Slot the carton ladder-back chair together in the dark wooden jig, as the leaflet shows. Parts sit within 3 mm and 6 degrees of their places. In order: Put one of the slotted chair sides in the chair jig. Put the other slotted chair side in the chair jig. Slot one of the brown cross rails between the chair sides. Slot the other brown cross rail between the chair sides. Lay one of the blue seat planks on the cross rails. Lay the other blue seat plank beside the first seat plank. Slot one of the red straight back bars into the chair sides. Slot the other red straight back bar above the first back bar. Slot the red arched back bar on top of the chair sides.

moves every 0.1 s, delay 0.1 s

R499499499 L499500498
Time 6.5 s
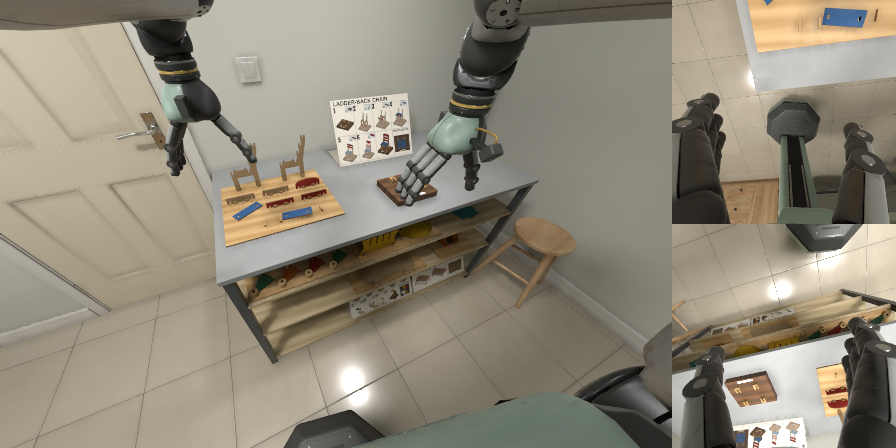C543 R554566347501600500402501479126t500425645i523574647m500574647r477574647e599490286 L435556361501600500598499522126t500576645i523426647m500426647r477426647e435495284 E488543

R499497498 L499498498
R499493498e498494502 L500494498e502496502
R499487499e499488502 L500488498e500489502
R499482499e499482503 L499482498e500484502
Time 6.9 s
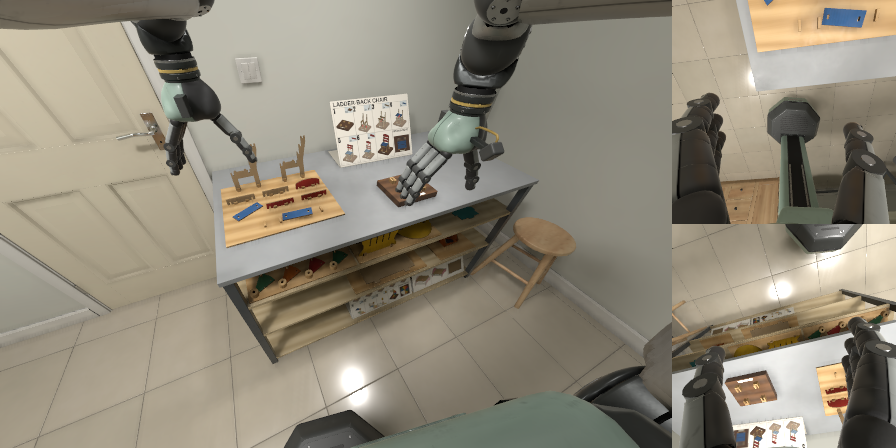C543 R554566347501600499402500479126t500425645i523574647m500574647r477574647e599490286 L435556361501600500598499522126t500576645i523426647m500426647r477426647e436495284 E488543

R499477498e498479502 L498477498e503481502
R499473498e496476500 L499473498e506481503
R499472498e496475500 L500472498e506482504
R500474499e497477501 L500475498e503481503
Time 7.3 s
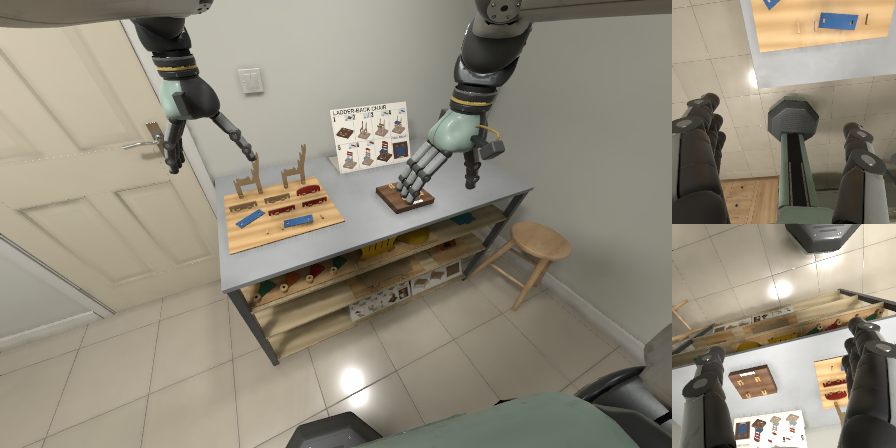C543 R554565347501600499402500479126t500425645i523574647m500574647r477574647e599490286 L435555361500600500598499522126t500576645i523426647m500426647r477426647e437496284 E488543

R500477499e498478502 L499478498e501480502
R499476499e497478502 L499477498e501480502
R499476499e498478502 L499478498e501480502
R499477498e498478503 L499479498e501480501
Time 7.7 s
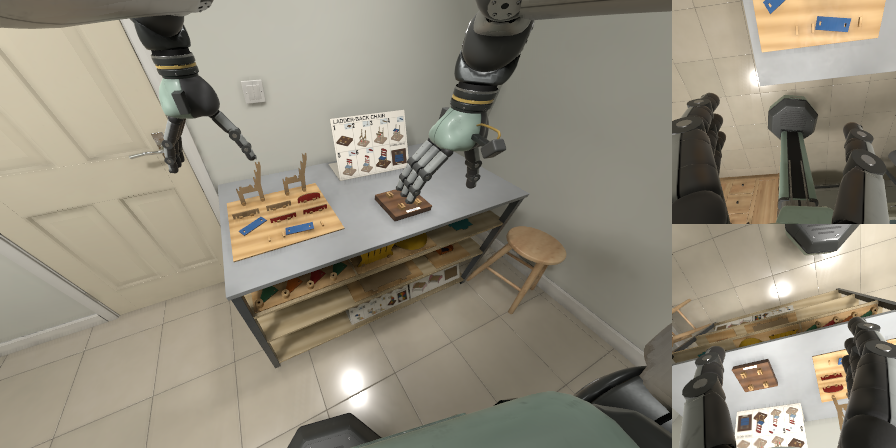C543 R554564347501600500402500479126t500425645i523574647m500574647r477574647e599489286 L435555361501600500598499522126t500576645i523426647m500426647r477426647e437495284 E488543

R499478498e498479502 L499478498e501480502
R499477498e497478502 L499476498e502480502
R499476499e497478502 L499477498e502479502
R499476499e498478502 L499478498e501479501
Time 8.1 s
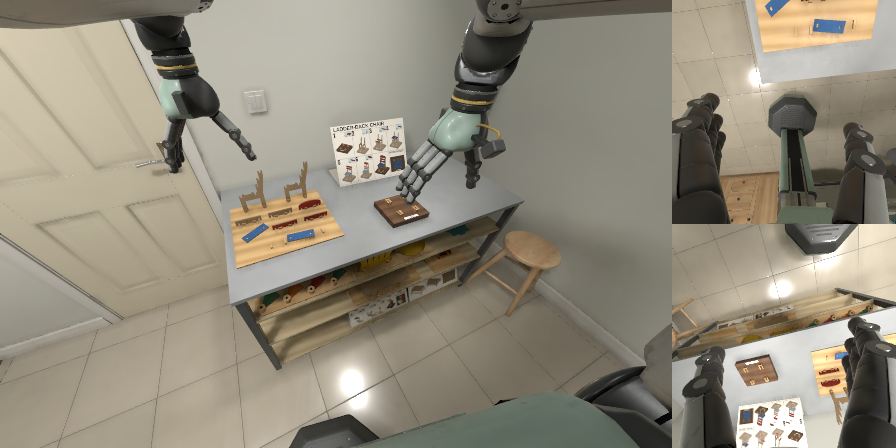C543 R554565347501600499402500479126t500425645i523574647m500574647r477574647e599489286 L435555361501600500598499522126t500576645i523426647m500426647r477426647e437495284 E488543

R499476498e497478502 L499477498e502480502
R499477498e498478502 L499477497e501480502
R499481498e499480503 L499482497e498479501
R499487498e500485504 L499488498e496484501
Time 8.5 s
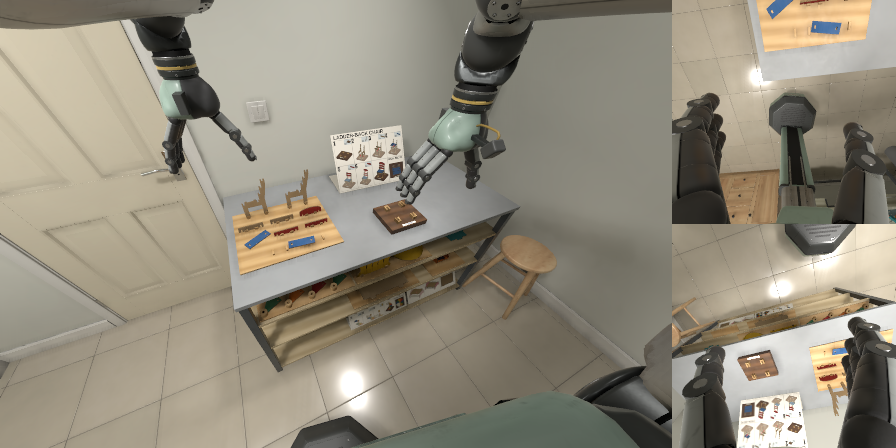C543 R554565347501600500402500479126t500425645i523574647m500574647r477574647e599490286 L435555360501600500598499522126t500576645i523426647m500426647r477426647e437496284 E488543

R499494498 L499494498
R499498499
hold
hold
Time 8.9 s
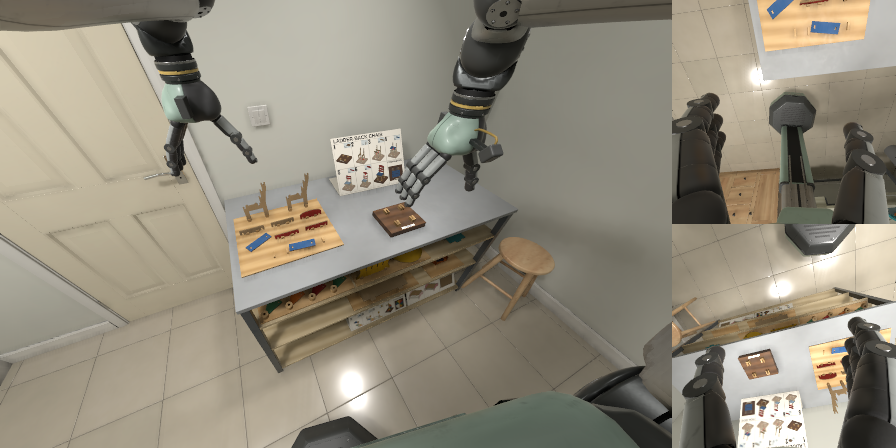C543 R554566347501600499402500479126t500425645i523574647m500574647r477574647e600490286 L435556361501600500598499522126t500576645i523426647m500426647r477426647e436495284 E488543

hold
hold
B502499499
B507496495
B514493490
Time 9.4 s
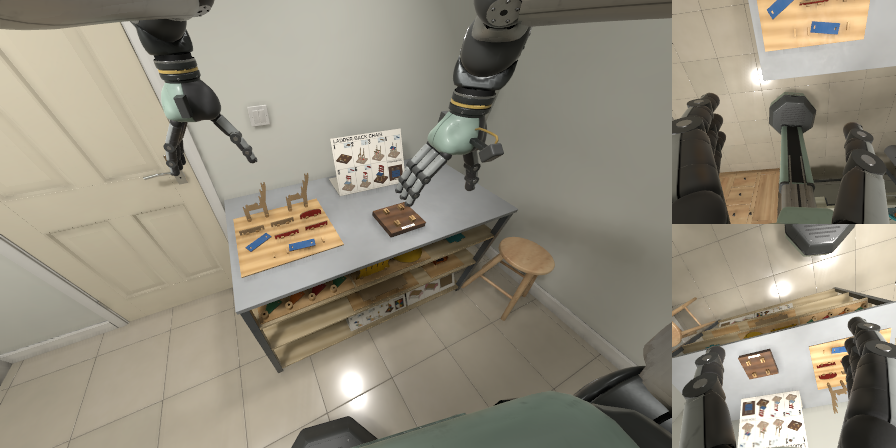C543 R554566347501600500402501479126t500425645i523574647m500574647r477574647e600490287 L435556361501600500598499522126t500576645i523426647m500426647r477426647e436495284 E488543

B521489486
B528485481
B534482477
B538480474
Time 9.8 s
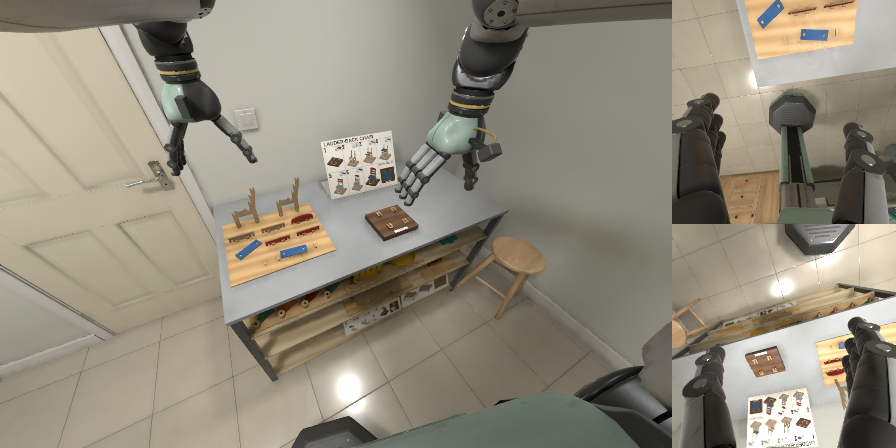C543 R554566348501600500402501479126t500425645i523574647m500574647r477574647e601490289 L435556361501600500598499522126t500576645i523426647m500426647r477426647e438495288 E488543

B543477471
B547474468
B550473466
B552472464
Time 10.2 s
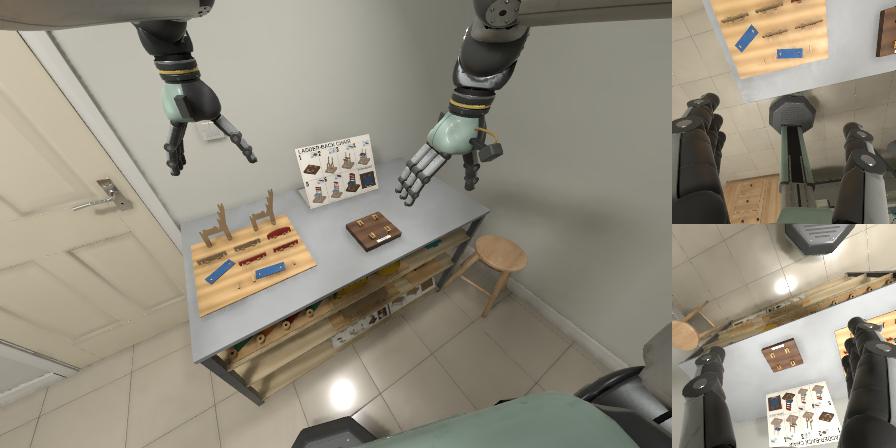C543 R554566347501600500402501479126t500425645i523574647m500574647r477574647e600490287 L435556361501600500598499522126t500576645i523426647m500426647r477426647e436495285 E488543

L501501500 B552471464
B554470463
B554470463
B552471464
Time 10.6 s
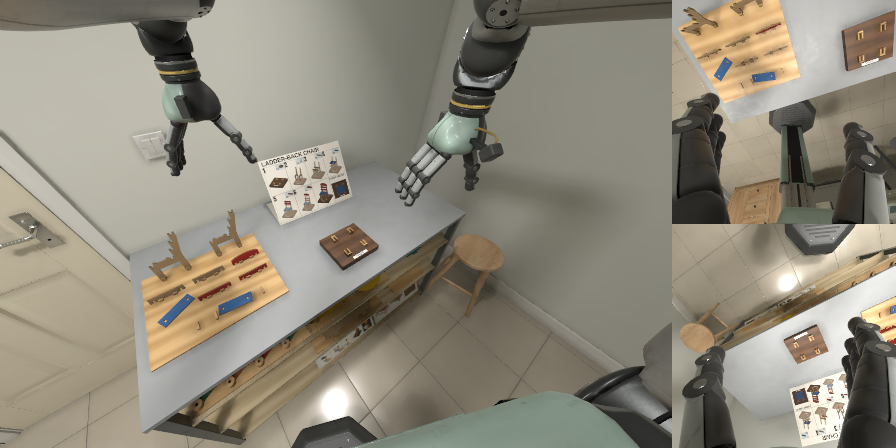C543 R554566347501600499402501479126t500425645i523574647m500574647r477574647e602490288 L435556361501600500598499522126t500576645i523426647m500426647r477426647e438495288 E488543

B549473466
B546475468
B543477470
B539479473
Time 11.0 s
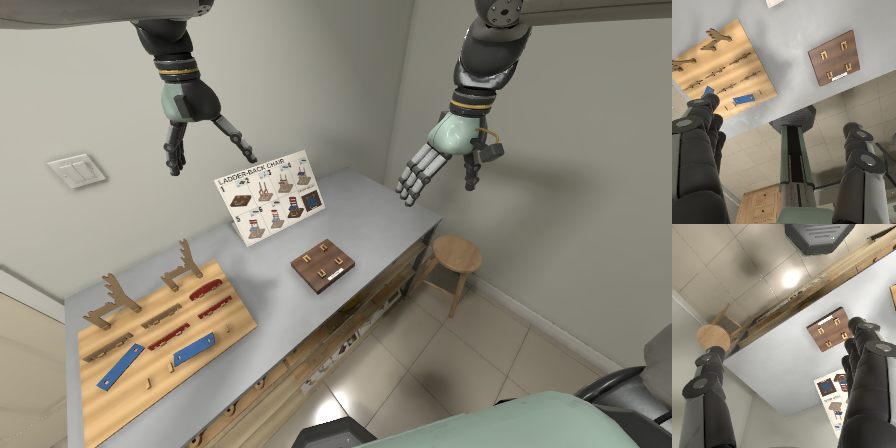C543 R554566346500600499402500479126t500425645i523574647m500574647r477574647e599490285 L435556360500600500598500522126t500576645i523426647m500426647r477426647e435494283 E488543

B534482477
B528485481
B523488485
B516492489
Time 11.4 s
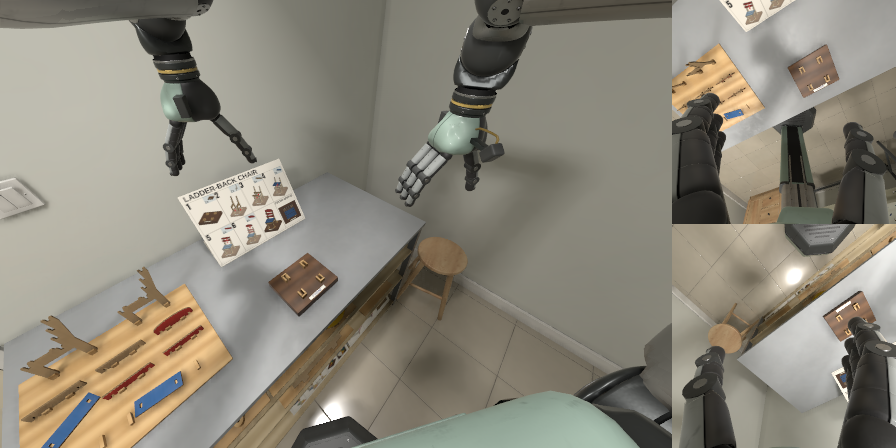C543 R554566346500600499402500479126t500425645i523574647m500574647r477574647e600490286 L435556360500600500598500522126t500576645i523426647m500426647r477426647e436494284 E488543

B509495493
hold
hold
hold
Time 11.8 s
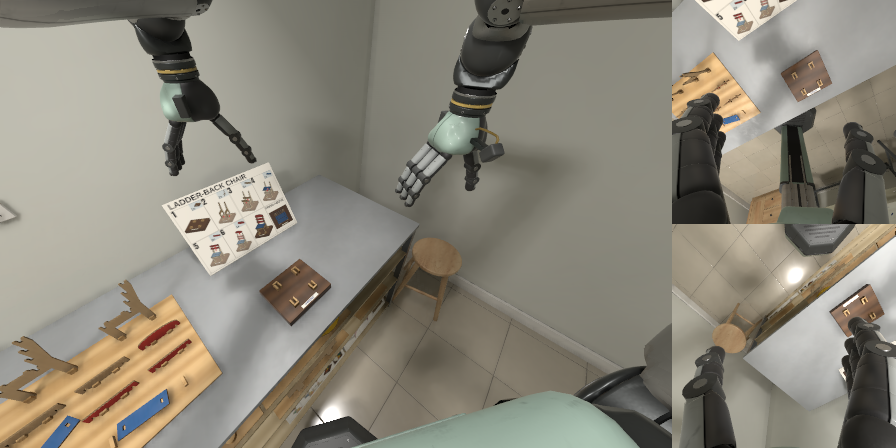C543 R554566346501600499402500479126t500425645i523574647m500574647r477574647e599489285 L435556360500600500598500522126t500576645i523426647m500426647r477426647e435494283 E488543

hold
hold
hold
hold
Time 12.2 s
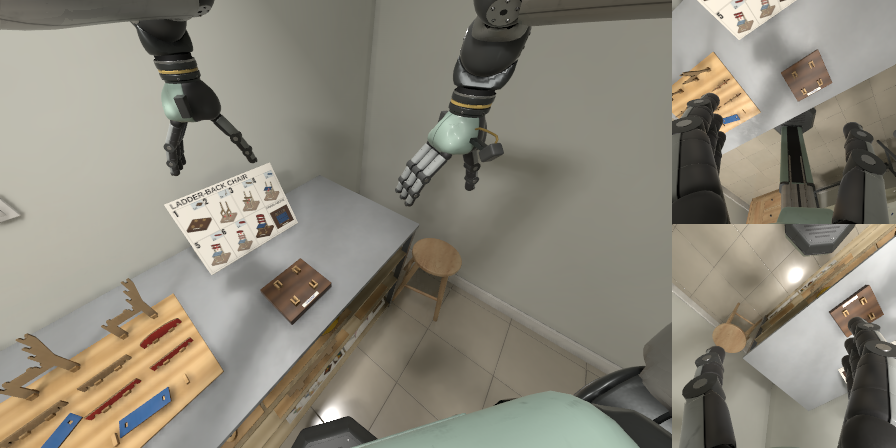C543 R554566347501600500402501479126t500425645i523574647m500574647r477574647e599490287 L435556361501600500598499522126t500576645i523426647m500426647r477426647e436495284 E488543

hold
hold
hold
L489507494500493500500t500497500i500503500m500503500r500503500e486500498
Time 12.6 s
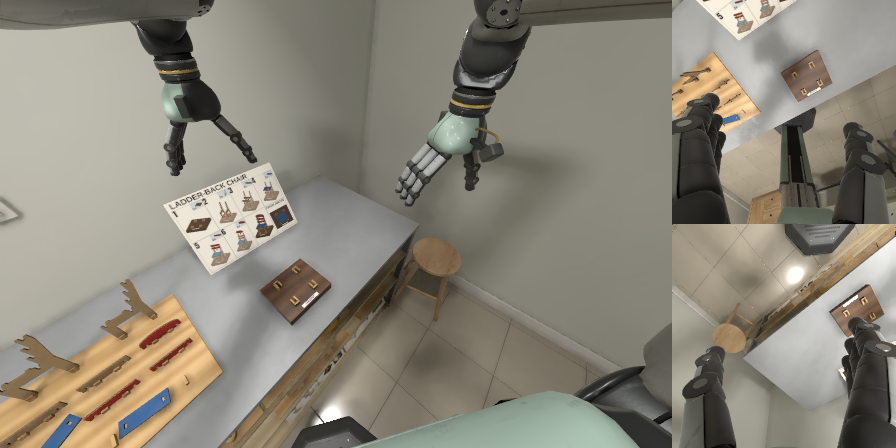C543 R554566347501600500402500479126t500425645i523574647m500574647r477574647e599490286 L435556360500600500598500522126t500576645i523426647m500426647r477426647e435495284 E488543

L477516490500486501500t500494500i500506500m500506500r500506500e470498493
L464524485500479501500t500491500i500509500m500509500r500509500e458497488
L456530481500473501500t500489500i500510500m500510500r500510500e452503487
L452534479500469501500t500490500i500511500m500511500r500511500e449511489
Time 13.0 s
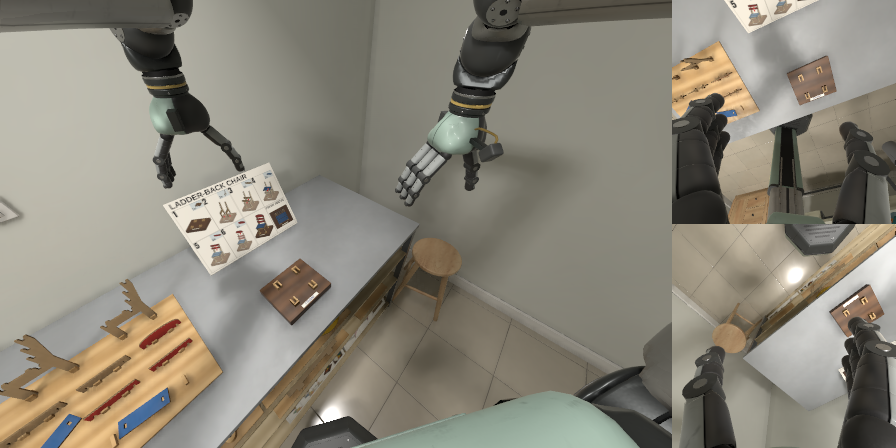C543 R554566347500600499402500479126t500425645i523574647m500574647r477574647e599490286 L426563357499600499592501540120t500570645i523432647m500432647r477432647e423493280 E488543

L451535479500467501500t500492500i500511500m500511500r500511500e451517491
L450535479499467501500t500494500i500511500m500511500r500511500
L450535479499467501500t500494500i500511500m500511500r500511500
L451536479499467501500t500494500i500511500m500511500r500511500
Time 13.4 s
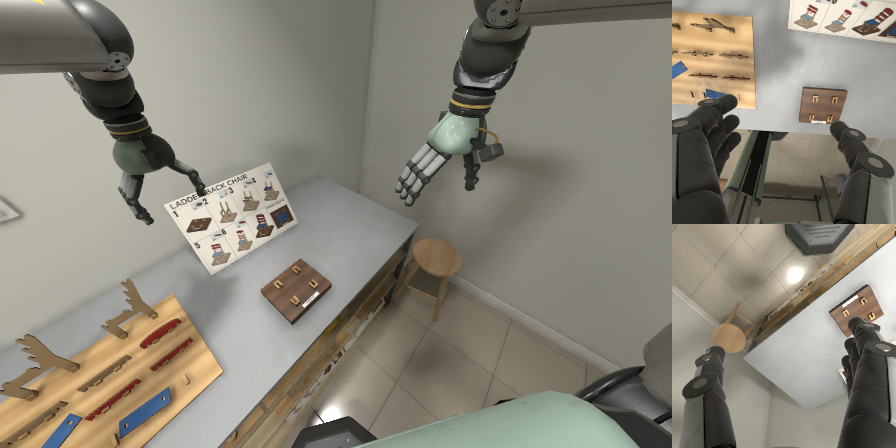C543 R554566347501600500402501479126t500425645i523574647m500574647r477574647e600490286 L406578349499600498563502578097t500560646i523445647m500445647r477445647e402499275 E488543

L451536479499468501500t500493499i500511500m500511500r500511500
L450536478499467501500t500492499i500511500m500511500r500511500
L450534479499468500500t500491500i500512500m500512500r500512500
L450535479498468500500t500490500i500512500m500512500r500512500
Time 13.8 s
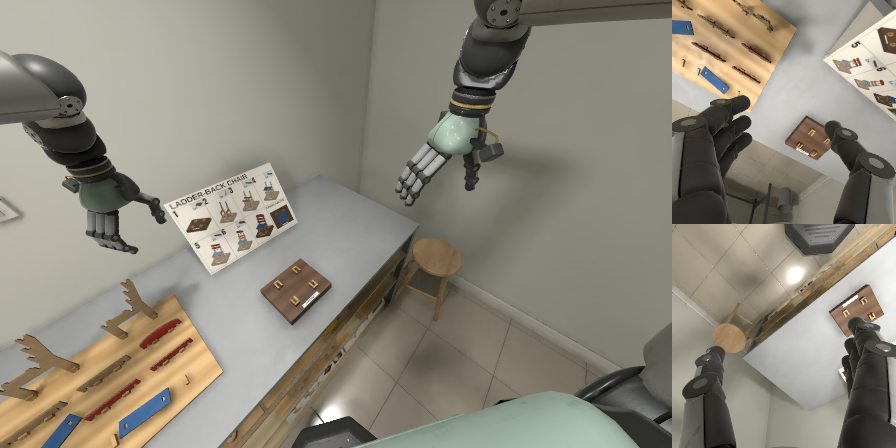C543 R554566347501600500402500479126t500425645i523574647m500574647r477574647e600490286 L382596339500600495512505599074t500552645i523460647m500460647r477460647e383512268 E488543

L450536479498467501500t500489500i500512500m500512500r500512500
L451536479499467501500t500490500i500512500m500512500r500512500
L453534480499469500500t500490500i500512500m500512500r500512500
L456531481499471500500t500490500i500512500m500512500r500512500
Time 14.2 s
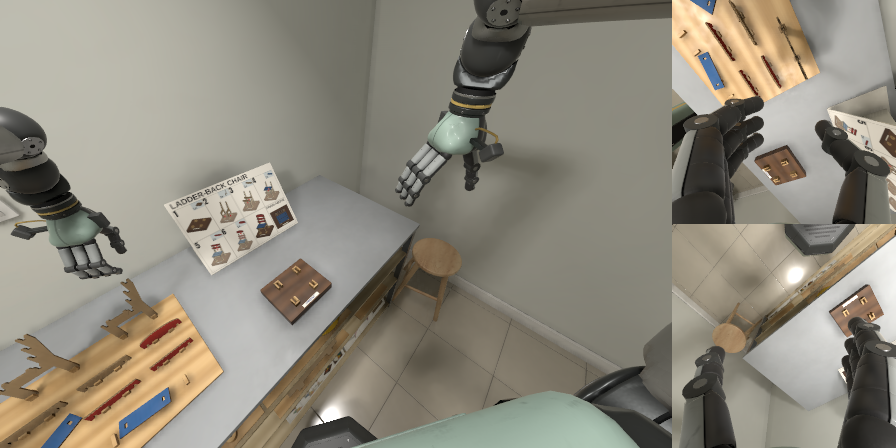C543 R554566347501600500402501479126t500425645i523574647m500574647r477574647e600490286 L363610332503600493469507595052t500542645i523472647m500472647r477472647e375521265 E488543

L462527484500475500500t500489500i500506500m500506500r500506500
L469522486500479500500t500488500i500505500m500505500r500505500
L476517489500483500500t500487500
L483512492500488500500t500487500
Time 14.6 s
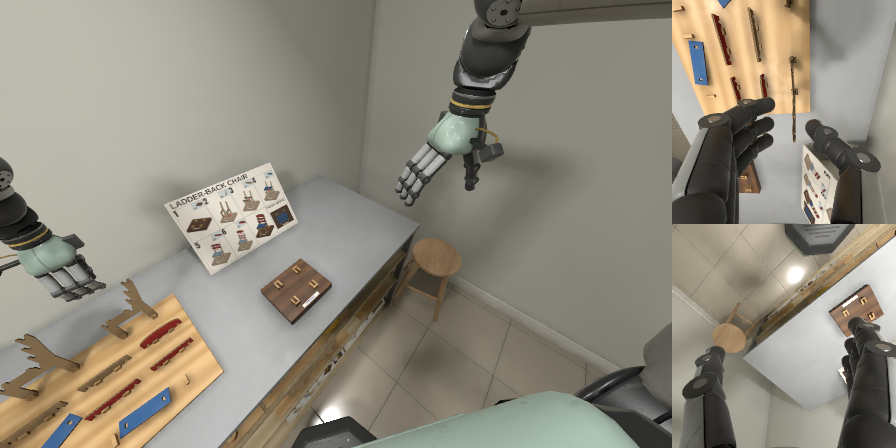C543 R554566347501600500402501479126t500425645i523574647m500574647r477574647e600490286 L346623325507600493436509576031t500531645i523482647m500482647r477482647e370531263 E488543

L490507495500493500500t500496499i500503499m500503499r500503499
L496503497500496501500t500491497i500506498m500506498r500506498
Lt500497500i500500499m500500499r500500499
L502498499500500500500t500496499i500501500m500501500r500501500
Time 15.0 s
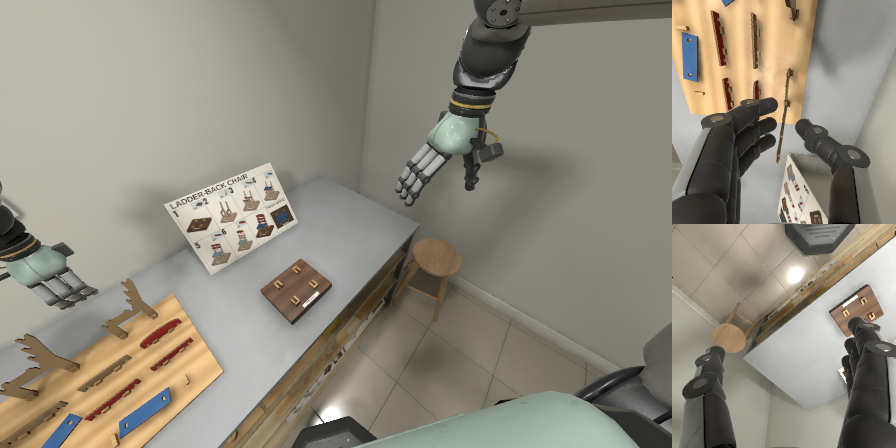C543 R554566347501600500402501479126t500425645i523574647m500574647r477574647e600490286 L340627322507600494426510567018t500521645i523485646m500485646r477485646e369535263 E488543

Lt500493498i500502499m500502499r500502499
Lt500499501i500498501m500498501r500498501
hold
hold
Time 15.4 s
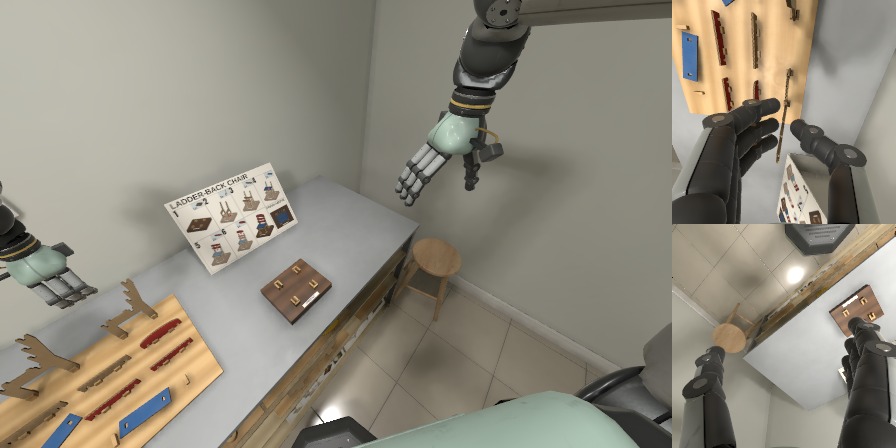C543 R554566347501600500402501479126t500425645i523574647m500574647r477574647e600490287 L340627322507600494426510567012t500516644i523486646m500486646r477486646e369535264 E488543

L502499498
L502498498
hold
hold
hold
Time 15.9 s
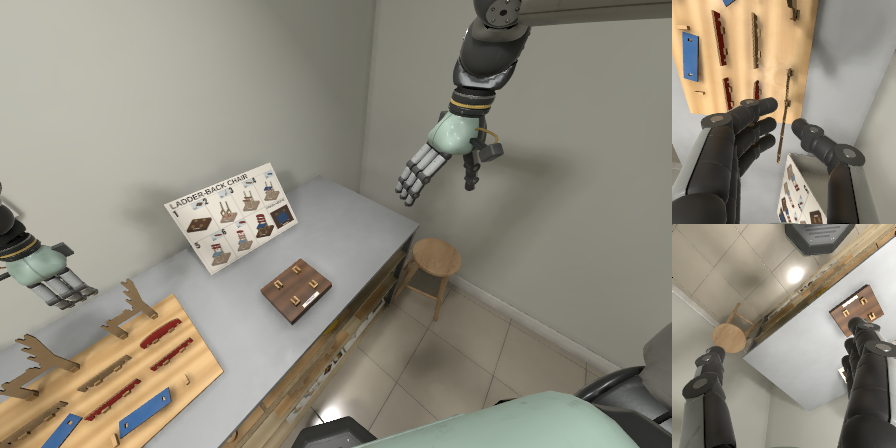C543 R554566347501600500402501479126t500425645i523574647m500574647r477574647e600490287 L340627322507600494426510567015t500517645i523484647m500484647r477484647e369535263 E488543

E509502
E532508
E563516
E588522
E595524
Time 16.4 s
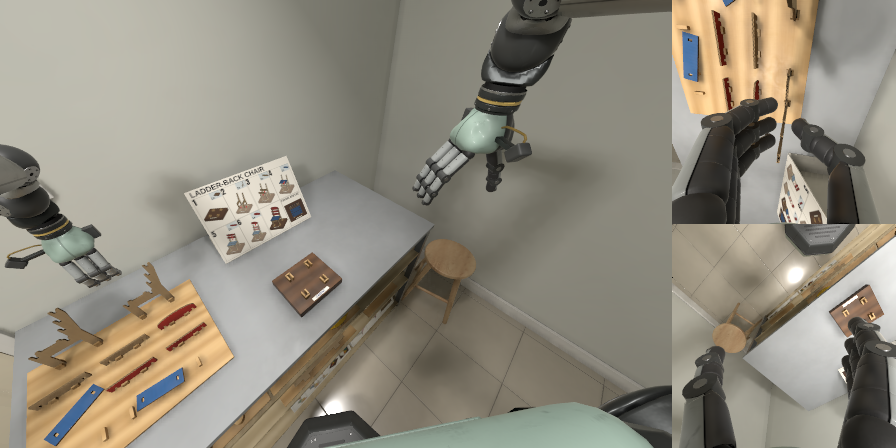C545 R567565341501600499400501490126t500425645i523574647m500574647r477574647e606489275 L351626340507600493434510574015t500517645i523484647m500484647r477484647e374534278 E494545

E579519
E549512
L501499498
hold
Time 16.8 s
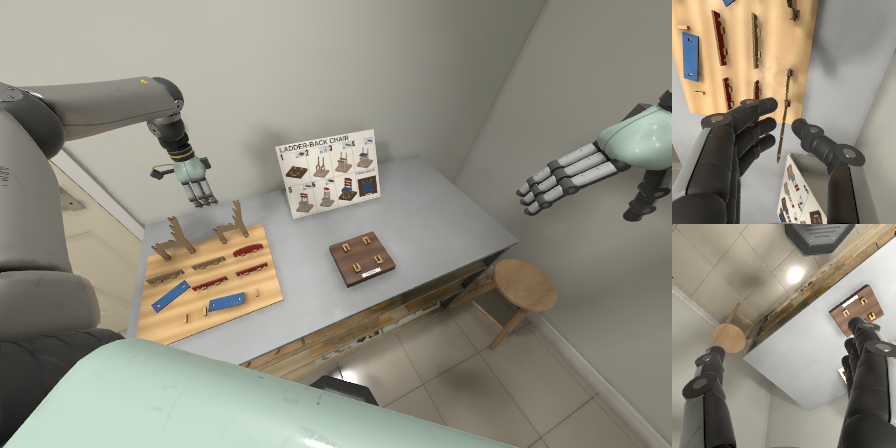C550 R601564312500600499403501525126t500425645i523574647m500574647r477574647e615487237 L399624386504600491464510593015t500517645i523484647m500484647r477484647e398533320 E514550

hold
hold
hold
hold
L502511497
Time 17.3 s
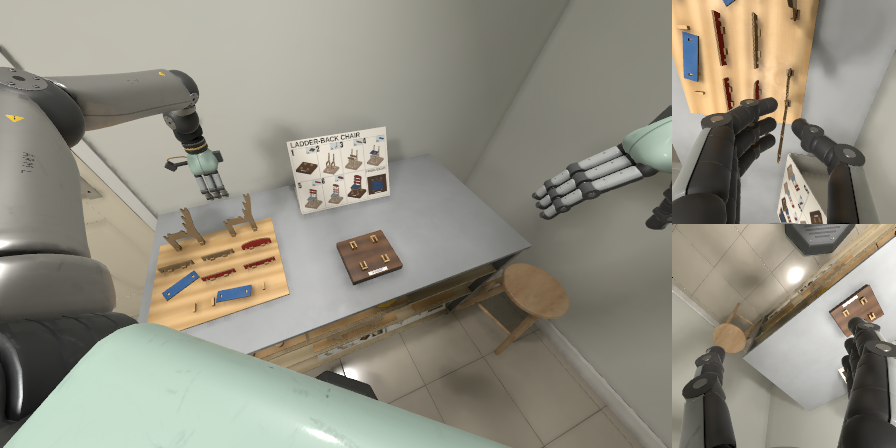C550 R603564309500600499404501528126t500425645i523574647m500574647r477574647e615487234 L403624388504600491466510594015t500517645i523484647m500484647r477484647e401532323 E516550

L503524495
L502531494
L502531496
L501530497e502524505
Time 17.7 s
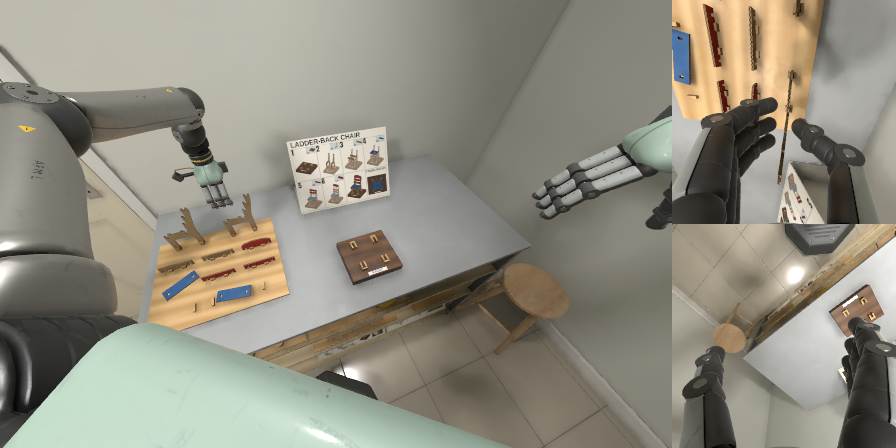C550 R603564309500600499404501528126t500425645i523574647m500574647r477574647e615487234 L404637387504600491466510594015t500517645i523484647m500484647r477484647e400538323 E516550

L501528498500501500500e502523505
L500522498e505517505
L501514498500500500500e505511504
L501506498
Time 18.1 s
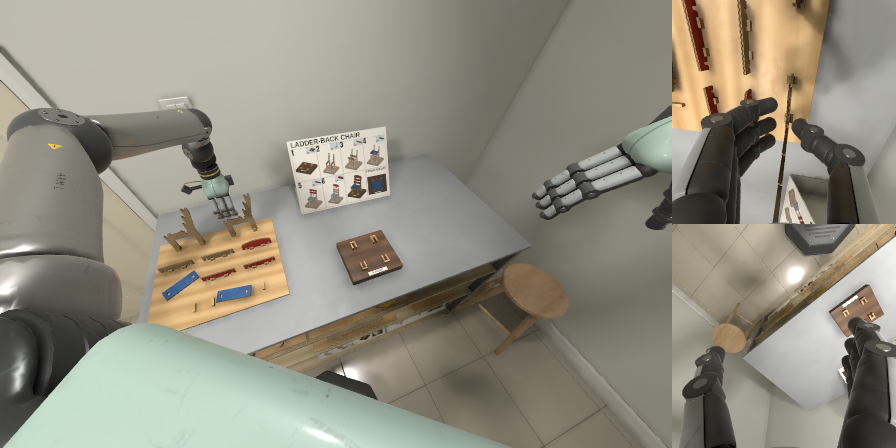C550 R603564309500600499404501528126t500425645i523574647m500574647r477574647e615487234 L404646387503599490467510594015t500517645i523484647m500484647r477484647e400545325 E516550

hold
hold
hold
L502506500
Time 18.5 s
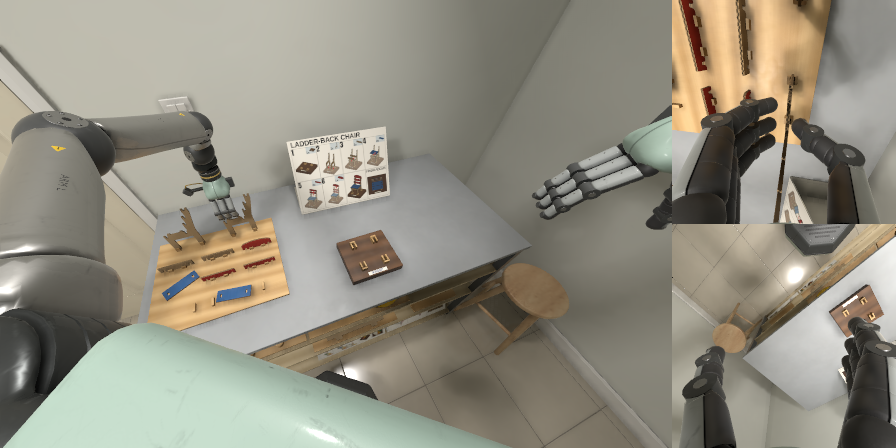C550 R603563309500600499404501528126t500425645i523574647m500574647r477574647e615487234 L404647387503599490467510594015t500517645i523484647m500484647r477484647e400546325 E516550

L504513501
L504514500e507514505
L502512500e505514504
L500512498
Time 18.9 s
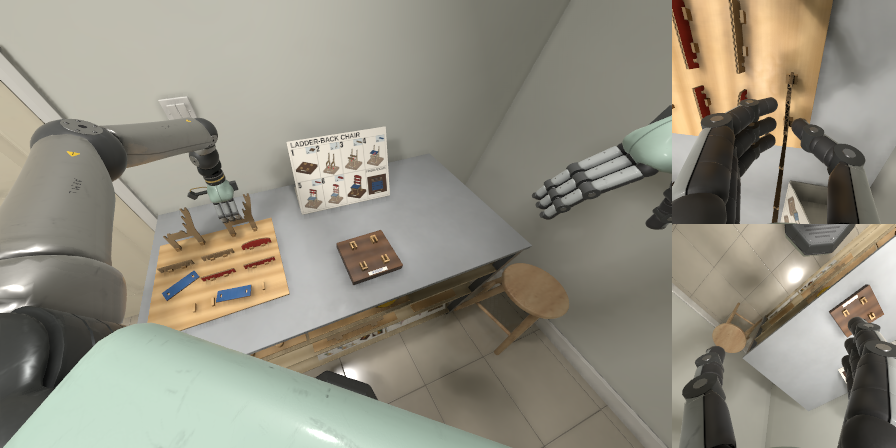C550 R603563309500600499404501528126t500425645i523574647m500574647r477574647e615487234 L405652388503599490467510594015t500517645i523484647m500484647r477484647e402549326 E516550

L501511498
L501510498
L500509498
L500505499
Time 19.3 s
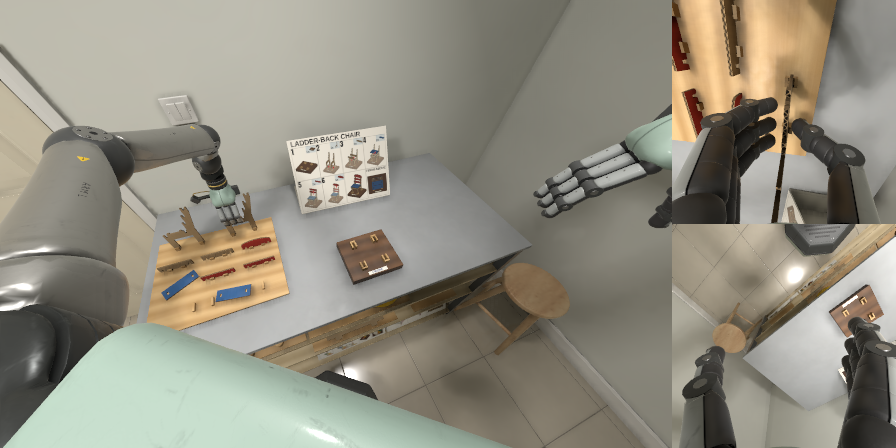C550 R603563309500600499404501528126t500425645i523574647m500574647r477574647e615487234 L405657387503599490467510594015t500517645i523484647m500484647r477484647e403553327 E516550

hold
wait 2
L500499498t500496500i500504500m500504500r500504500
L501500498t500494500i500505500m500505500r500505500
Li500505500m500505500r500505500
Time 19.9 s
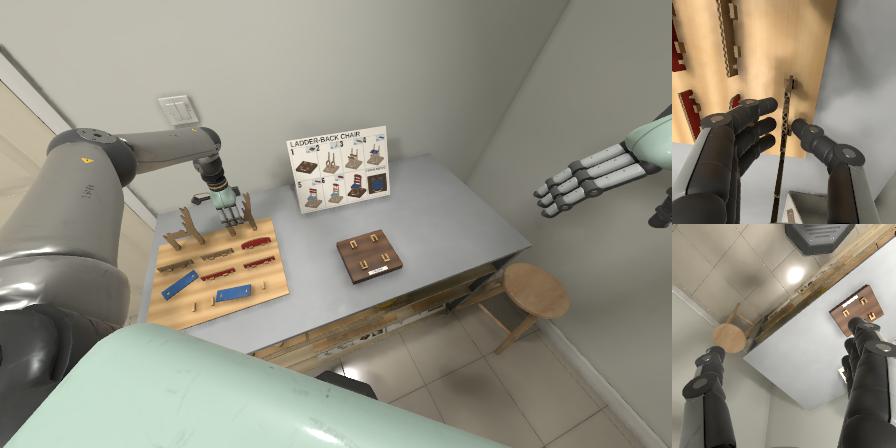C550 R603563309500600499404501528126t500425645i523574647m500574647r477574647e615487234 L405658388503599491467510594015t500517645i523485647m500485647r477485647e403553327 E516550

Lt500494500i500505500m500505500r500505500
L500499499t500494500i500505500m500505500r500505500
Lt500499500i500506500m500505500r500505500
Lt500498499i500501499
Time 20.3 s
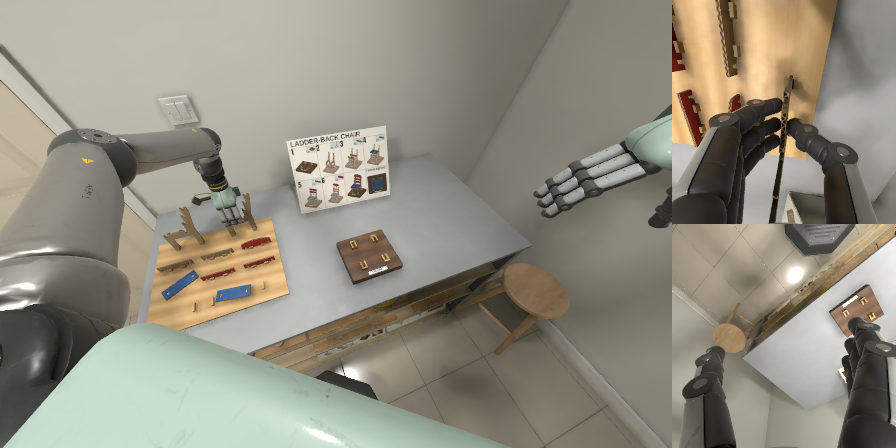C550 R603563309500600499404501528126t500425645i523574647m500574647r477574647e615487234 L405658388503599491467510594003t500511646i523490647m500490647r477491647e403553327 E516550

Lt500495498i500502499m500502499r500502499
Lt500490496i500502498m500502498r500502498
Lt500488495i500504498m500503498r500503498
Lt500490495m500504498
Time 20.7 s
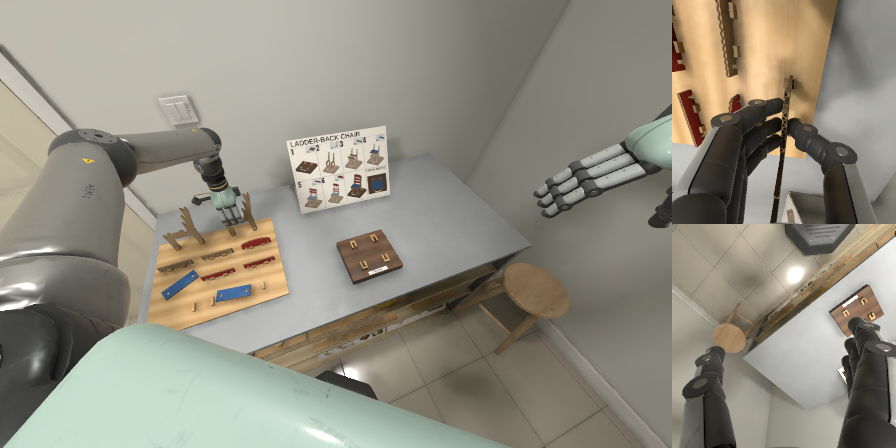C550 R603563309500600499404501528126t500425645i523574647m500574647r477574647e615487234 L405658388503599490467510594001t500511646i523491647m500492647r477492647e403553327 E516550

L501498498i500506498m500505498r500505498
L501493498t500491496
L500487498
L500484498
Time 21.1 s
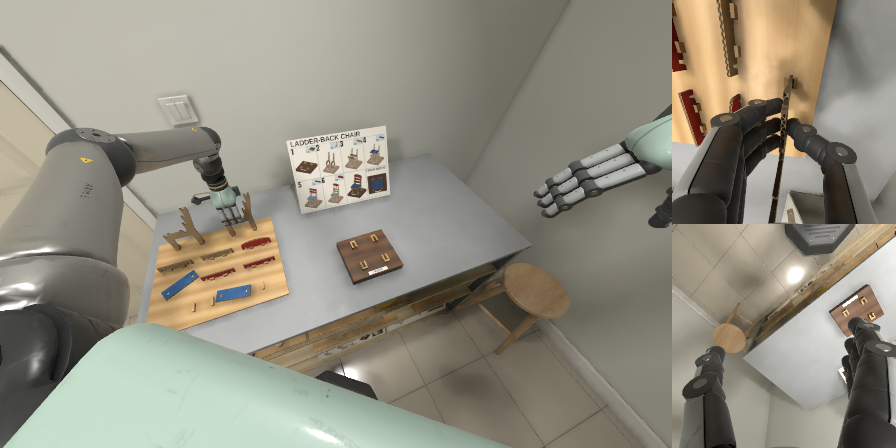C550 R603563309500600499404501528126t500425645i523574647m500574647r477574647e615487234 L405656388503599490467510594001t500510645i523491647m500491647r477492647e403552326 E516550

L501484498501499500500
L501480498500498500500
L504475496500495500500
L520479485500489500500
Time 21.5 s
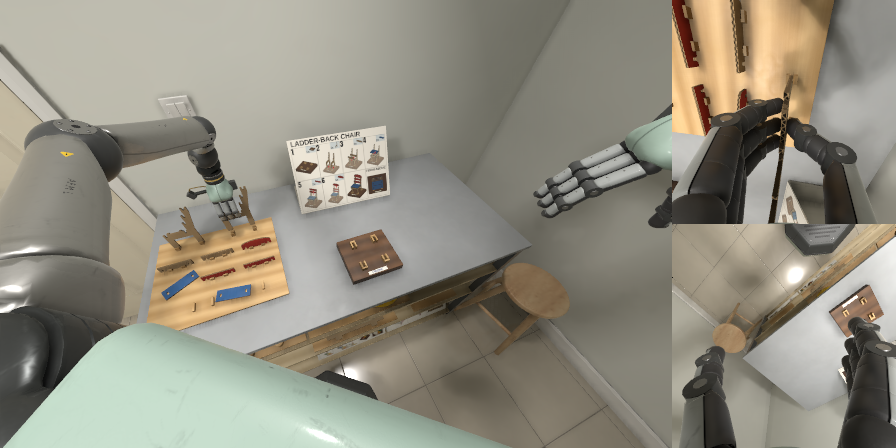C550 R603563309500600499404501528126t500425645i523574647m500574647r477574647e615487234 L405649387504600491464510593001t500510645i523492647m500492647r477492647e401549325 E516550

L536487473500484500500
L547492466500482500500
L552495463500481500500
L554497463500481499500e492500494
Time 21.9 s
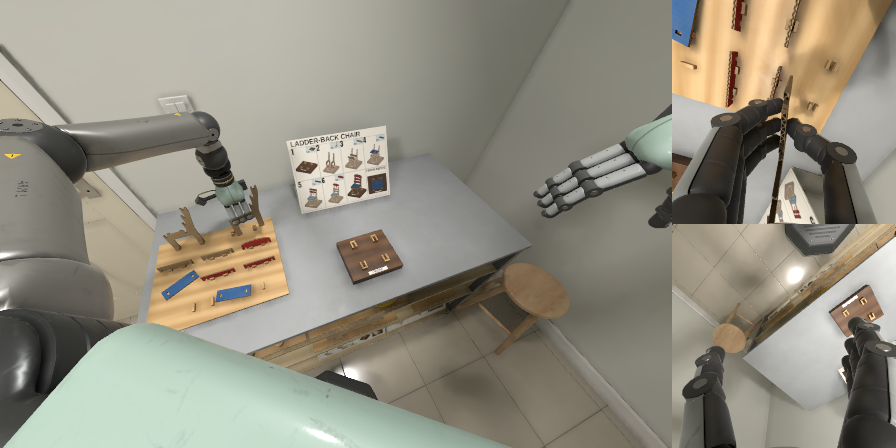C550 R603563309500600499404501528126t500425645i523574647m500574647r477574647e615487234 L421644376505600493444509582001t500510645i523492647m500492647r477492647e392546319 E516550

L555498463500481499500e497501498
L554498463499480499500e502503502
L553498463499480499500e508502506
L555497465500480499500
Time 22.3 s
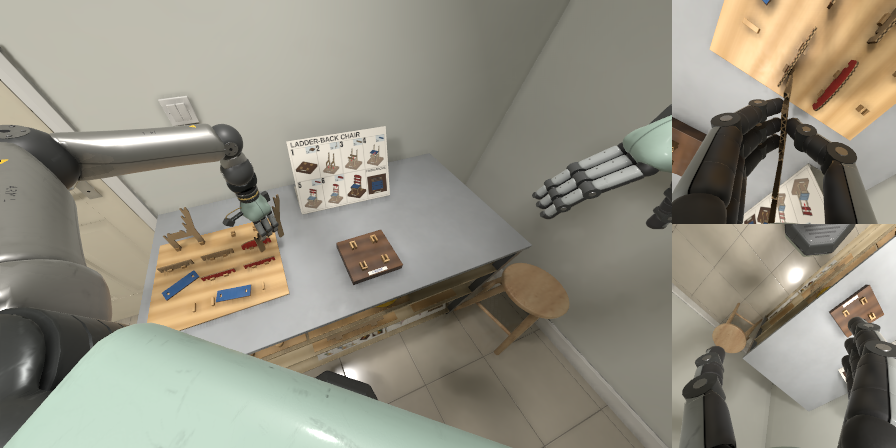C550 R603563310500600499404501528126t500425645i523574647m500574647r477574647e615487235 L445644361507600494422509562001t500510645i523492647m500492647r477492647e390547317 E516550

L556497468500480499500
L558498472499480499500
L561498477499480500500
L563498483500480500500e545502526
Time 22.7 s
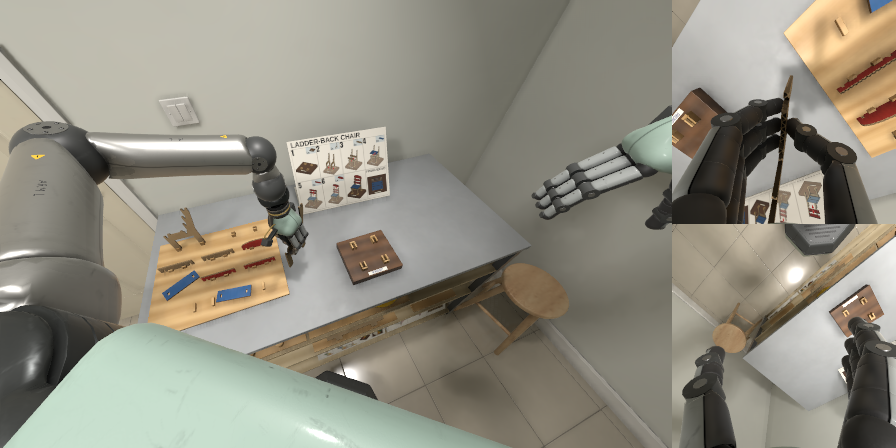C550 R603564310500600499404501528126t500425645i523574647m500574647r477574647e615487235 L470644349509600497408510537001t500510645i523492647m500492647r477492647e397549324 E516550

L563498488500480499500e550502523
L562497492500480499500e553503520
L561497494500481499500e555503517
L556498498500483500500e554502514
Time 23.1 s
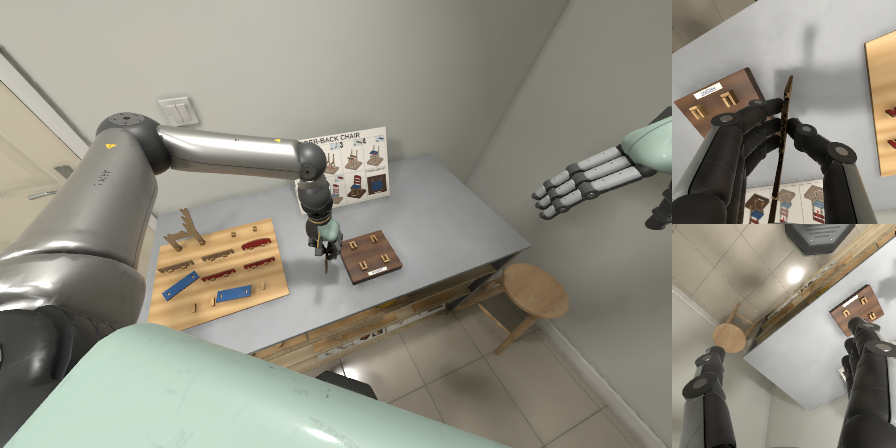C550 R603564309500600499404501528126t500425645i523574647m500574647r477574647e615487235 L497643344510600500401510509001t500510645i523492647m500492647r477492647e418551334 E516550

L549500502500485500500e550494509
L540500506500488499500e542493504
L534499509501490499500
L531500511500491500500
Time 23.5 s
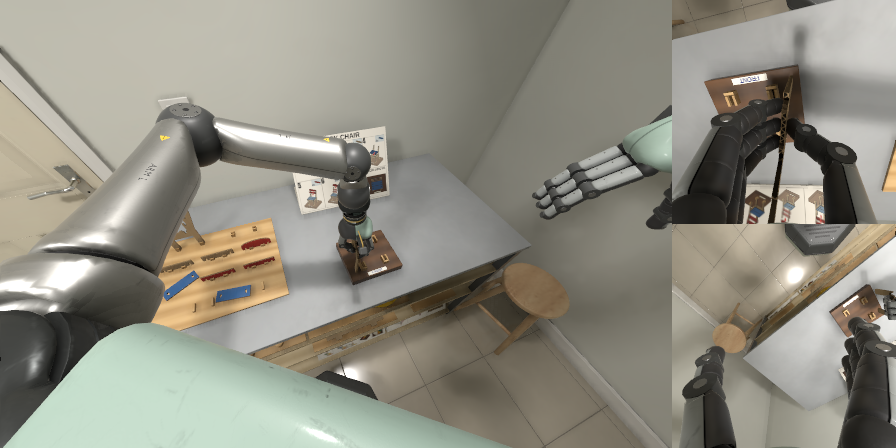C550 R603564309500600499404501528126t500425645i523574647m500574647r477574647e614487234 L519643347509600502401509486001t500510645i523492647m500492647r477492647e443549338 E516550

L530501514500492500500
L528501516501493499500
L528501517501493499500
L526501516500493500500
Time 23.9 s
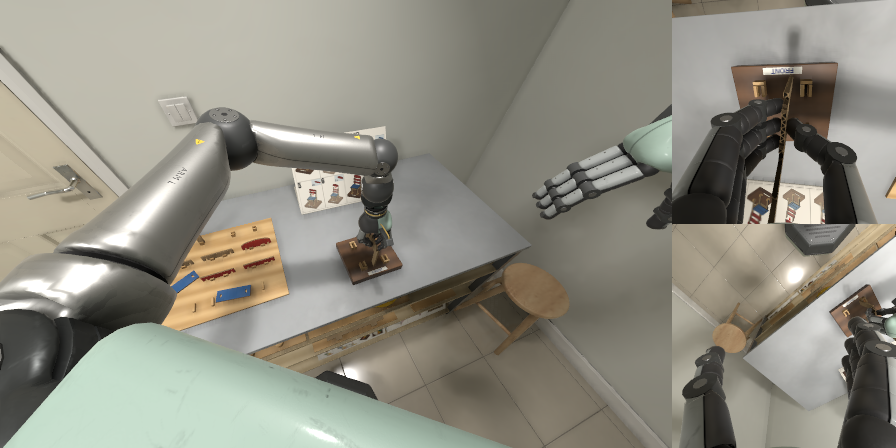C550 R603563309500600499404501528126t500425645i523574647m500574647r477574647e614487234 L530643353509600503403510476001t500510645i523492647m500492647r477492647e454550337 E516550

L523501514500493500500
L517500510501495499500
L511500507501497499500
L505499503
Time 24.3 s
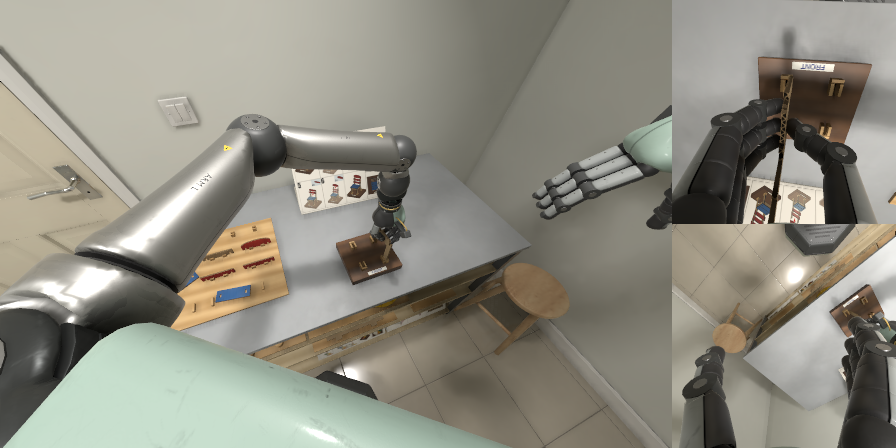C550 R603564309500600499404500528126t500425645i523574647m500574647r477574647e614487234 L540644359509600503406510467001t500510645i523492647m500492647r477492647e466552335 E516550

hold
hold
L498499500
hold
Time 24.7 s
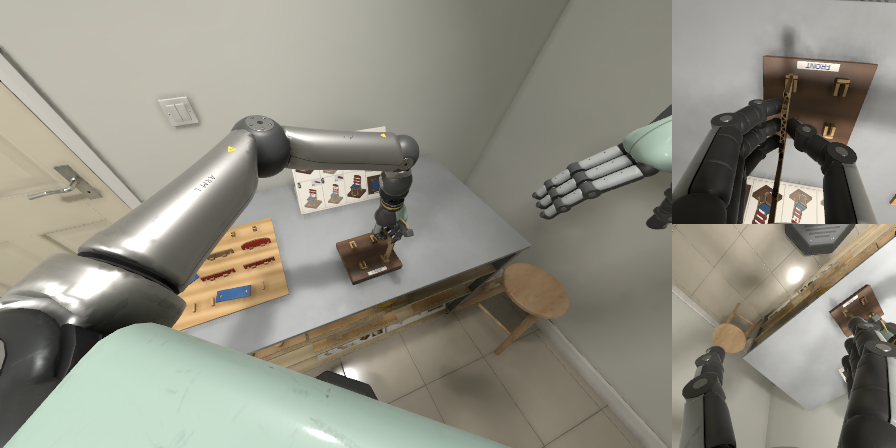C550 R603563309500600499404501528126t500425645i523574647m500574647r477574647e614487234 L541644360509600503406510467001t500510645i523492647m500492647r477492647e468552335 E516550

hold
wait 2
L498499499
L497499499
hold
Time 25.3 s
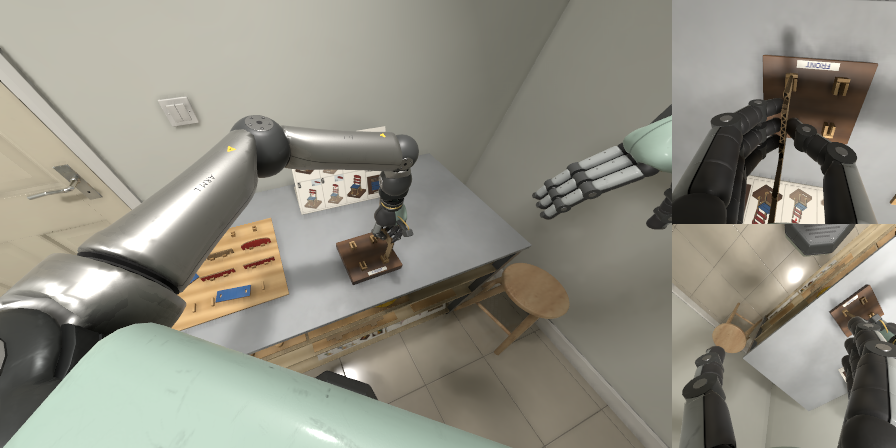C550 R603563309500600499404500528126t500425645i523574647m500574647r477574647e614487234 L540644360509600504406510467001t500510645i523492647m500492647r477492647e468552335 E516550

hold
hold
L497503502
L496507505500499499500
L496507505500499498500
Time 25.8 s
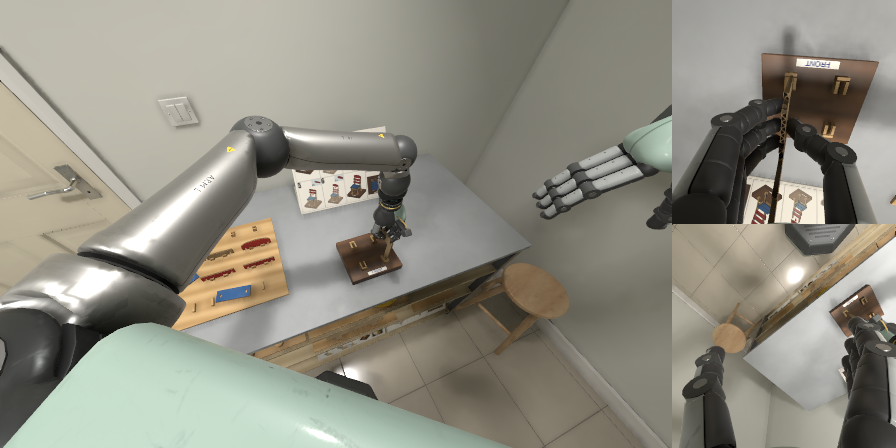C550 R603563309500600499404500528126t500425645i523574647m500574647r477574647e614487234 L540646361510599504406510466001t500510645i523492647m500492647r477492647e467553335 E516550

L496505504
hold
hold
hold
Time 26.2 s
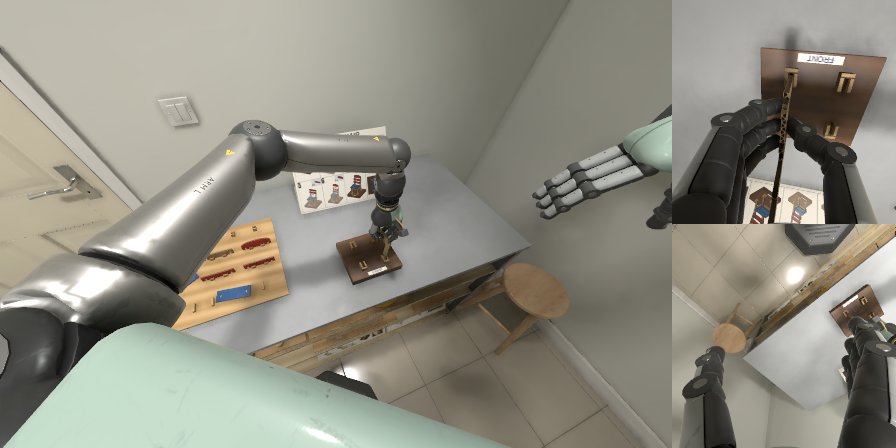C550 R603563309500600499404501528126t500425645i523574647m500574647r477574647e615487234 L539647362511599504407511466001t500510645i523492647m500492647r477492647e466554335 E516550

hold
L499503499
L499506498500500499500
L499507498
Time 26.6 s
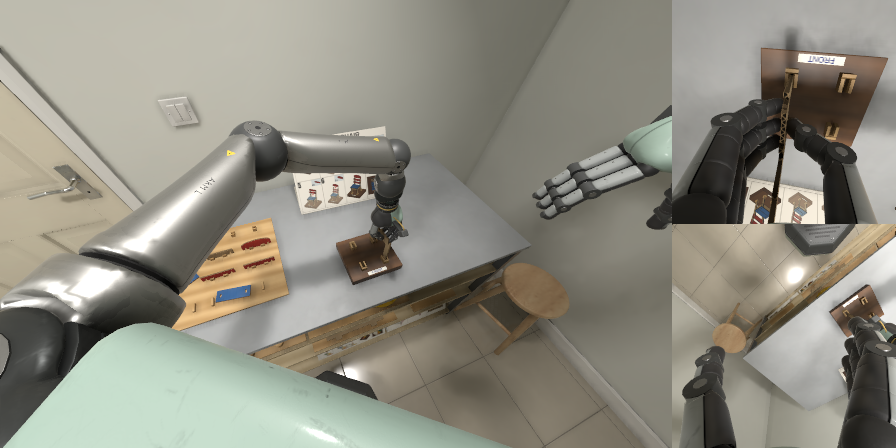C550 R603563309500600499404500528126t500425645i523574647m500574647r477574647e614487234 L539649362511599504407512466001t500510645i523492647m500492647r477492647e466555335 E516550

L499507499
L499509500e504503498
L499509500
L499505500
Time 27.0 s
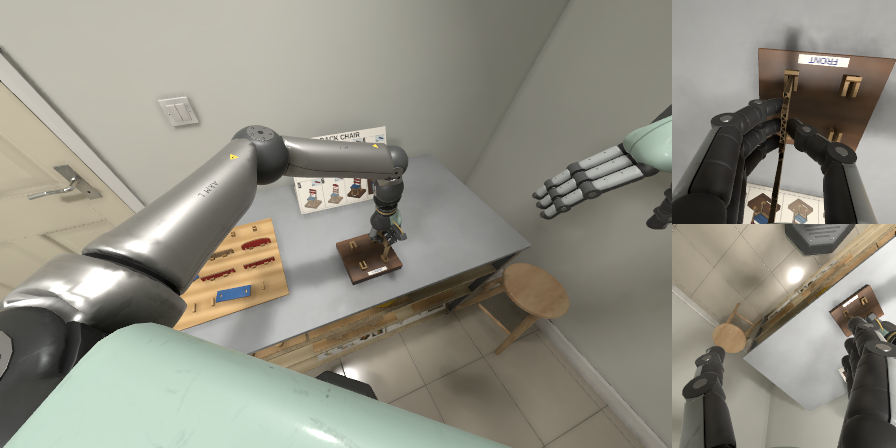C550 R603563309500600499404501528126t500425645i523574647m500574647r477574647e614487234 L539652362511599504407512466001t500510645i523492647m500492647r477492647e466556335 E516550

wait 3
Lt500495498i500502499m500503499r500503499
L499500499t500499500i500501500m500501500r500501500
Lt500501500i500499500m500499500r500499500
Lm500499500r500499500
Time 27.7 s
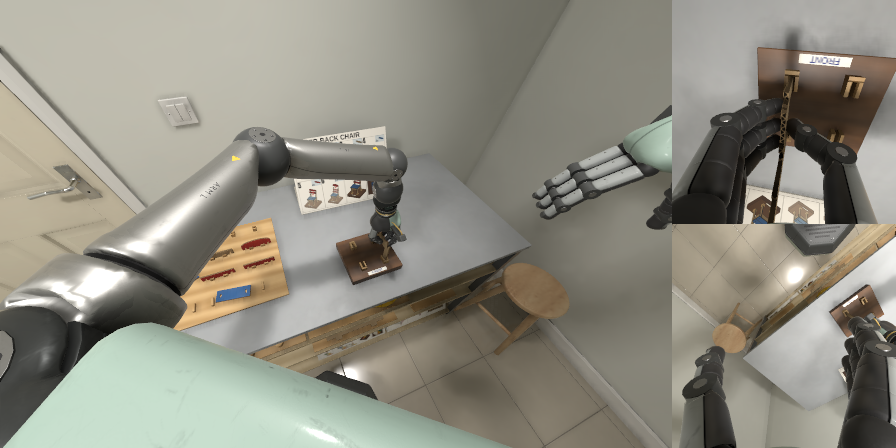C550 R603563309500600499404500528126t500425645i523574647m500574647r477574647e614487234 L539653363512599504407512466003t500511646i523491647m500491647r477491647e467557335 E516550

Lt500501500i500499500m500498500r500499500
Lt500501500i500498500r500498500
Lt500505500i500495500m500495500r500495500
Lt500507500i500494500m500494500r500494500
Lt500505500
hold
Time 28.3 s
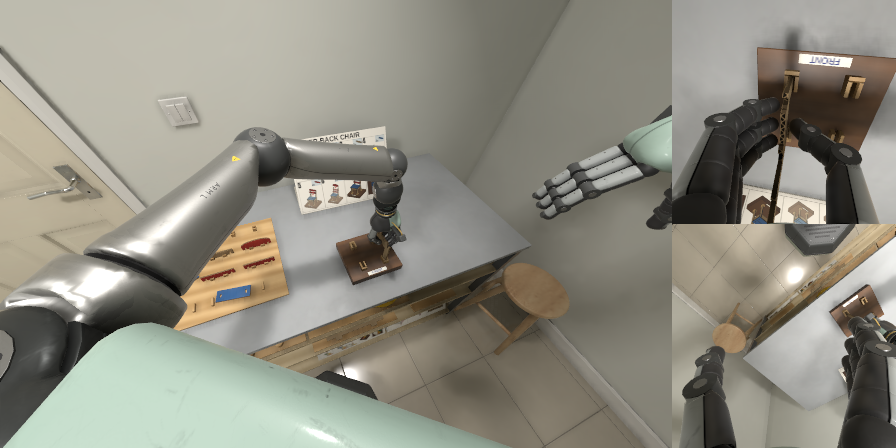C550 R603564309500600499404500528126t500425645i523574647m500574647r477574647e614487234 L539654362512599504407512466012t500516646i523486647m500486647r477486647e467557335 E516550

hold
hold
hold
L498490499
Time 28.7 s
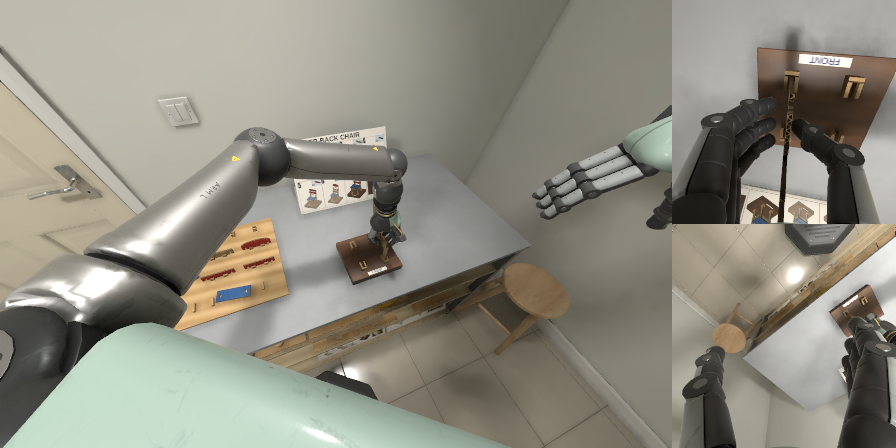C550 R603563309500600499404500528126t500425645i523574647m500574647r477574647e614487234 L539654362512599504407512466016t500517646i523484647m500484647r477484647e467557335 E516550

L498482499
L498479498
L496481494
L491481484
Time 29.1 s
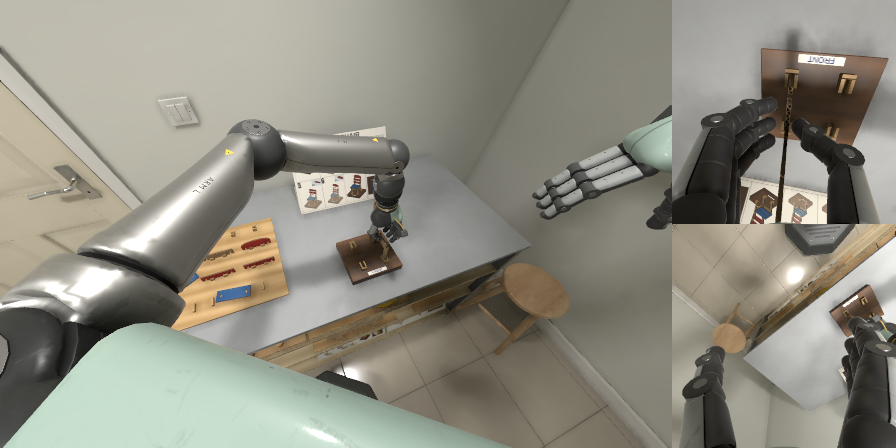C550 R603563309500600499404500528126t500425645i523574647m500574647r477574647e614487234 L539646362512599504407512466016t500517646i523484647m500484647r477484647e465553335 E516550

L483484474
R498499499 L470489471500502500500e466492506
L458495472500504500500
L451500474500505500500
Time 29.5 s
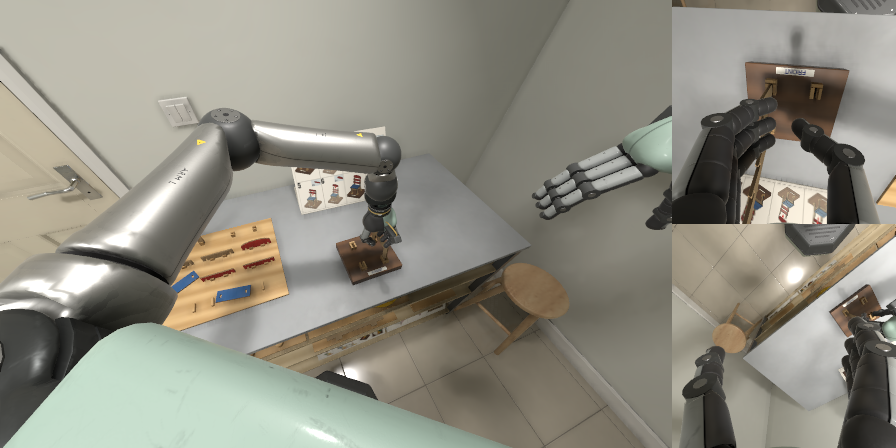C550 R603564309500600499404500528126t500425645i523574647m500574647r477574647e615487235 L527641350512599504406513469016t500517646i523484647m500484647r477484647e449550338 E516550

L450502475499506501500
L450502478499506501500
L449502482499506500500
L447502487499509500500e451498489
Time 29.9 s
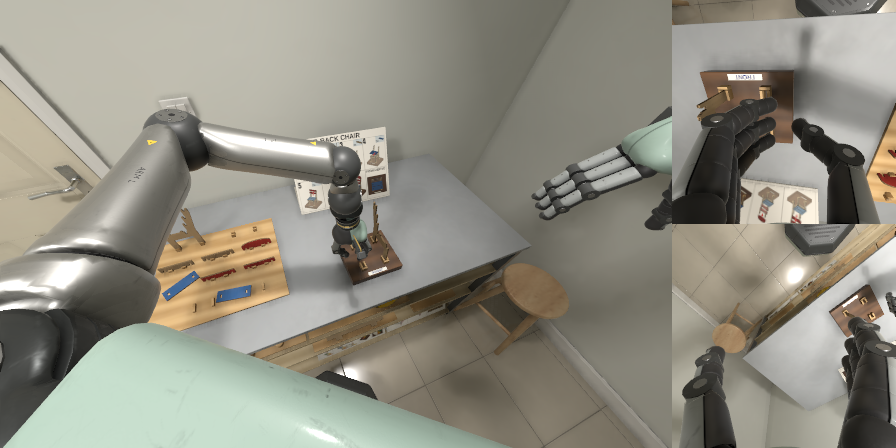C550 R603564309500600499404500528126t500425645i523574647m500574647r477574647e615487234 L509642341512599503404512476016t500517646i523484647m500484647r477484647e434550337 E516550

L446501492500513501500e451495487
L445500498500515501500e452497483
L445500502500516500500e451497479
L446501503499515500500
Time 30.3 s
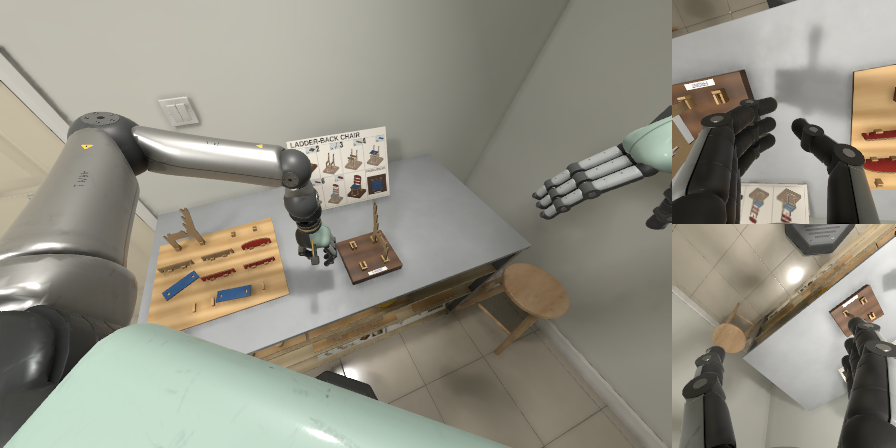C550 R603564309500600499404500528126t500425645i523574647m500574647r477574647e615487235 L485643339512599501401512496016t500517646i523484647m500484647r477484647e411549331 E516550

L446501503500515501500
L446501503500516501500
L445500503500516501500
L446501503500516501500
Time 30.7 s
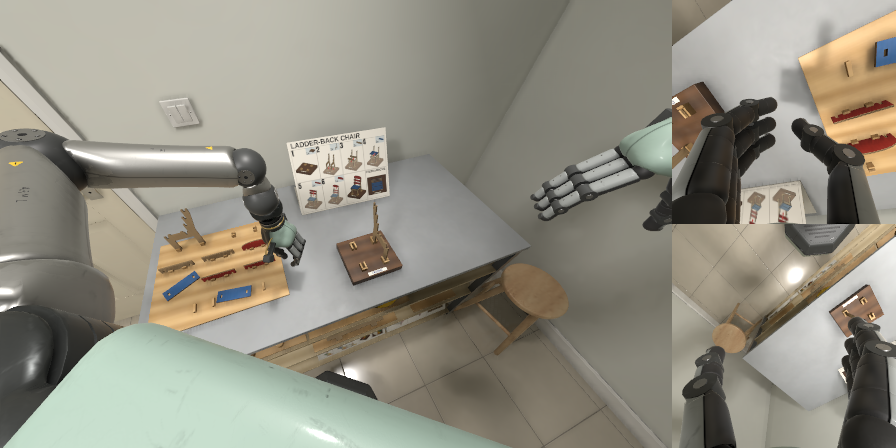C550 R603565310500600499404500528126t500425645i523574647m500574647r477574647e615488235 L459644341511599497403512522016t500517646i523484647m500484647r477484647e387550316 E516550

L446501503500516501500
L446500504500515501500
L446500503500516501500
L446501503500516501500
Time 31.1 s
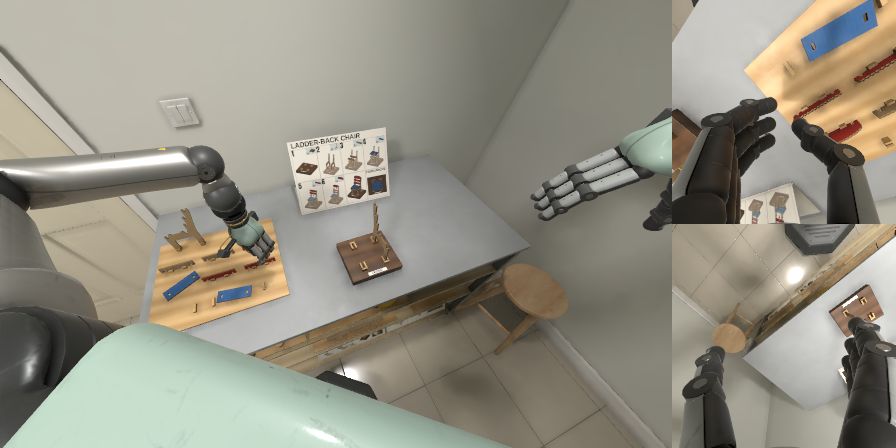C550 R603564310500600499404501528126t500425645i523574647m500574647r477574647e616488235 L436645342510599495411511544016t500517646i523484647m500484647r477484647e375551302 E516550

L446501503501516500500
L447500503501516500500
L447500503500516501500
L447500503500515501500
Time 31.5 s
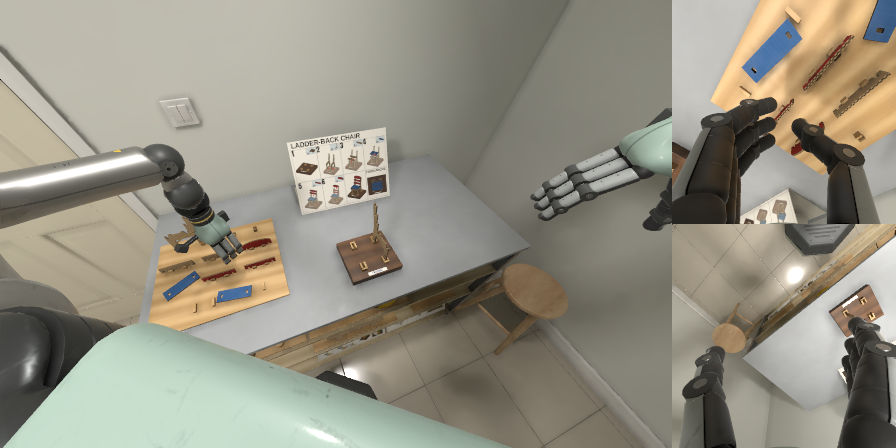C550 R603564310500600499404501528126t500425645i523574647m500574647r477574647e616488235 L415645344509599494422511562016t500517646i523484647m500484647r477484647e369552293 E516550

L447500503501515501500
L447501502501516501500
L447501502500516501500
L446500503500516501500
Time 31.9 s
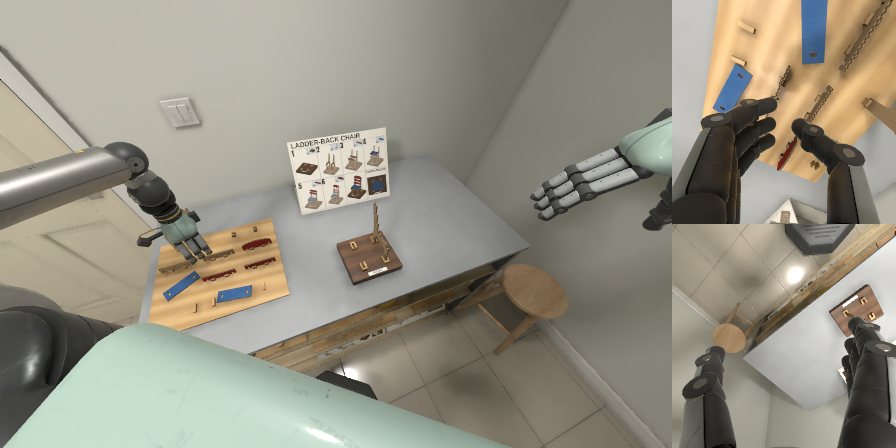C550 R603564310500600499404501528126t500425645i523574647m500574647r477574647e616488235 L388646345507599492440511580016t500517646i523484647m500484647r477484647e365553285 E516550

L448500504501516501500
L454500508501515501500
L461500513501513501500
L471500520500509501500
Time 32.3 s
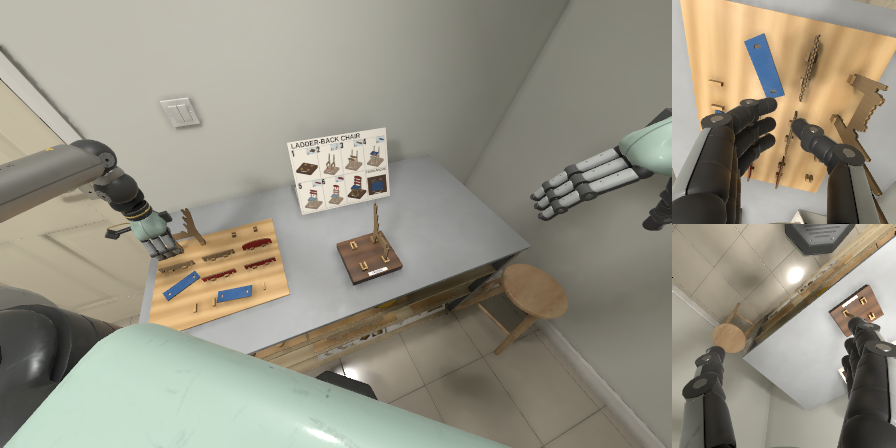C550 R603564310500600499404501528126t500425645i523574647m500574647r477574647e616488235 L368647349505600491459510591016t500517646i523484647m500484647r477484647e366553287 E516550

L478500524500505501500e515497529
L485500527501503501500e518496532
L488499529501502501500e522498535
L490501527500502501500e527502538
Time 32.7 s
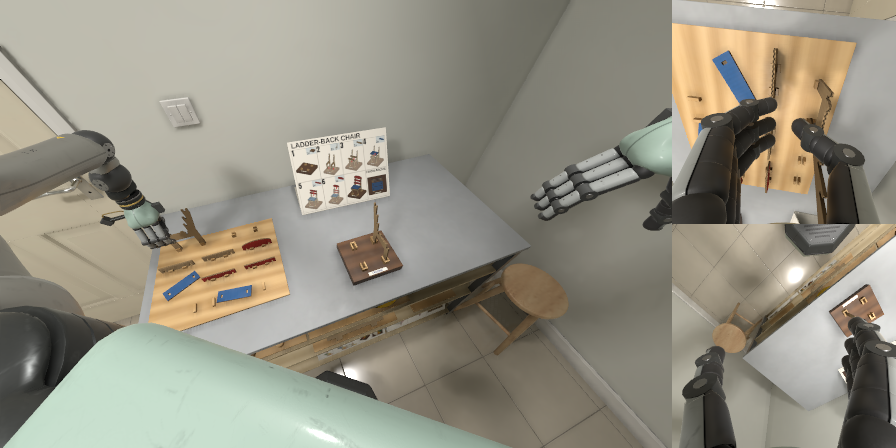C550 R603564310500600499404501528126t500425645i523574647m500574647r477574647e616488235 L360647360504599491464510593016t500517646i523484647m500484647r477484647e374552300 E516550

L491500526e529504538
L494500519500501500500
L496500512
L498499505
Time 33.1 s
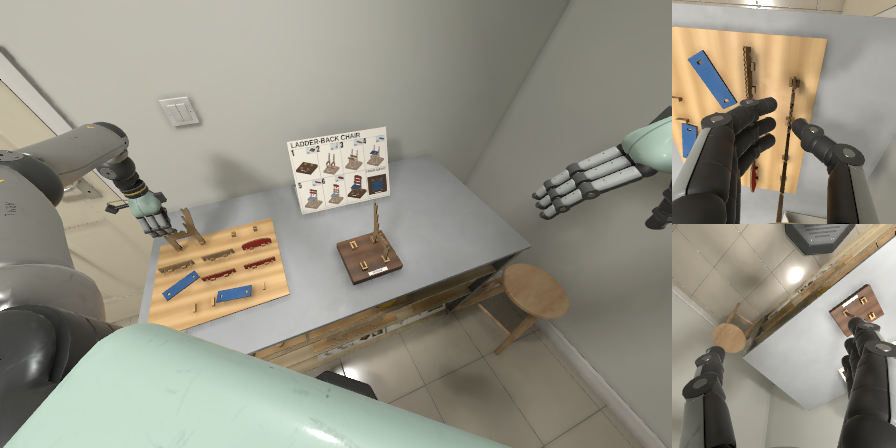C550 R603564309501600499404501528126t500425645i523574647m500574647r477574647e616487234 L356648369504599490466510593016t500517646i523484647m500484647r477484647e385554313 E516550

L500498500501500501500
hold
hold
hold
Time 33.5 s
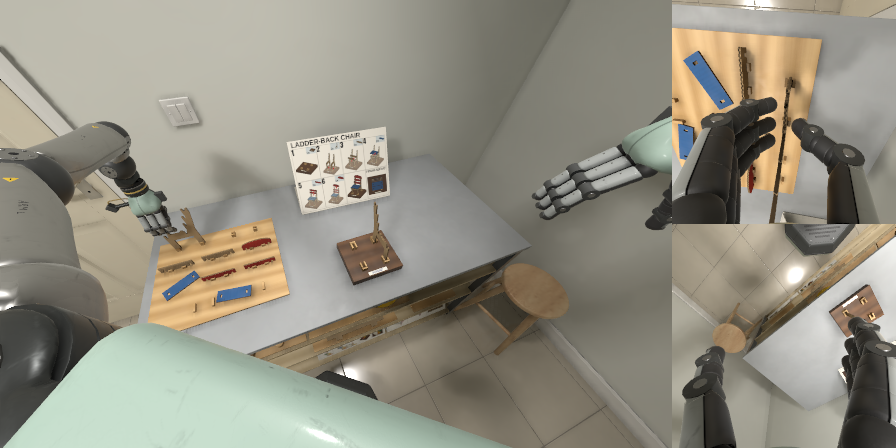C550 R603564309501600499404501528126t500425645i523574647m500574647r477574647e616487235 L356647370504600491466510593016t500517646i523484647m500484647r477484647e385554313 E516550

hold
L502499499
L504498498
hold
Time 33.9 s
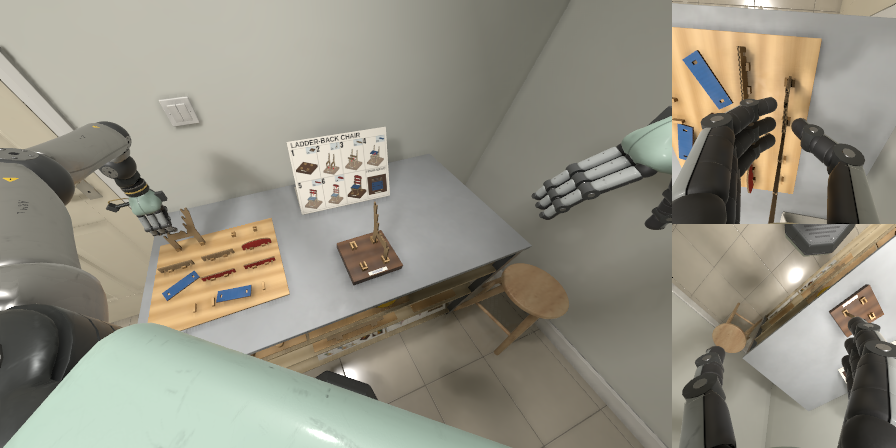C550 R603564310500600499404501528126t500425645i523574647m500574647r477574647e615487235 L356648370503600491466510593016t500517646i523484647m500484647r477484647e385554313 E516550

hold
hold
hold
L504506500500501500500
L507513500
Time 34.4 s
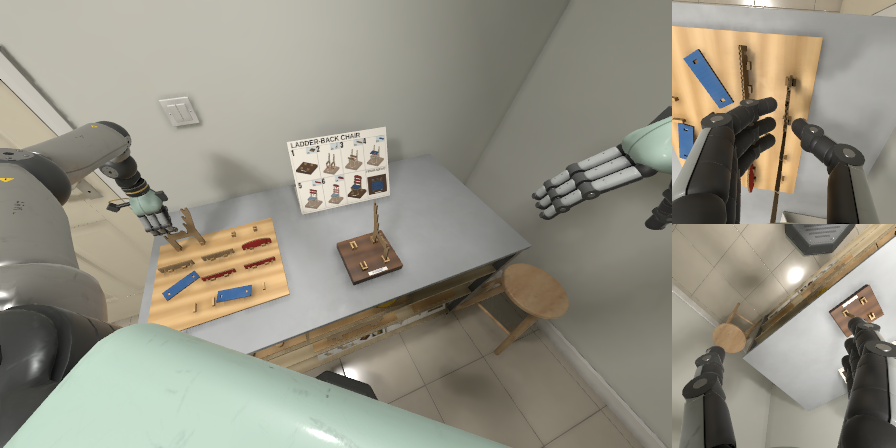C550 R603564310500600499404501528126t500425645i523574647m500574647r477574647e616487235 L357647370503600491466509593016t500517646i523484647m500484647r477484647e385553313 E516550

L506514499
L503512498
L502512498
L501511498
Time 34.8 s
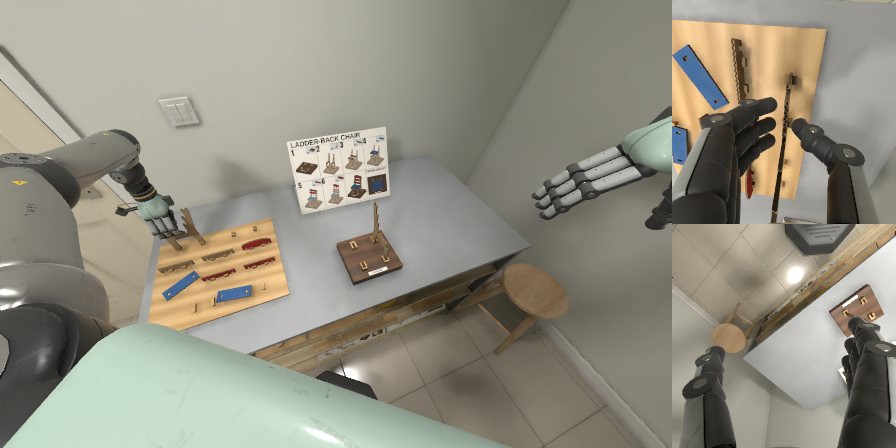C550 R603564310500600499404501528126t500425645i523574647m500574647r477574647e615487235 L358653370503600491466510594016t500517646i523484647m500484647r477484647e386556314 E516550

L501510498
L501509498
L501505499
hold
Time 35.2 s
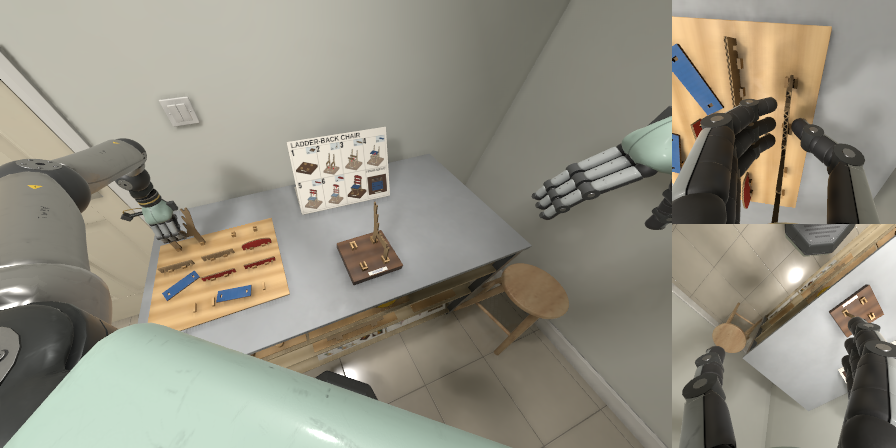C550 R603564310500600499404501528126t500425645i523574647m500574647r477574647e616487235 L358658370503600491466510594016t500517646i523484647m500484647r477484647e387559315 E516550

hold
hold
L501498498500500499500
Lt500497500i500503500m500503500r500503500
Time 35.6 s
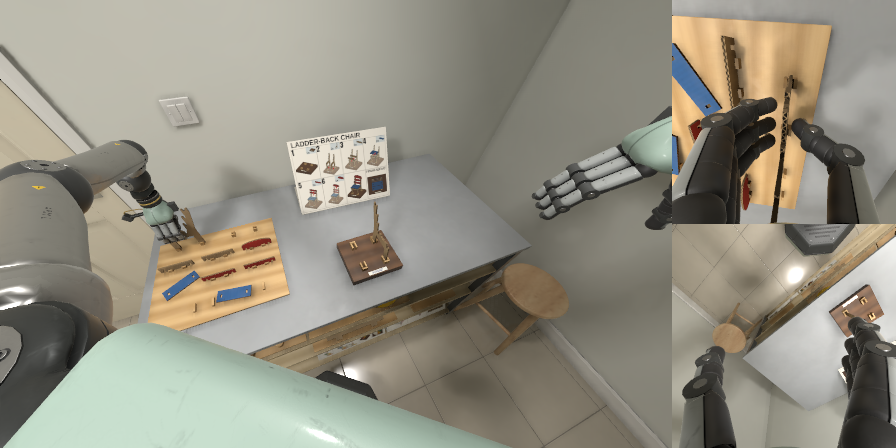C550 R603564310500600499404501528126t500425645i523574647m500574647r477574647e616487235 L358659370504600491466510594016t500517646i523484647m500484647r477484647e387559315 E516550

L501499498t500493500i500506500m500506500r500506500
L501500498
Lt500493499i500506499m500506499r500506499
Lt500493499i500506499m500506499r500506499
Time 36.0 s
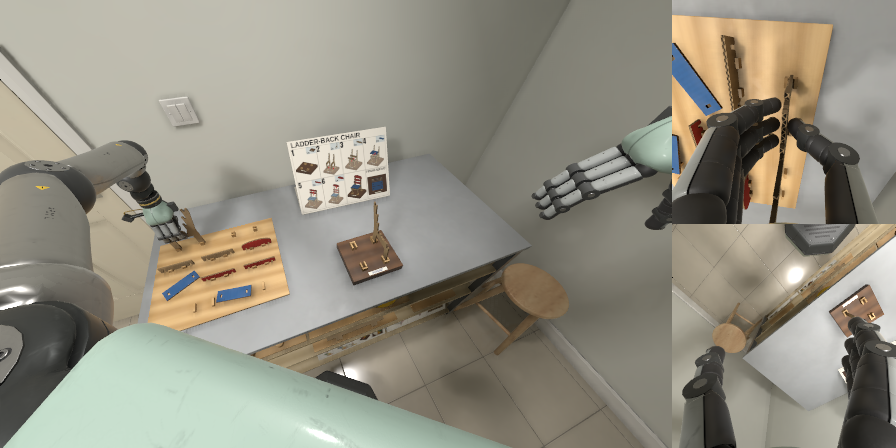C550 R603564310500600499404501528126t500425645i523574647m500574647r477574647e615487235 L358659370504599491466510594006t500512646i523489647m500489647r477489647e388560315 E516550

Lt500499500i500506500m500506500r500506500
Lt500500499i500501500m500502500r500501500
Lt500495498i500501499m500501499r500501499
Lt500490496i500502498m500501498r500501498
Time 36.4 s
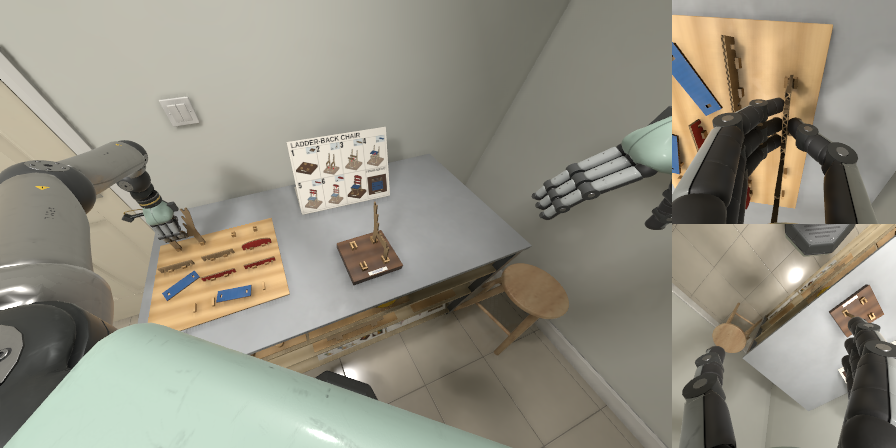C550 R603564310500600499404501528126t500425645i523574647m500574647r477574647e615487235 L358659370504599491466510594003t500512646i523492647m500492647r477492647e388560315 E516550

Lt500488495i500503498m500502498r500503498
Li500504498m500503498r500504498
L501498498t500491496m500504498
Li500505498
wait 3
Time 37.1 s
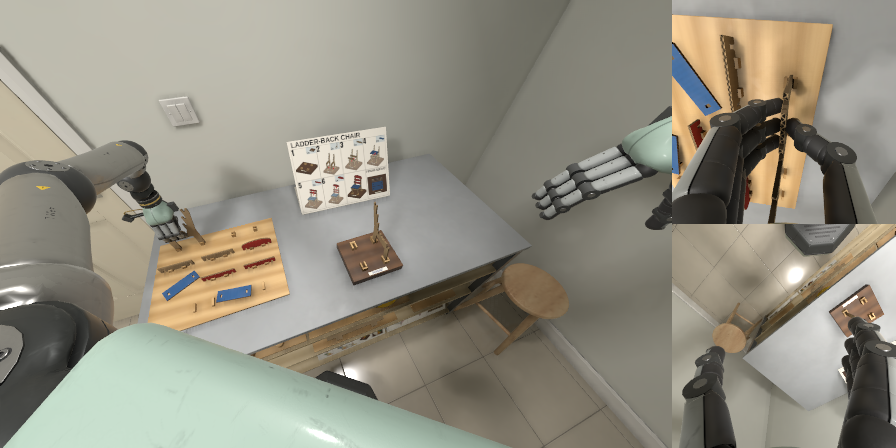C550 R603564309500600499404501528126t500425645i523574647m500574647r477574647e616487234 L359659370504599491466510594001t500510645i523491646m500491646r477492646e388560315 E516550

hold
L501497497
hold
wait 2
L501492498
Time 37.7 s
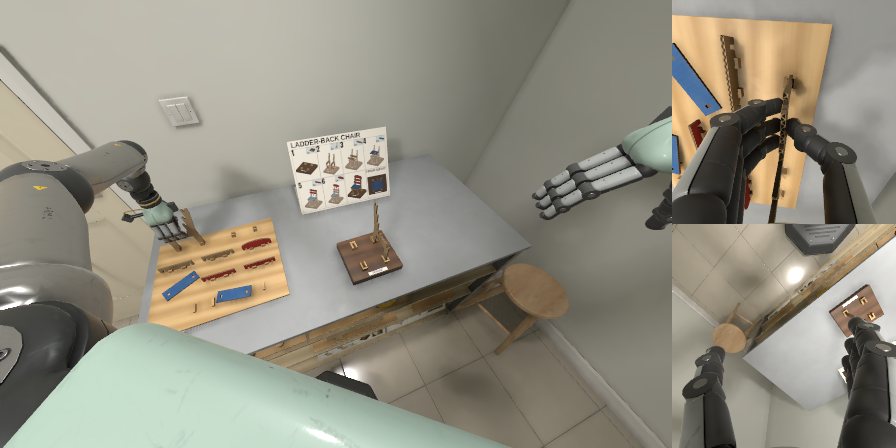C550 R603564309500600499404501528126t500425645i523574647m500574647r477574647e616487234 L359659370504599491466510594001t500510645i523491646m500491646r477492646e387560315 E516550

L501486498
L501483498
L501483498
L503477498500497500500
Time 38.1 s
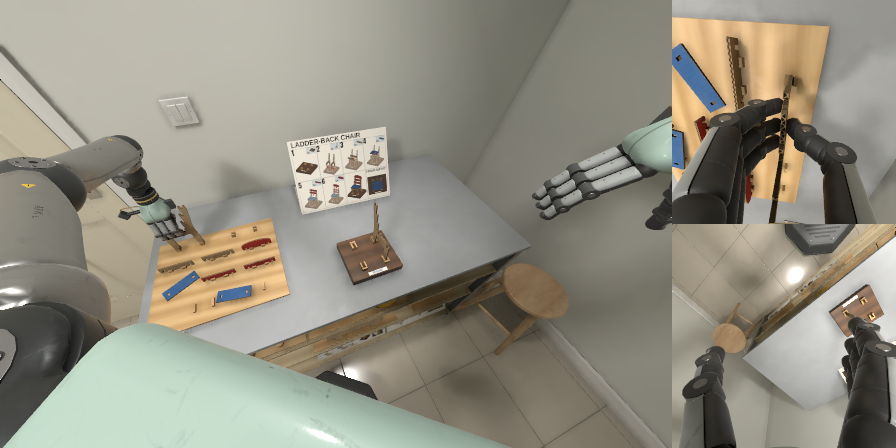C550 R603564309500600499404501528126t500425645i523574647m500574647r477574647e616487235 L358655370504600491466510594001t500510645i523491646m500491646r477492646e386557314 E516550

L509473497500494500500
L527480493500490500500
L545490488500486500500
L554495486500485500500
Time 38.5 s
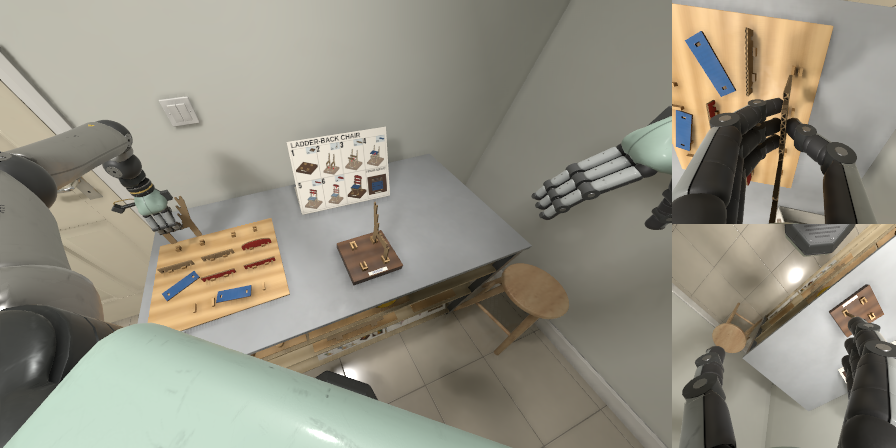C550 R603564309500600499404501528126t500425645i523574647m500574647r477574647e616487234 L364646369505600491458510590001t500510645i523491646m500491646r477492646e380552308 E516550

L557497487500485500500
L556499487500485500500
L556499487500485500500
L555499487499485499500e501498502
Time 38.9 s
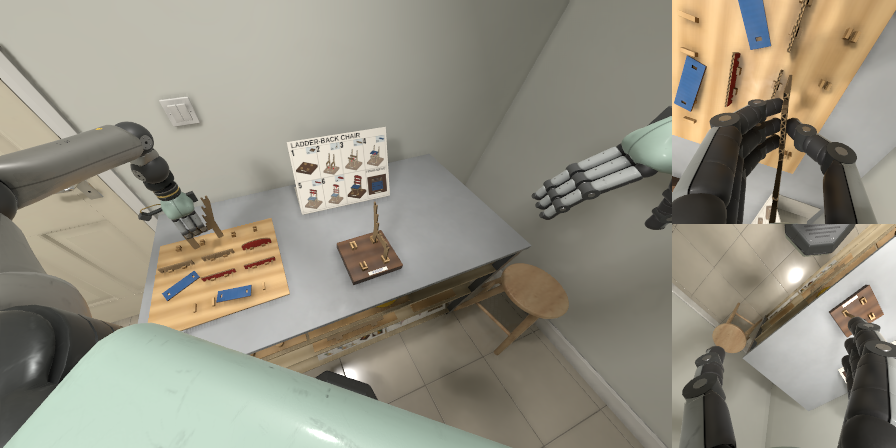C550 R603564310500600499404501528126t500425645i523574647m500574647r477574647e615487235 L390645364506600493437509577001t500510645i523491646m500491646r477492646e374552300 E516550

L556498487499485499500e505497506
L555498487500485499500e505499508
L556498486500485499500e508499509
L555499487500485499500e510500514
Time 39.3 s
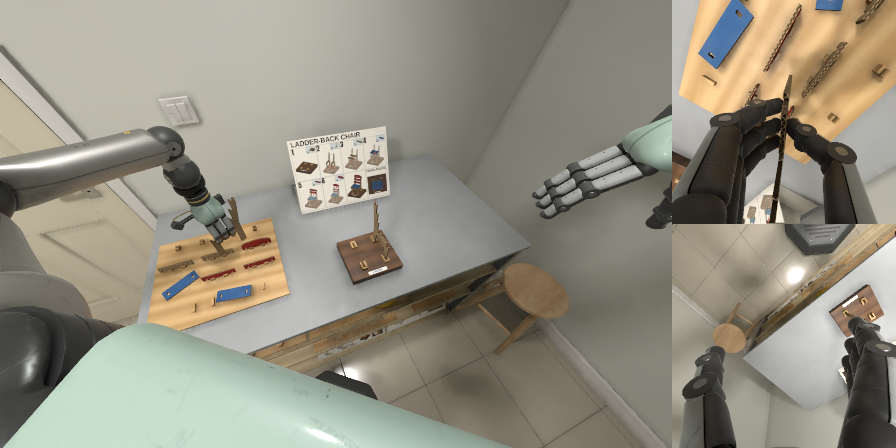C550 R603564310501600499404501528126t500425645i523574647m500574647r477574647e615487235 L414645358507600494421509561001t500510645i523491646m500491646r477492646e376551303 E516550

L556499487500485500500
L555498487500485500500
L556498487500485499500
L556498487500485499500
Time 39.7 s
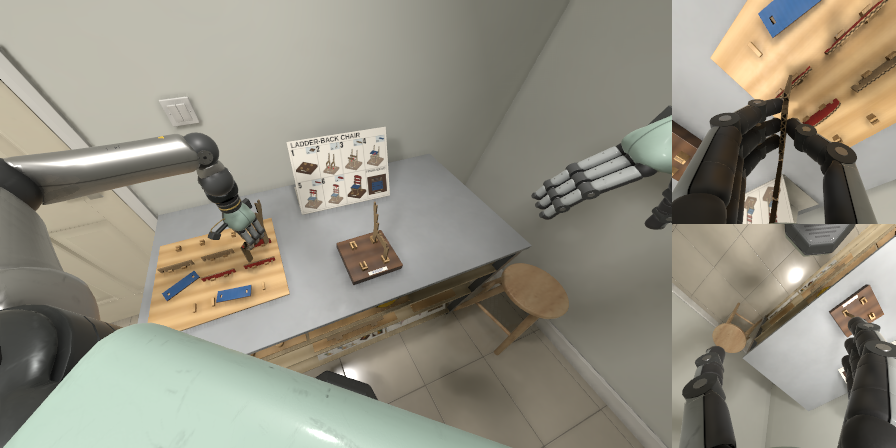C550 R603564310500600499404501528126t500425645i523574647m500574647r477574647e615487235 L435645354508600496411509545001t500510645i523491646m500491646r477492646e380552308 E516550

L555499486499485499500e526500526
L554498486499485499500
L554498485500485500500
L554498484500485500500e536502525
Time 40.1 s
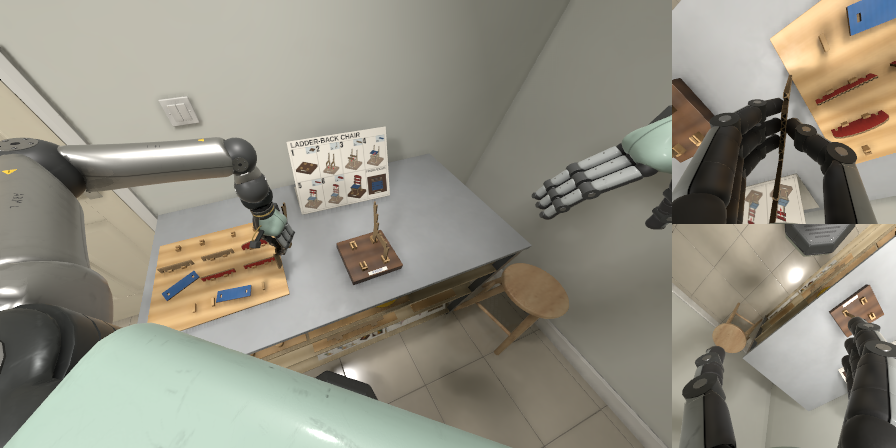C550 R603564310500600499404501528126t500425645i523574647m500574647r477574647e615487235 L459644349509600497403510524001t500510645i523491646m500491646r477492646e391552319 E516550

L554498483500485500500e541493525
L552497484500485500500e543493524
L551497487500485499500e543499520
L546499493500487499500e541502517
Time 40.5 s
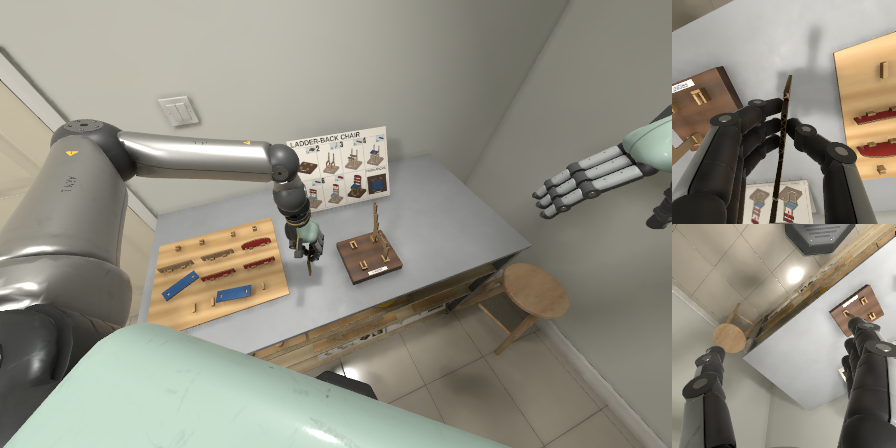C550 R603563309500600499404501528126t500425645i523574647m500574647r477574647e615487235 L482643343509600500400509501001t500510645i523491646m500491646r477492646e408550329 E516550

L540500500500489500500e541496514
L536500507500490500500e539491511
L533500512500491499500e536495507
L532501515500492499500
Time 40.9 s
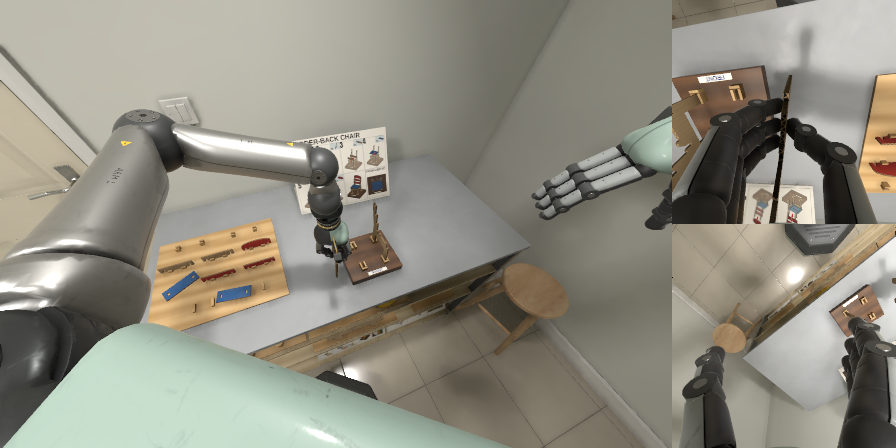C550 R603564309500600499404501528126t500425645i523574647m500574647r477574647e615487235 L501644343509600501402509484001t500510645i523491646m500491646r477492646e426549336 E516550

L530501517500492500500
L529501517501492500500
L525501515501493499500
L519501512500495499500
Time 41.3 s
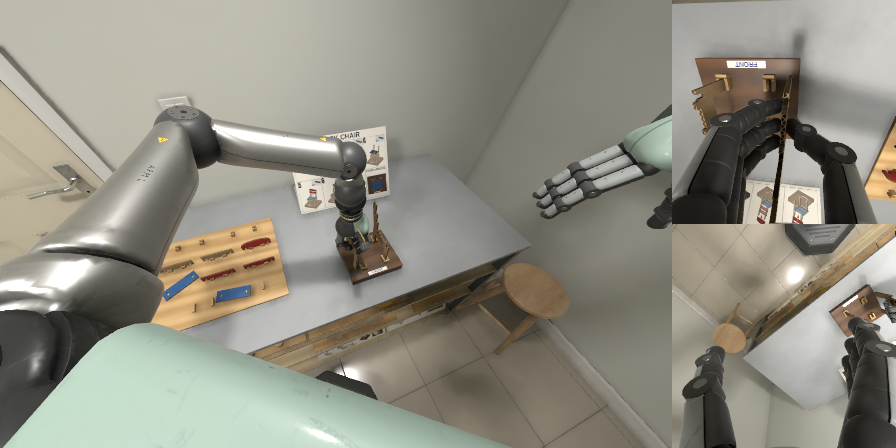C550 R603563309500600499404501528126t500425645i523574647m500574647r477574647e614487234 L516644351509600502405509470001t500510645i523491646m500491646r477492646e442550338 E516550

L512500508500497500500
L505499503
L500499500
hold
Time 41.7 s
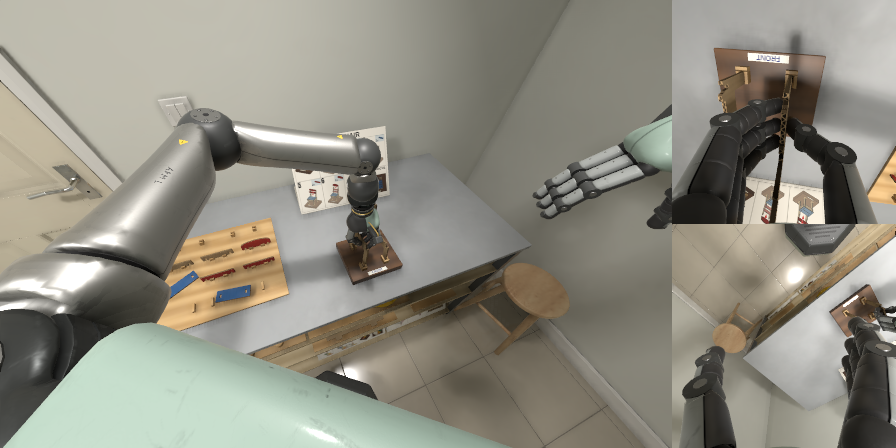C550 R603563309500600499404501528126t500425645i523574647m500574647r477574647e614487234 L520644354509600502406509467001t500510645i523491646m500491646r477492646e446550338 E516550

hold
hold
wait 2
L498500499
L497501500
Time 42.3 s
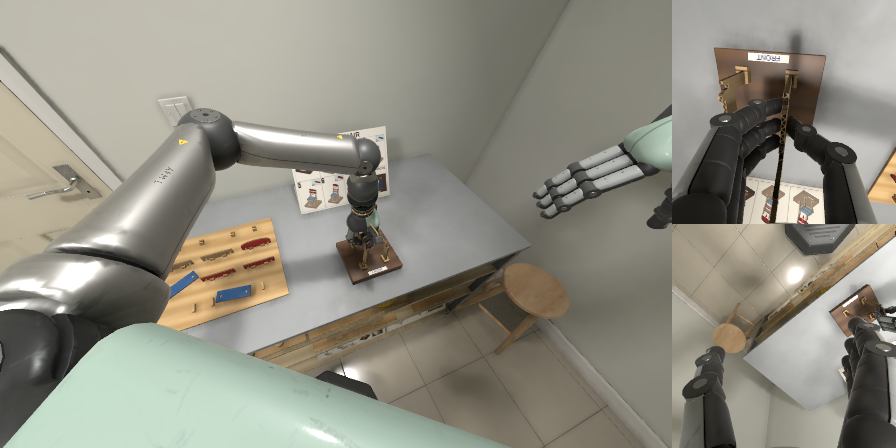C550 R603563309500600499404500528126t500425645i523574647m500574647r477574647e614487234 L521644354509600503406509467001t500510645i523491646m500491646r477492646e446550338 E516550

hold
hold
L499500500500499500500
L499504500501499500500
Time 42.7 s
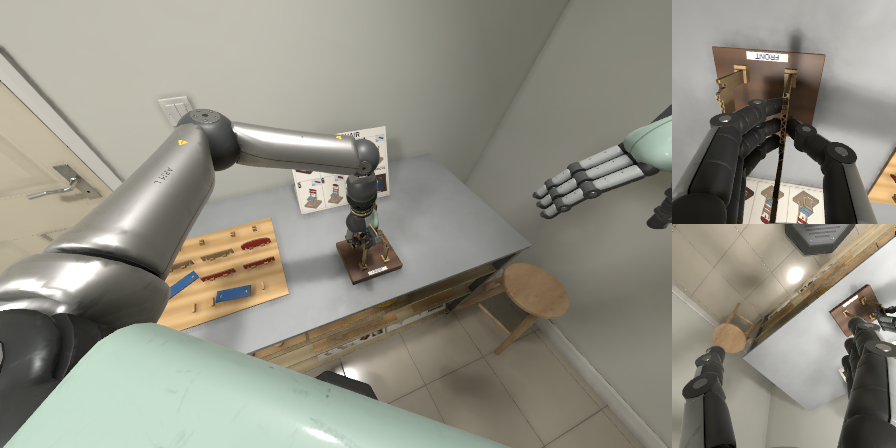C550 R603563309500600499404501528126t500425645i523574647m500574647r477574647e615487234 L520645354509600503406509467001t500510645i523491646m500491646r477492646e446551338 E516550

L500509500501499501500
L500509500
L500507500500499500500
L499507500m500503499r500505498
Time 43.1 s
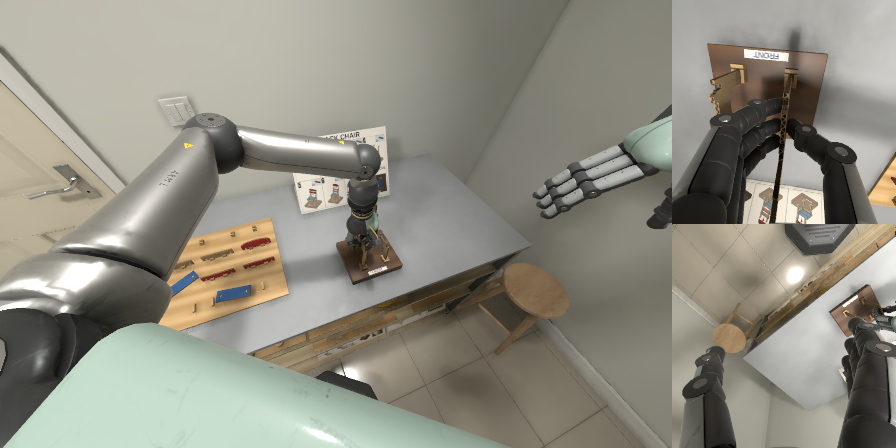C550 R603563309500600499404501528126t500425645i523574647m500574647r477574647e615487234 L520648355508600503407509465001t500510645i523491646m500491646r477492646e448553338 E516550

L499507500
L498508500
L498508500
L498505500
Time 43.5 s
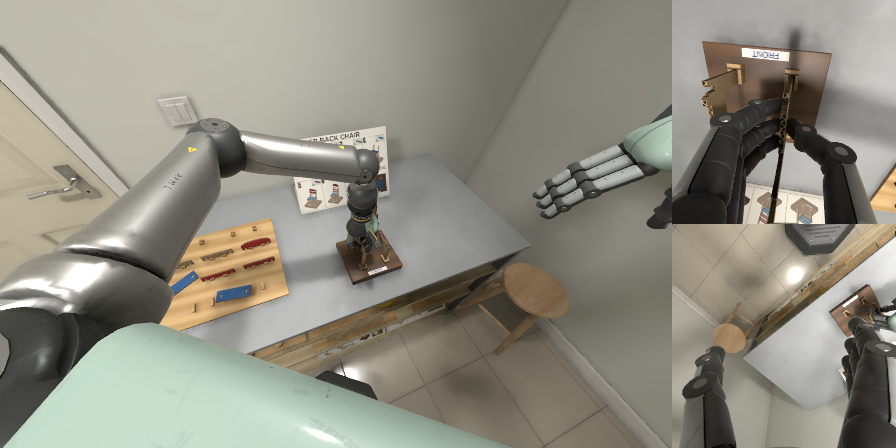C550 R603563309500600499404501528126t500425645i523574647m500574647r477574647e615487234 L520652355508600503407509465001t500510645i523491646m500491646r477492646e448555338 E516550

hold
L499500499
hold
Lt500494497i500504498r500504498
Lt500498500i500501500m500501500r500501500
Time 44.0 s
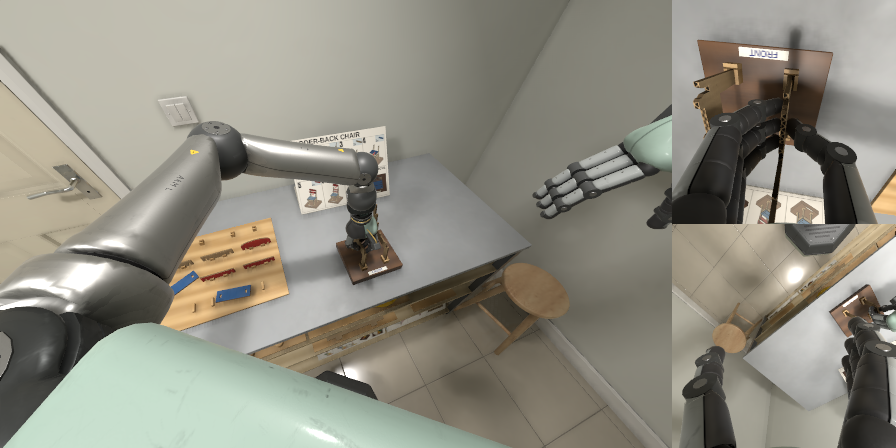C550 R603563309500600499404500528126t500425645i523574647m500574647r477574647e615487234 L520653355508600503407509465001t500510645i523491646m500491646r477491646e448556338 E516550

L499500499t500501500i500499500m500499500r500499500
hold
Lt500501500i500499500m500499500r500499500
Li500499500m500499500r500499500
Lt500503500i500497500m500497500r500497500
Lt500507499i500494500m500494500r500494500
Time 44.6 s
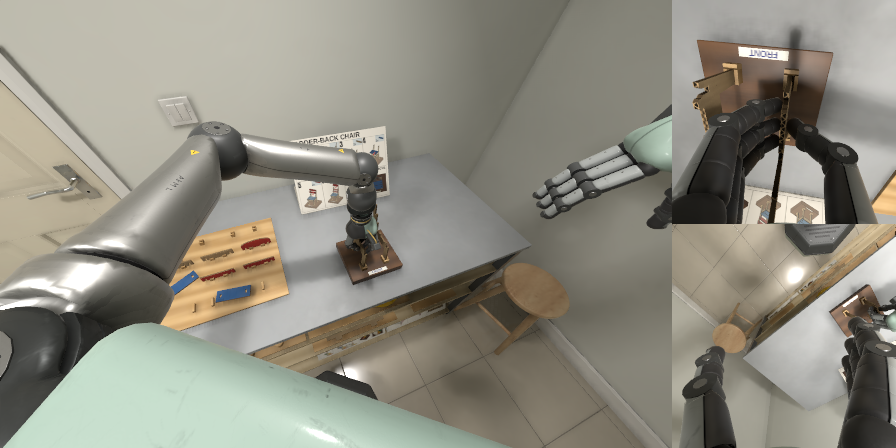C550 R603563309500600499404500528126t500425645i523574647m500574647r477574647e615487234 L520653355508600503407509465004t500512645i523490647m500489646r477490647e448556338 E516550

hold
Lt500504499
Lt500502500
hold
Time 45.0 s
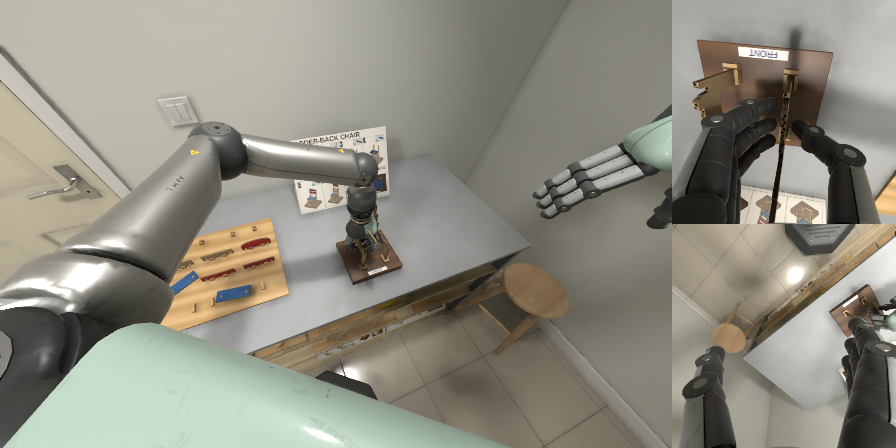C550 R603563309500600499404501528126t500425645i523574647m500574647r477574647e615487234 L520653355508600503407509465015t500517645i523484647m500484646r477484647e448556338 E516550

L499498499
L499491499e501492500
L499483499
L498479498
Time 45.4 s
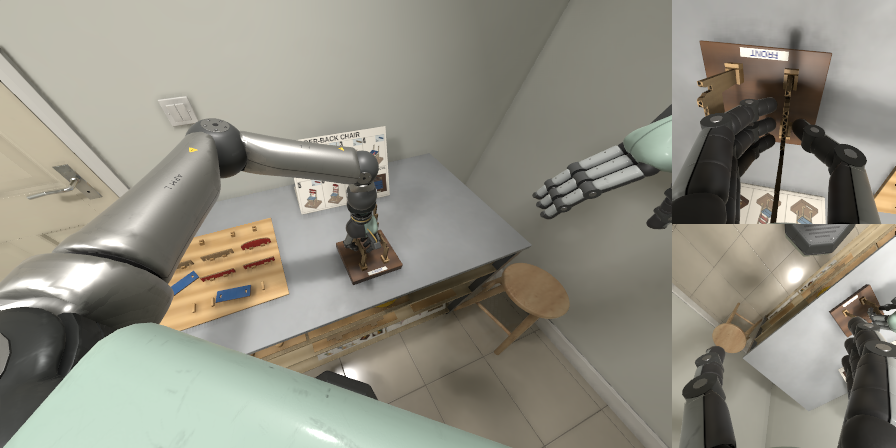C550 R603563309500600499404501528126t500425645i523574647m500574647r477574647e615487234 L520651355508600503407509465016t500518645i523484647m500484646r477484647e448555338 E516550

L496480494
L491481482
L483483471500501500500
L469491467500506500500
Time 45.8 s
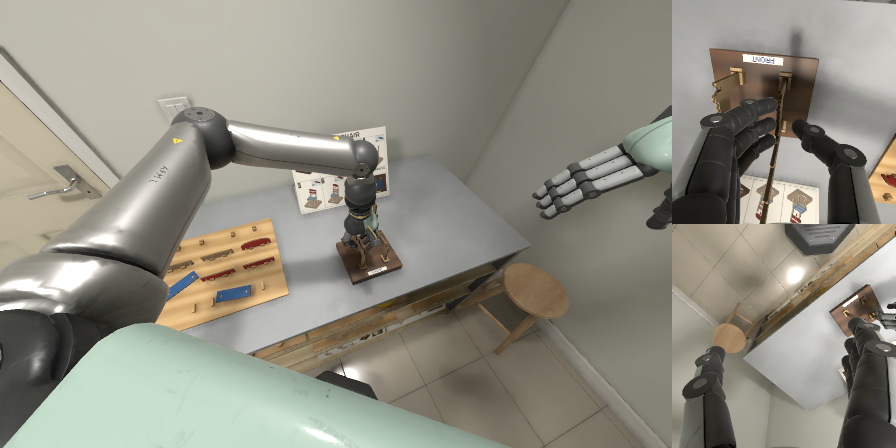C550 R603564309500600499404500528126t500425645i523574647m500574647r477574647e614487234 L517643350508600504407509465016t500518645i523484647m500484646r477484647e444550338 E516550

L457498469500511500500e459495496
L449502479500514500500
L446504489499515500500
L444505497499515500500
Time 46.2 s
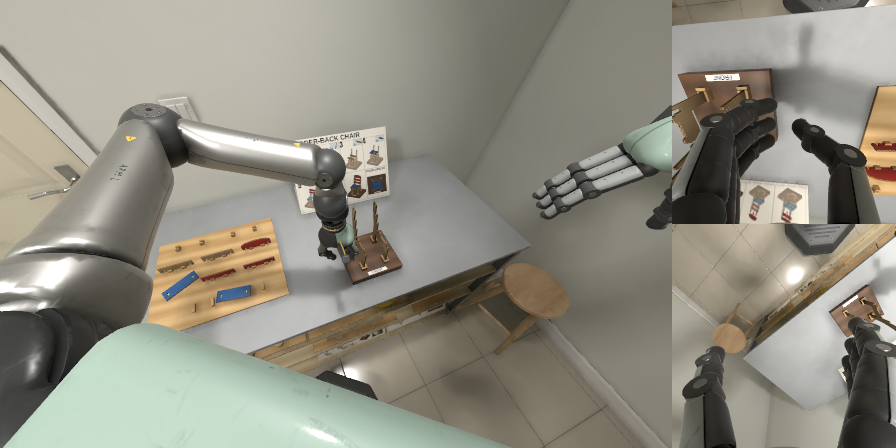C550 R603563309500600499404500528126t500425645i523574647m500574647r477574647e615487235 L499642339509600503402509481016t500518645i523484647m500484646r477484647e427548336 E516550

L444505502500515500500
L443505504500516501500
L444505503500516501500e455499476
L444505503500516500500e457499472
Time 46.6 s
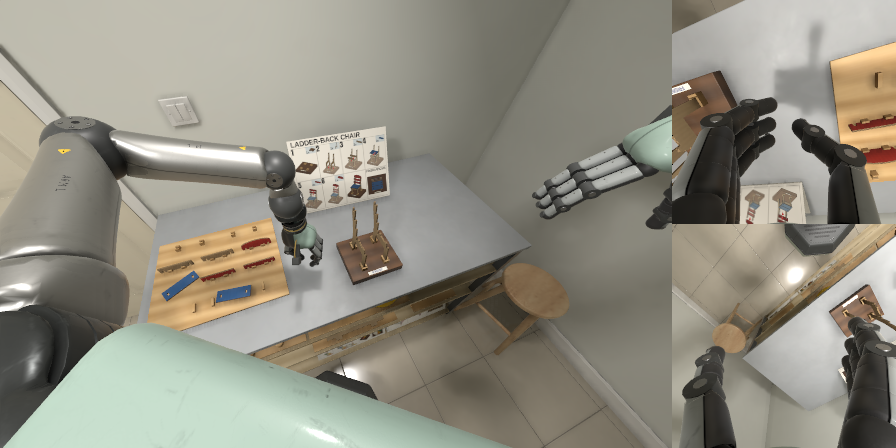C550 R603564309500600499404501528126t500425645i523574647m500574647r477574647e615487235 L472645340509600500401509507016t500518645i523484647m500484646r477484647e399549325 E516550

Re499500503 L444505504500516500500e460501471
L444505503499516501500e464504471
L445504504500516501500e468500471
L444506503500516500500
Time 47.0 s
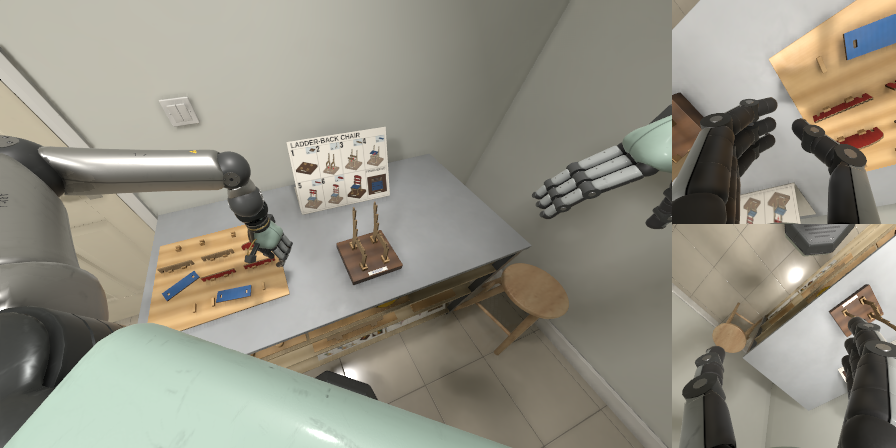C550 R603564310500600499404501528126t500425645i523574647m500574647r477574647e615487235 L451648341509600498404509528016t500518645i523484647m500484646r477484647e386549314 E516550

L445504504500516500500
L443505503500516501500
L445505503500516501500
L445505503500516501500
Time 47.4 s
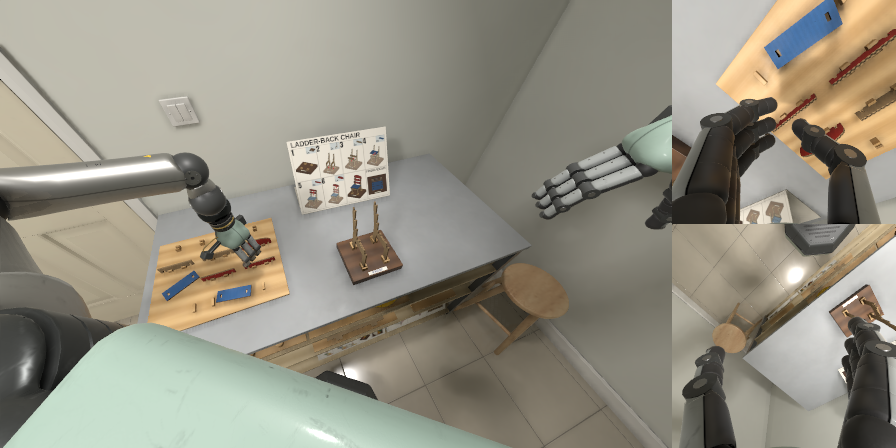C550 R603564310500600499404501528126t500425645i523574647m500574647r477574647e615487235 L427650343509600496414510550016t500518645i523484647m500484646r477484647e374551300 E516550

L446504503500516500500
L446504503500516500500
L446504503500516501500
L446504503501515501500
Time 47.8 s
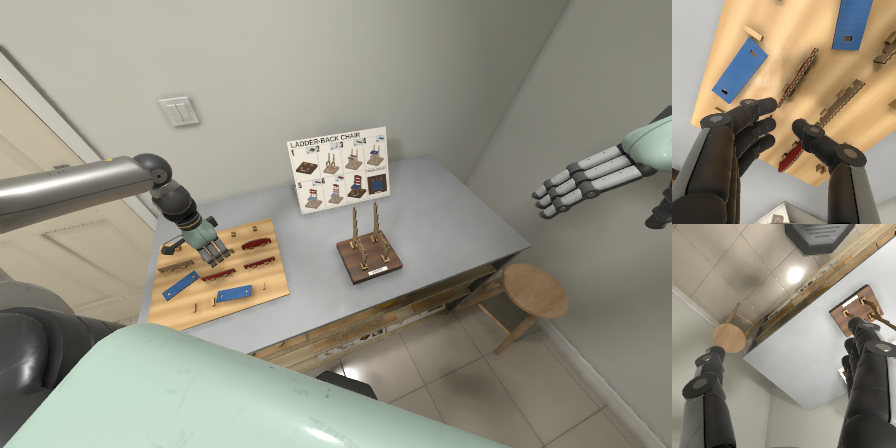C550 R603564310500600499404501528126t500425645i523574647m500574647r477574647e615487235 L402652345508599493428510569016t500518645i523484647m500484646r477484647e368553290 E516550

L446504503501515501500
L447505503500516501500
L451505503500515500500
L459507503500513500500
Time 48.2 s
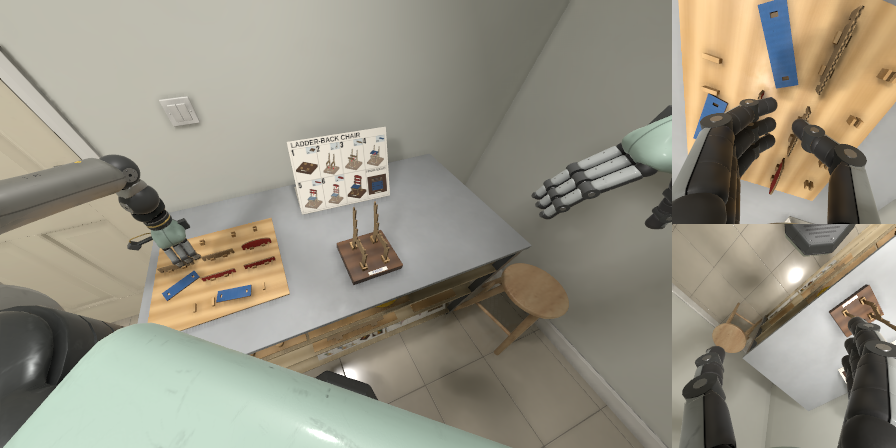C550 R603563310500600499404501528126t500425645i523574647m500574647r477574647e615487235 L379655346506600492446510584016t500518645i523484647m500484646r477484647e366554286 E516550

L465510502501511501500
L471512501501510501500
L474513500500509501500e505499511
L481510500500506501500
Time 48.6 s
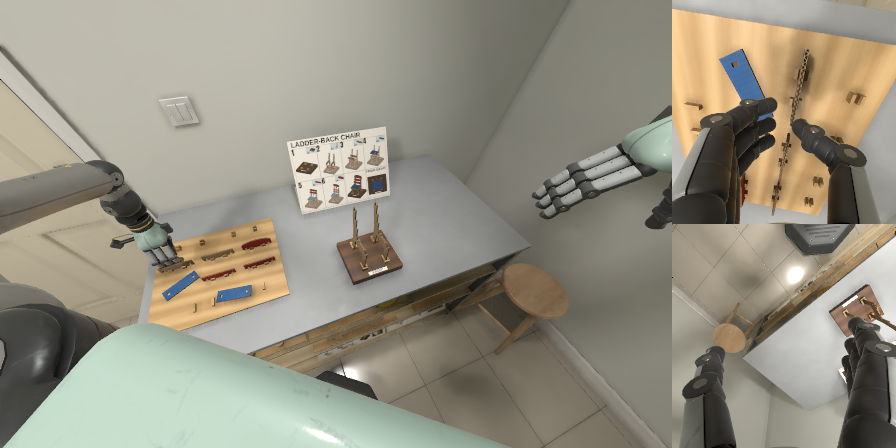C550 R603564310500600499404501528126t500425645i523574647m500574647r477574647e615487235 L364660347505600491460510591016t500518645i523484647m500484646r477484647e367555288 E516550

L487506501501504501500
L494503499
L499500499500501500500
hold
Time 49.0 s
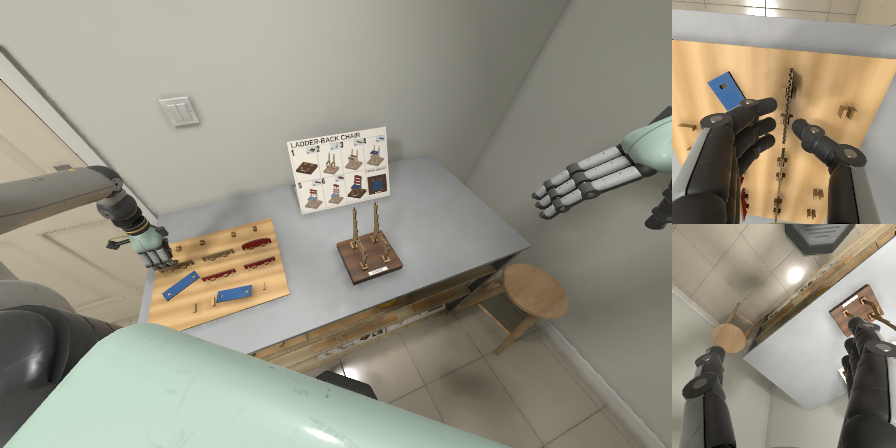C550 R603564310500600499404501528126t500425645i523574647m500574647r477574647e616487235 L359663348504600491465509593016t500518645i523484647m500484646r477484647e368555291 E516550

hold
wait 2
L502498498
hold
hold
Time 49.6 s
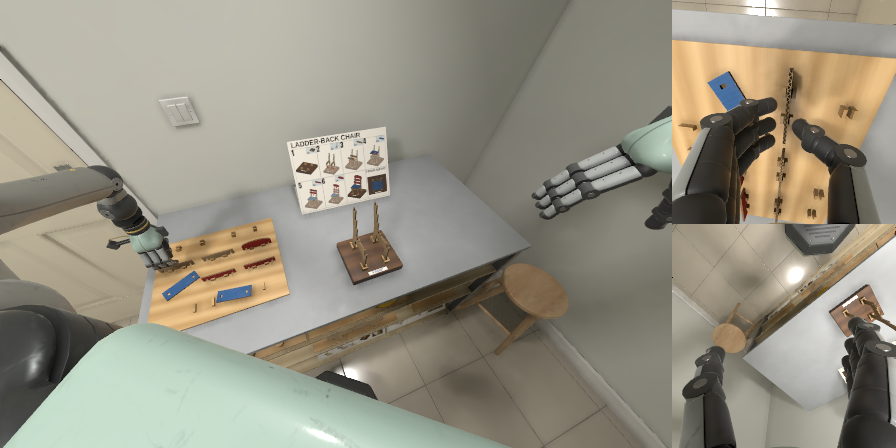C550 R603564310500600499404501528126t500425645i523574647m500574647r477574647e616487235 L359663348504600491465510593016t500518645i523484647m500484646r477484647e368555291 E516550

hold
L502507499
L503516500
L503517500
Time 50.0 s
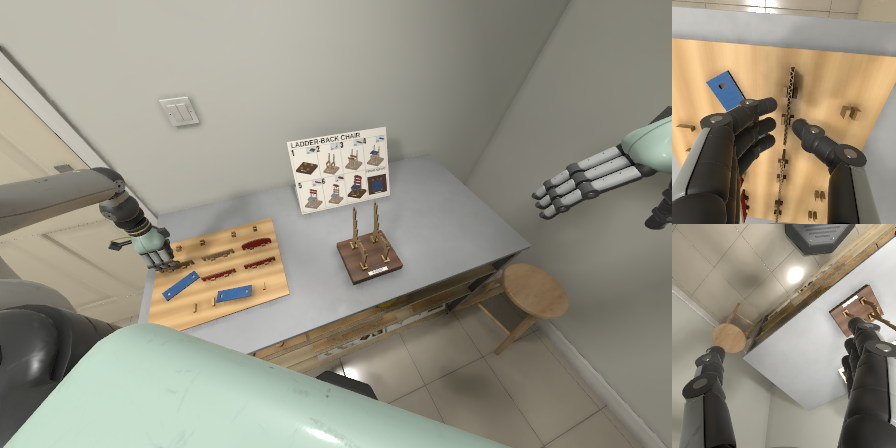C550 R603564310500600499404501528126t500425645i523574647m500574647r477574647e615487235 L360666348504600491465510593016t500518645i523484647m500484646r477484647e369555292 E516550

L501513499
L501511499
L501509498501500500500
L501505498
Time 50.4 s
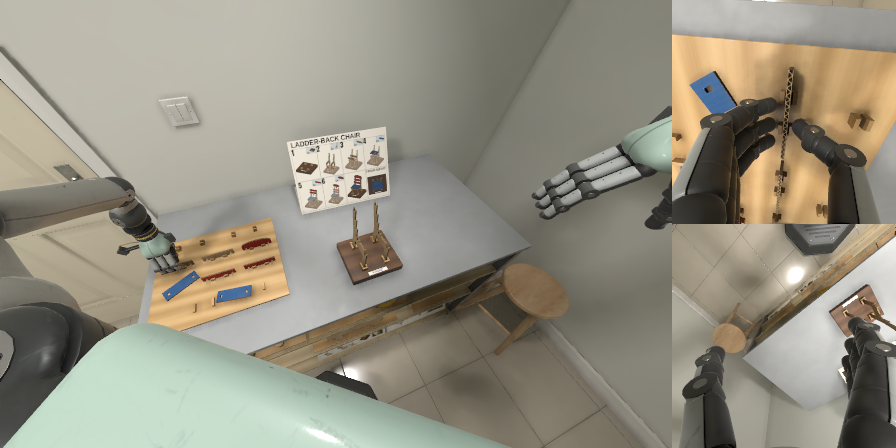C550 R603564310500600499404501528126t500425645i523574647m500574647r477574647e615487235 L360672348504600491465510593016t500518645i523484647m500484646r477484647e371557295 E516550

hold
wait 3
L500499499t500499500i500502500m500501500r500502500
L500500499t500495500i500505500m500505500r500505500
Lr500505500
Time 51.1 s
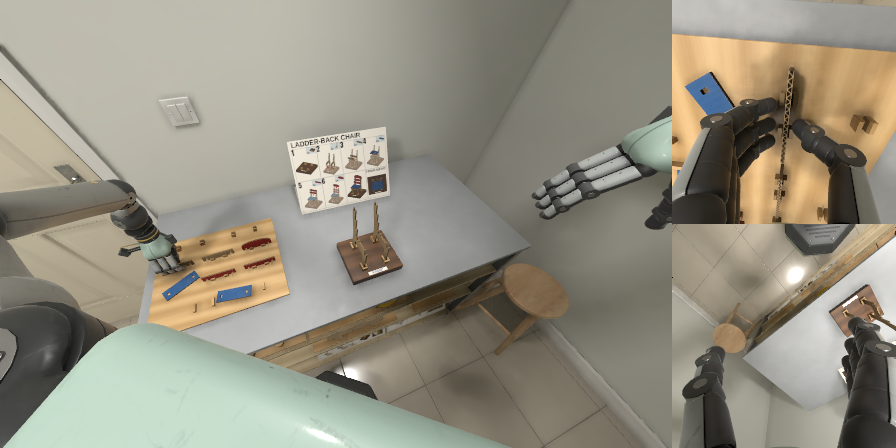C550 R603564310500600499404501528126t500425645i523574647m500574647r477574647e615487235 L360673348504600492465509593016t500518645i523484647m500484646r477484647e371557295 E516550

Lt500495500i500505500m500505500r500505500
Lt500495500i500505500m500505500r500505500
Lt500495500i500505500m500505500r500505500
Lt500501500i500505500m500505500r500505500
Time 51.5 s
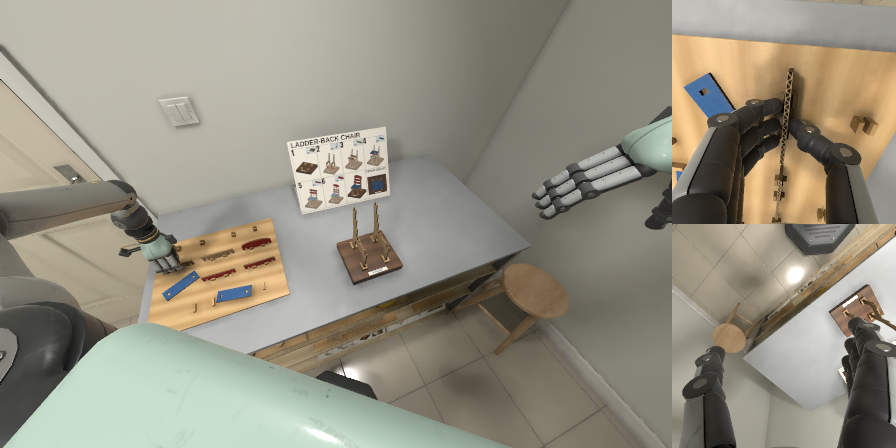C550 R603564310500600499404501528126t500425645i523574647m500574647r477574647e616487235 L360673348504600492465509593005t500512645i523490647m500490647r477490647e371557295 E516550

Lt500501500i500505500m500505500r500505500
Lt500496498i500502499m500501499r500502499
Lt500491497i500502498r500502498
Lt500488496i500503498m500501499r500503498
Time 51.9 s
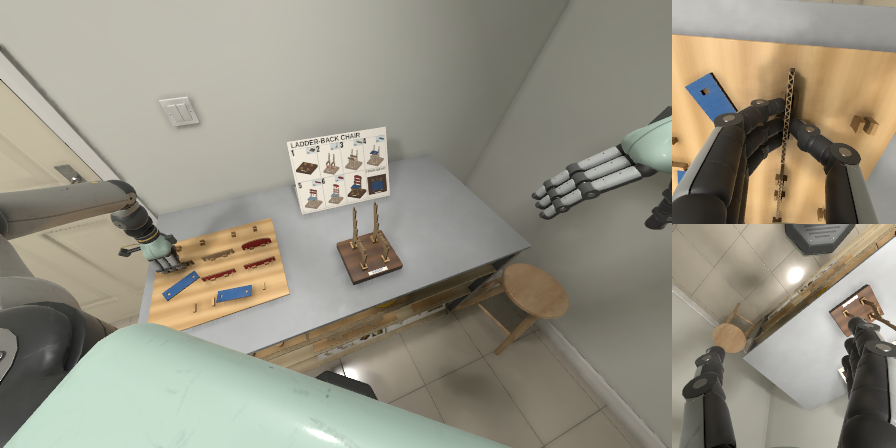C550 R603564310500600499404501528126t500425645i523574647m500574647r477574647e615487235 L360673348504600492465509593002t500513645i523493647m500493647r477493647e371557295 E516550

Lt500490496i500504498m500503499r500504498
Li500505498r500505498
Lm500504498
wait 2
L501493499
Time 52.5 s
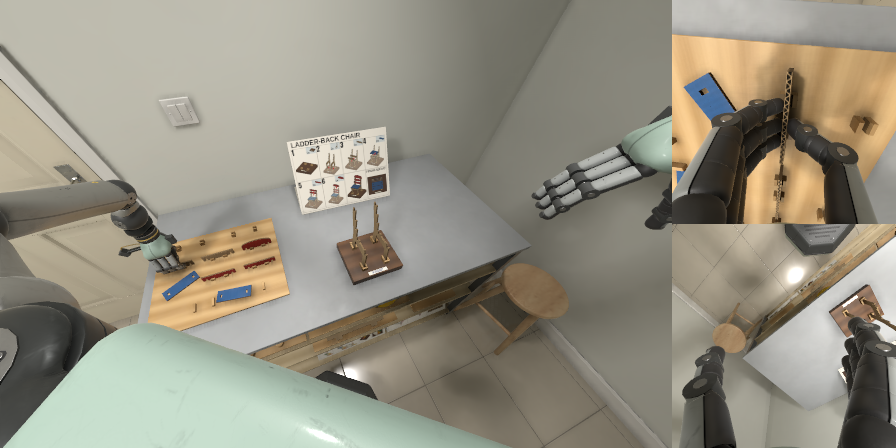C550 R603564310500600499404501528126t500425645i523574647m500574647r477574647e616487235 L360673348504600492465509593001t500511645i523491647m500492646r477492647e371557295 E516550

L501487499
L501480499
L503475498
L513472497
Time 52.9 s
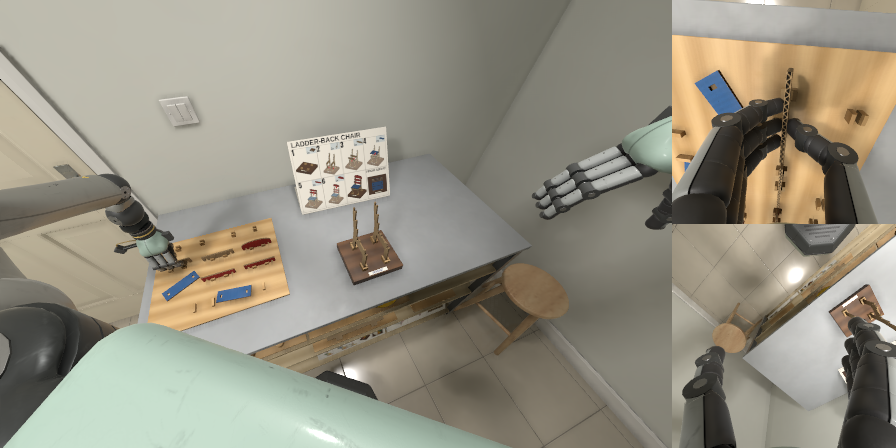C550 R603564310500600499404501528126t500425645i523574647m500574647r477574647e616487235 L360668348504600492465509593001t500511645i523492647m500492646r477492647e370556293 E516550

L526472497
L541479497
L550488495
L555492494
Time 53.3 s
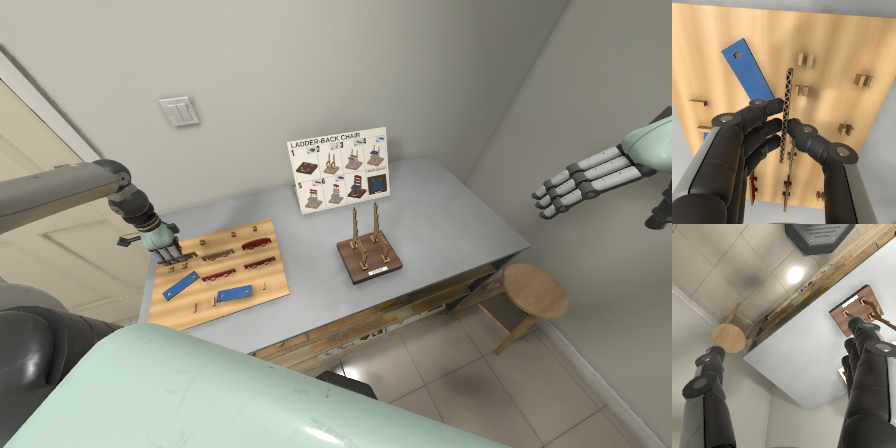C550 R603564310501600499404501528126t500425645i523574647m500574647r477574647e616487235 L373658347503600492465509593001t500511645i523492647m500492646r477492647e367554288 E516550

L555492494
L555491494
L554492494
L554492494
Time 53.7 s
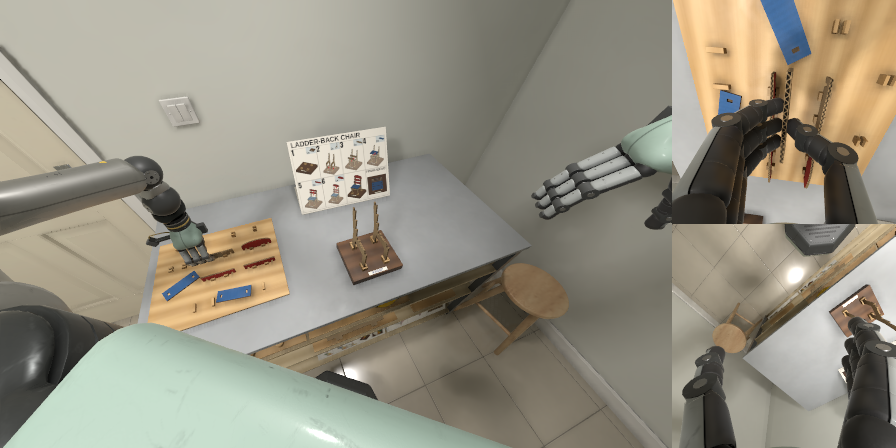C550 R603564310500600499404501528126t500425645i523574647m500574647r477574647e615487235 L397655345503600492465509593001t500511645i523492647m500492646r477492647e367554290 E516550

L555492494
L555491495e515496525
L554491494e517494527
L554491494e521495528
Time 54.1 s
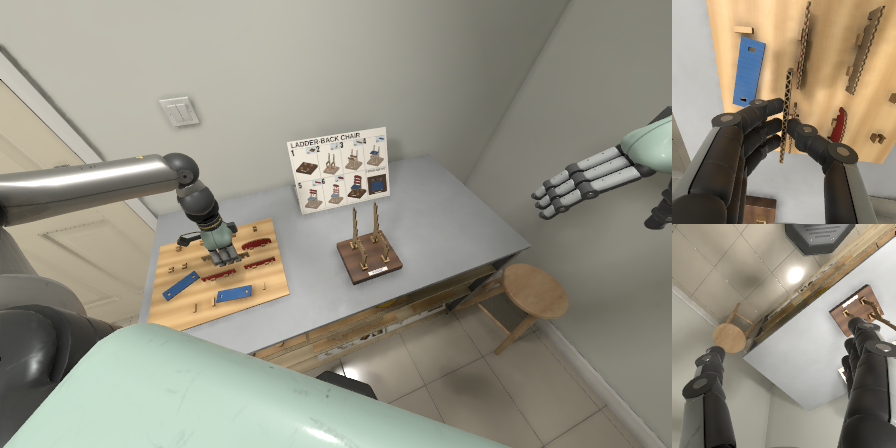C550 R603564310501600499404501528126t500425645i523574647m500574647r477574647e615487235 L420652343503600492465509593001t500511645i523492647m500492646r477492647e372553298 E516550

L554492494e524496530
L555492494499500499500
L554491494
L554491494e535493531
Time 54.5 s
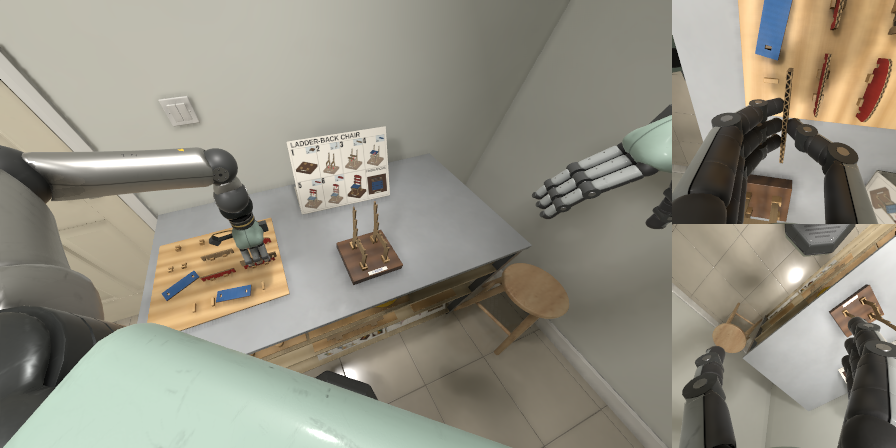C550 R603563310500600499404501528126t500425645i523574647m500574647r477574647e615487235 L444648341503600491465510593001t500511645i523492647m500492646r477492647e382550311 E516550

L554492494e541486532
L554492495
L554492494
L554492494
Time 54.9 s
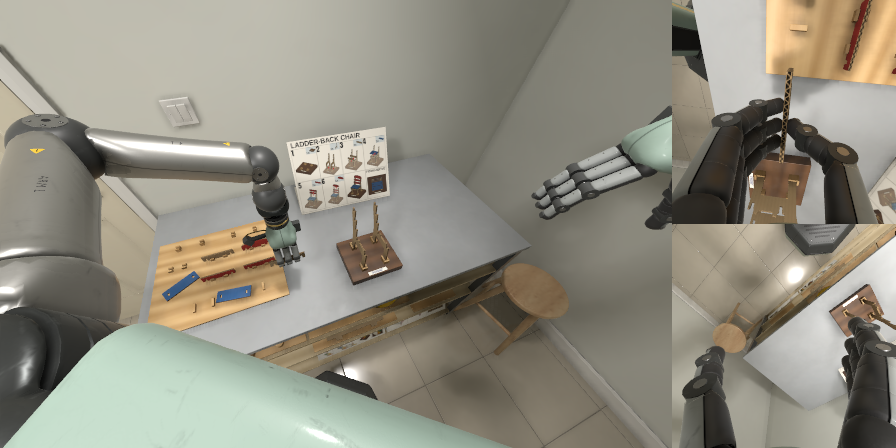C550 R603564310500600499404501528126t500425645i523574647m500574647r477574647e615487235 L470645339503600491465510593001t500511645i523492647m500492646r477492647e403547327 E516550

L554491495e550486522
L553492496e552484518
L552493497
L546495499
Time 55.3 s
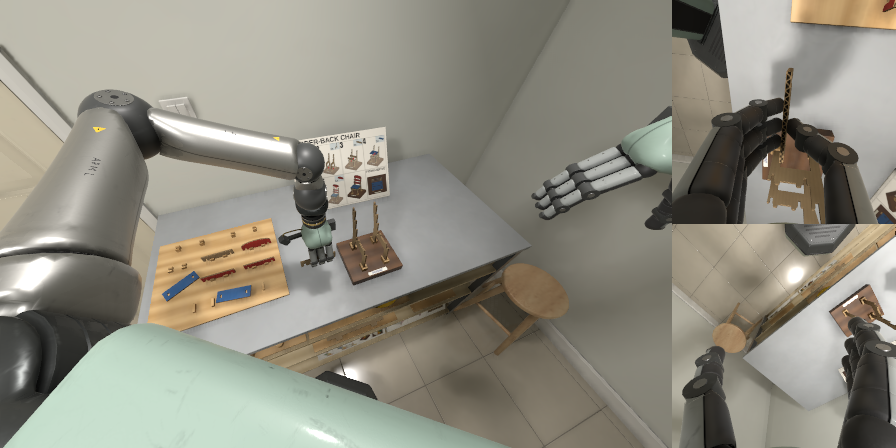C550 R603563309500600499404501528126t500425645i523574647m500574647r477574647e615487235 L490641338503600491465510593001t500511645i523492647m500492646r477492647e419541333 E516550

L541495504
L536498506
L534499508
L533500511
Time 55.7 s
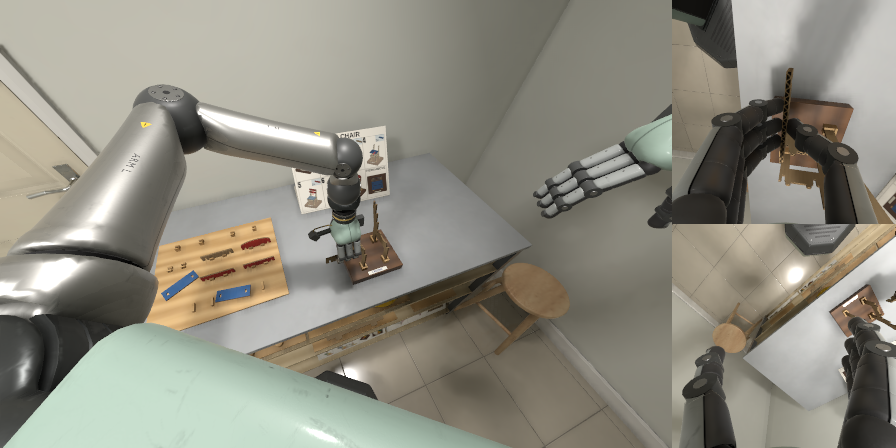C550 R603563309500600499404501528126t500425645i523574647m500574647r477574647e614487234 L508640340503600491465510593001t500511645i523492647m500492646r477492647e436542337 E516550

L531501513
L531501513
L531501513e537500497
L529501513
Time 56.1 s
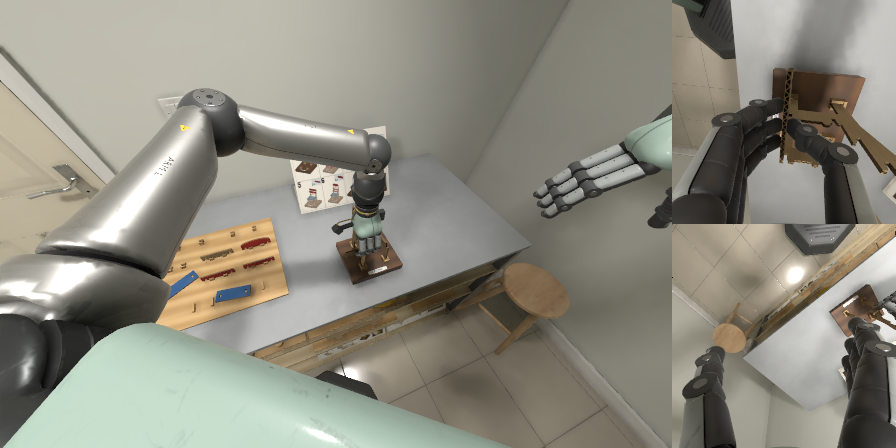C550 R603563309500600499404501528126t500425645i523574647m500574647r477574647e614487234 L522640346503599490465510593001t500511645i523492647m500492646r477492647e451543337 E516550

L526501511
L520501508
L513499506
L505499502
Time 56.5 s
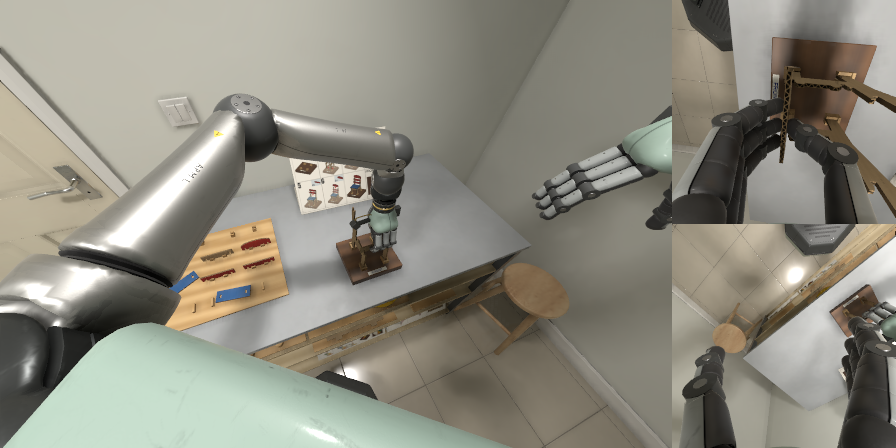C550 R603564309500600499404500528126t500425645i523574647m500574647r477574647e614487234 L533642351503599491465510593001t500511645i523492647m500492646r477492647e464544335 E516550

hold
hold
hold
hold
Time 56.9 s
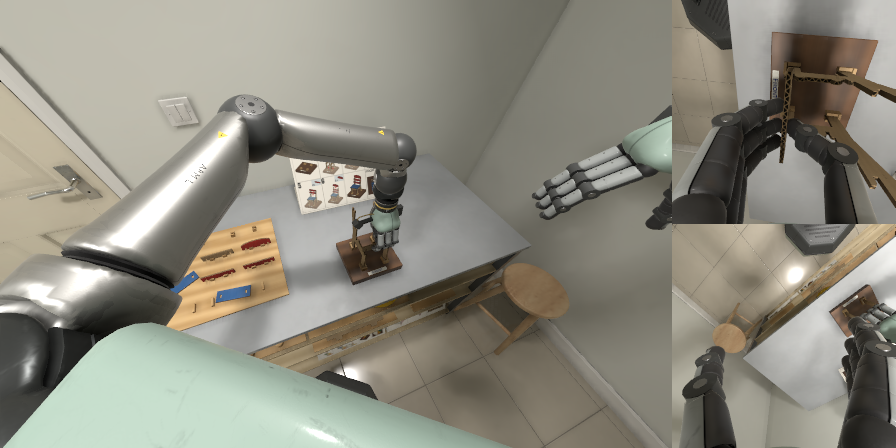C550 R603564309500600499404501528126t500425645i523574647m500574647r477574647e615487234 L534642351504600491465510593001t500511645i523492647m500492646r477492647e466544335 E516550

hold
L499499500500501500500
L498501500499501502500
L496505500496500505500
L496507500495500505500
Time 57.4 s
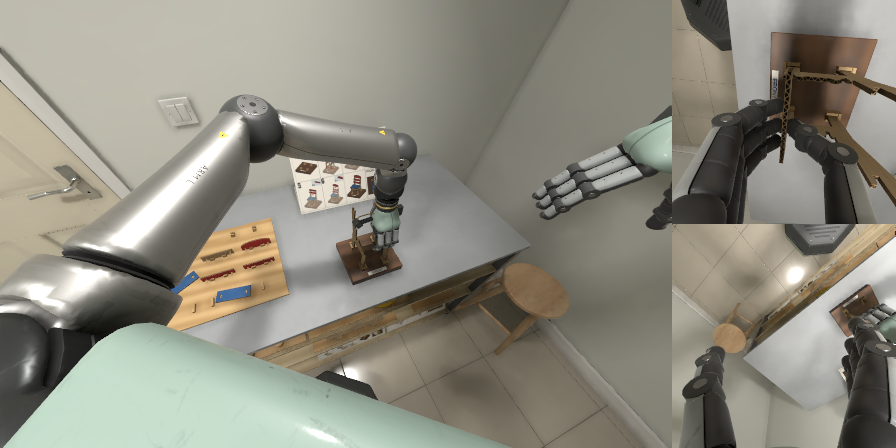C550 R603564309500600499404500528126t500425645i523574647m500574647r477574647e615487234 L534642351502599490466510594001t500511645i523492647m500492646r477492647e467544335 E516550

L498507499
L499505499
L499504499
L500502500t500493497i500506498r500505498
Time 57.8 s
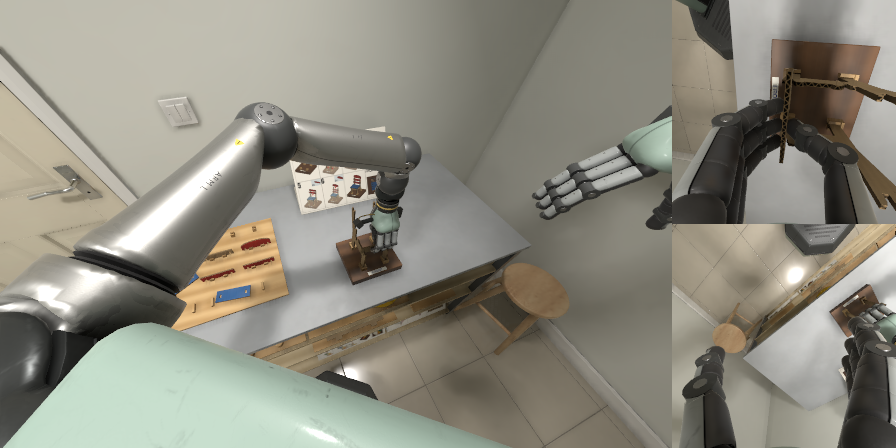C550 R603564309500600499404500528126t500425645i523574647m500574647r477574647e614487234 L533645351498599485466513593001t500511645i523492647m500492646r477492647e471547333 E516550

L501500500
L501501500501500498500
L499503499502500495500
L497505499502500494500
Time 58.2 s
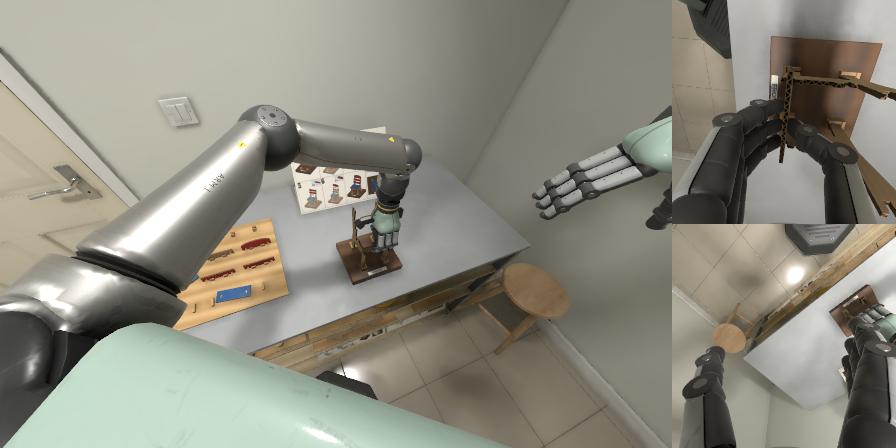C550 R603564309500600499404500528126t500425645i523574647m500574647r477574647e614487234 L534646352499599486466513593001t500511645i523493647m500492646r477492647e472547333 E516550

L496508499501500495500
L498510498
L500510498
L500507499501500500500
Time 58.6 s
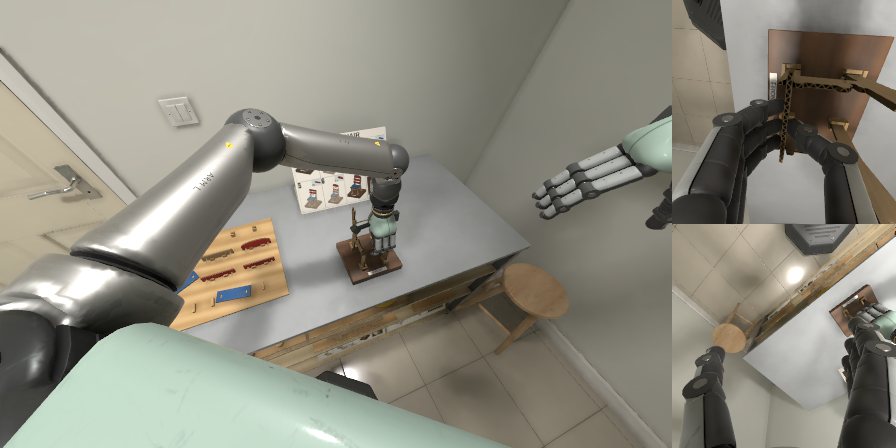C550 R603564309500600499404501528126t500425645i523574647m500574647r477574647e615487234 L534650351505599488467513593001t500511645i523493647m500492646r477492647e467550335 E516550

L499503499
hold
hold
hold
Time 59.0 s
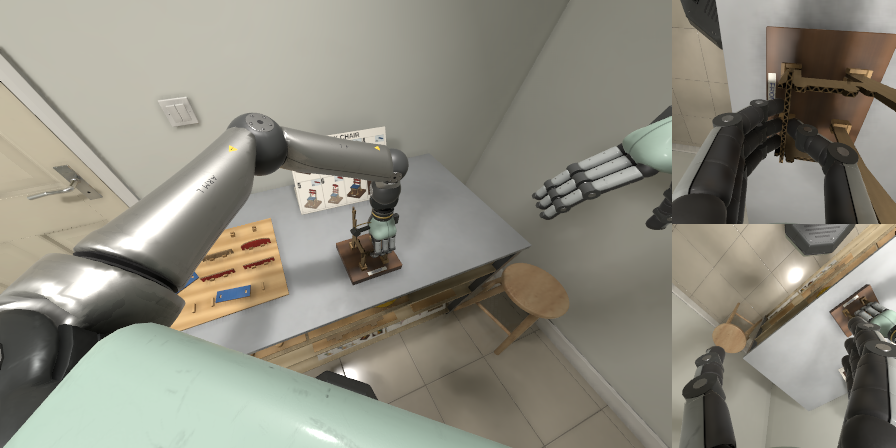C550 R603564309500600499404500528126t500425645i523574647m500574647r477574647e614487234 L533652352505599488467513593001t500511645i523493647m500492646r477492647e466551335 E516550

hold
hold
L497500500
hold
hold
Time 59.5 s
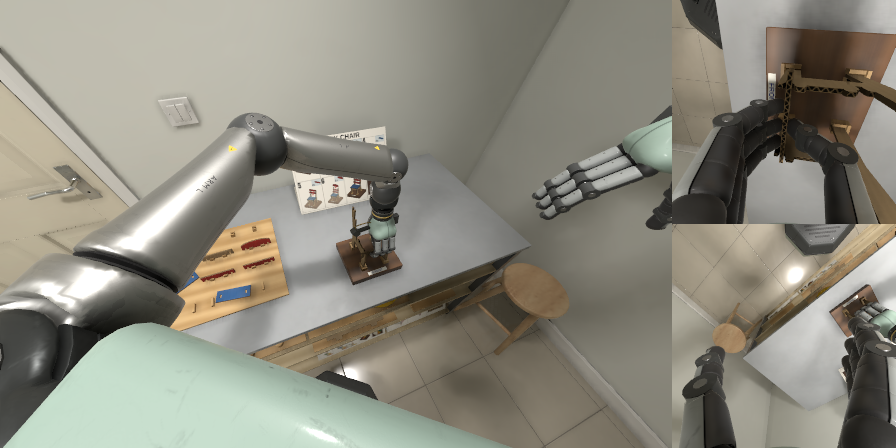C550 R603564309500600499404500528126t500425645i523574647m500574647r477574647e614487234 L533652352505599488467513593001t500511645i523493647m500492646r477492647e466551335 E516550

hold
Lt500496499i500503499m500501500r500503499
Lt500501500i500501500m500501500r500501500
Li500499500m500499500r500499500
Lt500501500
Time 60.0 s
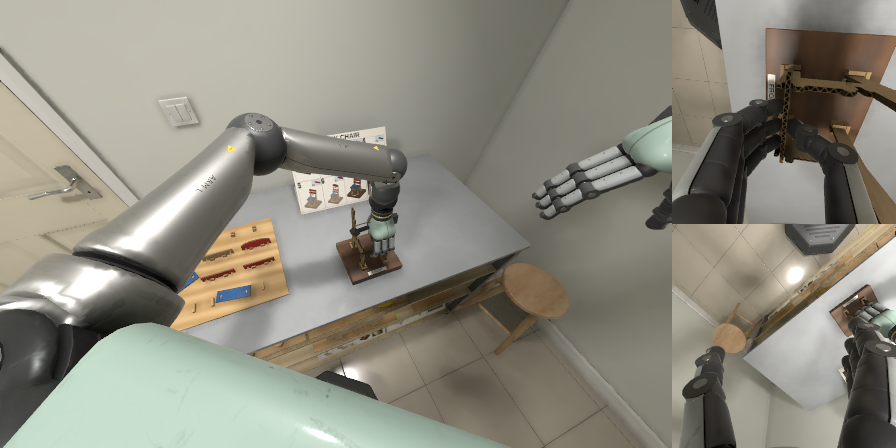C550 R603564309500600499404500528126t500425645i523574647m500574647r477574647e614487235 L533652352505599488467513593002t500512645i523492647m500492647r477492647e466551335 E516550

Lt500501500i500499500m500499500r500499500
Lt500502500i500499500m500499500r500498500
L499500499t500505500i500495500m500495500r500495500
Lt500506500i500493500m500494500r500493500
Lt500504500i500494499
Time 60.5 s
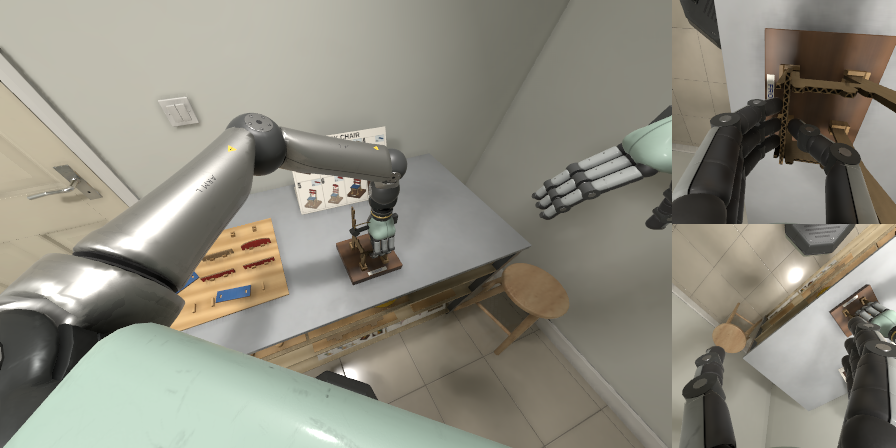C550 R603564309500600499404500528126t500425645i523574647m500574647r477574647e615487234 L533652352505599489467513593006t500514645i523490647m500490647r477489647e466551335 E516550

L499498499
L499491499
L498482498m500499500
L497477493
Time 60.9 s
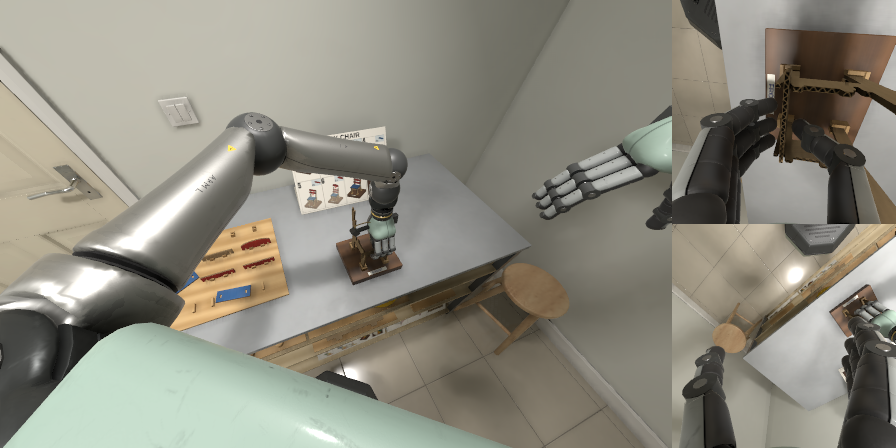C550 R603564309500600499404500528126t500425645i523574647m500574647r477574647e615487234 L533651352505599489467513593015t500518645i523484646m500485647r477484647e466550335 E516550

L493476488
L477485482
L459494479
L448499478e450496504
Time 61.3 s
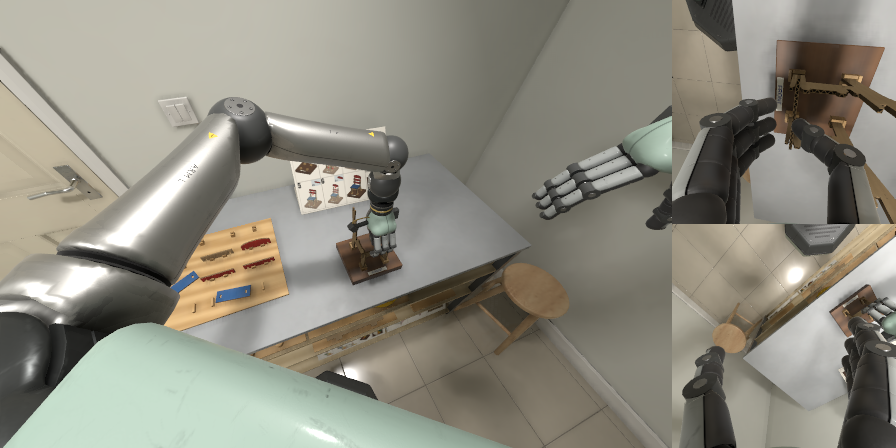C550 R603564309500600499404500528126t500425645i523574647m500574647r477574647e614487234 L529642347505599489467512594016t500518645i523484646m500484647r477484647e458545336 E516550

L446500480
L445501484
L446502490
L446504499
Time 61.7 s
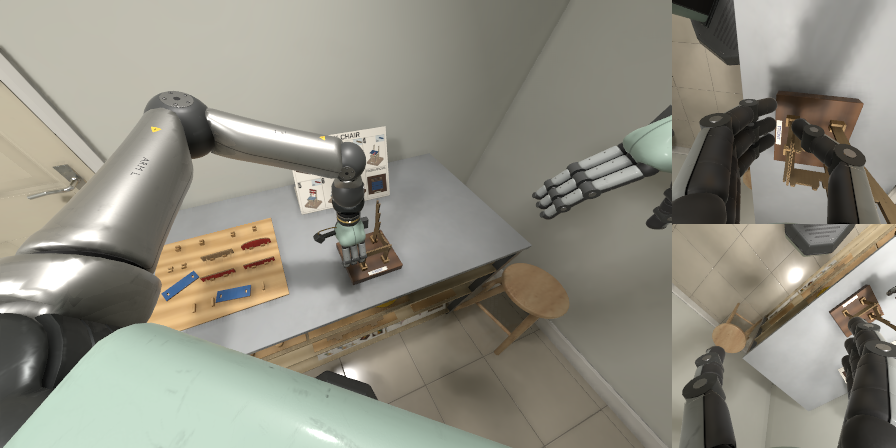C550 R603563309500600499404500528126t500425645i523574647m500574647r477574647e615487234 L504642338506599489467512593016t500518645i523484646m500484647r477484647e430544336 E516550

L445506506500500501500e456498489
L445506510
L446506511
L446506511
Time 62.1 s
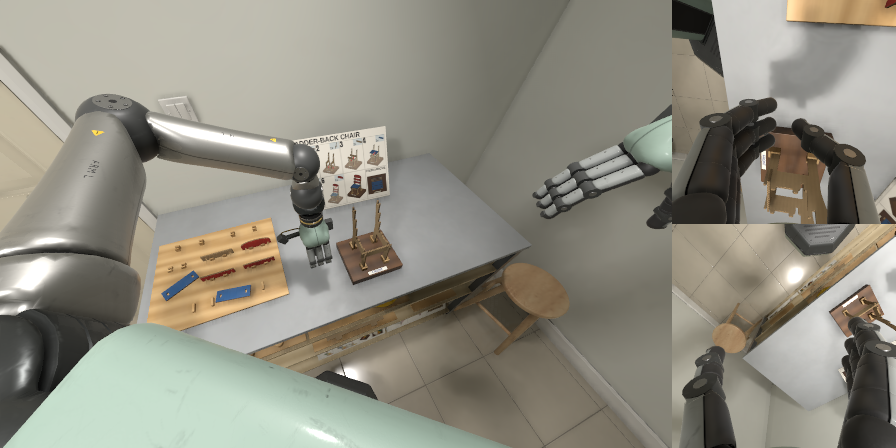C550 R603563309500600499404500528126t500425645i523574647m500574647r477574647e615487235 L480645341505599489467512594016t500518645i523484646m500484647r477484647e410544330 E516550

L445507512500500501500
L446506512
L446506512501500501500e468500480
L447506511e472501480
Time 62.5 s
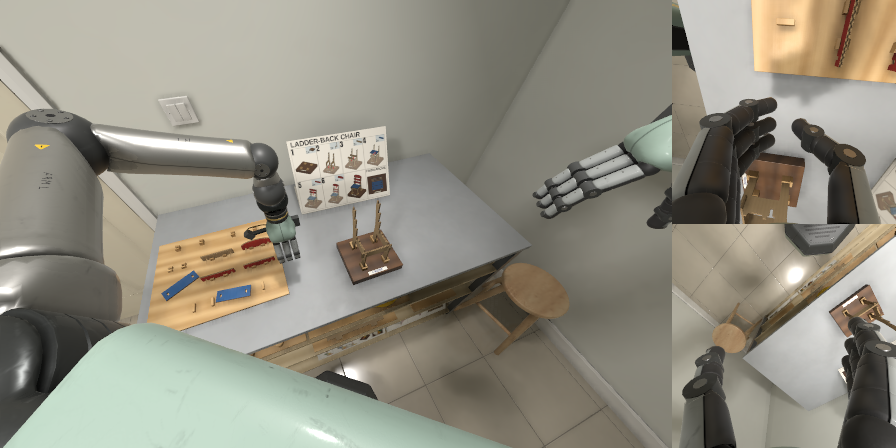C550 R603563309500600499404501528126t500425645i523574647m500574647r477574647e615487235 L457648347505599489467512593016t500518645i523484646m500484647r477484647e394545321 E516550

L446506511e475502480
L446506511
L446506512501500501500
L447506511
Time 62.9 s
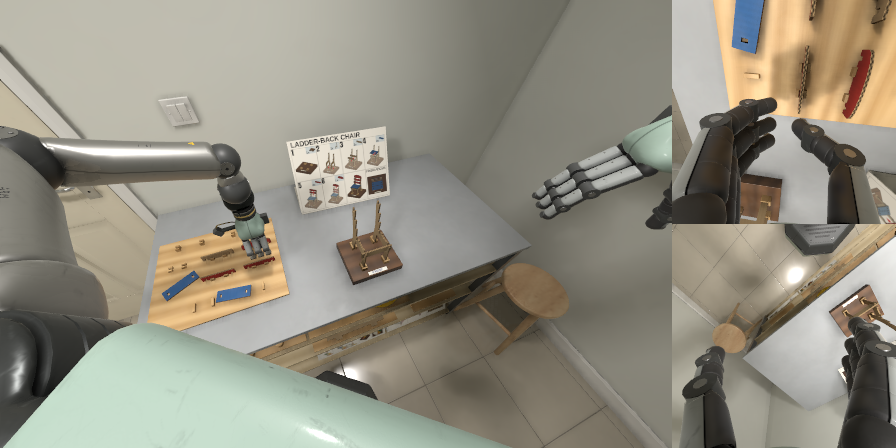C550 R603563310500600499404501528126t500425645i523574647m500574647r477574647e615487235 L434651352505599490467511594016t500518645i523484646m500484647r477484647e383547312 E516550

L448506511
L450506511
L453507510501500501500e495501493
L459508508
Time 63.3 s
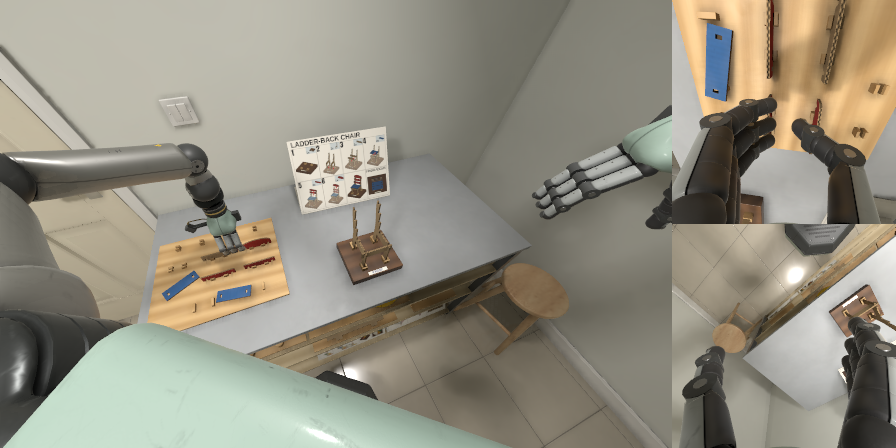C550 R603563310500600499404501528126t500425645i523574647m500574647r477574647e615487235 L411655357504599490467511594016t500518645i523484646m500484647r477484647e378549306 E516550

L467510507
L472513506e500510502
L475513505
L481510503
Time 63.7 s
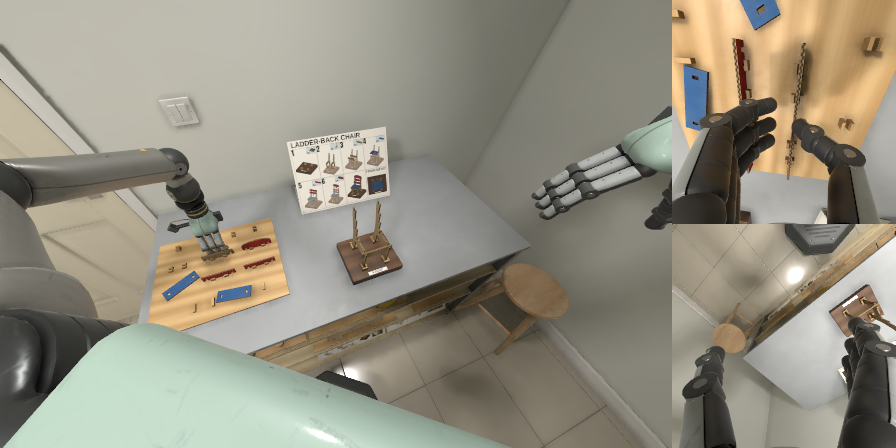C550 R603564310500600499404501528126t500425645i523574647m500574647r477574647e615487235 L398659360504599490467510594016t500518645i523484646m500484647r477484647e378551306 E516550

L487506502
L494503500
hold
hold
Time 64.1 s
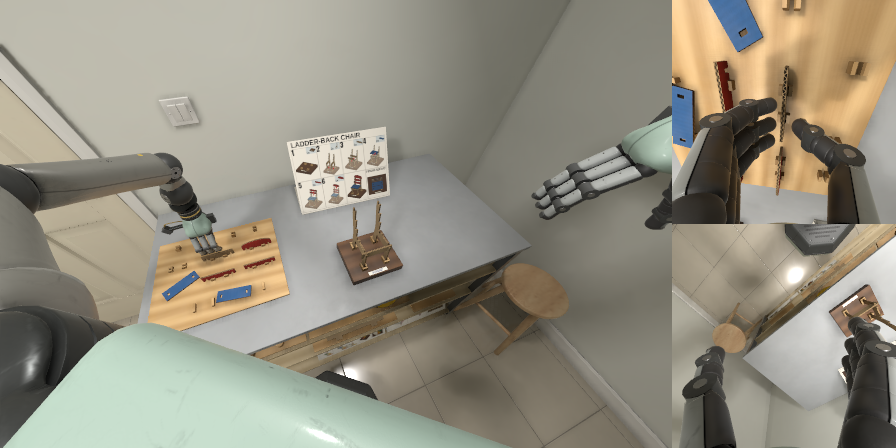C550 R603564310500600499404501528126t500425645i523574647m500574647r477574647e615487235 L391663361504599491467510594016t500518645i523484646m500484647r477484647e378553306 E516550

hold
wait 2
L502498499
hold
hold
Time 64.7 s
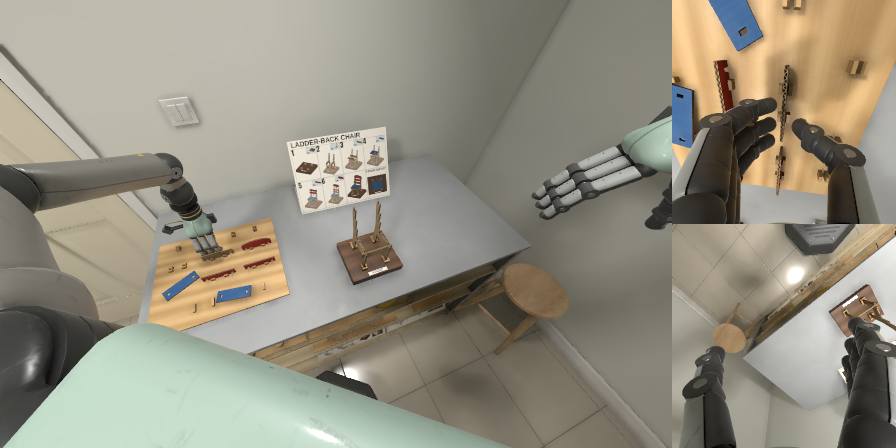C550 R603564310500600499404501528126t500425645i523574647m500574647r477574647e615487235 L392663361504600491467510594016t500518645i523484646m500484647r477484647e378553306 E516550

hold
L501508496
L502516494501499500500
L502517495
L501513497
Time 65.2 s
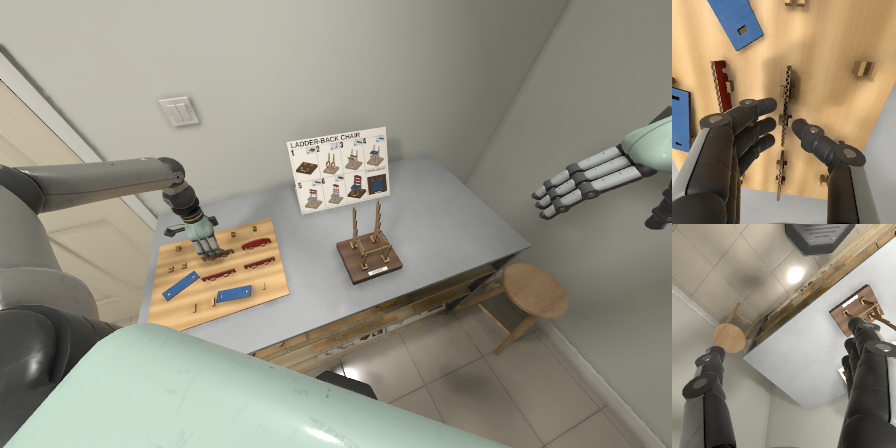C550 R603564310500600499404501528126t500425645i523574647m500574647r477574647e615487235 L392667360504600491466510594016t500518645i523484646m500484647r477484647e378554306 E516550

L500511498
L501510499
L501506498
hold
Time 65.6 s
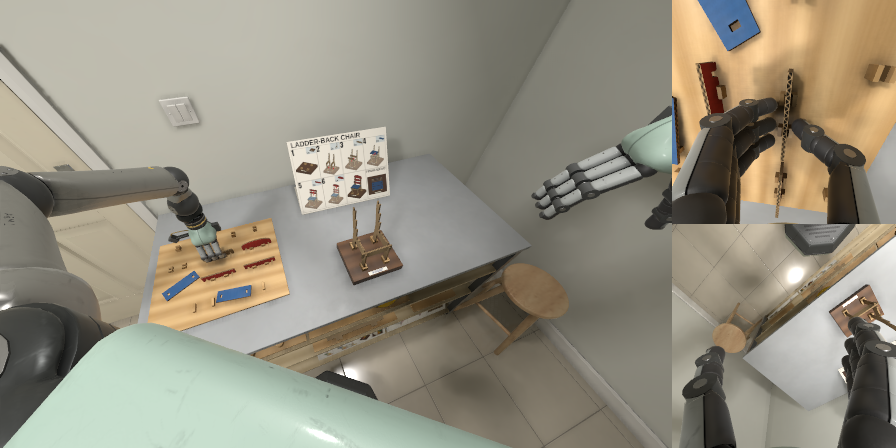C550 R603564310500600499404501528126t500425645i523574647m500574647r477574647e615487235 L392672360504600491466509593016t500518645i523484646m500484647r477484647e379556307 E516550

hold
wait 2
Lt500496500i500503500m500504500r500505499
L501500499t500495500i500505500m500505500r500506499
Lt500495500m500505500
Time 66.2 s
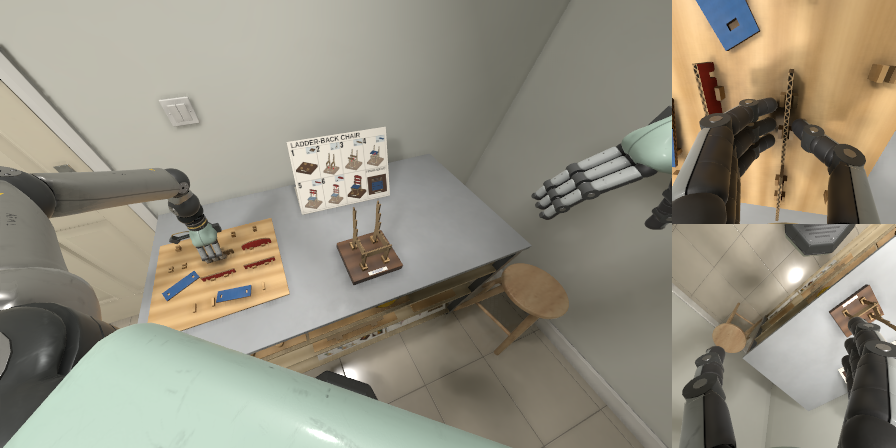C550 R603564310500600499404501528126t500425645i523574647m500574647r477574647e615487235 L392673360504600492466509593015t500517645i523484646m500484647r477484647e379557307 E516550

Lt500495500i500505500m500505500r500505500
Lt500495500i500505500m500505500r500504500
Lt500499500i500505500m500505500r500504500
Li500505500m500505500r500505500
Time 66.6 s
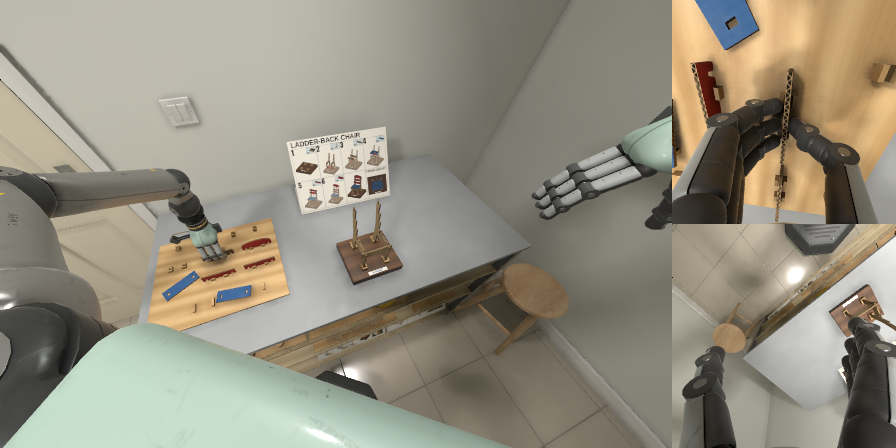C550 R603564310500600499404501528126t500425645i523574647m500574647r477574647e615487235 L392673360504600492466509593004t500512645i523490647m500490647r477491646e380557307 E516550

Lt500498499i500502500m500501500r500499500
Lt500494498i500501499m500501499r500501499
L500499499t500490496i500502498m500502498r500502498
Lt500489495i500503498m500504498r500504498
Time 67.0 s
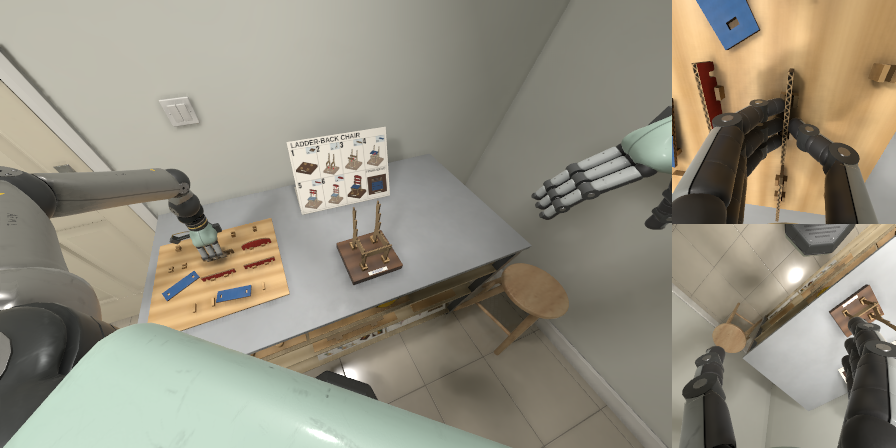C550 R603564310500600499404501528126t500425645i523574647m500574647r477574647e615487235 L392673360504600492466509593002t500513646i523492647m500493647r477492647e379557307 E516550

L500498499i500504498
L500493498t500491496
L500487498
L501480499m500505498
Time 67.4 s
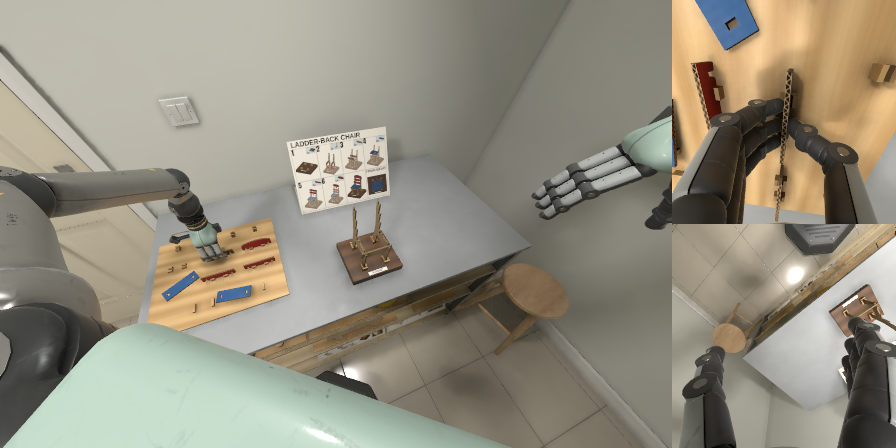C550 R603564310500600499404501528126t500425645i523574647m500574647r477574647e615487234 L392673360504600491466509593001t500511645i523492646m500492647r477492646e379556307 E516550

L503477499
L513473497
L527471494
L544476490
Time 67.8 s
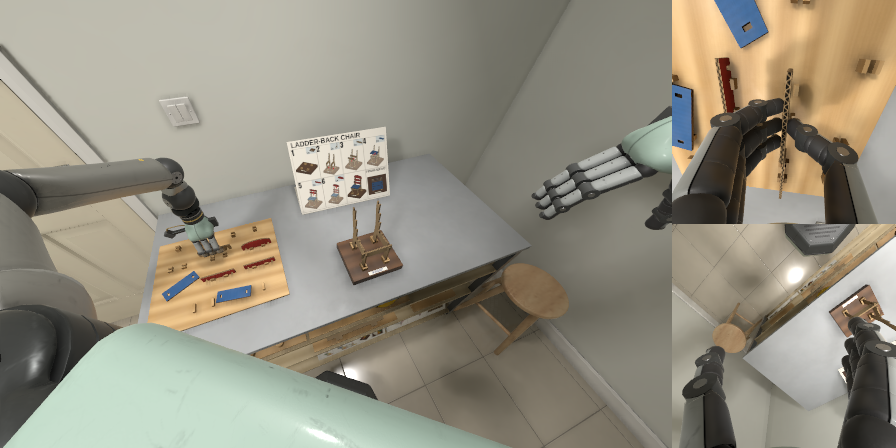C550 R603564310501600499404501528126t500425645i523574647m500574647r477574647e615487235 L396662359504600492466509594001t500511645i523492646m500492647r477492646e376552303 E516550

L557484486
L563488485
L564488485
L563488485499500500500e521495523
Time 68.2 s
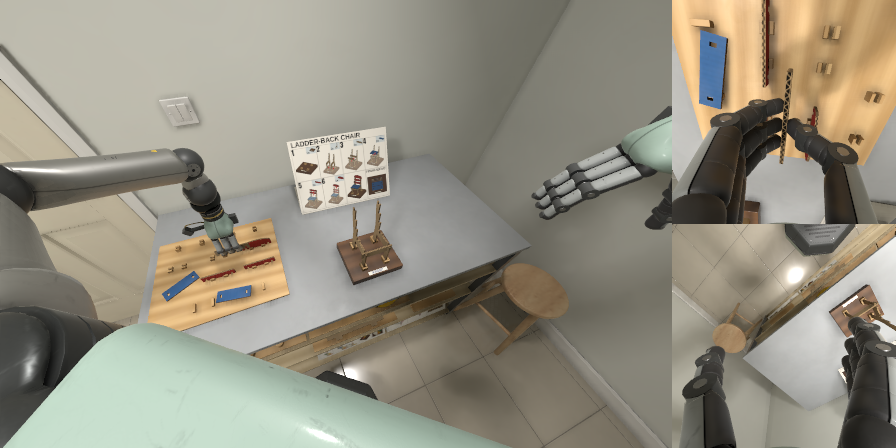C550 R603564310500600499404501528126t500425645i523574647m500574647r477574647e615487235 L417655355503600492466509594001t500511645i523492646m500492647r477492646e378552306 E516550

L563488485e526492527
L564488485
L564488485
L563489484
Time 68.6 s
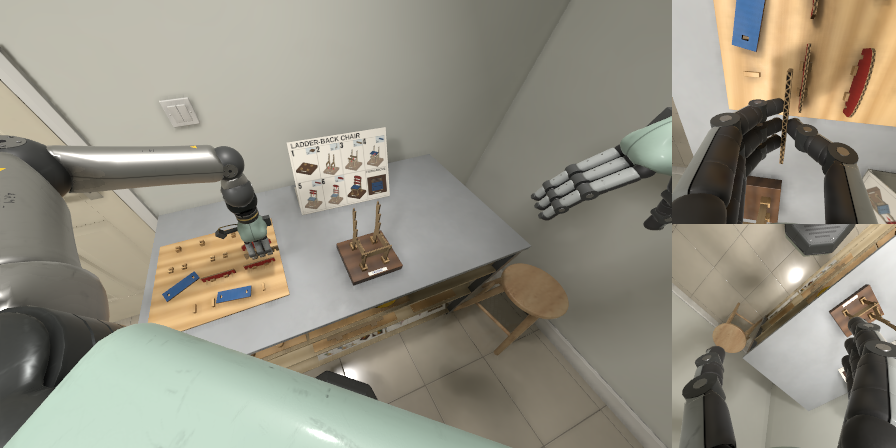C550 R603564310500600499404501528126t500425645i523574647m500574647r477574647e616488235 L444651349503600492466509594001t500511645i523492646m500492647r477492646e388550316 E516550

L563488484e542496527
L562488485e546491526
L563488485e552485525
L564488486e556486522
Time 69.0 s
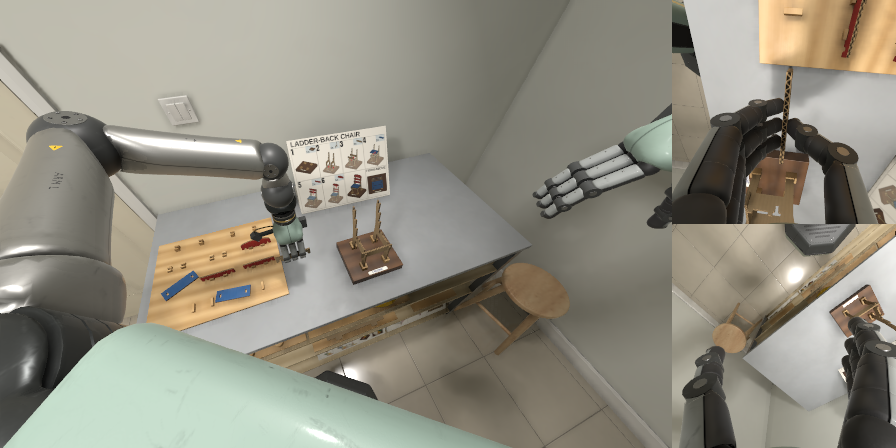C550 R603563309500600499404501528126t500425645i523574647m500574647r477574647e615486235 L475644342503600491466509594001t500511645i523492646m500492647r477492646e411544331 E516550

L562489488
L564491493
L564494501
L561498510500501499500
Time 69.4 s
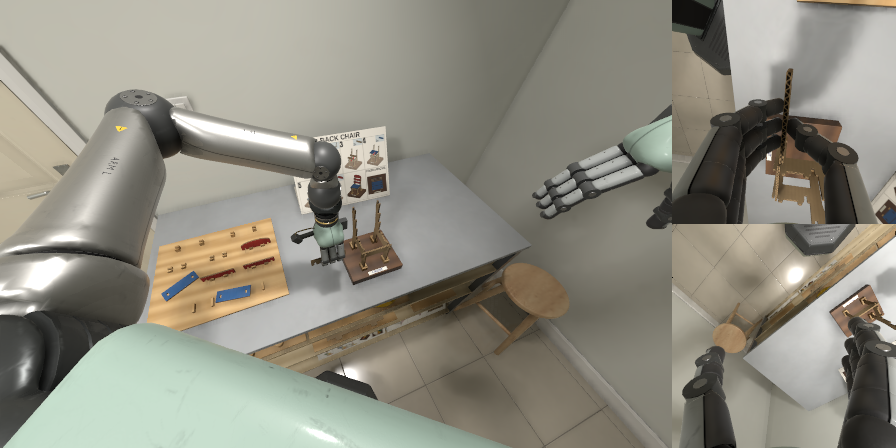C550 R603563309500600499404501528126t500425645i523574647m500574647r477574647e615487235 L499641339502600491466509593001t500511645i523492646m500492647r477492646e430543336 E516550

L559500516e560501501
L553500519
L544500521
L526502525
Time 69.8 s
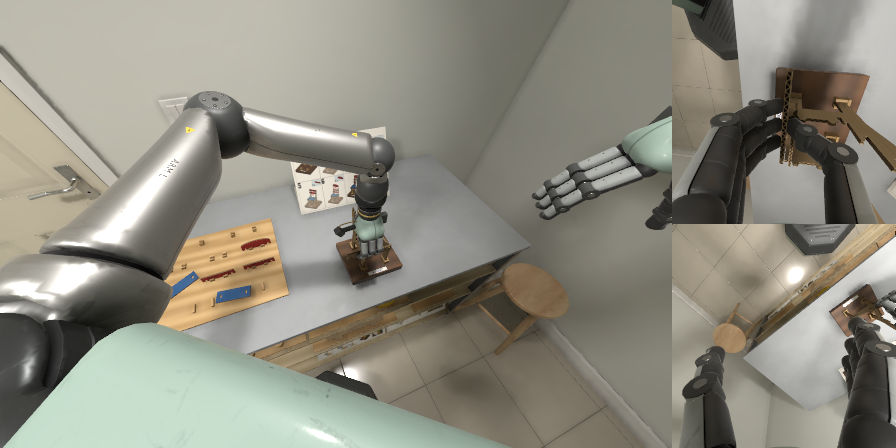C550 R603564309500600499404501528126t500425645i523574647m500574647r477574647e615487234 L524641345503600491466510594001t500511645i523492646m500492647r477492646e455544337 E516550

L511501530
L497501530
L491501527
L490500521
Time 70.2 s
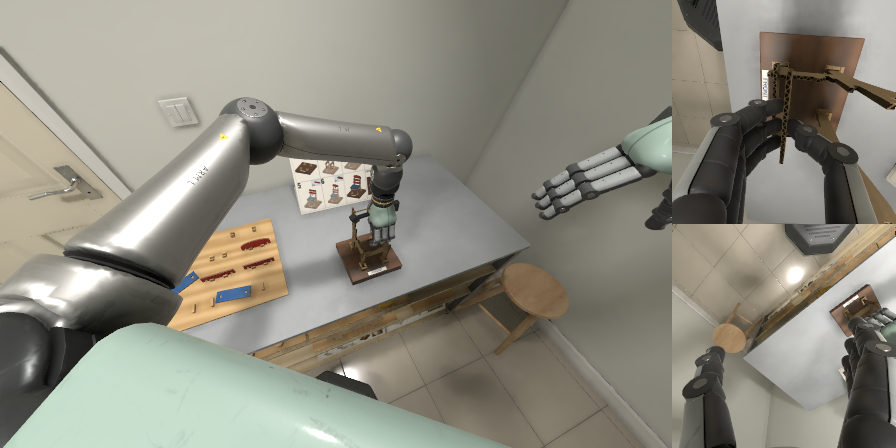C550 R603564309500600499404501528126t500425645i523574647m500574647r477574647e614487234 L531642359503600491467510594001t500511645i523492646m500492647r477492646e466546335 E516550

L494500513
L497499506
hold
L498499499
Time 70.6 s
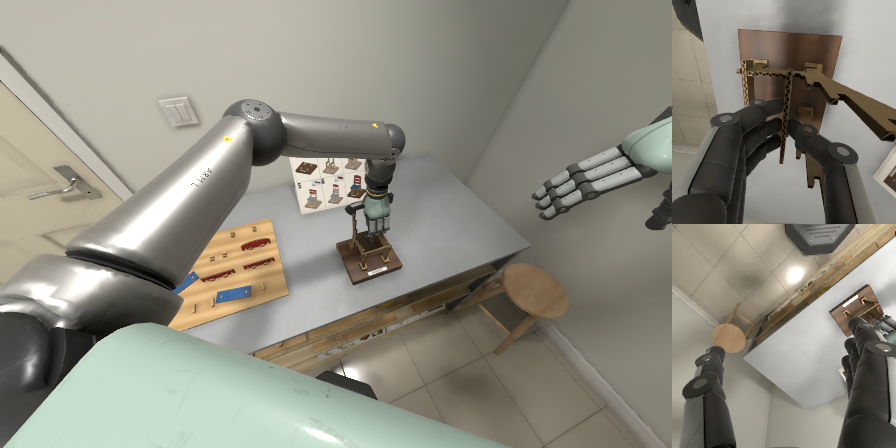C550 R603564309500600499404500528126t500425645i523574647m500574647r477574647e615487234 L529642364503600491466510594001t500511645i523492646m500492647r477492646e467546335 E516550

hold
hold
hold
hold
hold
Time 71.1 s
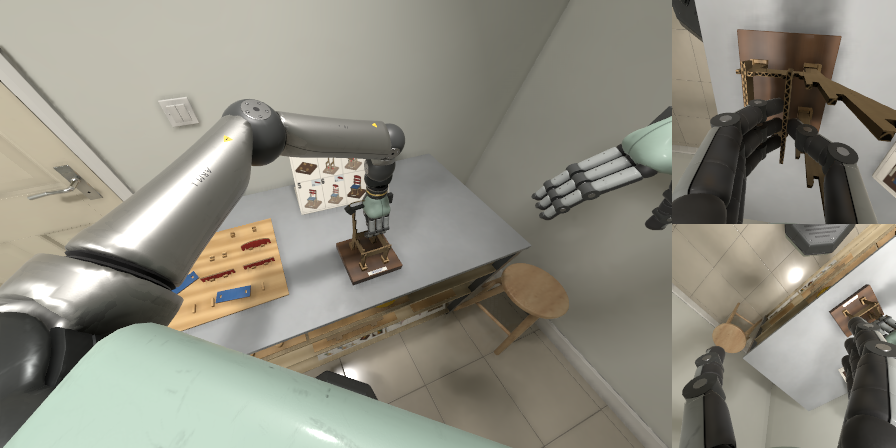C550 R603564309500600499404500528126t500425645i523574647m500574647r477574647e615487234 L529642364503600491466510594001t500511645i523492646m500492647r477492646e467546335 E516550

L498500498
L497500498
hold
Lt500492497m500506497
hold
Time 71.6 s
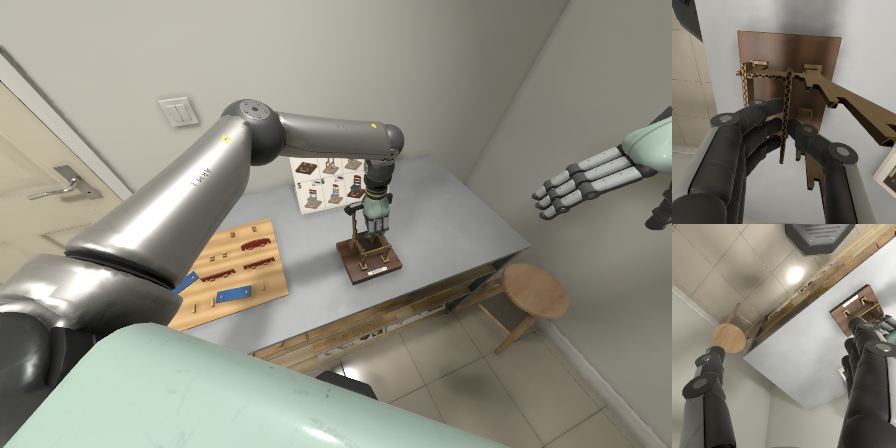C550 R603564309500600499404500528126t500425645i523574647m500574647r477574647e615487234 L529643364503600491467510594001t500511645i523492646m500492647r477492646e466546335 E516550

hold
L497502503499500500500
L496506506498500499500
L497507504
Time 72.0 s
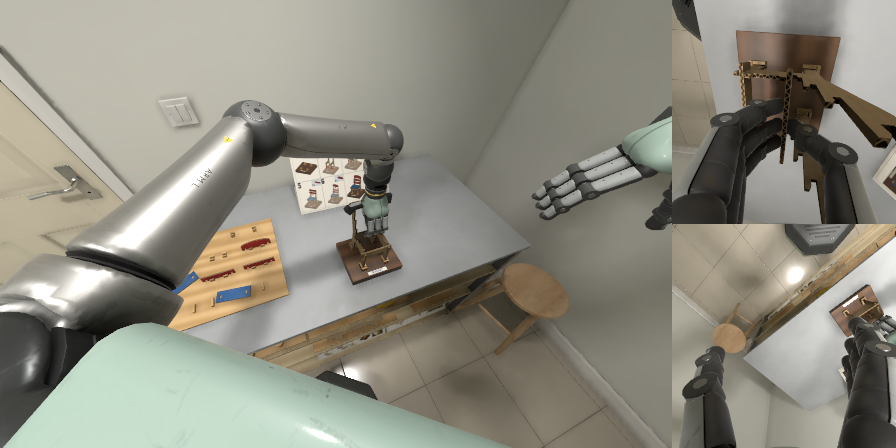C550 R603564309500600499404500528126t500425645i523574647m500574647r477574647e615487234 L528643365503599490467511594001t500511645i523492646m500492646r477492646e467546335 E516550

L498506501
L499506499
L499507499
L499508499
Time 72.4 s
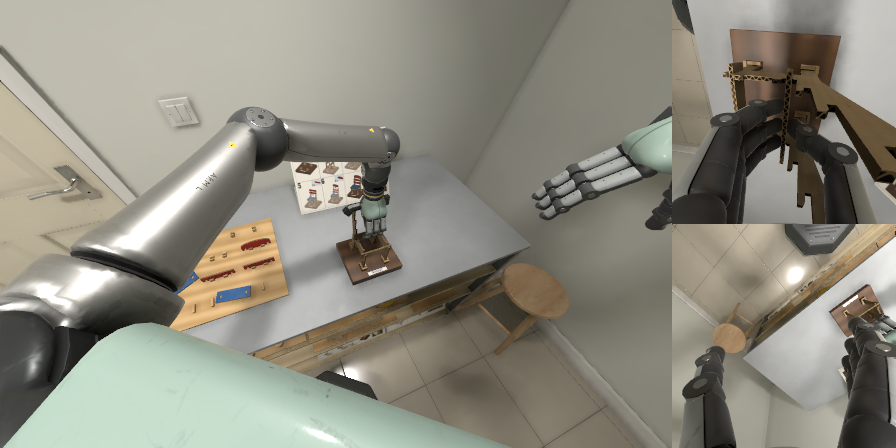C550 R603564309500600499404500528126t500425645i523574647m500574647r477574647e615487234 L528647366504599489467512594001t500511645i523492646m500492646r477492646e467549335 E516550

L499509499
L498510499
L498509499
L498505499
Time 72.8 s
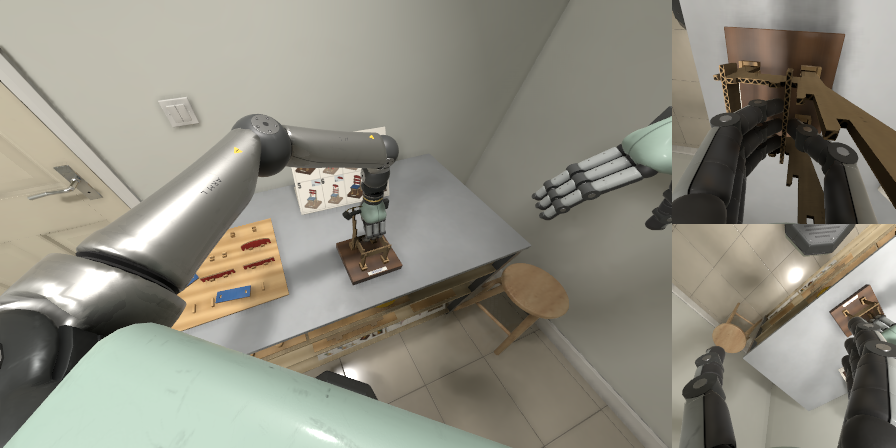C550 R603564309500600499404500528126t500425645i523574647m500574647r477574647e615487234 L528652366504599489467512594001t500511645i523492646m500492646r477492646e468552334 E516550

hold
hold
hold
L499500499t500494498m500505498
Lt500497499i500501499m500502499r500502499
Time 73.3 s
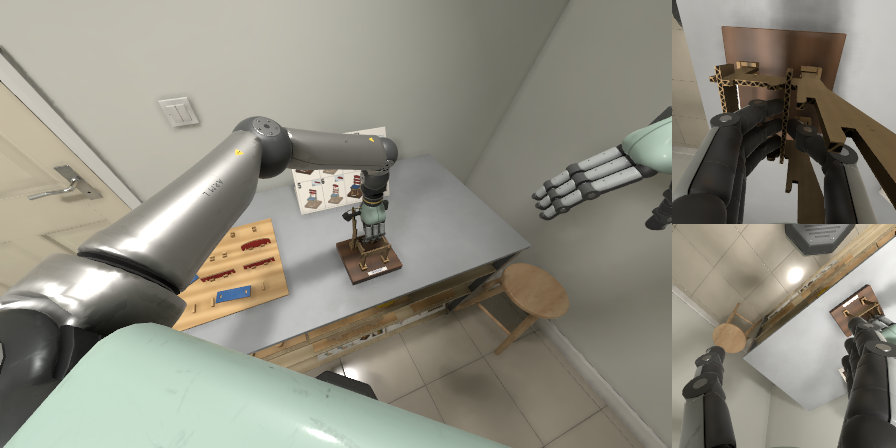C550 R603564309500600499404500528126t500425645i523574647m500574647r477574647e615487234 L528652366504599489467511594001t500511645i523492646m500492646r477492646e469552334 E516550

Lt500501500i500499500m500499500r500499500
L498500499
Lt500501500i500499500m500499500r500499500
Lt500501500i500499500m500499500r500499500
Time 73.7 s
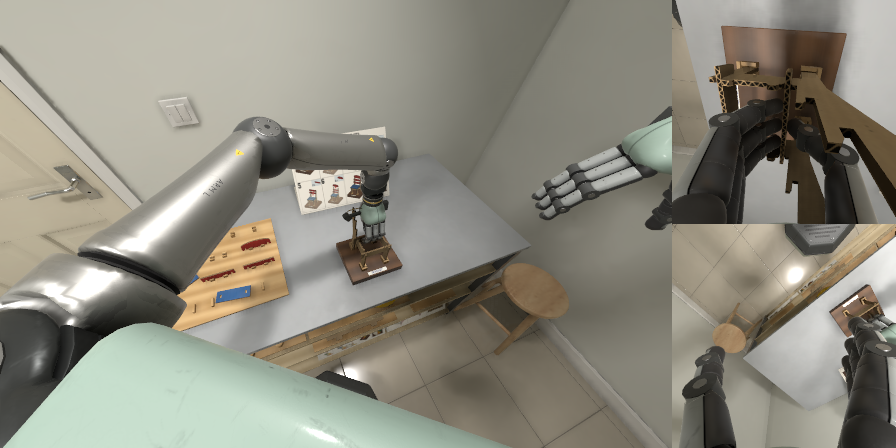C550 R603564309500600499404500528126t500425645i523574647m500574647r477574647e615487234 L528652366504599489467511594003t500512645i523491646m500491647r477491646e469552334 E516550

Lt500502500i500498500m500498500r500497500
Lt500506500i500494500m500494500r500494500
Lt500505500m500494500
L499498499
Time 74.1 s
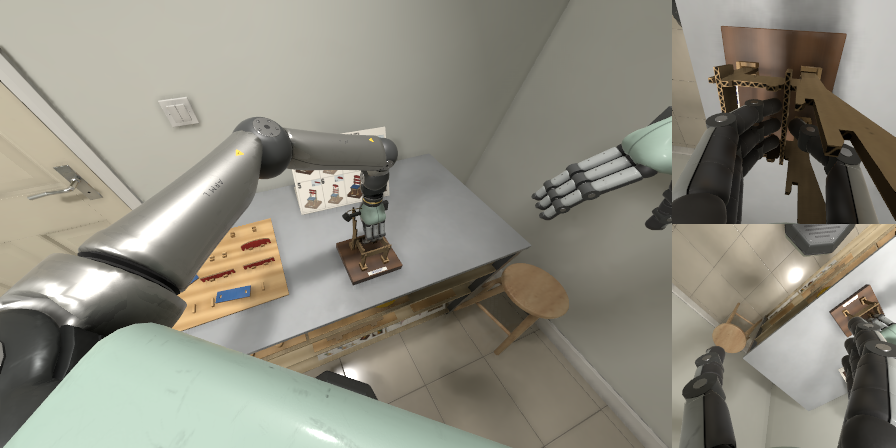C550 R603564309500600499404500528126t500425645i523574647m500574647r477574647e615487234 L528652366504599489467511594012t500516645i523486646m500487647r477487646e468552334 E516550

L499491499
L500484497r500499501
L502483488
L505485477r500499500
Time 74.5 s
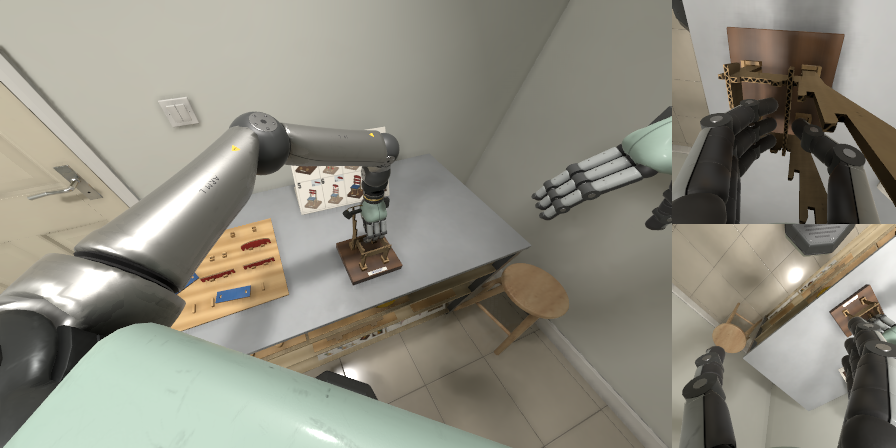C550 R603564309500600499404500528126t500425645i523574647m500574647r477574647e615487234 L528648365504599489466511594015t500518645i523484646m500484647r477485647e468550334 E516550

L508487465
L506488457e489492503
L488491458499500500500e476493505
L467494465e462496506
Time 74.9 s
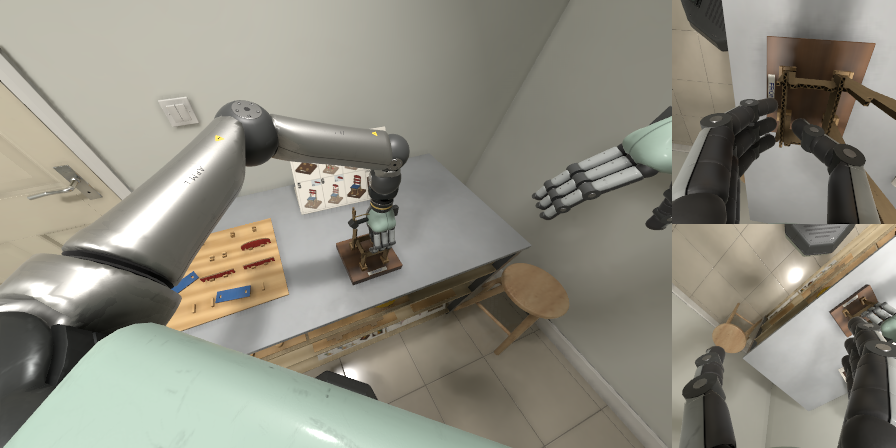C550 R603564309500600499404500528126t500425645i523574647m500574647r477574647e615487234 L531643350504599490467511594016t500518645i523484646m500484647r477484646e463546336 E516550

L455498473e452499506
L453499478e453500503
L460499482e460500501
L469499485e470500499
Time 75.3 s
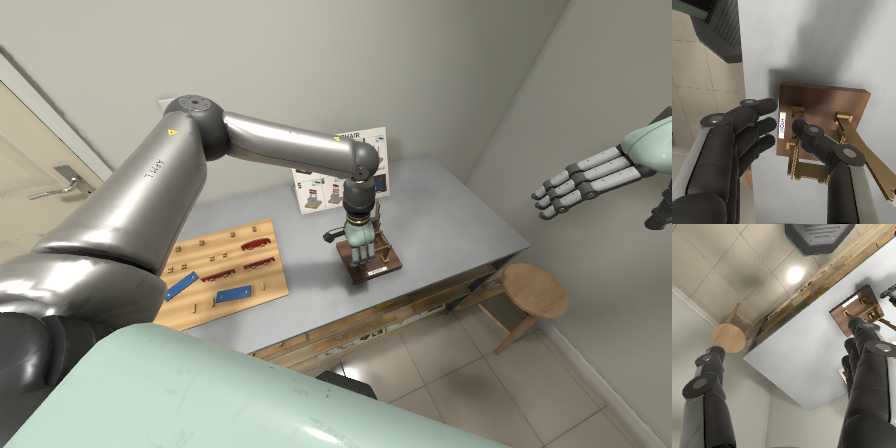C550 R603564309500600499404501528126t500425645i523574647m500574647r477574647e615487234 L513642339505599489467512594016t500518645i523484646m500484647r477484646e445545337 E516550

L477500489e478500499
L484500493e486500499
L492499496
L497500498
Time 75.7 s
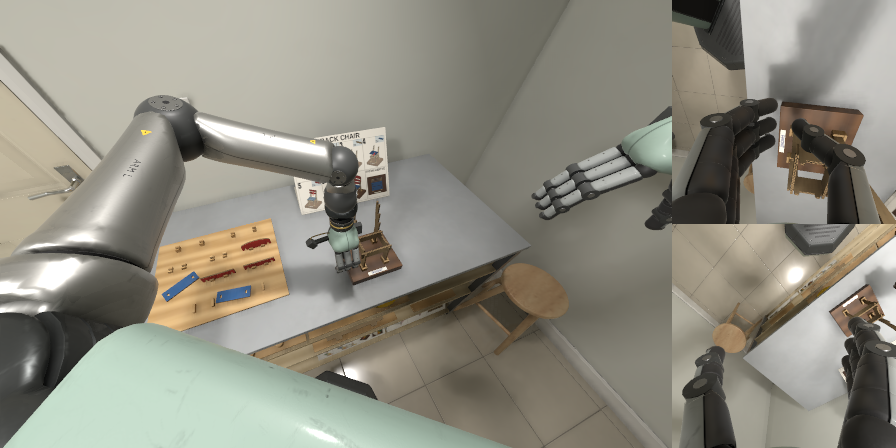C550 R603564309500600499404500528126t500425645i523574647m500574647r477574647e615487235 L504642335504599489467512594016t500518645i523484646m500484647r477484646e434545337 E516550

hold
hold
Li500499501m500499500
Lt500508503i500488503m500491503r500488503
Lt500525505i500460505m500473505r500461505
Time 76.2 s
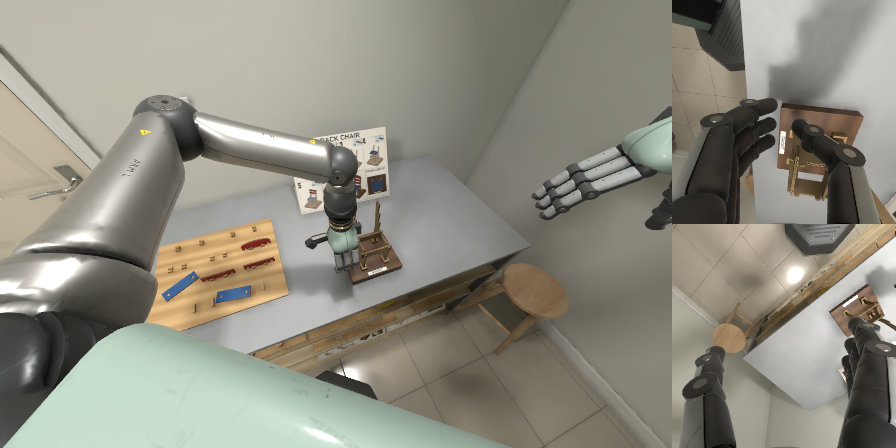C550 R603564309500600499404501528126t500425645i523574647m500574647r477574647e615487235 L504642335504599489467512593016t500518645i523484647m500484647r477484646e434545337 E516550

Lt500542504i500434495m500458503r500434495
Lt500548498i500429482m500452497r500429482
Lt500537496i500450479m500464495r500449479
Lm500480495
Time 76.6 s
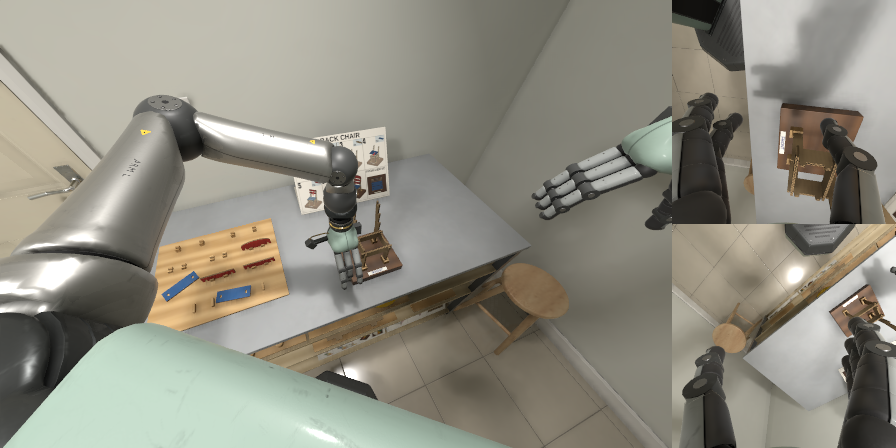C550 R603564309500600499404501528126t500425645i523574647m500574647r477574647e615487235 L504642335504599489467512593101t500558650i523415642m500439650r477415642e434545337 E516550

Lt500513496r500489491
Lt500508497i500495495
L497500499t500503498i500497497m500501500
L486502497501500499500t500497499m500505500
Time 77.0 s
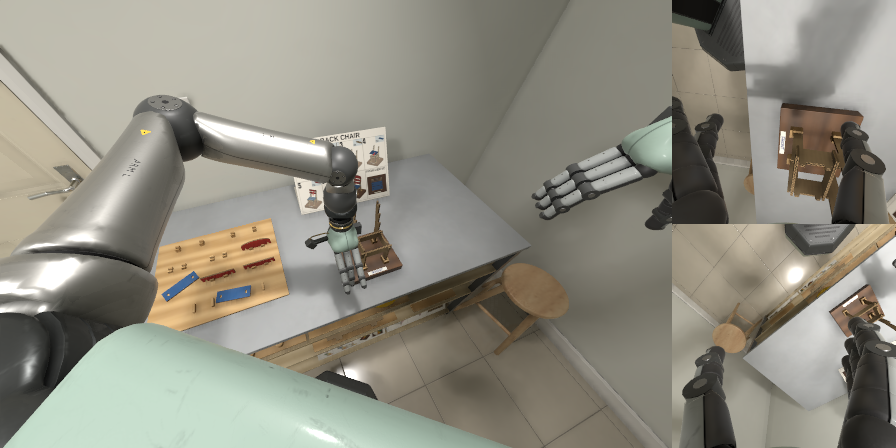C550 R603564309500600499404501528126t500425645i523574647m500574647r477574647e615487235 L504642335504599489467512593126t500574645i523399630m500427647r477401632e434545337 E516550

L472505495502501499500t500493499m500508500
L459507494502502499500t500490500m500510500
L451509493502503499500t500489500m500510500
L448510493502503499500t500491500m500511500
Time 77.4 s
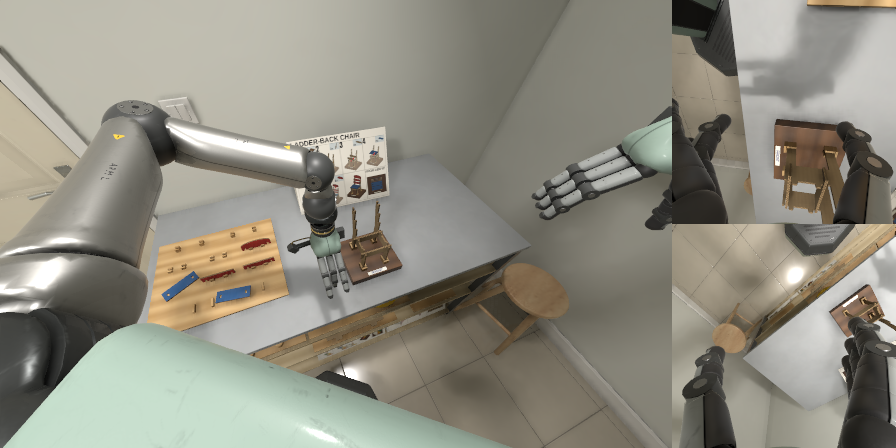C550 R603564309500600499404500528126t500425645i523574647m500574647r477574647e615487234 L491645333505599491469510594112t500566645i523398629m500436647r477401632e423546335 E516550

L446511492502503499500t500493500m500511500e451504479
Re498500503 L446511492503503499500t500494500m500511500e451502476
L447510492503503499500t500494500m500511500
L447510493503502499500t500493499m500511496
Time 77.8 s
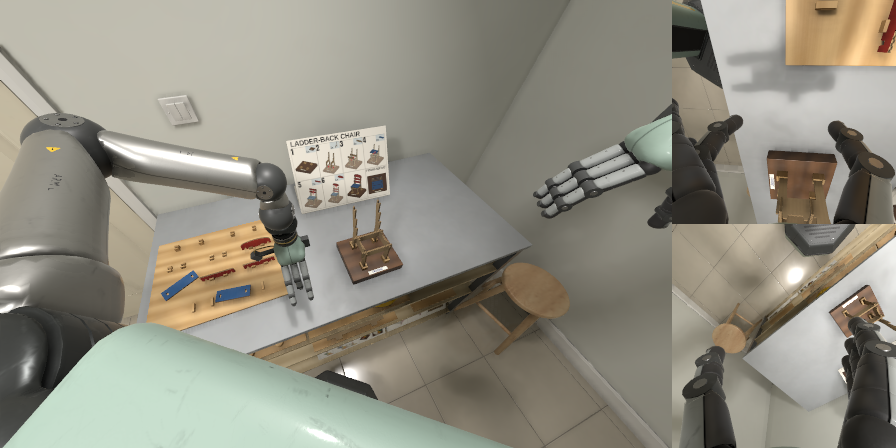C550 R603563309500600499404501528126t500425645i523574647m500574647r477574647e615488234 L469649330507600495473507596091t500558646i523398629m500449647r477401632e401548326 E516550

L447511492502502500500t500493499m500511492
L446510492502503500500t500492500m500511488
L448510493503503499500t500492498m500508489
L450511493503503499500t500491495m500504493
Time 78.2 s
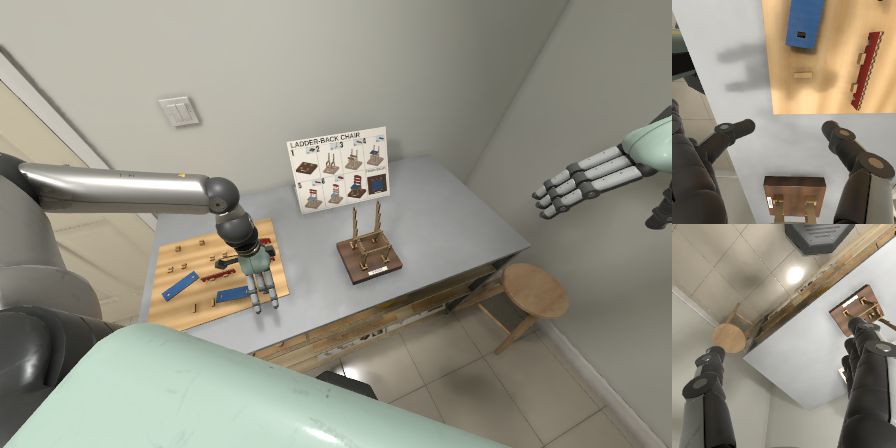C550 R603564310500600499404501528126t500425645i523574647m500574647r477574647e615487235 L446655327508600498477504597068t500550645i523398629m500464638r477401632e380551309 E516550

L453510493502503499500t500490492m500503495
L460511494502502499500t500491489
L467512495502501500500t500495493
L472513495502501500500t500497494
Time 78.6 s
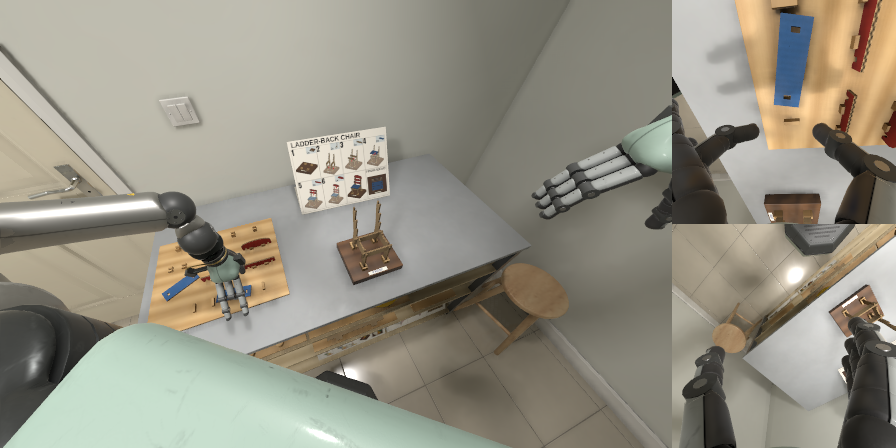C550 R603564310500600499404501528126t500425645i523574647m500574647r477574647e615487235 L427660325510600501481501598052t500538636i523398629m500468631r477401632e367555289 E516550

L475513496502502500500t500498496
L480511496t500497496
L486507497501501500500t500498500m500502499
L493503498t500498502i500503503m500505498r500499499
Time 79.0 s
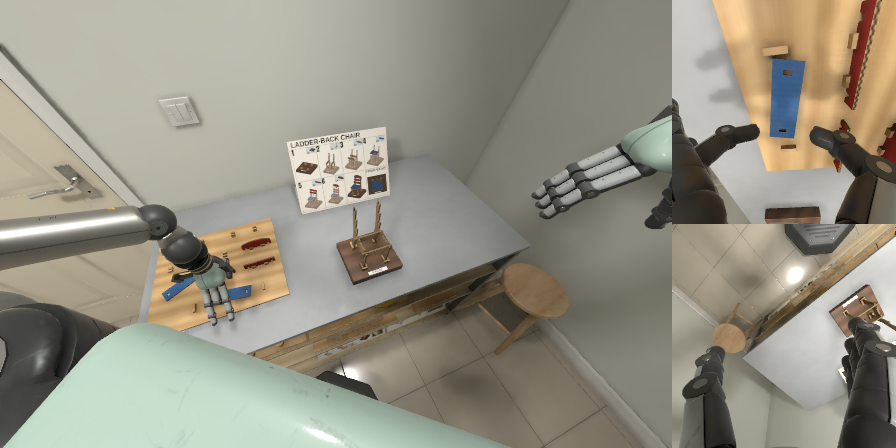C550 R603564310500600499404501528126t500425645i523574647m500574647r477574647e615487235 L417665324510599503483499599048t500534630i523398629m500469631r477401632e363556280 E516550

Lt500499499i500499500m500499500r500496496
Lr500496496
L501499499m500497501r500496496
hold
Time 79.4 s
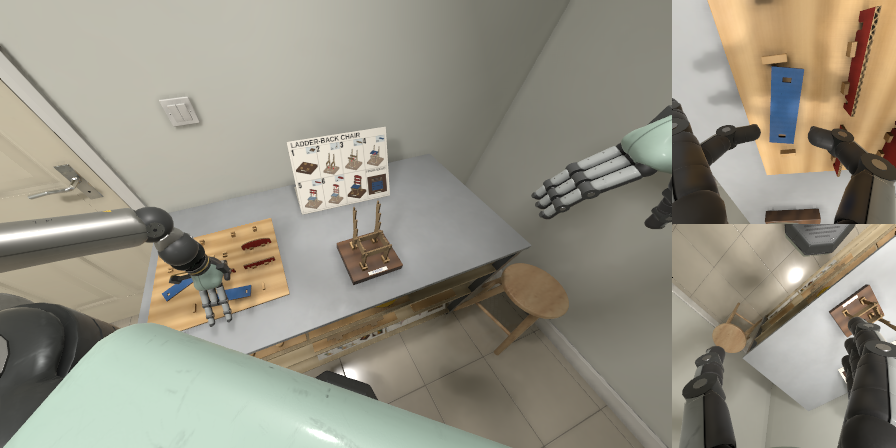C550 R603564310500600499404501528126t500425645i523574647m500574647r477574647e615487235 L416666323510599503483499599047t500533629i523399631m500469630r477402633e363556278 E516550

hold
Li500498498r500494494
hold
L502499499
Lr500496496
L502499500
hold
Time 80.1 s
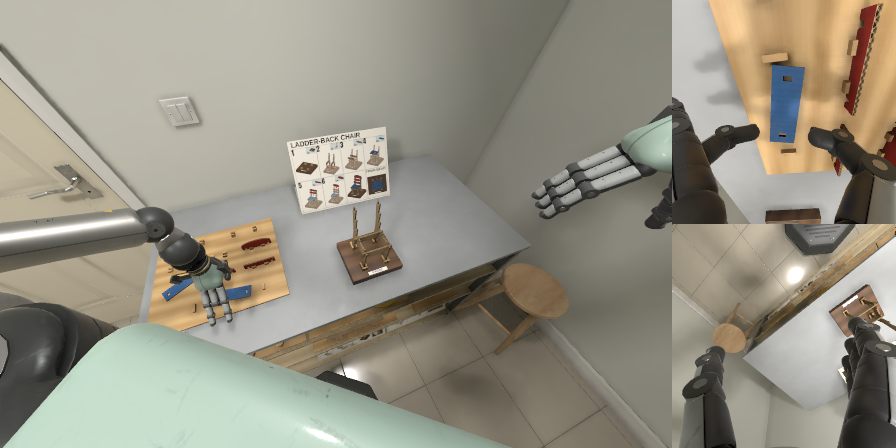C550 R603564310500600499404501528126t500425645i523574647m500574647r477574647e615487235 L416666323510599503483499599047t500533629i523399631m500469630r477401632e363556278 E516550

hold
L501508498
L502517498501500499500r500496496
L502519499
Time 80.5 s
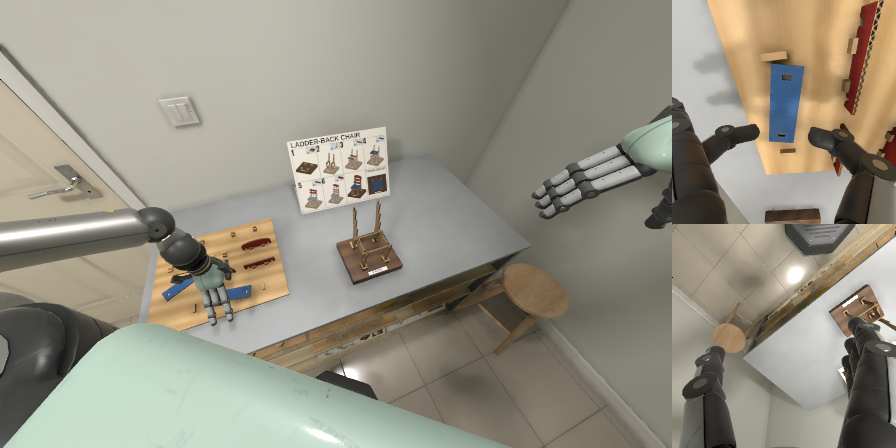C550 R603564310500600499404501528126t500425645i523574647m500574647r477574647e615487235 L416667324510599503483499599047t500533629i523399631m500469630r477402633e363556280 E516550

L502516499
L502511499
L502508499501500500500r500496496
L501507499
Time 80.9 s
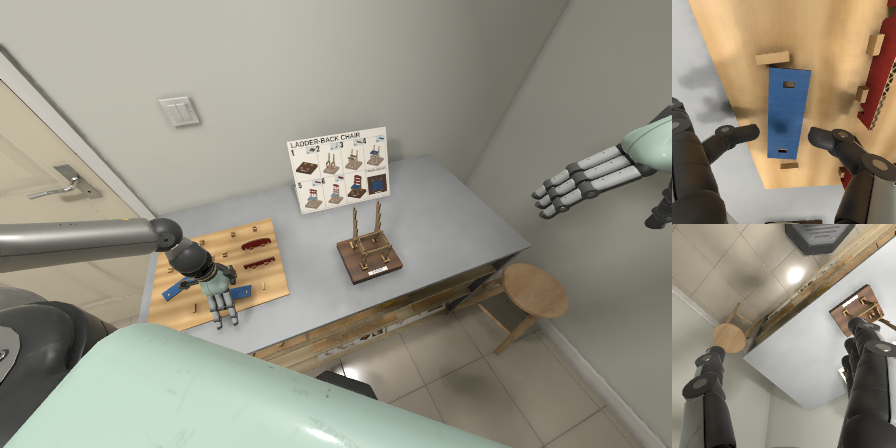C550 R603564310500600499404501528126t500425645i523574647m500574647r477574647e615487235 L417675323511599503483498599047t500533629i523399631m500469630r477402633e365557283 E516550

L501506498
L501503499
Lr500494494
hold
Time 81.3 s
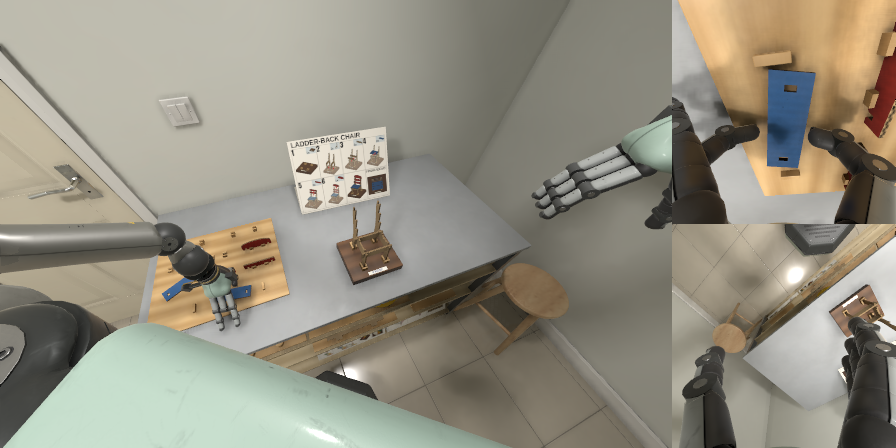C550 R603564310500600499404501528126t500425645i523574647m500574647r477574647e615487235 L417677324511599504483498599047t500533629i523399631m500469630r477402633e365557285 E516550

Lr500496496
Lr500496496
hold
Li500498498m500502500r500496496
Lt500496500m500505500
hold
Li500498498m500505500
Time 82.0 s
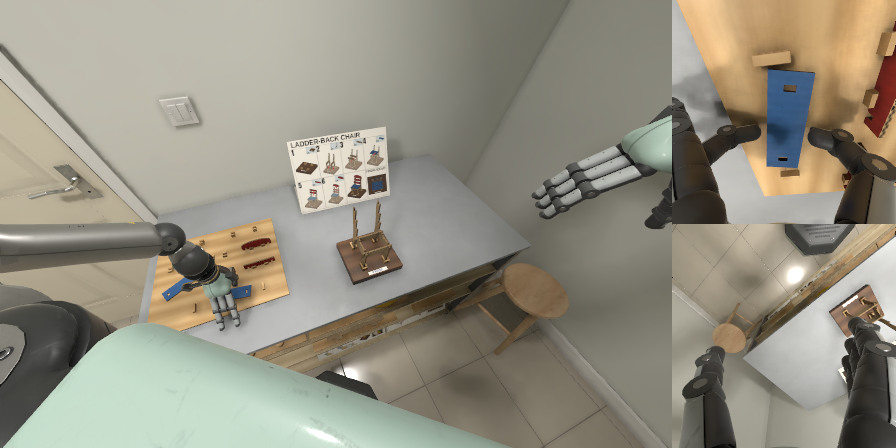C550 R603564310500600499404501528126t500425645i523574647m500574647r477574647e615487235 L417677324511599504483498599043t500532629i523399631m500471630r477402633e365557285 E516550

Lt500495500m500505500
Lt500495500m500505500
Lm500505500
Lt500496499m500505500
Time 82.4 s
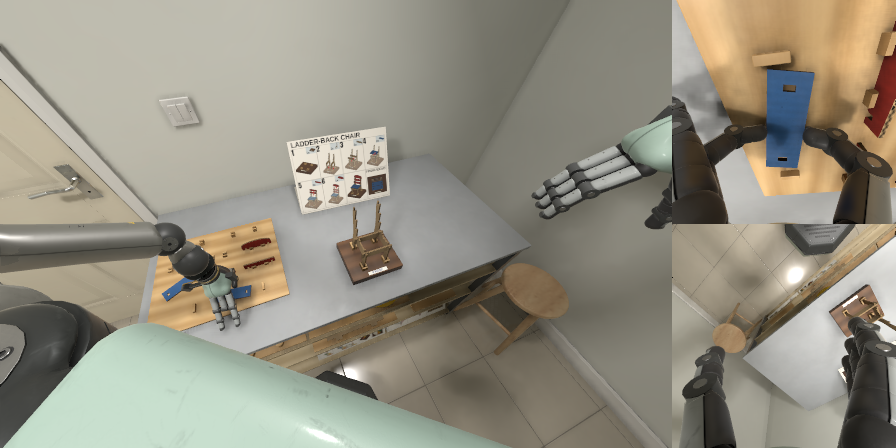C550 R603564310500600499404501528126t500425645i523574647m500574647r477574647e615487235 L417677324511599504483498599033t500527629i523400631m500476631r477402633e365557285 E516550

Lt500500499i500498498m500502499r500496496
Lt500498498i500501501m500505497r500499499
Li500504503r500502502
L500496499t500497499i500505504m500505499r500504503
L500493499i500505504m500505499r500503503
L501491499t500496499i500506505r500503502
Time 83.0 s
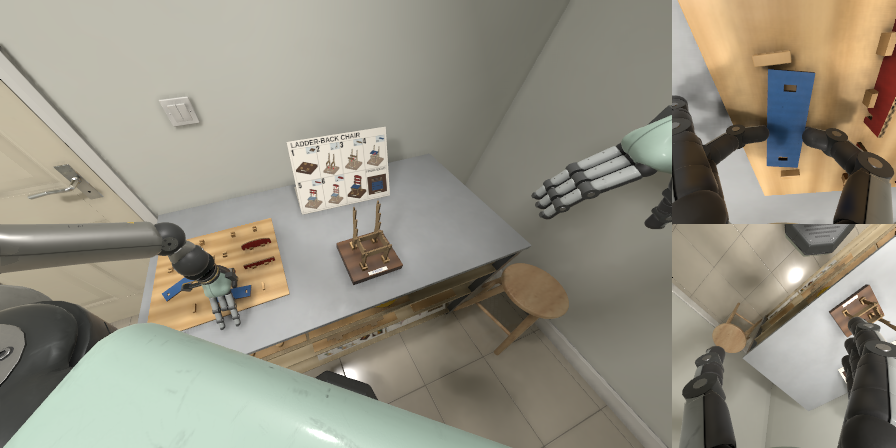C550 R603564310500600499404501528126t500425645i523574647m500574647r477574647e615487235 L417677323511599504483498599031t500527629i523404634m500478630r477405635e365557285 E516550

L501491499m500506498r500503502
Li500503502
L500498499
hold
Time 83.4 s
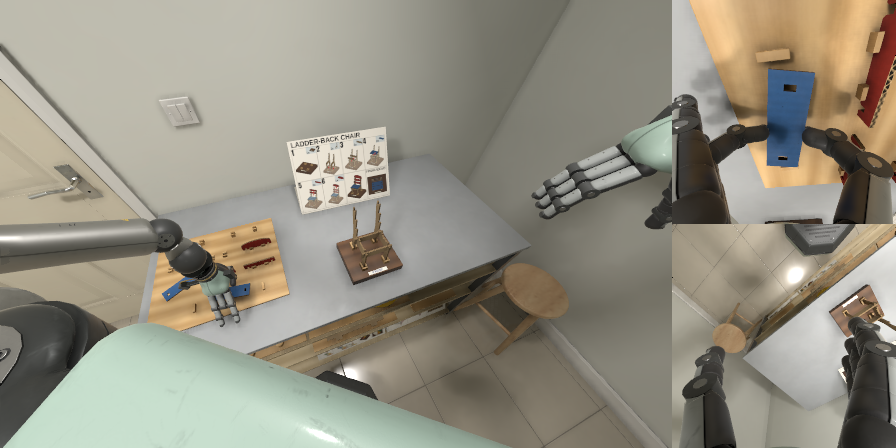C550 R603564310500600499404501528126t500425645i523574647m500574647r477574647e615487235 L418674324511599504483498599031t500527629i523409639m500478631r477411640e365557283 E516550

Li500502501
L501497499
L501486499i500503502
L504474500i500503502
L520472502500499501500
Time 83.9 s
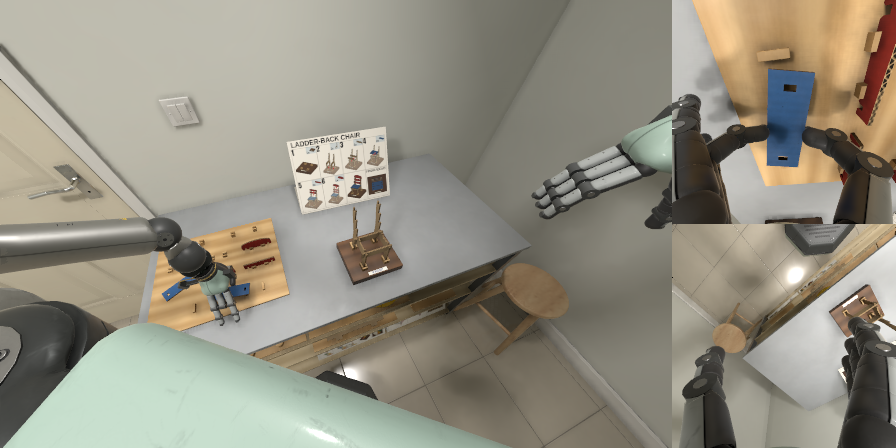C550 R603564310500600499404501528126t500425645i523574647m500574647r477574647e615487235 L418672323511599504483498599031t500527629i523411640m500478631r477412641e364556281 E516550

L538476505499497502500
L550480508499497502500
L552485508499497502500
L553487507499497502500
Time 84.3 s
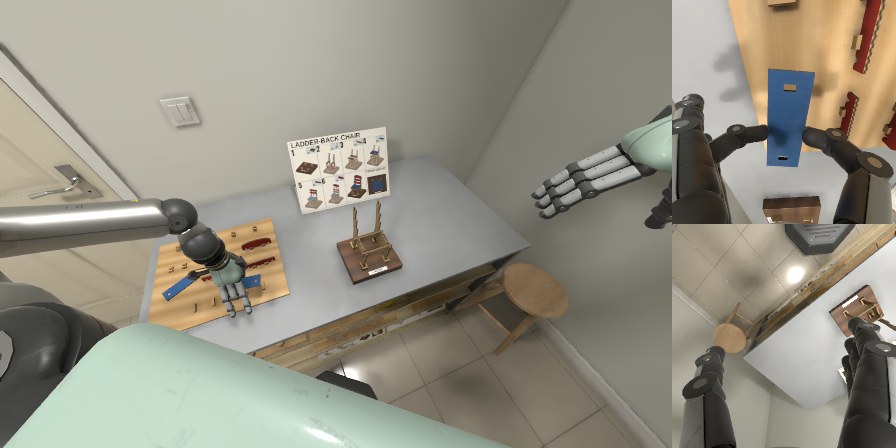C550 R603564310501600499404501528126t500425645i523574647m500574647r477574647e615487236 L431661326509600504480498598031t500527629i523414641m500478631r477412641e369556292 E516550

L554487506499497501500
L553487505499497501500
L553487506499497502500
L553487507499497502500e552493543
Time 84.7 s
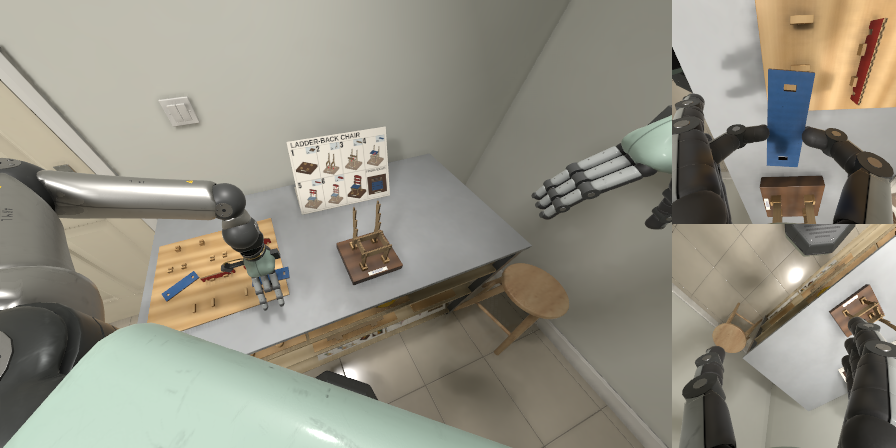C550 R603564310500600499404501528126t500425645i523574647m500574647r477574647e615487235 L454656329506600503476499597031t500527629i523414641m500478631r477412641e384555313 E516550

L553487507499497501500
L553487507499497501500
Re499501502 L553487506499497501500e557488527
L553487507499497501500e560482522
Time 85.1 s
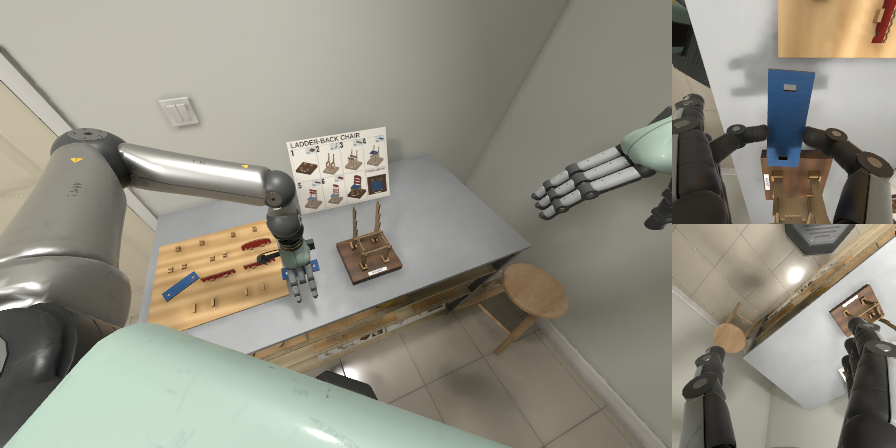C550 R603564310500600499404501528126t500425645i523574647m500574647r477574647e615487235 L477651333504600501471500596031t500527629i523414641m500478631r477412641e407553329 E516550

L551488508499497501500e557486516
L551491510499498501500e558488511
L552493513500499501500e557487508
L551496515500499500500e557493503
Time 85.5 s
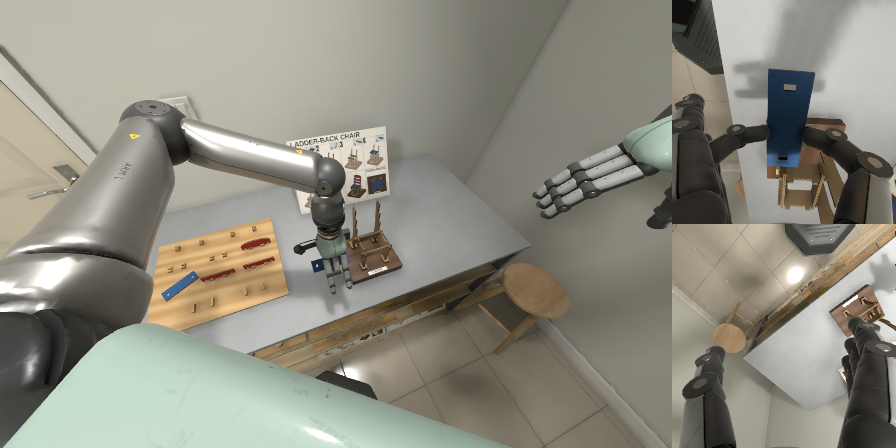C550 R603563309500600499404501528126t500425645i523574647m500574647r477574647e614487235 L499645337502600500467501595031t500527629i523414641m500478631r477412641e432546337 E516550

L551498517
L548501517
L543500517
L536501516501500500500
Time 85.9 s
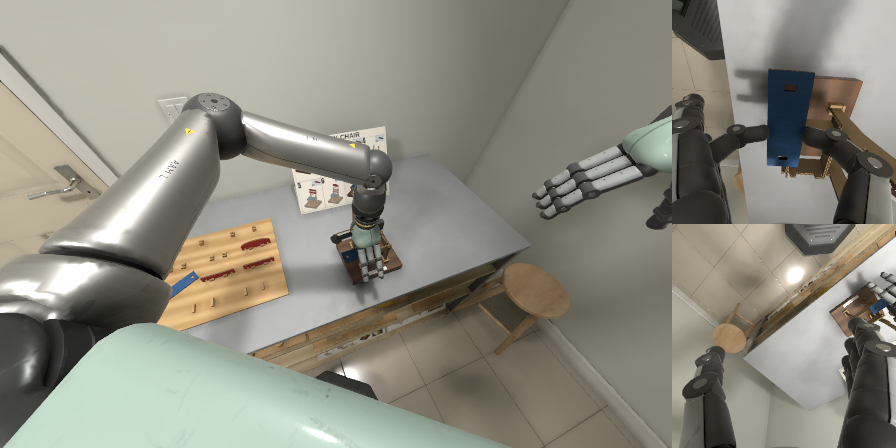C550 R603564309500600499404501528126t500425645i523574647m500574647r477574647e614487234 L521645344501600499466501594031t500527629i523414641m500478631r477412641e454545337 E516550

L526501514
L512502513
L500501512
L496500507
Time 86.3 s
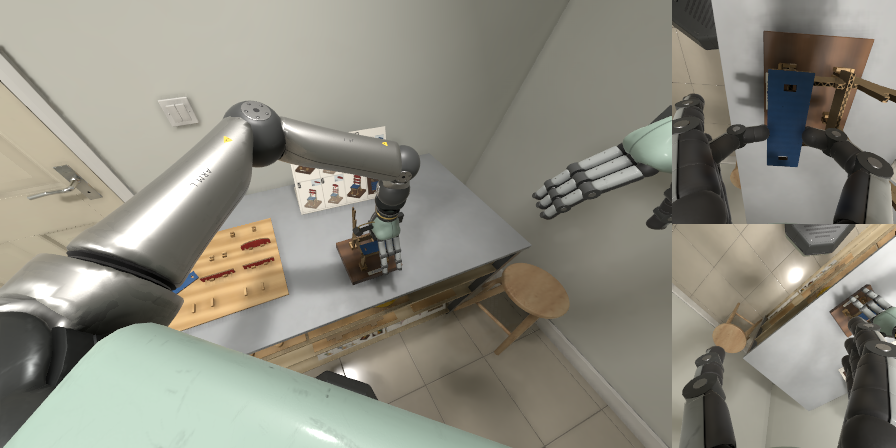C550 R603564309500600499404500528126t500425645i523574647m500574647r477574647e614487234 L533646351500600500466501594031t500527629i523414641m500478631r477412641e467547335 E516550

hold
hold
hold
hold
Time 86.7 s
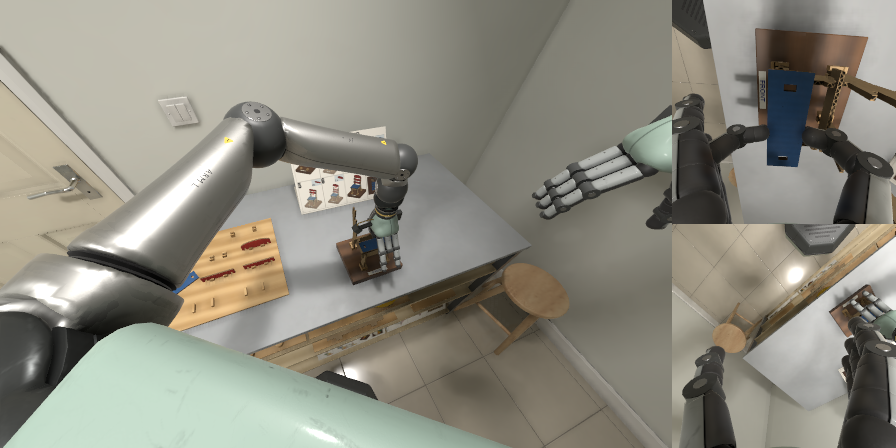C550 R603564309500600499404501528126t500425645i523574647m500574647r477574647e615487234 L533646353501600500466500594031t500527629i523414641m500478631r477412641e467547335 E516550

hold
L497500499
L496500499500499500500
hold
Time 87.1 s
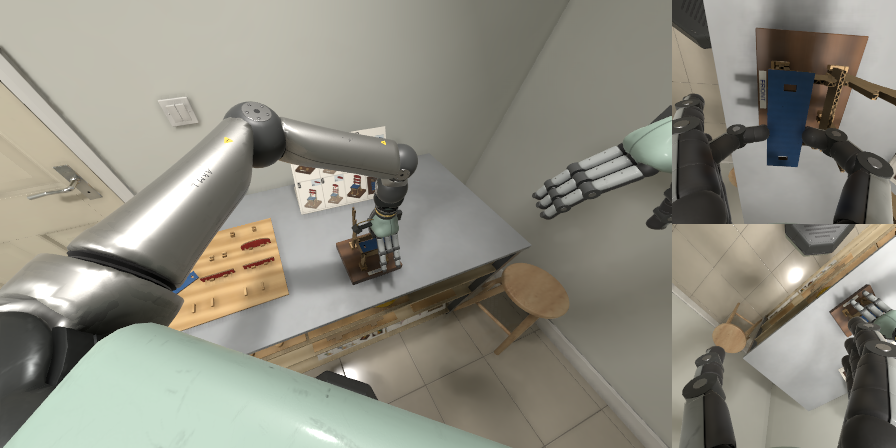C550 R603564309500600499404500528126t500425645i523574647m500574647r477574647e614487234 L533646353501600500466500594031t500527629i523414641m500478631r477412641e467547335 E516550

hold
hold
L499501499
L499503500
L499504500499501500500
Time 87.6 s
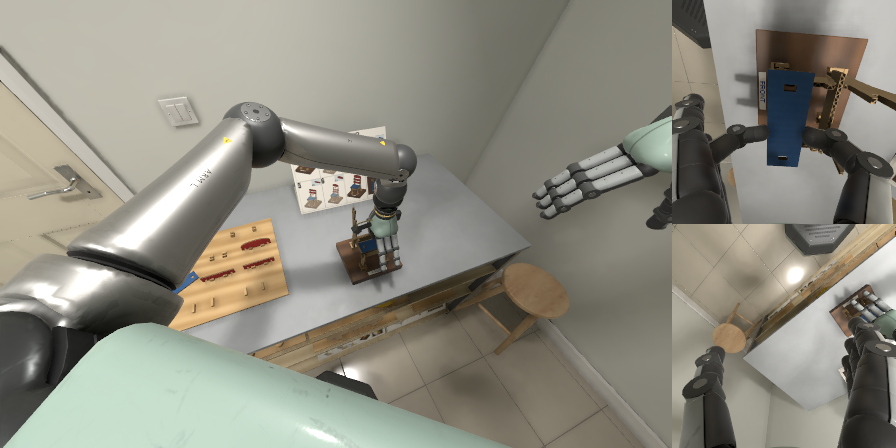C550 R603564309500600499404500528126t500425645i523574647m500574647r477574647e614487234 L532647353501600500466500594031t500527629i523414641m500478631r477412641e467547335 E516550

L499504500
hold
hold
hold
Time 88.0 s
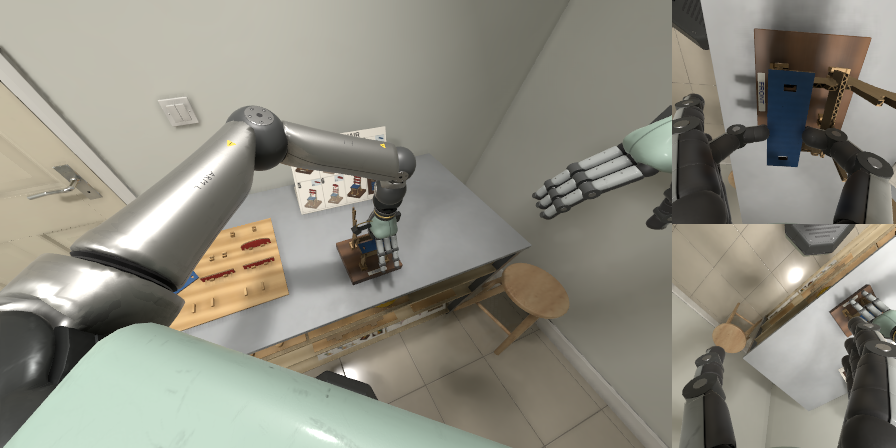C550 R603564309500600499404500528126t500425645i523574647m500574647r477574647e614487234 L533648353500600499466501594031t500527629i523414641m500478631r477412641e467548335 E516550

L498500498500499499500
L498501499
L498502499
hold
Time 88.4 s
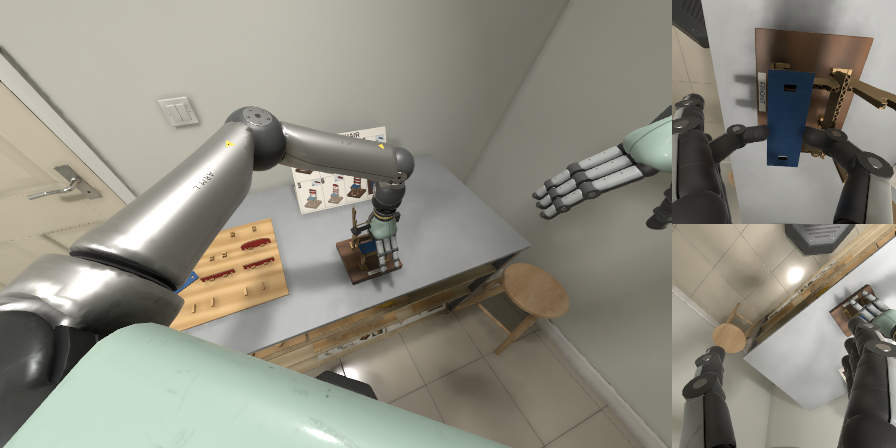C550 R603564309500600499404500528126t500425645i523574647m500574647r477574647e614487234 L532649353501600499466502594031t500527629i523414641m500478631r477412641e467549335 E516550

L499502499
L499502499
hold
hold
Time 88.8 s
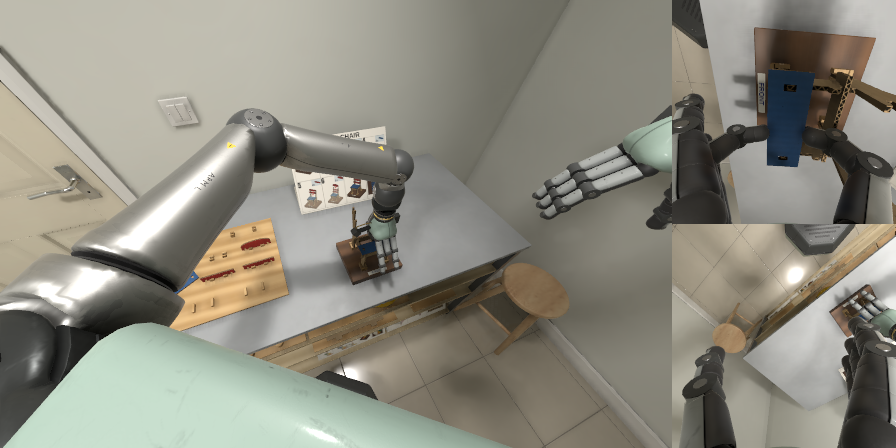C550 R603564309500600499404500528126t500425645i523574647m500574647r477574647e614487234 L532650353501600499466502594031t500527629i523414641m500478631r477412641e467549335 E516550

hold
L499500499t500498499m500503499r500498499
L499502499t500501500m500501500r500499500
Lm500499500
hold
Lt500502500m500498500
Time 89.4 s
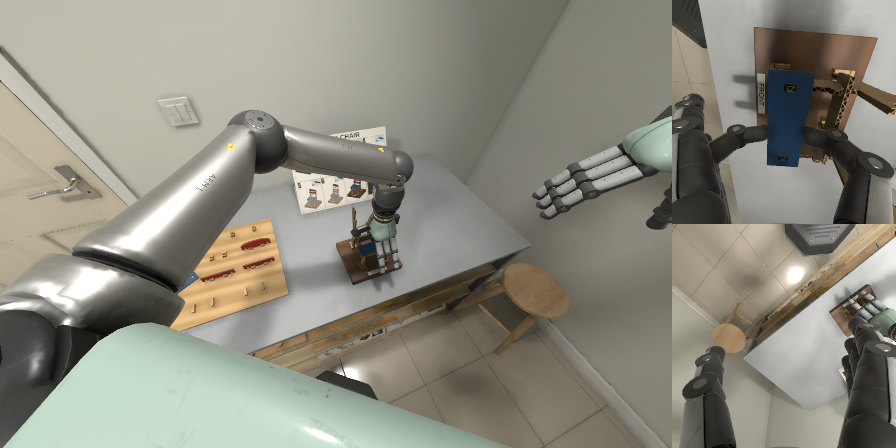C550 R603564309500600499404500528126t500425645i523574647m500574647r477574647e614487234 L532651353501600499466502594032t500528629i523414641m500478631r477413641e467550335 E516550

Lt500503500i500494496m500495500r500494496
Lt500506500i500490493m500492500r500490493
Li500487491m500492500r500493495
Lr500491493
L498497499i500493494r500492493
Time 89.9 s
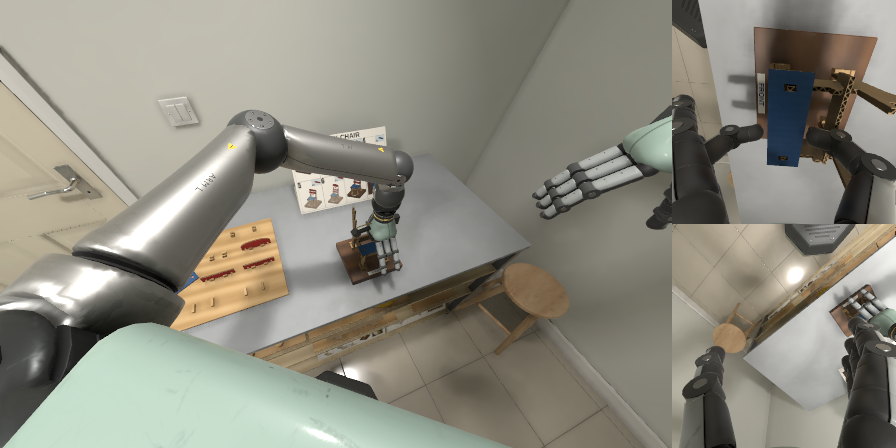C550 R603564309500600499404500528126t500425645i523574647m500574647r477574647e614487234 L533651353501600499466502594043t500532629i523405636m500471631r477406636e467550335 E516550

L498491499r500494495
L499483498i500496496r500496496
L500480490r500496496
L497481482r500497497
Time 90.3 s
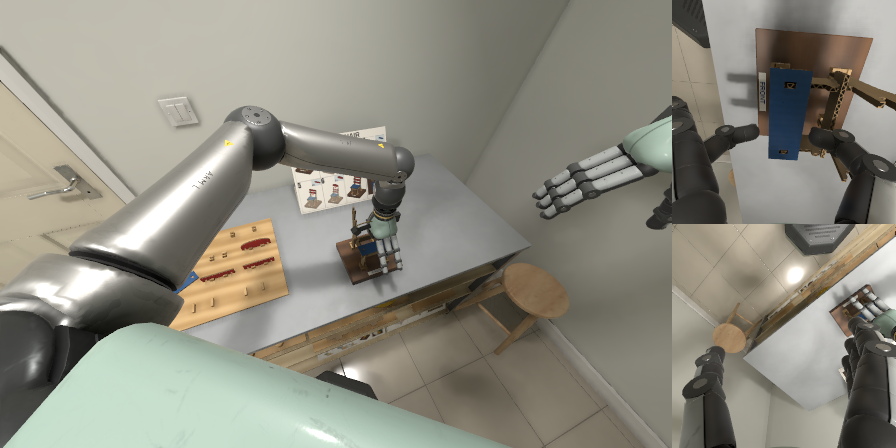C550 R603564309500600499404500528126t500425645i523574647m500574647r477574647e614487234 L533647353501600499466502594047t500534629i523401632m500468631r477400632e466548335 E516550

L481487477500499500500r500497498e479490504
L461494476500498500500e464485505
L450498477500498500500r500497497e457484504
L447499478500498500500e454490502
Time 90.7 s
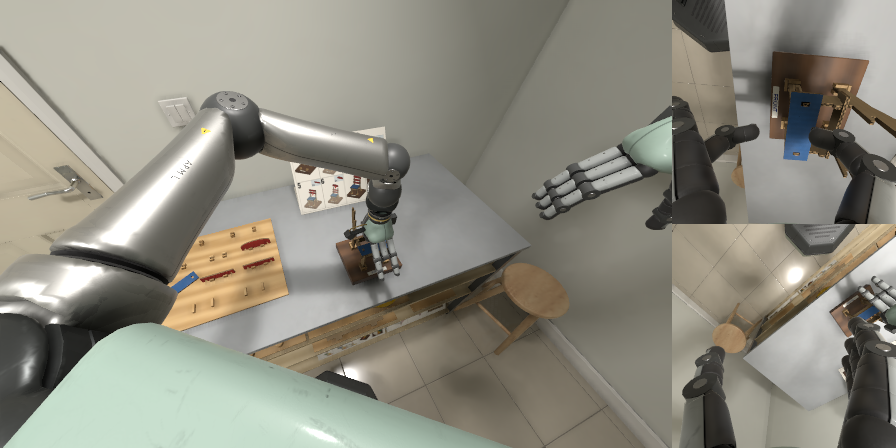C550 R603564309500600499404500528126t500425645i523574647m500574647r477574647e614487234 L525642344501600500464501593048t500534629i523401633m500468631r477399631e456542337 E516550

L447501481500497500500
L446503484499497500500
L446504490499496500500
L445506494500495500500
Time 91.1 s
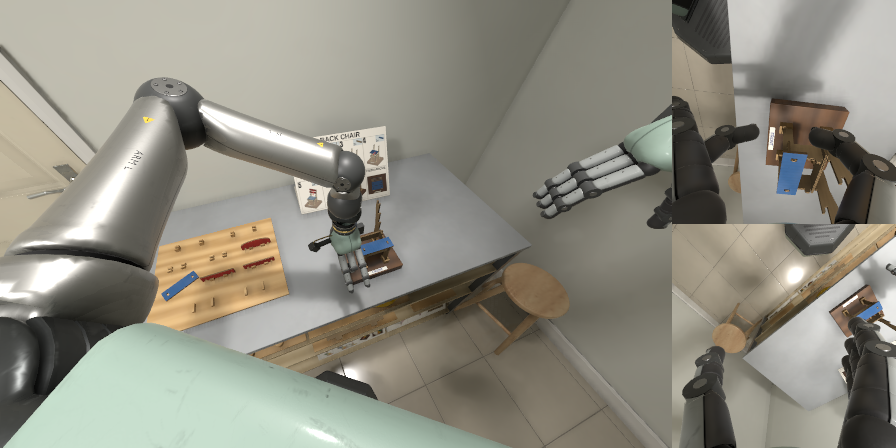C550 R603563309500600499404500528126t500425645i523574647m500574647r477574647e615487234 L503642336502600500461501592048t500534629i523401633m500468631r477397629e435540336 E516550

L446507496500495501500e452503489
L445508497499495501500e451507485
L445508498500495500500e448510479
L444509498500494501500
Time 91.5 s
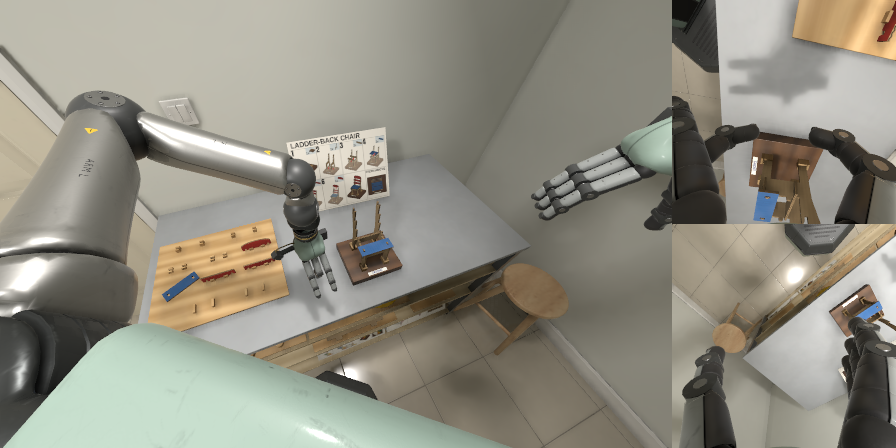C550 R603564310500600499404500528126t500425645i523574647m500574647r477574647e615487235 L479646334502600500454501589048t500534629i523401633m500468631r477397629e413543331 E516550

L446507499500494501500
L446507498500495500500
L445508497500495500500
L445508498500495501500e461507464
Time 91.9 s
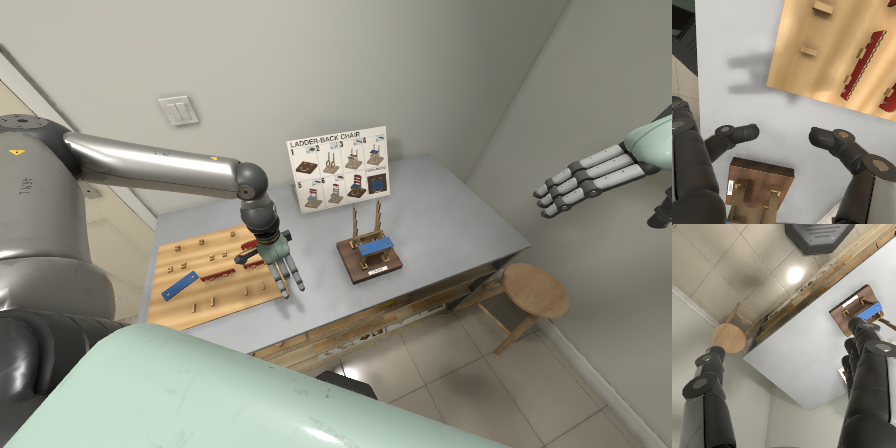C550 R603563310500600499404501528126t500425645i523574647m500574647r477574647e615487235 L453649333502600500446501584048t500534629i523401633m500468631r477397629e385547314 E516550

L446508498500494501500e467505464
L446507498500494501500
L446507498501495501500
L446507498501495501500
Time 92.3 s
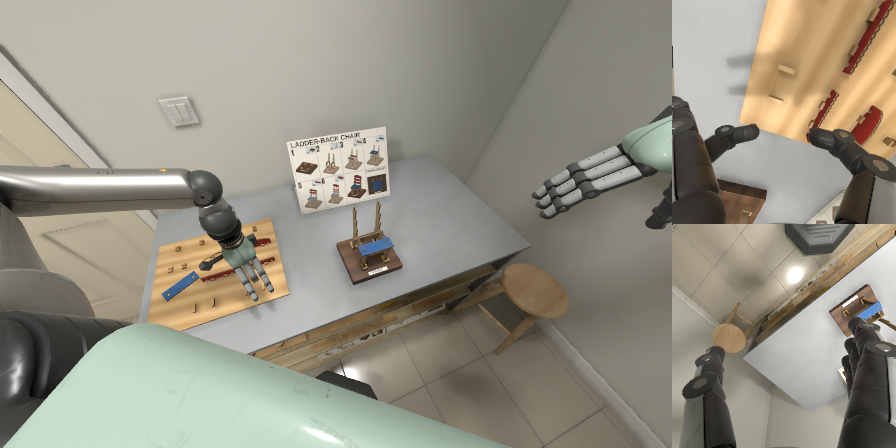C550 R603564310500600499404501528126t500425645i523574647m500574647r477574647e615487235 L432653333501600499440501580048t500534629i523401633m500468631r477397629e374550301 E516550

L446508497500494500500
L447507498500494500500
L446507498500495501500
L447508498500495501500
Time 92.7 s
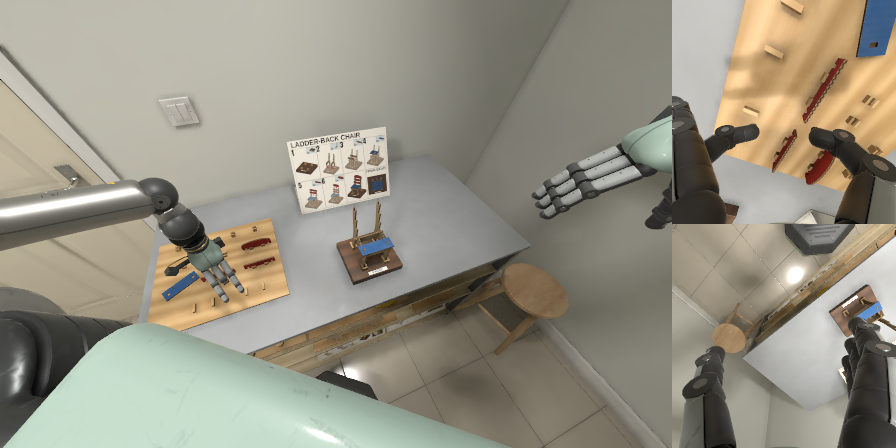C550 R603564310500600499404501528126t500425645i523574647m500574647r477574647e615487235 L409657332502600500433501575048t500534629i523401633m500468631r477397629e364554283 E516550

L449508498500495501500
L453508498501495501500
L459509498501495501500
L466511498500496501500
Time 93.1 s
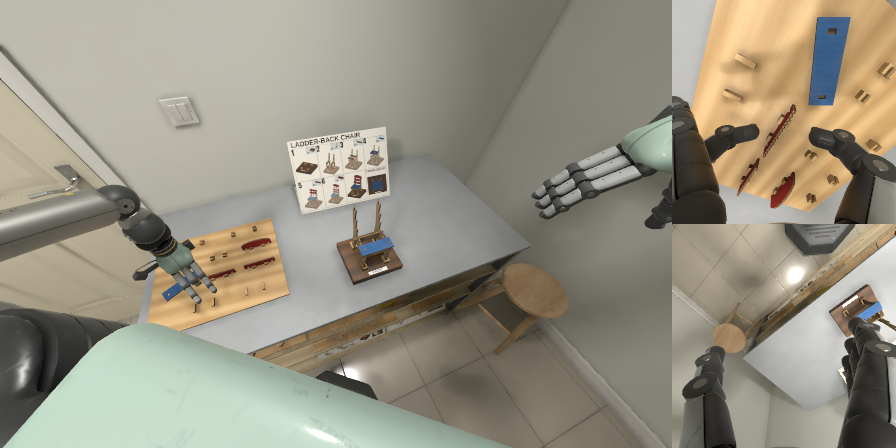C550 R603564310500600499404501528126t500425645i523574647m500574647r477574647e615487235 L384662332501600500427501569048t500534629i523401633m500468631r477397629e361556270 E516550

L472512498500497501500
L475513498500497500500
L481510499501498500500
L488507498501499501500
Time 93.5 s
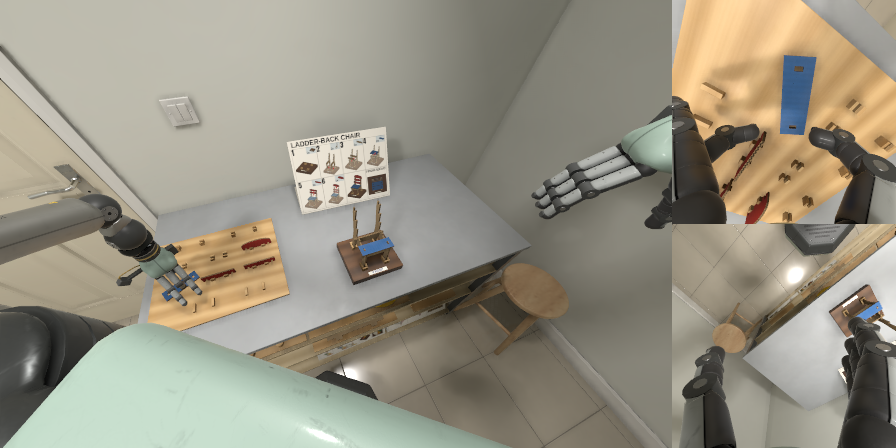C550 R603564310500600499404501528126t500425645i523574647m500574647r477574647e615487235 L373667331501600500424501566048t500534629i523401633m500468631r477397629e361556270 E516550

L494502498
L499499499
hold
hold
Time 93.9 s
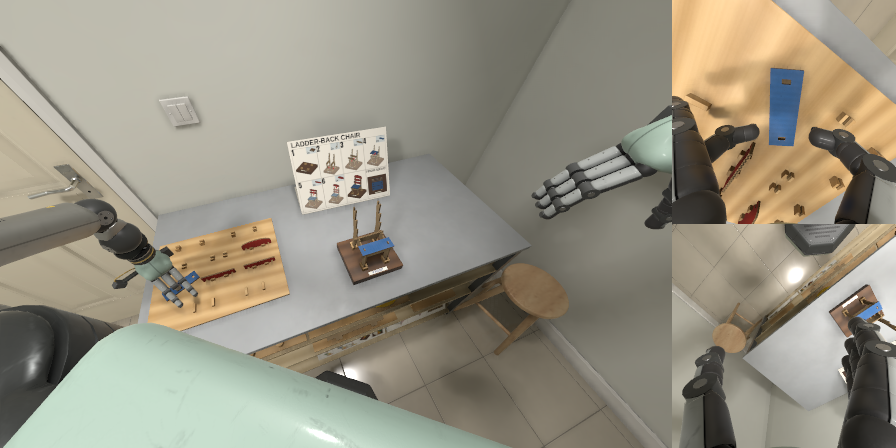C550 R603564310500600499404501528126t500425645i523574647m500574647r477574647e615487235 L369669331500600500424500565048t500534629i523401633m500468631r477397629e361556270 E516550

hold
hold
L502499499
L503499499
hold
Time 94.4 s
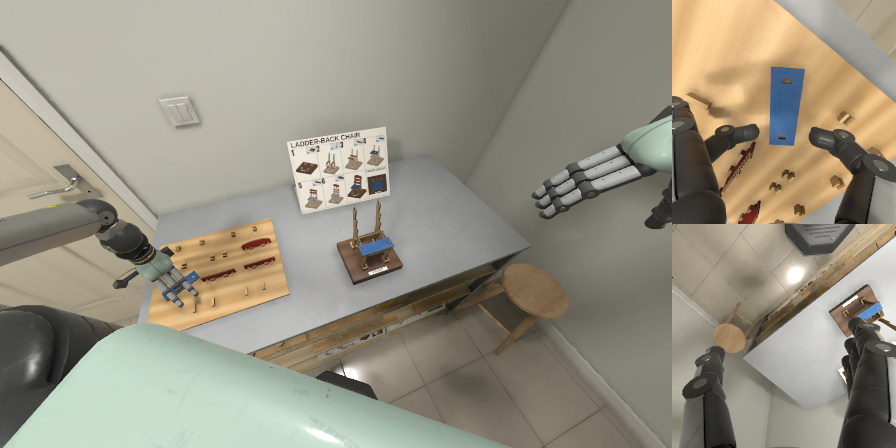C550 R603564310500600499404501528126t500425645i523574647m500574647r477574647e615487235 L370669331500600500424500565048t500534629i523401633m500468631r477397629e361556270 E516550

hold
hold
L501507500
L501516500
L501517500
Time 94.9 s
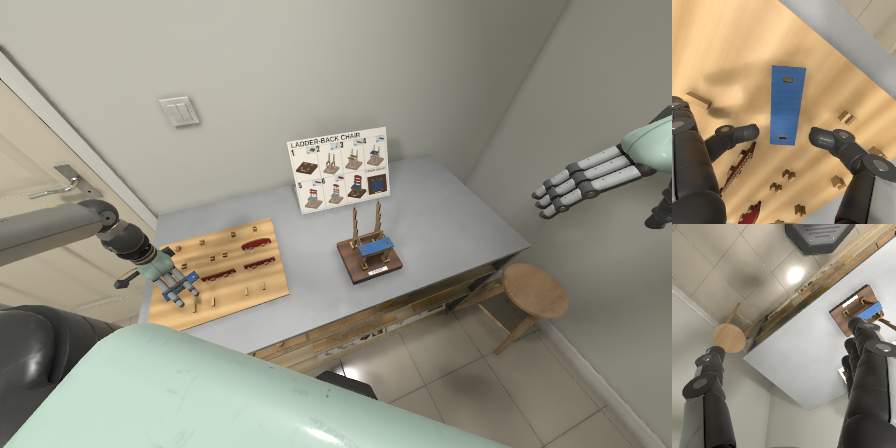C550 R603564310500600499404501528126t500425645i523574647m500574647r477574647e615487235 L370670332500600500424500565048t500534629i523401633m500468631r477397629e361556271 E516550

L501512500
L501509499
L501507498
L501506498500500499500
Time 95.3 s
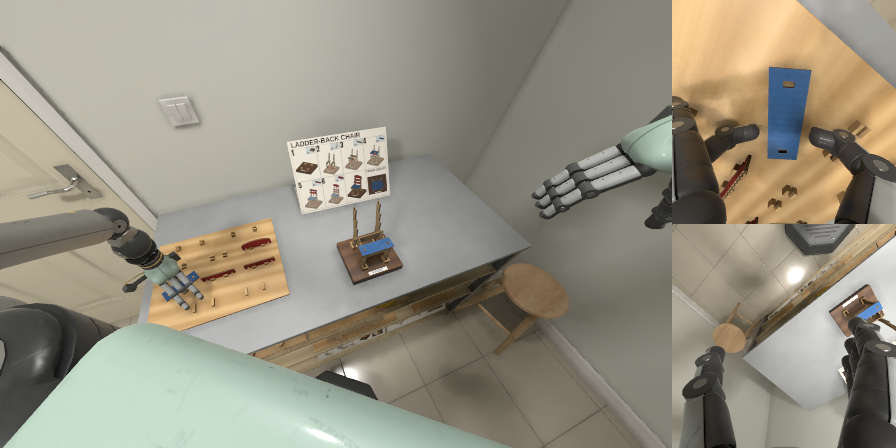C550 R603564310500600499404501528126t500425645i523574647m500574647r477574647e615487235 L370676332500600500424500565048t500534629i523401633m500468631r477397629e362556275 E516550

L501506498
hold
L500500500
hold
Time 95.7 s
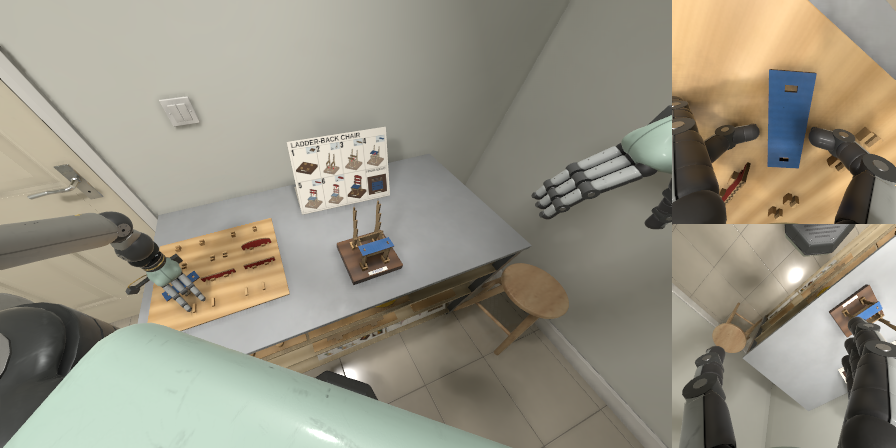C550 R603564310500600499404501528126t500425645i523574647m500574647r477574647e615487235 L370679331501600500424501565048t500534629i523401633m500468631r477397629e363557277 E516550

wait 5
L500498499
hold
hold
hold
Lt500497500m500504500
Lt500496500m500505500
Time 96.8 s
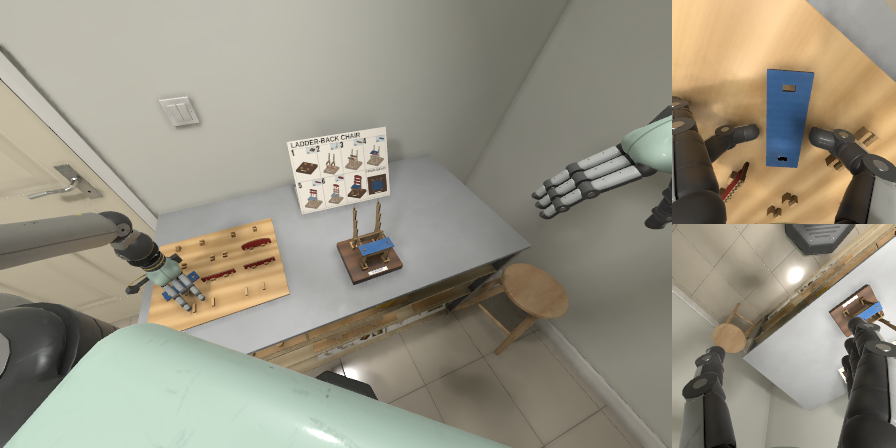C550 R603564310500600499404501528126t500425645i523574647m500574647r477574647e615487235 L370679332501600500424501565048t500534629i523401633m500468631r477397629e363557277 E516550

Lm500505500
Lt500497500m500505500
Lt500495500m500505500
Lt500494500m500505500
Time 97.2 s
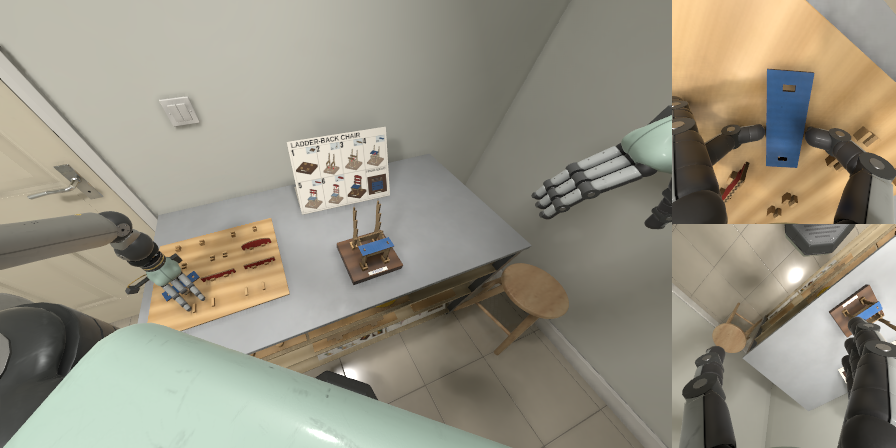C550 R603564310500600499404501528126t500425645i523574647m500574647r477574647e615487235 L370679332501600500424501565038t500530629i523401633m500474631r477397629e363557277 E516550

Lm500505500
Lm500505500
Lt500500499i500497497m500503499r500501501
Lt500498498i500500499m500506497r500505505
L500498499i500503502r500506505
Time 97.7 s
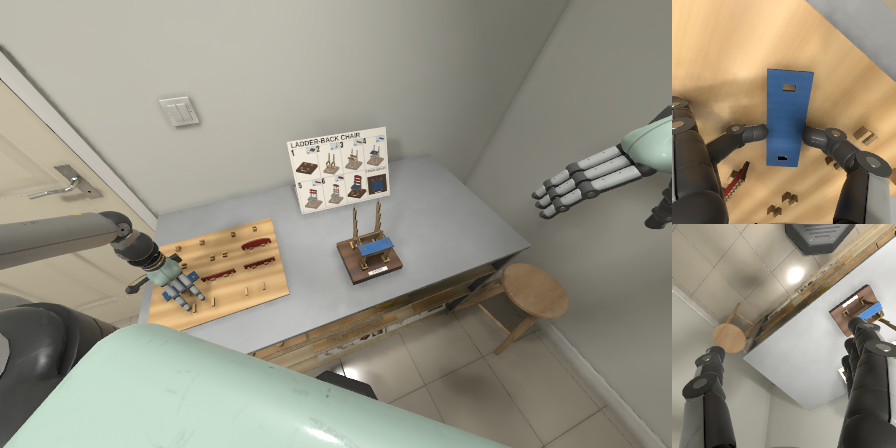C550 R603564310500600499404501528126t500425645i523574647m500574647r477574647e615487235 L370679332501600500424501565032t500527630i523402633m500477631r477398629e363556277 E516550

L500495499t500496498i500504503m500506498r500506505
L501492499i500503502r500506505
L501491499i500501501r500506505
L500492499r500507505
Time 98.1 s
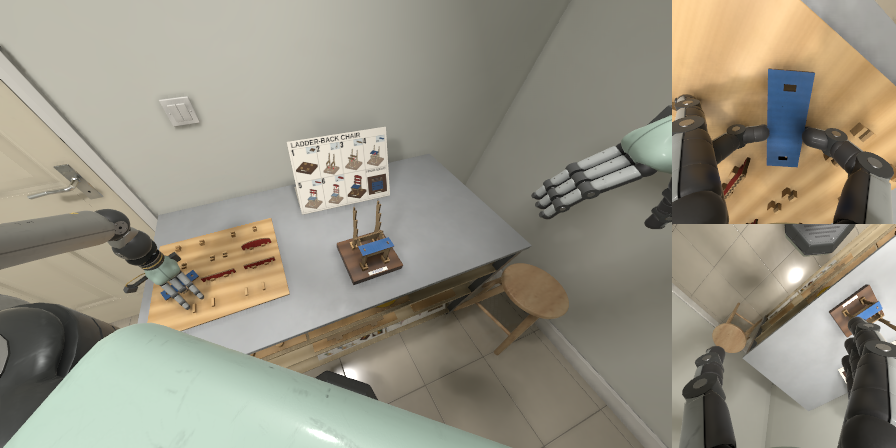C550 R603564310500600499404501528126t500425645i523574647m500574647r477574647e615487235 L370677332501600500424501565031t500527629i523410639m500478631r477404635e362556276 E516550

Lr500503502
hold
Lr500502501
hold
L501492498i500501500r500504502
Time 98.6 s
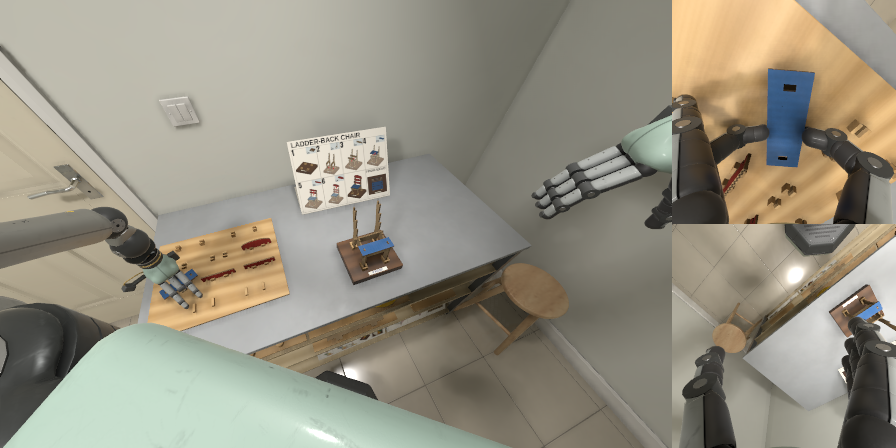C550 R603564310500600499404501528126t500425645i523574647m500574647r477574647e615487235 L370676332501600500424501565031t500527629i523408638m500478631r477409639e362556275 E516550

L501480498r500504502
L510472499500502500500
L527471500500504500500i500504502r500504502
L541477501500505501500t500497499i500506504r500504502
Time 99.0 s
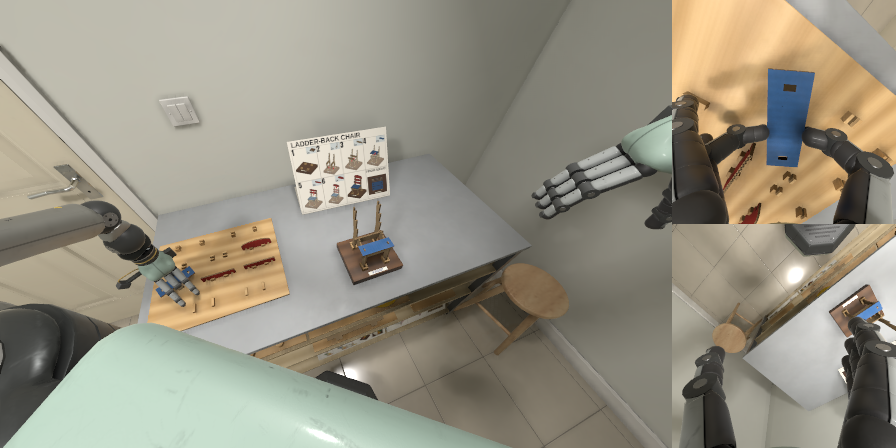C550 R603564310501600499404501528126t500425645i523574647m500574647r477574647e615487235 L372669332501600500425501566031t500527629i523410639m500478631r477414641e361556271 E516550

L549485501499505500500
L554490501499505500500i500505503
L554492501500505500500i500502501
L554492500500506499500
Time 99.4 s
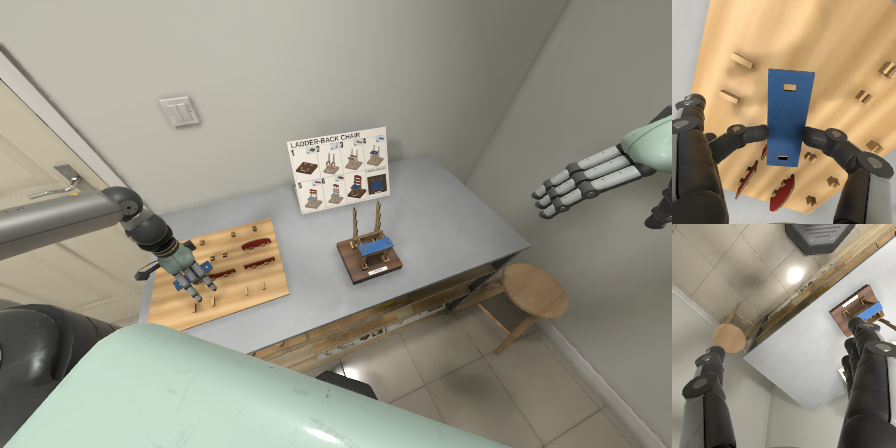C550 R603564310500600499404501528126t500425645i523574647m500574647r477574647e615487235 L394661333500600500431500572031t500527629i523416643m500478631r477418643e363555278 E516550

L554491500499506499500
L553491500499505500500
L554491501500505500500
L553492501500506500500
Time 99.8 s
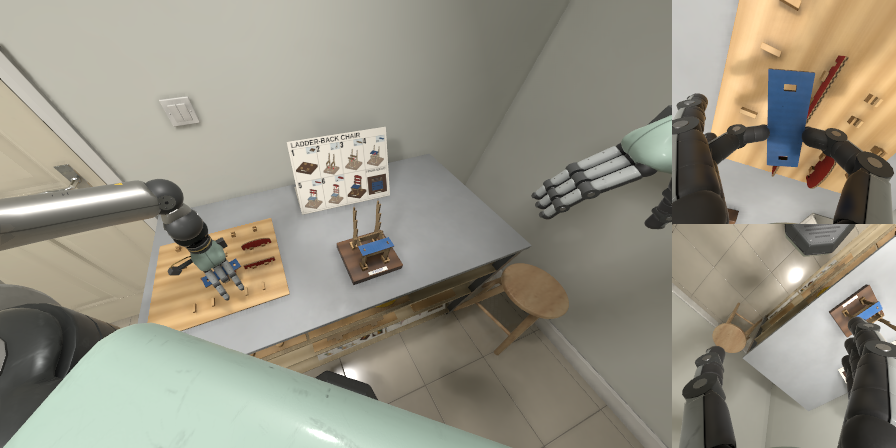C550 R603564310501600499404501528126t500425645i523574647m500574647r477574647e615487235 L417658334500600499437501577031t500527629i523416643m500478631r477418643e369555293 E516550

L554492501500506499500
L554491501500505499500
L553491500499505500500
L553491500499506500500
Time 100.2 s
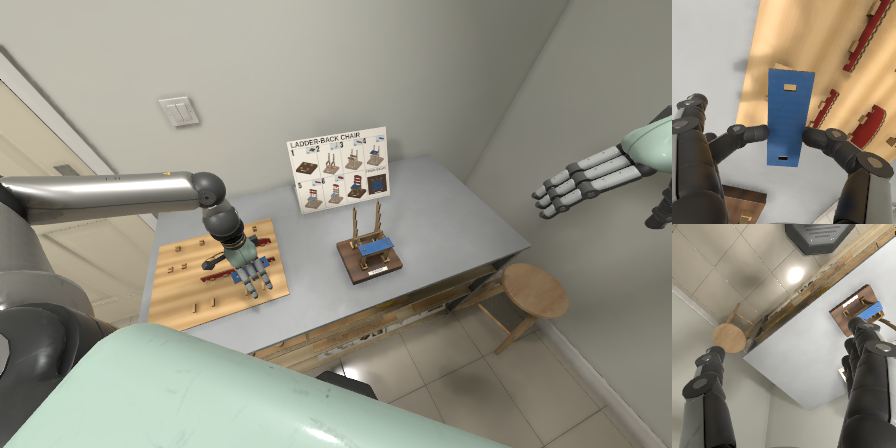C550 R603564310501600499404501528126t500425645i523574647m500574647r477574647e615487235 L437655334501600499443501582031t500527629i523416643m500478631r477418643e377555305 E516550

L554491500500506500500e542496539
L554491501500505499500e546494537
Re499500502 L554491501500505499500e549488534
L553492501500506499500e550488529
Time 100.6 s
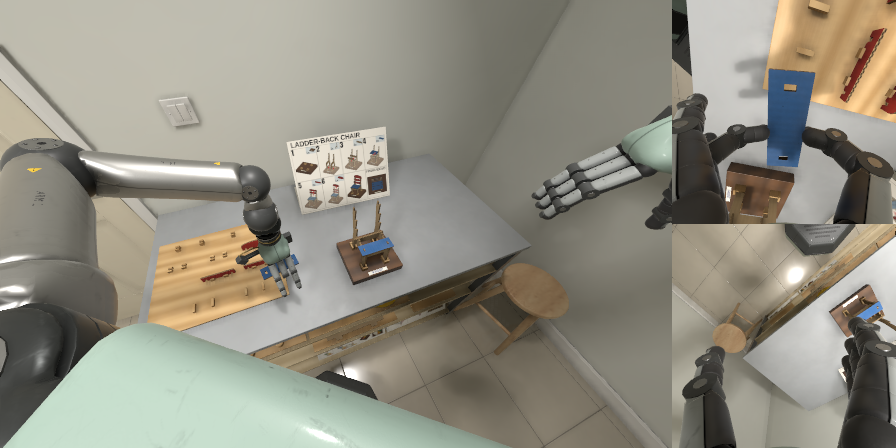C550 R603564310501600499404501528126t500425645i523574647m500574647r477574647e615487235 L461651335500600499450501586031t500527629i523416643m500478631r477418643e395553322 E516550

L553491501500506500500e551490526
L554491501500505500500e557487522
L552492501500505500500e554487517
L552493504500505499500e552493512
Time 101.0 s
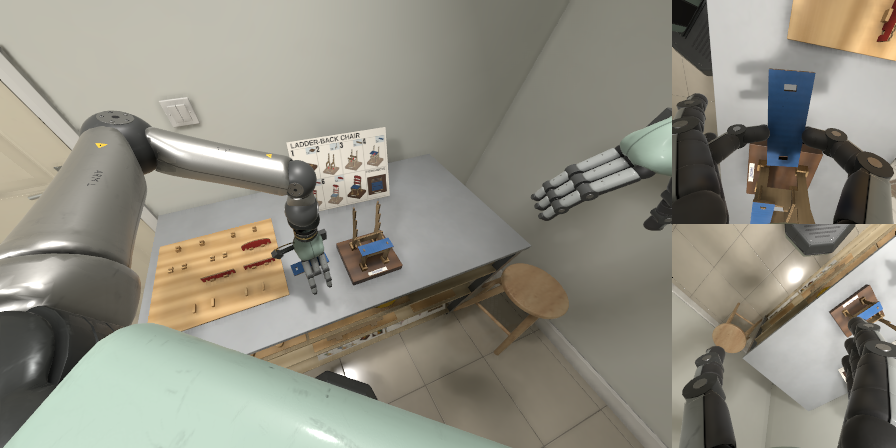C550 R603564309500600499404501528126t500425645i523574647m500574647r477574647e615487235 L484648336500600498457502590030t500527629i523416643m500478631r477418643e418548333 E516550

L552495506500505499500
L551496510500504500500
L550498514
L550500516500501499500
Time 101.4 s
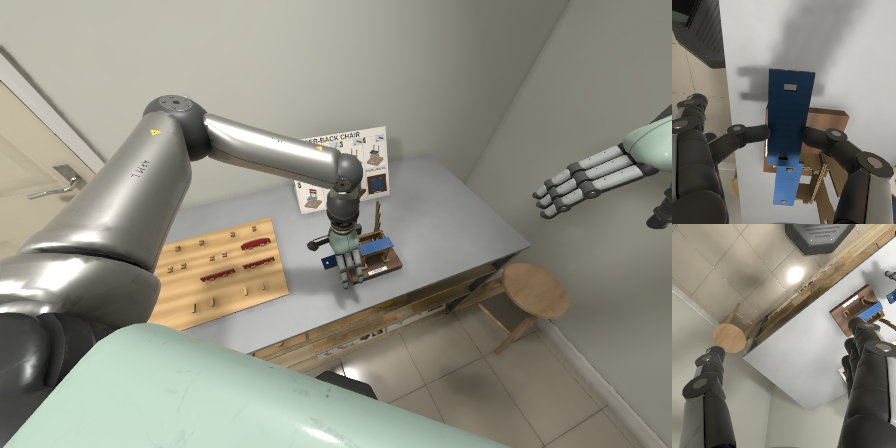C550 R603563309500600499404501528126t500425645i523574647m500574647r477574647e614487234 L507645339500600498463502593030t500527629i523416643m500479631r477418643e440545337 E516550

L549502517500501499500
L543502520501501499500
L531501523501501499500
L517501526
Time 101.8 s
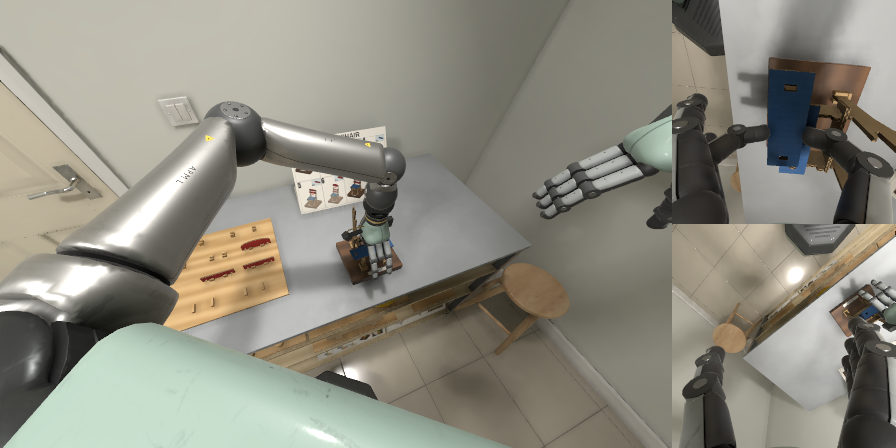C550 R603564309500600499404501528126t500425645i523574647m500574647r477574647e614487234 L529646349500600498465502594030t500527629i523416643m500479631r477418643e464548335 E516550

L501501528
L493501524e506497498
L492500517e503497499
L495499509e502501499
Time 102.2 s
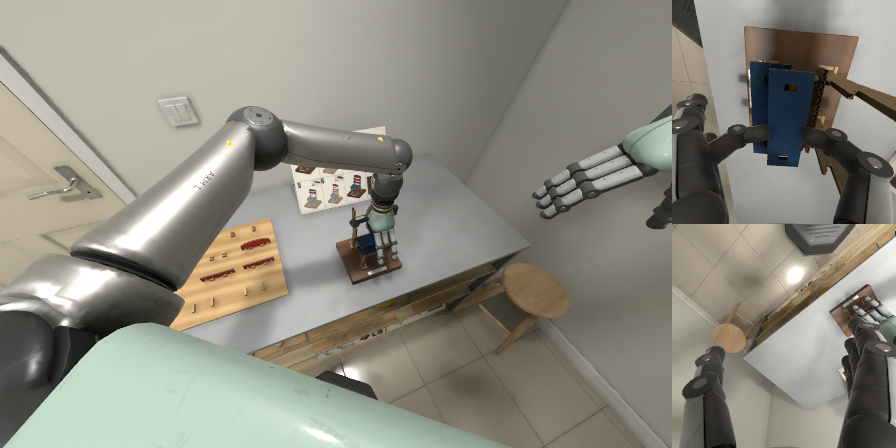C550 R603564309500600499404501528126t500425645i523574647m500574647r477574647e614487234 L531647359500600497465503594030t500527629i523416643m500479631r477418643e467548335 E516550

L497500503
L499499500501500500500
hold
L498499499
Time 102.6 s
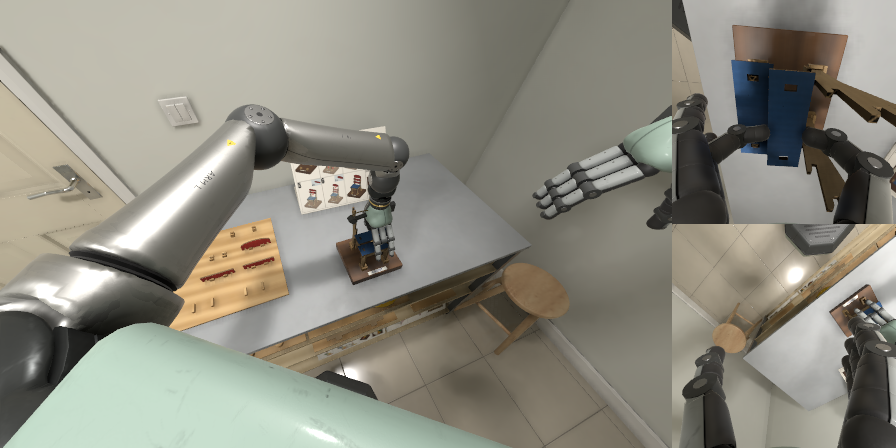C550 R603563309500600499404500528126t500425645i523574647m500574647r477574647e614487234 L530647362501600498465502594030t500527629i523416643m500479631r477418643e467548335 E516550

hold
hold
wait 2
L498500498
hold
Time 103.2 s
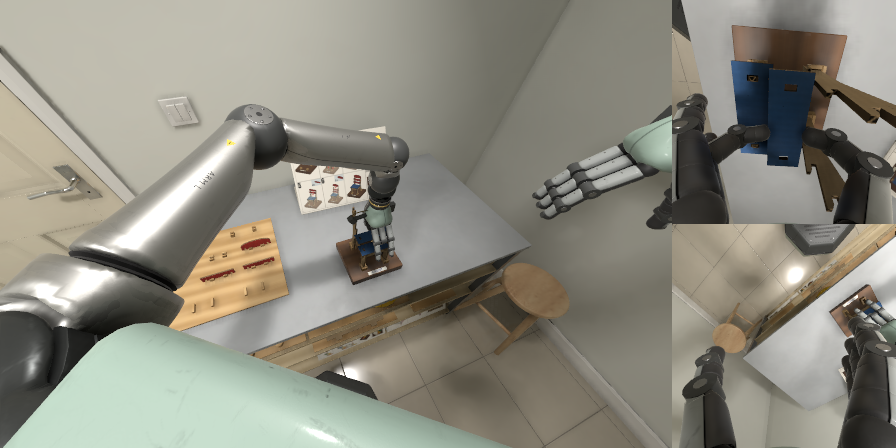C550 R603564309500600499404500528126t500425645i523574647m500574647r477574647e614487234 L530647362501600498465502594030t500527629i523416643m500479631r477418643e467548335 E516550

hold
hold
L497501501
L496503502501501500500
L497503501
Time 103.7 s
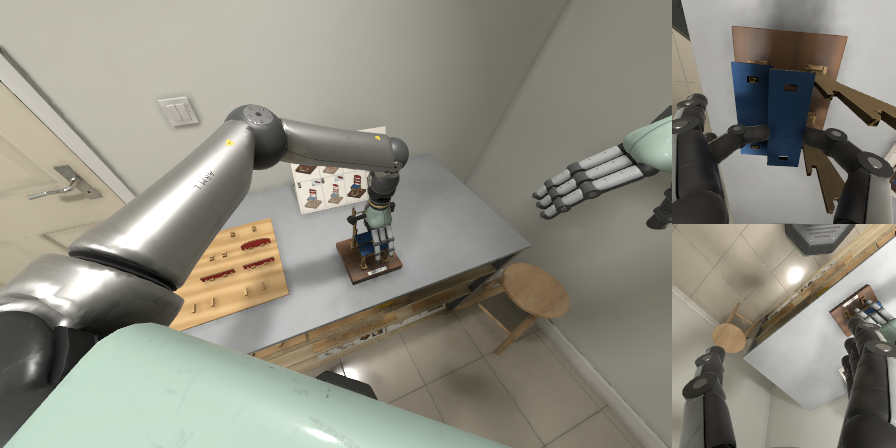C550 R603564309500600499404500528126t500425645i523574647m500574647r477574647e614487234 L530648362501600498465502594030t500527629i523416643m500479631r477418643e467548335 E516550

L498501500501500500500
hold
hold
hold
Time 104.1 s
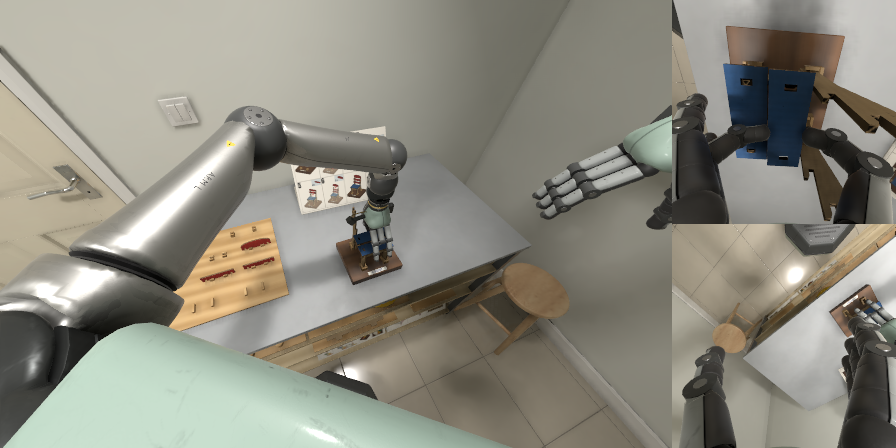C550 R603564309500600499404500528126t500425645i523574647m500574647r477574647e614487234 L529649362500600500466501594030t500527629i523416643m500479631r477418643e467548335 E516550

L498501499
L498502498
L499502498
L499501499
hold
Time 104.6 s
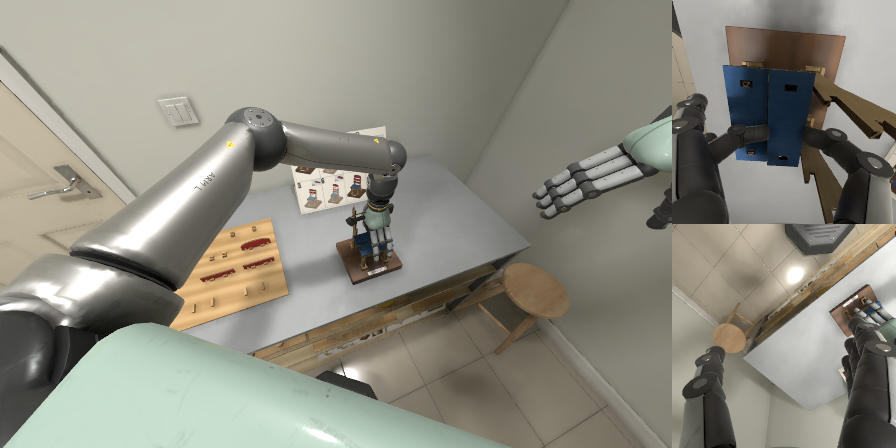C550 R603563309500600499404500528126t500425645i523574647m500574647r477574647e614487234 L529649362500600500466500594030t500527629i523416643m500479631r477418643e467549335 E516550

hold
L500501500
L501501500
L502501500
L502501500
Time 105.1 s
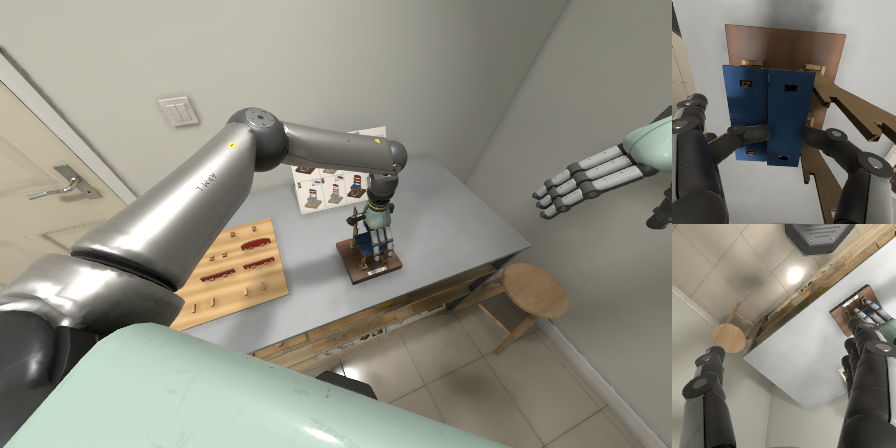C550 R603564309500600499404500528126t500425645i523574647m500574647r477574647e614487234 L530649363500600500466500594030t500527629i523416643m500479631r477418643e467549335 E516550

L501501500
L501501500
L500501499
L498500498
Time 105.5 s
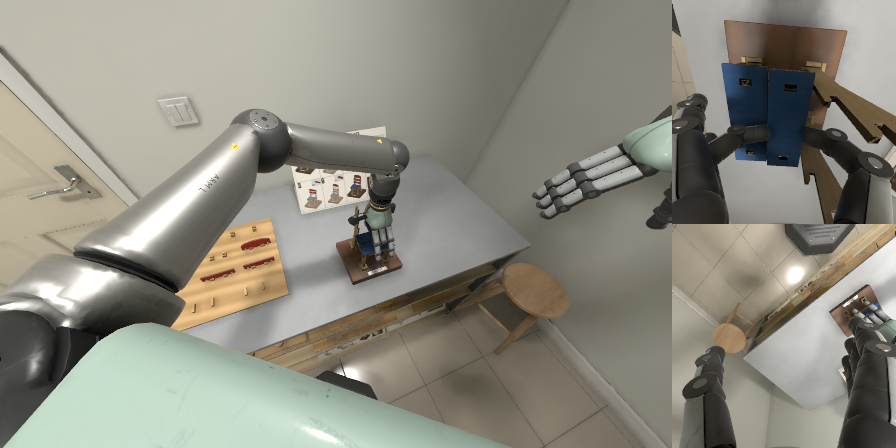C550 R603564309500600499404500528126t500425645i523574647m500574647r477574647e614487234 L531650363500600500466500594031t500527629i523416643m500479631r477418643e469549334 E516550

L496499498
L494499498
hold
hold
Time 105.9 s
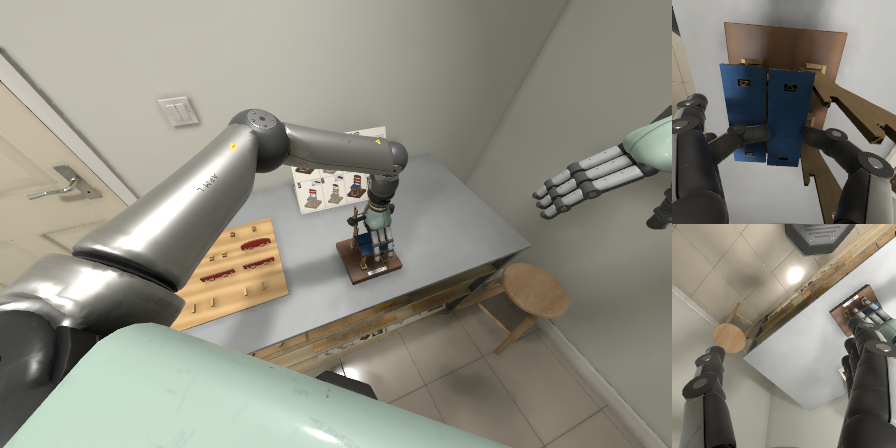C550 R603564309500600499404500528126t500425645i523574647m500574647r477574647e614487234 L529650362500600500466501594031t500527629i523416643m500479631r477418643e467549335 E516550

L499499499
hold
Li500501500m500506497
hold
Lt500497499m500505498
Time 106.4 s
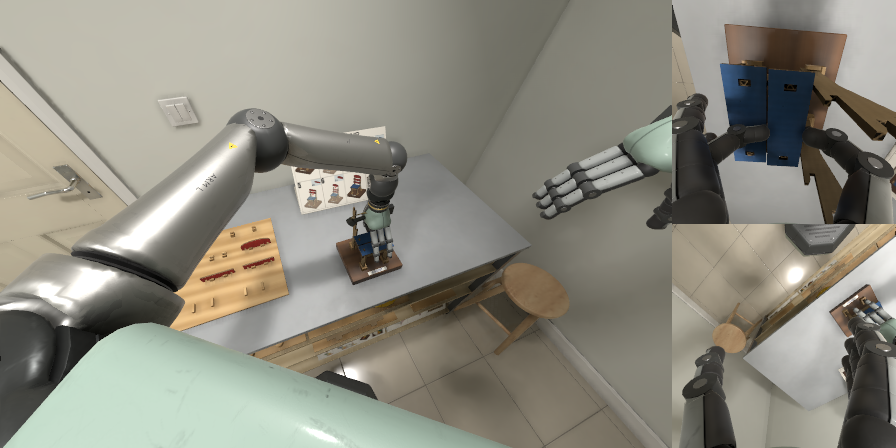C550 R603564309500600499404500528126t500425645i523574647m500574647r477574647e614487234 L529650362500600500466501594031t500527629i523417643m500479631r477418643e467549335 E516550

Lt500499500i500499500m500502500
L498500499t500501500m500499500
hold
Lt500502500m500498500
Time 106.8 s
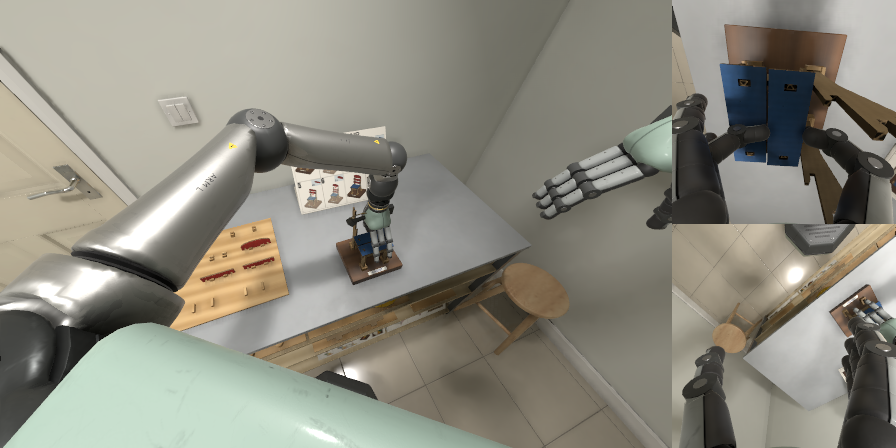C550 R603564309500600499404500528126t500425645i523574647m500574647r477574647e614487234 L529650362500600500466501594031t500528629i523416643m500478631r477418643e467549335 E516550

Lt500503500i500493496m500495500r500492496
Lt500506500i500489493m500492500r500487492
Li500486490m500492500r500486491
Lt500503500i500488491r500489492
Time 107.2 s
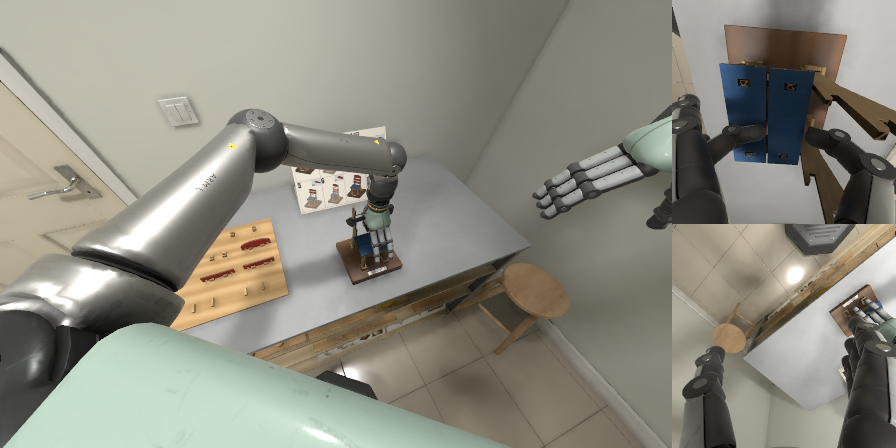C550 R603564309500600499404500528126t500425645i523574647m500574647r477574647e614487234 L529650362500600500466501594043t500532629i523407637m500471631r477407637e467549335 E516550

Li500492493r500491493
L499498499i500495496
L499492499
L500485497i500498498r500498498
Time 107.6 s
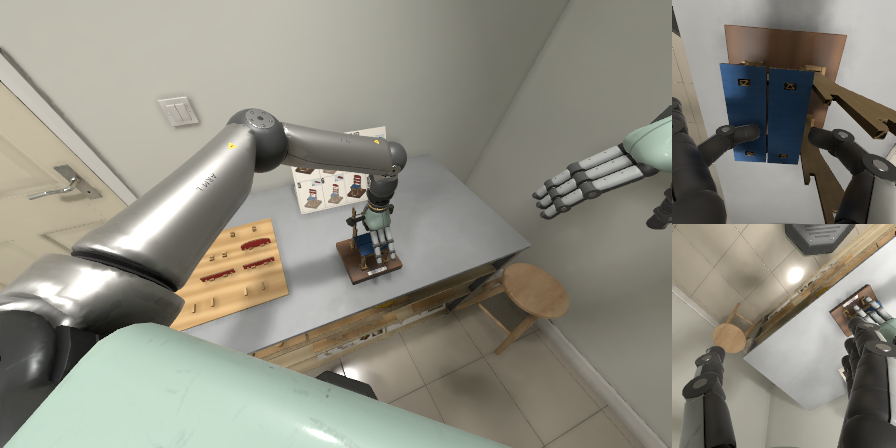C550 R603564309500600499404500528126t500425645i523574647m500574647r477574647e614487234 L529650362500600500466501594046t500533629i523399630m500469631r477399630e467549335 E516550

L502483490
L504486481
L504488469e500487499
L498490461e497483499
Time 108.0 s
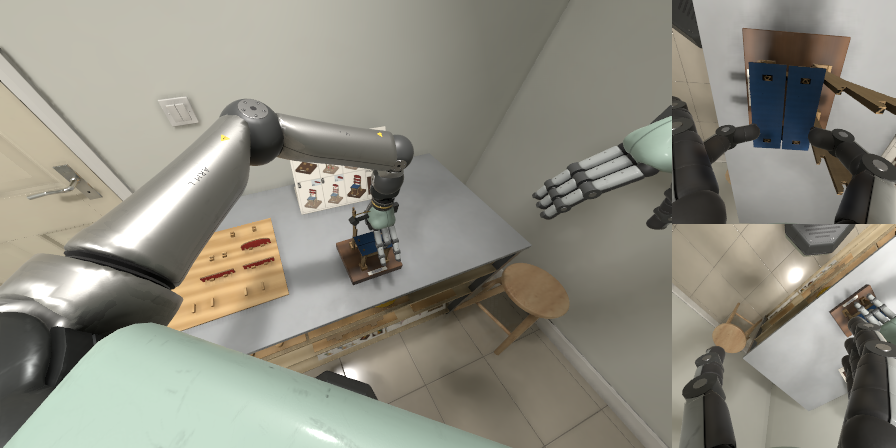C550 R603564309500600499404500528126t500425645i523574647m500574647r477574647e614487234 L531643357501600500466500594046t500533629i523401632m500469631r477398629e466546335 E516550

L481493462i500497498
L463496470500500500500
L456498478i500496496
L457499481i500498498
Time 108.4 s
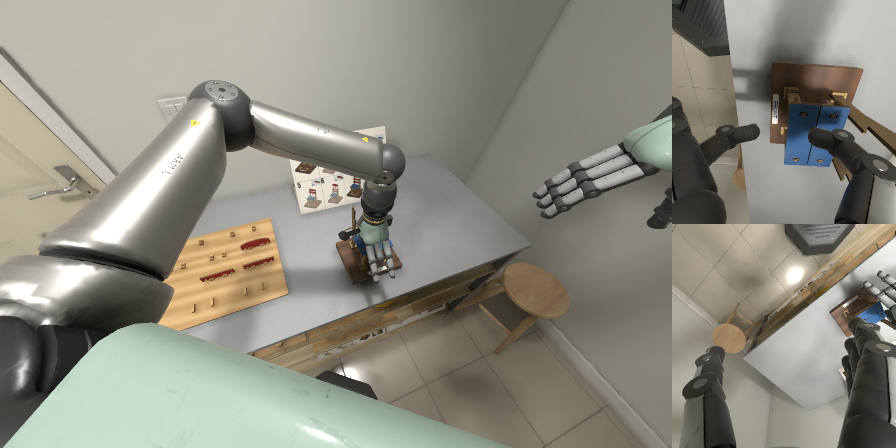C550 R603563309500600499404500528126t500425645i523574647m500574647r477574647e614487235 L521641343500600501466499594047t500533629i523399631m500469631r477397629e456540336 E516550

L463499484
L471499487
L479499489
L486499492
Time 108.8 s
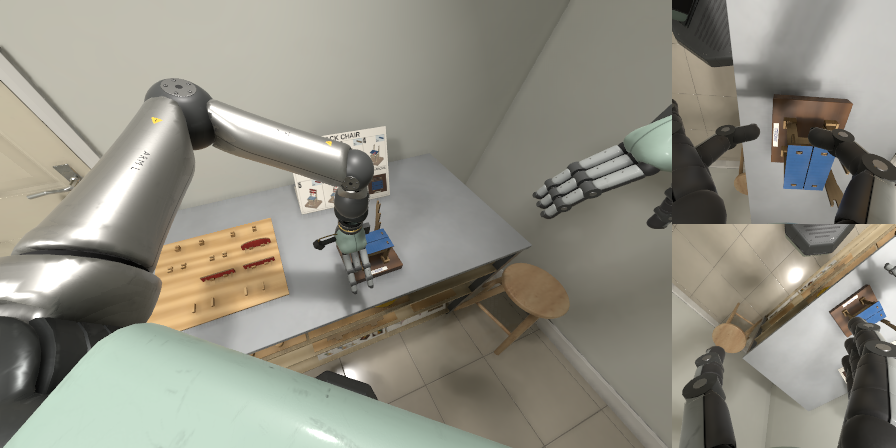C550 R603563309500600499404501528126t500425645i523574647m500574647r477574647e614487234 L507641336501600500466500594047t500533629i523397629m500469631r477397629e442540337 E516550

L492500496
L497500499
hold
hold
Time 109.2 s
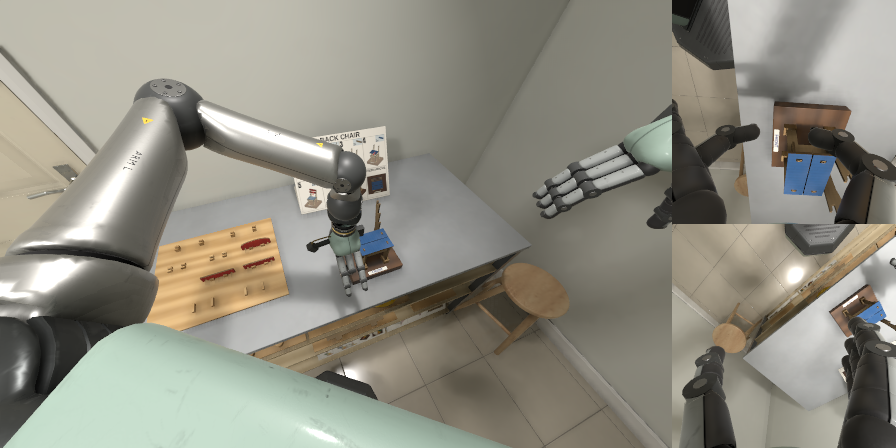C550 R603563309500600499404501528126t500425645i523574647m500574647r477574647e614487234 L505641335500600500466500594047t500533629i523397629m500469631r477397629e438540337 E516550

hold
Lt500504505i500504503m500495505r500504503
Lt500515514i500513510m500482514r500513510
Lt500528517i500522515m500467516r500522515
Lt500534512i500524514m500464510r500524514
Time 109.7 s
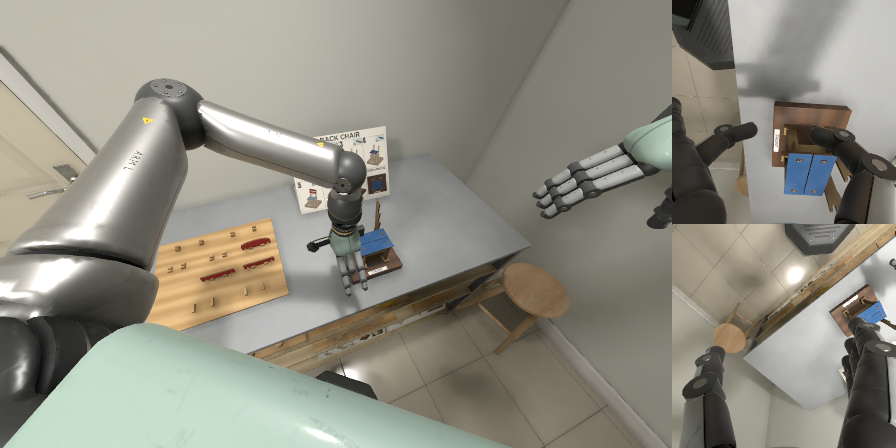C550 R603563309500600499404501528126t500425645i523574647m500574647r477574647e614487234 L505641335500600500466500594057t500537634i523401632m500462637r477401632e438540337 E516550

Lm500476503
Lt500515500
Lt500509498m500497500r500504502
Li500502501m500499500r500502501
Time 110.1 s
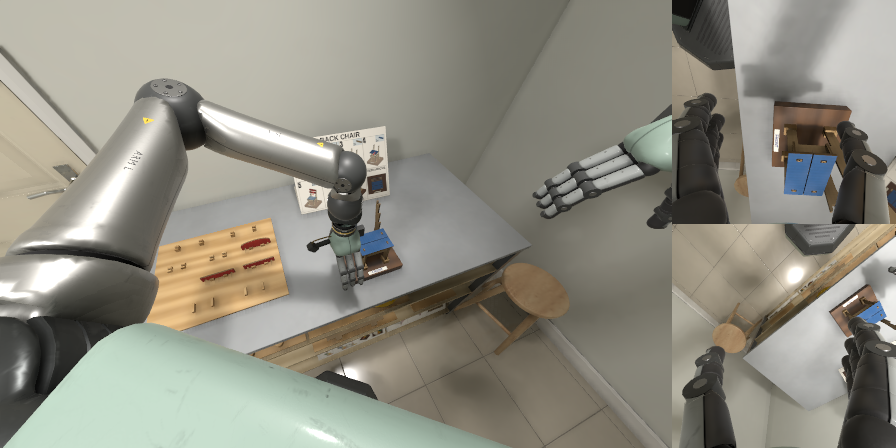C550 R603563309500600499404501528126t500425645i523574647m500574647r477574647e614487234 L505641335500600500466500594125t500570647i523424646m500427647r477424646e438540337 E516550

L497500500t500501499i500503501m500501500r500503501
L487502502t500495499i500506500m500505499r500506500
L474505505499500500500t500491500i500509500m500508500r500509500e477501498
L461508508t500489500i500510500m500510500r500510500e467501495
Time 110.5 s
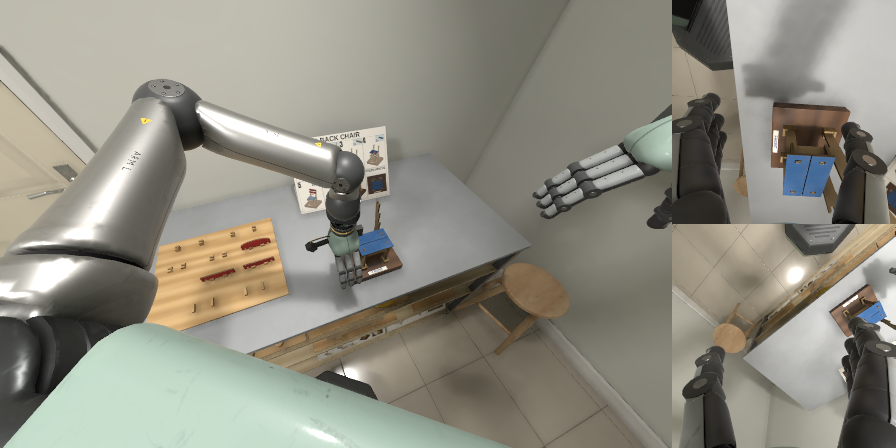C550 R603563309500600499404500528126t500425645i523574647m500574647r477574647e614487234 L503641335500600500466500594126t500573645i523428647m500428647r477428647e436540337 E516550

L453509511498500499500t500490500i500510500m500510500r500510500e458503492
L449510512t500492500i500511500m500511500r500510500e455506489
L448511512498499499500t500494500i500511500m500511500r500511500e457505487
L449511511t500495500i500511500m500511500r500511500e461506485
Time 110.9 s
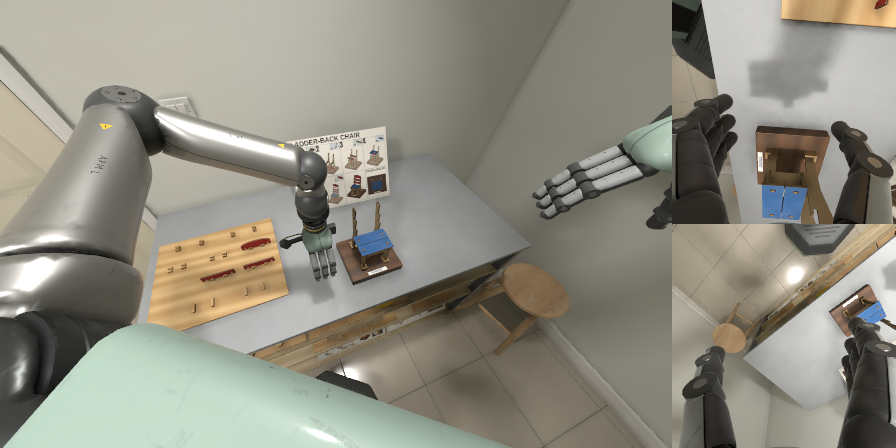C550 R603564309500600499404500528126t500425645i523574647m500574647r477574647e615487234 L484646340501600498466503594102t500561646i523441647m500441647r477441647e419541333 E516550

L450511512499500500500t500494500i500511500m500511500r500511500
L450511512498500500500t500493500i500511500m500511500r500511500
L450510512t500492499i500511500m500511500r500511500
L453510511499500500500t500491499i500512500m500511500r500511500
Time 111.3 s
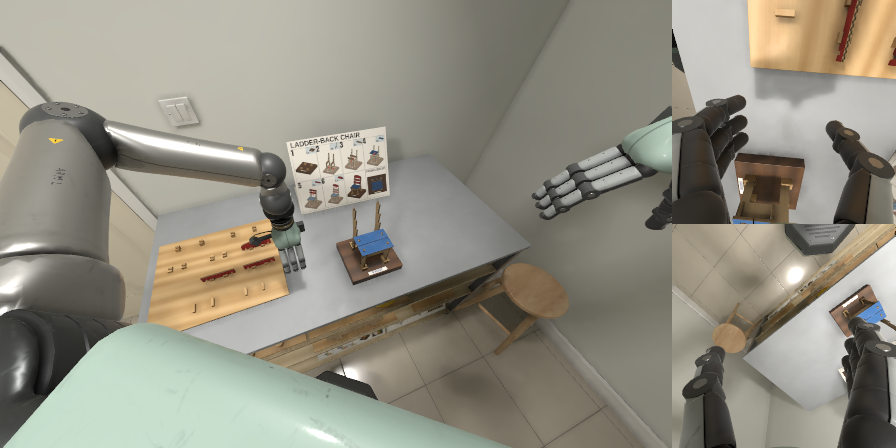C550 R603564309500600499404500528126t500425645i523574647m500574647r477574647e615487235 L463651345502600495465506594083t500555646i523454647m500454647r477454647e401544326 E516550

L456511509499500500500t500491500i500512500m500512500r500511500
L463511508499500500500t500490500i500512500m500512500r500512500
L469512507499500500500t500490500i500512500m500512500r500512500
L473513506t500490500i500512500m500512500r500512500e490512492
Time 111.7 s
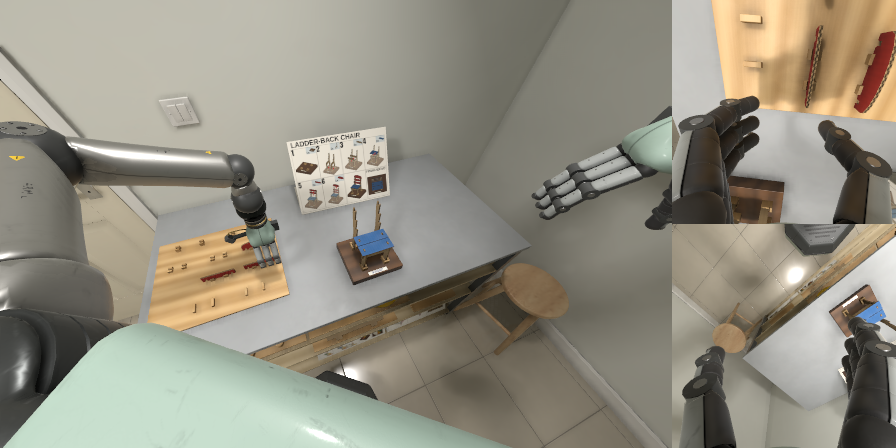C550 R603564310500600499404501528126t500425645i523574647m500574647r477574647e615487235 L442657350503600492466508594058t500544645i523469647m500469647r477468647e389548317 E516550

L476513505499500500500t500490500i500512500m500512500r500512500e493512494
L481511503t500489500i500506500m500506500r500506500e496506497
L487507503t500488500i500506500m500506500r500506500
Lt500488500r500504500
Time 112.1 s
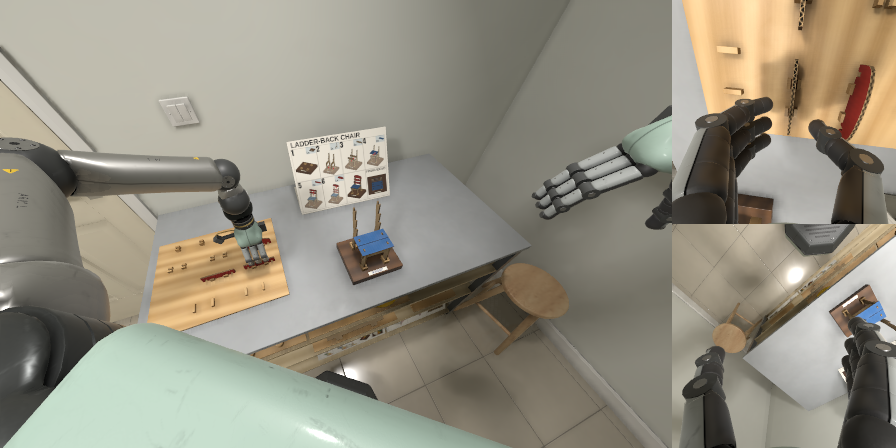C550 R603564310500600499404501528126t500425645i523574647m500574647r477574647e615487235 L434662352503600491466510593037t500535645i523480647m500480647r477480647e387551315 E516550

Lt500487500
L500499499t500497499i500503499m500503499r500503499
L500499499t500495498i500503499m500504499r500504499
Lt500497500i500500499m500501500r500500499
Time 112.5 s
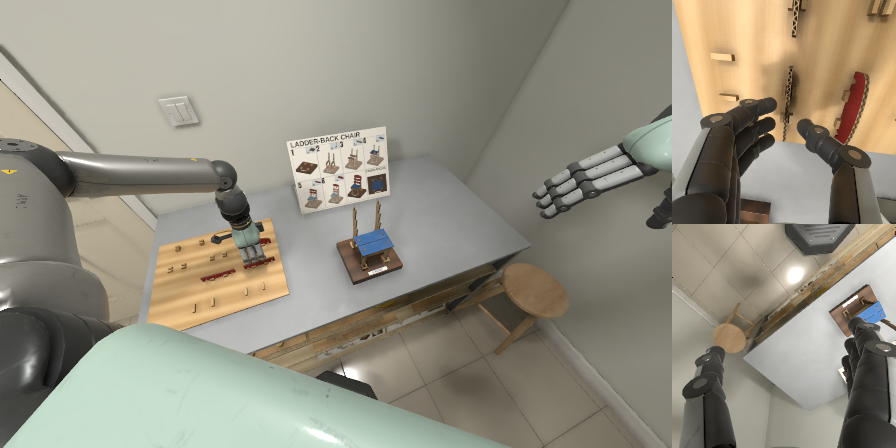C550 R603563310500600499404501528126t500425645i523574647m500574647r477574647e615487235 L432662352503600491466509593021t500523645i523484647m500483647r477483647e386551315 E516550

Lt500499500r500500499
L501499499t500497500i500501500m500501500r500501500
L502499499t500499500i500499501m500499500r500499501
hold
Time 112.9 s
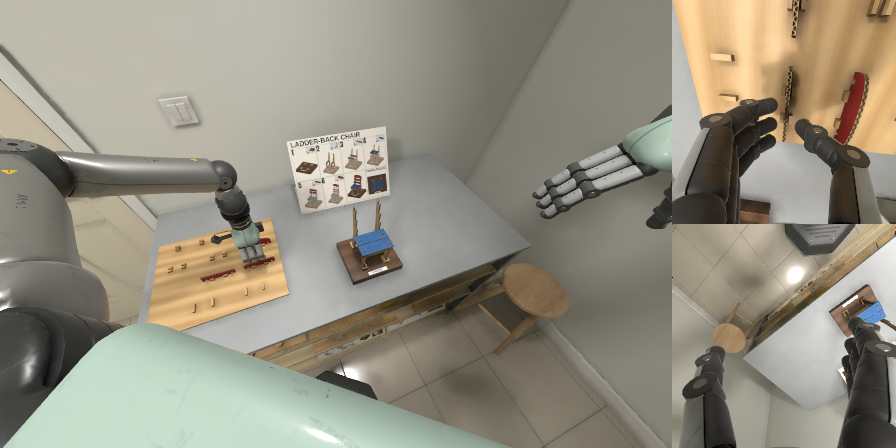C550 R603563310500600499404501528126t500425645i523574647m500574647r477574647e615487235 L432662352503600491465509593017t500520645i523485646m500485647r477485646e387551315 E516550

Lt500497499i500501500m500501499r500501500
Lt500499500i500499500m500499500r500499500
Li500501500m500500499r500500499
L500504498t500499500i500499500m500499500r500499500
L500512498500500499500
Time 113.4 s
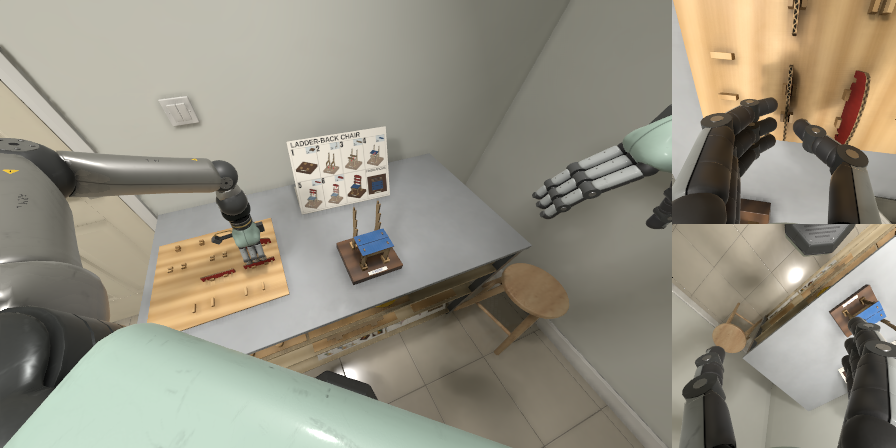C550 R603563310500600499404501528126t500425645i523574647m500574647r477574647e615487235 L432663352503600491466509593016t500519644i523484647m500485646r477484646e387551315 E516550

L500517498
L500516499
L500513499
L500511499
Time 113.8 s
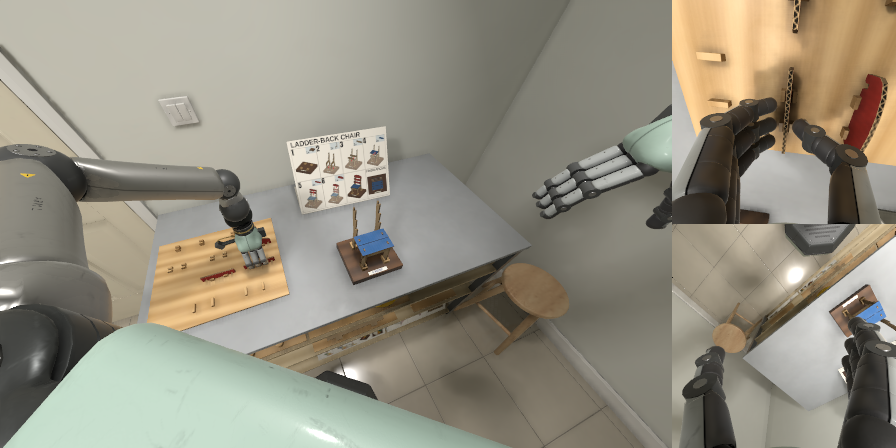C550 R603563310500600499404501528126t500425645i523574647m500574647r477574647e615487235 L432670352504600491466510593016t500518644i523484647m500485646r477484647e388554316 E516550

L501508498
hold
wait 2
Lt500498500i500504500m500502500r500504500
L500500499t500496500i500505500m500504500r500505500
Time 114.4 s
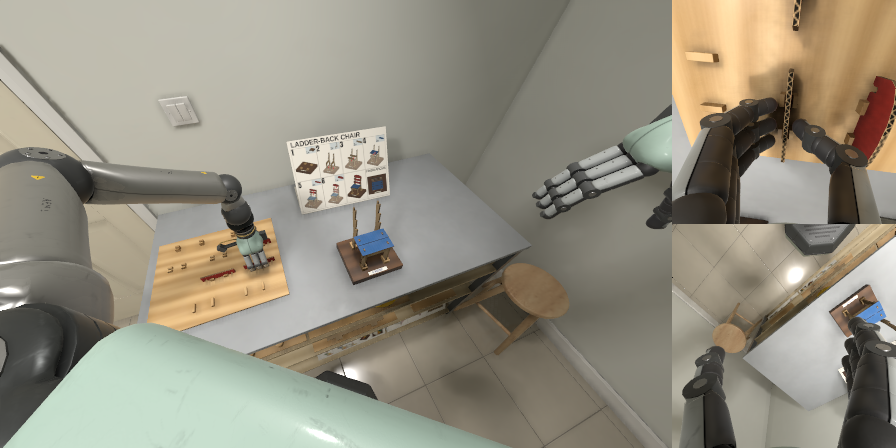C550 R603563310500600499404501528126t500425645i523574647m500574647r477574647e615487235 L432673352504600491466510593016t500518644i523484647m500485646r477484647e389555317 E516550

Li500505500r500505500
Lt500496501i500505500m500504501r500505500
Lt500496501i500505500m500504501r500505500
Lt500496500i500505500m500505500r500505500
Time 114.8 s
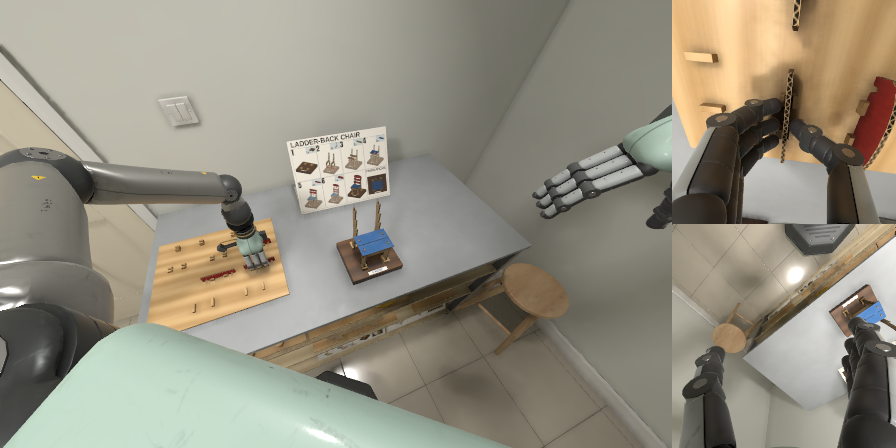C550 R603563310500600499404501528126t500425645i523574647m500574647r477574647e615487235 L432673352504600491466510593009t500515645i523489647m500488646r477489647e389556317 E516550

Lt500495500i500505500m500506500r500505500
Lt500498499i500501499m500501499r500501499
Lt500495498i500502499m500502499r500502499
Lt500492496i500503498m500503498r500503498
Lt500491496i500504498r500504498
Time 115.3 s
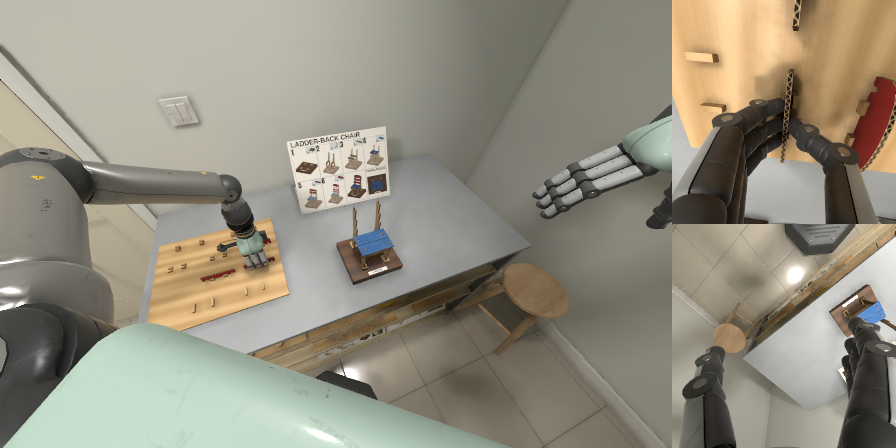C550 R603563310500600499404501528126t500425645i523574647m500574647r477574647e615487235 L432673352504600491466510593002t500512645i523492647m500492647r477492647e389556317 E516550

L500498499i500505498m500504498r500505498
L500494499
L500488499i500506498
L500481499i500505498r500505498
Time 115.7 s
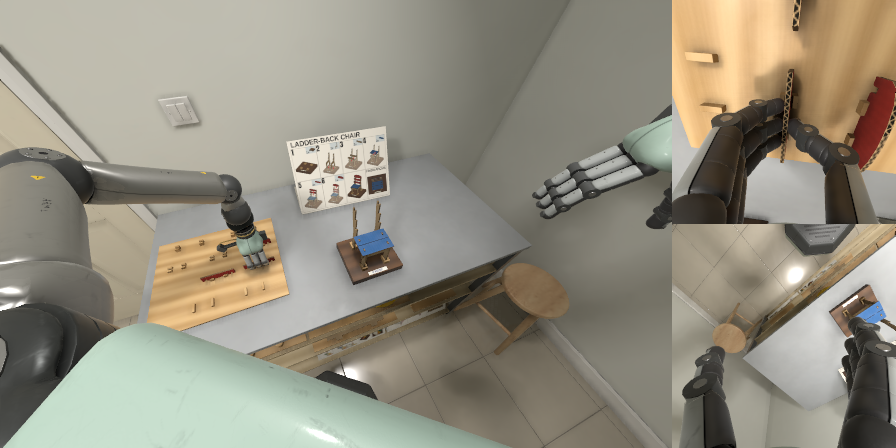C550 R603563309500600499404501528126t500425645i523574647m500574647r477574647e615487234 L432672352504600491466510593001t500511645i523493646m500493646r477493646e388555316 E516550

L502477499
L510471498
L521467497e504486504
L534470495e515486512
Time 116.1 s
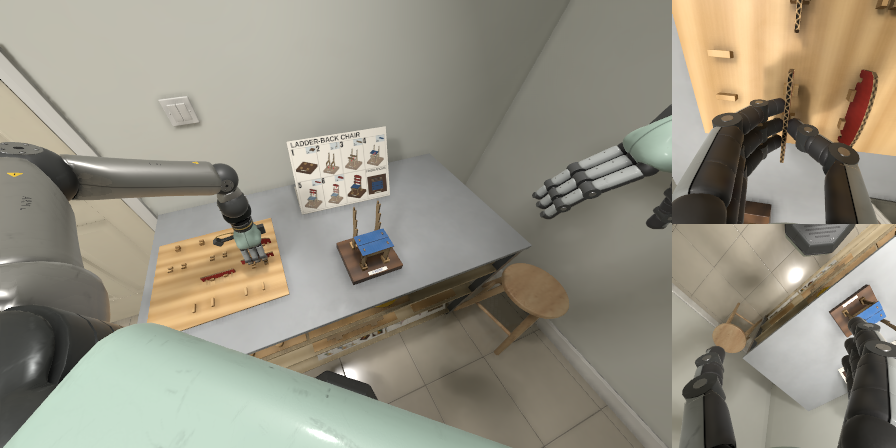C550 R603563310500600499404501528126t500425645i523574647m500574647r477574647e615487235 L435661352504600491466509593001t500511645i523493646m500493646r477493646e387550315 E516550

L545475493e522488518
L549479492
L550479492
L550478492
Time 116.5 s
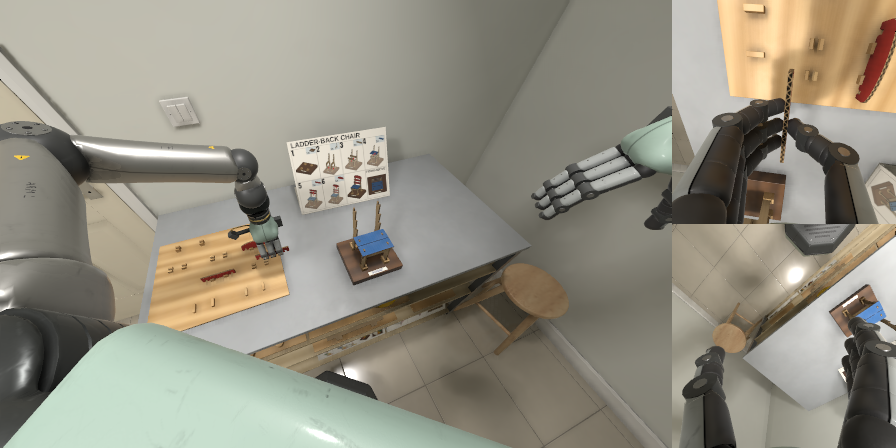C550 R603564310500600499404501528126t500425645i523574647m500574647r477574647e615487235 L451652350503600491466509593001t500511645i523493646m500493646r477493646e394547321 E516550

L549479492
L549479492e536489518
L550479492e540489517
L549479493e540489515
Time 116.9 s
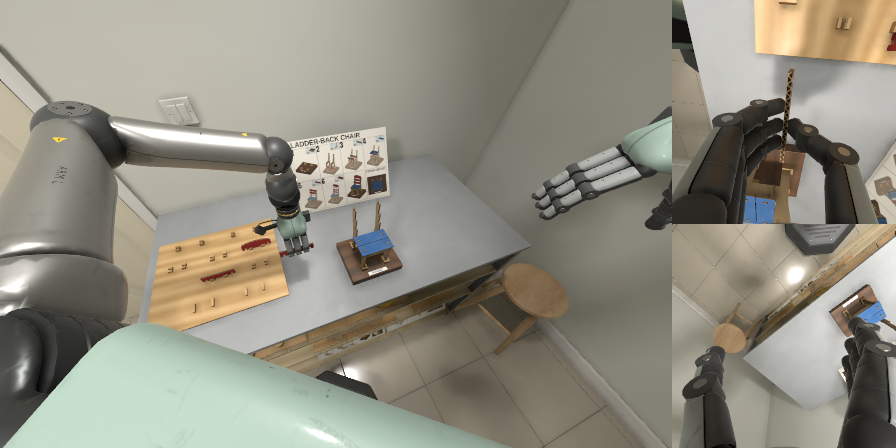C550 R603564309500600499404501528126t500425645i523574647m500574647r477574647e615487235 L473643347503600491466509593001t500511645i523493646m500493646r477493646e408543329 E516550

L550479494e545480512
L551482498e548481510
L550487502e550489508
L551491508e550498507
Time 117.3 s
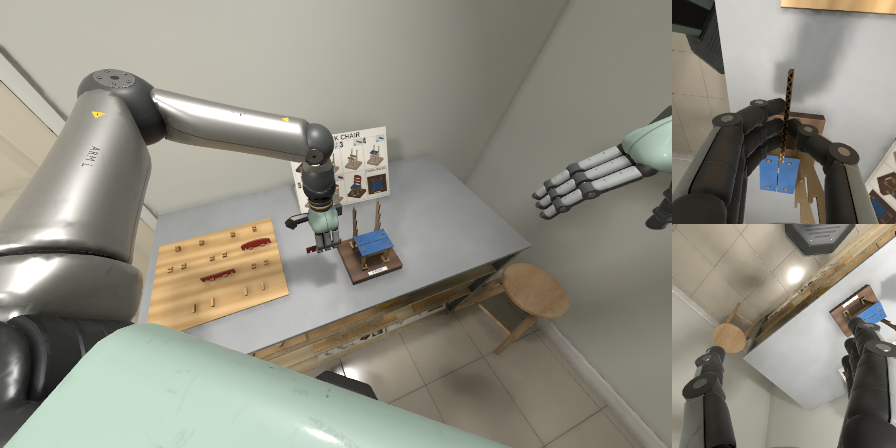C550 R603564309500600499404501528126t500425645i523574647m500574647r477574647e615487234 L495634345503600491466509593001t500511645i523493646m500493646r477493646e427535334 E516550

L551495513e551503505
L549499515e554503501
L548501518
L539501521
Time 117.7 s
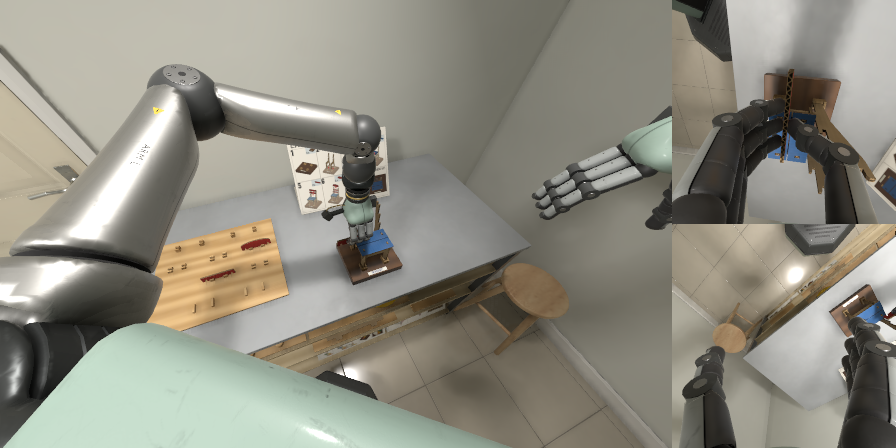C550 R603564309500600499404501528126t500425645i523574647m500574647r477574647e615487234 L517632351503600491466510593001t500511645i523493646m500493646r477493646e449535336 E516550

L528501523
L512501526
L498501527
L492500522
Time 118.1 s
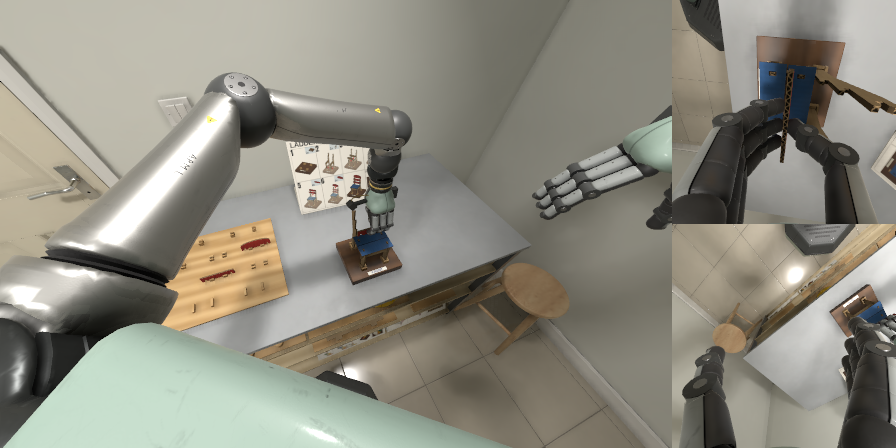C550 R603564309500600499404500528126t500425645i523574647m500574647r477574647e614487234 L529633361503600491466510593001t500511645i523493646m500493646r477493646e465537334 E516550

L492500514
L496500506
hold
hold
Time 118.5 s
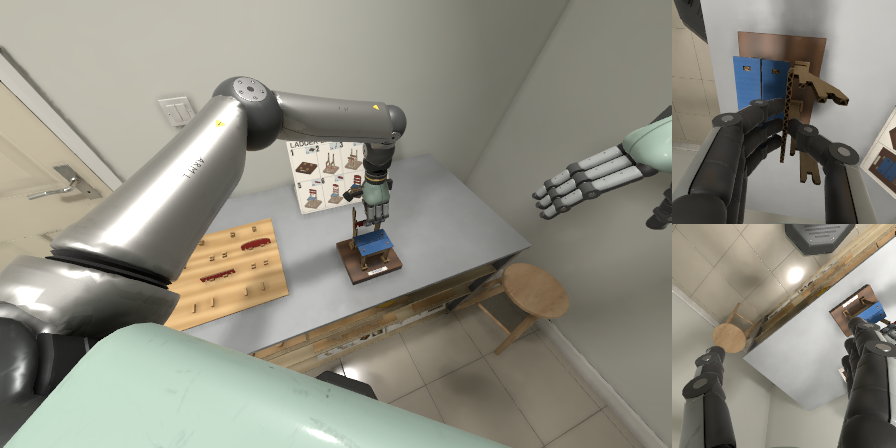C550 R603564309500600499404501528126t500425645i523574647m500574647r477574647e615487234 L528633368503600491466510593001t500511645i523493646m500493646r477493646e467538334 E516550

hold
L498499499
hold
hold
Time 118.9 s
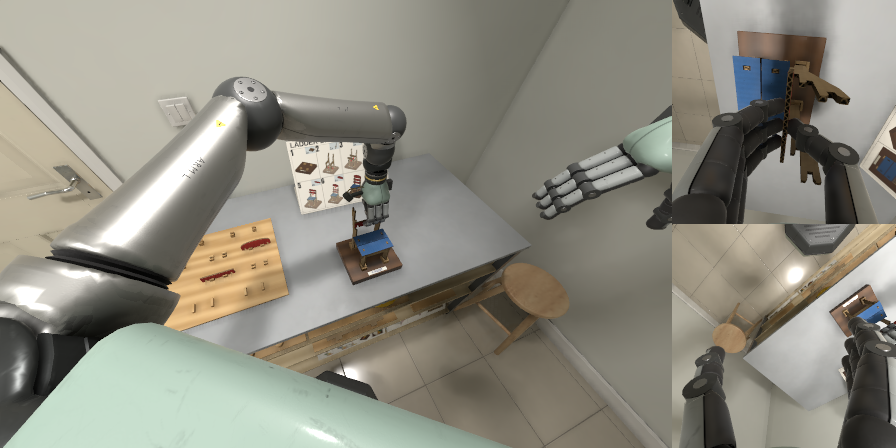C550 R603564309500600499404500528126t500425645i523574647m500574647r477574647e614487234 L527633368503600491466510593001t500511645i523493646m500493646r477493646e467538334 E516550

hold
L498499499
L497500498m500503499r500505498
hold
L498499499
hold
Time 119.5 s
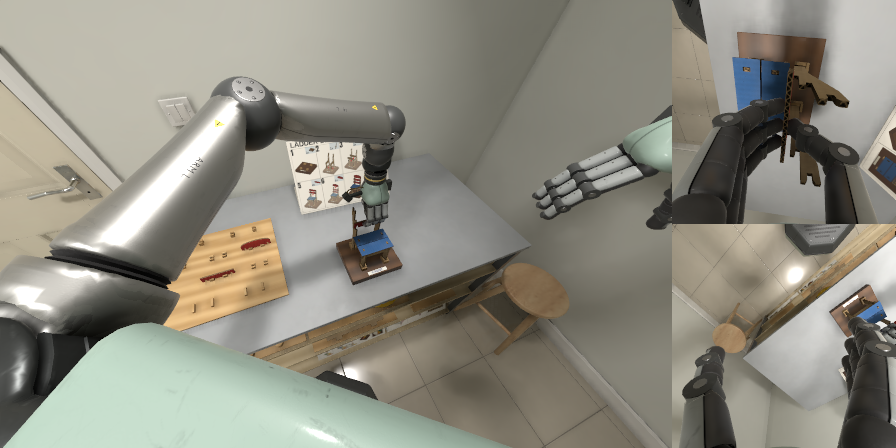C550 R603564309500600499404500528126t500425645i523574647m500574647r477574647e614487234 L527633368503600491466510593001t500511645i523493646m500493646r477493646e466538334 E516550

hold
L498503501501500500500
L497505503
L497506502
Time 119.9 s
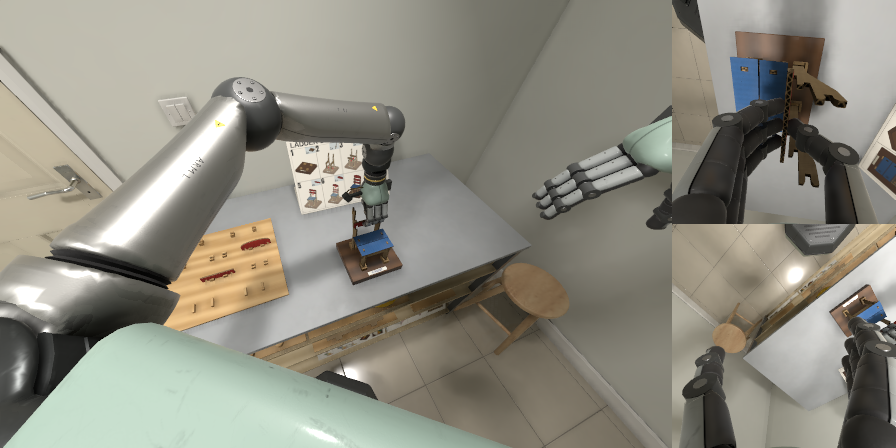C550 R603564309500600499404500528126t500425645i523574647m500574647r477574647e614487234 L527634369503600492466509593001t500511645i523493646m500493646r477493646e466538334 E516550

L498506500
L499507499
L499508499
L498509499
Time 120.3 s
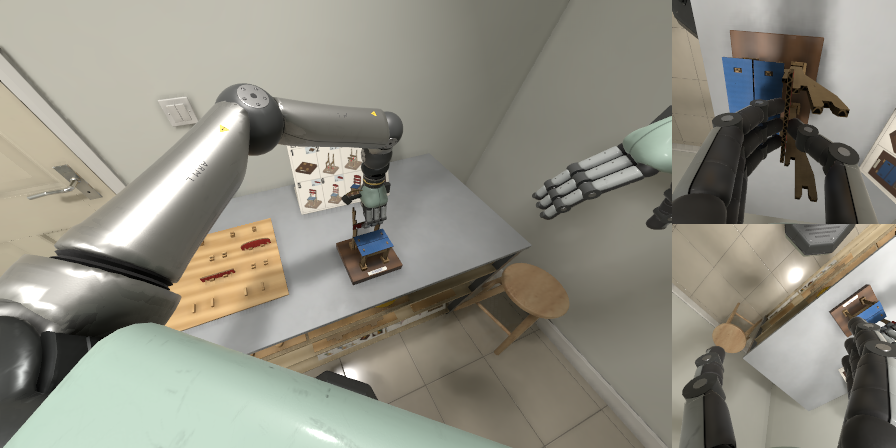C550 R603564309500600499404500528126t500425645i523574647m500574647r477574647e614487234 L527638369503600492465509593001t500511645i523493646m500493646r477493646e467541334 E516550

L498508499
L499504499
L499501499
hold
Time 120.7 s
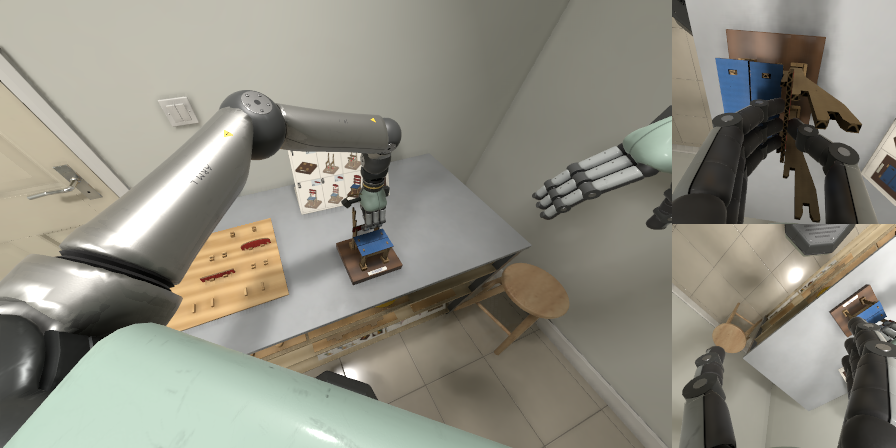C550 R603564309500600499404500528126t500425645i523574647m500574647r477574647e614487234 L527640369503600492466509593001t500511645i523493646m500493646r477493646e467543334 E516550

hold
Lt500496499i500502499m500501500r500503499
L498500499t500499500i500501500m500501500r500501500
Lt500501500i500499500m500499500r500499500
L499500499
Lt500501500i500499500m500498500r500499500
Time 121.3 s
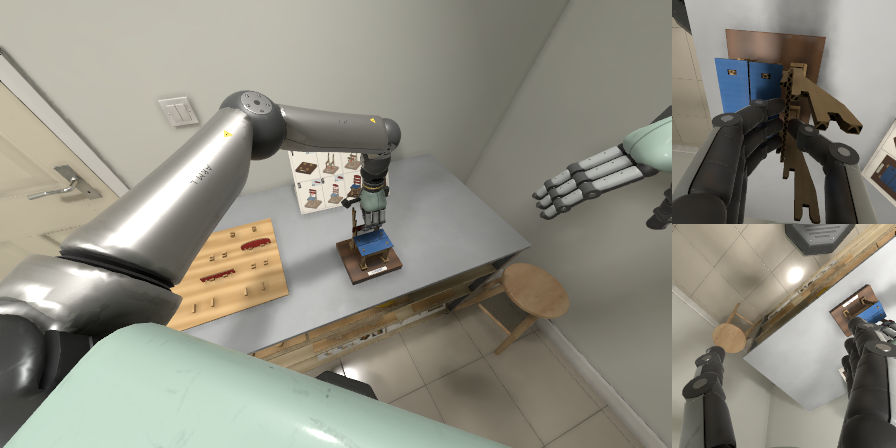C550 R603564309500600499404500528126t500425645i523574647m500574647r477574647e614487234 L527641369503600492465509593002t500512645i523492647m500492647r477492647e467543334 E516550

Lt500501500i500498500r500498500
Lt500505500i500495500m500495500r500495500
Lt500506500i500493500m500494500r500493500
Lt500505500m500494500
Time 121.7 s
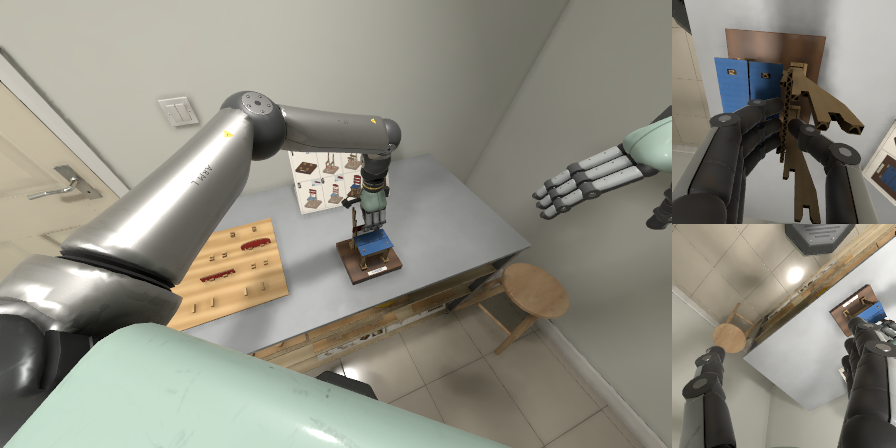C550 R603564309500600499404500528126t500425645i523574647m500574647r477574647e614487234 L527641369503600492466509593006t500514645i523490647m500490647r477490647e467543334 E516550

L498498499t500502500
L498491499
L499483496
L503482487
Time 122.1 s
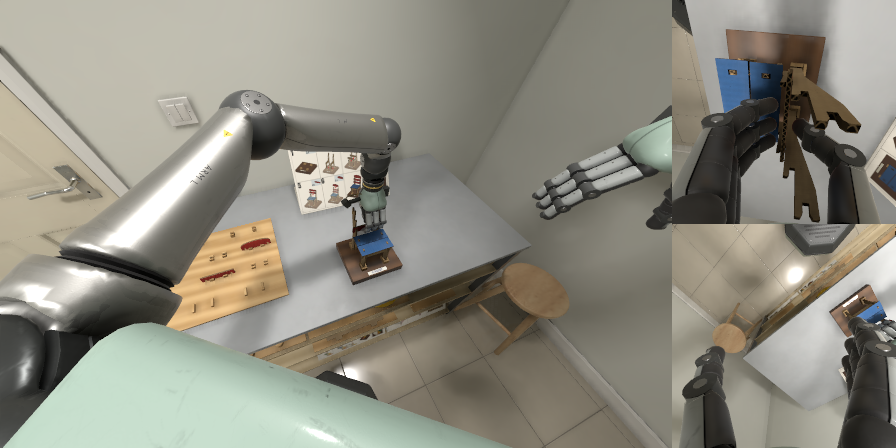C550 R603564309500600499404500528126t500425645i523574647m500574647r477574647e614487234 L527638369503600492465509593016t500518645i523484647m500484647r477484647e467541334 E516550

L505486476
L500489465
L490490458e477489503
L471494463e464490504
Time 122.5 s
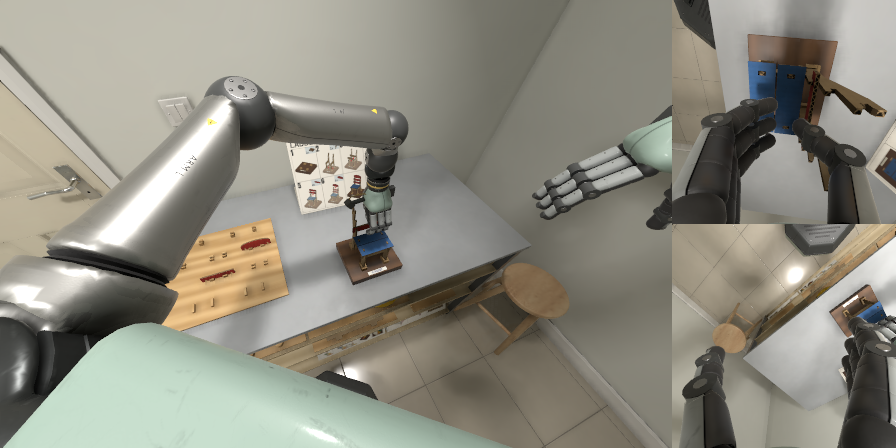C550 R603564309500600499404500528126t500425645i523574647m500574647r477574647e614487234 L528633360503600492466508594016t500518645i523484647m500484647r477484647e462538335 E516550

L456497471e453495504
L448500477e449499502
L446502481e449502499
L446504485e449503496
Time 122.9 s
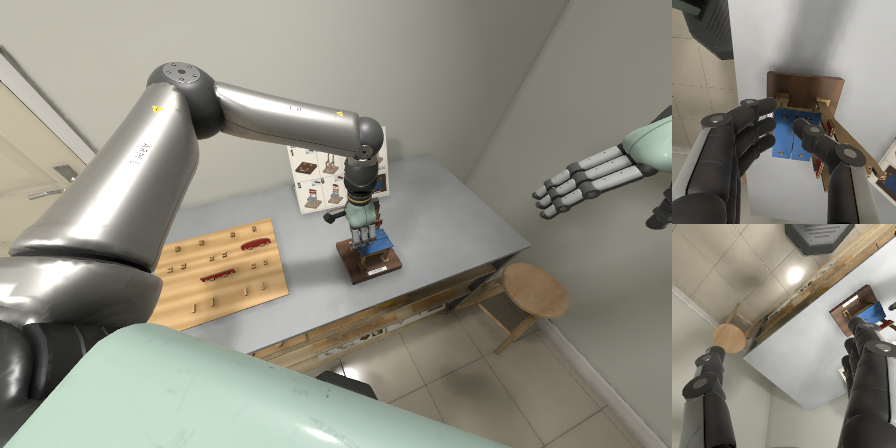C550 R603564309500600499404500528126t500425645i523574647m500574647r477574647e615487234 L510632346504600493466508594016t500518645i523484647m500484647r477484647e437535336 E516550

L447507489
L447510493
L445512496
L445513499
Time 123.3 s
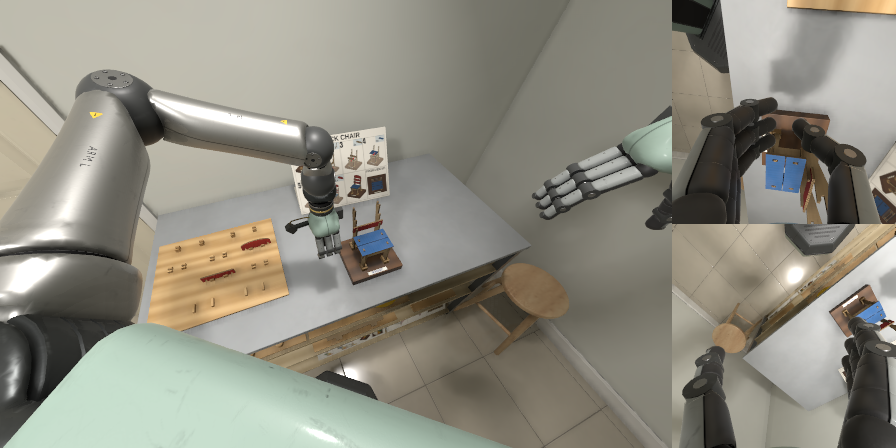C550 R603564309500600499404500528126t500425645i523574647m500574647r477574647e615487234 L490635342504600492466508594016t500518645i523484647m500484647r477484647e421537333 E516550

L445513500e458506482
L446513499e460505480
L446513499
L446513498
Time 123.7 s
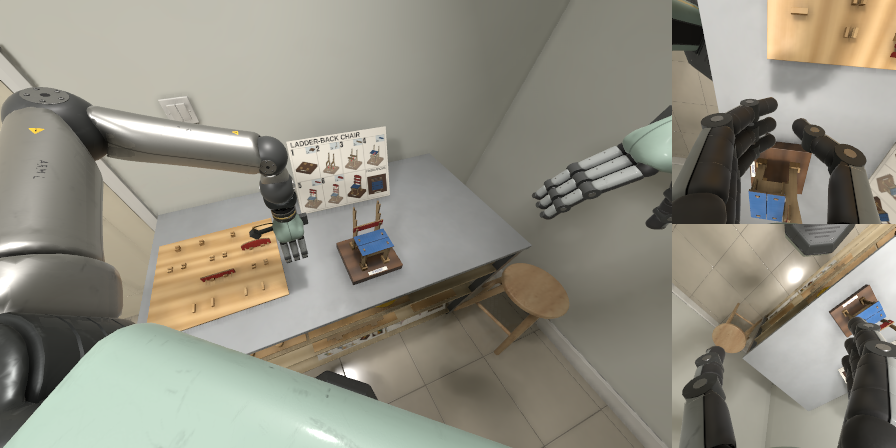C550 R603563309500600499404501528126t500425645i523574647m500574647r477574647e615487234 L467641342504600492466509594016t500518645i523484647m500484647r477484647e401539325 E516550

L446513499
L446513499
L447513499500500501500
L447513499
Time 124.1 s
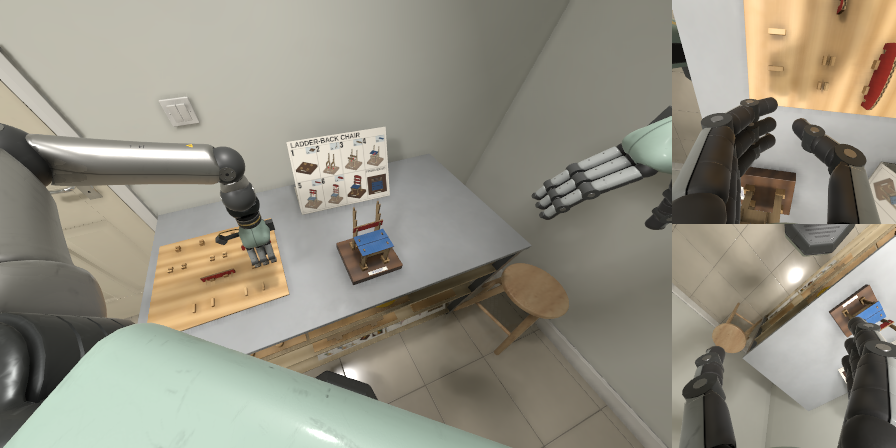C550 R603564310500600499404501528126t500425645i523574647m500574647r477574647e615487235 L443647341504600492466509593016t500518645i523484647m500484647r477484647e384545312 E516550

L448512499e478508473
L450512499e479509474
L453512499500500500500e483511476
L459513498
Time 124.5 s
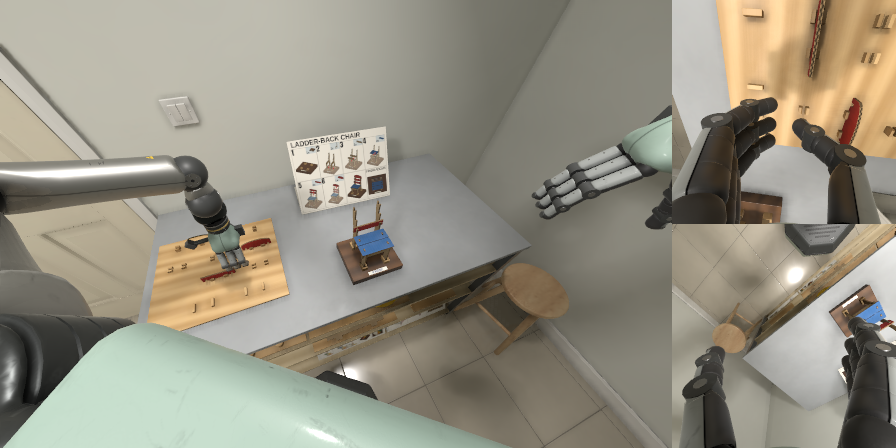C550 R603564310500600499404501528126t500425645i523574647m500574647r477574647e615487235 L421653341504600492466509594016t500518645i523484647m500484647r477484647e373549300 E516550

L467513499
L472513499
L474514499500500501500
L481511499
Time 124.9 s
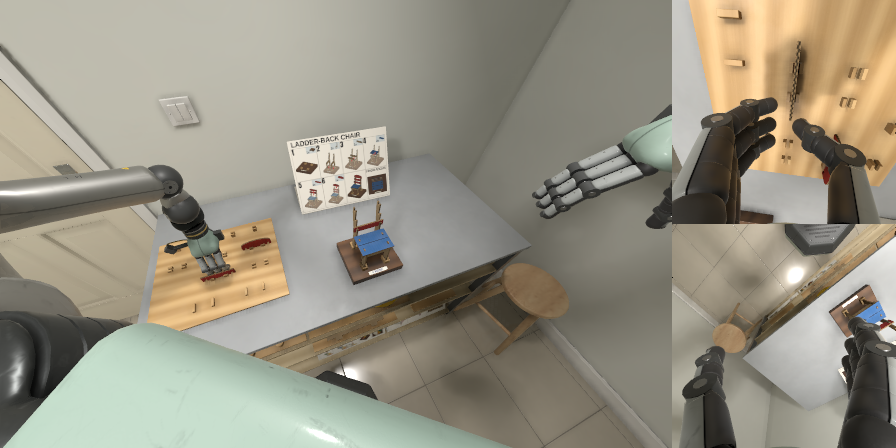C550 R603563310500600499404501528126t500425645i523574647m500574647r477574647e615487235 L405659341504600491466510593016t500518645i523484647m500484647r477484647e369552293 E516550

L488507499
L494502499
hold
hold
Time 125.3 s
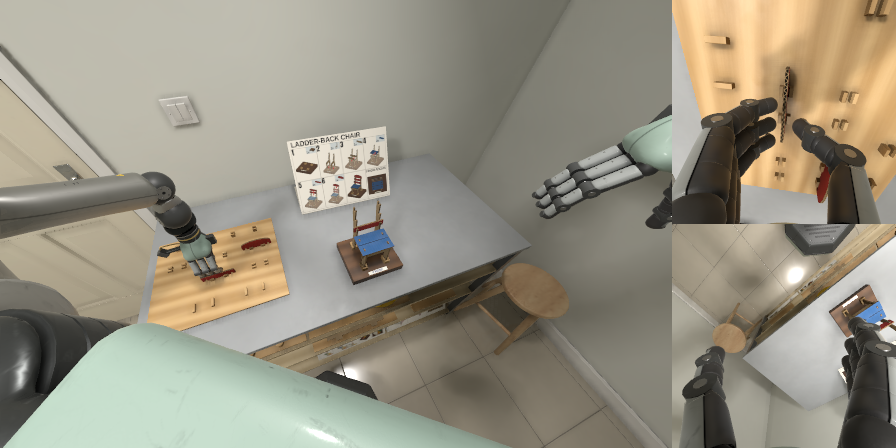C550 R603563310500600499404501528126t500425645i523574647m500574647r477574647e615487235 L399663341504600491466510593016t500518645i523484647m500484647r477484647e369553292 E516550

hold
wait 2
L502498499
hold
L502499499
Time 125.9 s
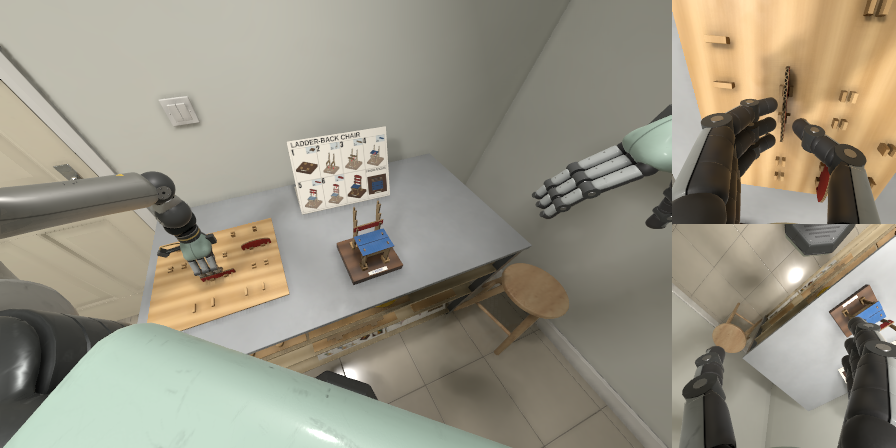C550 R603563310500600499404501528126t500425645i523574647m500574647r477574647e615487235 L399663341503600491466510593016t500518645i523484647m500484647r477484647e368553292 E516550

hold
hold
L501507497
L501515496
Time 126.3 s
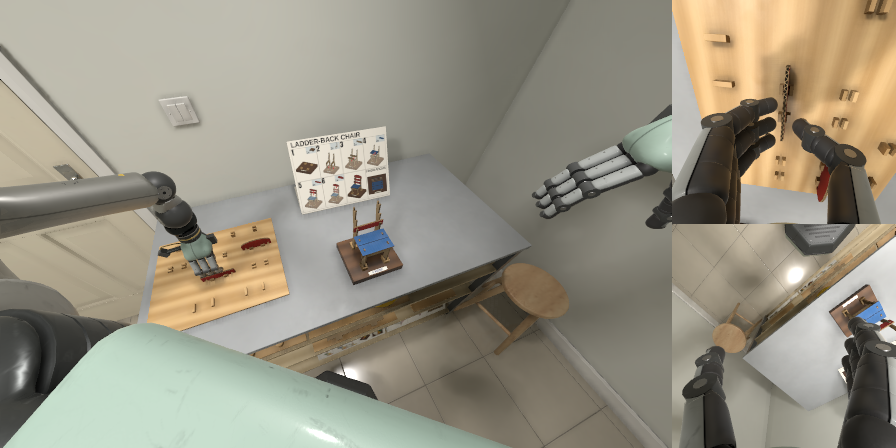C550 R603563310500600499404501528126t500425645i523574647m500574647r477574647e615487235 L399663341503600491466509594016t500518645i523484647m500484647r477484647e369553292 E516550

L501517496
L501514497
L501512497e503506503
L501510498e503507504
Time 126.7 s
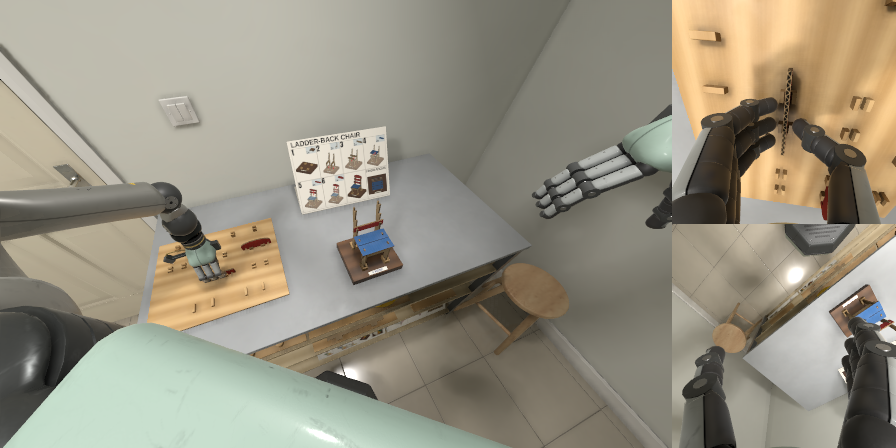C550 R603563310500600499404501528126t500425645i523574647m500574647r477574647e615487235 L400670340503600491466510593016t500518645i523484647m500484647r477484647e370554294 E516550

L500505499500500499500e502504503
hold
L501499499
hold
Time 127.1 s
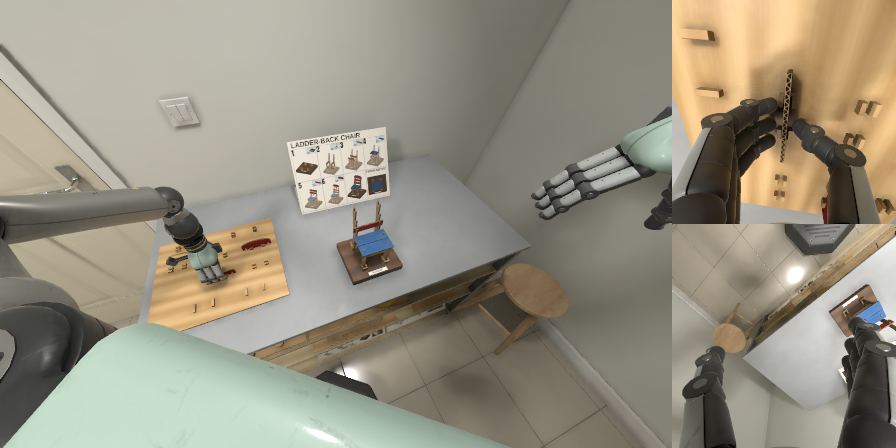C550 R603564310500600499404501528126t500425645i523574647m500574647r477574647e615487235 L400673340504599491466510594016t500518645i523484647m500484647r477484647e370557295 E516550

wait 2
Lt500496500i500504500m500503500r500504500
L500500499t500494500i500505500m500505500r500506500
Li500505500
Lt500494500i500506500m500505500r500506500
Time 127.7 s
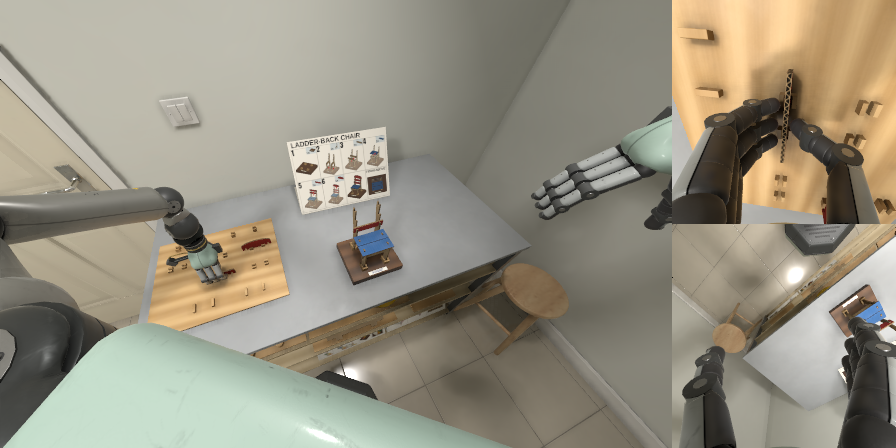C550 R603564310500600499404501528126t500425645i523574647m500574647r477574647e615487235 L399673340504599491466510593010t500515645i523487647m500487647r477488647e370557295 E516550

Lt500494500i500506500m500505500r500506500
Lt500494500i500506500m500505500r500506500
Lt500500499m500505500
Lt500496498i500502498m500501499r500503498
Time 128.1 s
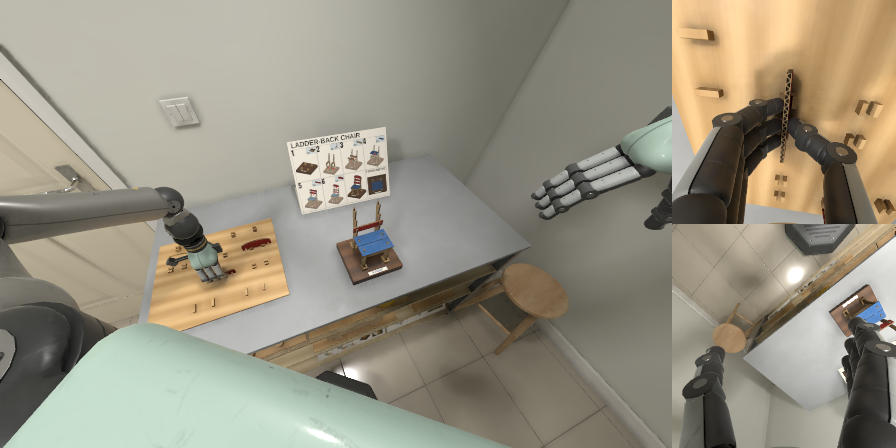C550 R603564310500600499404501528126t500425645i523574647m500574647r477574647e615487235 L399673340504599491466510593002t500512646i523492648m500492647r477492648e370557295 E516550

Lt500492497i500504498m500502499r500504498
Lt500489495i500504497m500502498r500505497
Li500505498
L501498499m500503498r500506497
L501493499i500506498
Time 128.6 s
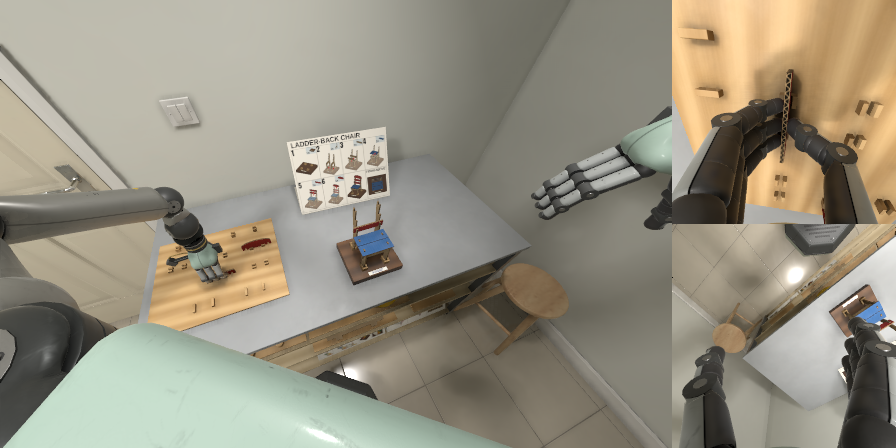C550 R603564310500600499404501528126t500425645i523574647m500574647r477574647e615487235 L399673340504599491466510593001t500511645i523491647m500492646r477492647e370557295 E516550

L501487499
L501480499
L503476498
L513471500
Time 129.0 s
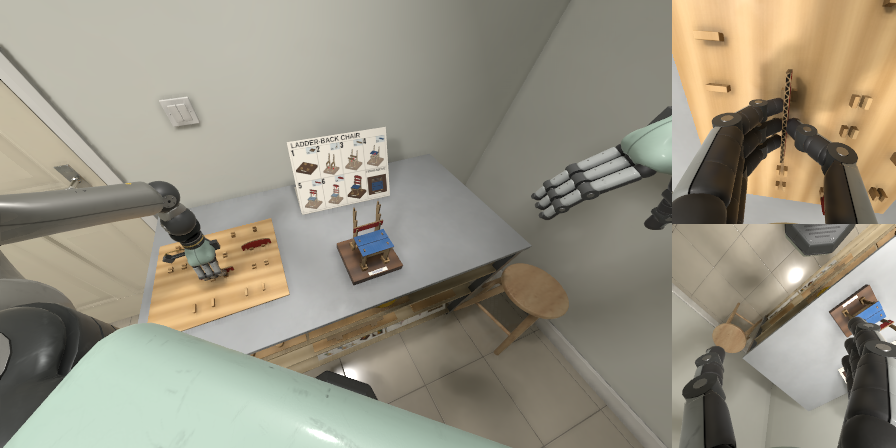C550 R603564310500600499404501528126t500425645i523574647m500574647r477574647e615487235 L400666340504600491466510594001t500510645i523492647m500492646r477493647e369555292 E516550

L525468501
L539471502
L549477503
L553480503
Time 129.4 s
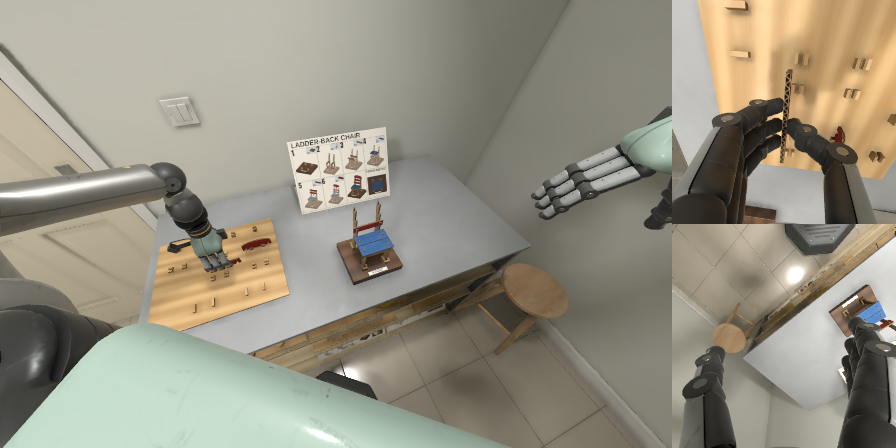C550 R603564310501600499404501528126t500425645i523574647m500574647r477574647e615487235 L415654341504600491466510594001t500510645i523492647m500492646r477493647e371553296 E516550

L553480503e521491531
L552480503500500500500
L552480502
L552481502e530487532
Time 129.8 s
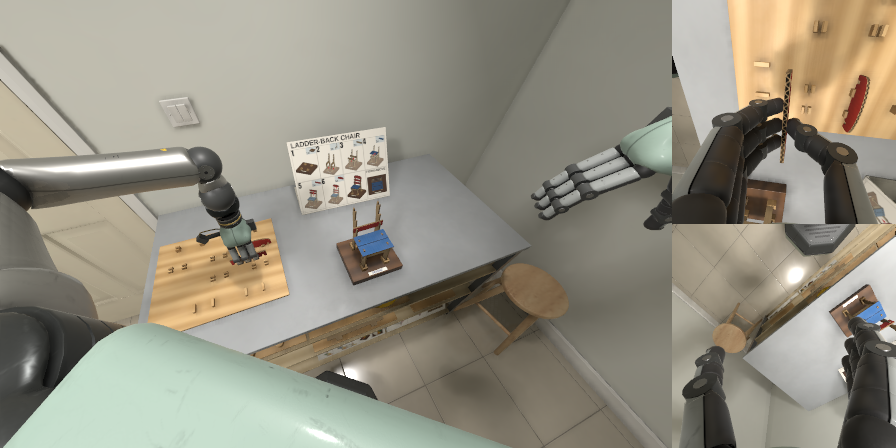C550 R603564310500600499404501528126t500425645i523574647m500574647r477574647e615487235 L435647343503600491466509594001t500510645i523492647m500492646r477493647e378551306 E516550

L553480503e536480533
L552480503e540476531
L552480502e542477528
L552481502e542483525
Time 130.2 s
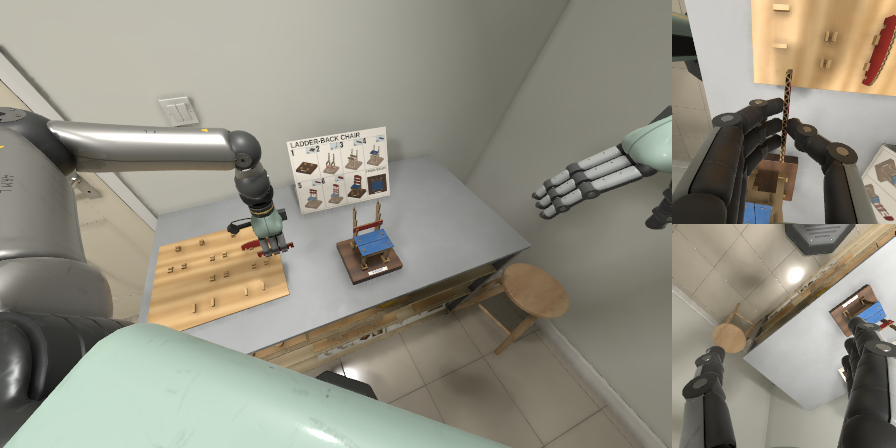C550 R603564310501600499404501528126t500425645i523574647m500574647r477574647e615487235 L458638344503600491466509594001t500510645i523492647m500492646r477493647e392542319 E516550

L552481502e545480522
L552480503e547480519
L551481503501500500500e546485516
L552483504
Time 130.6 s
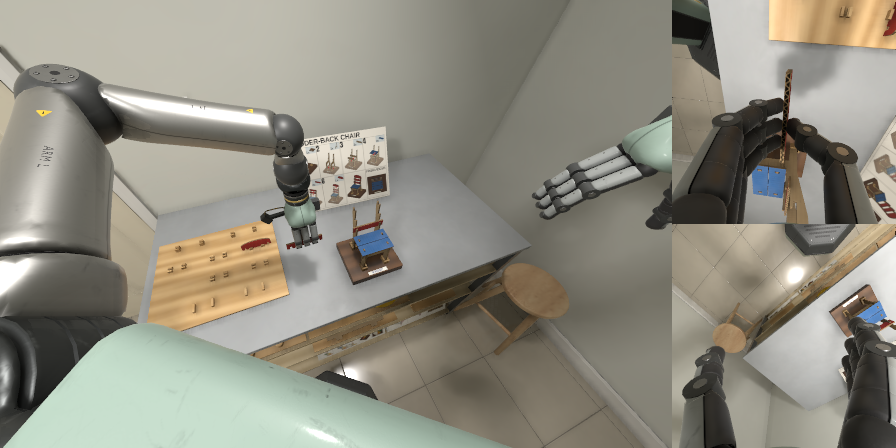C550 R603564309500600499404501528126t500425645i523574647m500574647r477574647e615487235 L480630346503600491466509594001t500510645i523492647m500492646r477493647e411533329 E516550

L553485507i500506497m500503499r500505498
L552489510
L552493513
L552497516
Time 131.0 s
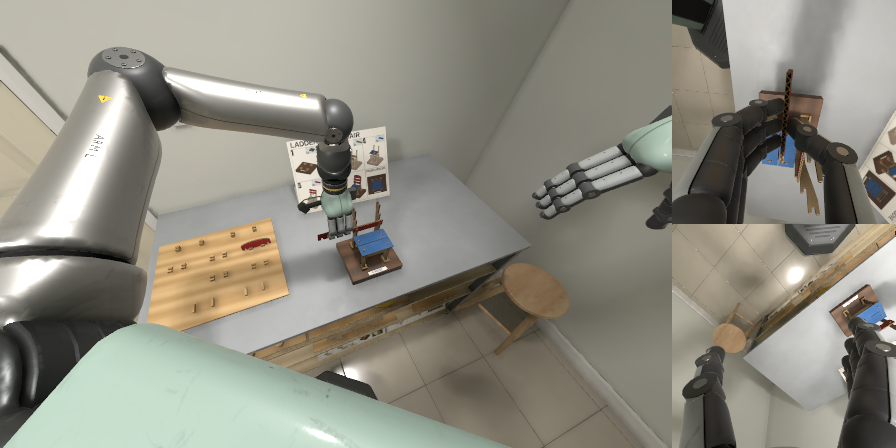C550 R603564309500600499404501528126t500425645i523574647m500574647r477574647e615487234 L506624351503600491466509594001t500510645i523492647m500492646r477492647e438530335 E516550

L551500518
L546501519e556503497
L539501521
L522501524501501499500
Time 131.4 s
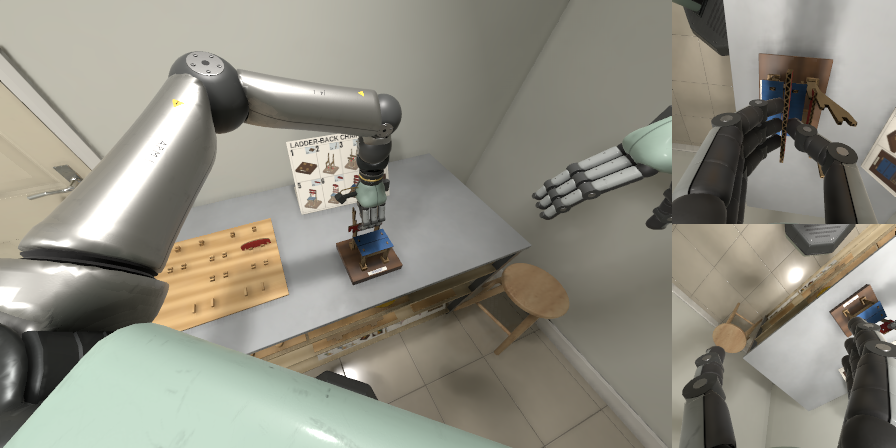C550 R603564309500600499404501528126t500425645i523574647m500574647r477574647e614487234 L524625359503600491466509594001t500510645i523492647m500492646r477492647e456531335 E516550

L504502526
L494501522
L493500515
L496499507
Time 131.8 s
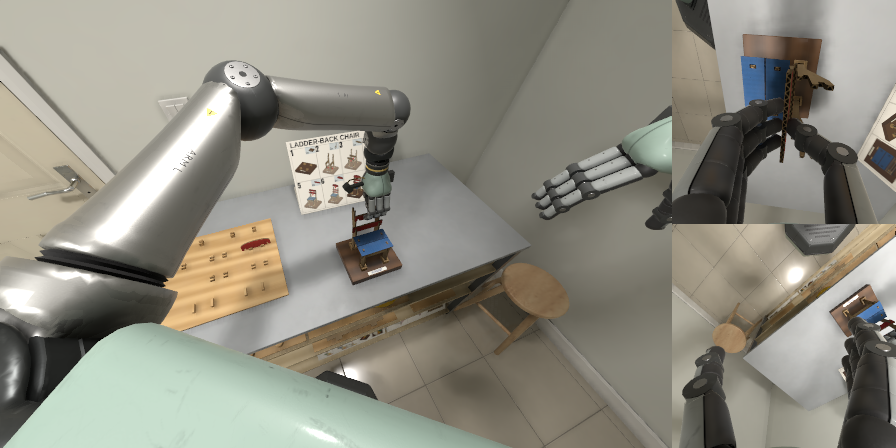C550 R603564309500600499404501528126t500425645i523574647m500574647r477574647e614487234 L527626369503600491467509594001t500510645i523492647m500492646r477492647e466533333 E516550

hold
L499500498
hold
L498499499
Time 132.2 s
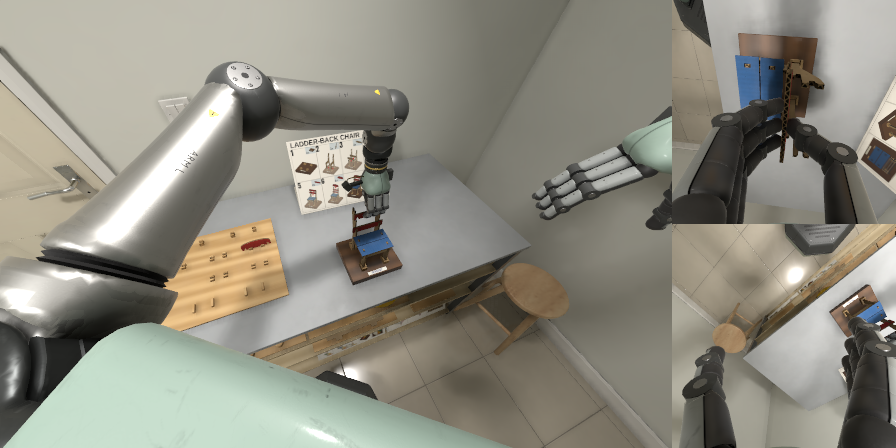C550 R603564309500600499404500528126t500425645i523574647m500574647r477574647e614487234 L527626370503600492467509594001t500510645i523492647m500492646r477492647e467534333 E516550

hold
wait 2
L498500498
L497500498
hold
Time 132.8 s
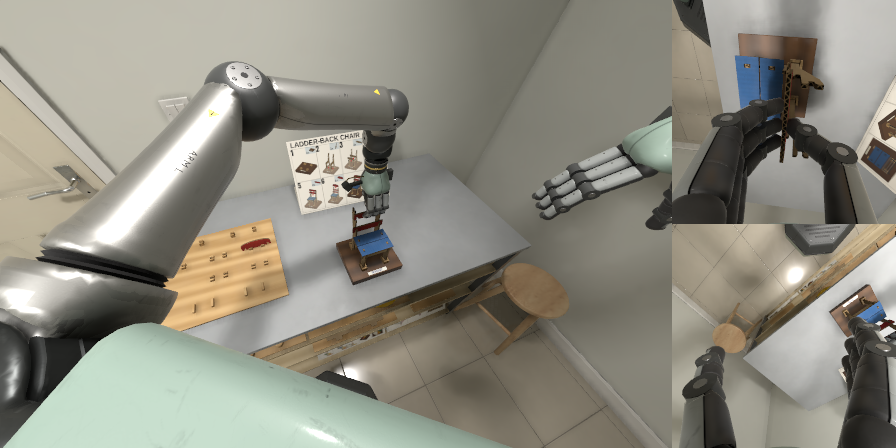C550 R603564309500600499404500528126t500425645i523574647m500574647r477574647e614487234 L527626370503600492467509594001t500510645i523492647m500492646r477492647e467534333 E516550

hold
hold
L496501502501499500500
L495503505503499500500
L496505504
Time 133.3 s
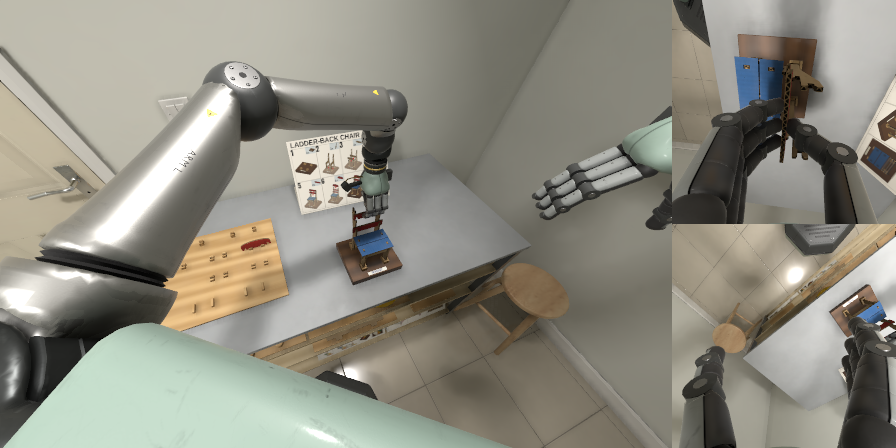C550 R603564309500600499404500528126t500425645i523574647m500574647r477574647e614487234 L526626371503600493466508594001t500510645i523492647m500492646r477492647e465534333 E516550

L497506501
L498507500
L498508499
L499509499
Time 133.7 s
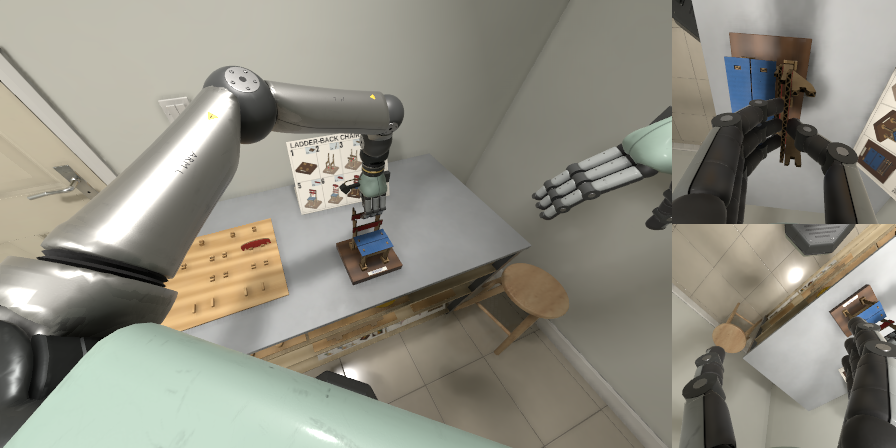C550 R603564309500600499404500528126t500425645i523574647m500574647r477574647e614487234 L525629372503600494466507594001t500510645i523492647m500492646r477492647e466536334 E516550

L499509499
L499505499
hold
hold
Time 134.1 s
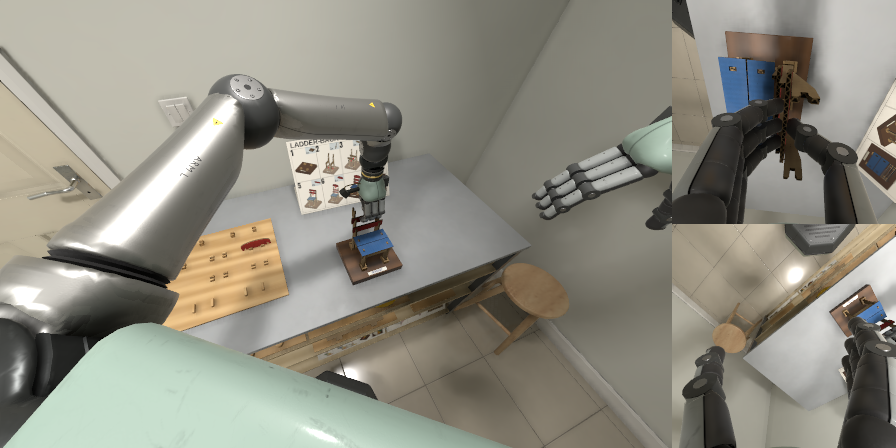C550 R603564309500600499404500528126t500425645i523574647m500574647r477574647e614487234 L525633372503600494466507594001t500510645i523492647m500492646r477492647e466538334 E516550

L498500499t500493497i500504498m500502499r500504498
Lt500498500i500502500m500501500r500502500
Lt500501500i500499500m500499500r500499500
hold
Lt500501500i500499500m500499500
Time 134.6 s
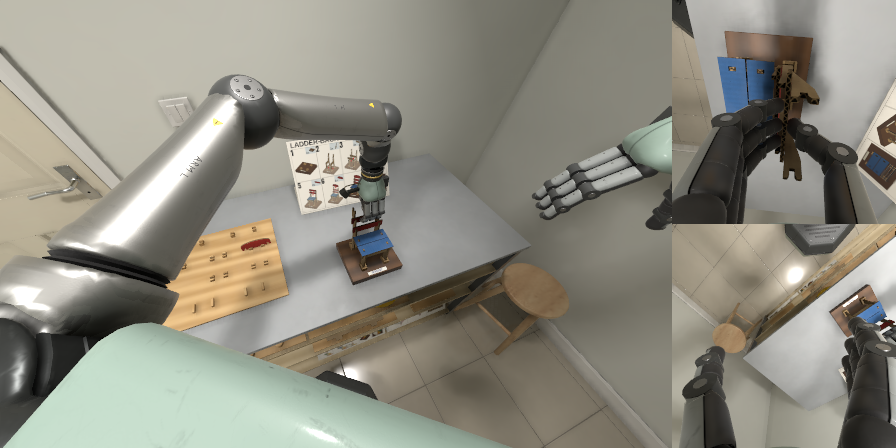C550 R603564309500600499404500528126t500425645i523574647m500574647r477574647e614487234 L525633372503600494466506594003t500512645i523491647m500491646r477491647e466538334 E516550

L499500499i500499500m500499500r500499500
Lt500503500i500497500m500497500r500497500
Lt500507499i500493500m500494500r500493500
Lt500506499
L498498499t500504500
L498491498t500501500i500498500
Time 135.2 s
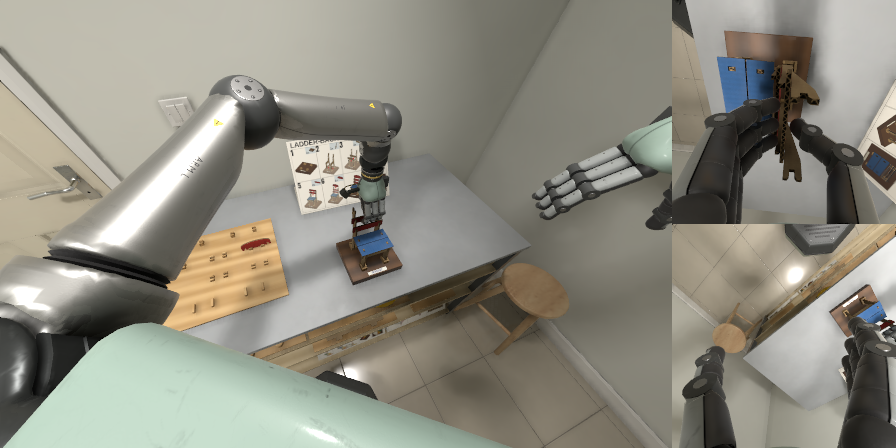C550 R603564309500600499404500528126t500425645i523574647m500574647r477574647e614487234 L525633372503600494466507594012t500517645i523486647m500486646r477486647e466538334 E516550

L499483496
L503482488
L504485477
L496489466
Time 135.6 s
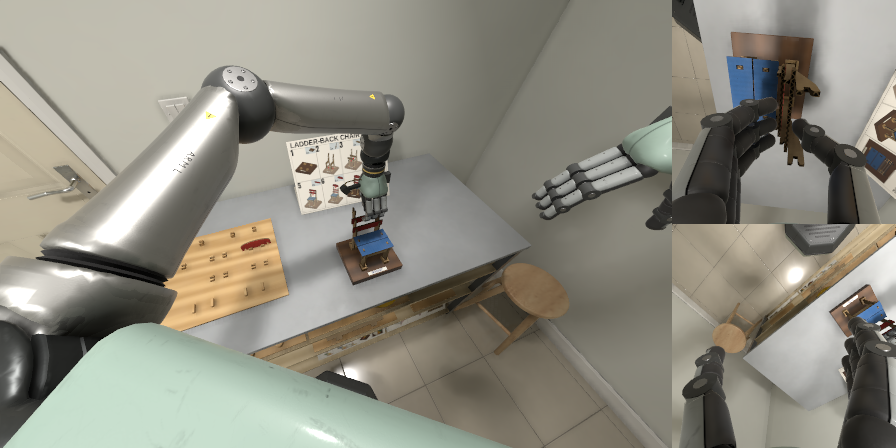C550 R603564309500600499404500528126t500425645i523574647m500574647r477574647e614487234 L526628370503600494466506594015t500518645i523484647m500485646r477484647e465534334 E516550

L484491461e472490503
L467494466e461491503
L454497473e454487500
L447501480499500500500e452488497
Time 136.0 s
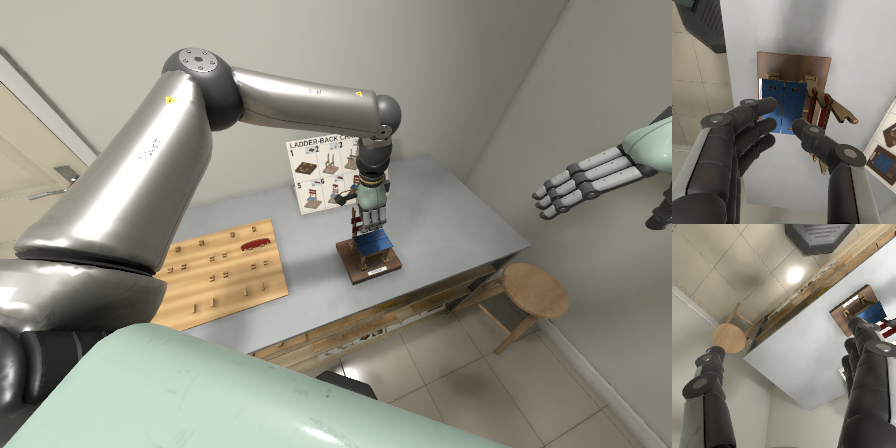C550 R603564309500600499404500528126t500425645i523574647m500574647r477574647e614487234 L520624355503600495466506594015t500518645i523484647m500485646r477484647e451530335 E516550

L446504485e453496496
L447509493e453503495
L448513501
L449517509498500500500
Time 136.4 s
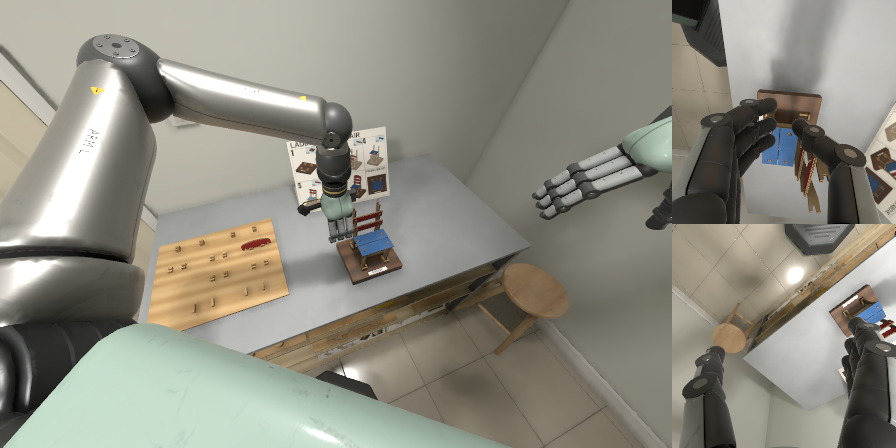C550 R603564309500600499404500528126t500425645i523574647m500574647r477574647e615487235 L495627349503600495466506594015t500518645i523484647m500485646r477484647e425528332 E516550

L450519514
L450520516
L451520515500500501500
L451519515
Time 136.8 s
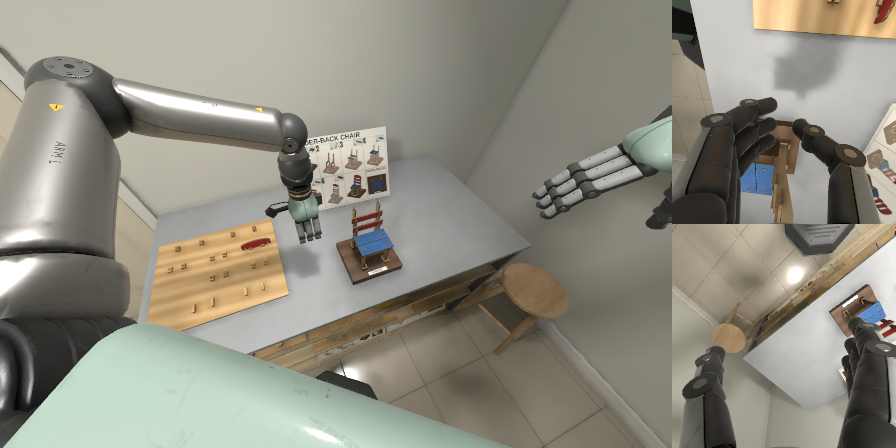C550 R603564309500600499404500528126t500425645i523574647m500574647r477574647e615487234 L476634354504600493466508594015t500518645i523484647m500485646r477484647e413532329 E516550

L452519515
L451520516500500500500
L452520516
L454519515500500500500
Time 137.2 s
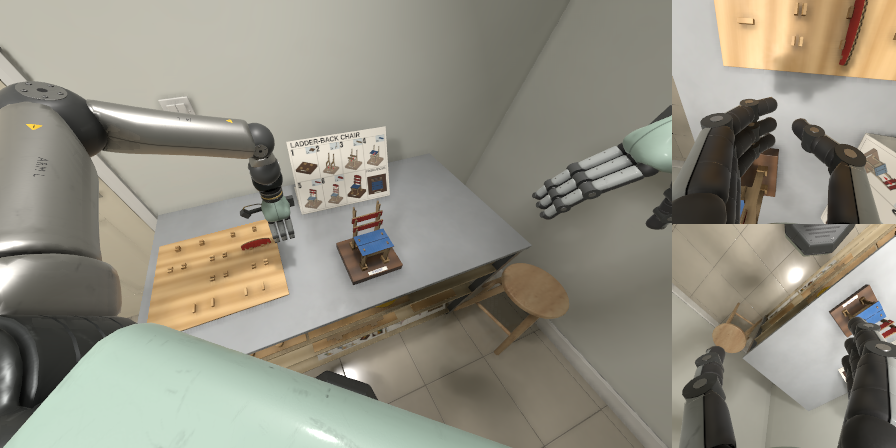C550 R603563309500600499404501528126t500425645i523574647m500574647r477574647e615487234 L455643361503600492466508594015t500518645i523484647m500485646r477484647e402538325 E516550

L457518514e487519494
L462516512500500501500e491518496
L468515509e496513498
L473514508500500500500e498511499
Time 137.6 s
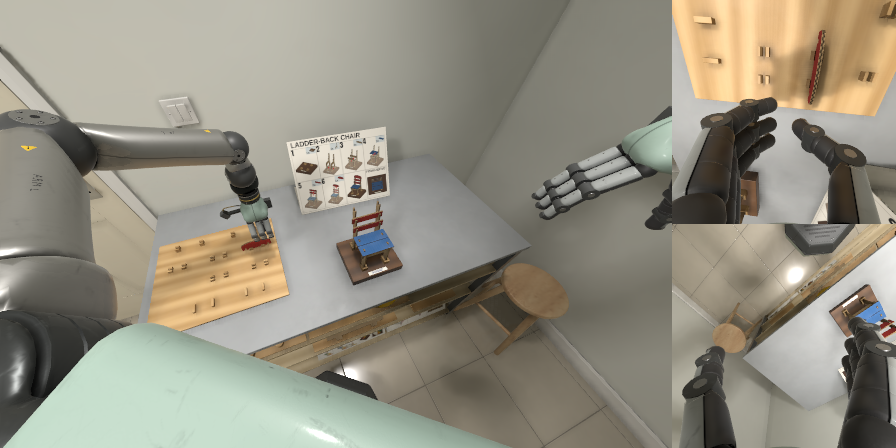C550 R603564309500600499404501528126t500425645i523574647m500574647r477574647e615487234 L436652368503600491466509594015t500518645i523484647m500485646r477484647e396545322 E516550

L476514507e497514499
L482511505e499513499
L487507503
L494502502
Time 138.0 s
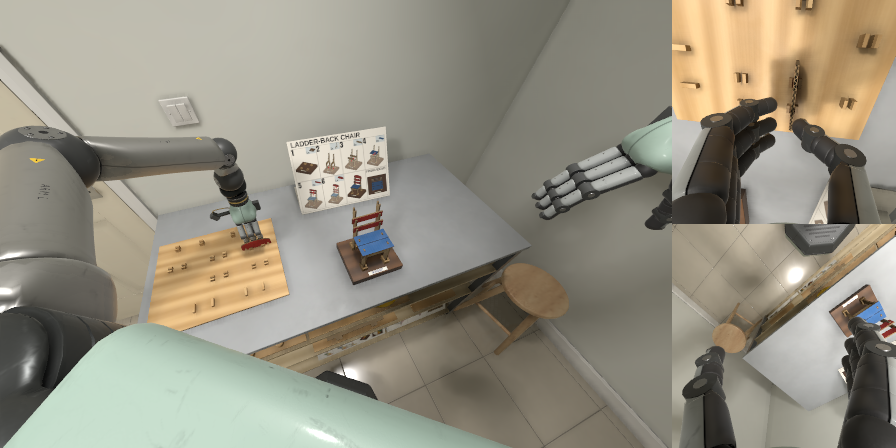C550 R603564309500600499404501528126t500425645i523574647m500574647r477574647e615487234 L426658371503600491466510593015t500518645i523484647m500485646r477484647e394550321 E516550

hold
hold
L500499498
hold
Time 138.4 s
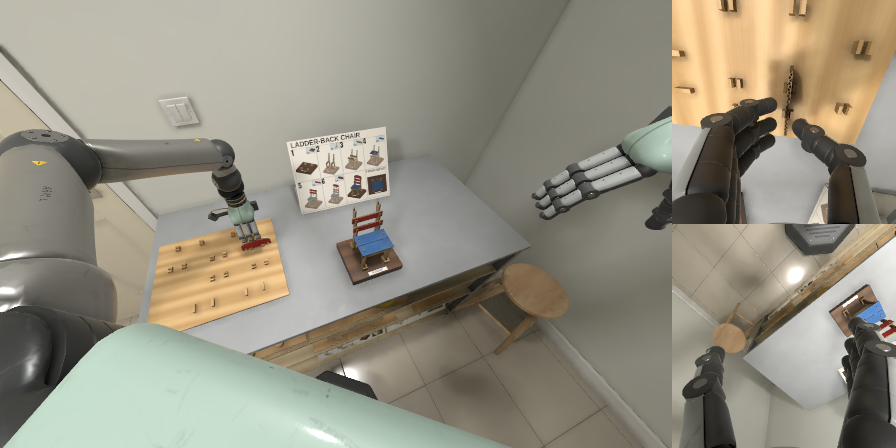C550 R603564309500600499404501528126t500425645i523574647m500574647r477574647e615487234 L424659372503600491466509594015t500518645i523484647m500485646r477484647e393551321 E516550

L500503499
L502511499500499500500
L502515499
L502514500
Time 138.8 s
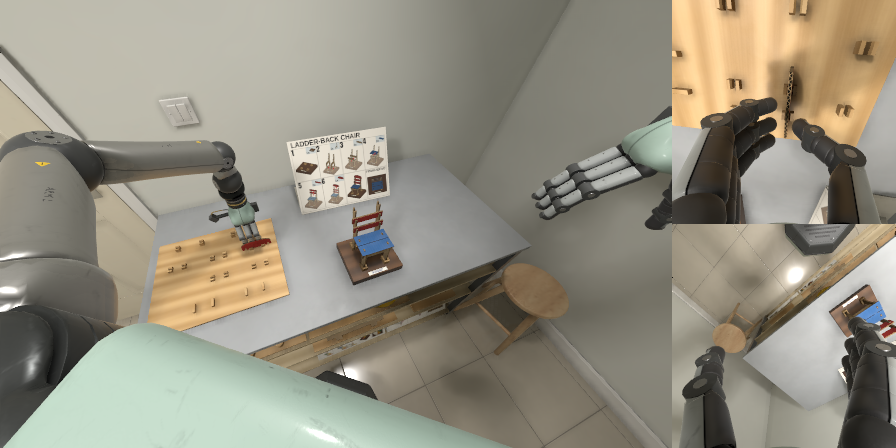C550 R603564309500600499404501528126t500425645i523574647m500574647r477574647e615487235 L424661372503600491465510593015t500518645i523484647m500485646r477484647e394552321 E516550

L501512499
L500512499
L500511499
L501509498
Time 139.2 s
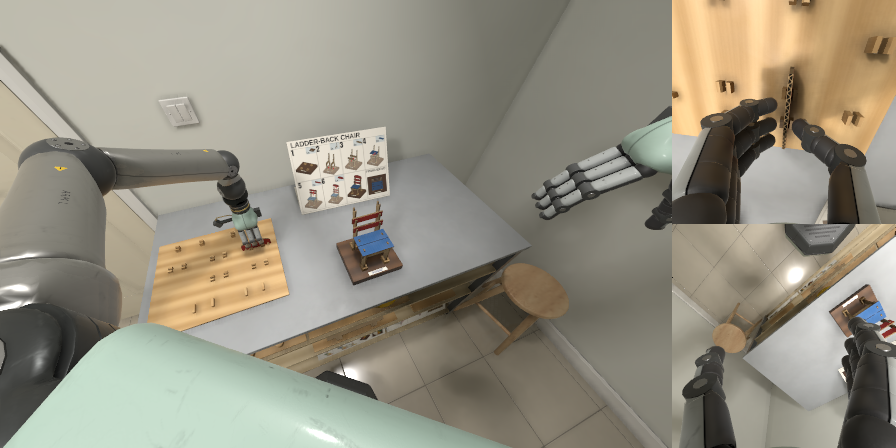C550 R603564309500600499404501528126t500425645i523574647m500574647r477574647e615487234 L424668372503600491465510593015t500518645i523484647m500485646r477484647e396555322 E516550

L501506499
L500502499
hold
hold
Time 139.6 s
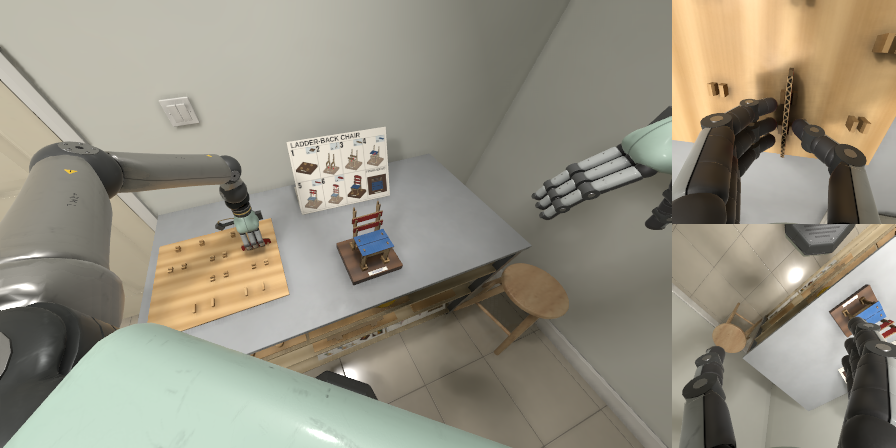C550 R603564309500600499404501528126t500425645i523574647m500574647r477574647e615487234 L425671372503600491465510593015t500518645i523484647m500485646r477484647e397557323 E516550

hold
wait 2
L502499499
hold
hold
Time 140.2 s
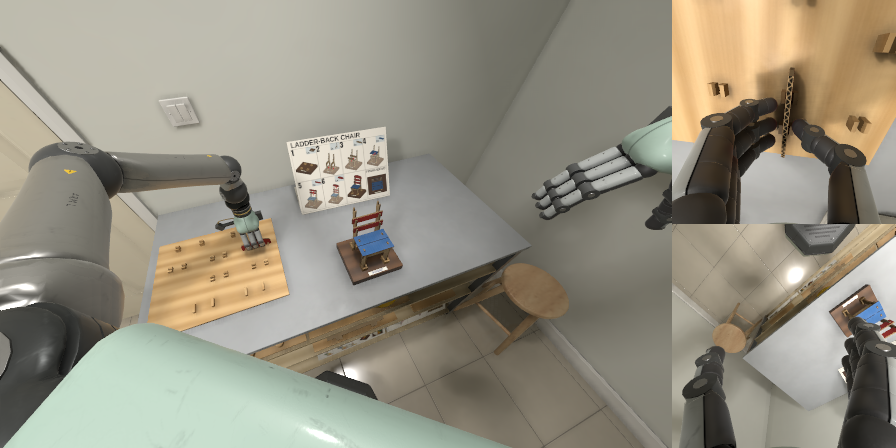C550 R603564309500600499404501528126t500425645i523574647m500574647r477574647e615487234 L425671372503600491465509593015t500518645i523484647m500485646r477484647e397557323 E516550

hold
Lt500497500i500504500m500503500r500505500
L500500499t500495500i500506500m500504500r500506500
Lt500495500m500504500r500506500
Lt500495500i500506499m500504500r500506499
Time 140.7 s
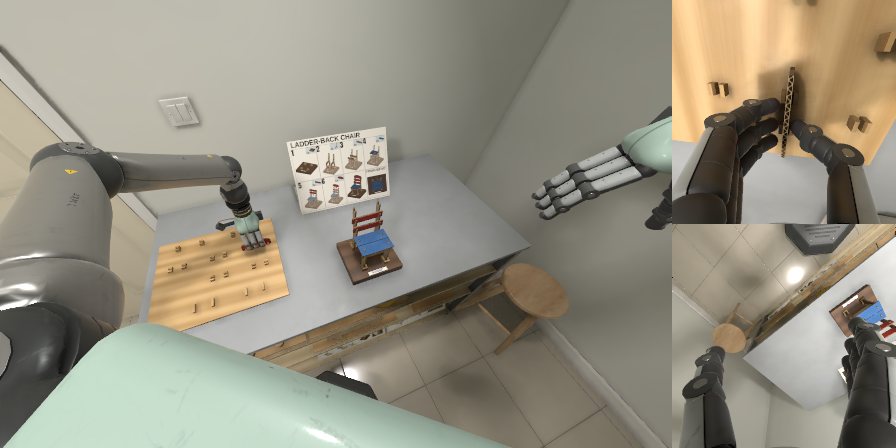C550 R603564309500600499404501528126t500425645i523574647m500574647r477574647e615487234 L425671372503600491465509593010t500515645i523487647m500487646r477488647e397557323 E516550

Lt500495500i500506499m500504500r500506499
Lt500497500i500505500m500504500r500506500
Lt500501500i500504500m500505500r500502500
Li500499500m500505500r500500499
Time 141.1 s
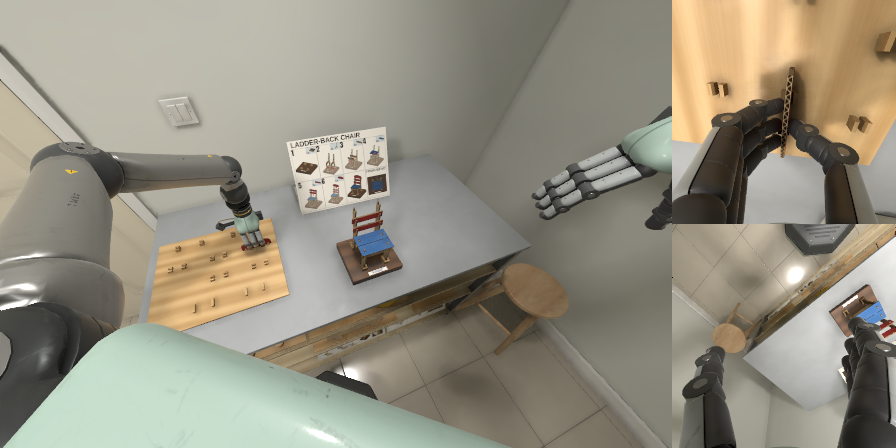C550 R603564309500600499404501528126t500425645i523574647m500574647r477574647e615487234 L425671372503600491465509593003t500512645i523492647m500491646r477493647e397557323 E516550

Lt500497499i500501499m500499500r500502499
Lt500492497i500502499m500500499r500503499
Lt500489496i500505498m500501498r500505498
L500498499m500504498r500506498
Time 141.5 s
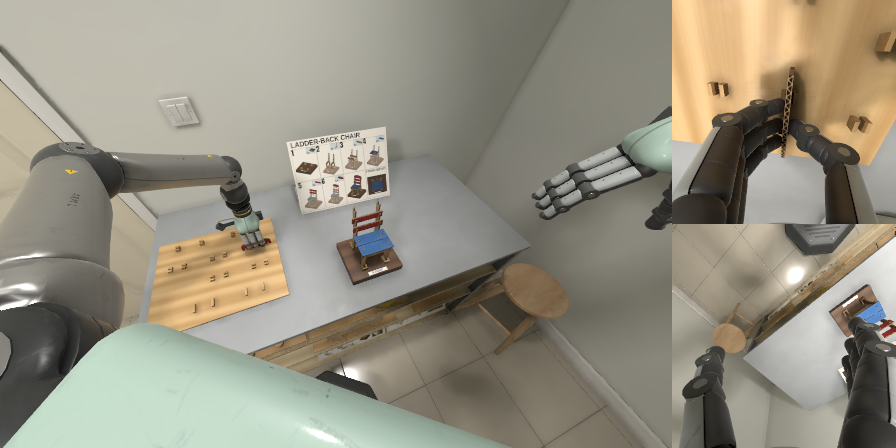C550 R603564309500600499404501528126t500425645i523574647m500574647r477574647e615487234 L425671372503600491465509593002t500512645i523493647m500492646r477493647e397557323 E516550

L500493499
L500487499i500505498r500507498
L501481499m500503499
L503476498
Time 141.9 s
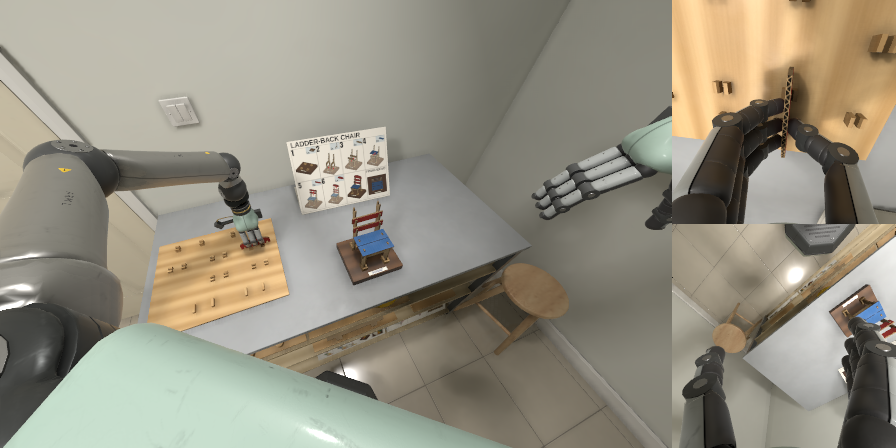C550 R603564309500600499404501528126t500425645i523574647m500574647r477574647e615487234 L425666372503600491465509593001t500512645i523493646m500493646r477494647e395555322 E516550

L511468496
L522463493e500483500
L533464489e505482503
L541469486
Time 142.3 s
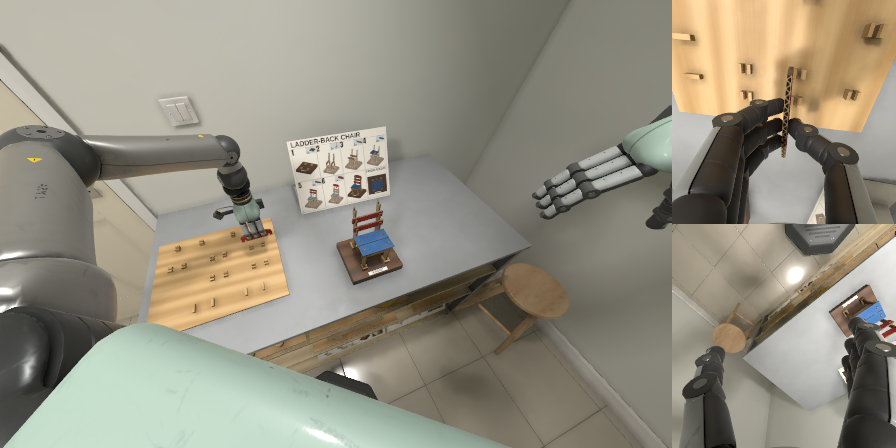C550 R603563309500600499404501528126t500425645i523574647m500574647r477574647e615487234 L432653370503600492465509593001t500512645i523493646m500493646r477494647e394549321 E516550

L547470485
L547471484499500500500
L545471485e520486511
L545471485e526477512
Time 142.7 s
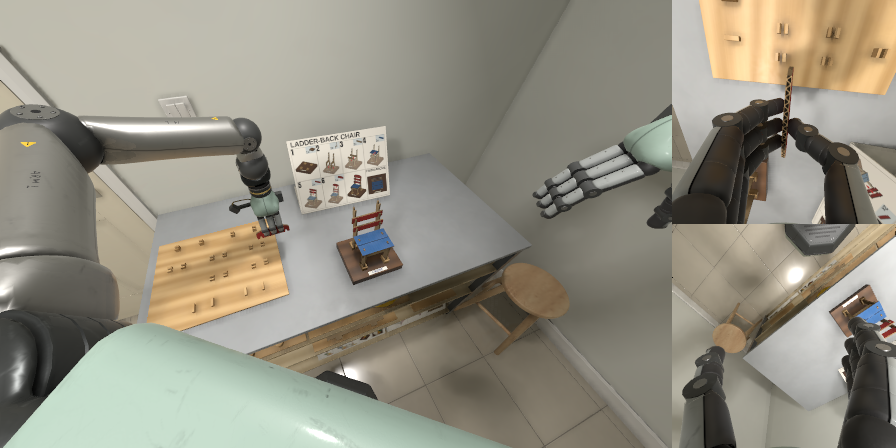C550 R603563309500600499404501528126t500425645i523574647m500574647r477574647e615487234 L451641364503600491465509593001t500512645i523493646m500493646r477494647e398543323 E516550

L547470485e529476512
L546471485e530475510
L545471485e532477509
L545471485e532480508
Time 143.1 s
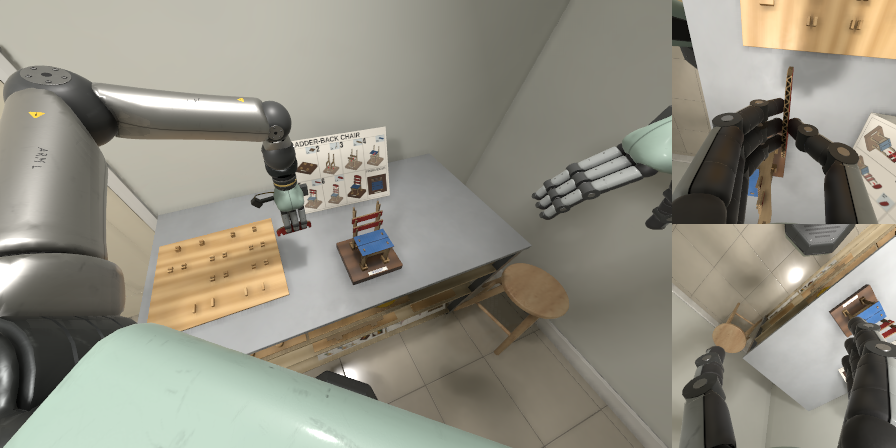C550 R603564309500600499404501528126t500425645i523574647m500574647r477574647e615487234 L471629358503600491465509593001t500512645i523493646m500493646r477494647e409534328 E516550

L546471486e536476506
L546473489e538478505
L542479495e538486505
L539485502
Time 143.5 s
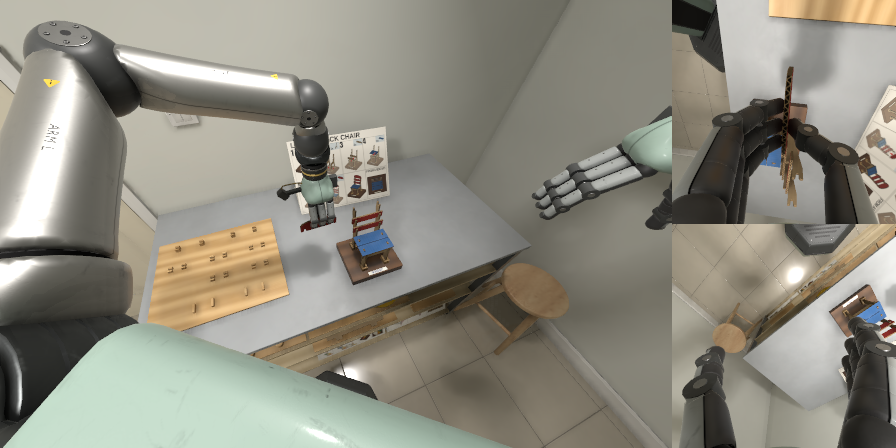C550 R603564309500600499404501528126t500425645i523574647m500574647r477574647e615487235 L491617353503600491465510593001t500512645i523493646m500493646r477494647e423524330 E516550

L535490510
L531495515
L529498518500501500500
L528500521i500506498m500502500r500507497
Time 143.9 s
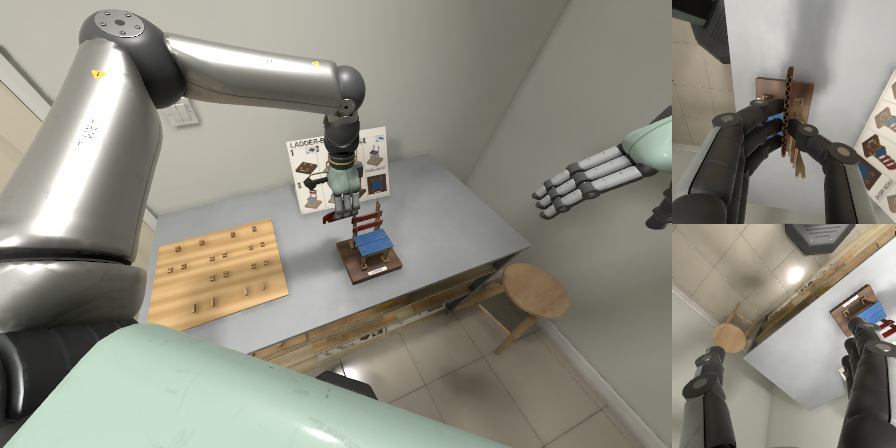C550 R603564309500600499404501528126t500425645i523574647m500574647r477574647e615487234 L506613359503599490465510593001t500512645i523493646m500493646r477494647e439521332 E516550

L527501522
L526501522
L525502520
L523501519
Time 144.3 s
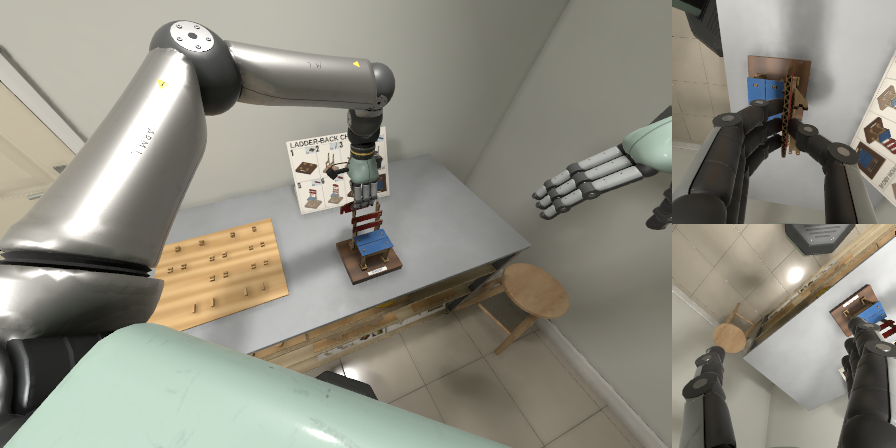C550 R603564309500600499404501528126t500425645i523574647m500574647r477574647e614487234 L519614370502599490466510593001t500512645i523493647m500493647r477494647e460525332 E516550

L517500515
L511500509
L504500504
hold
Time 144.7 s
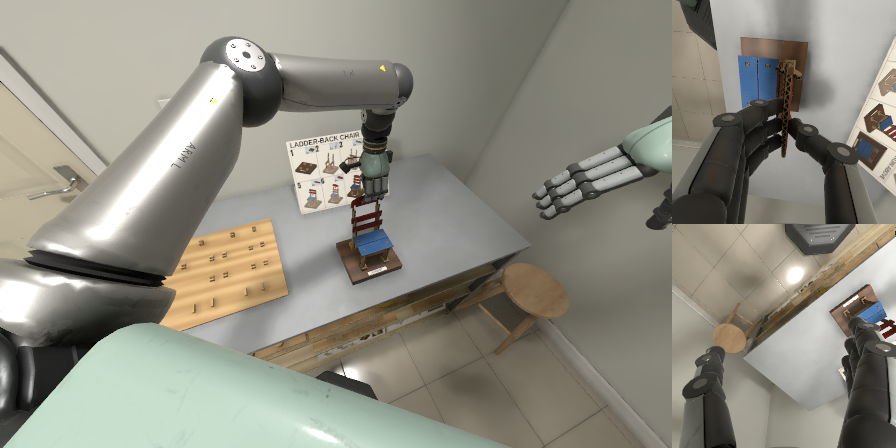C550 R603564309500600499404500528126t500425645i523574647m500574647r477574647e614487234 L525615374502599490466510593001t500512645i523493647m500493647r477494647e469527330 E516550

hold
hold
hold
hold
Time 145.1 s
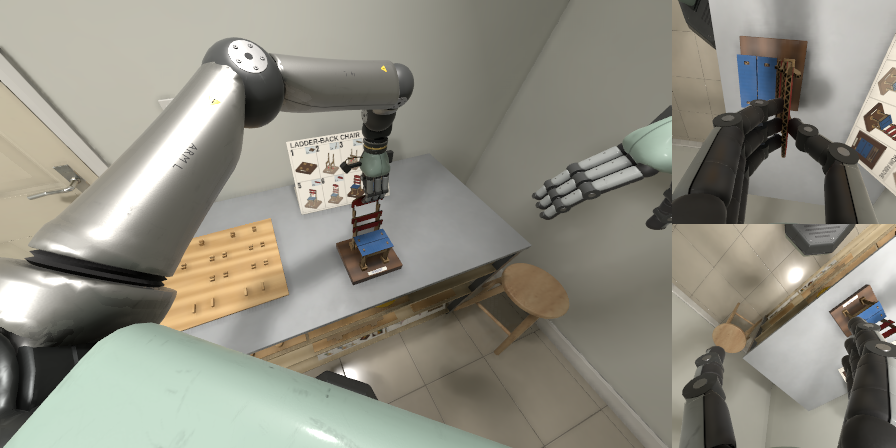C550 R603564309500600499404501528126t500425645i523574647m500574647r477574647e615487234 L525615375503600490466510593001t500512645i523493647m500493647r477494647e470527330 E516550

hold
hold
L497499498
hold
L497499499
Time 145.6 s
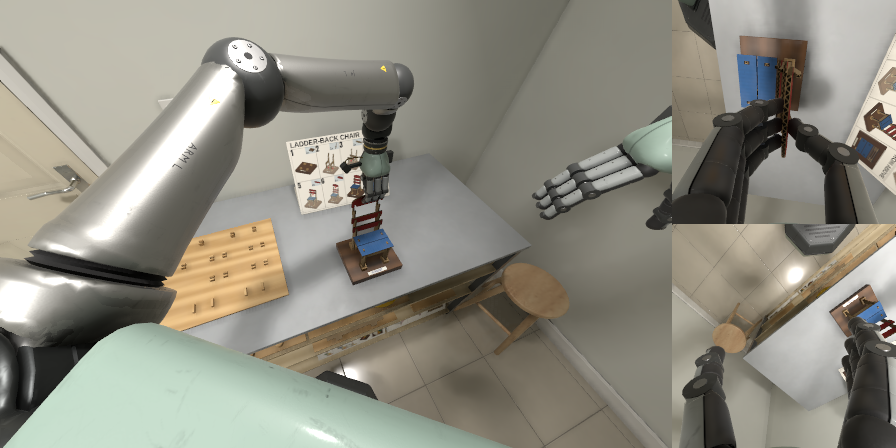C550 R603564309500600499404500528126t500425645i523574647m500574647r477574647e614487234 L525615375503600491466510593001t500512645i523493647m500493647r477494647e470527330 E516550

hold
hold
L499504499499501499500
L498507499498502498500
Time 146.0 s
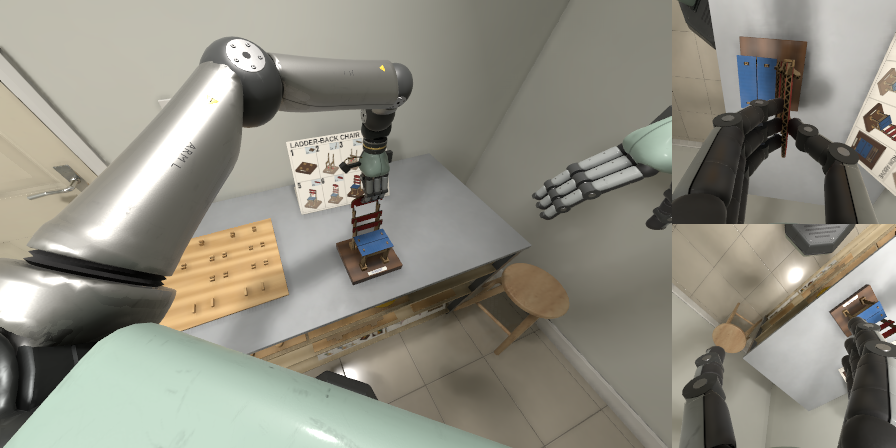C550 R603564309500600499404500528126t500425645i523574647m500574647r477574647e614487234 L525615375503600491466510593001t500512645i523493647m500493647r477494647e470527330 E516550

L498508499t500492497m500502499r500508496
L498507499
L498508499
L498508499
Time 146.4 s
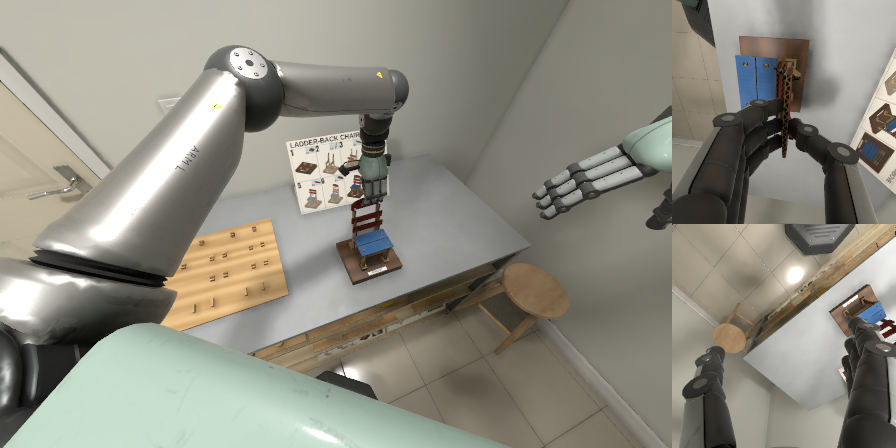C550 R603564309500600499404500528126t500425645i523574647m500574647r477574647e614487234 L525618375504599489468512594001t500512645i523493647m500493646r477495646e469529331 E516550

L499508498
L499508498
L498505499
L498502499
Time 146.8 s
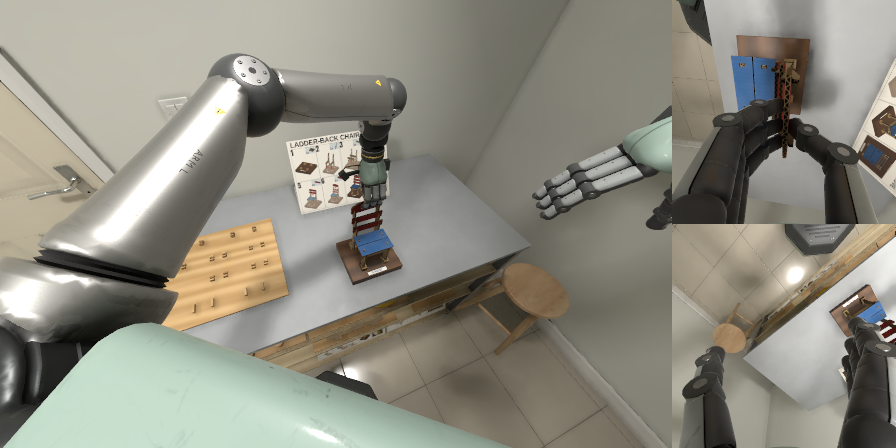C550 R603564309500600499404500528126t500425645i523574647m500574647r477574647e614487234 L525622375504599489468512594001t500512645i523493647m500493646r477495646e469532332 E516550

hold
hold
Lt500494498i500505498r500505498
Lt500498499i500502499m500501500r500502499
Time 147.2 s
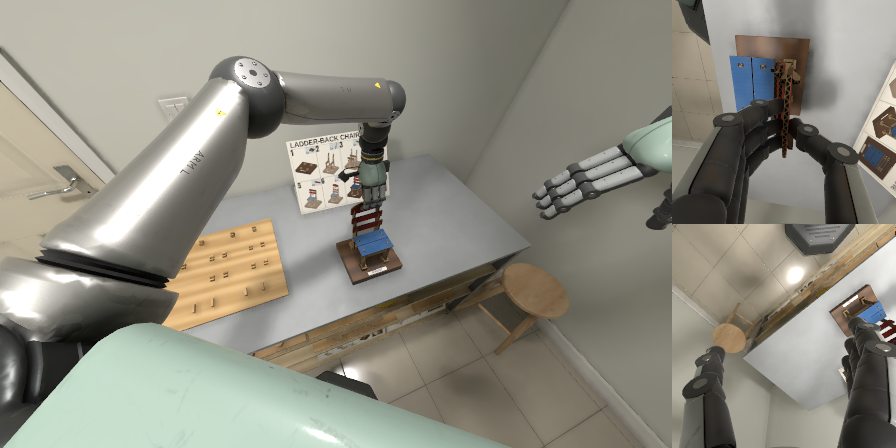C550 R603564309500600499404500528126t500425645i523574647m500574647r477574647e614487234 L525622375504599489468512594001t500512645i523493647m500493646r477495646e469532332 E516550

L499500499t500501500i500499500m500499500r500499500
hold
Lt500501500i500499500m500499500r500499500
Li500499500m500498500
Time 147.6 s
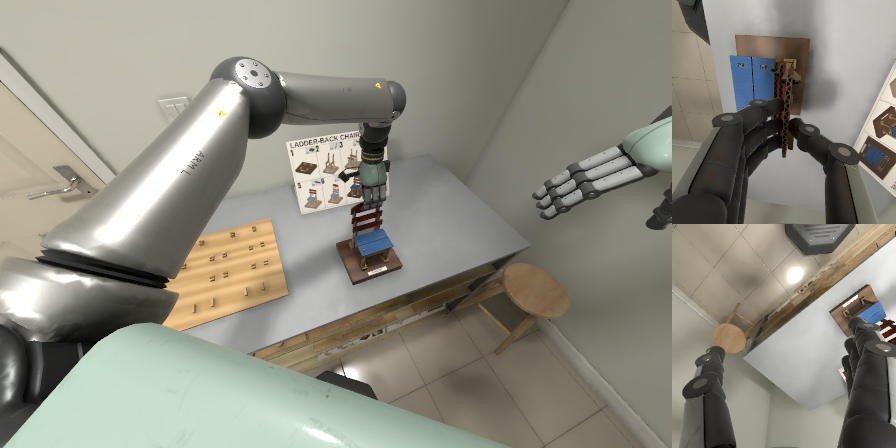C550 R603564309500600499404500528126t500425645i523574647m500574647r477574647e614487234 L525623375504599489468512594003t500513646i523492647m500492646r477493647e470532332 E516550

Lt500503500i500497500m500496500r500497500
Lt500507499i500492500m500493500r500492500
Lt500509499i500489500m500490500r500488500
L498498499t500511499i500488500m500488500r500487500
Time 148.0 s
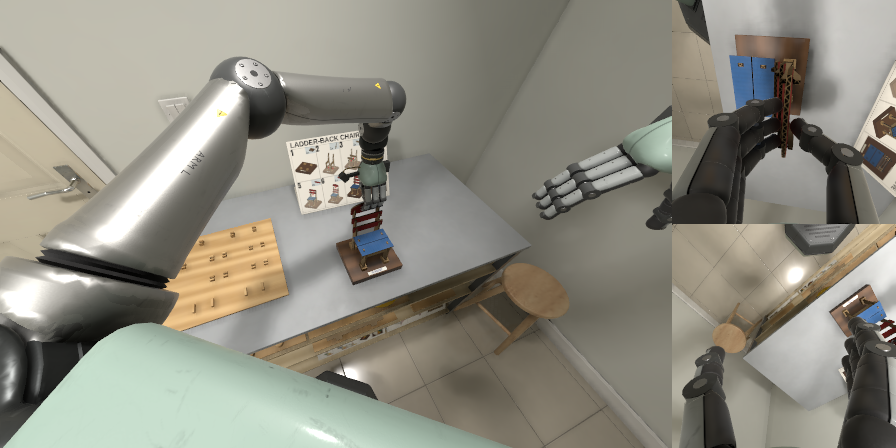C550 R603564309500600499404500528126t500425645i523574647m500574647r477574647e614487234 L525623375504599489468512594015t500519645i523486647m500486646r477487647e470532332 E516550

L498491498t500511500i500488500m500487500r500487500
L497483497t500512500i500488500m500487500r500487500
L495478493t500511500i500488500m500488500r500488500
L493478486
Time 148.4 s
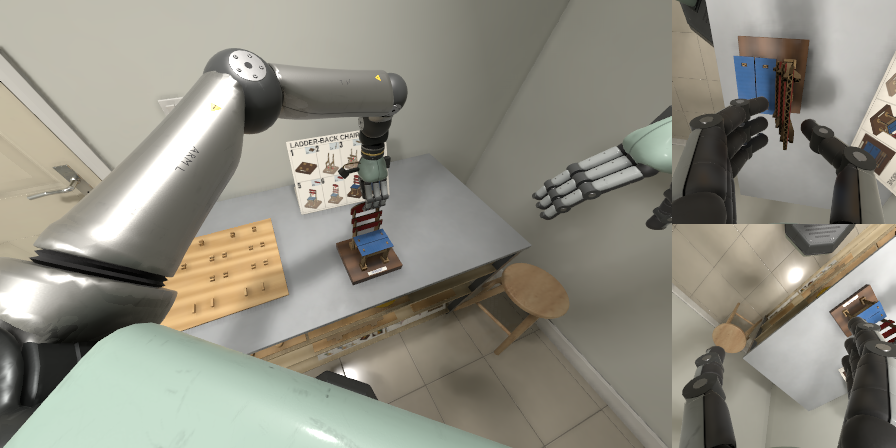C550 R603564309500600499404500528126t500425645i523574647m500574647r477574647e614487234 L524618374504599489468512594039t500529645i523473647m500473646r477473647e469530331 E516550

L490479479t500504500e481482499
L489482473e477479498
L488487464e473481498
L489493457e472488499
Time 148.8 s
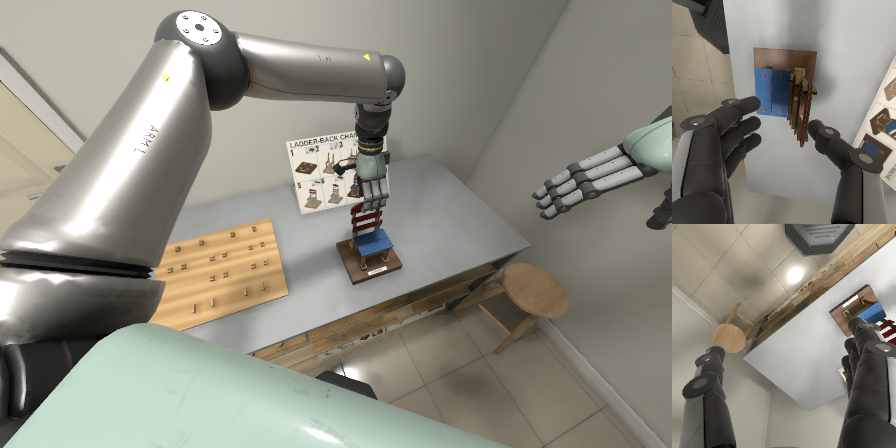C550 R603564309500600499404500528126t500425645i523574647m500574647r477574647e614487234 L521609362504599489468511594050t500535645i523467647m500467646r477467647e456519331 E516550

L490497459e476494500
L491497465e481497500
L494498474e488499500
L496499482
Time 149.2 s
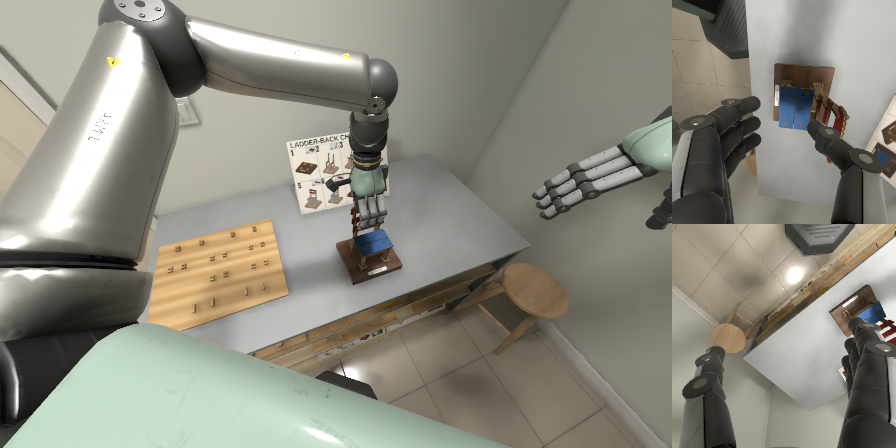C550 R603564309500600499404500528126t500425645i523574647m500574647r477574647e615487235 L518608348504599489468511594050t500535645i523467647m500467646r477467647e447517331 E516550

L497499491499500500500
hold
hold
hold
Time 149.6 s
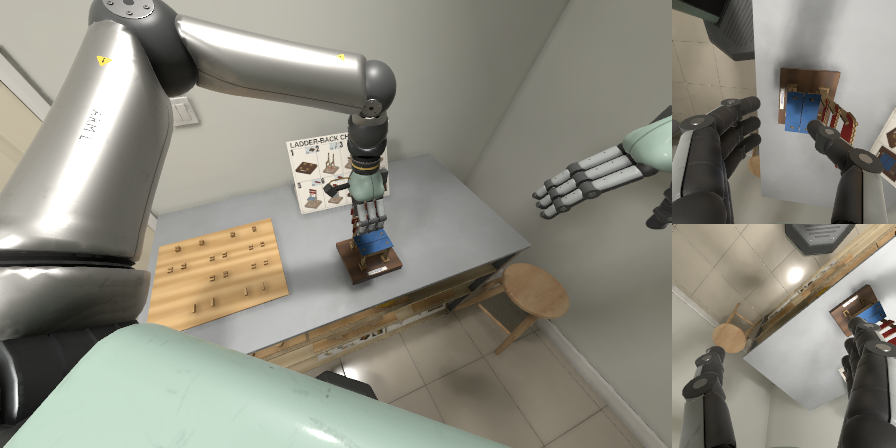C550 R603564309500600499404500528126t500425645i523574647m500574647r477574647e614487234 L517608345504599489468512594050t500535645i523467647m500467646r477467647e446517331 E516550

hold
hold
hold
hold
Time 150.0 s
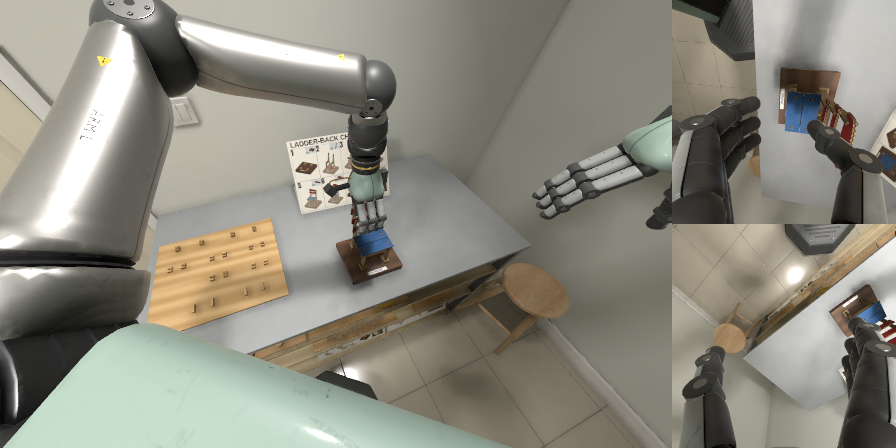C550 R603564309500600499404501528126t500425645i523574647m500574647r477574647e614487234 L517608345504599488468512594050t500535645i523467647m500467646r477467647e446517331 E516550

hold
hold
hold
hold
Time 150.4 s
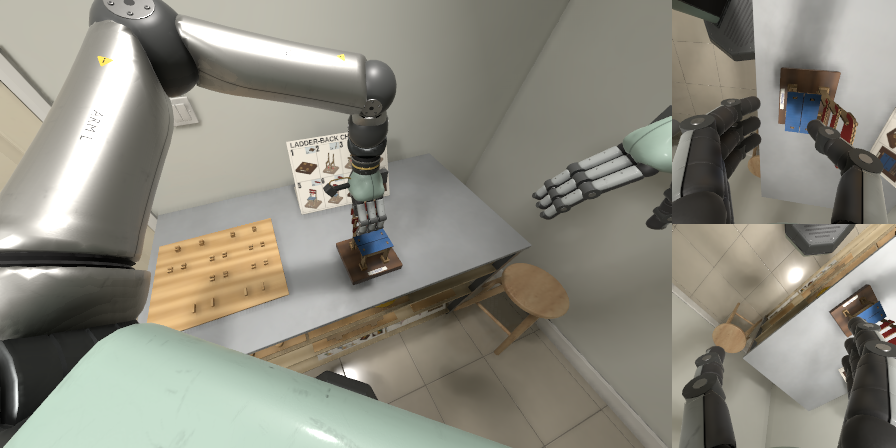C550 R603564309500600499404500528126t500425645i523574647m500574647r477574647e614487234 L517608345504599488468512594050t500535645i523467647m500467646r477467647e446517331 E516550

done
